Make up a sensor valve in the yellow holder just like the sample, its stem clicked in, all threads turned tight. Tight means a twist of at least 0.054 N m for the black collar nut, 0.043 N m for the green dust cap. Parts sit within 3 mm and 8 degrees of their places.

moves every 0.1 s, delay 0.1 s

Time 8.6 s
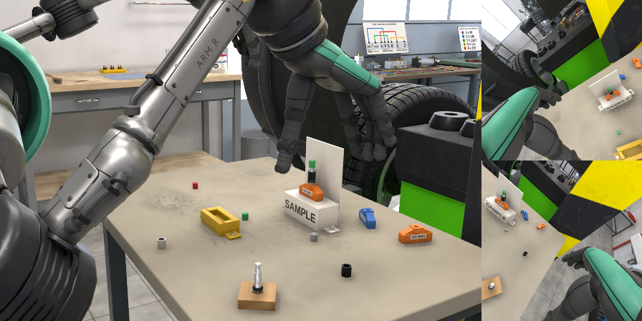C516 R525535391500600500582500557096t515488623i521606624m504606625r487607622l472604602e460543334 L495520494499600500418499443096t515512623i521394624m504394625r487393622l472396602e411497532

hold
B499497500
B498488500
R500500499 B497477500
B495467500
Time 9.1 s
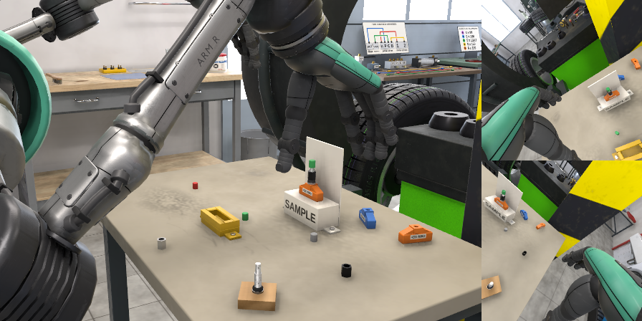C516 R526535389500600500582500557096t515488623i521606624m504606625r487607622l472604602e460543332 L496520493500600499418499443096t515512623i521394624m504394625r487393622l472396602e412497530

B494460500
B494457500
B494459500
B494465500
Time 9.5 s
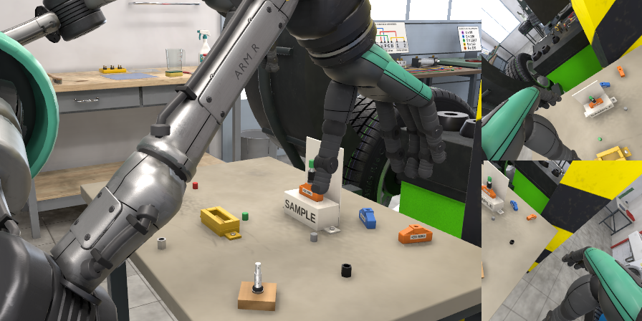C516 R534536373500600500582500557096t515488623i521606624m504606625r487607622l472604602e467543318 L504520476499600500418499443096t515512623i521394624m504394625r487393622l472396602e418497516

B496474500
B498486500
hold
hold
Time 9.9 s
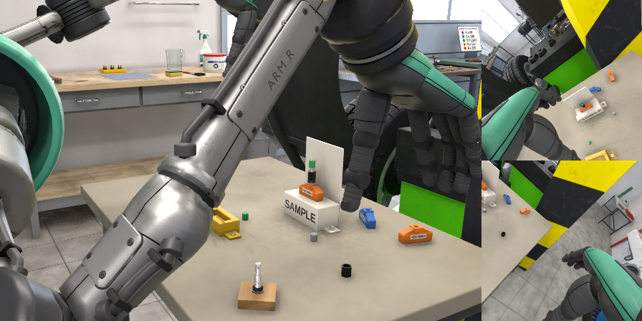C516 R538536364500600501582500557096t515488623i521606624m504606625r487607622l472604602e472543308 L508520468499600500418499443096t515512623i521394624m504394625r487393622l472396602e423497506

hold
hold
hold
R501501499 L501501499
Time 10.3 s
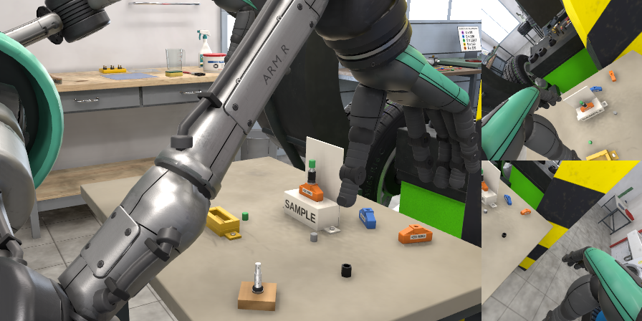C516 R537535365500600500582500557096t515488623i521606624m504606625r487607622l472604602e472543308 L508520469499600500418499443096t515512623i521394624m504394625r487393622l472396602e423497506

R500506501e504512505 L500506501e507518501
R500514502e509526510 L500515502e514538502
R501523502e512537513 L501525502499500501500e518552502
R502528501499500501500e512541514 L503530501e518555502
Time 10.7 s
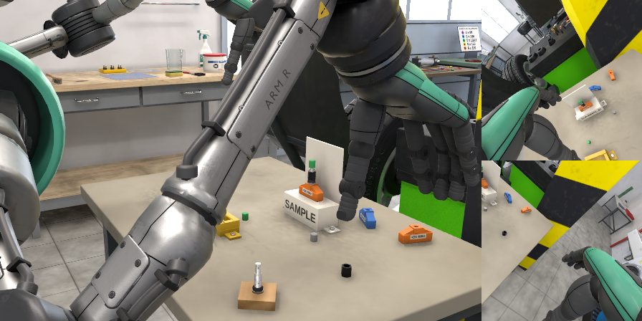C516 R537540365500600500583500556096t515488623i521606624m504606625r487607622l472604602e473548310 L507525469499600500418499443096t515512623i521394624m504394625r487393622l472396602e426504507

R502529500e510541514 L502529500e517553501
R500525500e509537513 L500525499e515547499
R498520500e508531510 L498520500e514539499
R498517500e509530510 L498518500e514538497
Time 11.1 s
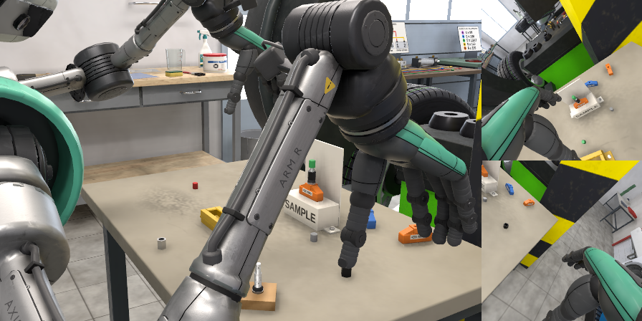C516 R538551365499600499583501556096t515488623i521606624m504606625r487607622l472604602e478565316 L508536469499600499418498443096t515512623i521394624m504394625r487393622l472396602e433525507

R499513500501500499500e511527510 L498513499e513530498
R499506499e511519509 L499505499501500500500e508515499
Re507508505 L499499499501500499500
hold
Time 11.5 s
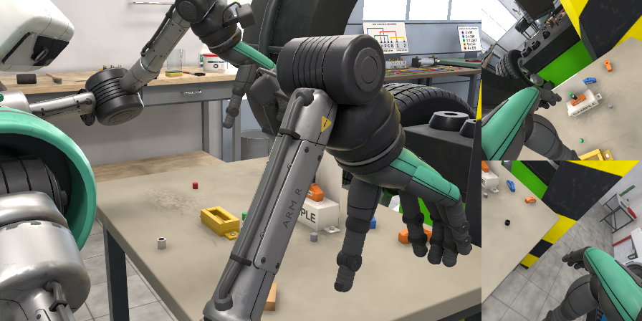C516 R538556365500600500583499556096t515488623i521606624m504606625r487607622l472604602e482576320 L508541469499600500418499443096t515512623i521394624m504394625r487393622l472396602e437537507

hold
hold
hold
hold
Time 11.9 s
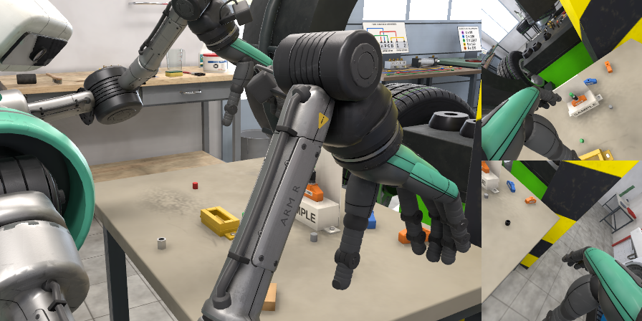C516 R537555365500600500583500556096t515488623i521606624m504606625r487607622l472604602e482576320 L507540469500600500418500443096t515512623i521394624m504394625r487393622l472396602e437537507

Ri501500500m501500500r500484501l500495502
Ri502500500r500456492l502471507
Rm502500500r502438465l506442491
Ri502500500r503452448l507441463
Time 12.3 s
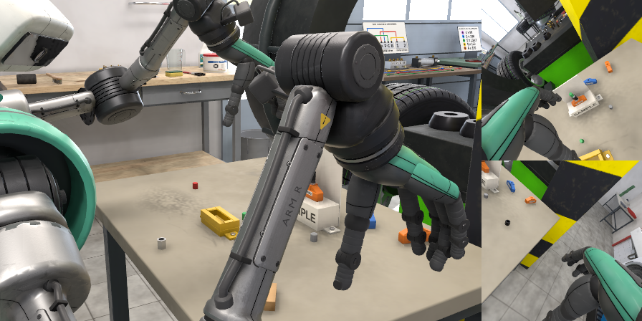C516 R537555365500600500583500556096t515488623i522605624m505606625r487575619l473586608e482576320 L508540469500600500418500443096t515512623i521394624m504394625r487393622l472396602e437537507

Rr502478457l505467455
Rl501493468
Rr500500495l500501489
Rr500500498
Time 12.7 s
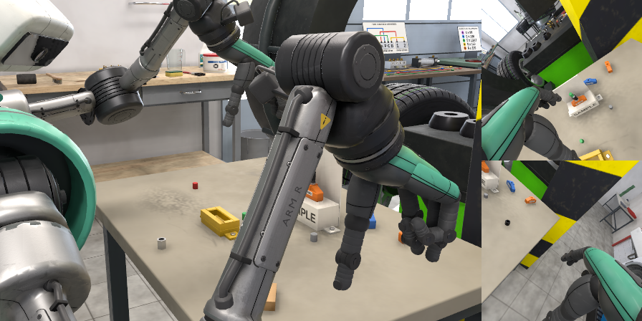C516 R537555365500600500583500556096t515488623i524605624m506606625r490539570l478539564e482576320 L508540469500600500418500443096t515512623i521394624m504394625r487393622l472396602e437537507

Rr500500498l500500498 Li499500500m500504500
Rr500500498l500500498 Li498500500m500524497r500516501l500505502
Rr500500498 Li496500500m501551480r500544493l502529507
Rl501500498 Li495500500m502555456r502562465l506558491
Rr500501499 Lm502535456r503548448l507559463
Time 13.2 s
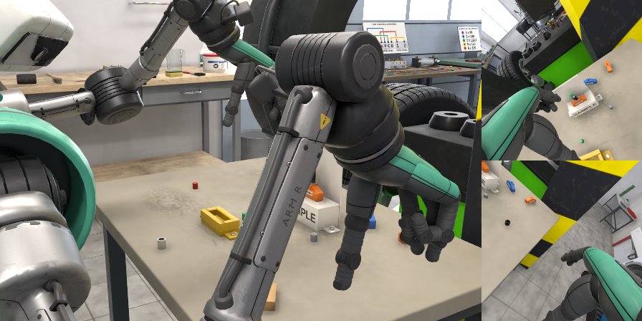C516 R537555365500600500583500556096t515488623i524605624m506606625r490539567l478539561e482576320 L508540469500600500418500443090t515512623i519394624m504421621r487412622l472405606e437537507

Lm501512473r502520457l505533455
Lm500503492r501504480l501507468
Lm500501495r500501496l500499489
R500499501t500502501i500496501m500498500 L499500500t500499500i500502500r500501496l500500495
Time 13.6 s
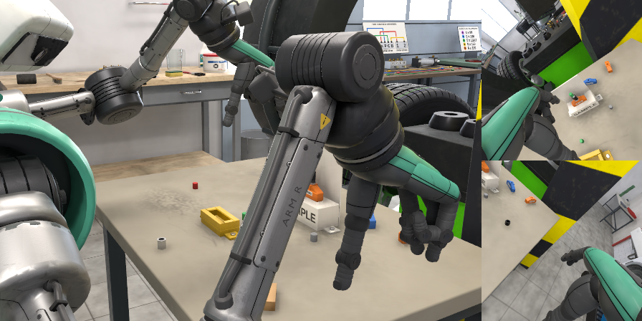C516 R537555365500600500583500556096t515488623i524605624m506606625r490540566l479539560e482576320 L508540469500600500418500443071t515512623i515396624m506456578r490459571l479461565e437537507

R503501508500498500500t500507501i500490501m500493500e499495497 L494500507500502500500t500493501i500507501e494498510
R507504517500496499500t500511501i500486501m500488500e498490493 L488500516500504500500t500488501i500512500e484496520
R511507529500491498500t500512501i500488500m500488500e501487493 L480500528500507500500t500485501i500508499e470492531
R515508539500487497500t500512500i500489500m500488500e505484496 L474500537500509500500t500487500e458489541
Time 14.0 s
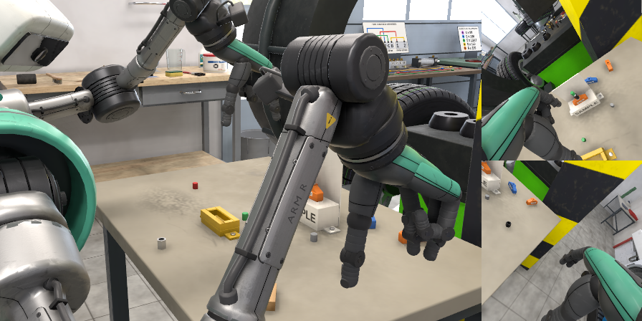C516 R539556368500600500581499559088t515495624i524595626m506600625r490540566l479539560e482574319 L506540472500600500416500445060t515506624i515405627m506456574r490460567l478461560e434536511

R519511549501482496500t500512500i500489500m500488500e510478498 L467500546500511500500t500487500i500506499e444488544
R522512556501480495500t500512500i500489500m500488500 L463500551499512501500t500487500i500511500e441499540
R521512553501481495500t500512500i500489500m500488500 L467499546499511501500t500487500i500513500e449507530
R518511546501483496500t500511500i500488500m500488500 L474500536500509500500t500489500i500513500
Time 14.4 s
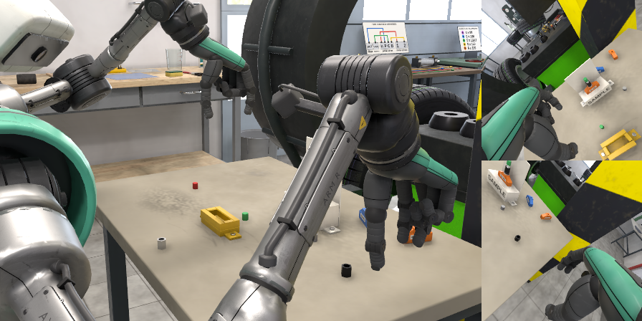C516 R546561387505600501565496576058t515509624i524581626m506584625r490540566l479539559e486564317 L493541489500600500409500458038t515489624i515415625m506456574r490460567l478461560e413533527

R517510540501485496500t500510500i500494500m500488500 L479500529500508500500t500491500i500512500
R518510538501485496500t500509500i500494500m500495500e503414508 L482500525500508501500t500492500i500510500
R519509541500485496500t500503500m500496500e511424526 L483499523500508501500t500498500i500504500
R521512548500483496500t500503500 L485500521500508500500t500497500i500503500
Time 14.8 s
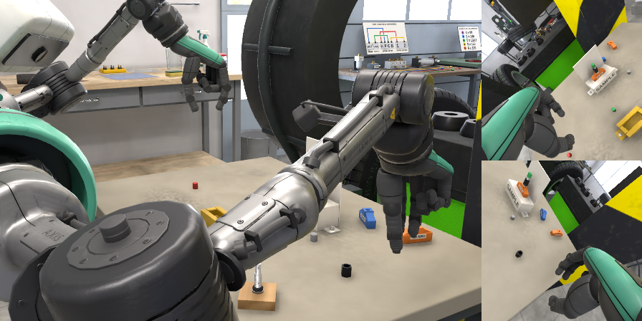C516 R554565404509600501547494588033t515522625i524571626m506570625r490540566l479539559e488533317 L483541502500600500405500470018t515477624i515430625m506457574r490460567l478461560e399538534

R524512553500481495500t500505499i499496499m500495499r500500499 L489500518500507500500i500502500r500499499
R525513557500479494500t499500500i500500499m500499500r501500500 L492501513500505501500t501484496i502516496m500500498r500499498l501500498
R525513559500479494500t500501500i500501500r501500500 L496500507t500498500i500501500m500500501r500500499l501500500
R524513557499479494500r500500501 L498500502500501500500i499497501m500500501
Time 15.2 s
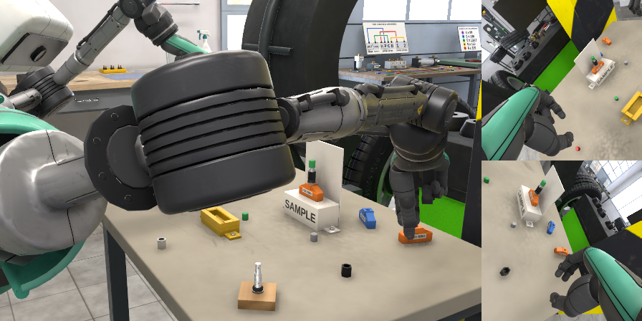C516 R563570426515599502521495598025t515526624i523566625m506567625r490540566l479539559e499517337 L478541509499600500402499479010t515471624i516436625m506457574r490460566l478461560e392540536

R522512552498478494500r499500500 Li498492502m500500501r500500501
R519510546498479494500 L500499499
R516508539498481494500
R512506531499484495500
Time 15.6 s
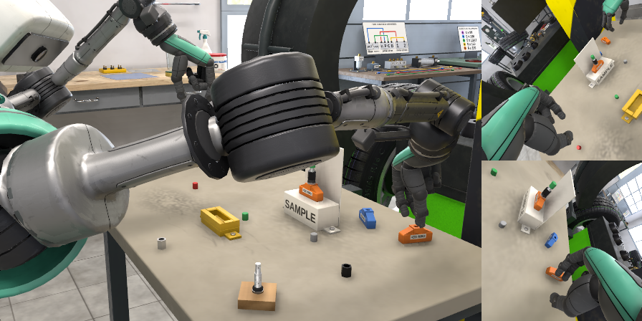C516 R572575448521598504491498600028t515525624i524569625m506568625r490540566l479539559e509520362 L478541510499600500402499480012t515472624i515434625m506456574r490460566l479461560e391540536

R509504522499489496500
R506503514499494498500e503513522
R503501507500497499500
hold
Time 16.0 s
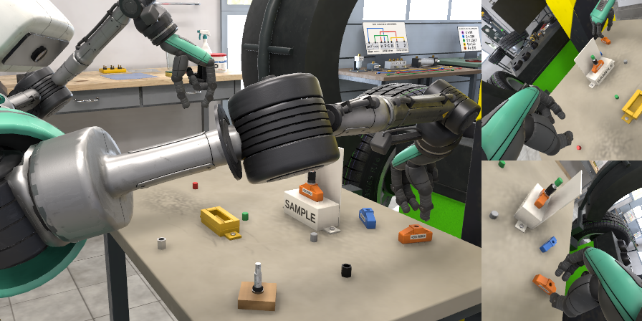C516 R576577458525597506474501597028t515526624i524569625m506568625r490540566l479539559e512526376 L478541510499600500402499480013t515472624i515434625m506456574r490460566l479461560e391540536

hold
hold
R500506502500502500500
R501512504500503500500
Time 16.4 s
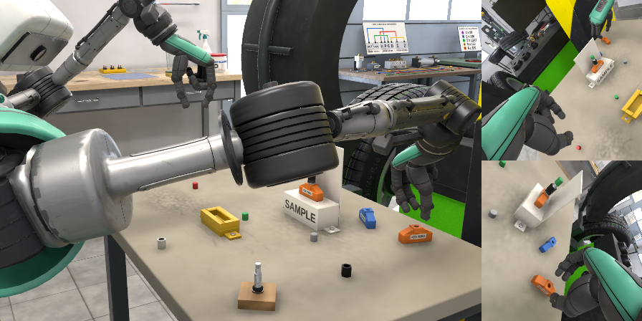C516 R576578459525597507473500596028t515526624i524569625m506568625r490540566l479539559e512527377 L478541510499600500402499480013t515472624i515434625m506456574r490460566l479461560e391540536

R501516504
R501515503500501499500
R500513501500501499500
R499510500
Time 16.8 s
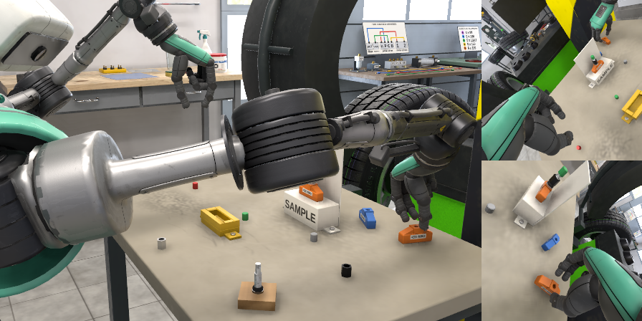C516 R577583460525597506476500597028t515526624i524569625m506568625r490540566l479539559e512529378 L478541510499600500402499480013t515472624i515434625m506456574r490460566l479461560e391540536

hold
R500502500
R500500500
hold
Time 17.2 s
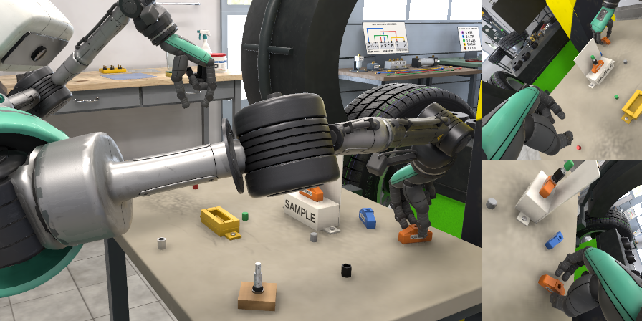C516 R576586460526597506477501597028t515526624i524569625m506568625r490540566l479539559e513530377 L478541510499600500402499480013t515472624i515434625m506456574r490460566l479461560e391540536

hold
hold
hold
R499499500
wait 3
R500499500t500505500i500495500m500495500
hold
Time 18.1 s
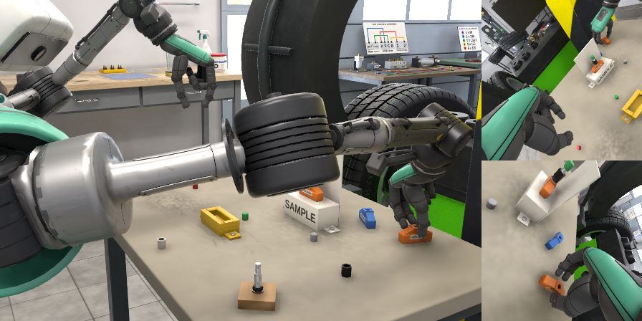C516 R576586460526596506477501597028t515526624i524569625m506568625r490540566l479539559e513530377 L478541510499600500402499480013t515472624i515434625m506456574r490460566l479461560e391540536

Rt500505500i500494500m500495500
Rt500504500i500494500m500495500
Rt500504500i500494500m500495500
Rt500504500i500494500m500495500
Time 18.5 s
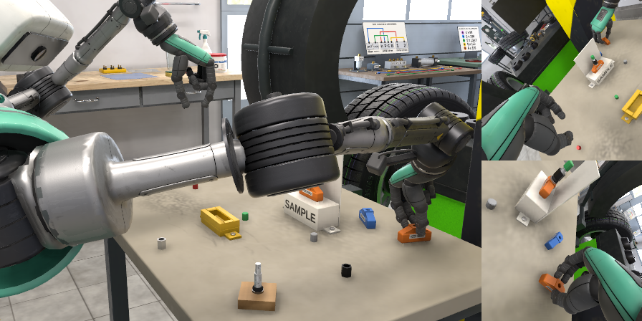C516 R576586460526597506477501597016t515531624i524562626m506562625r490540566l479539559e513530377 L478541510499600500402499480013t515472624i515434625m506456574r490460566l479461560e391540536

Rt500503499i500498499m500499499
Rt501509497i499496498m500497498r500500499l500500499
Rt501515495i499494497m500495497r500500497l500500497
Rt501515495i498493498m500493497
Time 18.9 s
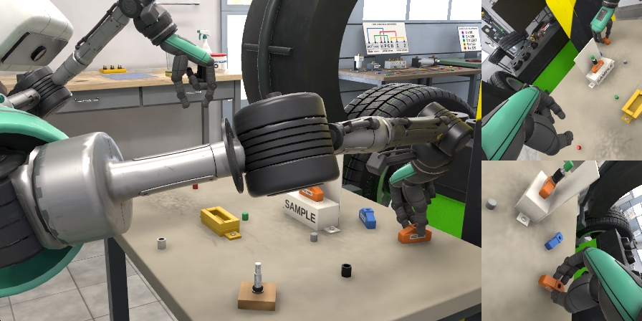C516 R576586460526597506477501597014t515531625i524560626m506561625r490540566l479539559e513530377 L478541510499600500402499480013t515472624i515434625m506456574r490460566l479461560e391540536

Rr500500497
Ri498492498r500500497l501501498
Ri499492497l501501498
Rr500500497l501501498
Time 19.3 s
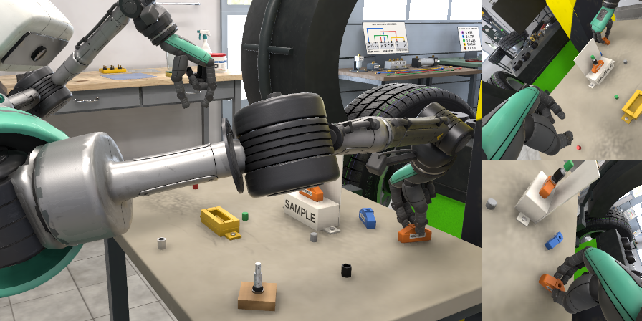C516 R576586460526597506477501597012t515533624i523560626m506560625r490540562l479539556e513530377 L478541510499600500402499480013t515472624i515434625m506456574r490460566l479461560e391540536

Rt502514496r500500497l500500498
R500496499
R499489499500501500500r500501497l500500498
R496480497500505501500
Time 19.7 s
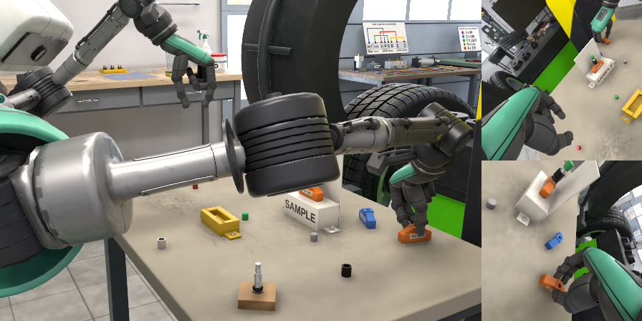C516 R576586460526597506477501597012t515533624i524559625m507560625r490540559l479540553e513530377 L478541510499600500402499480013t515472624i515434625m506456574r490460566l479461560e391540536

R490473493500511501500
R482468485500517501500r500501499l500501499
R473467478500522502500
R465469472500525502500
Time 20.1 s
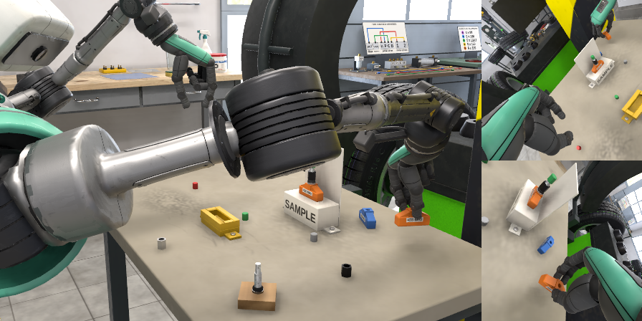C516 R573576457525597502491500600012t515533624i524560625m507560625r490541557l479540552e510521370 L478541510499600500402499480013t515472624i515434625m506456574r490460566l479461560e391540536

R460472469500526501500r499502499l500501499e468456458
R459476468500526501500
R462480469499527501500e466467470
R466483473499527500500e471476477
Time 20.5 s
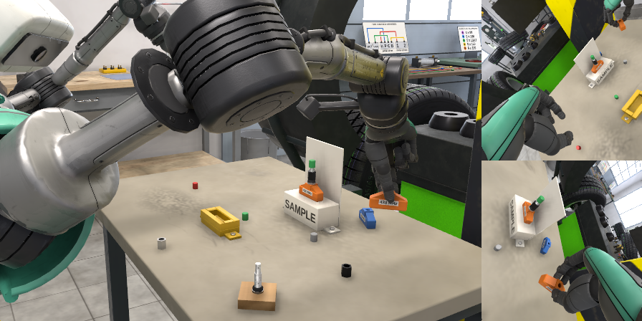C516 R558564445523597494526500597012t515533624i524560625m507560625r490543556l478542551e499504352 L478541510499600500402499480013t515472624i515434625m506456574r490460566l479461560e391540536

R471487477498526499500e477484483
R477490481498522499500e484492487
R482492485498517499500e490496490
R488494490499511499500
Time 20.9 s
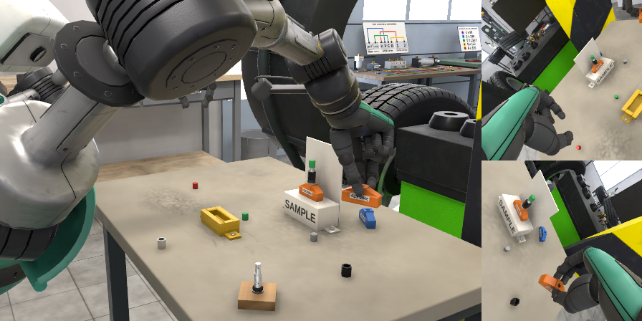C516 R545558434520597486558500582012t515533624i524560625m507560625r490543556l478542551e489498343 L478541510499600500402499480013t515472624i515434625m506456574r490460566l479461560e391540536

R494497495
hold
hold
hold
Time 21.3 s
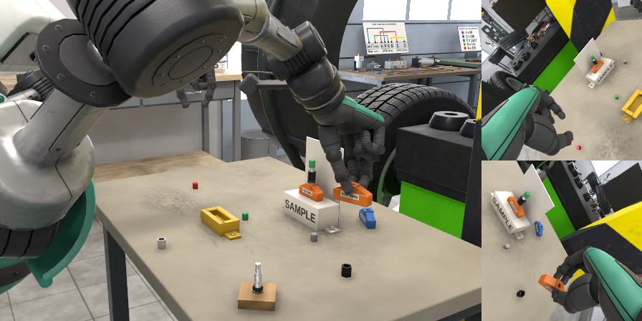C516 R542557431520597484565500576012t515533624i524560625m507560625r490543556l478542551e487497341 L478541510499600500402499480013t515472624i515434625m506456574r490460566l479461560e391540536

hold
hold
R501499498
R503497493500502500500
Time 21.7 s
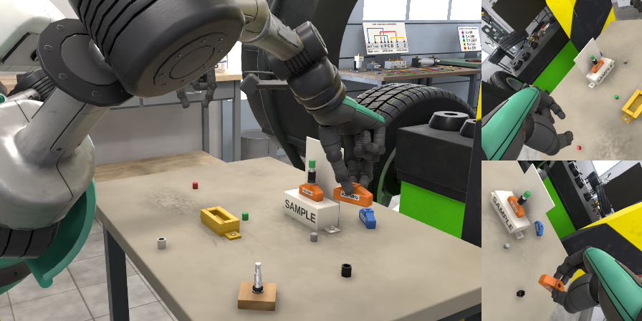C516 R542557431520597483565500576012t515533624i524560625m507560625r490543556l478542551e487497342 L478541510499600500402499480013t515472624i515434625m506456574r490460566l479461560e391540536

R506495485500504500500
R509492477500506500500
R511491471500508500500
R511491464499509500500
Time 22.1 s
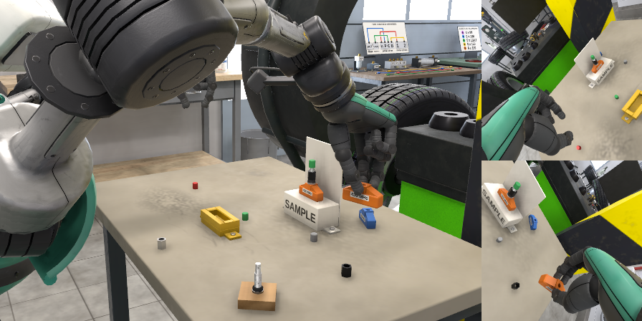C516 R545555424518597482570500571012t515533624i524560625m507560625r490543556l478542551e486498338 L478541510499600500402499480013t515472624i515434625m506456574r490460566l479461560e391540536

R511491459499510500500
R510493456500512500500
R507496454500513500500
R504500454499512500500
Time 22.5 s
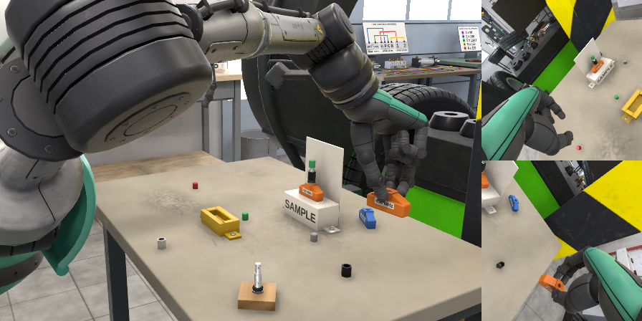C516 R550552407515597480580500560012t515533624i524560625m507560625r490543556l478542551e482503328 L478541510499600500402499480013t515472624i515434625m506456574r490460566l479461560e391540536

R501505456499512500500e491525475
R498510462499511500500e497536476
R495513474499508500500e506547480
R494513487499505500500e513550488
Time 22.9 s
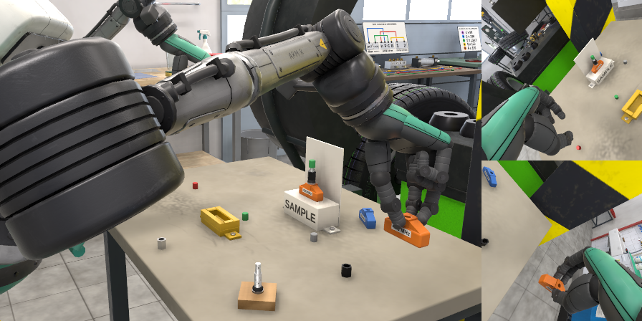C516 R550554390512597478589500546012t515533624i524560625m507560625r490543556l478542551e479515317 L478541510499600500402499480013t515472624i515434625m506456574r490460566l479461560e391540536

R494511496499503500500e519553497
R494509500e519549503
R496506500499501500500e515538505
R496503501t503514496i499493498m499493497e511526505
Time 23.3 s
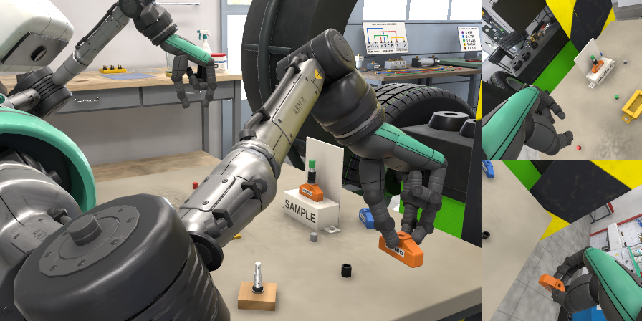C516 R548559388511597477590500543012t515533624i524560625m507560625r490543556l478542551e486537315 L478541510499600500402499480013t515472624i515434625m506456574r490460566l479461560e391540536

R496503504e506513504 Le499498501
R494503508499499500500
R492505511499498500500e507506504
R491504516500497500500e508507506
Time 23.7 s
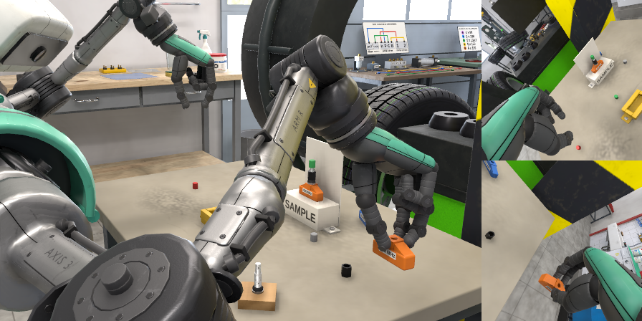C516 R546560390511597476590500543012t516533624i524560626m506560625r490543556l478542551e489544317 L478541510499600500402499480013t515472624i515434625m506456574r490460566l479461560e391540536

R491501519500496500500e511506509
R489500522500495500500e514507514
R489495524500495500500e515504515
R488494523500495500500e515503517
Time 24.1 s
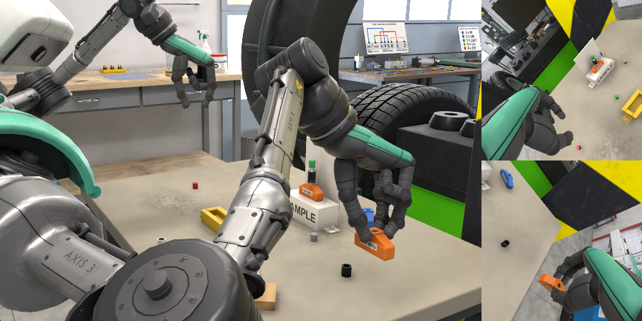C516 R542561398512597477588500548012t516533624i524560626m506560625r490543556l478542551e493547321 L478541510499600500402499480013t515472624i515434625m506456574r490460566l479461560e391540536

R489493521500496500500e514502516
R490492519501496500500e512501515
R491492517501496500500e510499513
R492492514500497500500e509497512
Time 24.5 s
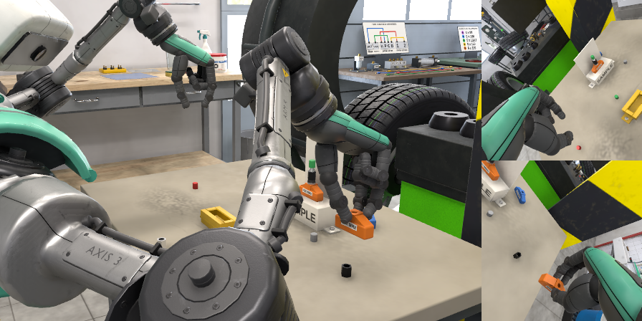C516 R538558407514597478584500554012t516533624i524560626m506560625r490543556l478542551e499547327 L478541510499600500402499480013t515472624i515434625m506456574r490460566l479461560e391540536

R493493511500498500500t500514495e506495507
R495495507500498500500
R497497504
hold
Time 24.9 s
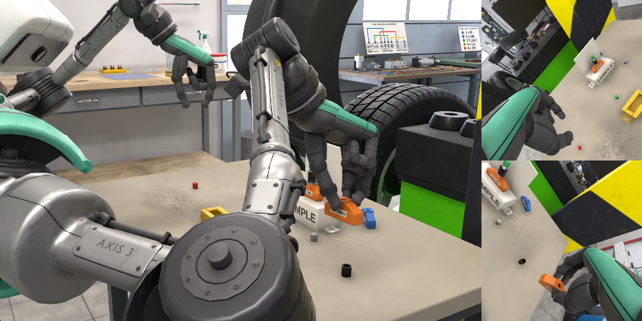C516 R535556411514597478583500556012t516533624i524560626m506560625r490543556l478542551e502546331 L478541510499600500402499480013t515472624i515434625m506456574r490460566l479461560e391540536

hold
R499500501
R495501506
R490503513
R484505523500501500500
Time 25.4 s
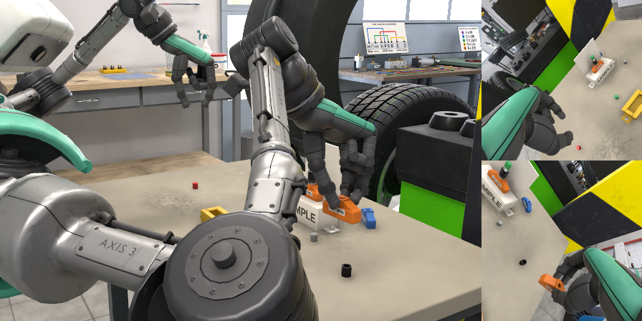C516 R535556412514597479583500556012t515533624i524560626m506560625r490543556l478542551e503546332 L478541510499600500402499480013t515472624i515434625m506456574r490460566l479461560e391540536

R479506531
R473508539500501500500e519501539
R468511545500501500500e518492543
R465512549500502499500e515479546
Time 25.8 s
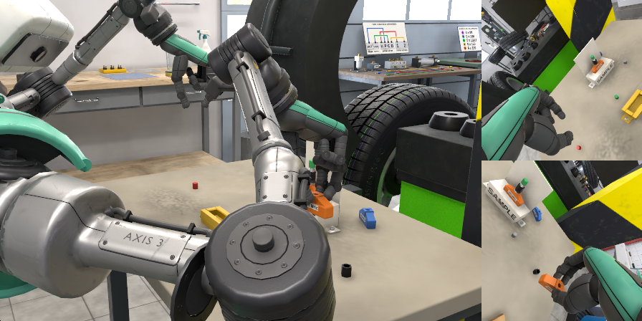C516 R526559424514597479583500555012t515533624i524560626m506560625r490543556l478542551e509548344 L478541510499600500402499480013t515472624i515434625m506456574r490460566l479461560e391540536

R464512551e511470548
R464512551e506465550
R464514550501501500500e501464551
R466515548501502500500e495465553
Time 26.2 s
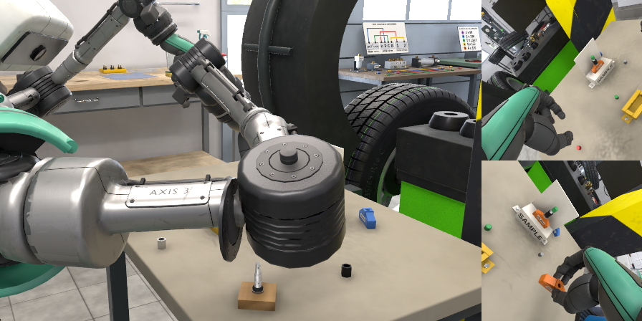C516 R512564444514596478584500554012t515533624i524560626m506560625r490543556l478542551e513537364 L478541510499600500402499480013t515472624i515434625m506456574r490460566l479461560e391540536

R468515546e490465550
R471514541500501500500e488473546
R474514536500501500500e488486543
R479513529501501501500e490493535
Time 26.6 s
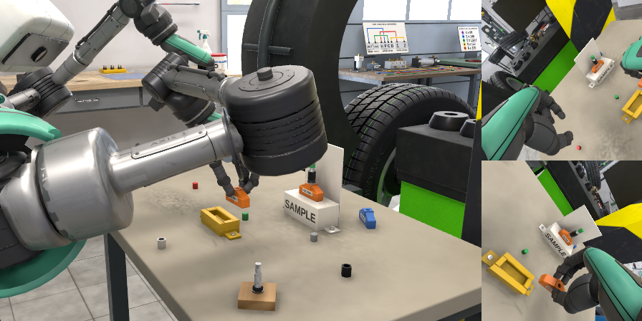C516 R498570463514596477586500552012t515533624i524560626m506560625r490543556l478542551e510523386 L478541510499600500402499480013t515472624i515434625m506456574r490460566l479461560e391540536

R484513523501501501500e489491525
R490510515501501500500
R494508508
R497505503
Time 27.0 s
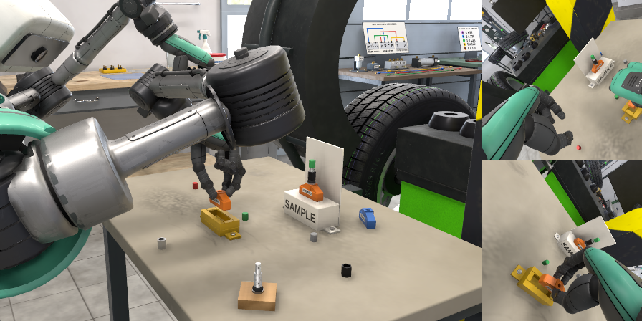C516 R491576473513597477587500550012t515533624i524560626m506560625r490543556l478542551e505520398 L478541510499600500402499480013t515472624i515434625m506456574r490460566l479461560e391540536

hold
hold
hold
R501503499499500497500
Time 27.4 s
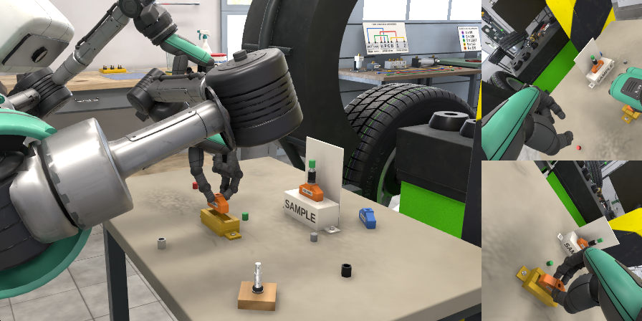C516 R490577474513597478587500550012t515533624i524560626m506560625r490543556l478542551e505521399 L478541510499600500402499480013t515472624i515434625m506456574r490460566l479461560e391540536

R501506498497501494500
R500507499
R499505500499500498500
R499503501t501514496i498492497m500494498
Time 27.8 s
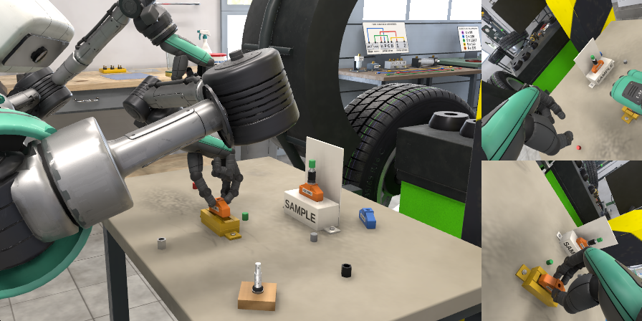C516 R491579474518595475587497549012t515533624i524560626m506560625r490543556l478542551e504521401 L478541510499600500402499480013t515472624i515434625m506456574r490460566l479461560e391540536

R499502502
R499502501501500500500
R500502500502500501500
R501503498504500502500
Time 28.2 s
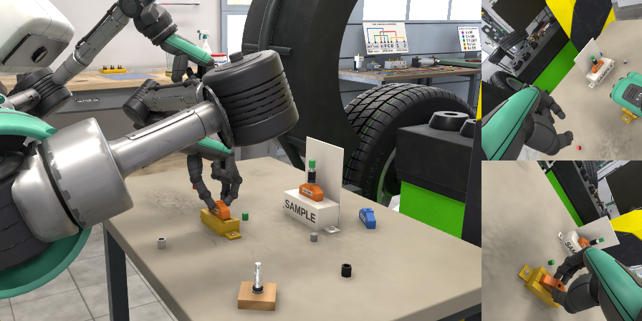C516 R491581474518595476587496550012t515532624i523560625m506560625r490543556l478542551e504521402 L478541510499600500402499480013t515472624i515434625m506456574r490460566l479461560e391540536

R501503497505500503500
R501504497
R501504499502500501500
R500503500
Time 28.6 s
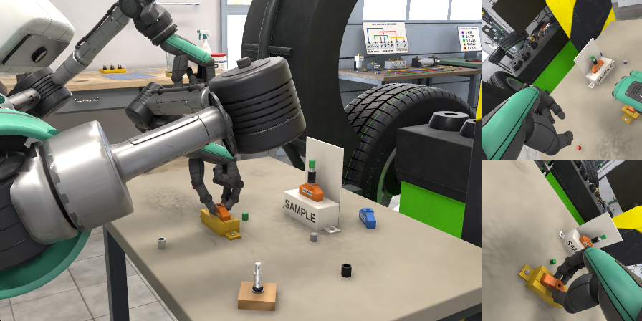C516 R491582473515597480587496549012t515533624i523560625m506560625r490543556l478542551e506523399 L478541510499600500402499480013t515472624i515434625m506456574r490460566l479461560e391540536

hold
hold
Rt501511497i499494498m500495498
Rt500504499i500498499m500498499
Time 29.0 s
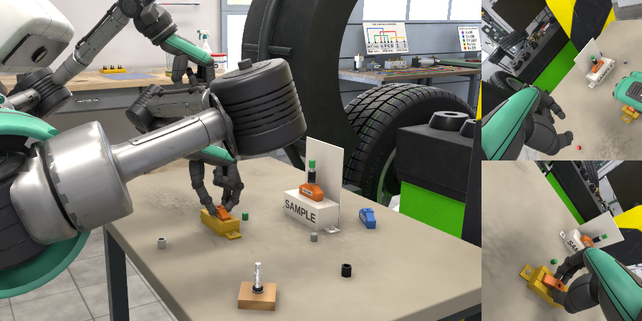C516 R491583474515597481587496549012t515533624i523560625m506560625r490543556l478542551e506523398 L478541510499600500402499480013t515472624i515434625m506456574r490460566l479461560e391540536

Rt500499500i500501500m500501500
Rt500499500i500501500
Rt500498500i500502500m500502500
Rt500498500i500502500m500503500
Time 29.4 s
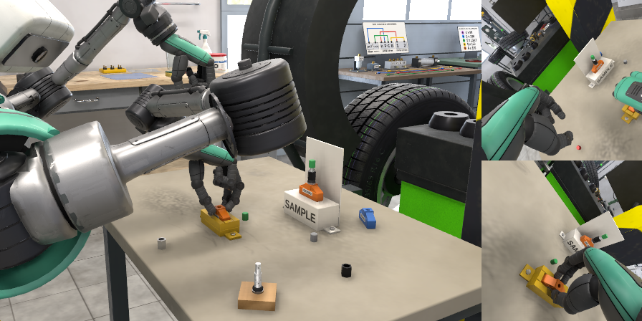C516 R491583474515597481587496549015t515531624i524561625m506561626r490543556l478542551e506523398 L478541510499600500402499480013t515472624i515434625m506456574r490460566l479461560e391540536

Rt500496500i500504500m500504500
Rt500498500i500504500m500504500r500499502l500499501
Rr501497503l501497503
Rr500498506l500499504
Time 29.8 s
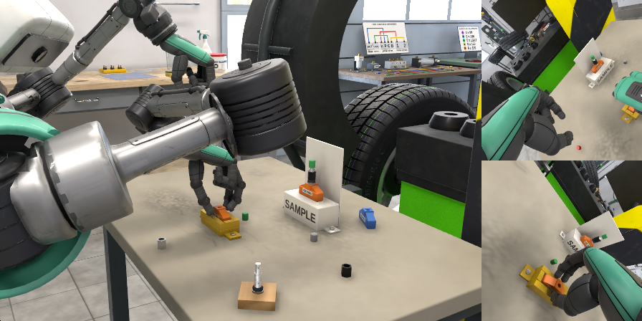C516 R491583474515597481587496549023t515528624i524565625m506566626r490542557l478541551e506523398 L478541510499600500402499480013t515472624i515434625m506456574r490460566l479461560e391540536

R500498500r500499504l501499503
R500490500l501499506
R501479499r500500502
R510470495r500500502e500486486
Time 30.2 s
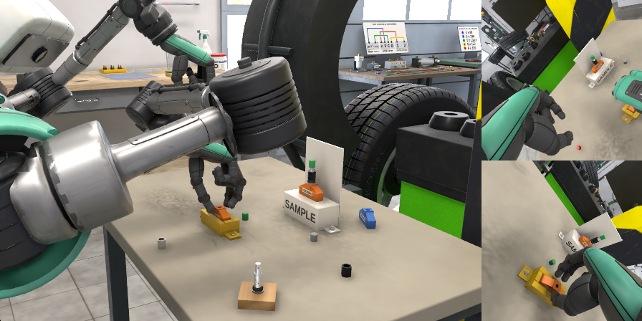C516 R491580474515597481587496549023t515528624i524566625m506566626r490540562l479539557e506523398 L478541510499600500402499480013t515472624i515434625m506456574r490460566l479461560e391540536

R522467489500500501500r500500502
R539473481501499502500r500500502
R552483475502498503500r500500502 L501501498
R560490472504498504500r500500502 L504503490500501500500
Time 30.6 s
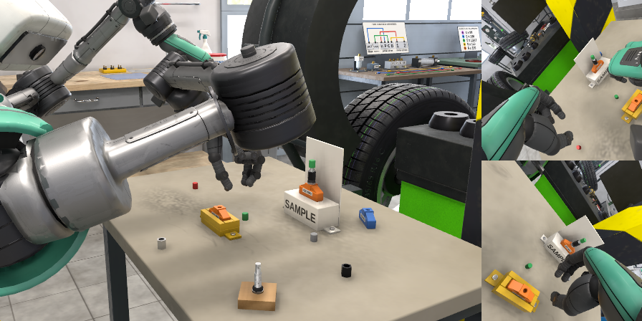C516 R503569468514597482586497550023t515528624i524566625m506566626r490540564l479539559e508519389 L477541510500600500402500480013t515472624i515434625m506456574r490460566l479461560e391540536

R561494471504498504500e506511448 L507506479500503500500
R561496471504498503500 L510511467500506500500
R561498472504498503500 L513514458500510500500
R561500472504499503500 L517517449500512500500
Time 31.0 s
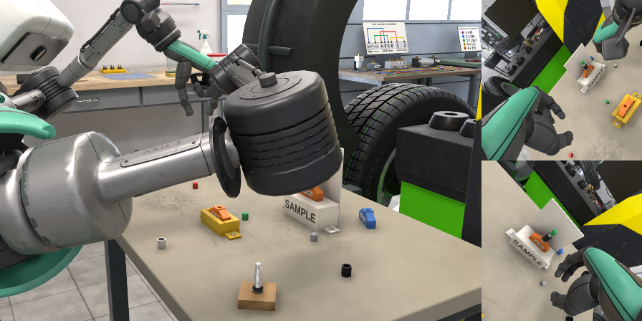C516 R528566457509599488585499553023t515528624i524566625m506567626r490540566l479539559e511524367 L481544500499600500401500486013t515472624i515434625m506456574r490460566l479461560e395540535

R559502472505499504500 L519519443500514500500
R554502475505498503500e497510476 L520521439500514500500
R548503477504498503500e497507482 L520521439499514500500e537504483
R540501481504498503500 L519520439499514500500
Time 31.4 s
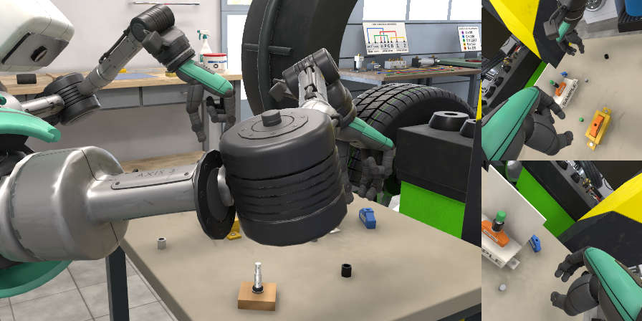C516 R551568447504600494584500555023t515528624i524566625m506567626r490540566l479539559e510530354 L489552477499600501400499505013t515472624i515434625m506456574r490460566l479461560e408543531

R532502485504498503500 L519519440500515499500
R523502489504499502500 L520521439500515499500
R516501492 L520521439500514499500
R509500496501500500500 L520520439499514500500
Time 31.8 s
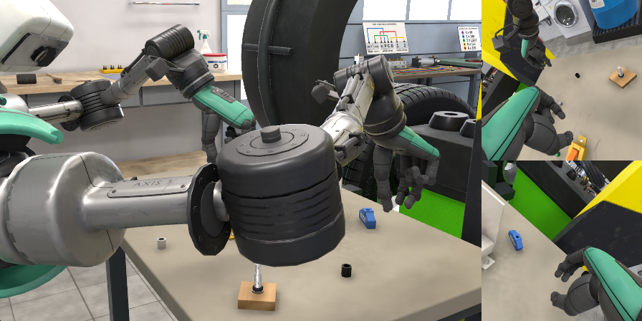C516 R563568441500600500583500556023t515528624i524566625m506567626r490540566l479539559e510533350 L498561452499600501403499526013t515472624i515434625m506456574r490460566l479461560e424545521

L519520441499514500500e531504466
L518518446499514499500
L516516452500514499500
L513513460500513499500
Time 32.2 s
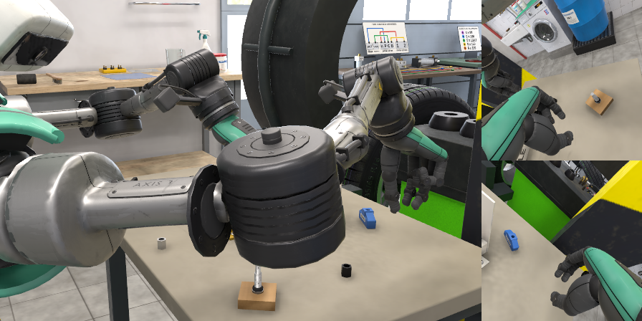C516 R565568440500600500583500556023t515528624i524566625m506567626r490540566l479539559e510533350 L505569428499600501411499545013t515472624i515434625m506456574r490460566l479461560e437546507

L511511468499511499500
L508508477499508499500e508496486
L506505485499505499500e505489492
L503502493e502490497
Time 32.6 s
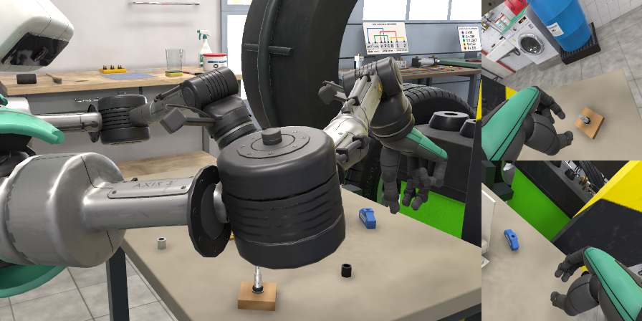C516 R565569440500600500583500556023t515528624i524566625m506567626r490540566l479539559e510533350 L510573416499600501418499557013t515472624i515434625m506456574r490460566l479461560e444548497

hold
L500499500500500500500
hold
hold
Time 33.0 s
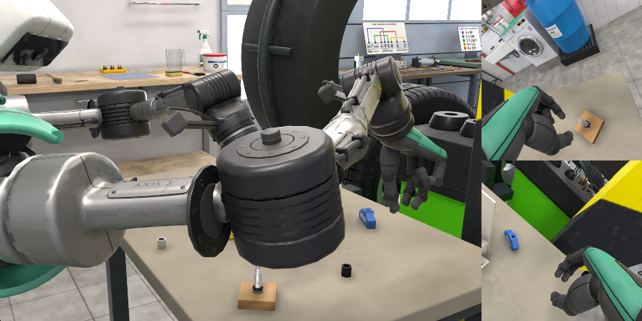C516 R565568440500600500583500556023t515528624i524566625m506567626r490540566l479539559e510533350 L510573415499600500419499558013t515472624i515434625m506456574r490460566l479461560e444545497

L496502494e500494500
L493506489e500488500
L492510487e500486499
L494514490e499487500
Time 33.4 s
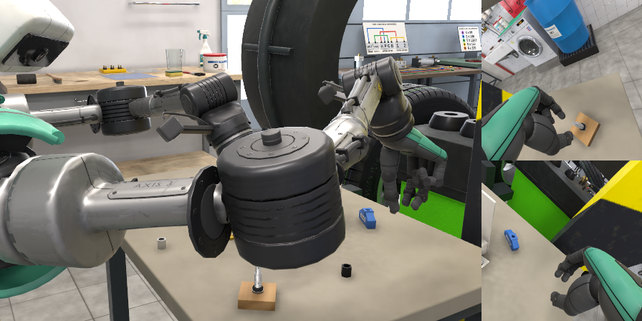C516 R565569440500600500583500556023t515528624i524566625m506567626r490540566l479539559e510533350 L509575412500600501419499558013t515472624i515434625m506456574r490460566l479461560e444543496

L496516495e499490500
L498518499e499497502
L500516500e499503502
L500513500
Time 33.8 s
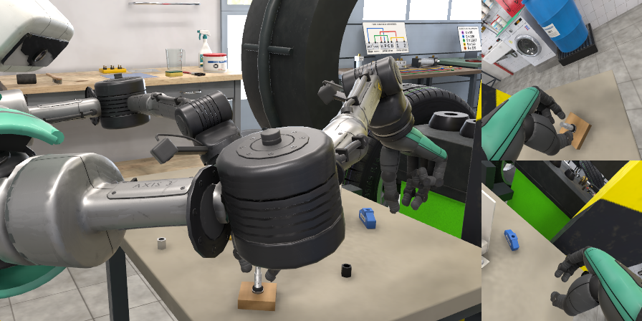C516 R565569440500600500583500556023t515528624i524566625m506567626r490540566l479539559e510533350 L507582410500600501419499558013t515472624i515434625m506456574r490460566l479461560e444539496

L500506500
L499503500
hold
hold
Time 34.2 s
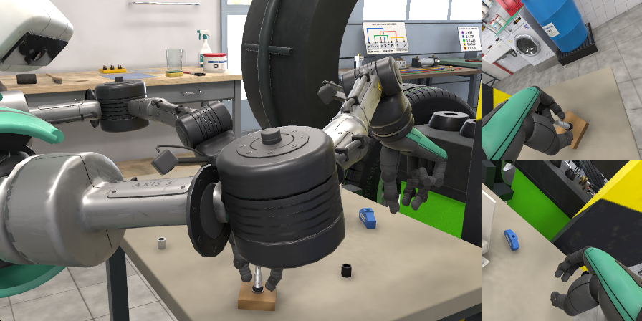C516 R565569440500600500583500556023t515528624i524566625m506567626r490540566l479539559e510533350 L507585410500600500419499558013t515472624i515434625m506456574r490460566l479461560e444540497

Lt500496500i500503500
Lt500494500i501505500
Li501505500
Lt500495500i501506500
Lt500496500i500505500
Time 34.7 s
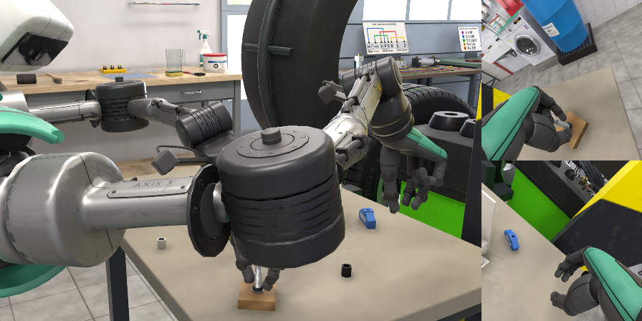C516 R565569440500600500583500556023t515528624i524566625m506567626r490540566l479539559e510533350 L507585410500600501419499558005t515467624i516438626m506457574r490460566l479461560e444540497

Lt500496500i500505500
Lt500495500i500506500
Lt500498499i500502499
Lt500494498i501506498m500500499r500500498l500500498
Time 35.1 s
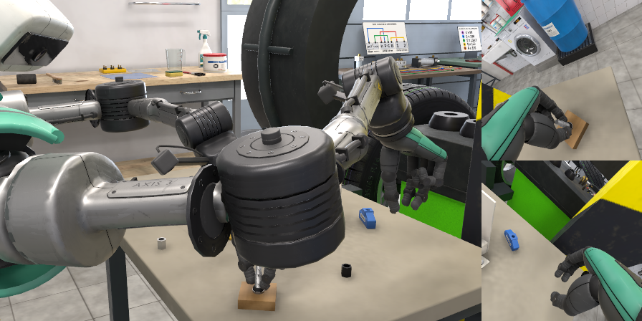C516 R565569440500600500583500556023t515528624i524566625m506567626r490540566l479539559e510533350 L507585410500600500419499558000t515464625i516443626m506457574r490460566l479461560e444540497

L500500500t501491496i502509496m500500497r500500497l500500497
Lt501491497l501500497
Li501509497m500500497r500500497l501500497
Lm500500497r500500497
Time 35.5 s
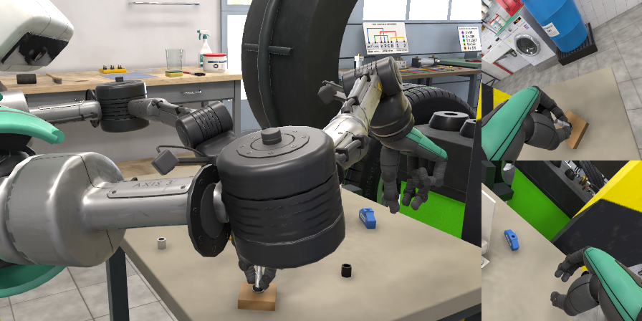C516 R565569440500600500583500556023t515528624i524566625m506567626r490540566l479539559e510533350 L507585410500600501419499558000t515463624i517444625m506457572r490460563l479461557e444540497

Lm500500497l500500497
Lm500500497r500500497
L500498500
L500491500m500500497r500499497l500499498
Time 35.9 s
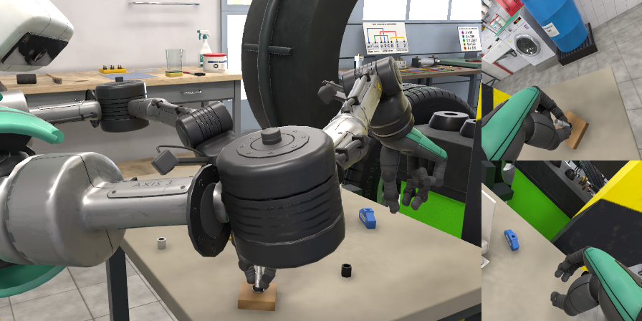C516 R565569440500600500583500556023t515528624i524566625m506567626r490540566l479539559e510533350 L507585410500600501419499558000t515463624i516444625m506456568r490460560l479461554e444540497

L499482502
L496474512500499500500
L494470525500497500500m500500497r500499498l500499499
L490474543500495500500
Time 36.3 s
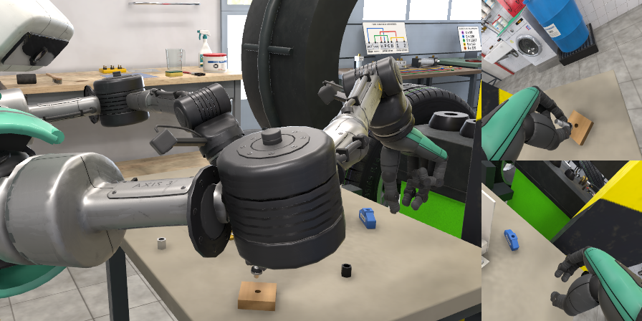C516 R565569440500600500583500556023t515528624i524566625m506567626r490540566l479539559e510533350 L507577413500600501418499557000t515463624i516444625m506456566r490459558l479460552e443538498

L487480556500493500500e471493541
L485486563500492500500m500499499r499499499l500499499e464494544
L484490565500491500500
L484495565500491501500
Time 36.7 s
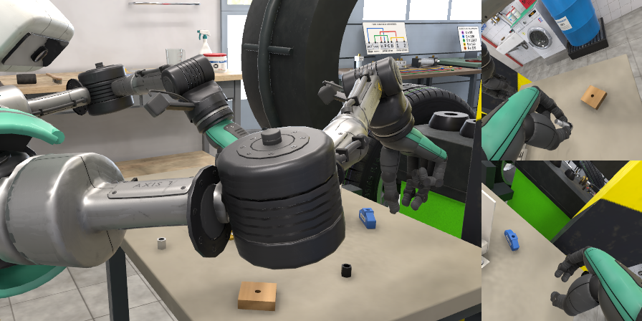C516 R565569440500600500583500556023t515528624i524566625m506567626r490540566l479539559e510533350 L501569435501600500413500549000t515463624i516444625m506456563r490458556l478459551e432535513

L485500564500491501500
L487503559500492501500
L488504552500492501500e463504522
L490507541501492501500
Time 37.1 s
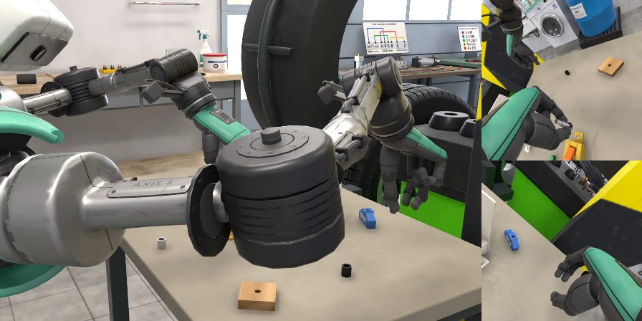C516 R565569440500600500583500556023t515528624i524566625m506567626r490540566l479539559e510533350 L495569460500600499407501538000t515463624i516444625m506455563r490458556l478458551e415538527

L492508532501492500500
L495509521500494500500
L497509513500496501500
L499506506
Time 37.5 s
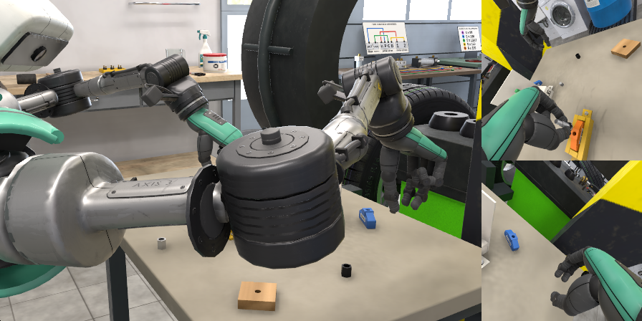C516 R565568440500600500583500556023t515528624i524566625m506567626r490540566l479539559e510533350 L492572472500600500404500528000t515463624i516444625m506455563r490458556l478458551e404540532

L499502501501499500500
hold
hold
L498503501499500498500
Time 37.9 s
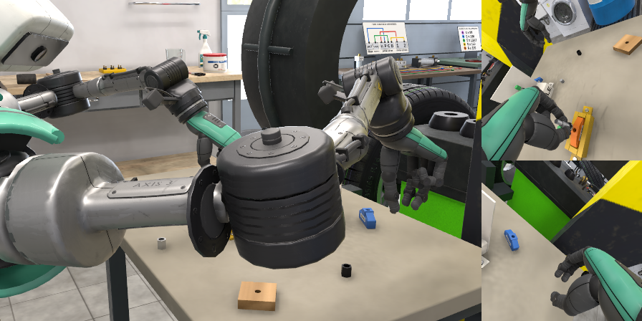C516 R565569440500600500583500556023t515528624i524566625m506567626r490540566l479539559e510533350 L492574473500600500404500527000t515463624i516444625m506455563r490458556l478458551e403540533

L496507501499500495500
L496508501
L498506500
L500506500
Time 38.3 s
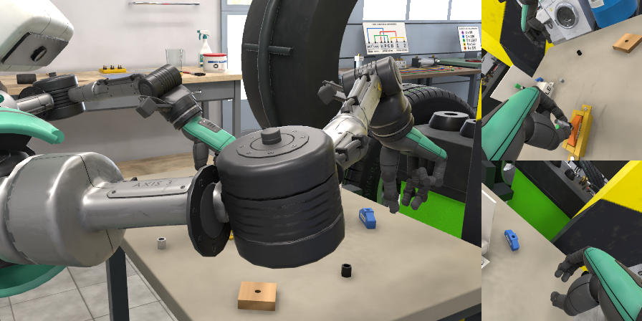C516 R565569440500600500583500556023t515528624i524566625m506567626r490540566l479539559e510533350 L491576474505600500404505527000t515463624i516444625m506455563r490458556l478458551e400542534

L500506500
L500504500
hold
hold
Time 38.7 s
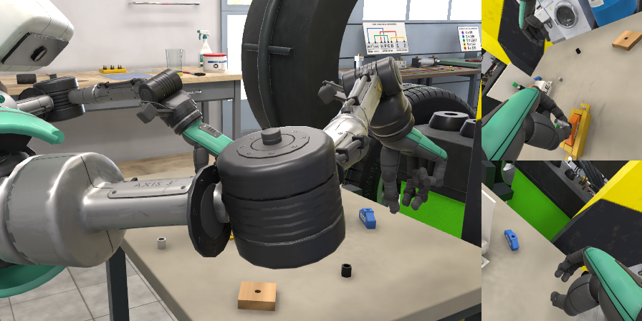C516 R565569440500600500583500556023t515528624i524566625m506567626r490540566l479539559e510533350 L491578473504600500404504527000t515463624i516444625m506455563r490458556l478458551e400543534

Lt501496499i501504499
Lt501500500i500501500
Lt500501500i500499500
Lt500502500i500498500
Lt500502500i500498500
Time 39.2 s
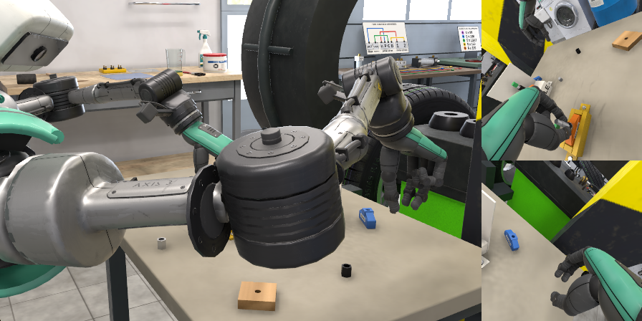C516 R565569440500600500583500556023t515528624i524566625m506567626r490540566l479539559e510533350 L491578473504600500404504527001t515465624i516443626m506455563r490458556l478458551e400543534

Lt500503500i499497500
Lt500508500i499491500m500502503r500500503l500501503
Lt500509500i499490500m500502505r500501503
Lm500501508r500502507l501502506
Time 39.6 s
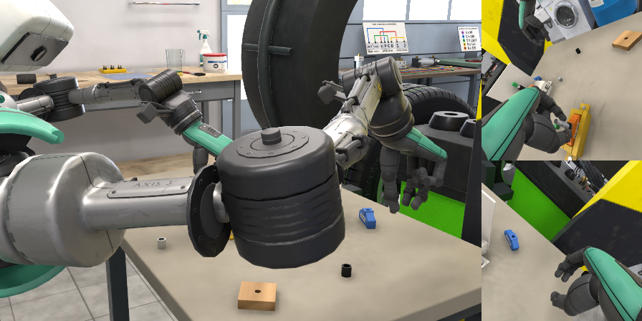C516 R565569440500600500583500556023t515528624i524566625m506567626r490540566l479539559e510533350 L491578473504600500404504527009t515470624i515436626m506456565r490458557l478459552e400543534

Lr500500504l501501503
Lm500500504r500500504l500500503
Lm500500502r500500502l500500502
L500496500m500500502r500500502
L499488500m500500502r500500502
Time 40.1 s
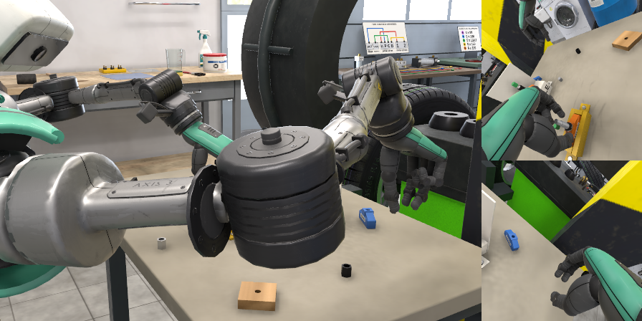C516 R565569440500600500583500556023t515528624i524566625m506567626r490540566l479539559e510533350 L491578473504600500404504527017t515475624i515431626m507457572r490459563l478460557e400543534

L499481500m500499502r500500502l501500501
L500477500
L497479500r500501501
L491483503500500502500l500501501
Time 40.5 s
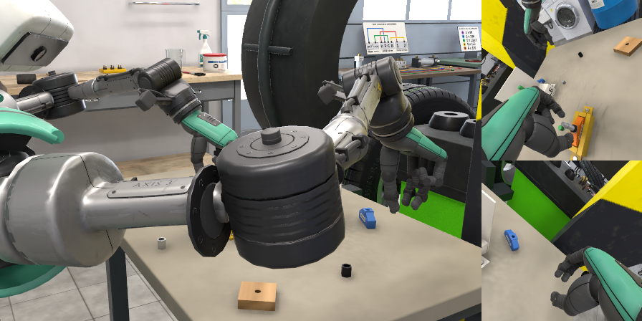C516 R565569440500600500583500556023t515528624i524566625m506567626r490540566l479539559e510533350 L491572474505600500404504527017t515476624i515431626m507457574r490459565l479460559e401541533

L487490504500500503500e492492502
L488497504500500503500
L492501503500500503500
L496501501
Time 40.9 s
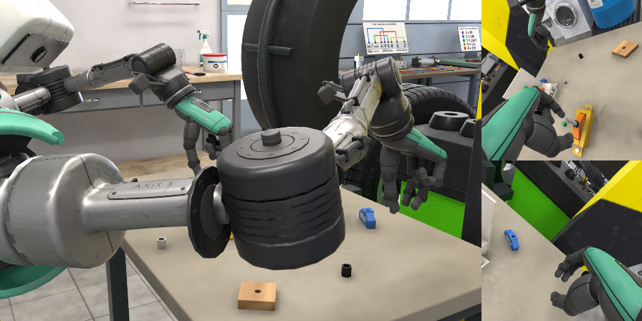C516 R565569440500600500583500556023t515528624i524566625m506567626r490540566l479539559e510533350 L487567475502600500404502527017t515476624i515431626m507456574r490460566l478461560e398538534

hold
hold
hold
L500501500
L500503500
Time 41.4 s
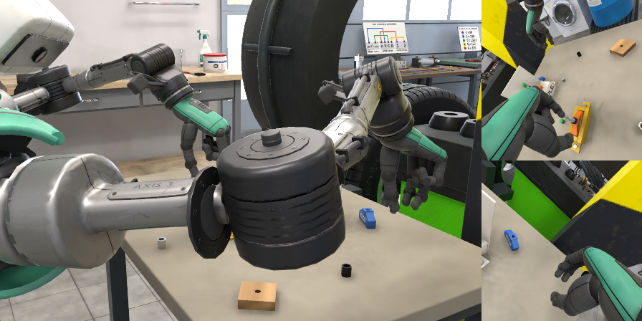C516 R565569440500600500583500556023t515528624i524566625m506567626r490540566l479539559e510533350 L486568475500600500404500527017t515476624i515431626m507456574r490460566l478461560e398538534

L500506500
L500507500
L499508500
L499510500
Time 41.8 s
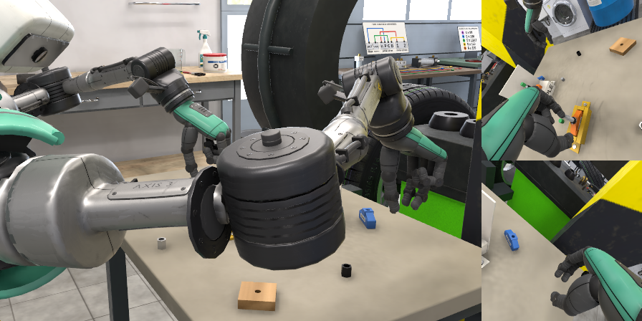C516 R565568440500600500583500556023t515528624i524566625m506567626r490540566l479539559e510533350 L486569475501600500404501527017t515476624i515431626m507456574r490460566l478461560e398539534

L499512501
L499515501i500499500
L499517501
L499517501501500503500
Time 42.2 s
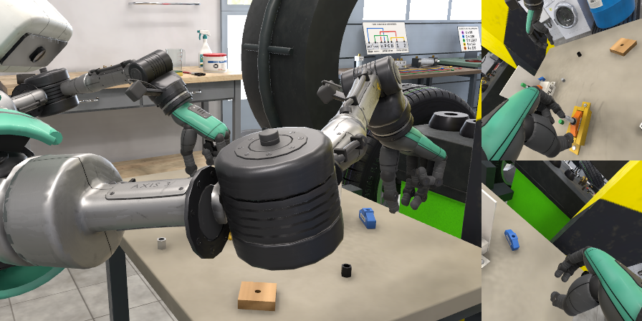C516 R565568440500600500583500556023t515528624i524566625m506567626r490540566l479539559e510533350 L486570475503600499404503527017t515476624i515432625m507456574r490460566l478461560e397540535

L499517501i500498501
hold
hold
R495504497500493500500 L498507501i500497502
R487509492500484500500 L498496502
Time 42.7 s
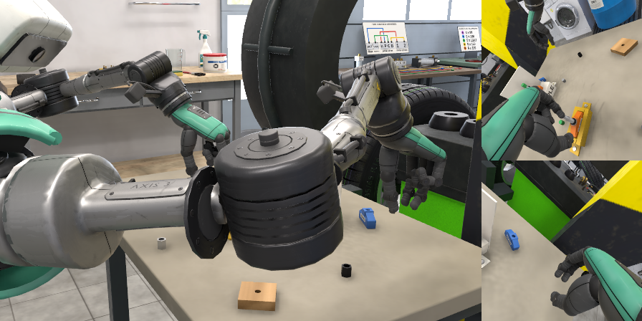C516 R565568440500600500583500556023t515528624i524566625m506567626r490540566l479539559e510533350 L486570475504600499404504527017t515476624i515432624m507456574r490460566l478461560e396540535

R480514487500474501500 L497481504
R476515483500467501500e489509472 L494466508501498502500i500499501e496483499
R473516481500464501500 L484460520500495501500i500501500
R472516481500463501500 L475462532500492500500i500502499
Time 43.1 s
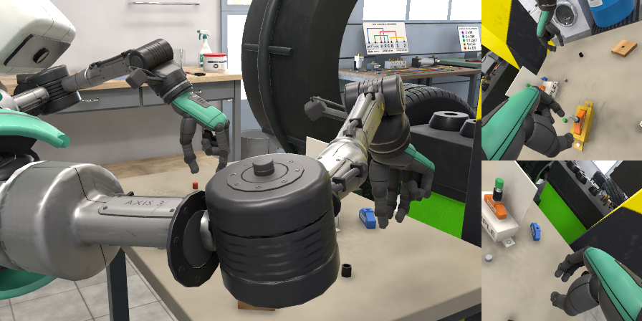C516 R558574436500600500560500580023t515528624i524566625m506567626r490540566l479539559e507537341 L485563477500600500403500526018t515476624i515429626m507456574r490460566l478461560e396537534

R474515484500463501500 L469469542500489500500
R479513487500464501500 L467473546500488501500
R484511490500470501500 L466478547500488501500
R489508492500478501500 L467481546500488501500e459498499
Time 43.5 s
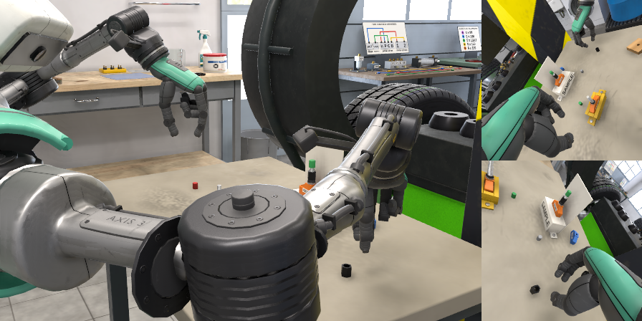C516 R547579429501600500513500599023t515528624i524566625m506567626r490540566l479539559e503541334 L473550492501600500401501512017t515476624i515431625m507456574r490460566l478461560e382534536

R494504496500487501500 L470484542500487501500
L473487537500487501500
R500500500 L478491531501487500500
L482493525501488500500
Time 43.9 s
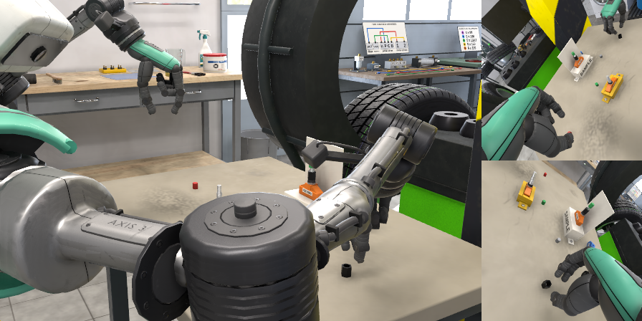C516 R544581427500600500492500600023t515528624i524566625m506567626r490540566l479539559e504542334 L460543509500600499400500494017t515476624i515431625m507456574r490460566l478461560e366534535

L487495518500491501500
L491496512500494501500
L495498506
L498499502
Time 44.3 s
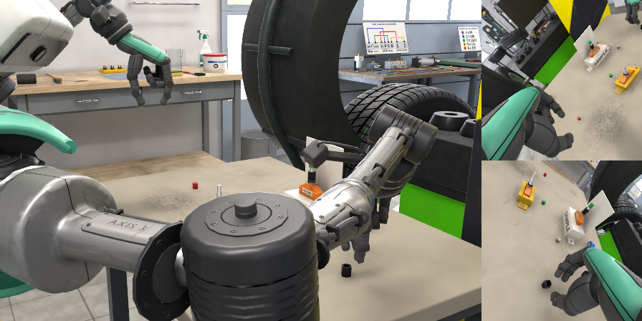C516 R544581427500600500492500600023t515528624i524566625m506567626r490540566l479539559e504542334 L454541517500600500402500481017t515476624i515431625m507456574r490460566l478461560e361535534

hold
hold
hold
R495504501
R491509501
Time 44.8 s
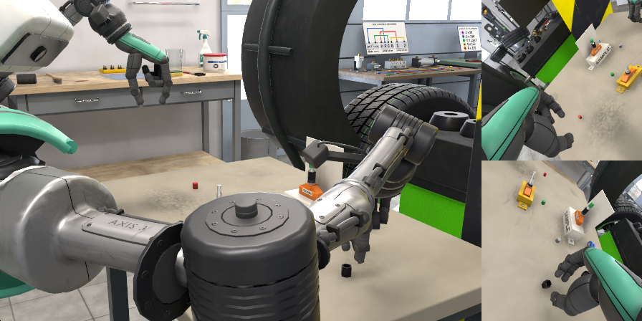C516 R544582427500600500492500600023t515528624i524566625m506567626r490540566l479539559e504542334 L454540518500600500402500480017t515476624i515431625m507456574r490460566l478461560e360535534

R492514500
R496515500
R499513500
R500510500
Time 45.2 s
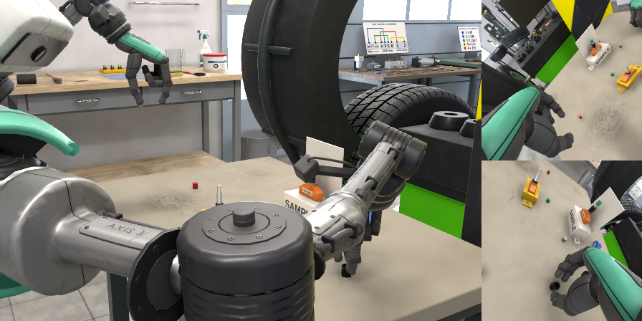C516 R542587427500600500492500600023t515528624i524566625m506567626r490540566l479539559e503543333 L454540518500600500402500480017t515476624i515431625m507456574r490460566l478461560e360535534

R500505500
hold
hold
Rt500503500i500497500m500496500
Rt500505500i500495500m500494500
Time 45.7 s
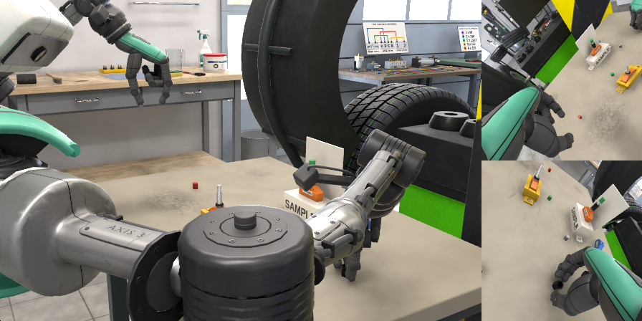C516 R542589427500600500492500600023t515528624i524566625m506566626r490540566l479539559e503544333 L454540518500600500402500480017t515476624i515431625m507456574r490460566l478461560e360535534

Ri500495500
Rt500505500i500495500m500494500
Rt500504500i500495500m500494500
Rt500504500i500495500m500494500
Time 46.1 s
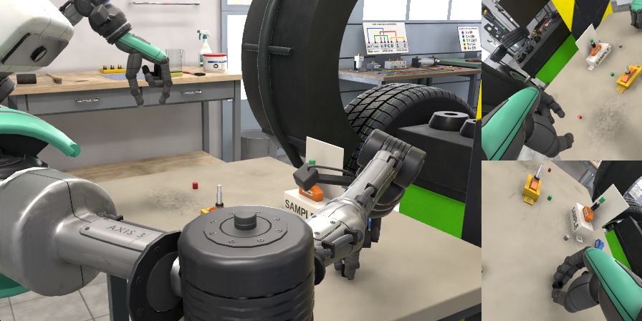C516 R542589427500600500492500600011t515533624i524560626m506559626r490540566l479539559e503544333 L454540518500600500402500480017t515476624i515431625m507456574r490460566l478461560e360535534

Rt501500500i500498500
Rt501505498i499498499m500498498
Rt501510496i499497498m500497497r500500497l500501498
Rt501512496i499496498l501500497
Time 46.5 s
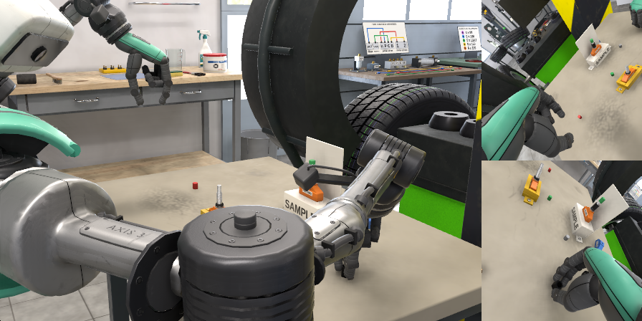C516 R542589427500600500492500600008t515534624i524558626m506556625r490540566l479539559e503544333 L454540518500600500402500480017t515476624i515431625m507456574r490460566l478461560e360535534

Rt500510497i499495498r500500497l501500497
Ri499494498r500500497l501501497
Rm500496499r500500497l501500497
Rl500500498
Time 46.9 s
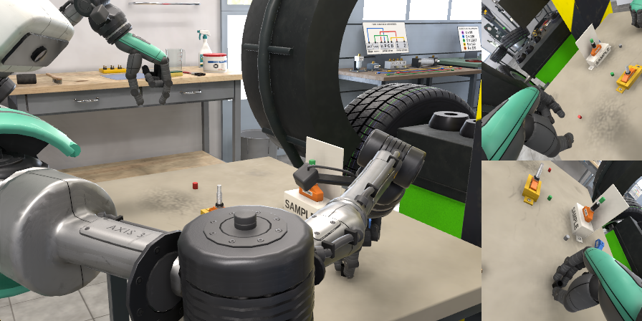C516 R542589427500600500492500600007t515536624i524559625m506556625r490540562l479540555e503544333 L454540518500600500402500480017t515476624i515431625m507456574r490460566l478461560e360535534

Rr500501497l500500498
R499499500
R499493501
R497485502500498500500m499496498r500501498l500501498e501493502
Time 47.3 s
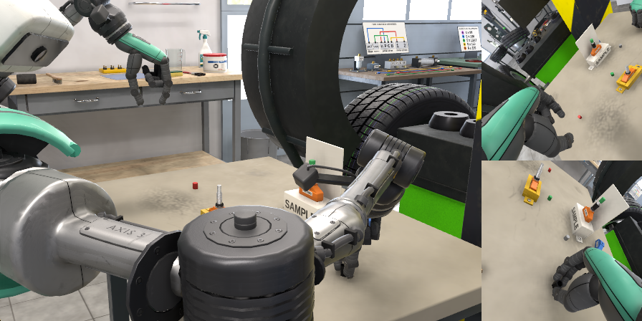C516 R542589427500600500492500600007t515535624i524559625m507556625r490541558l479540553e503544333 L454540518500600500402500480017t515476624i515431625m507456574r490460566l478461560e360535534

R491477508500493500500
R483473515500487500500
R473473525500480500500r499501499l500501499
R466473532500476500500
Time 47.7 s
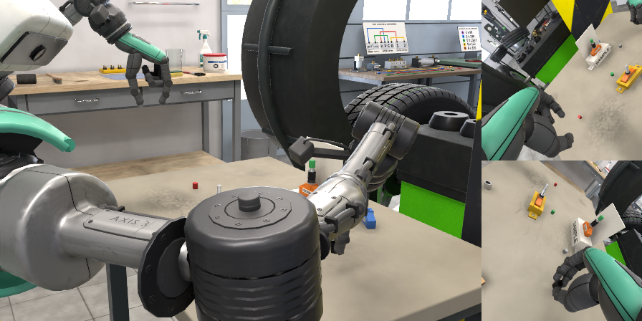C516 R537580431500600500480500598007t515535624i524559625m506556625r490542557l479541551e504541335 L454540518500600500402500480017t515476624i515431625m507456574r490460566l478461560e360535534

R461476537499474500500e516490536
R458479538499473500500e515489540
R457482539500473500500e513489543
R457483540500473501500
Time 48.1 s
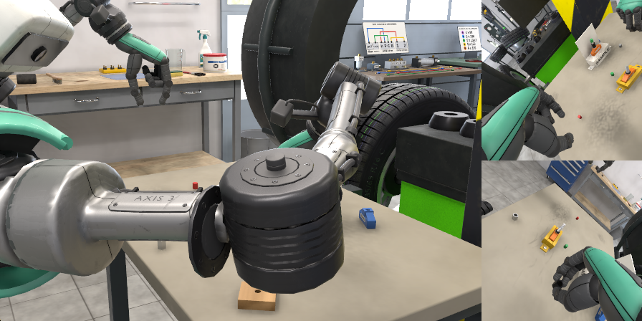C516 R520570446501600499445501583007t515536624i524559625m506556625r490542556l478541551e510538349 L454540518500600500402500480017t515476624i515431625m507456574r490460566l478461560e360535534

R457486539500473501500
R459490538500473500500
R463493534500473500500e501494550
R468496530500474500500e498495549
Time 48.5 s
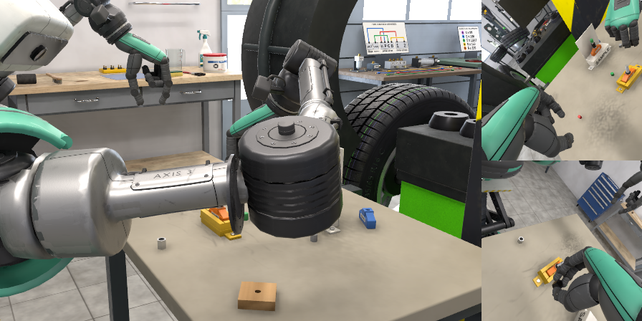C516 R503565462501600500417500556007t515536624i524559625m506556625r490542556l478541551e514535370 L454540518500600500402500480017t515476624i515431625m507456574r490460566l478461560e360535534

R474498524500475501500e495497544
R479501519500477501500
R486503513500483500500
R491507507500490500500
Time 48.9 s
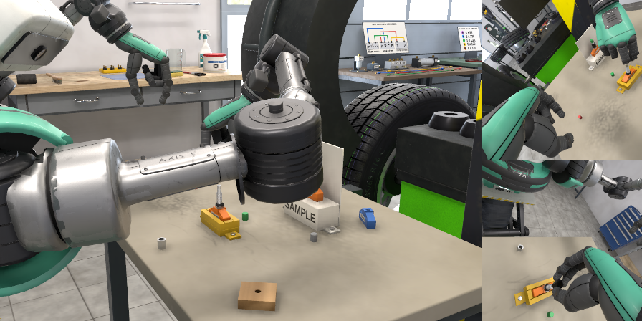C516 R493565472500600500403500525007t515536624i524559625m506556625r490542556l478541551e512533388 L454540518500600500402500480017t515476624i515431625m507456574r490460566l478461560e360535534

R496504503500495500500
hold
hold
hold
R502503500500500503500
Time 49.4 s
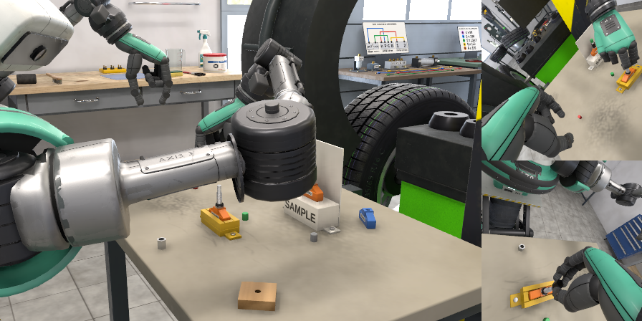C516 R491566473500600500402500518007t515536624i524559625m506556625r490542556l478541551e511535393 L454540518500600500402500480017t515476624i515431625m507456574r490460566l478461560e360535534

R503506501499500506500
R503508501
R501507501499500502500
R500508500
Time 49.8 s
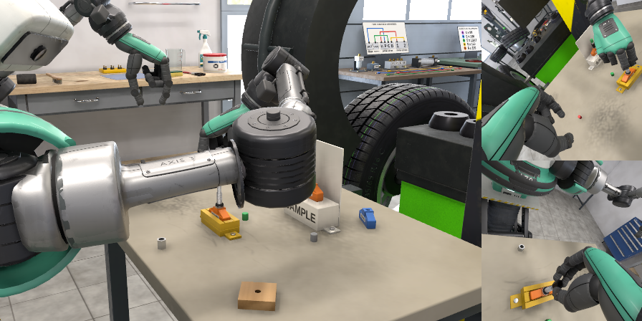C516 R492569474494600499402495518007t515536624i524559625m506556625r490542556l478541551e511537393 L454540518500600500402500480017t515476624i515431625m507456574r490460566l478461560e360535534

R499508500
R500508500
R500508500
R500509500
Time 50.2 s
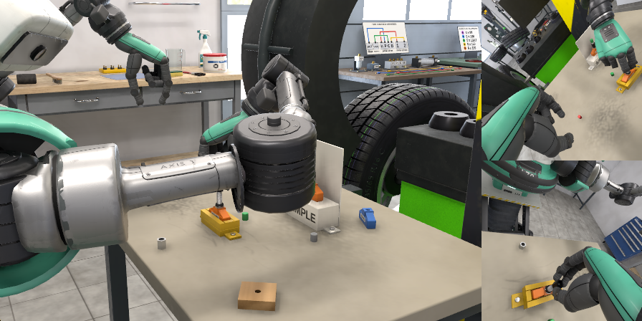C516 R492572474494600498402495518007t515536624i524559625m506556625r490542556l478541551e511538393 L454540518500600500402500480017t515476624i515431625m507456574r490460566l478461560e360535534

R500509499
R500508499
R500506500e501499499
R500503500
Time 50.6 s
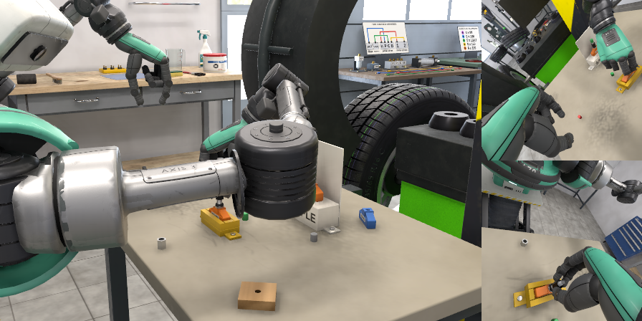C516 R492576474494600498402495518007t515536624i524559625m506556625r490542556l478541551e511540393 L454540518500600500402500480017t515476624i515431625m507456574r490460566l478461560e360535534

R500501500
hold
hold
hold
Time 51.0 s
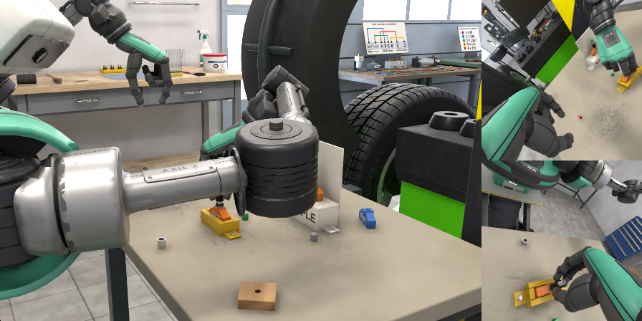C516 R492576474494600498402495518007t515536624i524559625m506556625r490542556l478541551e511540393 L454540518500600500402500480017t515476624i515431625m507456574r490460566l478461560e360536534

R500500500500508500500
R500500499500517500500
R500500498500527500500t500508498i499493498m500497499r500501499
R499500498501535500500e505494463
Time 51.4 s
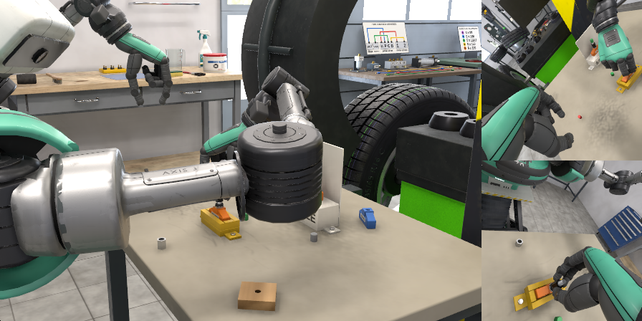C516 R492576474494600499406495534006t514536624i524558625m506556625r490542556l478541551e512540389 L454540518500600500402500480017t515476624i515431625m507456574r490460566l478461560e360536534

R499500499501545499500
R499500498501551499500
R499501498501552500500
R499501499501550500500t503509497i498495498e494471467
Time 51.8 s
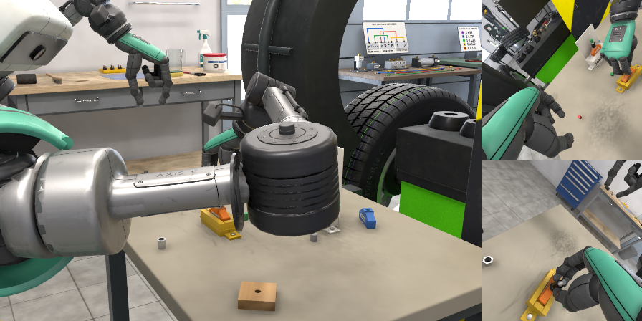C516 R492576473495600502445496583006t513535624i524557625m506556625r490543556l478541551e514537373 L454540518500600500402500480017t515476624i515431625m507456574r490460566l478461560e360535534

R499501499501548500500
R499500499501546499500
R499500499501545499500e492472501
R499500499501546499500e490468513
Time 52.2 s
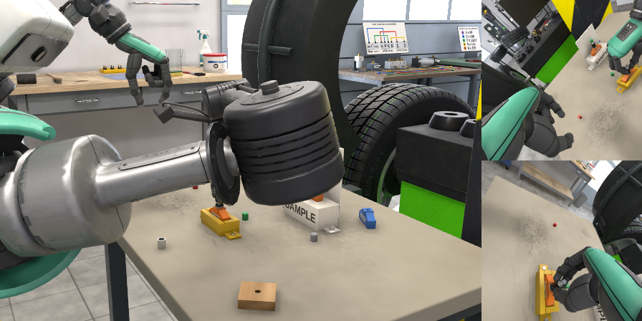C516 R492576473497600505508495600006t514535624i523558625m506556625r490543556l478541551e511525364 L454540518500600500402500480017t515476624i515431625m507456574r490460566l478461560e360535534

R499500500501548499500
R499500500500551499500e489472537
R500500501500554499500
R500499501500555498500e483478556
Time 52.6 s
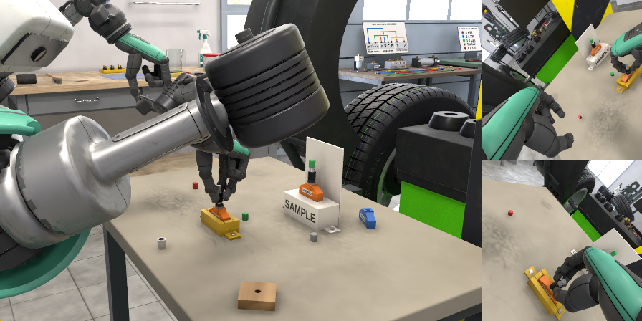C516 R491576473500600506569496572006t514535624i523558625m506556625r490543556l478541551e507514372 L454540518500600500402500480017t515476624i515431625m507456574r490460566l478461560e360535534

R499499501500556498500
R499499501500556498500e477489558
R499499502500555499500
R500499502500555499500e478502549
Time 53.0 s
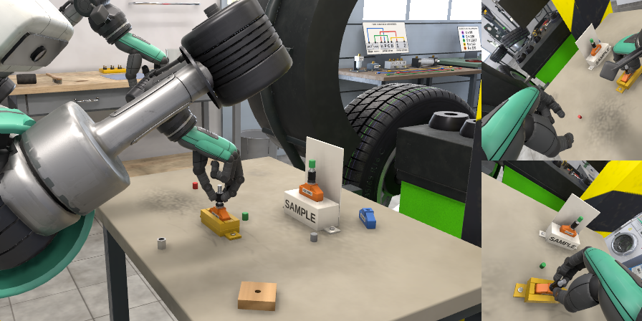C516 R491576473504600504600496502006t514535624i523558625m506556625r490543556l478541551e500508394 L454540518500600500402500480017t515476624i515431625m507456574r490460566l478461560e360535534

R500499501499554499500e474499544
R500499500499547499500e470491535
R499499500499536499500t503508498e476494525
R500498501500520499500
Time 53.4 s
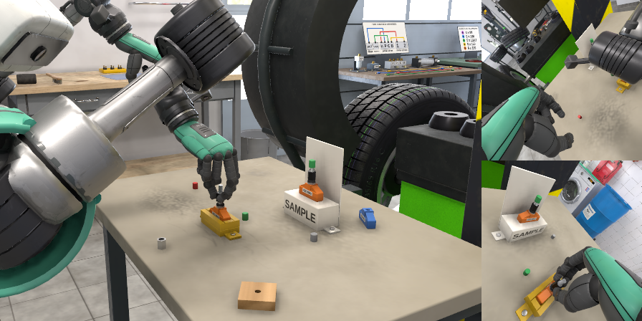C516 R491576474506600499578495437006t514535624i523558625m506556625r490543556l478541551e490506411 L454540518500600500402500480017t515476624i515431625m507456574r490460566l478461560e360535534

R500499500500508500500
hold
hold
hold
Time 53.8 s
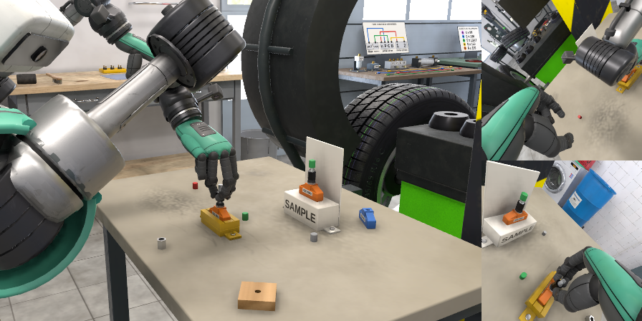C516 R491576474505600498569495428007t514535624i523558625m506556625r490543556l478541551e487506414 L454540518500600500402500480017t515476624i515431625m507456574r490460566l478461560e360535534

R500499500500498500500t502507498i499495498m500498499
R501500500500496500500t501503499i500498499m500499499
R501500500500494500500t500499500i500501500m500501500
R500500499500492500500t500499500i500501500
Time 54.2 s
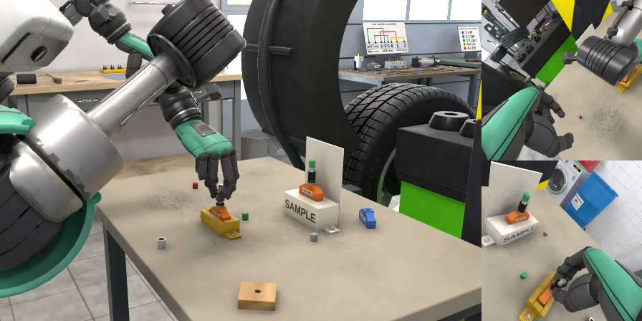C516 R491576474505600498572495431007t515535624i524559625m506556625r490543556l478541551e487506414 L454540518500600500402500480017t515476624i515431625m507456574r490460566l478461560e360535534

R499499499500484500500t500498500i500502500m500502500
R499499499499474501500t500498500i500502500m500503500e505491484
R500500499499460501500t500497500i500502500m500503500
R501500499499450501500t500499500m500503500r500500501e515489462
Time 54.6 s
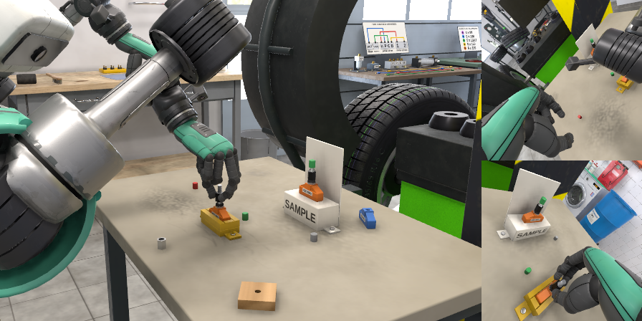C516 R491576474505600500589495454012t514532624i524561625m506559625r490543556l478541551e489504410 L454540518500600500402500480017t515476624i515431625m507456574r490460566l478461560e360535534

R500500498499445501500l500500501
R500499498499443502500m500503500r500498503l500499503e523500448
R500500499499443502500
R501500499499443502500r500499504l501498503e523515444
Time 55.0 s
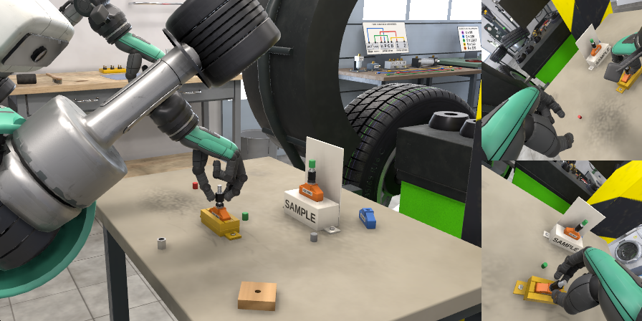C516 R491576473503600502595497530015t514531624i524562625m506562625r490542558l478541552e497502393 L454540518500600500402500480017t515476624i515431625m507456574r490460566l478461560e360535534

R500501499499443501500i500501500r500499504l501499503
R500500499499444501500r500499504l501499503
R501500500499448501500t501499500r500499505l501499503e514526464
R502500500499453501500r500499503
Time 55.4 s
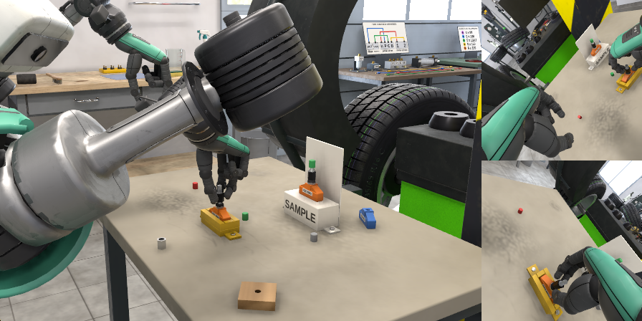C516 R491576473501600502545498589016t514531624i524563625m506563625r490540563l479539556e505510372 L454540518500600500402500480017t515476624i515431625m507456574r490460566l478461560e360535534

R501500500499455502500r500500502l500500502
R500499501499456502500r500500501e515540496
R500499502500456501500l500500501e516551507
R501500501499452501500r500500501l500500501e513549518
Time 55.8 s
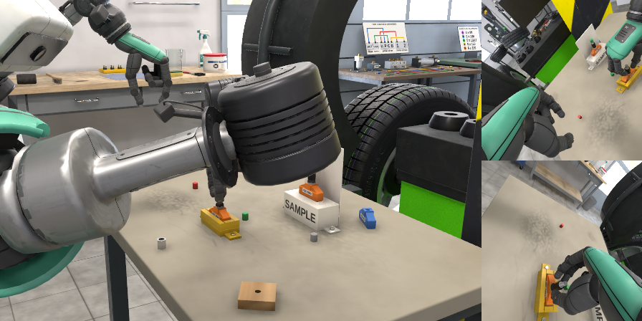C516 R491576473500600501483499599017t515530624i524563625m506563625r490540565l478539559e510522366 L454540518500600500402500480017t515476624i515431625m507456574r490460566l478461560e360535534

R501501500498446501500
R501499501499443501500
R500499501499443501500
R499499501499451500500e495507544
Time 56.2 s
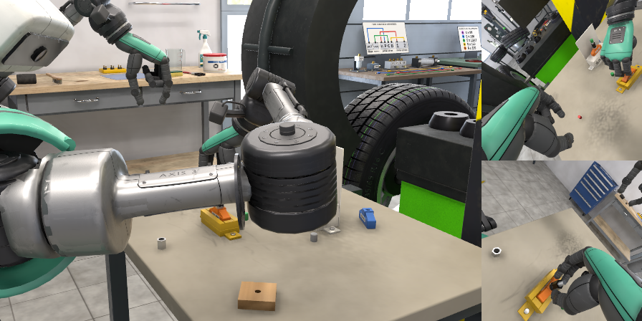C516 R492576473500600501420500561017t515530624i524563625m506563625r490540566l478539559e514537377 L454540518500600500402500480017t515476624i515431625m507456574r490460566l478461560e360535534

R499499501499462500500
R499499500499478500500
R499500500499491500500
hold
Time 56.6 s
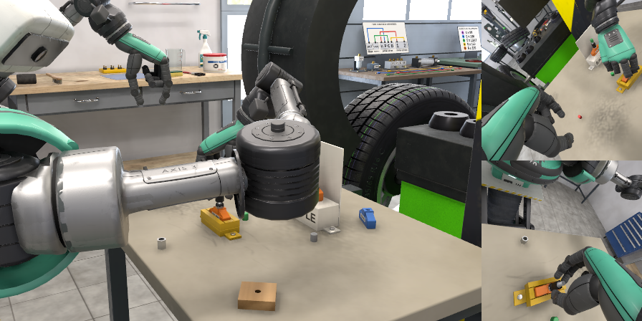C516 R492576473500600500402500519017t515530624i524563625m506563625r490540566l478539559e512540391 L454540518500600500402500480017t515476624i515431625m507456574r490460566l478461560e360535534

hold
R500500499500501500500i500499500m500499500
R501500499500502500500t500504500i500495500m500495500
R501500499500505500500
R500500500500508500500i500495500m500495500
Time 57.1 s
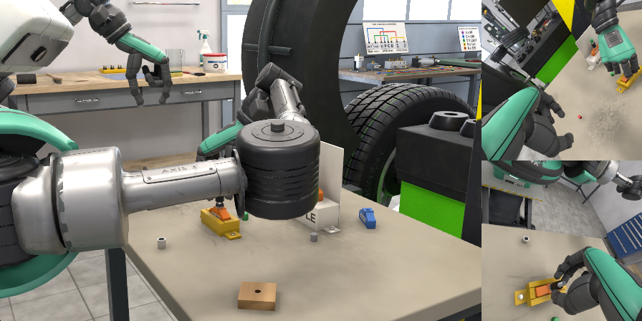C516 R492576473500600500402500520015t515531624i524562625m506561625r490540566l478539559e512540391 L454540518500600500402500480017t515476624i515431625m507456574r490460566l478461560e360535534

R500501500500516499500t500503500i500495500m500495500
R500501499500526499500t500499500i500498500m500499500e504495475
R500501499500539500500t500504499i499498499m500499499r500500499
R499500499501548500500t501509497i499497498m500498498r500500497l501501498e503488458
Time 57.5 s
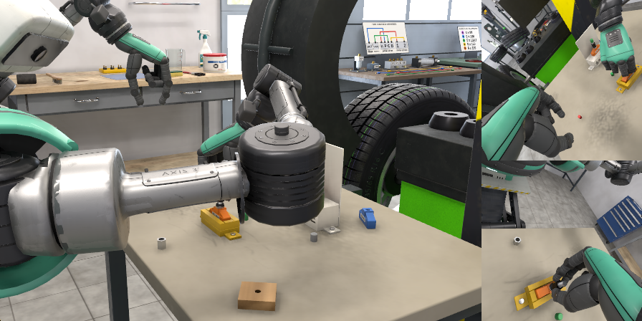C516 R492576473501600499409501541009t515533624i524557626m506557626r490540566l478539559e513539385 L454540518500600500402500480017t515476624i515431625m507456574r490460566l478461560e360535534

R499501498501554500500t501512496i499496498m500495497
R499500499501555499500r500500497l501501497
R499500500501553499500i499495499m500494498r500500497e495475475
R499500500502551499500t501509498l501500498
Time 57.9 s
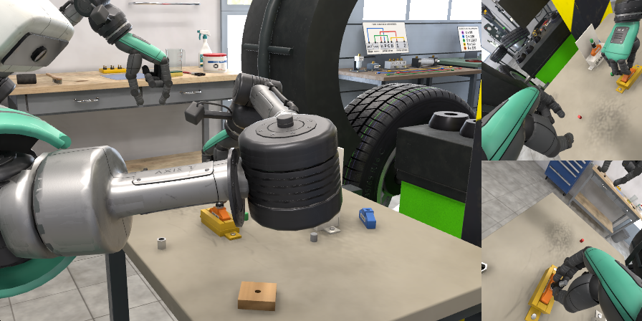C516 R492577473500600498458502591006t515536623i524557625m506558625r490540563l479540557e513533370 L454540518500600500402500480017t515476624i515431625m507456574r490460566l478461560e360535534

R500500499502551499500i499495498r500500497l500500498
R500500500501550499500l500500498e493474511
R500500500501551499500
R500500500501553499500i498494498m500493497r500501497l500501498e490474534
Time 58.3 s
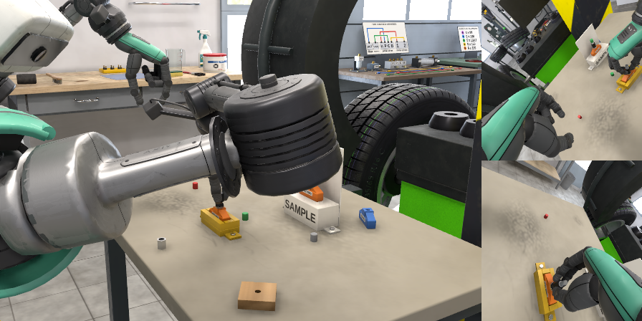C516 R491577473499600499528501596006t515536624i524557625m506557625r490540560l479540554e511523369 L454540518500600500402500480017t515476624i515431625m507456574r490460566l478461560e360535534

R500500500501555499500
R500499501500556499500
R500499501500556499500t501510497i499494498r500501499l500501498e483485552
R500500500500555499500
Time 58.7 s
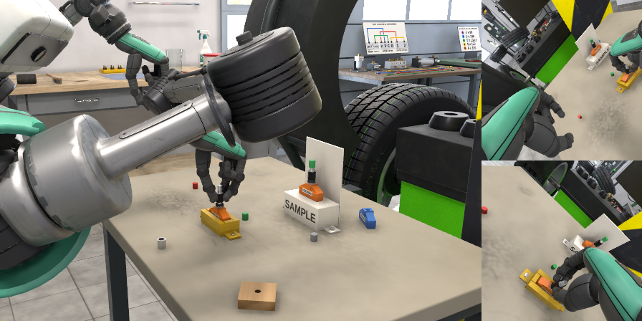C516 R491577473499600500586501550006t515535624i524557625m507557625r490541557l478541552e507514384 L454540518500600500402500480017t515476624i515431625m507456574r490460566l478461560e360535534

R500499500500555499500e480495548
R499500500499555499500r499501499e477495545
R499500500499549499500e476492537
R499499500499539500500e477490528
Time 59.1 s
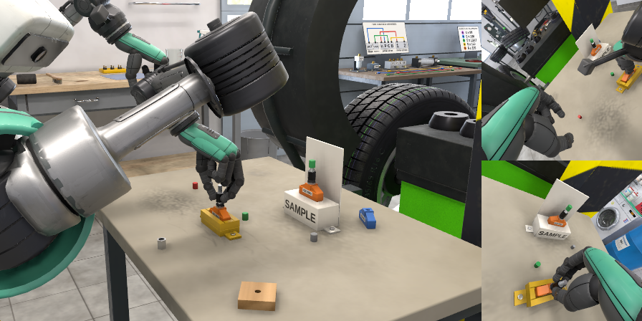C516 R491577473499600501597501475006t515535624i524556625m507557625r490542557l478542551e499511403 L454540518500600500402500480017t515476624i515431625m507456574r490460566l478461560e360535534

R500499500500525500500e483491517
hold
Rt501509498i499496499m499495498r500501499
R500499500500500500500t501507498m499496498r500501500
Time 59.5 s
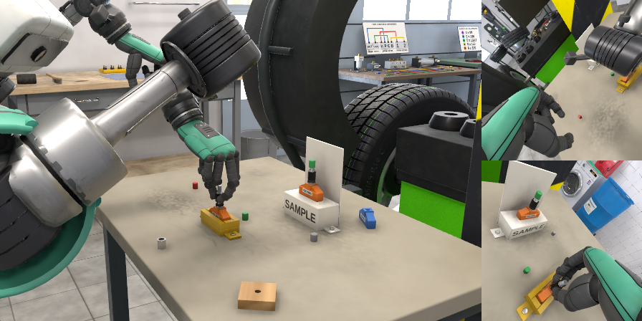C516 R491577473500600500580500440006t516535624i524556625m507557625r490542556l478542551e492508410 L454540518500600500402500480017t515476624i515431625m507456574r490460566l478461560e360535534

hold
Ri499496499
R499500499500499500500t500503499i499498499m500498499
R500500499500497500500t500499500i500500499m501500500
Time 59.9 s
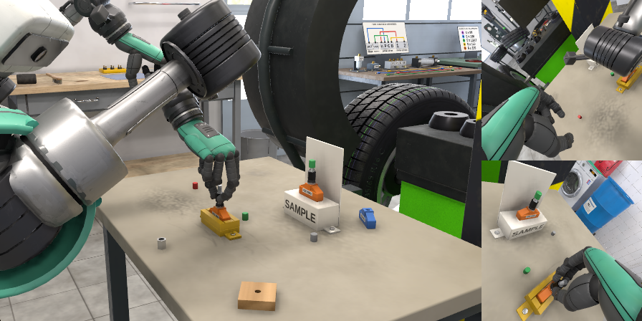C516 R491577474500600500580500440006t516535624i524557625m506557625r490543556l478542551e492508410 L454540518500600500402500480017t515476624i515431625m507456574r490460566l478461560e360535534

R500500500500495500500i500501500m500501500
R500499500500493500500t500499500i500502500m500502500
R500499499500487500500t500498500i500502500m500503500
R500500499500479500500t500497500i500503500m500504500
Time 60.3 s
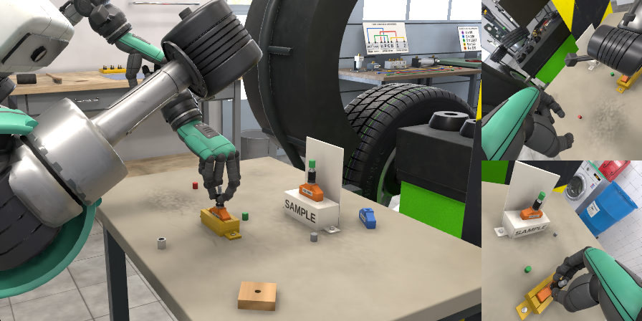C516 R491577474500600500584500445009t516534624i524558625m506558625r490543556l478542551e492508409 L454540518500600500402500480017t515476624i515431625m507456574r490460566l478461560e360535534

R500500499499467501500t500497500i500503500m500504500
R500500499499455501500i500503500r500499501l500499501e513494468
R500500499499448500500t500499500r500498504l500499504
R500500499500446500500r500499504l500499503e518501454
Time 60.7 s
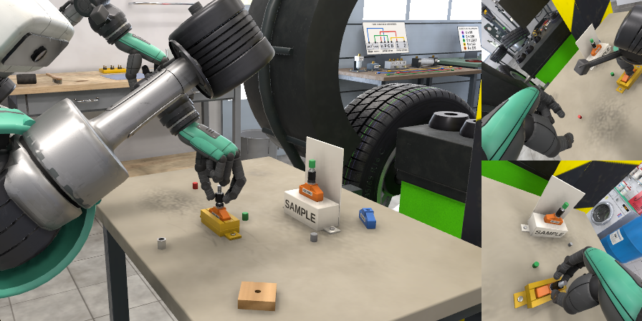C516 R491577473499600500599501487016t515530624i524562625m506563625r490543556l478541551e496506401 L454540518500600500402500480017t515476624i515431625m507456574r490460566l478461560e360535534

R500499499500446501500r500497504l501499505
R500499499499446501500i499500500r500499506
R500500499499446501500t500501500l500500503e517520453
R500501499500445501500l500500502
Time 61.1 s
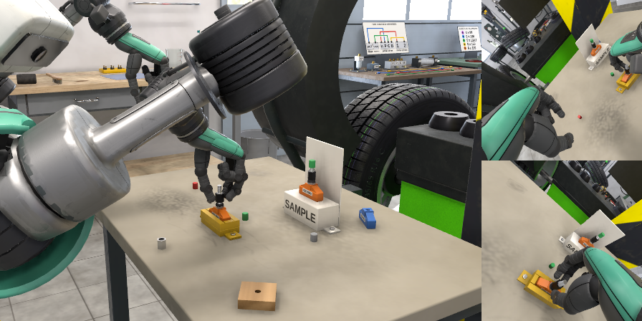C516 R491577473500600499580501559017t515530624i524563625m506563625r490540562l478540556e504509382 L454540518500600500402500480017t515476624i515431625m507456574r490460566l478461560e360535534

R500500500500447501500l500500502
R500500500500450502500r500500501e510526476
R501499501500452502500
R501500501500453502500l501499501e512540497
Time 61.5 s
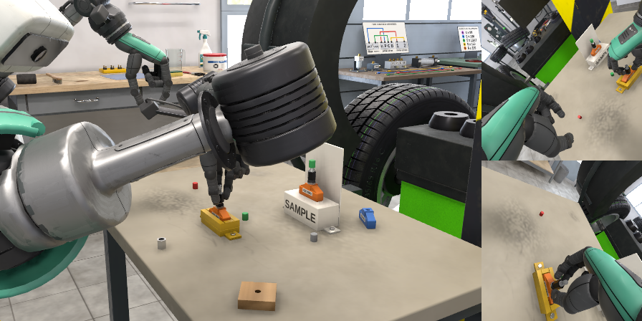C516 R491576473501600499519501598016t515531624i523563625m506563625r490540566l478540559e509519368 L454540518500600500402500480017t515476624i515431625m507456574r490460566l478461560e360535534

R501500501500452501500e512545510
R501500500499450501500
R500499500499447502500
R499500500499445502500
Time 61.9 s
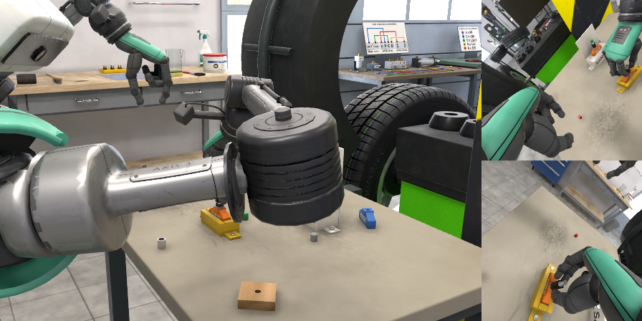C516 R492576473502600499453501588016t515531624i523563625m506563625r490540566l479539560e513533371 L454540518500600500402500480017t515476624i515431625m507456574r490460566l478461560e360535534

R500500501500446502500
R500499501499455501500e495505541
R500499501499466500500
R500499500499481500500
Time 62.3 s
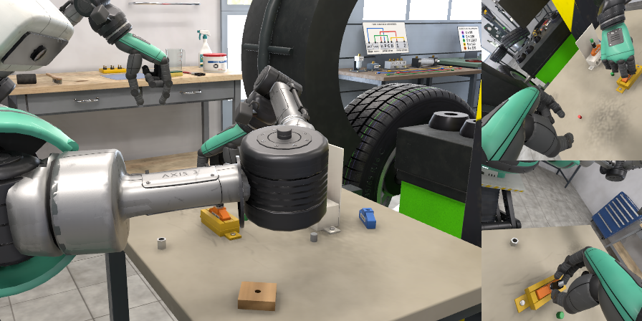C516 R492576473500600500406500535016t515531624i523563625m506563625r490540566l479539560e513540387 L454540518500600500402500480017t515476624i515431625m507456574r490460566l478461560e360535534

hold
hold
hold
hold
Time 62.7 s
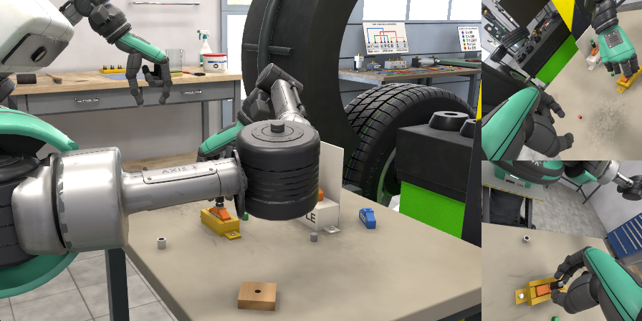C516 R492576473500600500402500519016t515531624i523563625m506563625r490540566l479539560e512540391 L454540518500600500402500480017t515476624i515431625m507456574r490460566l478461560e360535534

hold
Rt500505500i500496500m500495500
R499500500500502500500
R499500500500504500500i500495500m500495500
R500500500500508500500t499500500i500495500
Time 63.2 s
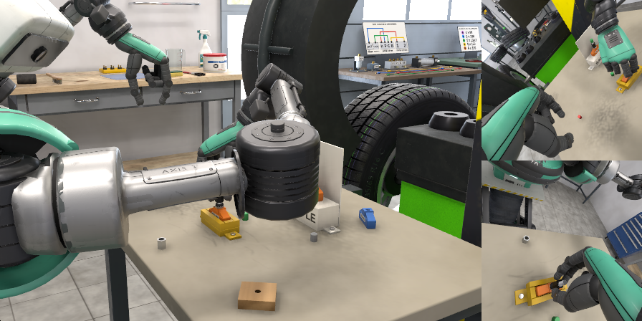C516 R492576473500600500402500520011t516534625i523560625m506560626r490540566l479539560e512540391 L454540518500600500402500480017t515476624i515431625m507456574r490460566l478461560e360535534

R500500500500516499500t500501500i500499500m500499500
R499500500500526499500t500506498i500499499m500497498r500500499l500500499e504495475
R499500499501539500500t501511497i499498499m500496498r500500497l500500498
R500500499501549500500t501514495i499496498m500495497l501500497
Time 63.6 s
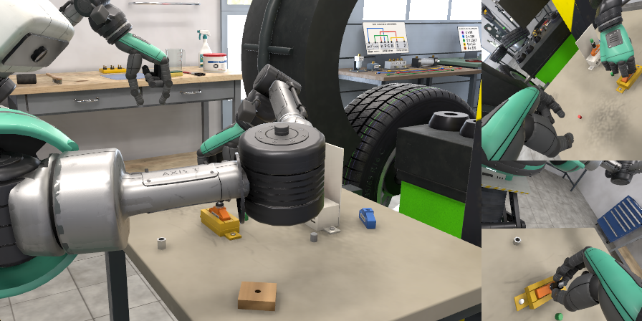C516 R492577474501600499409501541009t515534625i524558625m506558626r490540566l479539559e513539386 L454540518500600500402500480017t515476624i515431625m507456574r490460566l478461560e360535534

R499501498501554500500t502511496i499495498m500495498r500500497e500483460
R499500499501554499500t502511497i499494498r500500497l501501497
R499500500502553499500t502510497r500500497
R499500500502552499500r500500497l500500498
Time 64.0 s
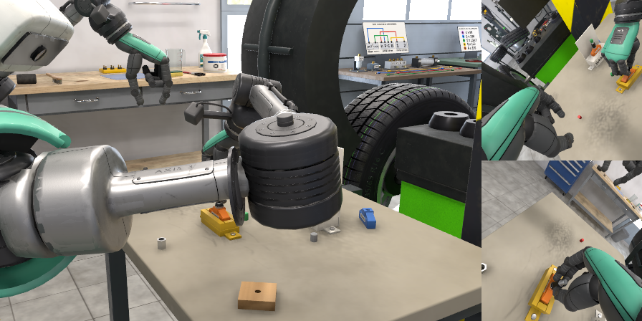C516 R492577473500600498458502591006t515536624i524558625m506557625r490540562l479539556e513533370 L454540518500600500402500480017t515476624i515431625m507456574r490460566l478461560e360535534

R499500500501551499500r500501497l500500498e493472500
R499500500501550499500
R499500500501551499500r500501497l500501498
R499500501501554499500e491476535
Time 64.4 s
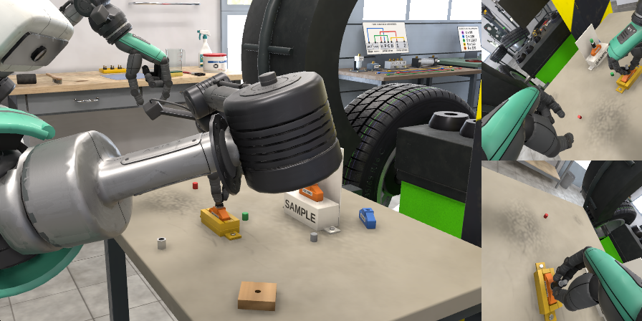C516 R491577473499600499528501596006t515536624i524558625m506557625r490541559l479540553e511523369 L454540518500600500402500480017t515476624i515431625m507456574r490460566l478461560e360535534

R500499501500555499500
R500499501500555499500t503511497r500501499l500501499
R500499501500556499500e482484552
R500499501500556498500
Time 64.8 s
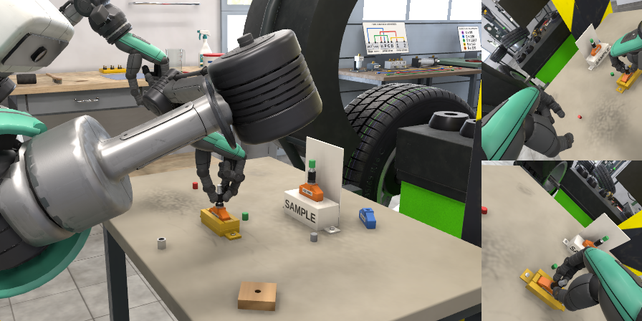C516 R491577473498600501587501550006t515536624i524558625m506557625r490541557l478541552e507515384 L454540518500600500402500480017t515476624i515431625m507456574r490460566l478461560e360535534

R500499501499556498500r500501499
R499500500499555499500e478497545
R499500500499549500500e474487534
R500499500499539499500e475485525
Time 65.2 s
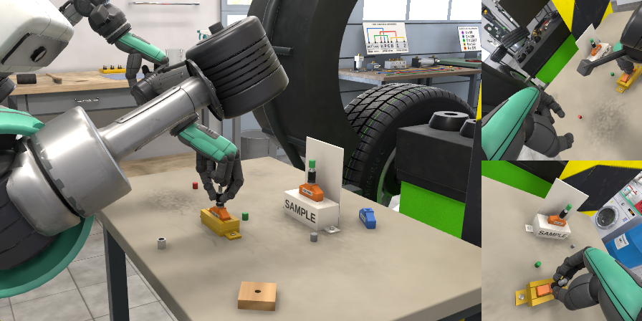C516 R491577474499600501597501474006t515537624i524558625m506557625r490542556l478541551e499512403 L454540518500600500402500480017t515476624i515431625m507456574r490460566l478461560e360535534

R500499500499525499500
R500499500500511500500
hold
hold
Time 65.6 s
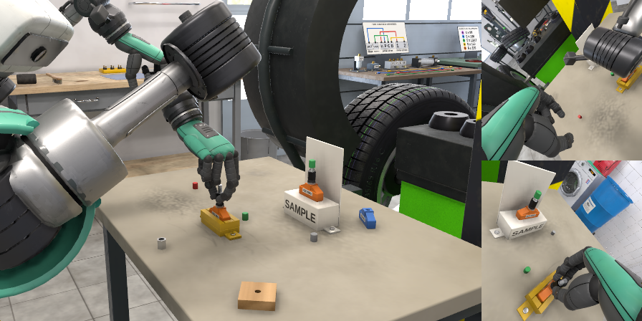C516 R491577474500600500579500439006t515537624i524558625m506557625r490542556l478541551e492509410 L454540518500600500402500480017t515476624i515431625m507456574r490460566l478461560e360535534

hold
Rt502509497r499501500
R500500500500499500500t501505499i499497499m500498499
R500500499500497500500t500499500i500501500m500501500r500499500
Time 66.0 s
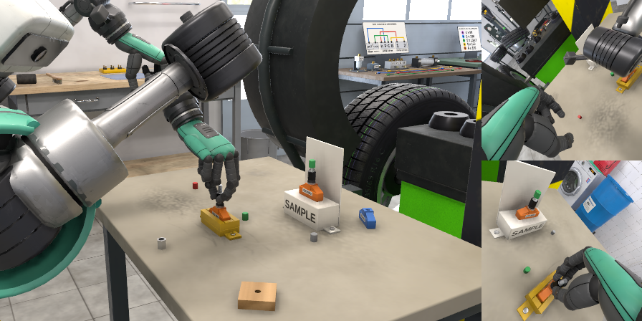C516 R491577474500600501579501439006t516537624i524558625m506557625r490543556l478541551e492509410 L454540518500600500402500480017t515476624i515431625m507456574r490460566l478461560e360535534

R500499499500494500500r501499500
R500499499499491500500t500499500i500502500m500502500
R500500500499484500500t500498500i500502500m500502500
R500500500500474500500t500497500i500503500m500504500e505493485
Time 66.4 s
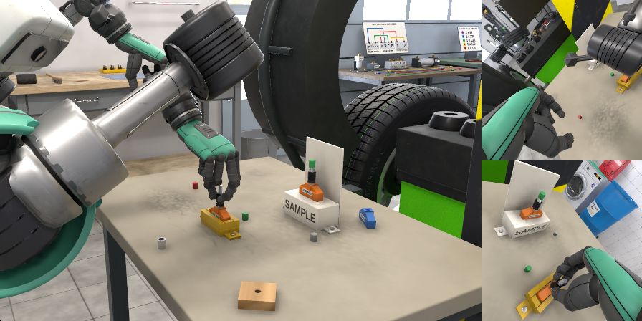C516 R491577474499600500584501445009t515535624i524560626m506559625r491542556l478541551e493509409 L454540518500600500402500480017t515476624i515431625m507456574r490460566l478461560e360535534

R500500499500461500500t500497500i500503500
R500499499500452501500i500501500
R500499499499447501500e518499457
R500499499499446500500r500499502l500499502
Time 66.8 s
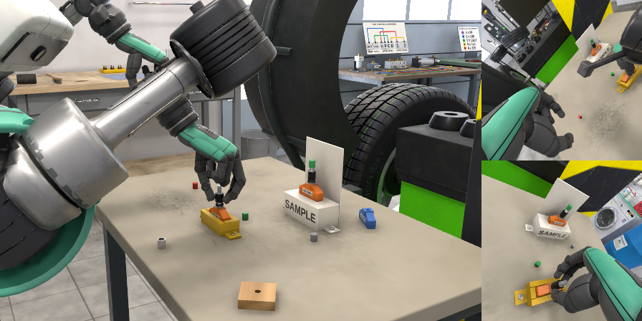C516 R491577474499600500600501493016t515532625i524563626m506562625r491542556l478541551e497506399 L454540518500600500402500480017t515476624i515431625m507456574r490460566l478461560e360535534

R500500499500445500500r499499506l500499503e519510450
R500500499500445501500
R500500499499446501500l501499505e516520454
R500500499499446501500r500500502
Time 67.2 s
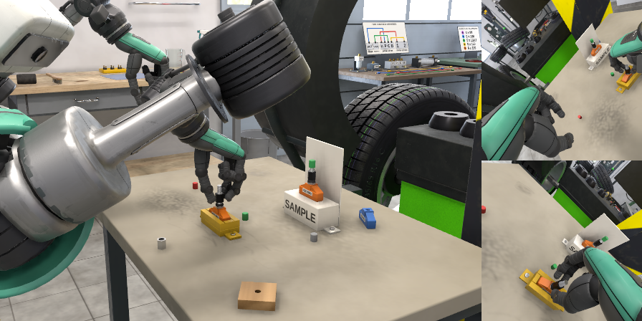C516 R491577473500600499576501565016t515531624i524563626m506563625r490541561l478540554e505510380 L454540518500600500402500480017t515476624i515431625m507456574r490460566l478461560e360535534

R501500500500448501500r500500502l501499504
R501500500500451502500r500500502l500500502
R501500500500452502500r500500502
R501499501500452502500i499500500r500500502l500500501e510534502
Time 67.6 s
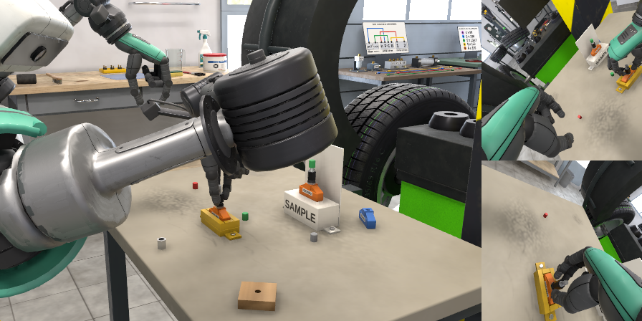C516 R491577473501600499513501599016t515531624i524563626m506563625r490541564l479539558e510520368 L454540518500600500402500480017t515476624i515431625m507456574r490460566l478461560e360535534

R501500501500451502500
R501500500499448502500r500499501
R500500500499446501500
R500499501499445501500
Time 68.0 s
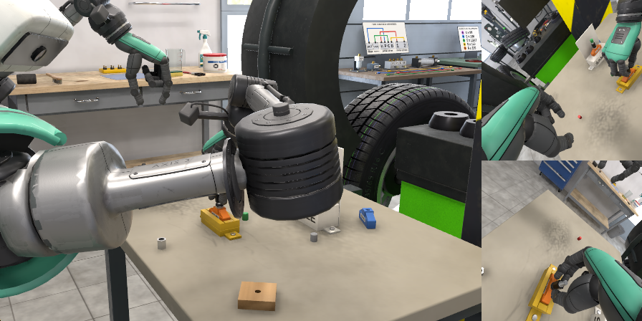C516 R492577473501600499446501584016t515531624i523563626m506563625r490541566l479539559e513533372 L454540518500600500402500480017t515476624i515431625m507456574r490460566l478461560e360535534

R500499501499449502500e496509544
R500499501499459502500
R499499500499472501500
R499500500499486500500
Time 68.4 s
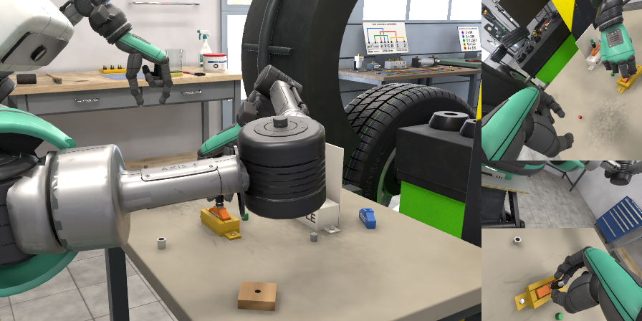C516 R492576473500600500405500530016t515531624i523563626m506563625r490540566l479539559e512538388 L454540518500600500402500480017t515476624i515431625m507456574r490460566l478461560e360535534

hold
hold
hold
hold
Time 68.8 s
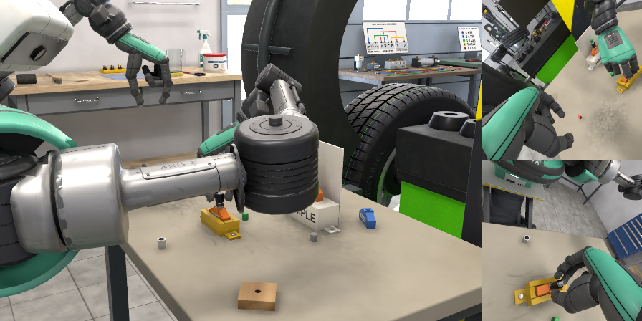C516 R492577474500600500402500518016t515531624i523563626m506563625r490540566l479539559e511538392 L454540518500600500402500480017t515476624i515431625m507456574r490460566l478461560e360535534

R500499500500501500500t500505500i500495500m500495500
R500499500500502500500
R500499499500504500500t500505500i500494500m500495500
R500500499500508500500t499500500i500499500m500495500
R500500499500516500500t500504499i500497499m500499499
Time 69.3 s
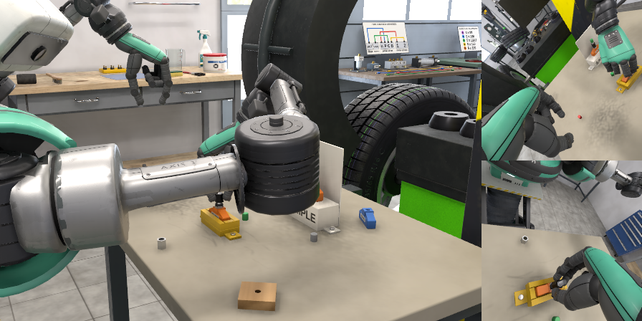C516 R492576473500600500403500522009t515534625i524559626m506558626r490540566l479539559e512538391 L454540518500600500402500480017t515476624i515431625m507456574r490460566l478461560e360535534

R499500499501526499500t501509497i499496498m500498498r500501498l500500499e505496475
R499501499501539499500t502514496i499495498m500497498r500500497l501500497
R499501499501549499500i499495498m500495498e503488459
R499500499501554500500t502512496r500500497l501501497
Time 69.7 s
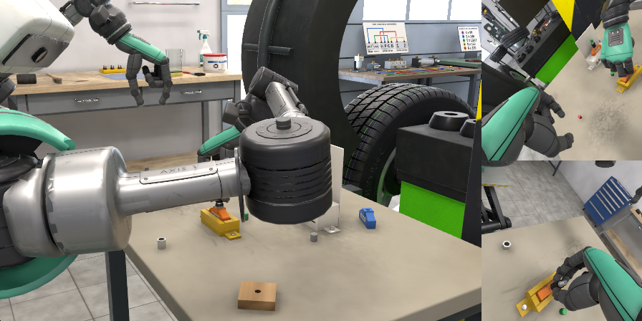C516 R492577473501600499421501561007t515536624i523557625m506558625r490540564l479539558e513537381 L454540518500600500402500480017t515476624i515431625m507456574r490460566l478461560e360536534

R499500499501555500500m500494497r500500497l501500498e496477466
R499500500501552500500l500500498 Le498497499
R499500500501550500500r500500497l500500498
R499500500501549499500
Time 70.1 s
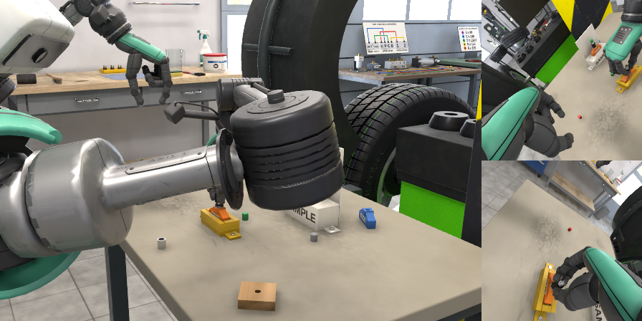C516 R492577473500600499484501599006t514536624i524557625m507558625r490540561l479540555e512528368 L454540518500600500402500480017t515476624i515431625m507456574r490460566l478461560e360536534

R500501500501548499500t503511497r500501497l500501498
R500500500501549499500
R500500501500552499500e490475532
R500500501500555498500r500501498l500501498
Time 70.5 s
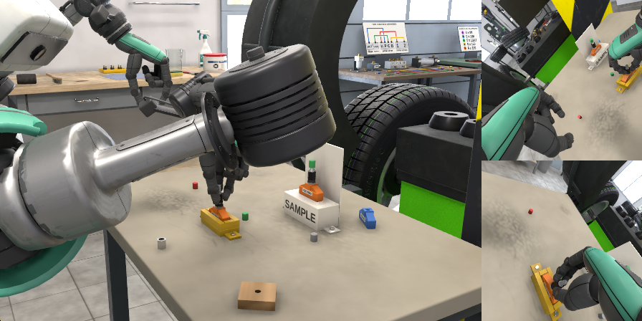C516 R491577473498600500550501586006t515536624i524557625m507558625r490541558l479541553e509518370 L454540518500600500402500480017t515476624i515431625m507456574r490460566l478461560e360535534

R500500501500556498500e483477550
R500499501500556498500
R500499500500556499500r499502499e479489552
R500499500499556499500
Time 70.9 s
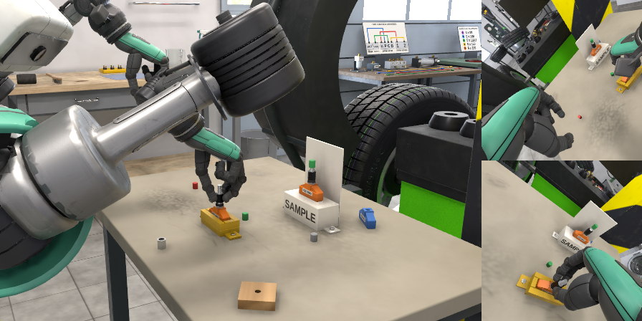C516 R491577473499600501597501526006t515536624i524557625m507558625r490542556l478541551e503510388 L454540518500600500402500480017t515476624i515431625m507456574r490460566l478461560e360535534

R500500501499556499500
R499499501499551499500e483505539
R499500500499541499500e482499529
R500499499499528499500e484494518
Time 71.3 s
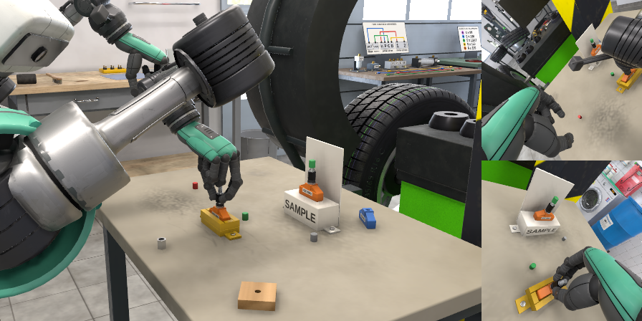C516 R491577474499600501589501454006t515536624i524557625m507558625r490543556l478541551e496510406 L454540518500600500402500480017t515476624i515431625m507456574r490460566l478461560e360535534

R500499499499514500500
hold
R500500500500500500500
Rt504511496
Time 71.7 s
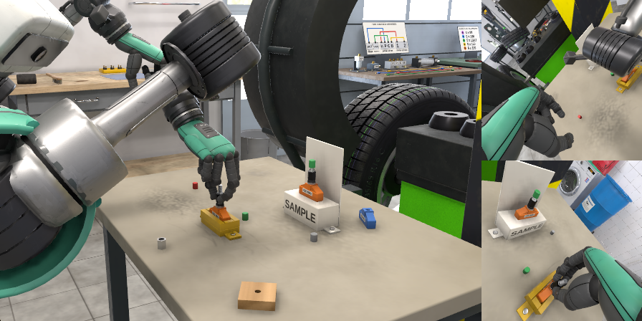C516 R491577474500600500579500438006t515536624i524557625m507558625r490543556l478541551e492509411 L454540518500600500402500480017t515476624i515431625m507456574r490460566l478461560e360535534

hold
hold
R500500500500498500500t501506498i499497499m500497499
R500500500500497500500t499500500i500499500m500499500
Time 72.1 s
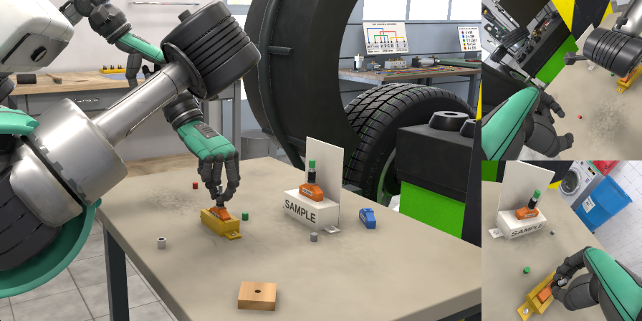C516 R491577474500600500579500439006t517537624i524558625m507558625r490543556l478541551e492509411 L454540518500600500402500480017t515476624i515431625m507456574r490460566l478461560e360535534

R500499499500495500500t499499500i500501500m500501500
R500499499500491500500t499498500i500501500m500502500
R500500500500483500500t499498500i500502500m500503500
R500500500500474501500t499498500i500503500m500503500e505493485
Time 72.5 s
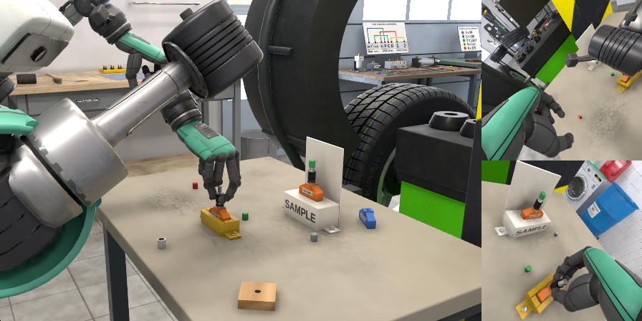C516 R491577474500600500585500447011t516534624i524559625m507560625r490543556l478541551e493508409 L454540518500600500402500480017t515476624i515431625m507456574r490460566l478461560e360535534

R500499499499462501500t500498500
R500499499499452500500t500498500m500501500r500499502l500499501
R500500499500447500500e519499456
R500500499500446501500r500499504l500499503
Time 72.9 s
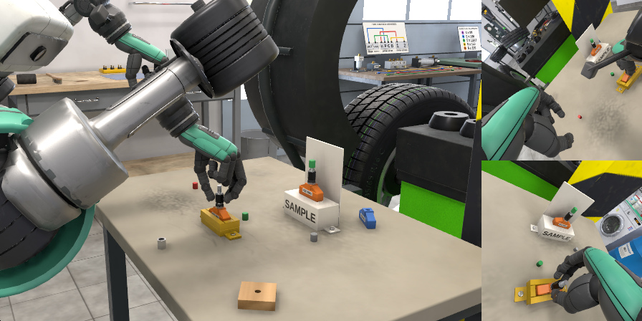C516 R491577474500600499600500502015t516531624i524562625m507562625r490542557l478541551e497506400 L454540518500600500402500480017t515476624i515431625m507456574r490460566l478461560e360535534

R500499499499445501500r500499504e519509450
R500500499499445501500r500499503l501499506
R500500499500445501500r500498504e516521453
R500500499500446501500l500500503
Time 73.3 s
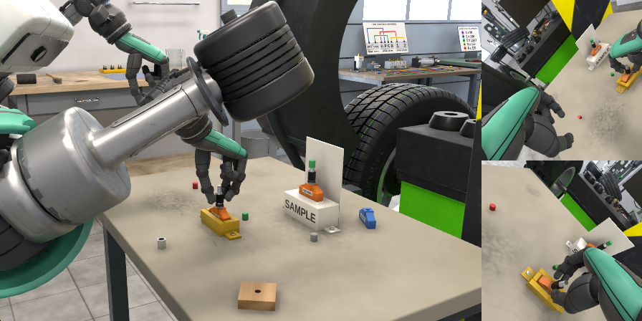C516 R491577473500600498570501572016t516531624i524562625m507562625r490541561l478540556e505509381 L454540518500600500402500480017t515476624i515431625m507456574r490460566l478461560e360535534

R501500500500448501500r500499503l500500502
R501500500500451502500r500500502
R501499501500452502500r500500502l501500501
R500499501500452502500l501500501e511537502
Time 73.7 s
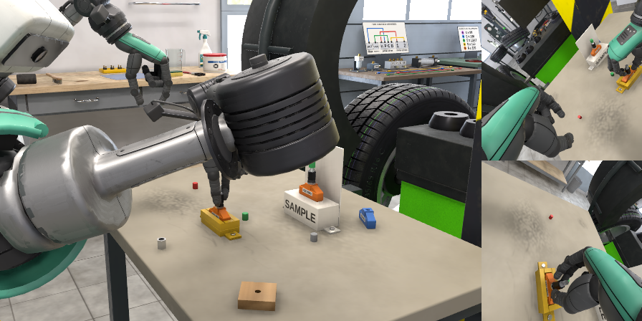C516 R491577473501600499504501600016t516531624i524562625m507562625r490540565l478539559e510520368 L454540518500600500402500480017t515476624i515431625m507456574r490460566l478461560e360535534

R500499501500451502500r500501501e511543514
R501500500499449502500
R501500500499446501500
R500499501499445501500
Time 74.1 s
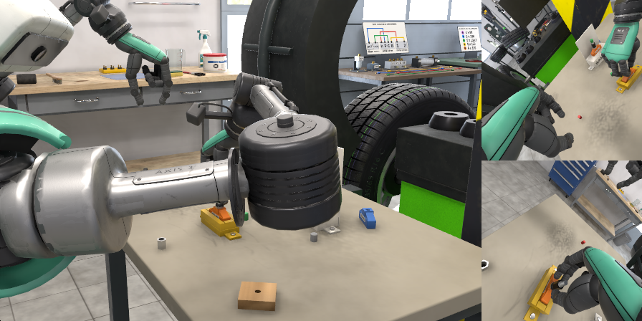C516 R492577473501600499439501579016t516531624i524562625m507562625r490540566l479539560e514535372 L454540518500600500402500480017t515476624i515431625m507456574r490460566l478461560e360535534

R500499501499449502500
R500499501499458502500e494504538
R499499500499472501500
R499499500499486500500
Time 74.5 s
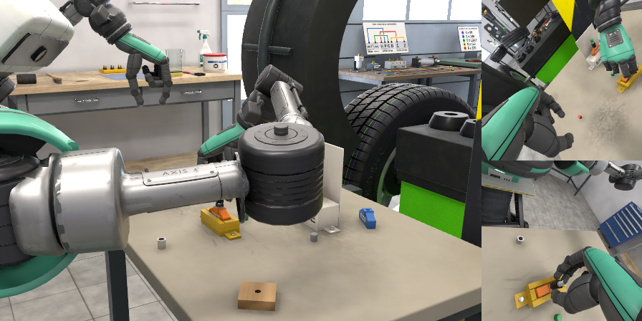C516 R492577474500600500403500525016t516531624i524562625m507562625r490540566l479539560e512540388 L454541518500600500402500480017t515476624i515431625m507456574r490460566l478461560e360535534

hold
hold
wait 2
R500500500500501500500t499502500i500497500m500498500
R500500499500503500500t499505500i500495500m500495500
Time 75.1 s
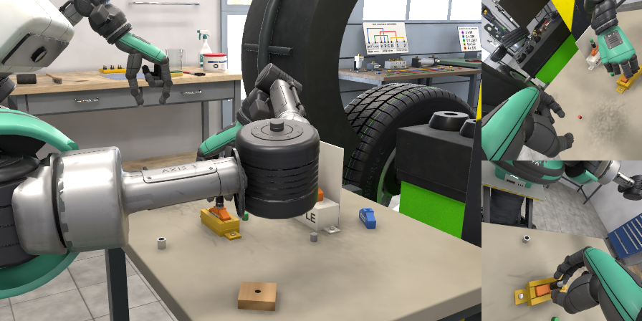C516 R492577473500600500402500518016t516531624i524562625m507562625r490540566l479539560e512540392 L454540518500600500402500480017t515476624i515431625m507456574r490460566l478461560e360535534

R500500499500505500500i500495500
R500500499500508500500t500505500i499494500m500495500
R500500499500516500500t501499500i499499500m500495500
R499500499501526499500t501503499i499498499m500499500
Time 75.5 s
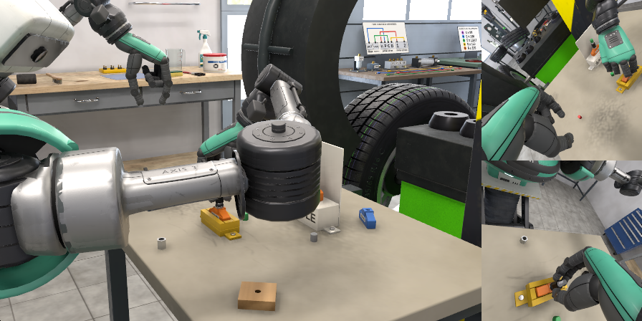C516 R492577473500600500403500525009t514534625i524558626m507558625r490540566l479539560e512540390 L454540518500600500402500480017t515476624i515431625m507456574r490460566l478461560e360535534

R499501499501538499500t502508497i499497498m499498498r500500499l500500499e504492465
R500501499501549499500t502514496i499495498m499497498r500500497l500500497
R500500499501554500500t502514496i499494498m499495497
R499500499501555500500i499493498r500500497e498481466
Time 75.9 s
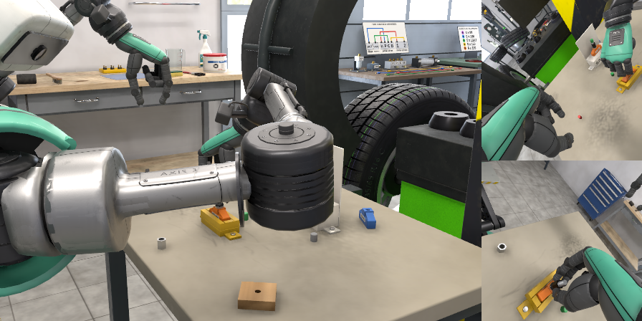C516 R492577473501600499427502568008t514535624i524558625m506557625r490540565l479540559e514537377 L454540518500600500402500480017t515476624i515431625m507456574r490460566l478461560e360535534

R499500500501554500500t502511497r500500497l501501498
R499501500501552499500l501501498e494473487
R499500500502551499500m500496499r500500497l501501498
R498500500501550499500l500500498
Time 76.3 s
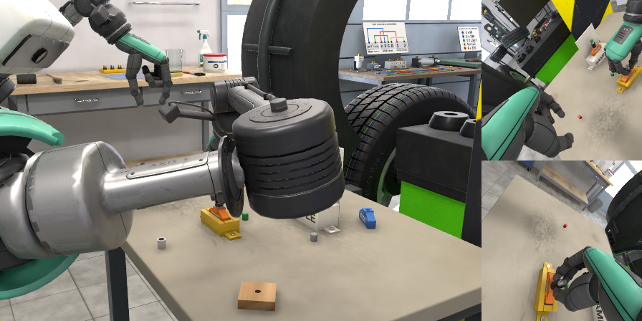C516 R492577473500600498494501600006t514536624i524557626m506556624r490540561l479540555e512528367 L454540518500600500402500480017t515476624i515431625m507456574r490460566l478461560e360536534

R499500500501552499500r500501497l500500498e493475523
R500500501501554499500
R500500501501555498500r500501498l500501498e488476544
R499500501500555498500
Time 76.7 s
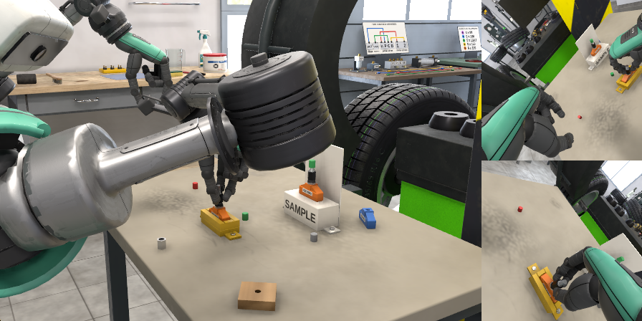C516 R491577473498600500562501579006t513536624i524558626m506556625r490541558l479541553e509519375 L454540518500600500402500480017t515476624i515431625m507456574r490460566l478461560e360535534

R500500501500556499500e482484552
R500500501500556499500r500501499l500501499
R500500501500556499500
R499499501499555499500e477495545
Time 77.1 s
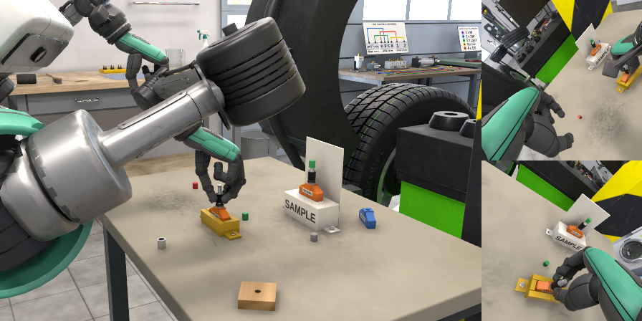C516 R491577473499600501599501512006t513536624i524557626m506556625r490542557l478542552e503513394 L454541518500600500402500480017t515476624i515431625m507456574r490460566l478461560e360536534

R499500500499549499500e474487535
R499499500499539499500e475485526
R500499500500525500500
R500499500500511500500
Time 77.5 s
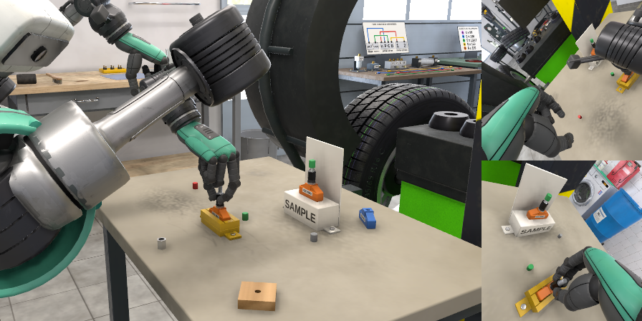C516 R491577474500600501585501447006t513536624i524558626m506556625r490542556l478542551e494509409 L454540518500600500402500480017t515476624i515431625m507456574r490460566l478461560e360535534

R500500499
hold
hold
Rt503510497i498492497r499501499
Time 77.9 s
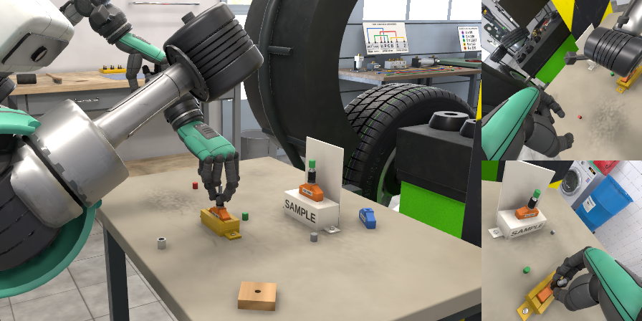C516 R491577473500600501579501439006t513536624i524558626m506556625r490542556l478542551e493509410 L454540518500600500402500480017t515476624i515431625m507456574r490460566l478461560e360535534

R500500500500499500500t502505499i499496499m500498499
R500500500500497500500t500499500i500501500m500501500r500499500
R500500500500495500500r501499501
R500500500500491500500t500499500i500502500m500502500
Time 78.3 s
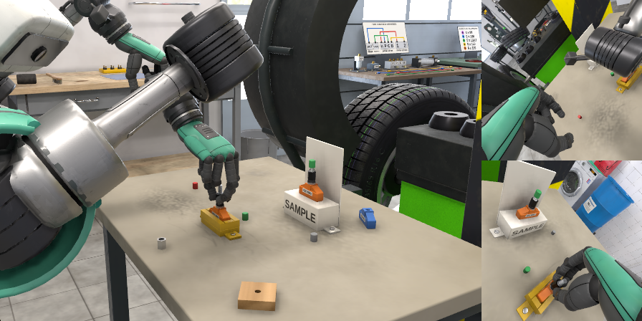C516 R491577473500600501580501440007t513535624i524558626m506557625r490543556l478542551e493509410 L454540518500600500402500480017t515476624i515431625m507456574r490460566l478461560e360535534

R500500500499483500500t500498500i500502500m500502500
R500499499499474500500t500497500i500503500m500504500e506493483
R500499499500462501500t500496500i500503500
R500499499500452501500t500498500i500503500m500503500r500500501l500499501e515494464
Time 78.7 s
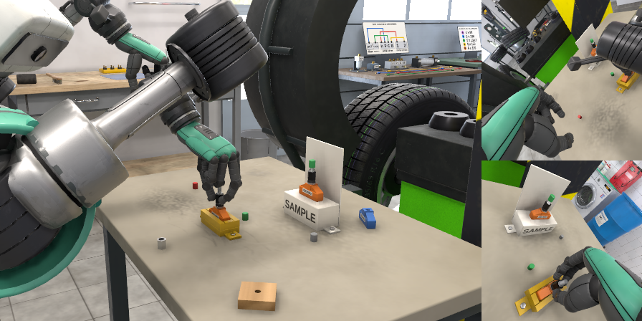C516 R491577474500600500592500460012t513533624i524561626m506559625r491542557l478542551e494508406 L454540518500600500402500480017t515476624i515431625m507456574r490460566l478461560e360535534

R500500499499447500500t501499500r499500503l500500503
R500500499499446500500i499500500r499499503l500499504e518502453
R500501499499445501500r500499507l501498505
R500500499500445501500t501500500
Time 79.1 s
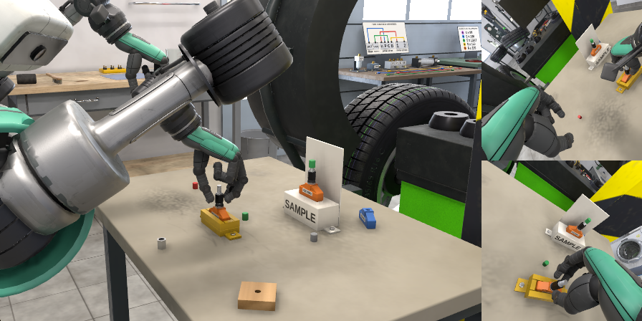C516 R491577473500600499595501530017t514531624i524564626m506562625r490541559l478542554e501507391 L454540518500600500402500480017t515476624i515431625m507456574r490460566l478461560e360535534

R500500499500445501500l500499502e516521453
R500500499500446501500r500500502l500500502
R500499499500448501500
R501500500500451502500r499500501
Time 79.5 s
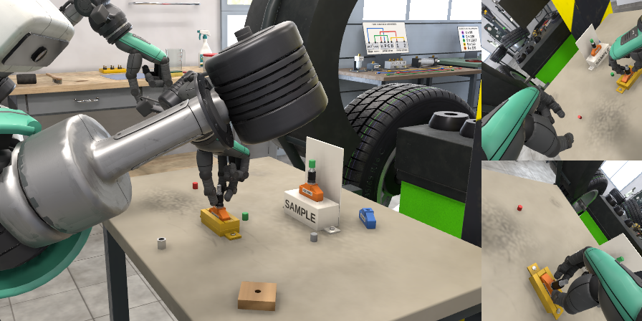C516 R491577473500600499546501589017t515531624i523563626m506562625r491541565l478540558e508515372 L454540518500600500402500480017t515476624i515431625m507456574r490460566l478461560e360535534

R502500501500452502500
R501500501500452501500r500500501l500499501e511539502
R501499501500451501500e511544513
R501500500499448502500l501499501
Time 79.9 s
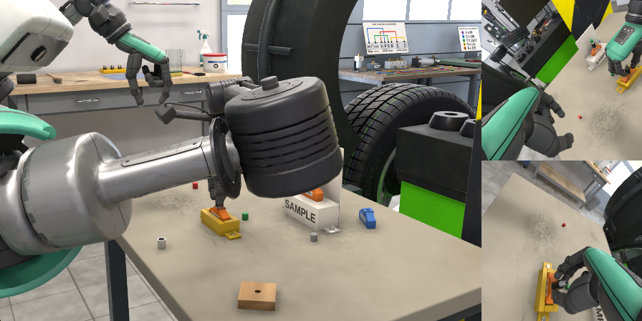C516 R491577473501600499480501598017t515531624i523563626m506562625r490540566l478540559e512527368 L454540518500600500402500480017t515476624i515431625m507456574r490460566l478461560e360535534

R501500500499446502500
R500499501499445501500
R499499501499449501500e496508544
R499499501499458501500
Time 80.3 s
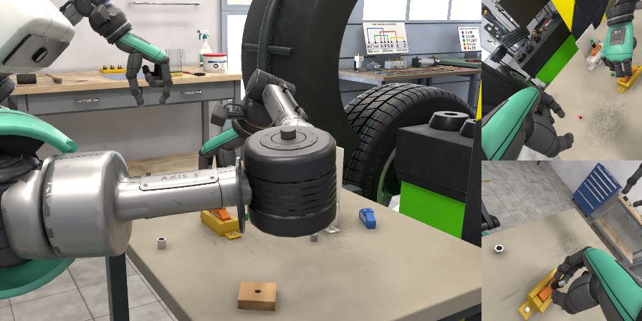C516 R492577473501600500419501558017t515531624i523563626m506562625r490540566l479539560e514539380 L454540518500600500402500480017t515476624i515431625m507456574r490460566l478461560e360535534

R500499500499472501500
R500499500499486501500
hold
hold
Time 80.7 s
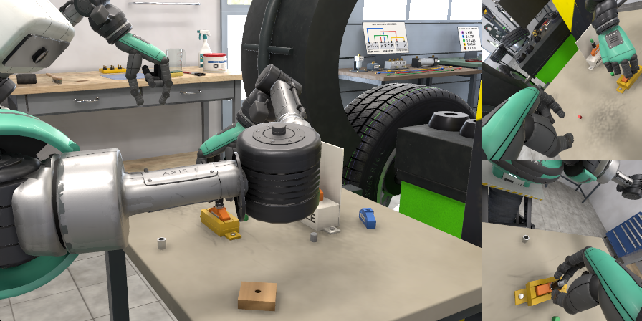C516 R492577473500600500402500519017t515531624i523563626m506562625r490540566l479539560e512541391 L454540518500600500402500480017t515476624i515431625m507456574r490460566l478461560e360536534

hold
R499500500500501499500t500505500i500493499m501496500
R499500500500503499500
R499500500500505500500t500505500i500494500m500495500
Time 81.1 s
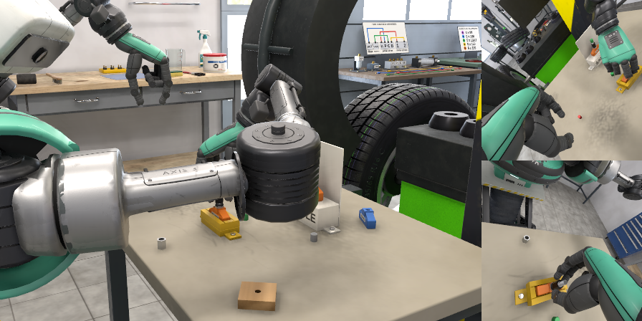C516 R492577473501600500402501519012t515533624i524560626m506560625r490540566l479539560e512541391 L454540518500600500402500480017t515476624i515431625m507456574r490460566l478461560e360536534

R499500500500508500500t501500500i500500499m500495500
R499500499500515500500t501504498i500499499m500499499e503497485
R500500499500525500500t501509497i499496498m500499498r500500498l500501498
R500500499500538500500t501512496i499494498m499498498r500500497l500500497
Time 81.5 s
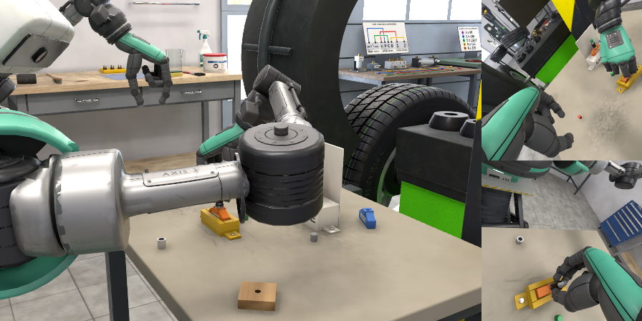C516 R492577473501600500406501535009t515534624i524558625m507557625r490540566l479539560e513540388 L454540518500600500402500480017t515476624i515431625m507456574r490460566l478461560e360536534

R499500499501548499500t501509498i499494499l501500497e503490460
R499500499501553499500t502509497i499494498m500497499r500500497l501500497
R499500499501553500500t503510497i498494498r500500497e497478466
R499501500501552500500l500500498
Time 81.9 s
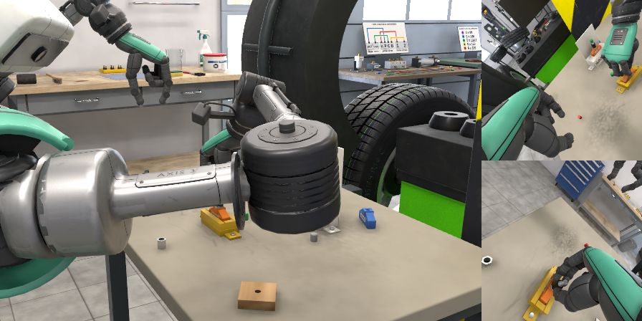C516 R492577473501600498449502586007t513536624i524557625m506557624r490540563l479539556e514536374 L454540518500600500402500480017t515476624i515431625m507456574r490460566l478461560e360535534

R499501500501550499500r500500497l500500498
R499501500501550499500i499493498l500500498
R500501500501551499500e494476510
R500500500501552499500r500501497l500501498
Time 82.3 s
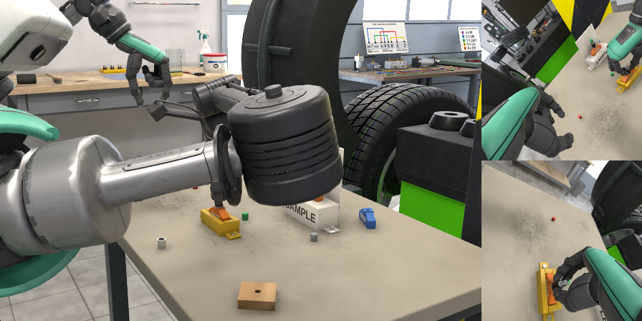C516 R491577473499600499517501599007t513536624i524558625m506557624r491540559l479539554e512527368 L454540518500600500402500480017t515476624i515431625m507456574r490460566l478461560e360535534

R500500500501553499500e491475532
R500500501500554499500
R500500501500555498500t504510497r499501499l500501499
R500500501500554498500e484484551
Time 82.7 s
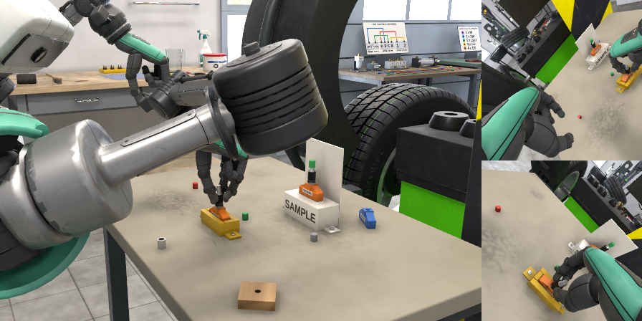C516 R491577473498600500579501561007t513536624i524557625m506557624r491541557l479540552e509518378 L454540518500600500402500480017t515476624i515431625m507456574r490460566l478461560e360536534

R499500500499554499500
R499500500499554499500r500501499l500501500
R499500500499554499500e479497545
R500500500499547499500e477491536
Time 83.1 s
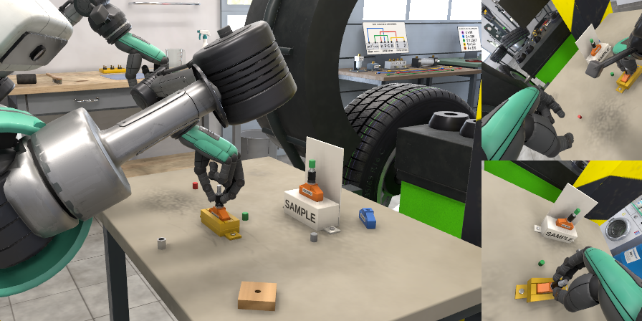C516 R491577473499600501599501489007t514536624i524558626m506557624r490542556l478542551e502514398 L454540518500600500402500480017t515476624i515431625m507456574r490460566l478461560e360535534

R500500500499538499500e476485526
R499499500499523500500
R499499500499510500500e491494507
R500500499t504509497r500501500
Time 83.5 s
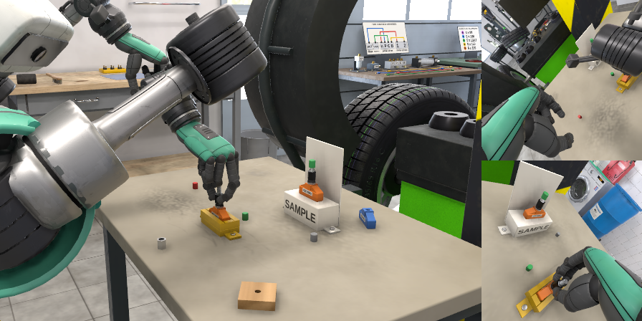C516 R491577474499600501584501446007t514536624i524558626m506557624r490542556l478542551e494510409 L454540518500600500402500480017t515476624i515431625m507456574r490460566l478461560e360535534

Rt503506499i498494498m500499500
hold
hold
Rt503507498
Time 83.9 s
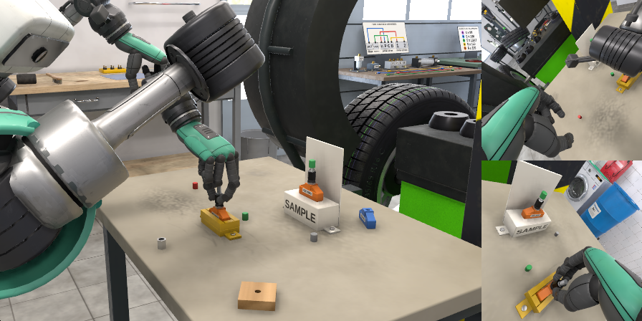C516 R491577473500600500584500446007t515535624i524558626m506557625r490543556l478542551e493509409 L454540518500600500402500480017t515476624i515431625m507456574r490460566l478461560e360535534

hold
R500501500
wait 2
R500500500500499500500
R500500500500497500500t501503499i499497499
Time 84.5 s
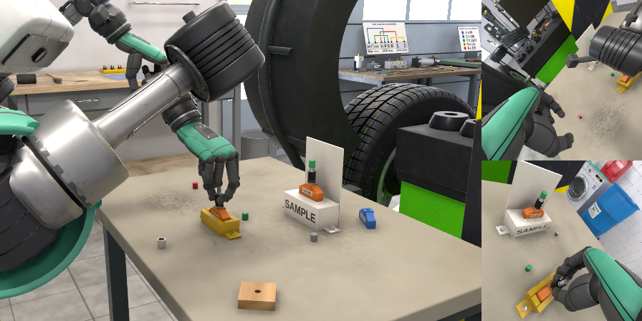C516 R491577473500600500584500446007t515535624i524558626m506557625r490543556l478542551e493509409 L454540518500600500402500480017t515476624i515431625m507456574r490460566l478461560e360535534

R500500499500494500500t500499500i500501500m500501500
R500500499500491500500t500499500
R500500500500484500500t500498500i500502500m500502500
R500500500500474500500t500498500i500502500m500503500
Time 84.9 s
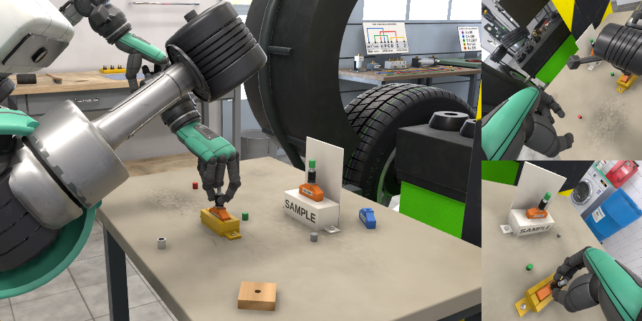C516 R491578473500600500588500452010t515534624i524560626m506558625r490543556l478542551e494509408 L454540518500600500402500480017t515476624i515431625m507456574r490460566l478461560e360535534

R500500499500462501500t500497500i500503500m500503500e511494473
R500500499500453501500t500499500i500502500
R500499499499448500500
R500500499499447500500m500501500r500500503l500500503e519507454
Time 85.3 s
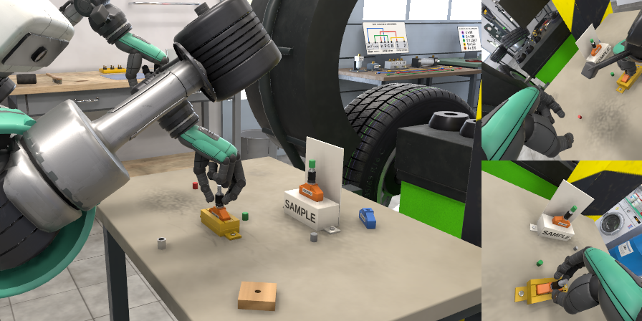C516 R491578473499600500600501500015t514531624i524562626m506561625r490543556l478542551e498507398 L454540518500600500402500480017t515476624i515431625m507456574r490460566l478461560e360535534

R500500499500447501500m500501500r500498506l501498505
R500500499500447501500t500499500r500499504l501497504e517517451
R500500499499447501500r500498505l501498504
R500500499499447501500r500498504l500499503
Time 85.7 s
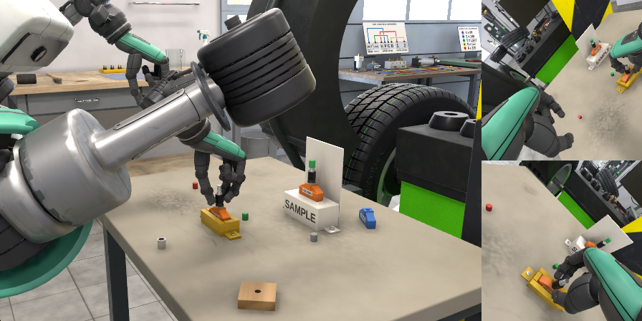C516 R491578473500600499573501569016t514531624i524563626m506562625r490542561l479540555e506512379 L454540518500600500402500480017t515476624i515431625m507456574r490460566l478461560e360535534

R501501500500449502500l500500502e510526472
R501500500500451502500m500501500r500500502l500500502
R501499501500451501500e509530493
R501499501500451501500e510535504
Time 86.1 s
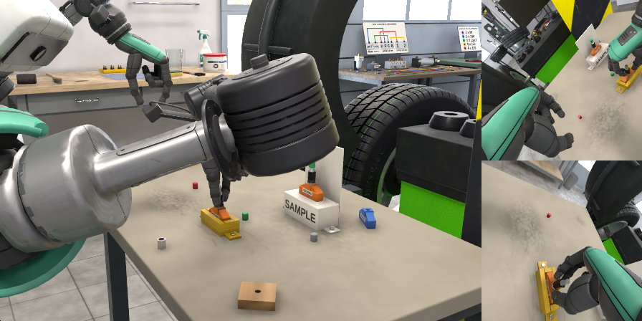C516 R491577473500600498509502600017t514531624i524563626m506562625r490540565l479539558e510521368 L454540518500600500402500480017t515476624i515431625m507456574r490460566l478461560e360535534

R501500500500450502500
R500500500499448502500
R500499501499447502500
R500499501499447502500e499514543
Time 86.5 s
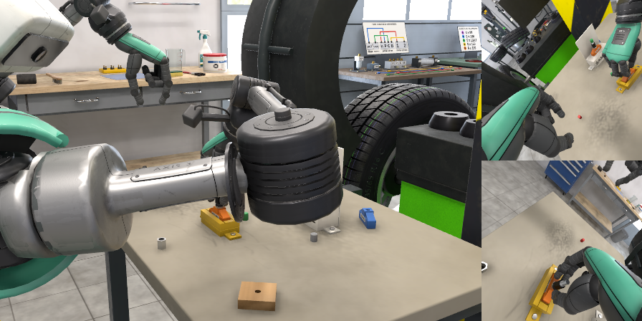C516 R492577473502600499442501581017t514531624i524563626m506563625r490540566l479539559e513534373 L454540518500600500402500480017t515476624i515431625m507456574r490460566l478461560e360535534

R500499501499452502500
R500499501499461501500
R499500500499475500500
R499499500499489500500
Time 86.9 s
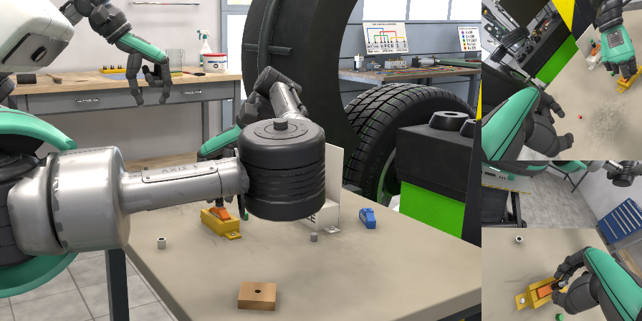C516 R492577473501600500404500528017t514531624i524563626m506563625r490540566l479539559e512539388 L454540518500600500402500480017t515476624i515431625m507456574r490460566l478461560e360535534

hold
hold
Ri500498499
R500500500500501500500t501505500i500494499m500496500
R500500500500502500500
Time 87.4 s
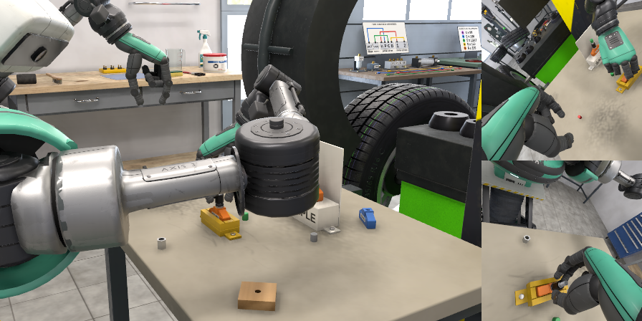C516 R492577473501600500402501519017t514531624i524562626m506563625r490540566l479539559e512539391 L454540518500600500402500480017t515476624i515431625m507456574r490460566l478461560e360535534

R500500500500504500500i500496500m500496500
R500500500500508500500t500499500m500496500
R500500500500516500500i500501500m500498500e503496485
R500500499500526500500t501505499i499499500m500499500
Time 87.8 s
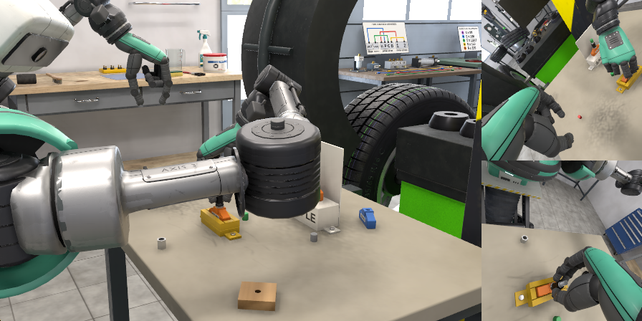C516 R492577473501600500403501525010t515533625i524558625m507559625r490540566l479539559e512539390 L454540518500600500402500480017t515476624i515431625m507456574r490460566l478461560e360535534

R500500499501538500500t501511497i499497499m500499499r500500498l500500498
R499500499501547499500t501512497i499494498m499497498r500500497l501500497e503490459
R499500499501552499500i499493497m499496498
R499500499501553500500r500500497l501501497e496476467
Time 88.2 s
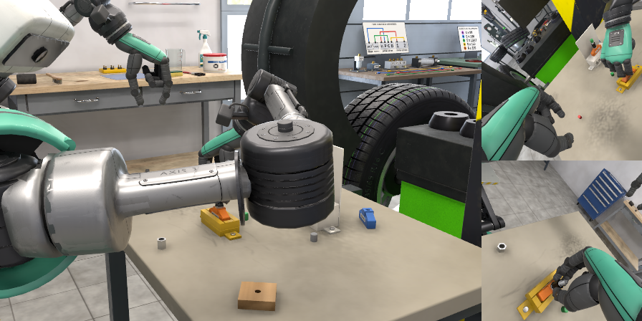C516 R492577473501600499427501568007t514536624i524558626m506558625r490540564l479539558e514536377 L454540518500600500402500480017t515476624i515431625m507456574r490460566l478461560e360535534

R499500500501551500500t503509497i498493497r500500497
R499500500501550499500l500500498
R499500500501549499500t504510497i499493498r500500497l500500498
R499500500501549499500
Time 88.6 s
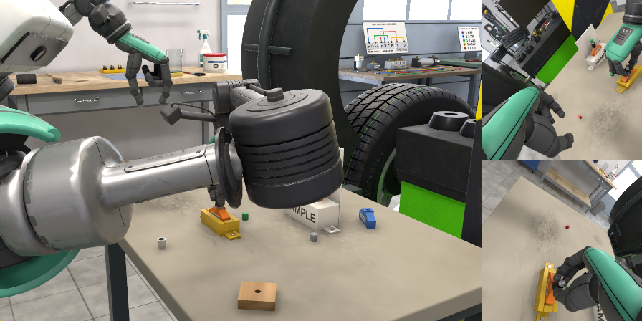C516 R491577473500600498490502600006t513536624i523558625m506557624r490540561l479540555e512526368 L454540518500600500402500480017t515476624i515431625m507456574r490460566l478461560e360535534

R500500500501550499500r500501497l500501498e491473519
R500500501501552498500
R500499501500553498500
R500499501500553498500r499501499l500501499e485479548
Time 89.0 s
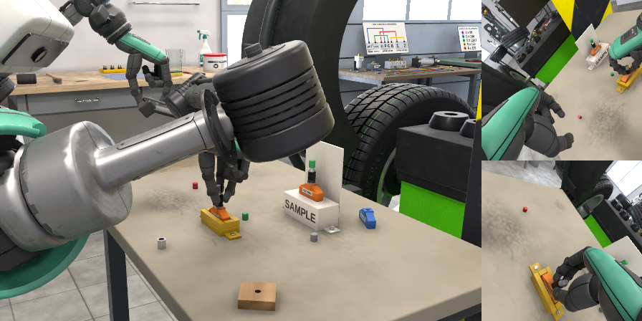C516 R491578473498600500557501582006t514536624i524558625m506557624r491541558l479541552e508516374 L454540518500600500402500480017t515476624i515431625m507456574r490460566l478461560e360536534

R500499501500554498500
R500499501500554499500e481487549
R500500501500553499500i498492497r500501499
R500499501499553499500
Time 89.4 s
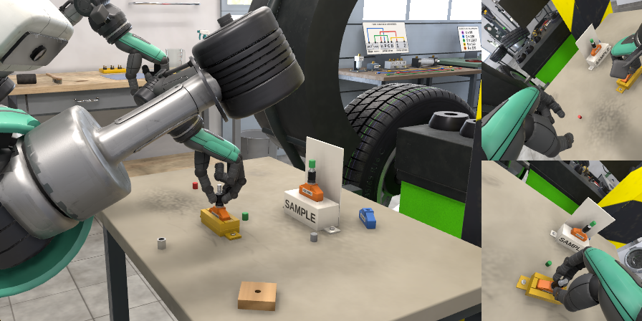C516 R491578473498600501598501521006t514536624i524558625m506557624r490542557l478542551e502510392 L454540518500600500402500480017t515476624i515431625m507456574r490460566l478461560e360535534

R499499500499548499500e483503538
R499499500499539499500
R499499500499525499500e487497518
R500500500499511500500
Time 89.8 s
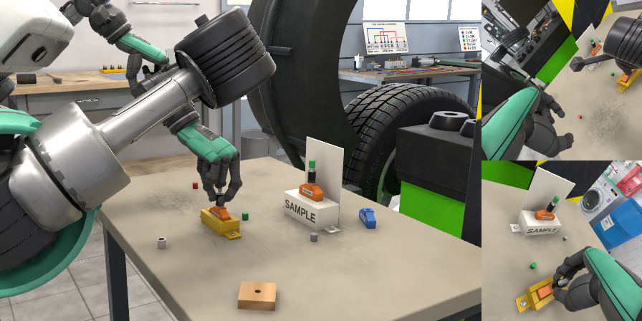C516 R491578474499600501590501456006t514536624i524558625m506557624r490542556l478542551e496511407 L454540518500600500402500480017t515476624i515431625m507456574r490460566l478461560e360535534

hold
R500500499t504506499i498493498m501500500
hold
hold
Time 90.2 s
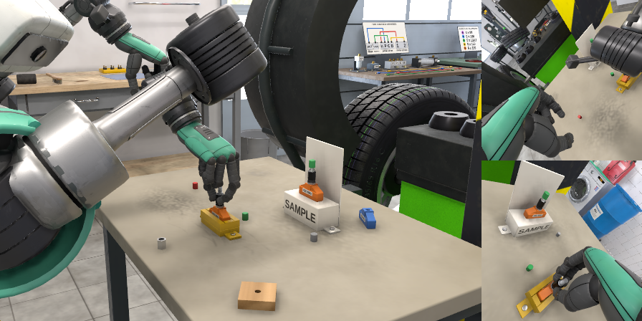C516 R491578474499600500585501448007t514536624i524558625m506557624r490542556l478542551e494510409 L454540518500600500402500480017t515476624i515431625m507456574r490460566l478461560e360535534

hold
R499499500500499500500t501503499i499497499
R500500500500497500500t499500500i501500500
R500500500500494500500t500499500i500501500m500501500
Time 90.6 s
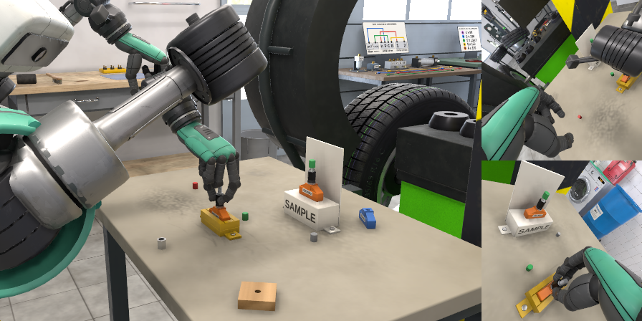C516 R491578474499600500585501448007t514535624i524558626m507557624r490542556l478542551e494510409 L454540518500600500402500480017t515476624i515431625m507456574r490460566l478461560e360535534

R500500499500491500500t500498500i500502500m500502500
R500499500500484500500t501498500i499502500m500503500
R500500500500475500500t500497500i500503500m500503500
R500500499500462500500t500498500i500503500r500499501l500499501
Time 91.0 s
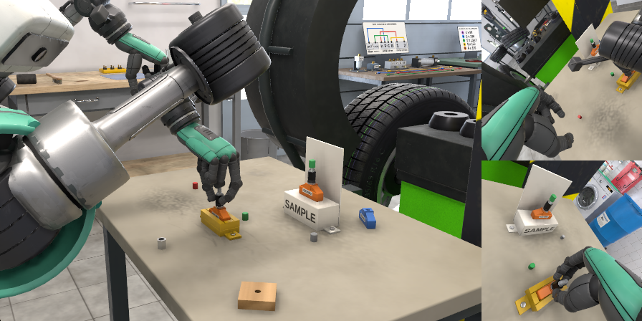C516 R491578474499600500592501460012t514533624i524560626m507559624r490542556l478542551e495509406 L454540518500600500402500480017t515476624i515431625m507456574r490460566l478461560e360535534

R500500499499453501500r500499504l500498502e515496463
R500499499499448501500t501499500m500501501r500499504l501498503
R500499499500448501500t501500500l501499505
R500500499500447501500r500498504e518512451
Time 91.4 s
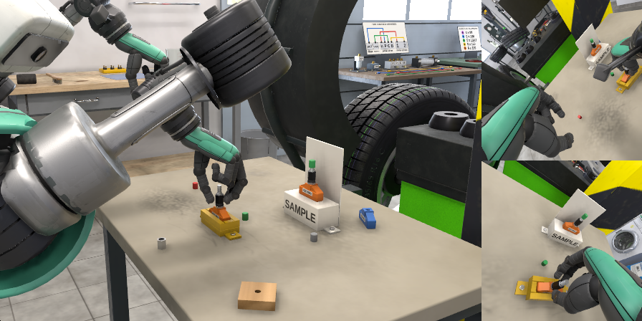C516 R491578474499600499598501521016t514531624i524563626m507561625r490541559l478540553e501508393 L454540518500600500402500480017t515476624i515431625m507456574r490460566l478461560e360535534

R500500499500447501500m500501500l500499503
R500500499500447501500r500499503l500500502
R500501499500448501500r500500502l500500502e511524464
R501500500500449501500r500500502
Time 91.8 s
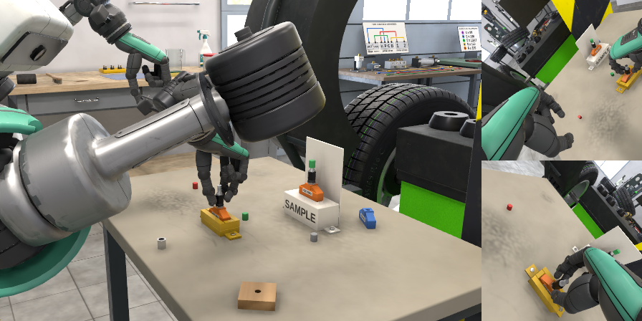C516 R491577473499600499557501582017t515531624i524563626m507563625r490539563l479539558e508515375 L454540518500600500402500480017t515476624i515431625m507456574r490460566l478461560e360535534

R501499500500451501500r500500502
R500499501500452501500e509531496
R500500501500452502500r500501501
R501500500499451502500
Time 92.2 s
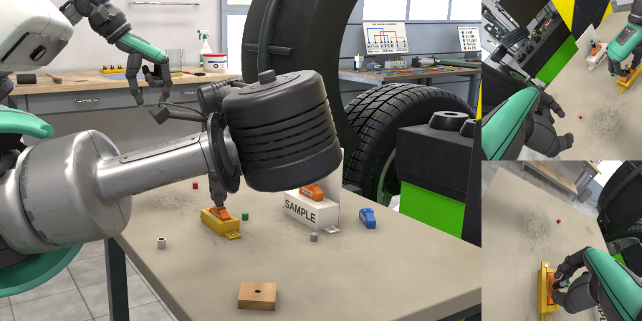C516 R491577473501600499490501600017t515531624i524563626m507563625r490539565l479539559e511525367 L454540518500600500402500480017t515476624i515431625m507456574r490460566l478461560e360535534

R501500500499448502500
R500499501499447501500
R500499501499447501500
R500499501499452501500
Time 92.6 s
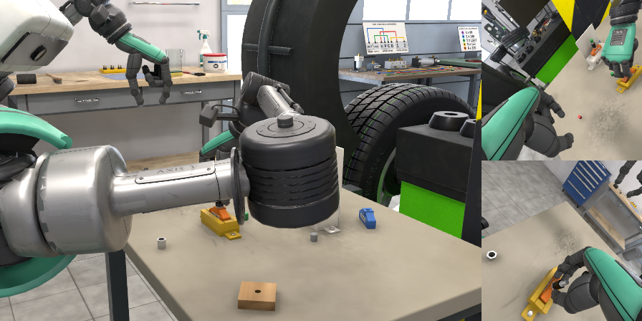C516 R492577473501600499428501569017t515531624i524563626m507563625r490540566l479539559e514536377 L454540518500600500402500480017t515476624i515431625m507456574r490460566l478461560e360535534

R500500501499461501500e494504536
R499499500499475501500
hold
hold
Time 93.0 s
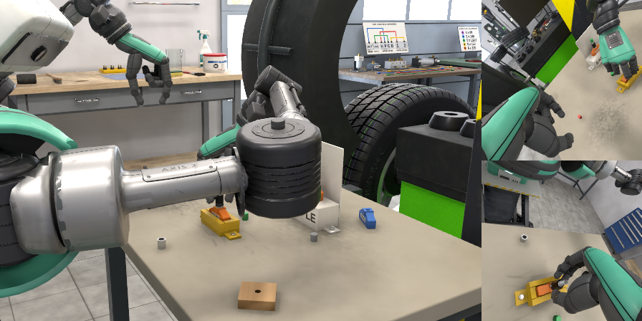C516 R492577474501600500402501521017t515531624i524563626m507563625r490540566l479539559e512539391 L454541518500600500402500480017t515476624i515431625m507456574r490460566l478461560e360535534

R500500500500500500500
hold
R500500500t500501500i500498500m500499500
Rt500505500i500493500m500495500
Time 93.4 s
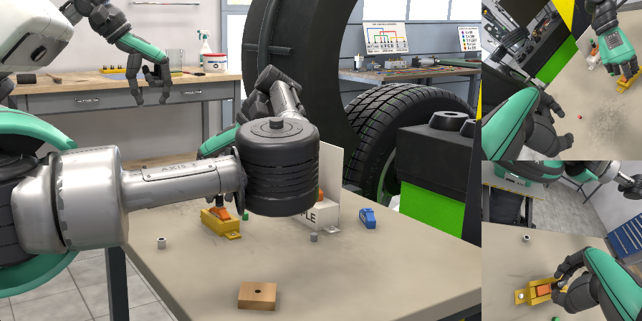C516 R492577474500600500402500519017t515531624i524563626m507563625r490540566l479539559e512539391 L454540518500600500402500480017t515476624i515431625m507456574r490460566l478461560e360535534

R500500500500502500500
R500500500500504500500t500505500i500493499m500495500
R500500500500506500500t500500499i500498499m500494500
R500500500500512500500t500503499i499497499m500499499
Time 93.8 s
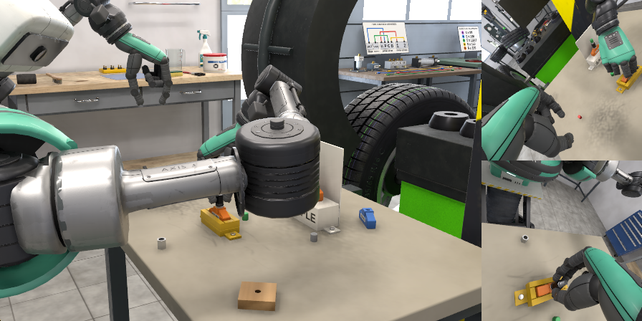C516 R492577474500600500402500522009t515534625i524557626m507558626r490540566l479539559e512539391 L454540518500600500402500480017t515476624i515431625m507456574r490460566l478461560e360535534

R500500500500521500500t501511497i498494498m499497498r500500499l500500499
R500500499500534499500t502518494i498491497m499495496r500500497l501500497e505494469
R500501499500546499500t503516495
R499501499501553500500m500495498r500500497e501484458
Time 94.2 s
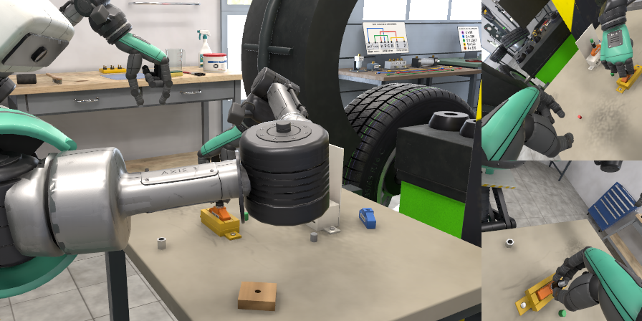C516 R492577473501600499417502556006t514536624i524557626m506556624r490540564l479539557e513538383 L454540518500600500402500480017t515476624i515431625m507456574r490460566l478461560e360535534

R499500499502554500500t503516495i498490497m500494498r500500497l501500498
R499500499501553500500t503519493i497489496m500493497l500500498
R499501500501551500500r500500497l500500498e494472484
R499501501501547499500r500500497l500500498
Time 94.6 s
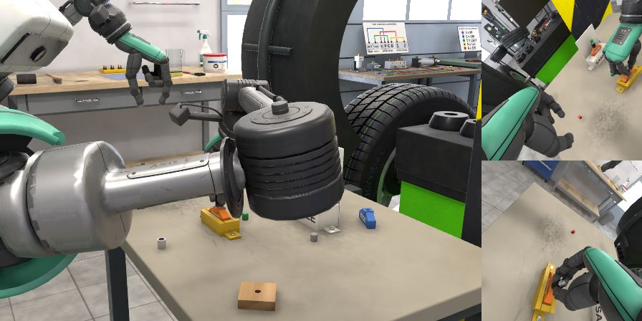C516 R492577473500600499477501597004t514537624i525556626m506556625r490540561l479539555e513531369 L454540518500600500402500480017t515476624i515431625m507456574r490460566l478461560e360535534

R499500500501540499500l500501498
R500500501500530499500r500501498l500501498
R500500501500517500500
hold
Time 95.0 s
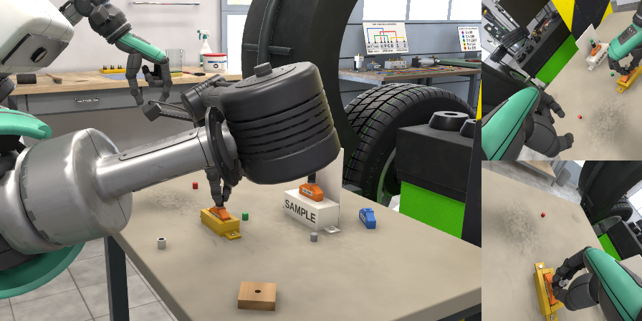C516 R491577473500600500527500596004t514537624i524556626m506557625r491540558l479540552e510522368 L454540518500600500402500480017t515476624i515431625m507456574r490460566l478461560e360535534

Rm500492496r499501499l500501499
hold
R500501500499503499500
R500501500500513499500t505519493r500501499
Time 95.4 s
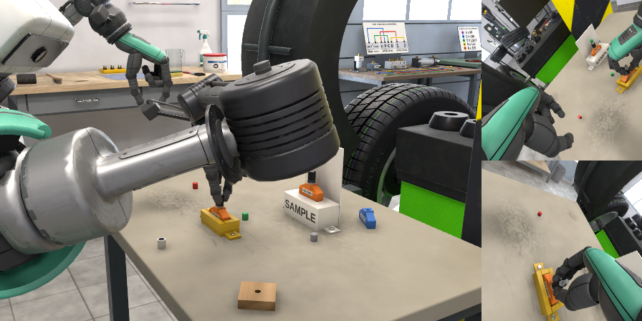C516 R491577473499600500530500596004t513537624i524556626m506557625r490541557l478541551e510521369 L454540518500600500402500480017t515476624i515431625m507456574r490460566l478461560e360535534

R500500500500523500500e496488512
R500500501500528500500
R500500501500528499500
R500500500500528499500
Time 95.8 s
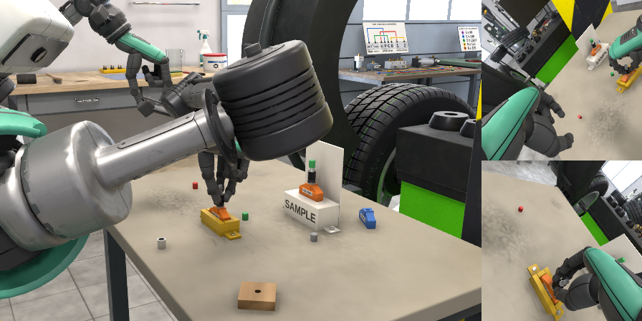C516 R491577473499600500557500582004t512537624i524556626m506558625r490542556l478541551e509518373 L454540518500600500402500480017t515476624i515431625m507456574r490460566l478461560e360535534

R500500500500525500500t508518493i497489496m499490496r500501499l500501500e493488521
R500500500500515500500
hold
Rt510519493
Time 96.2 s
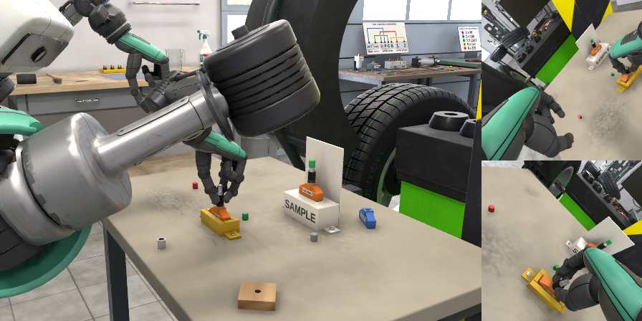C516 R491577474499600500578500563004t511537624i524555626m506558625r490543556l478542551e507513380 L454540518500600500402500480017t515476624i515431625m507456574r490460566l478461560e360535534

hold
Rt507512496i498493497m500493497
Rt501503499i499498499m500498499
Rt500499500i500501500m500501500
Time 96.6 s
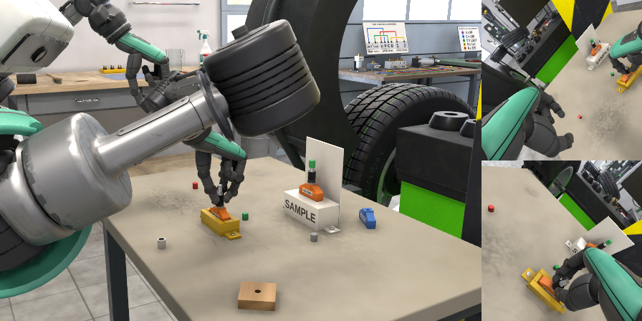C516 R491577474500600500577500563005t511536624i524555626m506558625r490543556l478542551e507513381 L454540518500600500402500480017t515476624i515431625m507456574r490460566l478461560e360535534

R500500500500501500500t500499500i500502500m500502500
Rt500499500i500502500m500503500
R500500500t500498500i500502500m500503500
Rt502494500i500508500m500506500r500499502l500499501
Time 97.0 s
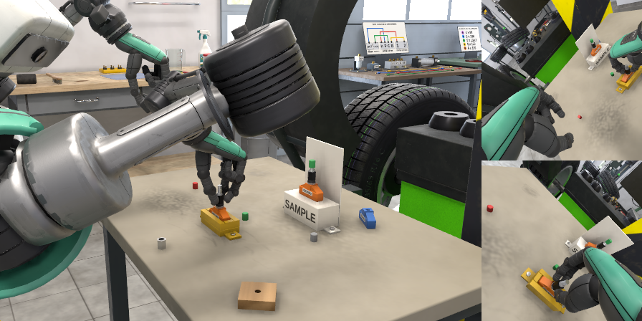C516 R491578474499600500578501563010t510534624i524558626m506560625r490543556l478542551e507513381 L454540518500600500402500480017t515476624i515431625m507456574r490460566l478461560e360535534

Rt503494500m500504500r500497503l501498505
Rt503496500i499505499r500498506l500498503
Rt502499500r500499504l501498505
Rt502500500l501499504
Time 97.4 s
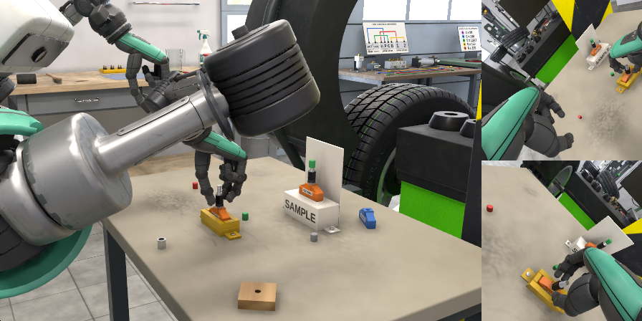C516 R491578474499600500578501563021t513528624i524565625m506565625r490540560l478540555e507513381 L454540518500600500402500480017t515476624i515431625m507456574r490460566l478461560e360535534

Rr500500502l501499504
Rr500500502l500500502
Rr500500502l500500502
Rr500500502l500500501
R500496499t500497500i500503500m500503500r500500502
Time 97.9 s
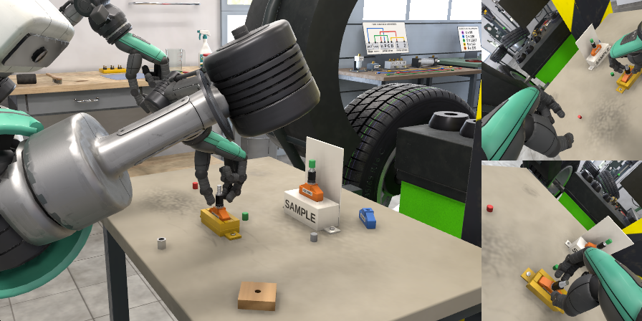C516 R491578474499600500578501563021t515528624i523565625m506565625r490541564l479539559e507513381 L454540518500600500402500480017t515476624i515431625m507456574r490460566l478461560e360535534

R500487499r500500502
R500477500500499500500
R502472502500497500500
R506475505499492500500
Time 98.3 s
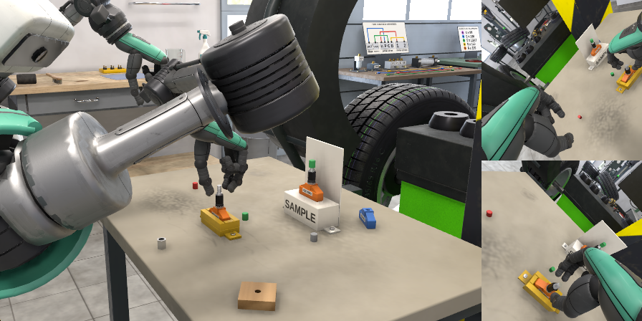C516 R491571474500600500577500563027t515526624i523568625m506567625r490540566l479539560e506512380 L454540518500600500402500480017t515476624i515431625m507456574r490460566l478461560e360535534

R513485509499482500500
R518496513500473500500e508514486
R520506513500467501500e510520486
R518511512500464501500e510523490
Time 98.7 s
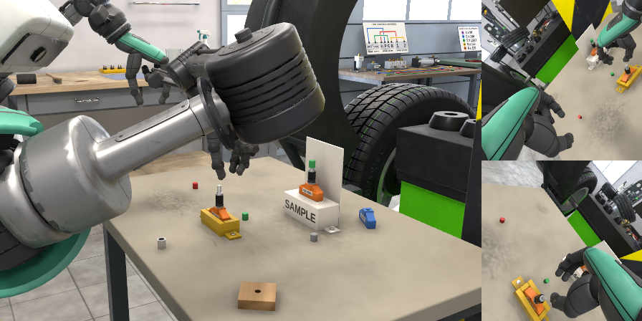C516 R497566478500600499557501582027t515526624i523568625m506568625r490540566l479539560e507514376 L454540518500600500402500480017t515476624i515431625m507456574r490460566l478461560e360535534

R515515511500463500500
R513516510500462500500
R511518508500462501500
R508518505500463501500
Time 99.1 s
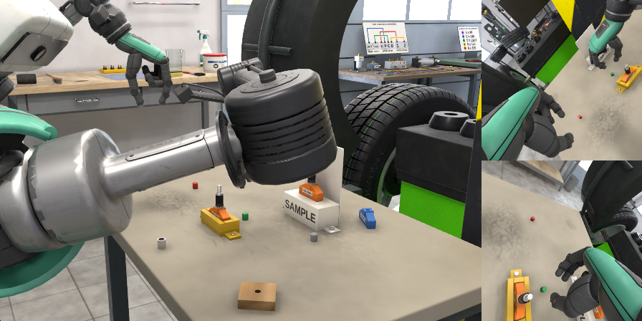C516 R503572482500600499507501600027t515526624i523568625m506568625r490540566l479539560e511524374 L454540518500600500402500480017t515476624i515431625m507456574r490460566l478461560e360535534

R505518503501464500500
R503516502501467500500
R501514502500474500500e501515513
R500510501500483500500
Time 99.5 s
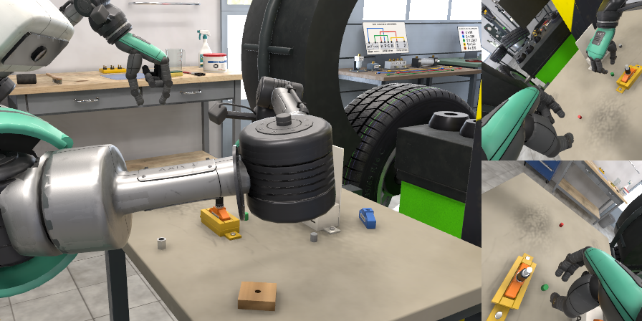C516 R505579483500600500461500592027t515526624i523568625m506568625r490540566l479539560e513536379 L454540518500600500402500480017t515476624i515431625m507456574r490460566l478461560e360535534

R500505500500492500500
hold
hold
hold
R497506499
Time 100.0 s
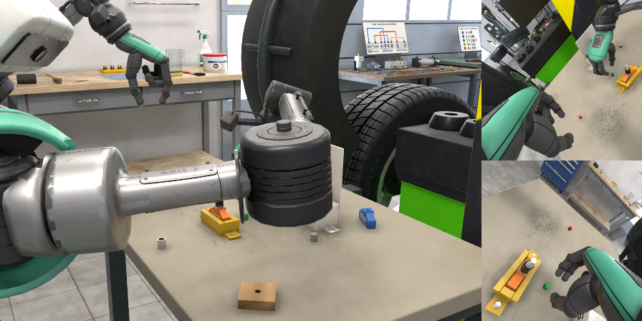C516 R505581483500600500451500587027t515526624i523568625m506568625r490540566l479539560e513538381 L454540518500600500402500480017t515476624i515431625m507456574r490460566l478461560e360535534

R495511498
R495515497
R497514498
R499513499
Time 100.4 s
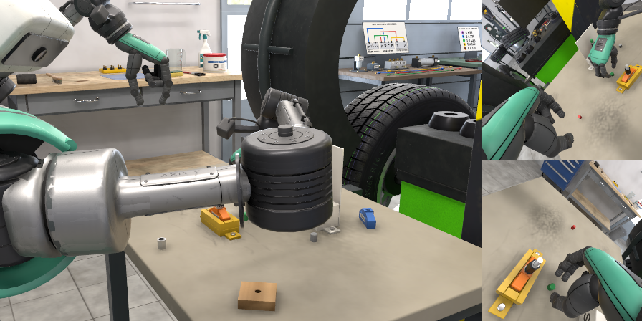C516 R504585483501600500451500587027t515526624i523568625m506568625r490540566l479539560e514539380 L454540518500600500402500480017t515476624i515431625m507456574r490460566l478461560e360535534

R500509500
R500505500
hold
hold
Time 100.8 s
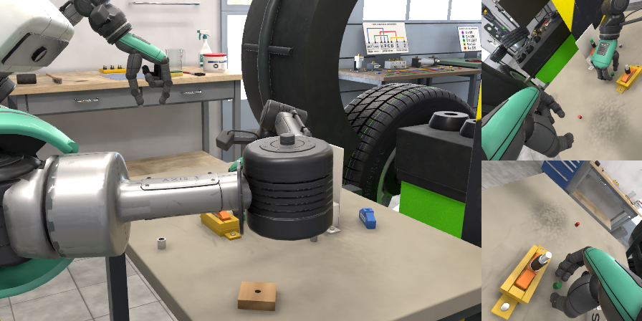C516 R504589483501600500451501587027t515526624i523568625m506568625r490540566l479539560e514541380 L454540518500600500402500480017t515476624i515431625m507456574r490460566l478461560e360535534

hold
Rt500504501i500497501m500495500
hold
Rt500504500i500496500m500495500
Rt500505500i500494500m500495500
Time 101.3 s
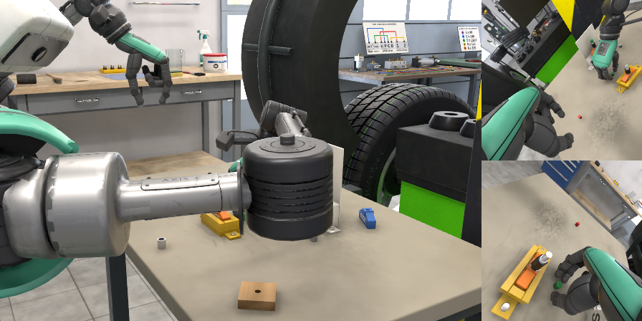C516 R504589483501600500451500587021t515529625i523566626m506563625r490540566l479539560e514541380 L454540518500600500402500480017t515476624i515431625m507456574r490460566l478461560e360535534

Rt500506500i500494500m500495500
Ri500495500m500495500
Rt500505500i500494500m500495500
Rt500505500i500494500m500495500
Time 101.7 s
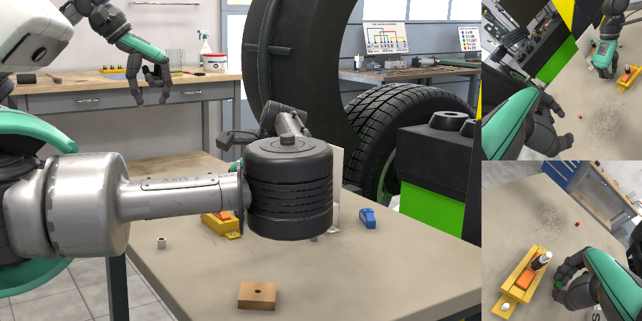C516 R504589483501600500451501587009t515535625i524559626m506558625r490540566l479539560e514541380 L454540518500600500402500480017t515476624i515431625m507456574r490460566l478461560e360535534

Rt500506500i500494500m500495500
Rt500502499i500498499m500499499
Rt501507497i499497498m500498498r500500499l500500499
Rt501511495i499495497m500496497r500500497l501500497
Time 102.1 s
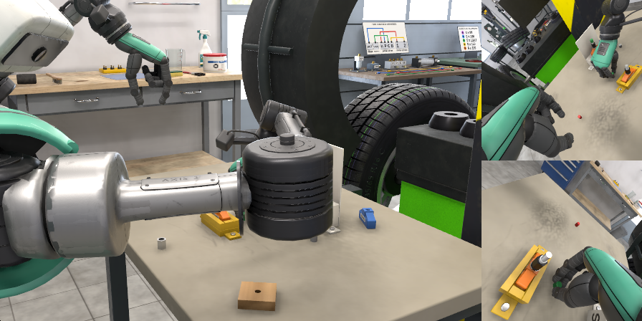C516 R504589483501600500451501587004t515536625i524556626m506555626r490540566l479539560e514541380 L454540518500600500402500480017t515476624i515431625m507456574r490460566l478461560e360535534

Rt502512496
Rt501510497r500500497
Rr500500497l501500497
Rm499495498
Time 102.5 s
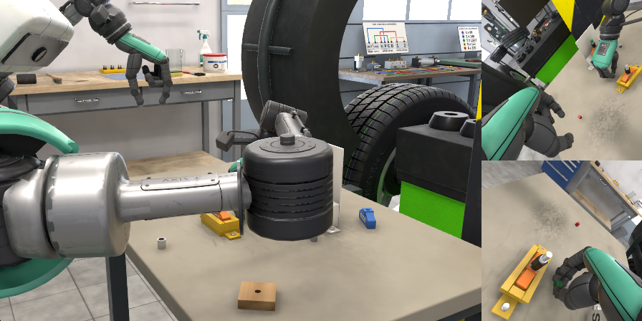C516 R504589483501600500451501587002t515538624i524556625m507555625r490540562l479539557e514541380 L454540518500600500402500480017t515476624i515431625m507456574r490460566l478461560e360535534

Rt502509497r500500497
R500495500500499500500r500500497l500500498
R499489500500498500500
R498479500500493500500
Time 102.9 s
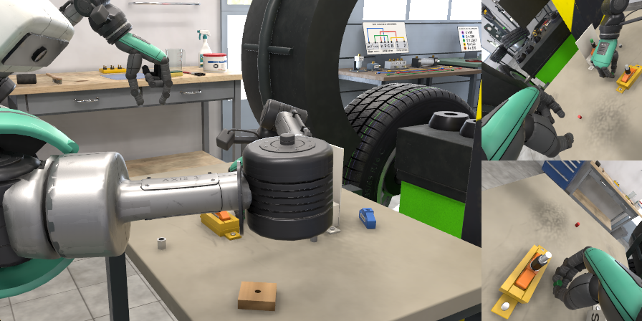C516 R504588483501600500450501587000t515539624i525556625m506552624r491540559l479539553e514541380 L454540518500600500402500480017t515476624i515431625m507456574r490460566l478461560e360535534

R498471498500485500500i498493498m501500500r499501498l500501499e498490510
R495463496500479500500
R490457493499475501500
R485459489499472501500r500501499l500501499
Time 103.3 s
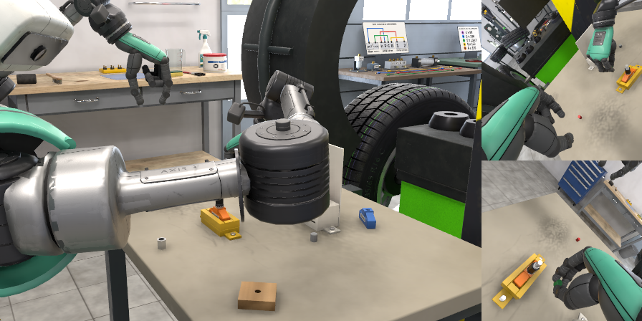C516 R502576482501600500432500574000t515539624i525556626m506552624r490541557l479540552e513538383 L454540518500600500402500480017t515476624i515431625m507456574r490460566l478461560e360535534

R481465486499471500500
R479478484499472500500e497492511
R480491484499472500500i497492497r500502499l500501499e497495510
R484503488499475500500
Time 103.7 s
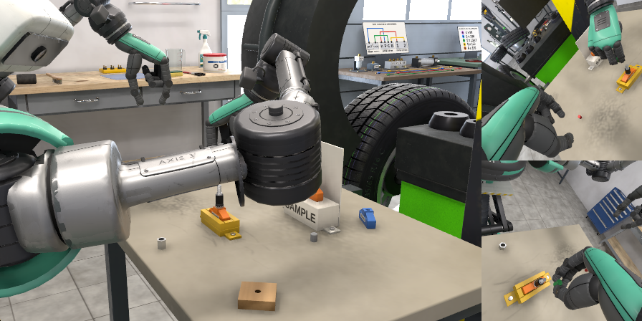C516 R495563476501600500409500542000t515539624i525556626m506552624r490542556l478541551e512534389 L454541518500600500402500480017t515476624i515431625m507456574r490460566l478461560e360535534

R491508494499481501500
R496509497499488501500
hold
hold
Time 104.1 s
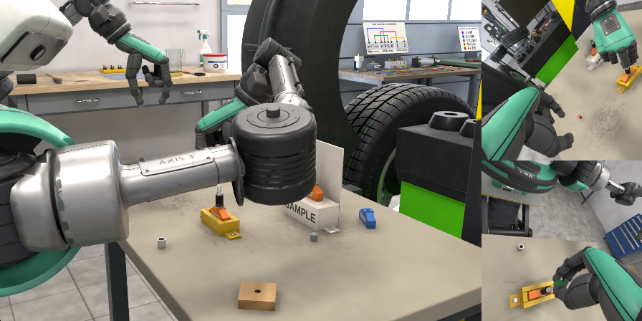C516 R491566473500600500402500518000t515539624i524557626m506552624r490543556l478542551e511536393 L454541518500600500402500480017t515476624i515431625m507456574r490460566l478461560e360535534

hold
R502502500499500502500
R504505501498500505500
R504506502497500507500
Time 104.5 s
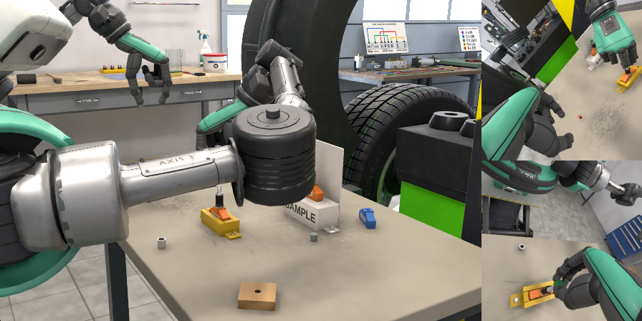C516 R492567473498600499402498518000t515539624i524557626m506552624r490543556l478542551e511536393 L454540518500600500402500480017t515476624i515431625m507456574r490460566l478461560e360535534

R503505502497500507500
R502506501
R500506499
R499506499
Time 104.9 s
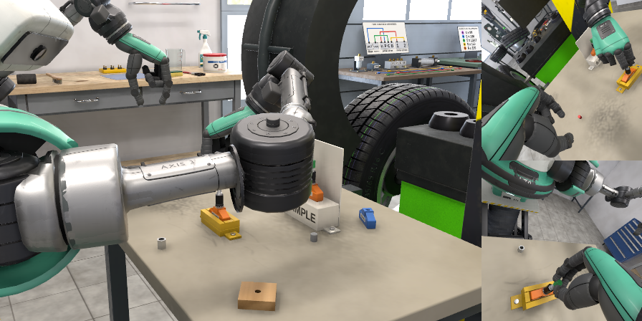C516 R493569474491599496402491518000t515539624i524557626m506552624r490543556l478542551e510539395 L454540518500600500402500480017t515476624i515431625m507456574r490460566l478461560e360535534

R500506499
R500504500
R500502500
Rm500501501
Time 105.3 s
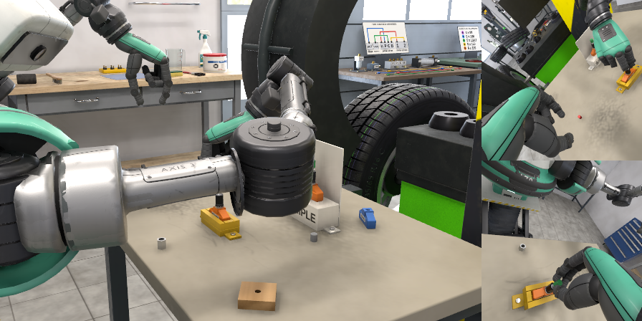C516 R492571474491600496402492518000t515539624i524557626m506552624r490543556l478542551e511540395 L454540518500600500402500480017t515476624i515431625m507456574r490460566l478461560e360535534

hold
R500500500500501500500
R500500500500508500500
R500500499500516500500e505498481
R500501498500527500500
R499501498501536500500
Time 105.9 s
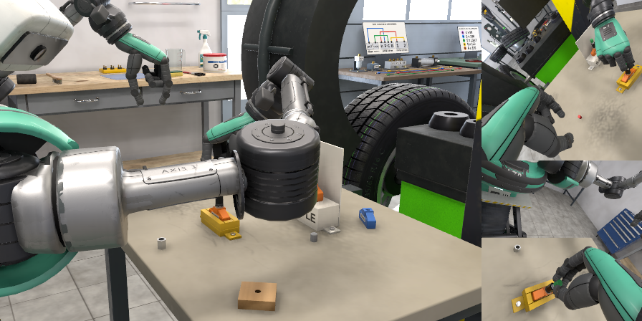C516 R493571474490599497406492533000t515539624i524557626m506552625r490543556l478542551e512540391 L454540518500600500402500480017t515476624i515431625m507456574r490460566l478461560e360535534

R499501497501545500500e506495450
R499501497501551500500
R498501498501553500500
R498501498501551499500e495478462
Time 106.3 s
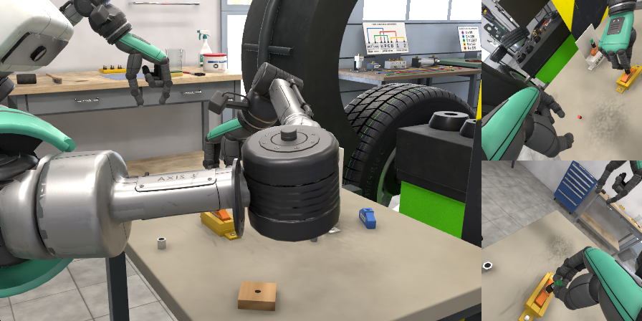C516 R492571473491600504445492583000t515539624i524557626m506552624r490543556l478542551e514538373 L454540518500600500402500480017t515476624i515431625m507456574r490460566l478461560e360535534

R498501498501548499500
R498501499501546500500
R498501499501546500500
R497501499501547499500e497483512
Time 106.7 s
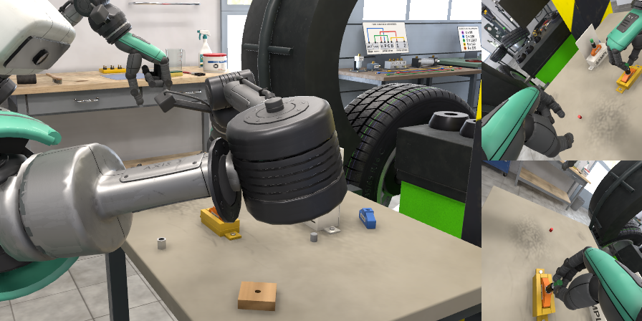C516 R492571473495599509509492599000t515539624i524556626m506552624r490543556l478542551e512529362 L454540518500600500402500480017t515476624i515431625m507456574r490460566l478461560e361536534

R497501500500548499500t503507498i498491497
R498501501500551499500
R499501502500554499500
R498500502500556498500e486474560
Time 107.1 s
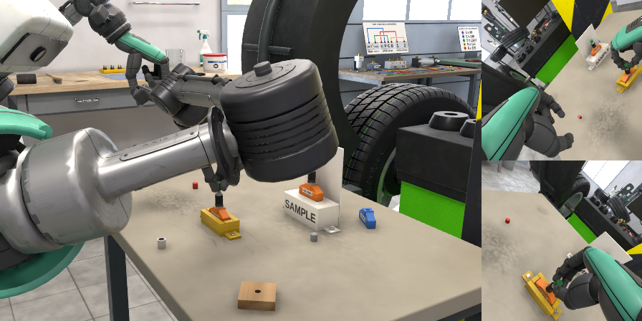C516 R491571472501599510570492571000t515539624i524557626m506552625r490543556l478542551e510522370 L454540518500600500402500480017t515476624i515431625m507456574r490460566l478461560e360535534

R498500502500556498500e479474563
R498500502500556498500e472474561
R499500503499556499500e466475556
R500500503499555499500e459474551
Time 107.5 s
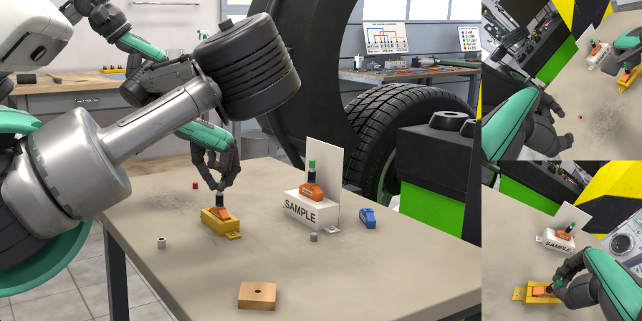C516 R490571473508599507600492500000t515539624i524556626m506552625r490543556l478542551e503512393 L454540518500600500402500480017t515476624i515431625m507456574r490460566l478461560e360535534

R500500502499554499500e456476544
R500499502499546499500e466488535
R500499502500534499500
R501499501500519499500e497510513
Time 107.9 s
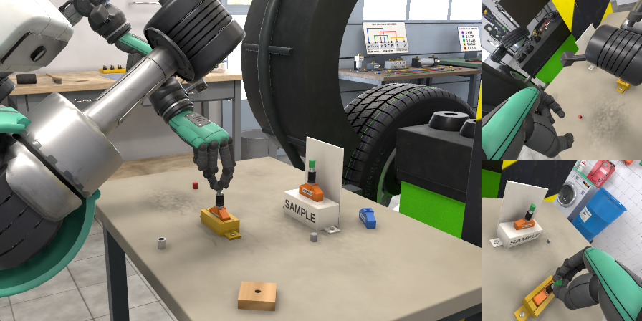C516 R490571474510600499577492436001t515539624i524556626m506552625r490543556l478542551e487503411 L454540518500600500402500480017t515476624i515431625m507456574r490460566l478461560e360535534

hold
R500500500
hold
Rt502505498i499493497
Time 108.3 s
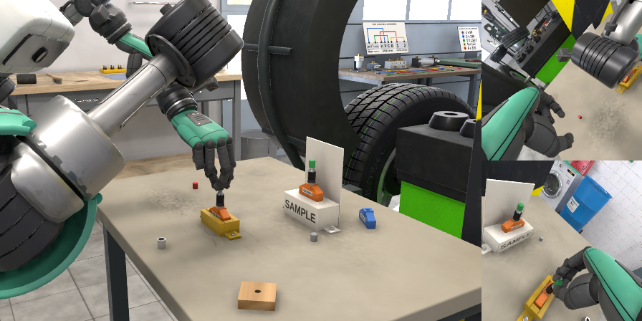C516 R491571474510599498569491428001t515539624i524556626m506552625r490543556l478542551e486506414 L454540518500600500402500480017t515476624i515431625m507456574r490460566l478461560e360535534

R500500500500498501500t501502499i499498499
R500500500500497501500t500499500i500501500
R500500499500495500500t500499500i499502500m500502500
R500499499500491500500t500498500i500502500m500503500e497490494
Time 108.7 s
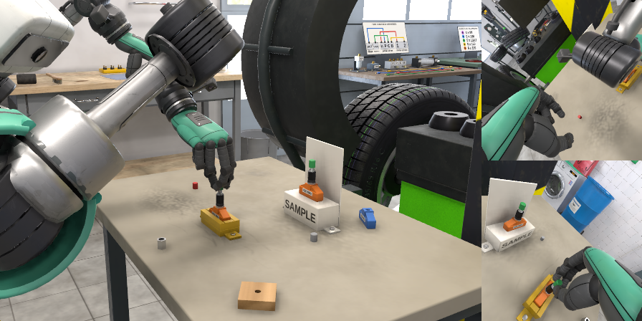C516 R490572474510600498571492430002t515538624i524558626m506552625r490543556l478542551e487506414 L454540518500600500402500480017t515476624i515431625m507456574r490460566l478461560e360535534

R500499499500483500500t500497500i499502500m500504500e496484488
R501499498500474501500t500496500i500503500m500506501
R501500498499461502500t500498500i499502499
R501500498499450502500i500502499m500505500
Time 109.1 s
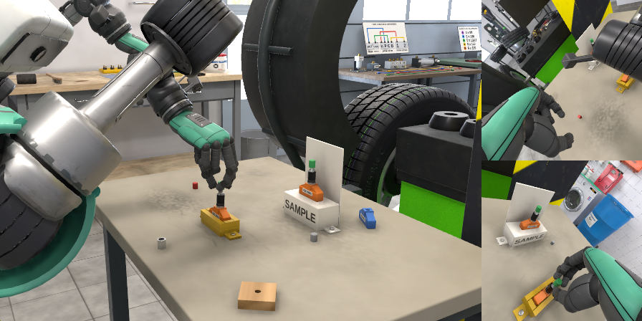C516 R491571474509600501588492454010t515535624i524562626m506557625r490543556l478542551e487501410 L454540518500600500402500480017t515476624i515431625m507456574r490460566l478461560e360535534

R501500498499444502500i500501500m500503500r500499502l500499501
R501499498499443502500t500499500r500500503l500500503
R501499499498443502500i500499500r500500503l500499503e526512444
R500500500498443502500t500499501r500500503l500500503
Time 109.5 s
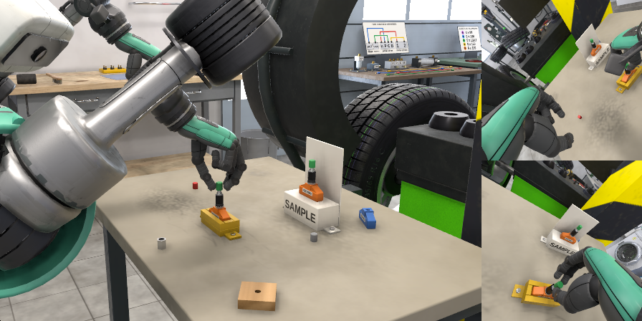C516 R491571473504600505595494530013t515534624i524563626m506561625r490543558l478541552e497501391 L454540518500600500402500480017t515476624i515431625m507456574r490460566l478461560e360535534

R500500500498443501500e521524447
R501500499498444501500t500499501r500498505l501498503
R502500500499448501500r500499503l501499503
R502500501499451502500i500499500
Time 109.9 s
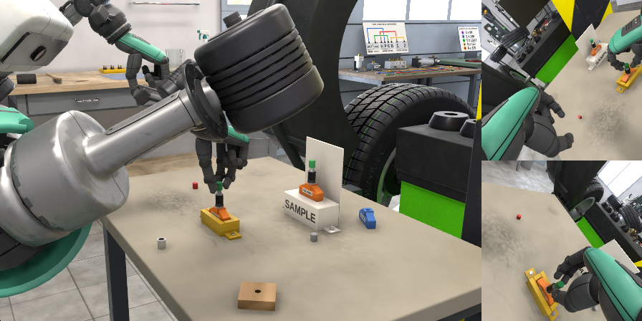C516 R491571473500600504544497590014t515533625i524562625m506561625r490541562l478540556e505510371 L454540518500600500402500480017t515476624i515431625m507456574r490460566l478461560e360535534

R501500501499453501500r500500502l500500502
R500499501499454501500e514538502
R500499501498454501500l500500502e514545514
R501500501498450501500r500499501
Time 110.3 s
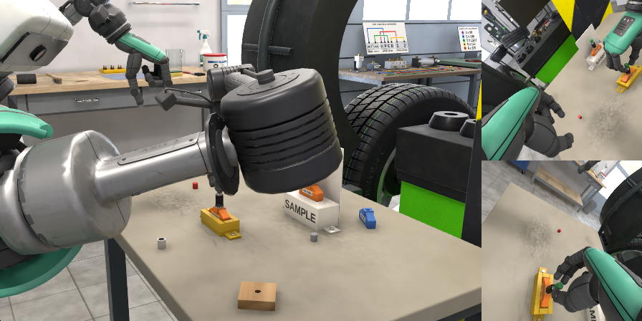C516 R491571473499600502480498598013t515532625i524561625m506561625r490541565l478539558e511523366 L454540518500600500402500480017t515476624i515431625m507456574r490460566l478461560e360535534

R500500501498445500500l501500501
R500499501499443500500r500499501
R499499501499444500500
R499499500499453500500
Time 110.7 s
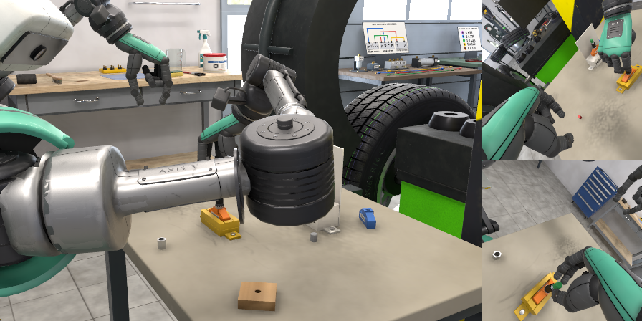C516 R492571474500600500418500557013t515532625i524561625m506561625r490540566l479540559e513536379 L454540518500600500402500480017t515476624i515431625m507456574r490460566l478461560e360535534

R499499500499465500500e494501533
R499499499499481500500
R500500499499493500500
R500499500
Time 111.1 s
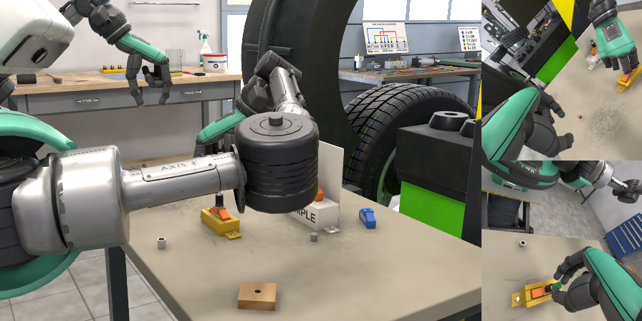C516 R491571473500600500402500519013t515532625i524561625m506561625r490540566l479540559e512538392 L454541518500600500402500480017t515476624i515431625m507456574r490460566l478461560e360536534

hold
Rt500504500i500497500m500498501
R500500500500501500500t500506500i500495500m500496501
R500500499500502499500t500506500i500495500m500495500
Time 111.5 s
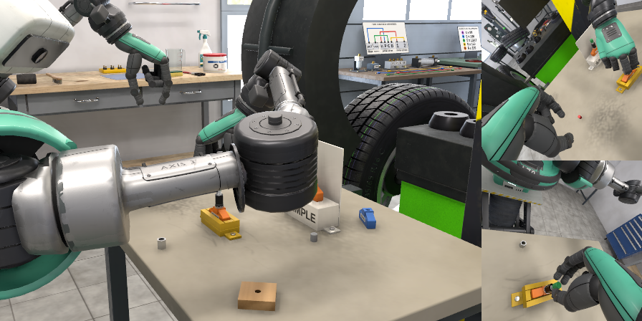C516 R491571474500600500402500518011t515534625i524560626m506560626r490540566l479540559e511538392 L454540518500600500402500480017t515476624i515431625m507456574r490460566l478461560e360536534

R500499499500504499500t500506500i500494500m500494500
R500499499500508500500t500501499i500499499m500494499
R500499499500516500500m500495500
R500500500500526500500t501508498i499495499m500499499e504496476
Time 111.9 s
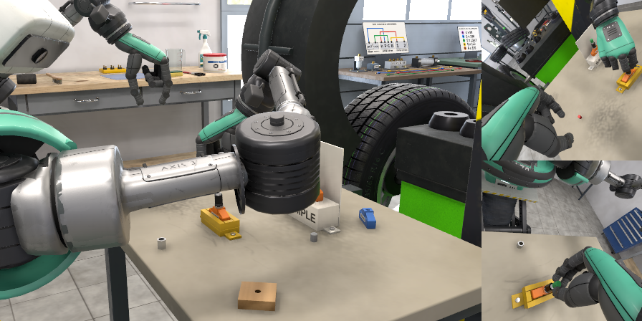C516 R491571473500600500404500527004t514536625i525557626m506553625r490540566l479540559e512538391 L454540518500600500402500480017t515476624i515431625m507456574r490460566l478461560e360536534

R500500500501539500500t502513497i498493499m500499499r500501498l500500498
R499500499501549499500t502513497i498493498m500499498r500500497
R499501498501554499500t503512496i498492497m500497498l501500497e500484459
R499500500501555500500t504512496i498491497r500500497
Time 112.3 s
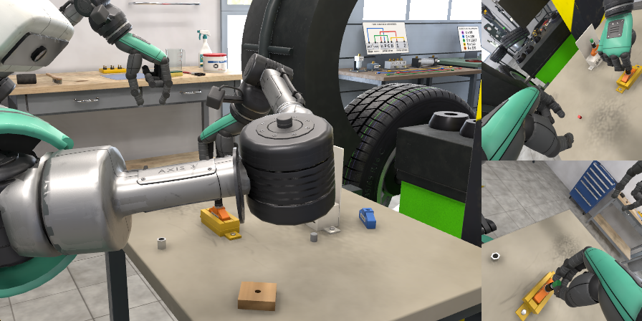C516 R492571473501600499434502575000t512539625i524557626m506552624r490540564l479540558e514536378 L454540518500600500402500480017t515476624i515431625m507456574r490460566l478461560e360535534

R499500500502553500500t505513496i498491497r500500497l501500498
R499500500502552500500l500500498e492473487
R500501500501551499500r500500497l500500498
R500501500501552499500i498490496l500500498
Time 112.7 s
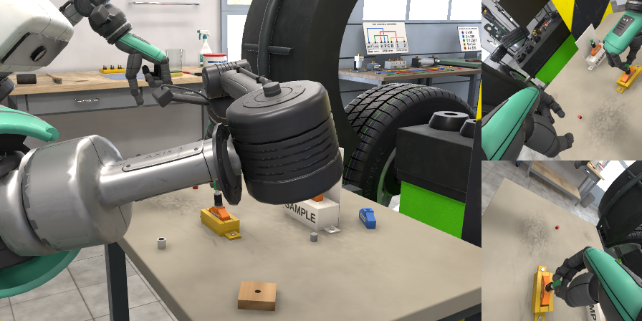C516 R491570473500600500503500600000t512540624i525557626m506551624r491540561l479540555e512526367 L454540518500600500402500480017t515476624i515431625m507456574r490460566l478461560e360535534

R500500501501554499500e490471523
R500500501500555499500t506512496r499501498l500501498
R500500501500556499500
R500500501500556499500e483477548
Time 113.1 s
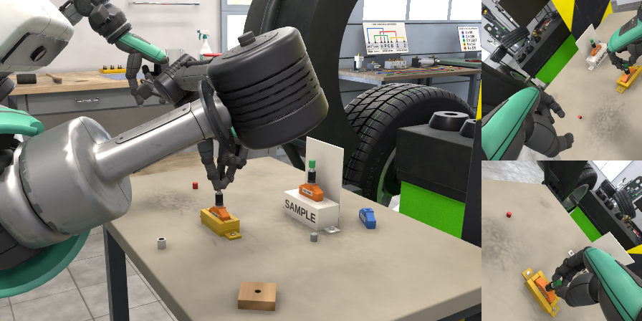C516 R491571473499600500570501571000t512541624i525556626m506551624r490540558l479540553e508515374 L454540518500600500402500480017t515476624i515431625m507456574r490460566l478461560e360535534

R500500500500556499500t508511496i497491497r500501499l500501499
R500499500499556498500e478486550
R500500500499556499500
R499499500499555499500r500501499l500500499e478498545
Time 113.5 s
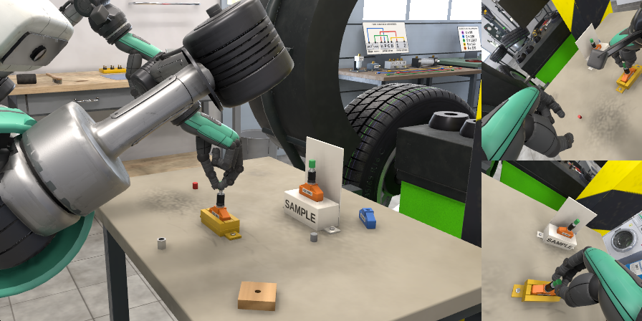C516 R491571473499600501600501500000t513541624i526557626m506551624r490541557l478541552e501508393 L454541518500600500402500480017t515476624i515431625m507456574r490460566l478461560e360535534

R499499499499548499500e476493535
R499499499499538499500e474486525
R499499499500523500500
R500499499500510500500
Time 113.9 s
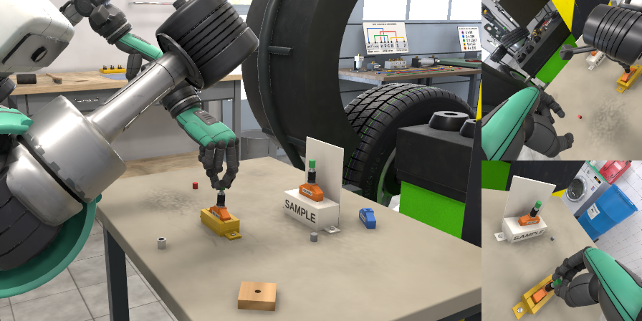C516 R491571473500600501581500442000t514541624i526558626m506551623r490542556l478541551e491505408 L454540518500600500402500480017t515476624i515431625m507456574r490460566l478461560e360535534

Rt507509497i496489496r500501499
R500500500t505507499i496491497m499500500
Rt505507498r500501500
Rm500501500
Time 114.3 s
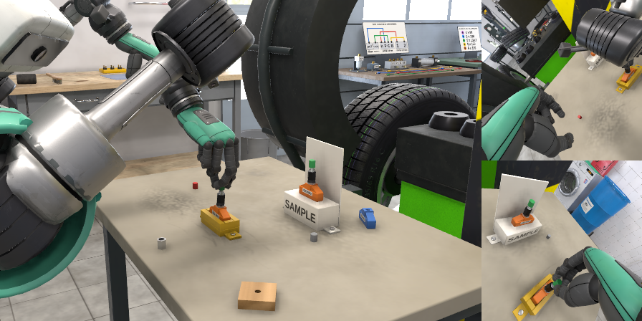C516 R491571473500600501579500438000t514540625i524558626m506550623r490543556l478541551e490504409 L454540518500600500402500480017t515476624i515431625m507456574r490460566l478461560e360535534

hold
Rt503505499i499493498
R500500500500498500500t501501500i500498499m500500501e498497499
R500500500500496500500t500499500i500501500m500501500
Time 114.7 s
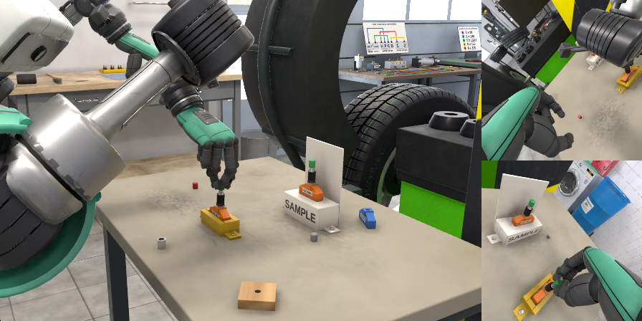C516 R491571473500600501579500439000t514540625i525558627m506550623r490543556l478541551e490504409 L454540518500600500402500480017t515476624i515431625m507456574r490460566l478461560e360535534

R500500499500494500500t500499500i499502500m500502500
R500500499500490500500t500498500i499502500m500503500
R500500500499482501500t500498500i499502500m500504501
R500500500499472501500t500493499i499505499m500509501r500499502l500499501
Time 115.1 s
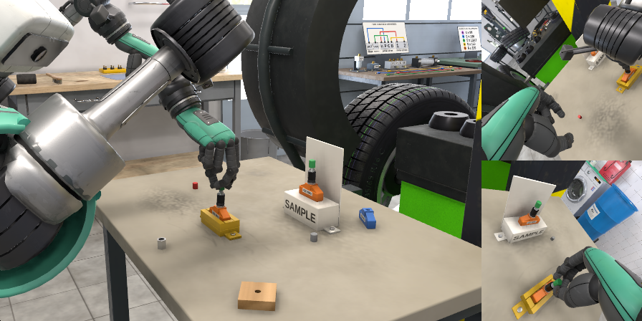C516 R491571473500600501586500448003t514538625i524561627m506552623r490543556l478541551e490503407 L454540518500600500402500480017t515476624i515431625m507456574r490460566l478461560e360535534

R501499499500460500500t500494500i500504499m500511502r500497504l501497503e512494471
R501499499500450500500t501496500i500501499m500507502r500497504l501498505
R500499499499446501500i500498500m500502501r500499505e519500455
R499500499499445501500i500497500r500500504
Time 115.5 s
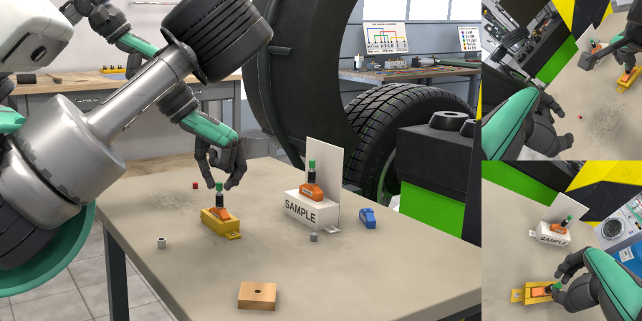C516 R491571473500600500600500506016t515532625i524564626m506562625r490540560l479539555e495502397 L454540518500600500402500480017t515476624i515431625m507456574r490460566l478461560e360535534

R500500500500445501500m501499500l500501503
R500501500500445501500r500500502e521522452
R500501500500446501500r500500502l500500502
R500500500500446501500r500500502l500500502
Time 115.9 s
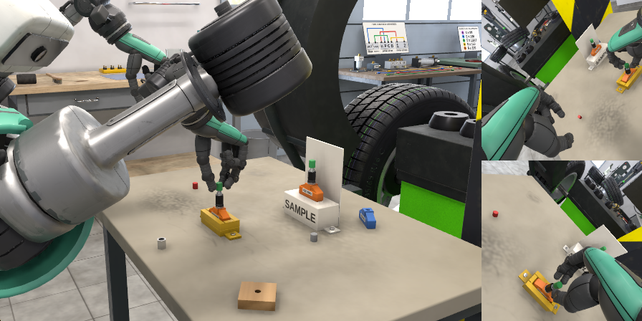C516 R491571473500600499567501574014t515532625i524562626m507561625r490540564l478540558e504507378 L454540518500600500402500480017t515476624i515431625m507456574r490460566l478461560e360535534

R500500500500447501500e513529473
R500500500500449501500l500500501
R500499500500450502500e513536496
R501499500499450502500r500500501
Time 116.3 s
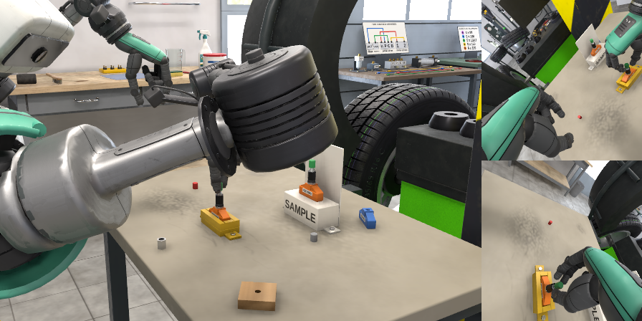C516 R491571473501600499499501600014t515532625i524561626m507561625r490540565l478540559e509518367 L454540518500600500402500480017t515476624i515431625m507456574r490460566l478461560e360535534

R501500500499448502500
R500500501499446502500
R500500501499445502500
R500499501499446501500
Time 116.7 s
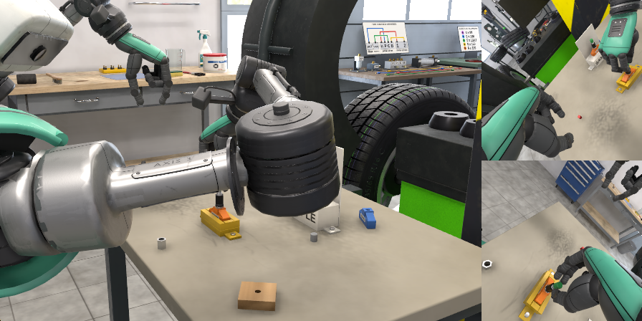C516 R492571473501600499432501574014t515532625i524561626m507561625r490540566l478539560e513532374 L454540518500600500402500480017t515476624i515431625m507456574r490460566l478461560e360535534

R499499500500453501500e496508541
R499499500499463501500
R500499500499478501500
hold
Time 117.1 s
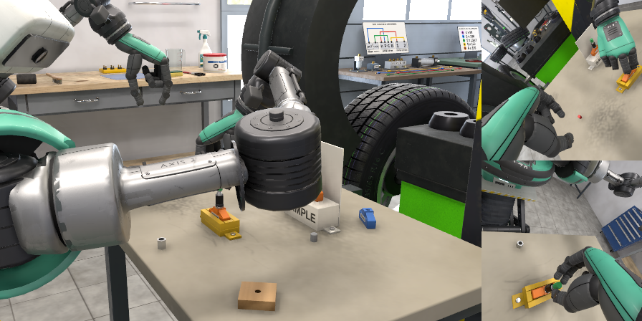C516 R492571473500600500402500522014t515532625i524561626m507561625r490540566l478539560e512536389 L454540518500600500402500480017t515476624i515431625m507456574r490460566l478461560e360536534

R500500499499498500500
hold
hold
R500500500500501500500t500502500i500497500m500498500
R500500500500503500500t500506500i500494500m500495500
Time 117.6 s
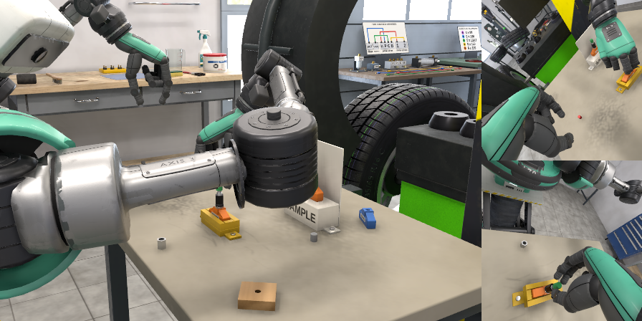C516 R492571473500600500402500518014t515532625i524561626m507561625r490540566l478539560e511536392 L454540518500600500402500480017t515476624i515431625m507456574r490460566l478461560e360536534

R499500500500505500500i500494500
R499500500500508500500t500506500i500494500m500495500
R499500500501516500500t500501499i500498499m500495500e503496484
R500500500501525499500m500495500
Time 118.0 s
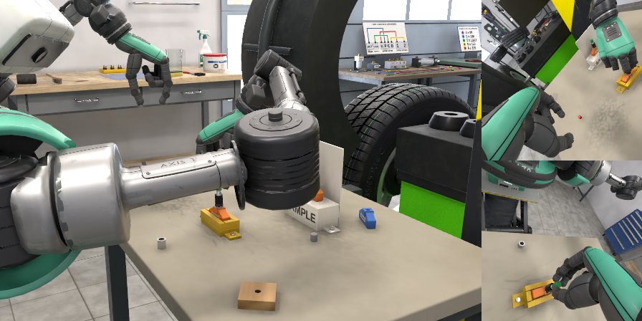C516 R491571473500600499403500525006t515536625i524557626m507556625r490540566l478539560e512537391 L454540518500600500402500480017t515476624i515431625m507456574r490460566l478461560e360536534

R500500499500537499500t501507498i499496499m500499499
R500501499500547500500t501512497i499494499m499499498r500500498l501500499e503491460
R500500499501552500500t502516496i498492498m499497497r500500497l501500497
R499500499502553499500m499495497e496478465
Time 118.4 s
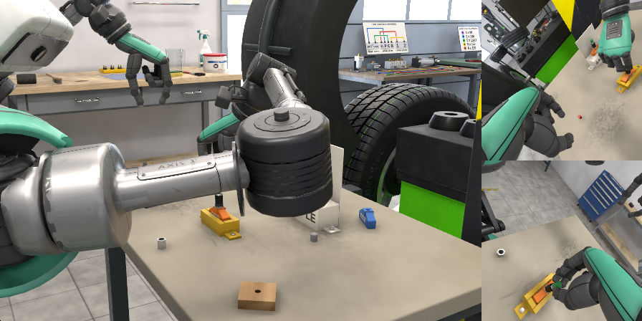C516 R492571473501600499426501567003t514536625i524555626m507555625r490540566l478539559e513534378 L454541518500600500402500480017t515476624i515431625m507456574r490460566l478461560e360535534

R499500500502552499500t504513496r500500497
R499500500501551499500r500500497l500500498
R499500500501550500500i498492497l501500498e490470497
R500500500501550499500r499500497l501501498
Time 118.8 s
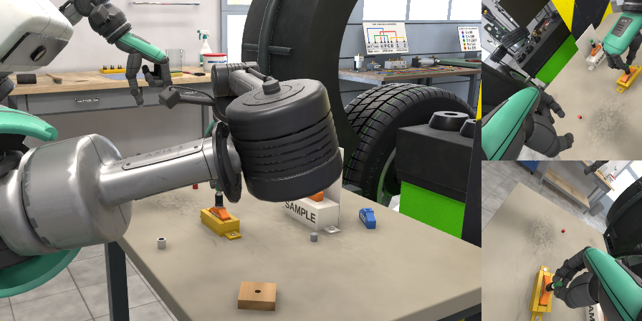C516 R491571473500600499490501600001t513538624i524555626m506554625r491540562l479540556e511524367 L454540518500600500402500480017t515476624i515431625m507456574r490460566l478461560e360535534

R500500500501552499500l500501498
R500500501501553499500t505512496r500500497l500500498e487471530
R500500501500553499500r500501497l500500498
R501500501500553498500
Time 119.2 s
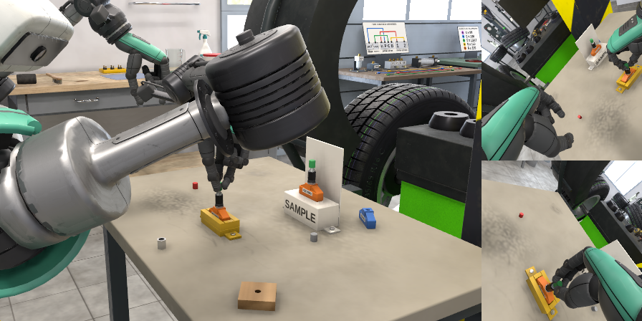C516 R491571473498600500558501581001t513539624i524555626m506554624r490540559l479540554e507513373 L454540518500600500402500480017t515476624i515431625m507456574r490460566l478461560e360535534

R500499500500553498500e480480548
R500499500500553498500r500501499l500501499
R500499500499553499500e478491548
R500499500499553499500
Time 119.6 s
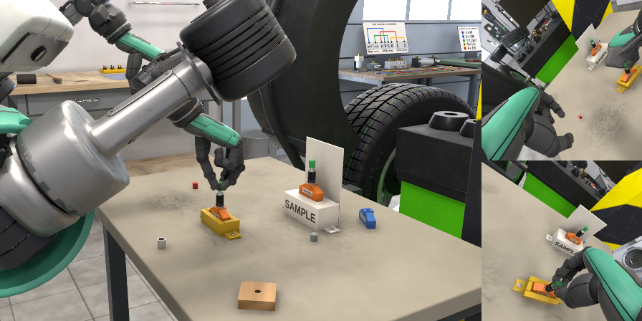C516 R491571473499600501598501520000t513539624i524555626m506554624r490541557l479541552e500505391 L454540518500600500402500480017t515476624i515431625m507456574r490460566l478461560e360535534

R499499500499546499500r499501499l500501499
R499499500500536499500
R500499499500522500500e492502516
R500499499
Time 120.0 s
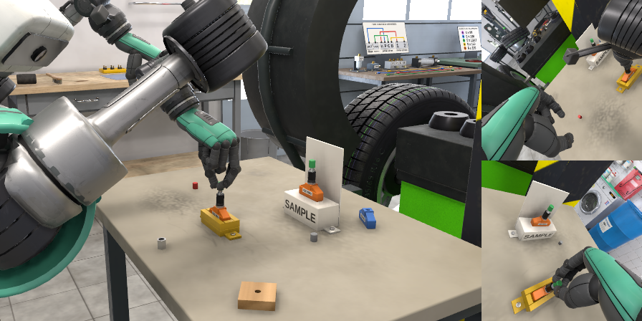C516 R491571474500600501590500457000t514539624i524555626m506553624r490542556l478542551e493505405 L454540518500600500402500480017t515476624i515431625m507456574r490460566l478461560e360535534

hold
hold
R500500500499498500500t505510497m500497499r500501500
R500500500499497500500t502504499i499497499m500499500
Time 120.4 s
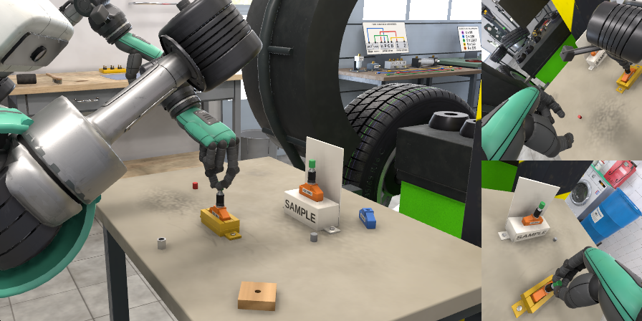C516 R491571473500600501587501450000t514539624i524555626m506553624r490542556l478542551e492505407 L454540518500600500402500480017t515476624i515431625m507456574r490460566l478461560e360535534

R500500500500494500500t500499500i500501500m500501500r500499500
R500500499500491500500i500501500r500499500
R500500499500484500500t500498500i500501500m500502500
R500500499500475500500t500498500i500502500m500503500
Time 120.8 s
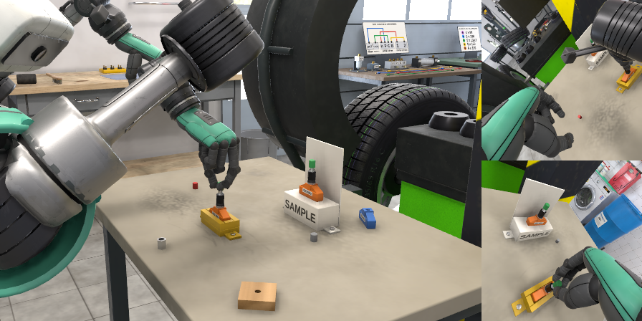C516 R491571473500600500590500457003t514537625i525557626m506554624r490542556l478542551e493505405 L454540518500600500402500480017t515476624i515431625m507456574r490460566l478461560e360535534

R500499500500463501500t500496500i500505500m500505500l500500501e512497472
R500499500499453501500t501495499i499506499m500507500r500498503l500499501
R500500499499449501500t501497500i499503499m500504501r500499506l501498505e518504458
R500500499500448501500r500499505l501497505
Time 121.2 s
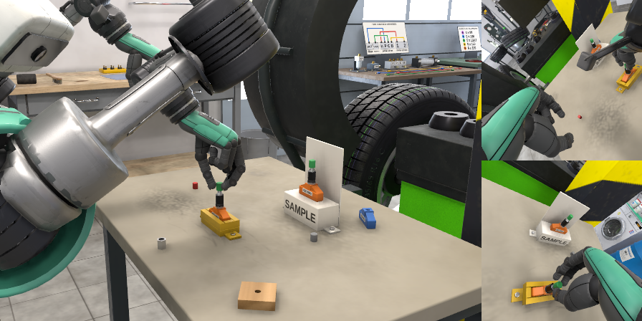C516 R491571474499600500600501505012t514533624i524561626m506559624r490541557l478542551e498504395 L454540518500600500402500480017t515476624i515431625m507456574r490460566l478461560e360535534

R500500499500448501500i500499500l501498505
R499500500500447501500r500500502l500500503e517521456
R500500500500447501500r500500502l500500503
R500500500500448501500r500500502
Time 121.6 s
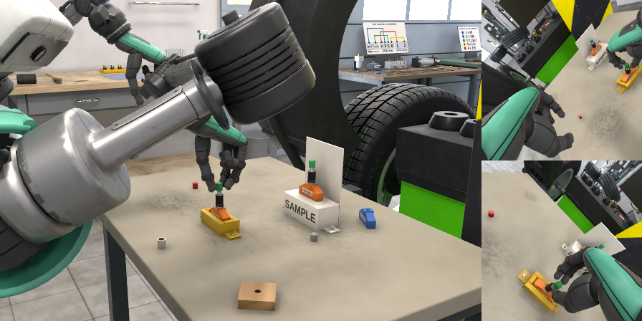C516 R491571473500600499570501571014t514532625i524562626m506561625r490540562l478539557e505510377 L454540518500600500402500480017t515476624i515431625m507456574r490460566l478461560e360535534

R500500500500449501500r500500502e511527475
R500500500500450501500r500500502l501500501
R500500500500450502500r500500502
R500500500499450502500
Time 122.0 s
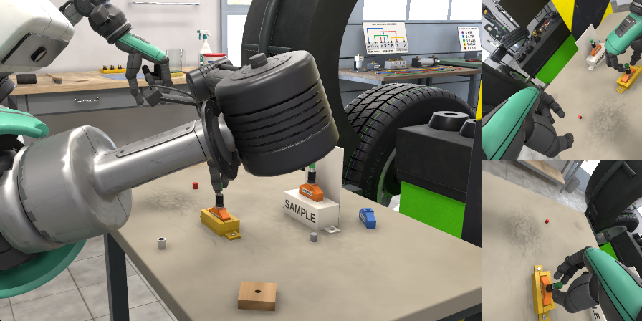C516 R491571473501600499505501600014t514532625i524561626m506561625r490540565l478539559e510521367 L454540518500600500402500480017t515476624i515431625m507456574r490460566l478461560e360535534

R501499501499449502500
R500499501500448502500e505522529
R500500501500447502500
R500499500499448501500e498511542
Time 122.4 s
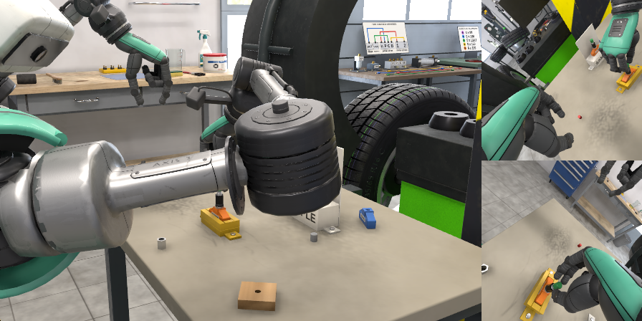C516 R492571473501600499438501579014t514532625i524561626m506561625r490540566l479539560e513532374 L454540518500600500402500480017t515476624i515431625m507456574r490460566l478461560e360535534

R499500500499455501500
R499499501499464501500
R500500500499478501500
R500499500499491500500
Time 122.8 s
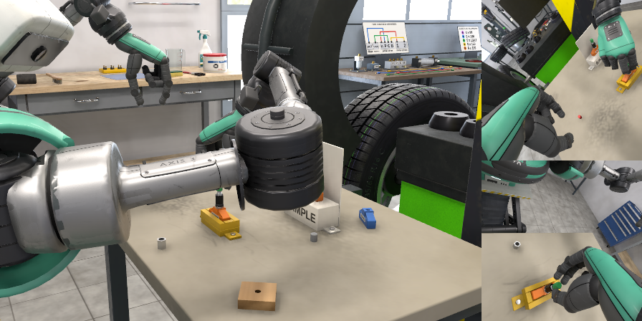C516 R492571473500600500404500527014t514532625i524561626m506561625r490540566l479539560e512536389 L454540518500600500402500480017t515476624i515431625m507456574r490460566l478461560e360535534

hold
hold
R500500499500501500500t501502500i500498500m501498500
R500500499500502500500t501506500i500494500m501495500
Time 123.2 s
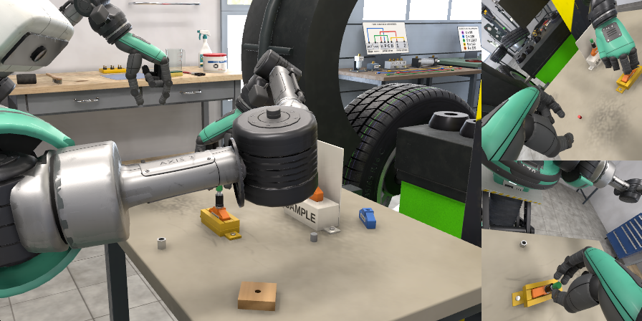C516 R492571473500600500402500519014t514532625i524561626m506561625r490540566l479539560e511536392 L454540518500600500402500480017t515476624i515431625m507456574r490460566l478461560e360535534

R500500499500504500500m500495500
R499499500500508500500t500505500i500494500m500494500
R499499500500516500500t500501500i500495500m500494500e503496484
R499500500500526500500i500499499m500494499
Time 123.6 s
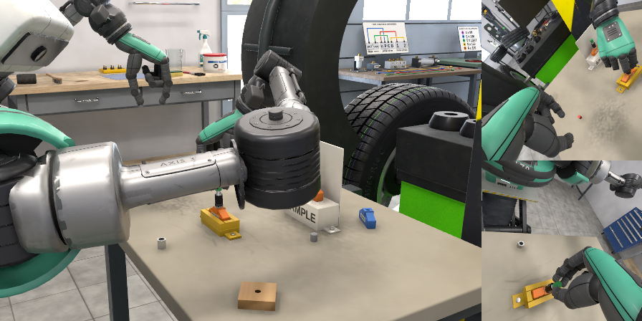C516 R491571473500600500404500527005t515536625i524556626m506556626r490540566l479539560e512536390 L454540518500600500402500480017t515476624i515431625m507456574r490460566l478461560e360535534

R500500499501540499500t501507498i499497499m500499499
R500501499501551499500t502513496i499497498m499498498r500500497l500500498e502487456
R500500498501555499500t502516495i499495498m499497497
R499500499501555500500m499495497r500500497l501500497e494472466
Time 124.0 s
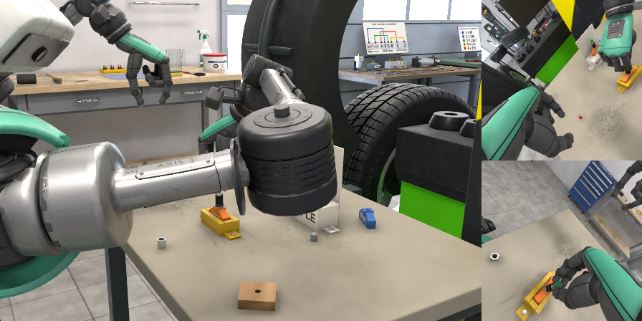C516 R492571473501600499435502576002t515537625i524555626m506555626r490540564l479539559e513533377 L454540518500600500402500480017t515476624i515431625m507456574r490460566l478461560e360535534

R499501500502554500500t502512496i498493498r500500497l501501497
R499500500502552499500i497492497e488464485
R499500500501550499500r500500497l500500498
R500500500501550499500r500501497l500500498
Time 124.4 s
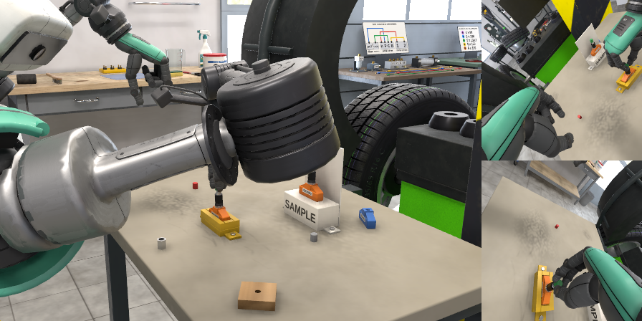C516 R491571473500600499504501600000t514539624i524555626m505553624r490540561l479540555e510521367 L454541518500600500402500480017t515476624i515431625m507456574r490460566l478461560e360535534

R501500501501552499500e486468521
R501500501501555498500r500501497l500501498
R500499500500557498500e480470544
R500499500500558498500
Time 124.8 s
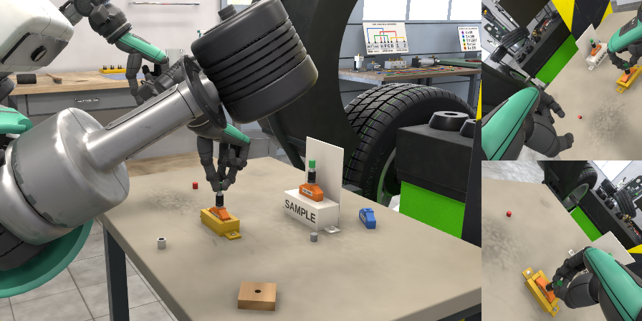C516 R491571473499600500571501571000t514539624i524556626m505553624r490541558l479540553e504508374 L454540518500600500402500480017t515476624i515431625m507456574r490460566l478461560e360535534

R501499500500558498500t504511497r500501499l500501498e475481553
R500499500500558499500
R500499500500558499500e476495550
R499500500499557499500r499501499e474497546
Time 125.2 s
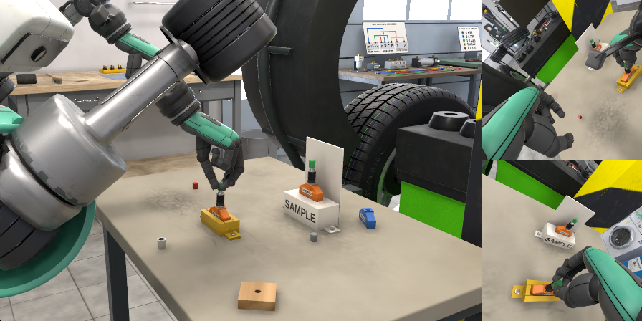C516 R491571473499600501600501497000t514539624i524556626m505553624r490542556l478541551e495501393 L454540518500600500402500480017t515476624i515431625m507456574r490460566l478461560e360535534

R500499500499553499500
R499499500499543499500
R500500499500530500500
R500500499500515500500
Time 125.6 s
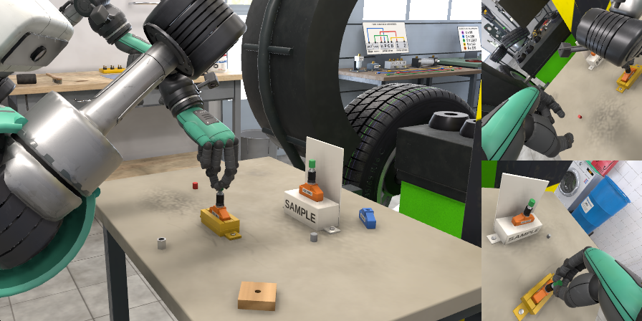C516 R491571473500600500575500434000t514539624i524556626m505553624r489543556l478542551e488502409 L454540518500600500402500480017t515476624i515431625m507456574r490460566l478461560e360535534

hold
hold
Ri498491497m501497499
R500500500500499500500t502507498i499495499m500498500
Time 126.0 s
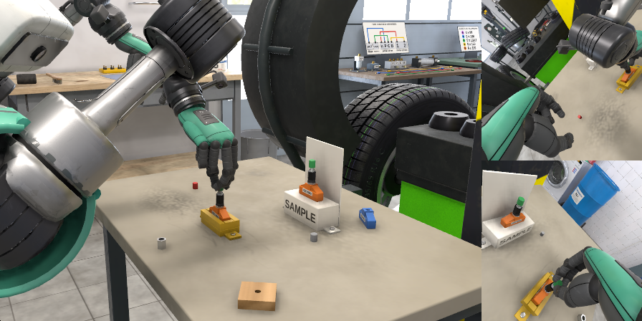C516 R491571473500600500570501428000t515539624i524556626m505553624r489543556l478542551e487503411 L454540518500600500402500480017t515476624i515431625m507456574r490460566l478461560e360535534

R500500500500498500500t500501500i500499500m500499500
R500500499500496500500t500499500i500501500m499501500
R500500499500494500500t500498500m500502499e499496497
R500500500500489500500i499502499m500503499
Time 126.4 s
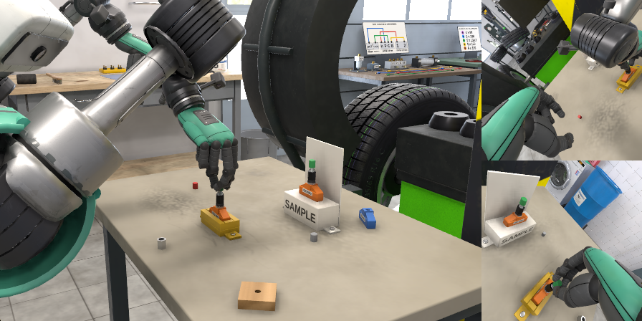C516 R491571473500600500572501431003t514538625i525557626m505554625r489543556l478542551e487503411 L454540518500600500402500480017t515476624i515431625m507456574r490460566l478461560e360535534

R501499500500481500500t500498500i499503500m500503500
R500500500499470500500t500495500i499505500m500507501r500499502l500499502
R500500499499457500500i500504500m500507501r500499504l500499503e510491472
R500500499499448501500i500501499m501504500r501497505l501497504
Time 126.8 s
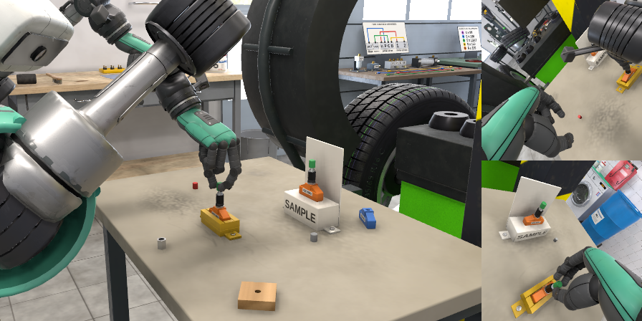C516 R491571473500600500591500458011t514534625i523561626m505559625r490542557l478541552e489501406 L454540518500600500402500480017t515476624i515431625m507456574r490460566l478461560e360535534

R500499499500444501500m501501500r500499506l501499505
R500499499500443501500r500500504e523505451
R500500500500443501500r500500504l500500503
R499500500499443501500r500500502e523519450
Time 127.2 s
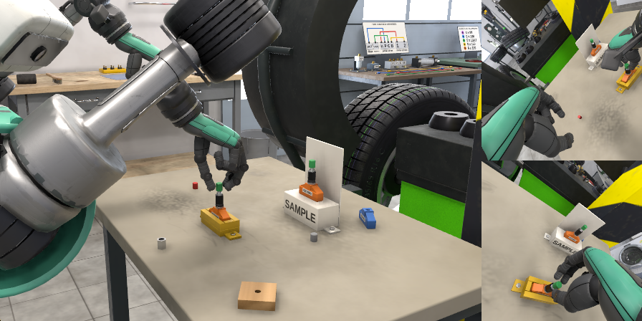C516 R491571473499600499593501536014t514532625i524561625m506562625r490541563l478540557e497500389 L454540518500600500402500480017t515476624i515431625m507456574r490460566l478461560e360535534

R499501500499443501500r500500502l500500502
R500500500500444501500e518528459
R501500499500447501500r500500501l501500501
R500499500500449502500
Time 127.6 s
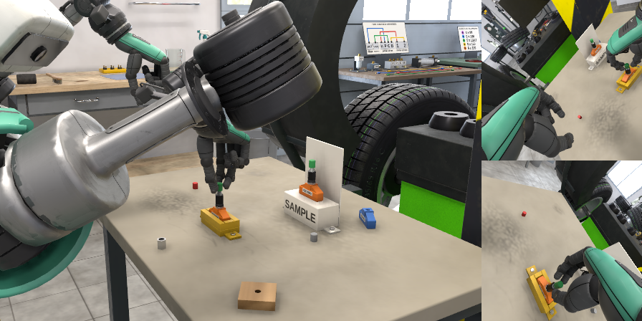C516 R491571473500600499539501592014t514532625i524561625m506562625r490541565l478539559e505509372 L454540518500600500402500480017t515476624i515431625m507456574r490460566l478461560e360535534

R500500501500450502500e516540493
R500500501500450502500e517551504
R501500500499448502500
R501500500499445502500
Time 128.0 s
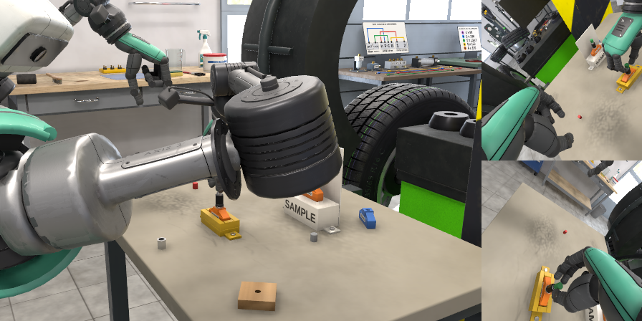C516 R491571473501600499470501595014t514532625i524561625m506562625r490541566l479539559e511525368 L454540518500600500402500480017t515476624i515431625m507456574r490460566l478461560e360535534

R500499501499443502500
R499499501499443502500e499516545
R499499500499450502500
R499499500499461502500e493501537
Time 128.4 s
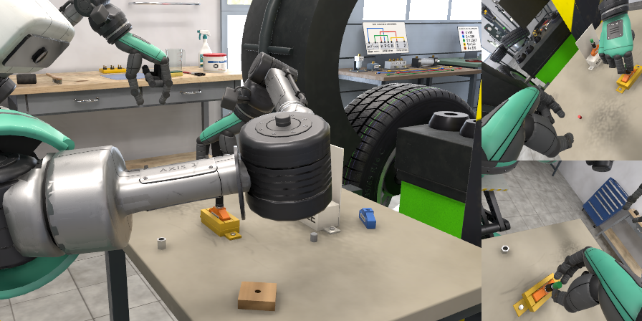C516 R492571473501600501411501546014t514532625i524561625m506562625r490541566l479539559e513536382 L454540518500600500402500480017t515476624i515431625m507456574r490460566l478461560e360536534

R499499500499476501500
hold
R499501499499498500500
hold
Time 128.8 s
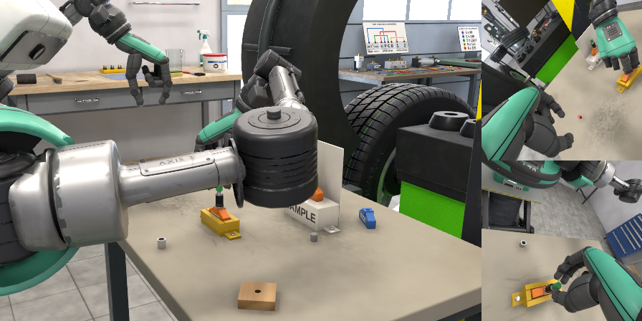C516 R491571473500600501402500519014t514532625i524561625m506562625r490541566l479539559e511536391 L454540518500600500402500480017t515476624i515431625m507456574r490460566l478461560e360535534

Rt501502500m500499500
Rt501506500i500496500m500495500
R500500500500502500500
R500500500500504500500t500506500i500496500m500495500
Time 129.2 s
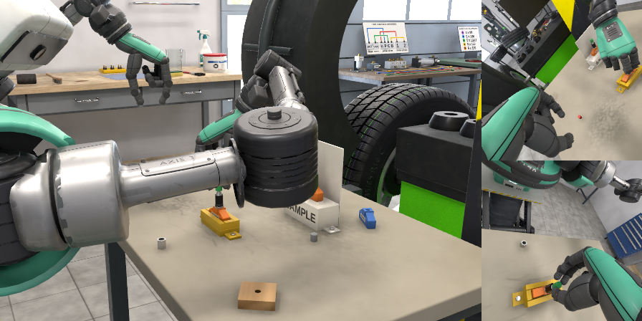C516 R491571473500600500402500519009t515535625i524560625m506559625r490541566l479539559e511536392 L454540518500600500402500480017t515476624i515431625m507456574r490460566l478461560e360535534

R500500500500506500500t500501499i500499500m500495500
R500500500500513500500i500501500m500495500
R500500500500522500500t500500499m500495500
R500500499500536500500t500506498i500497499m500500499
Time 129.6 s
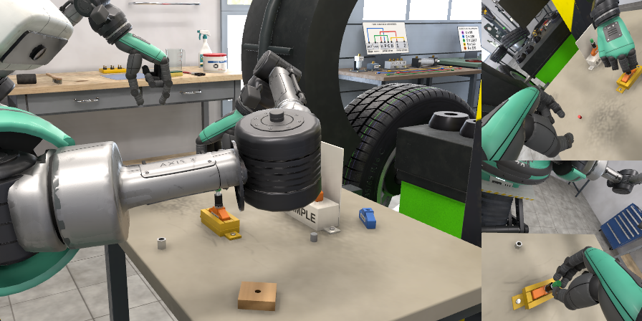C516 R492571473500600500406501533005t515536624i524559626m507554626r490541566l479539559e512536389 L454540518500600500402500480017t515476624i515431625m507456574r490460566l478461560e360535534

R500500499501548499500t501511498i499495499m499499498r500500498l500500498e504490458
R500500499501555499500t501514496i499493498m499497497r500500497
R499500499501556500500t502512497l501500497e497478462
R499500500502554500500t503510497i498493498r500500497
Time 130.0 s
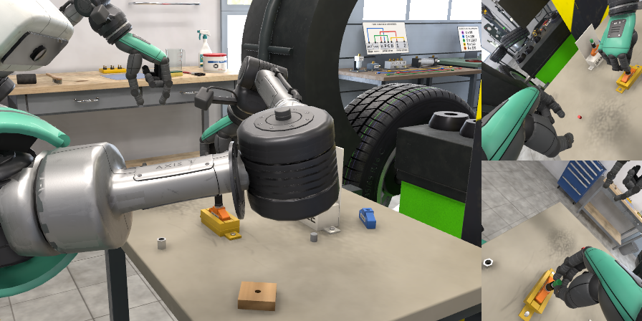C516 R492571473501600498447502585000t513540624i524559626m506552624r490540564l479539558e513533375 L454540518500600500402500480017t515476624i515431625m507456574r490460566l478461560e360535534

R499500500502552499500t504509497i498492497r500500497l501501497
R499500500501551499500t505509497e491470494
R499500500501551499500m501500500r500500497l500500498
R500500501501553499500t506509497l500500498
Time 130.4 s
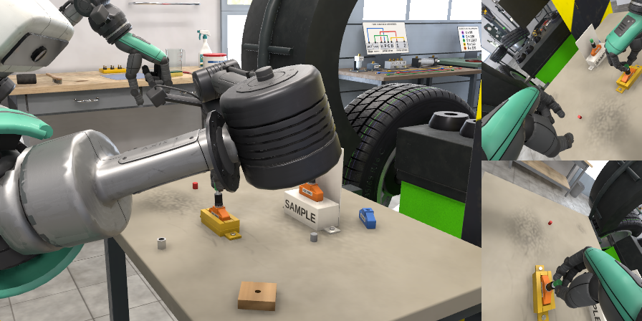C516 R491571473499600499517501599000t512541624i524558625m506551623r490540561l479540555e511522367 L454540518500600500402500480017t515476624i515431625m507456574r490460566l478461560e360535534

R500500501501555499500e488471531
R500499501500557499500r500501497l500501498
R501499500500558498500e481474549
R500499501500558498500
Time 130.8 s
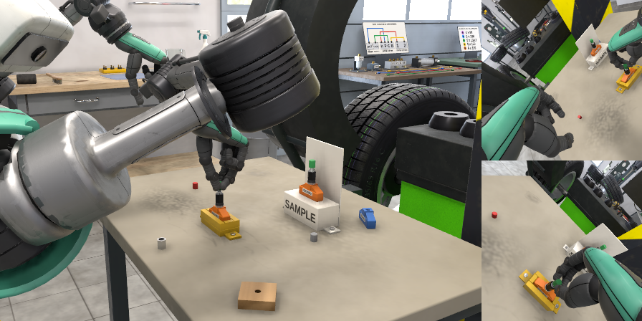C516 R491571473498600500581501559000t513541624i524559625m507551623r490541558l479540552e506511378 L454540518500600500402500480017t515476624i515431625m507456574r490460566l478461560e360535534

R500499500500558498500e477486553
R500499500499558499500t506509497i498491497m499500501r499501499l500501499
R500499500499558499500e479499545
R499500500499555499500e475496539
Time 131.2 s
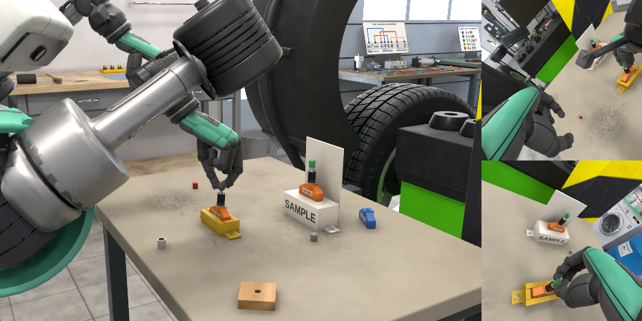C516 R491571473499600501598501481000t514541624i524559626m506551624r490542556l478541551e498506398 L454540518500600500402500480017t515476624i515431625m507456574r490460566l478461560e360535534

R499499499499546499500e475492529
R499499499499533499500m500499499r500501500e479492520
R500499499500518500500
hold
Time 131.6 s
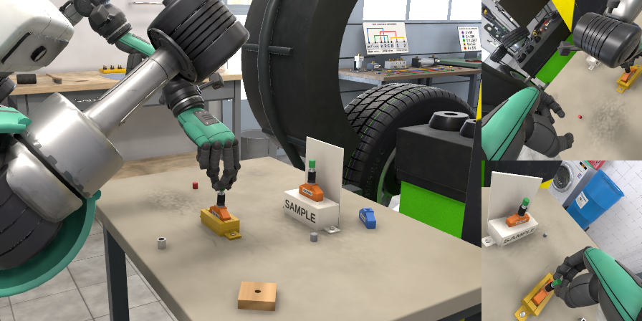C516 R491571473500600500571500430000t514541624i524559626m506551624r490542556l478542551e488504410 L454540518500600500402500480017t515476624i515431625m507456574r490460566l478461560e360535534

Rt506506499i498492498m500501500
Rt504503499i498494498m501502500r500500501l500500501
Rt503502500i499496499
R500500500500498500500t500501499i500499499m500499500r500499500
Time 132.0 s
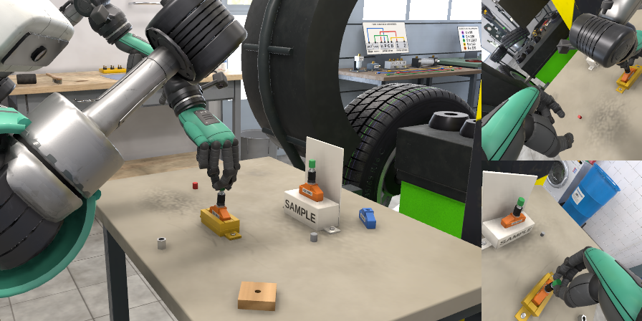C516 R491571473500600501570501428001t514540624i524559626m506552624r490543557l478542551e488503411 L454540518500600500402500480017t515476624i515431625m507456574r490460566l478461560e360535534

R500500500500496500500t499501499i500501500m499499500r500500499l500500499
R500500500500494500500t500500499i500502500m499500500
R499500499500491500500t500499500i500502500m500502500
R500499499499483500500t500498500i500502500m500503500e501493491
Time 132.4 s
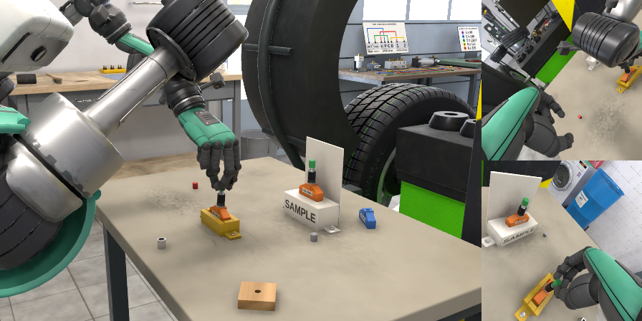C516 R491571473500600501574501433003t514539624i524561626m505552624r490542556l478542551e488503410 L454540518500600500402500480017t515476624i515431625m507456574r490460566l478461560e360535534

R500499500499473500500t500496500i500503500m500504500
R500499500500459500500i500502500
R500500499500449501500i500499500m500504501r500500502l501500501e516494463
R500500499499444501500t501498500m500504501r500500503l500500503
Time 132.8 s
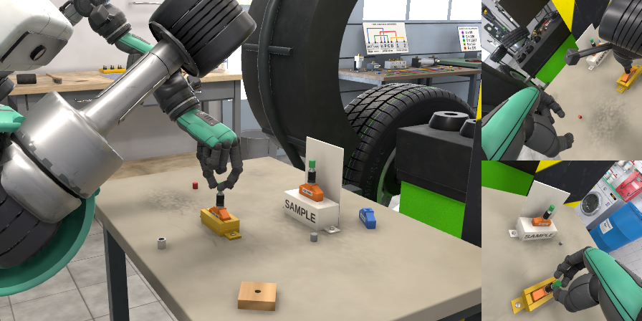C516 R491571473500600500596500473010t513535624i524564626m505556624r490542556l478542551e490501404 L454540518500600500402500480017t515476624i515431625m507456574r490460566l478461560e360535534

R500500499499443501500r500500503e521504453
R500500500500443501500r500500503l500500502
R500500500500443501500m501501501l501498503e523518449
R500500500500443501500t501499501m501502501r500500502l501498504
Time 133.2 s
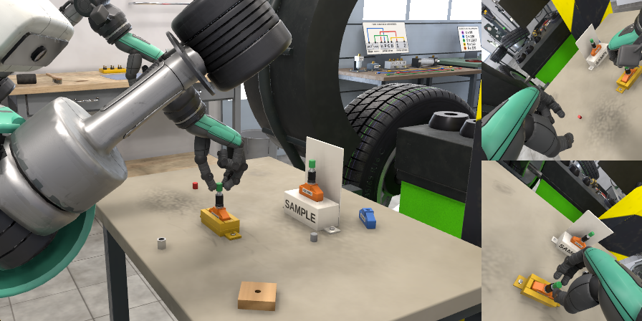C516 R491571473499600499586501551012t514534624i524562626m506559625r490542560l478541554e499502385 L454540518500600500402500480017t515476624i515431625m507456574r490460566l478461560e360535534

R500500499500444501500r500500502l500499503
R500500499500446501500m500501500r500500502l500500502e515530469
R500500500500449501500i499499500r500500502l501500502
R500499501500450501500r500500502e514536492
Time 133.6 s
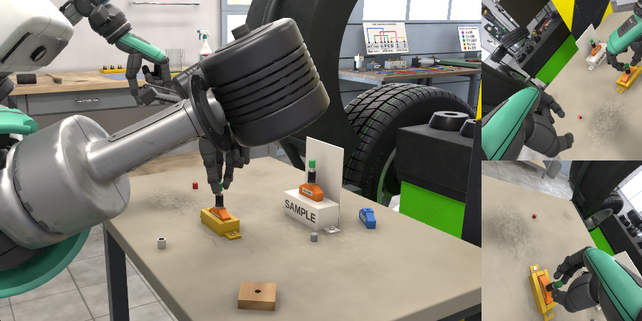C516 R491571473500600499525501597014t515533625i524562626m506561625r490542562l478540557e507513369 L454540518500600500402500480017t515476624i515431625m507456574r490460566l478461560e360535534

R500500501500450502500e517548503 Le500498500
R501500501499449502500r500499501l500500501
R501501500499446502500r500499501
R500499501499443502500
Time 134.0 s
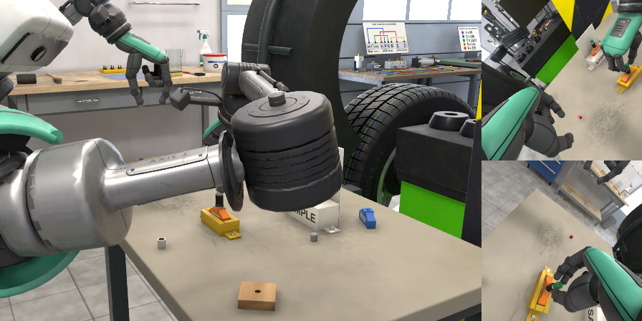C516 R492571473501600499456501590013t515533625i523561626m506561625r490542564l479540559e512529369 L454540518500600500402500480017t515476624i515431625m507456574r490460566l478461560e360535534

R500499500499442502500r500499501
R499499501499448502500
R499500500499459501500r500499501e494504538
R499500500499473501500
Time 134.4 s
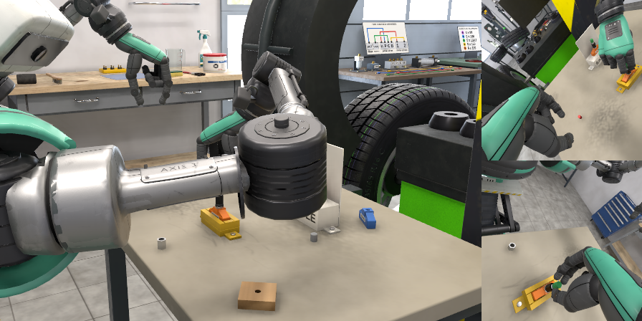C516 R492571473500600500406500535013t515533625i523561626m506561625r490541565l478540559e513537385 L454540518500600500402500480017t515476624i515431625m507456574r490460566l478461560e360535534

R500499500499487500500
hold
hold
hold
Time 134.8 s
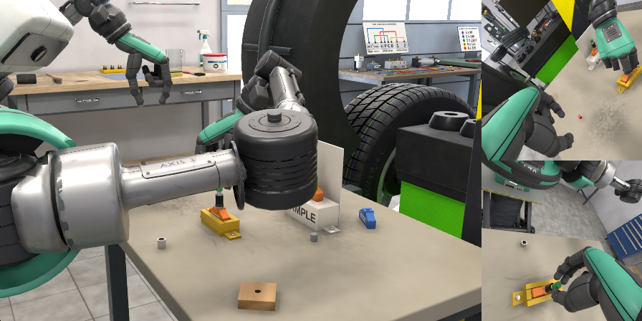C516 R492571473500600500402500518013t515533625i523561626m506561625r490540566l478540559e511537392 L454540518500600500402500480017t515476624i515431625m507456574r490460566l478461560e360535534

R500500499500501500500t500506500i500494500m500495500
R499501499500503500500
R499501499500505500500t500506500i500493500m500495500
R499502500500508500500t500501499i500497499m500495500
R500501500500516500500i500498499m500495500
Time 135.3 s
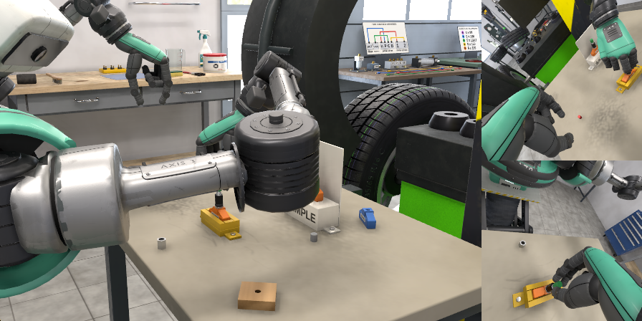C516 R492571473500600500403501523005t515536625i524556627m506556626r490540566l478540559e512537391 L454540518500600500402500480017t515476624i515431625m507456574r490460566l478461560e360535534

R500501500500525500500t500507498i499495498m500499499e504496476
R500501499501537500500t501515496i499494498m500498498r500500498l501500498
R499501499501547499500t502520493i498492497m499495496r500500497
R499501499501552500500t504519494i498492497m499493496l501500497e500484460
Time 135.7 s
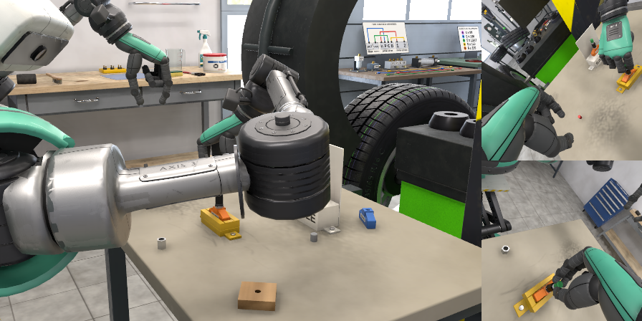C516 R492572473500600499420501561002t513538624i524554625m506556625r490540565l479540558e513536382 L454540518500600500402500480017t515476624i515431625m507456574r490460566l478461560e360535534

R499500500501553500500t504517494m499492496r500500497
R499500500501552500500i498491497r500500497l500500498
R499501500501551499500l500500498
R500501500501550499500t505516495r500500497l500500498
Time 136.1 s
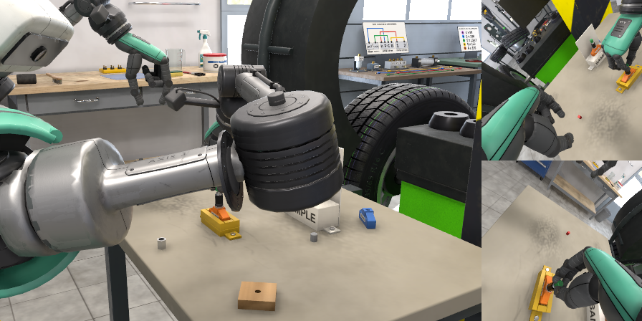C516 R491572473499600499482501598000t513539624i524554626m505554624r490540561l479540556e512528368 L454540518500600500402500480017t515476624i515431625m507456574r490460566l478461560e360535534

R500500500501551499500t504516494m500495497l500501498e491471507
R500500500501552499500
R500500501501553499500r500501498l500501498
R500500501500553498500e487474540
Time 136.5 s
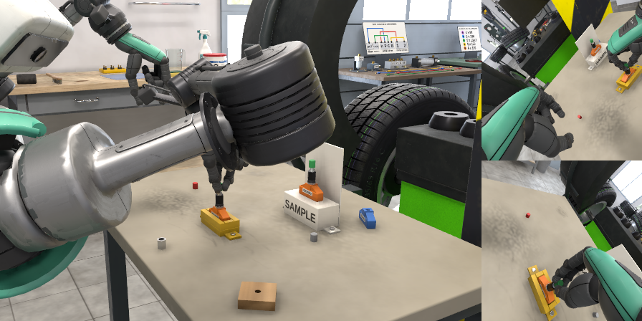C516 R491572473498600500551501586000t512540624i524554626m505554624r490540559l479541553e509518370 L454540518500600500402500480017t515476624i515431625m507456574r490460566l478461560e360535534

R501500500500552498500
R501500500500544498500r500501499l500501499
R500500500499534499500e487488532
R500500500499527500500
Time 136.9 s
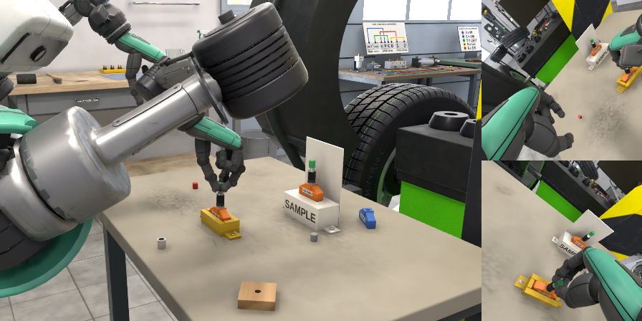C516 R491572473499600501593500536000t512541624i524554626m505554624r490541557l478541552e504510385 L454540518500600500402500480017t515476624i515431625m507456574r490460566l478461560e360535534

R500500499499524500500t504513496i498491497m500495498r499501499l500500499
R500500499500517499500t504510497i498493498m501496499
Ri498492497r499501499
Rt504512496i497492497m500495498r500501499
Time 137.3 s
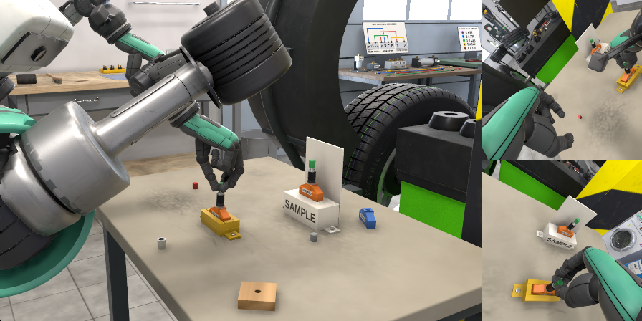C516 R491572473500600501600500508000t513540624i525555626m506554625r490542556l478542551e500507394 L454540518500600500402500480017t515476624i515431625m507456574r490460566l478461560e360535534

Rt503510497i497493497m500496498
R500500500499501500500t503511496i497492497r500501500
R500500500499508500500t504513495i497491496m500495497
R500500500500518500500t503510496i498492497m500497498
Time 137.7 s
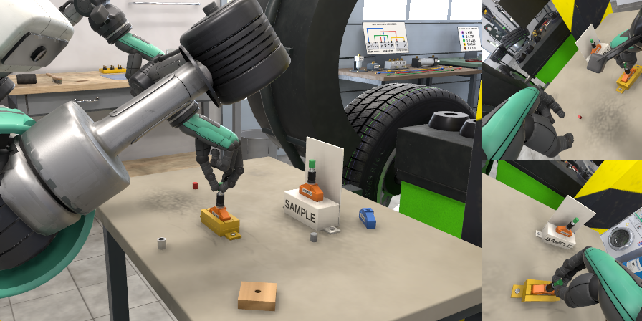C516 R491572473500600500600500507000t513540624i525555626m506554625r490543556l478542551e500507395 L454540518500600500402500480017t515476624i515431625m507456574r490460566l478461560e360535534

R500500500501524500500
R500500500500525500500e491500519
R500500500500517500500
R500500499500508500500
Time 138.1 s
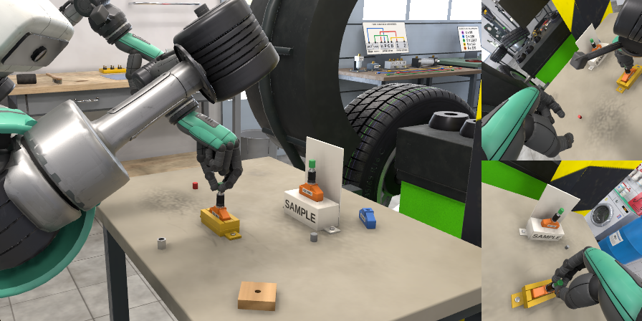C516 R491572473500600500597500475000t512540623i525554626m506555625r490543556l478542551e497507401 L454540518500600500402500480017t515476624i515431625m507456574r490460566l478461560e360535534

R500500499
hold
Rt504510497
R500500500500505500500
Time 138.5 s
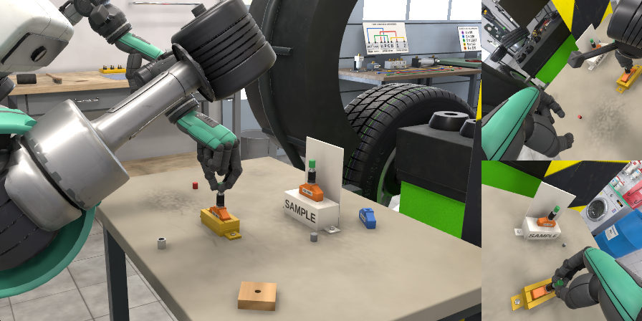C516 R491572473500600500596500471000t512540623i525554626m506555625r490543556l478542551e496507403 L454540518500600500402500480017t515476624i515431625m507456574r490460566l478461560e360535534

R500500500500512500500
R500500500500516500500e491497512
R500500500500516500500e487491510
R500500499500512500500t505510497i498494498
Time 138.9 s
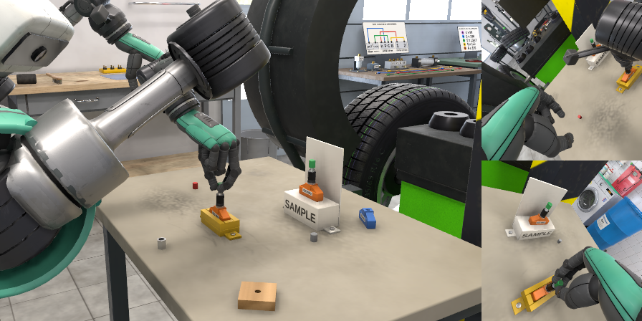C516 R491572473500600500590501456000t511540623i525553625m506556625r490543556l478542551e495507405 L454540518500600500402500480017t515476624i515431625m507456574r490460566l478461560e360535534

Ri498495498m499495498
hold
Rt506511496m500494497
Rt506514496i498494498m500493497
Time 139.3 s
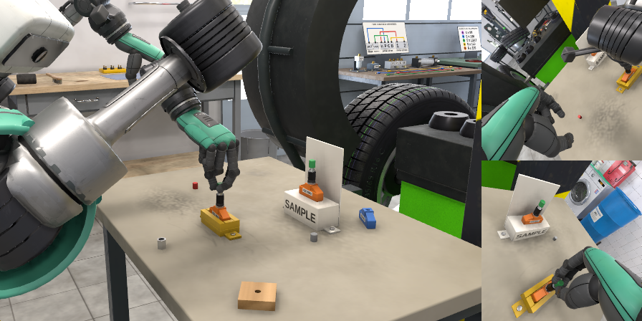C516 R491572473499600500586501449000t511540623i525553625m506556625r490543556l478542551e492506407 L454540518500600500402500480017t515476624i515431625m507456574r490460566l478461560e360535534

R500500500500505500500t507516494i497493497m500492496
R500500500500512500500i497492497e493497507
R501501500500517500500t507514495i497493497e487493511
R500500500500517499500t507515495
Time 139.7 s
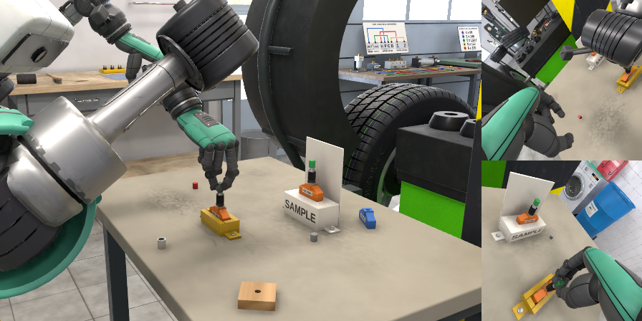C516 R491572473499600500580501441000t510541623i524553625m506556625r490543556l478542551e491505408 L454540518500600500402500480017t515476624i515431625m507456574r490460566l478461560e360535534

R500500499500512500500t507513496
R500501499500505500500t508515495m499491496
Rt508516494m499490495
R500500499
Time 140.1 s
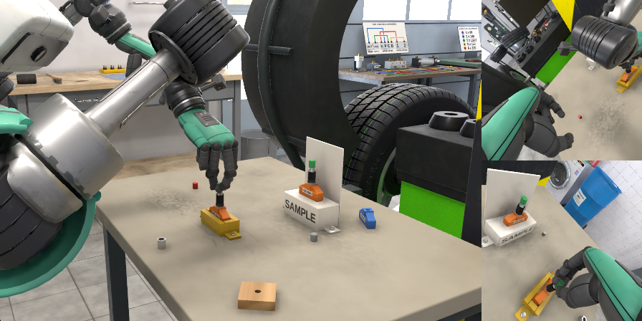C516 R491572473500600500571500430000t510540624i524552625m505556625r490543556l478542551e488504411 L454540518500600500402500480017t515476624i515431625m507456574r490460566l478461560e360535534

hold
R500500500
R500500500
Rt506515494i498492497m501492496
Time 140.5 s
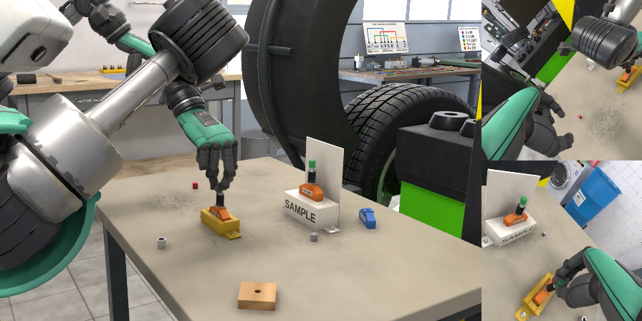C516 R491572473500600500572500430000t510541623i524552625m505556625r490543556l478542551e488504411 L454540518500600500402500480017t515476624i515431625m507456574r490460566l478461560e360535534

hold
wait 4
Rt507512496i498494498m499492497
Rt503505499i499498499m500496499
Rt500499500i500501500m500501500
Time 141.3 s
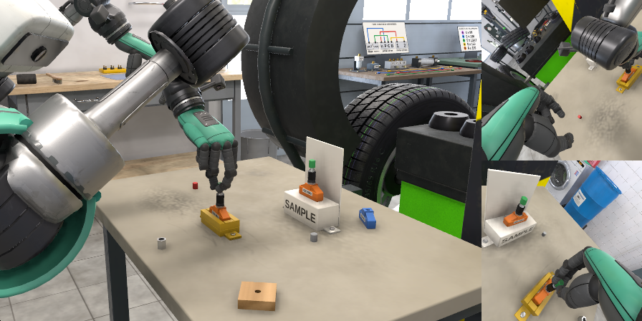C516 R491572473500600500572500430000t510542623i525552625m506557625r490543556l478542551e488504411 L454540518500600500402500480017t515476624i515431625m507456574r490460566l478461560e360535534

Rt500499500i500501500
Rt500499500i500502500m500502500
Rt501498500i500503500m500502500
Rt501496500i500506500m500504500
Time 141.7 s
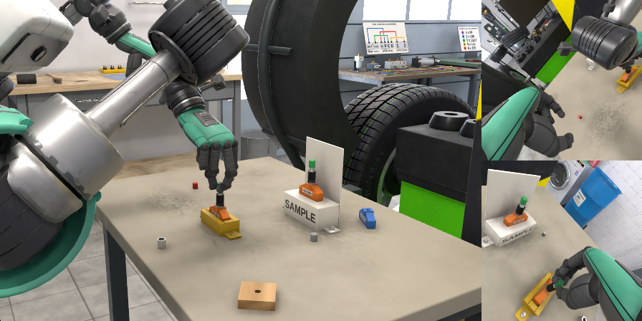C516 R491572473500600500572500430002t509539623i525553625m506559626r490543556l478542551e488504411 L454540518500600500402500480017t515476624i515431625m507456574r490460566l478461560e360535534

Rt503492500i500511500m500507499r500500503l500499501
Rt504493501i500512500m500507499r500498506l501498505
Rt504495501i499506500m500502500r500496505l501498504
Ri499501501m500498501r500498505l501499506
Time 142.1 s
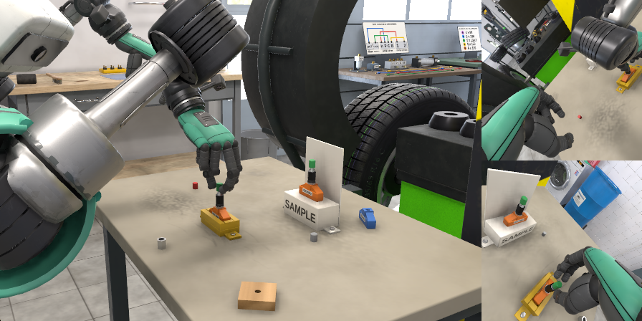C516 R491572473500600500572500430018t512532624i525565625m506567625r490542560l478540554e488504411 L454540518500600500402500480017t515476624i515431625m507456574r490460566l478461560e360535534

Rt502499500r500501503
Ri500498500m500498500r500501503l500500504
Rr500500502l500500502
Ri500499500
R500499500t500498500i500502500m500502500r500499501
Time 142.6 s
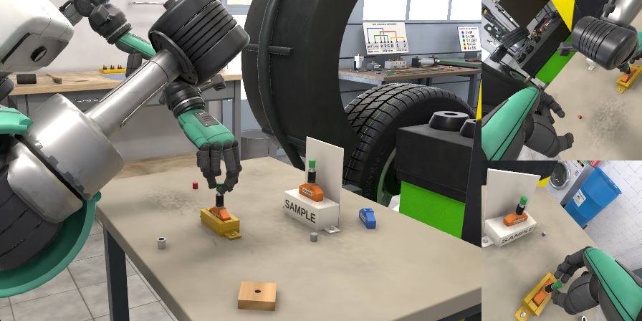C516 R491572473500600500572500430017t515531624i524563625m506564625r490541565l478539559e488504411 L454540518500600500402500480017t515476624i515431625m507456574r490460566l478461560e360535534

R500493500t500497500i500503500m500503500e495494500
R500485499e490486497
R500476499e489484495
R500471499e492487494
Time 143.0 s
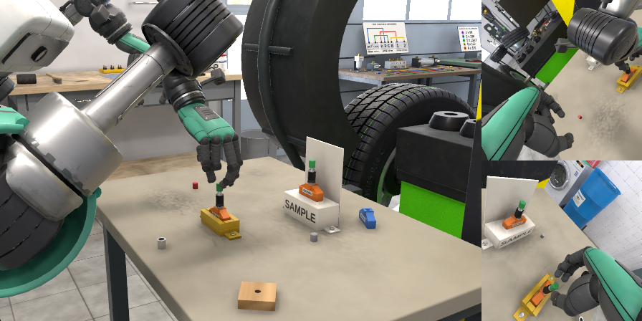C516 R491568473500600500572500430023t515528624i524566625m506566625r490540566l478539559e486502410 L454540518500600500402500480017t515476624i515431625m507456574r490460566l478461560e360535534

R500471500e494491496
R500473500e494492497
R500478500
R499484500
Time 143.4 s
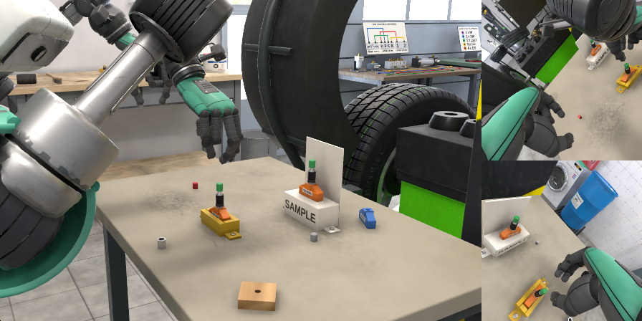C516 R491556473500600500572500430023t515528624i524566625m506566625r490540566l478539559e484497408 L454540518500600500402500480017t515476624i515431625m507456574r490460566l478461560e360535534

R500491500
hold
hold
R500500500
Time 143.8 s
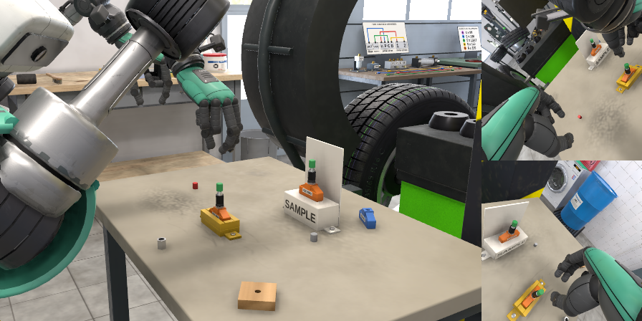C516 R491553473500600500572500430023t515528624i524566625m506566625r490540566l478539559e483496408 L454540518500600500402500480017t515476624i515431625m507456574r490460566l478461560e360535534

hold
hold
hold
hold
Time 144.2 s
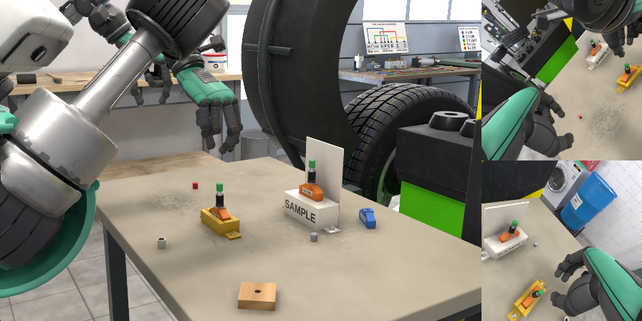C516 R491553473500600500572500430023t515528624i524566625m506566625r490540566l478539559e483496408 L454540518500600500402500480017t515476624i515431625m507456574r490460566l478461560e360535534

hold
hold
hold
hold
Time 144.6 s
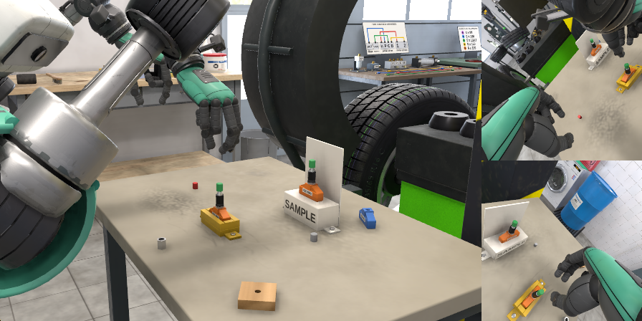C516 R491553473500600500572500430023t515528624i524566625m506566625r490540566l478539559e483496408 L454540518500600500402500480017t515476624i515431625m507456574r490460566l478461560e360535534

done
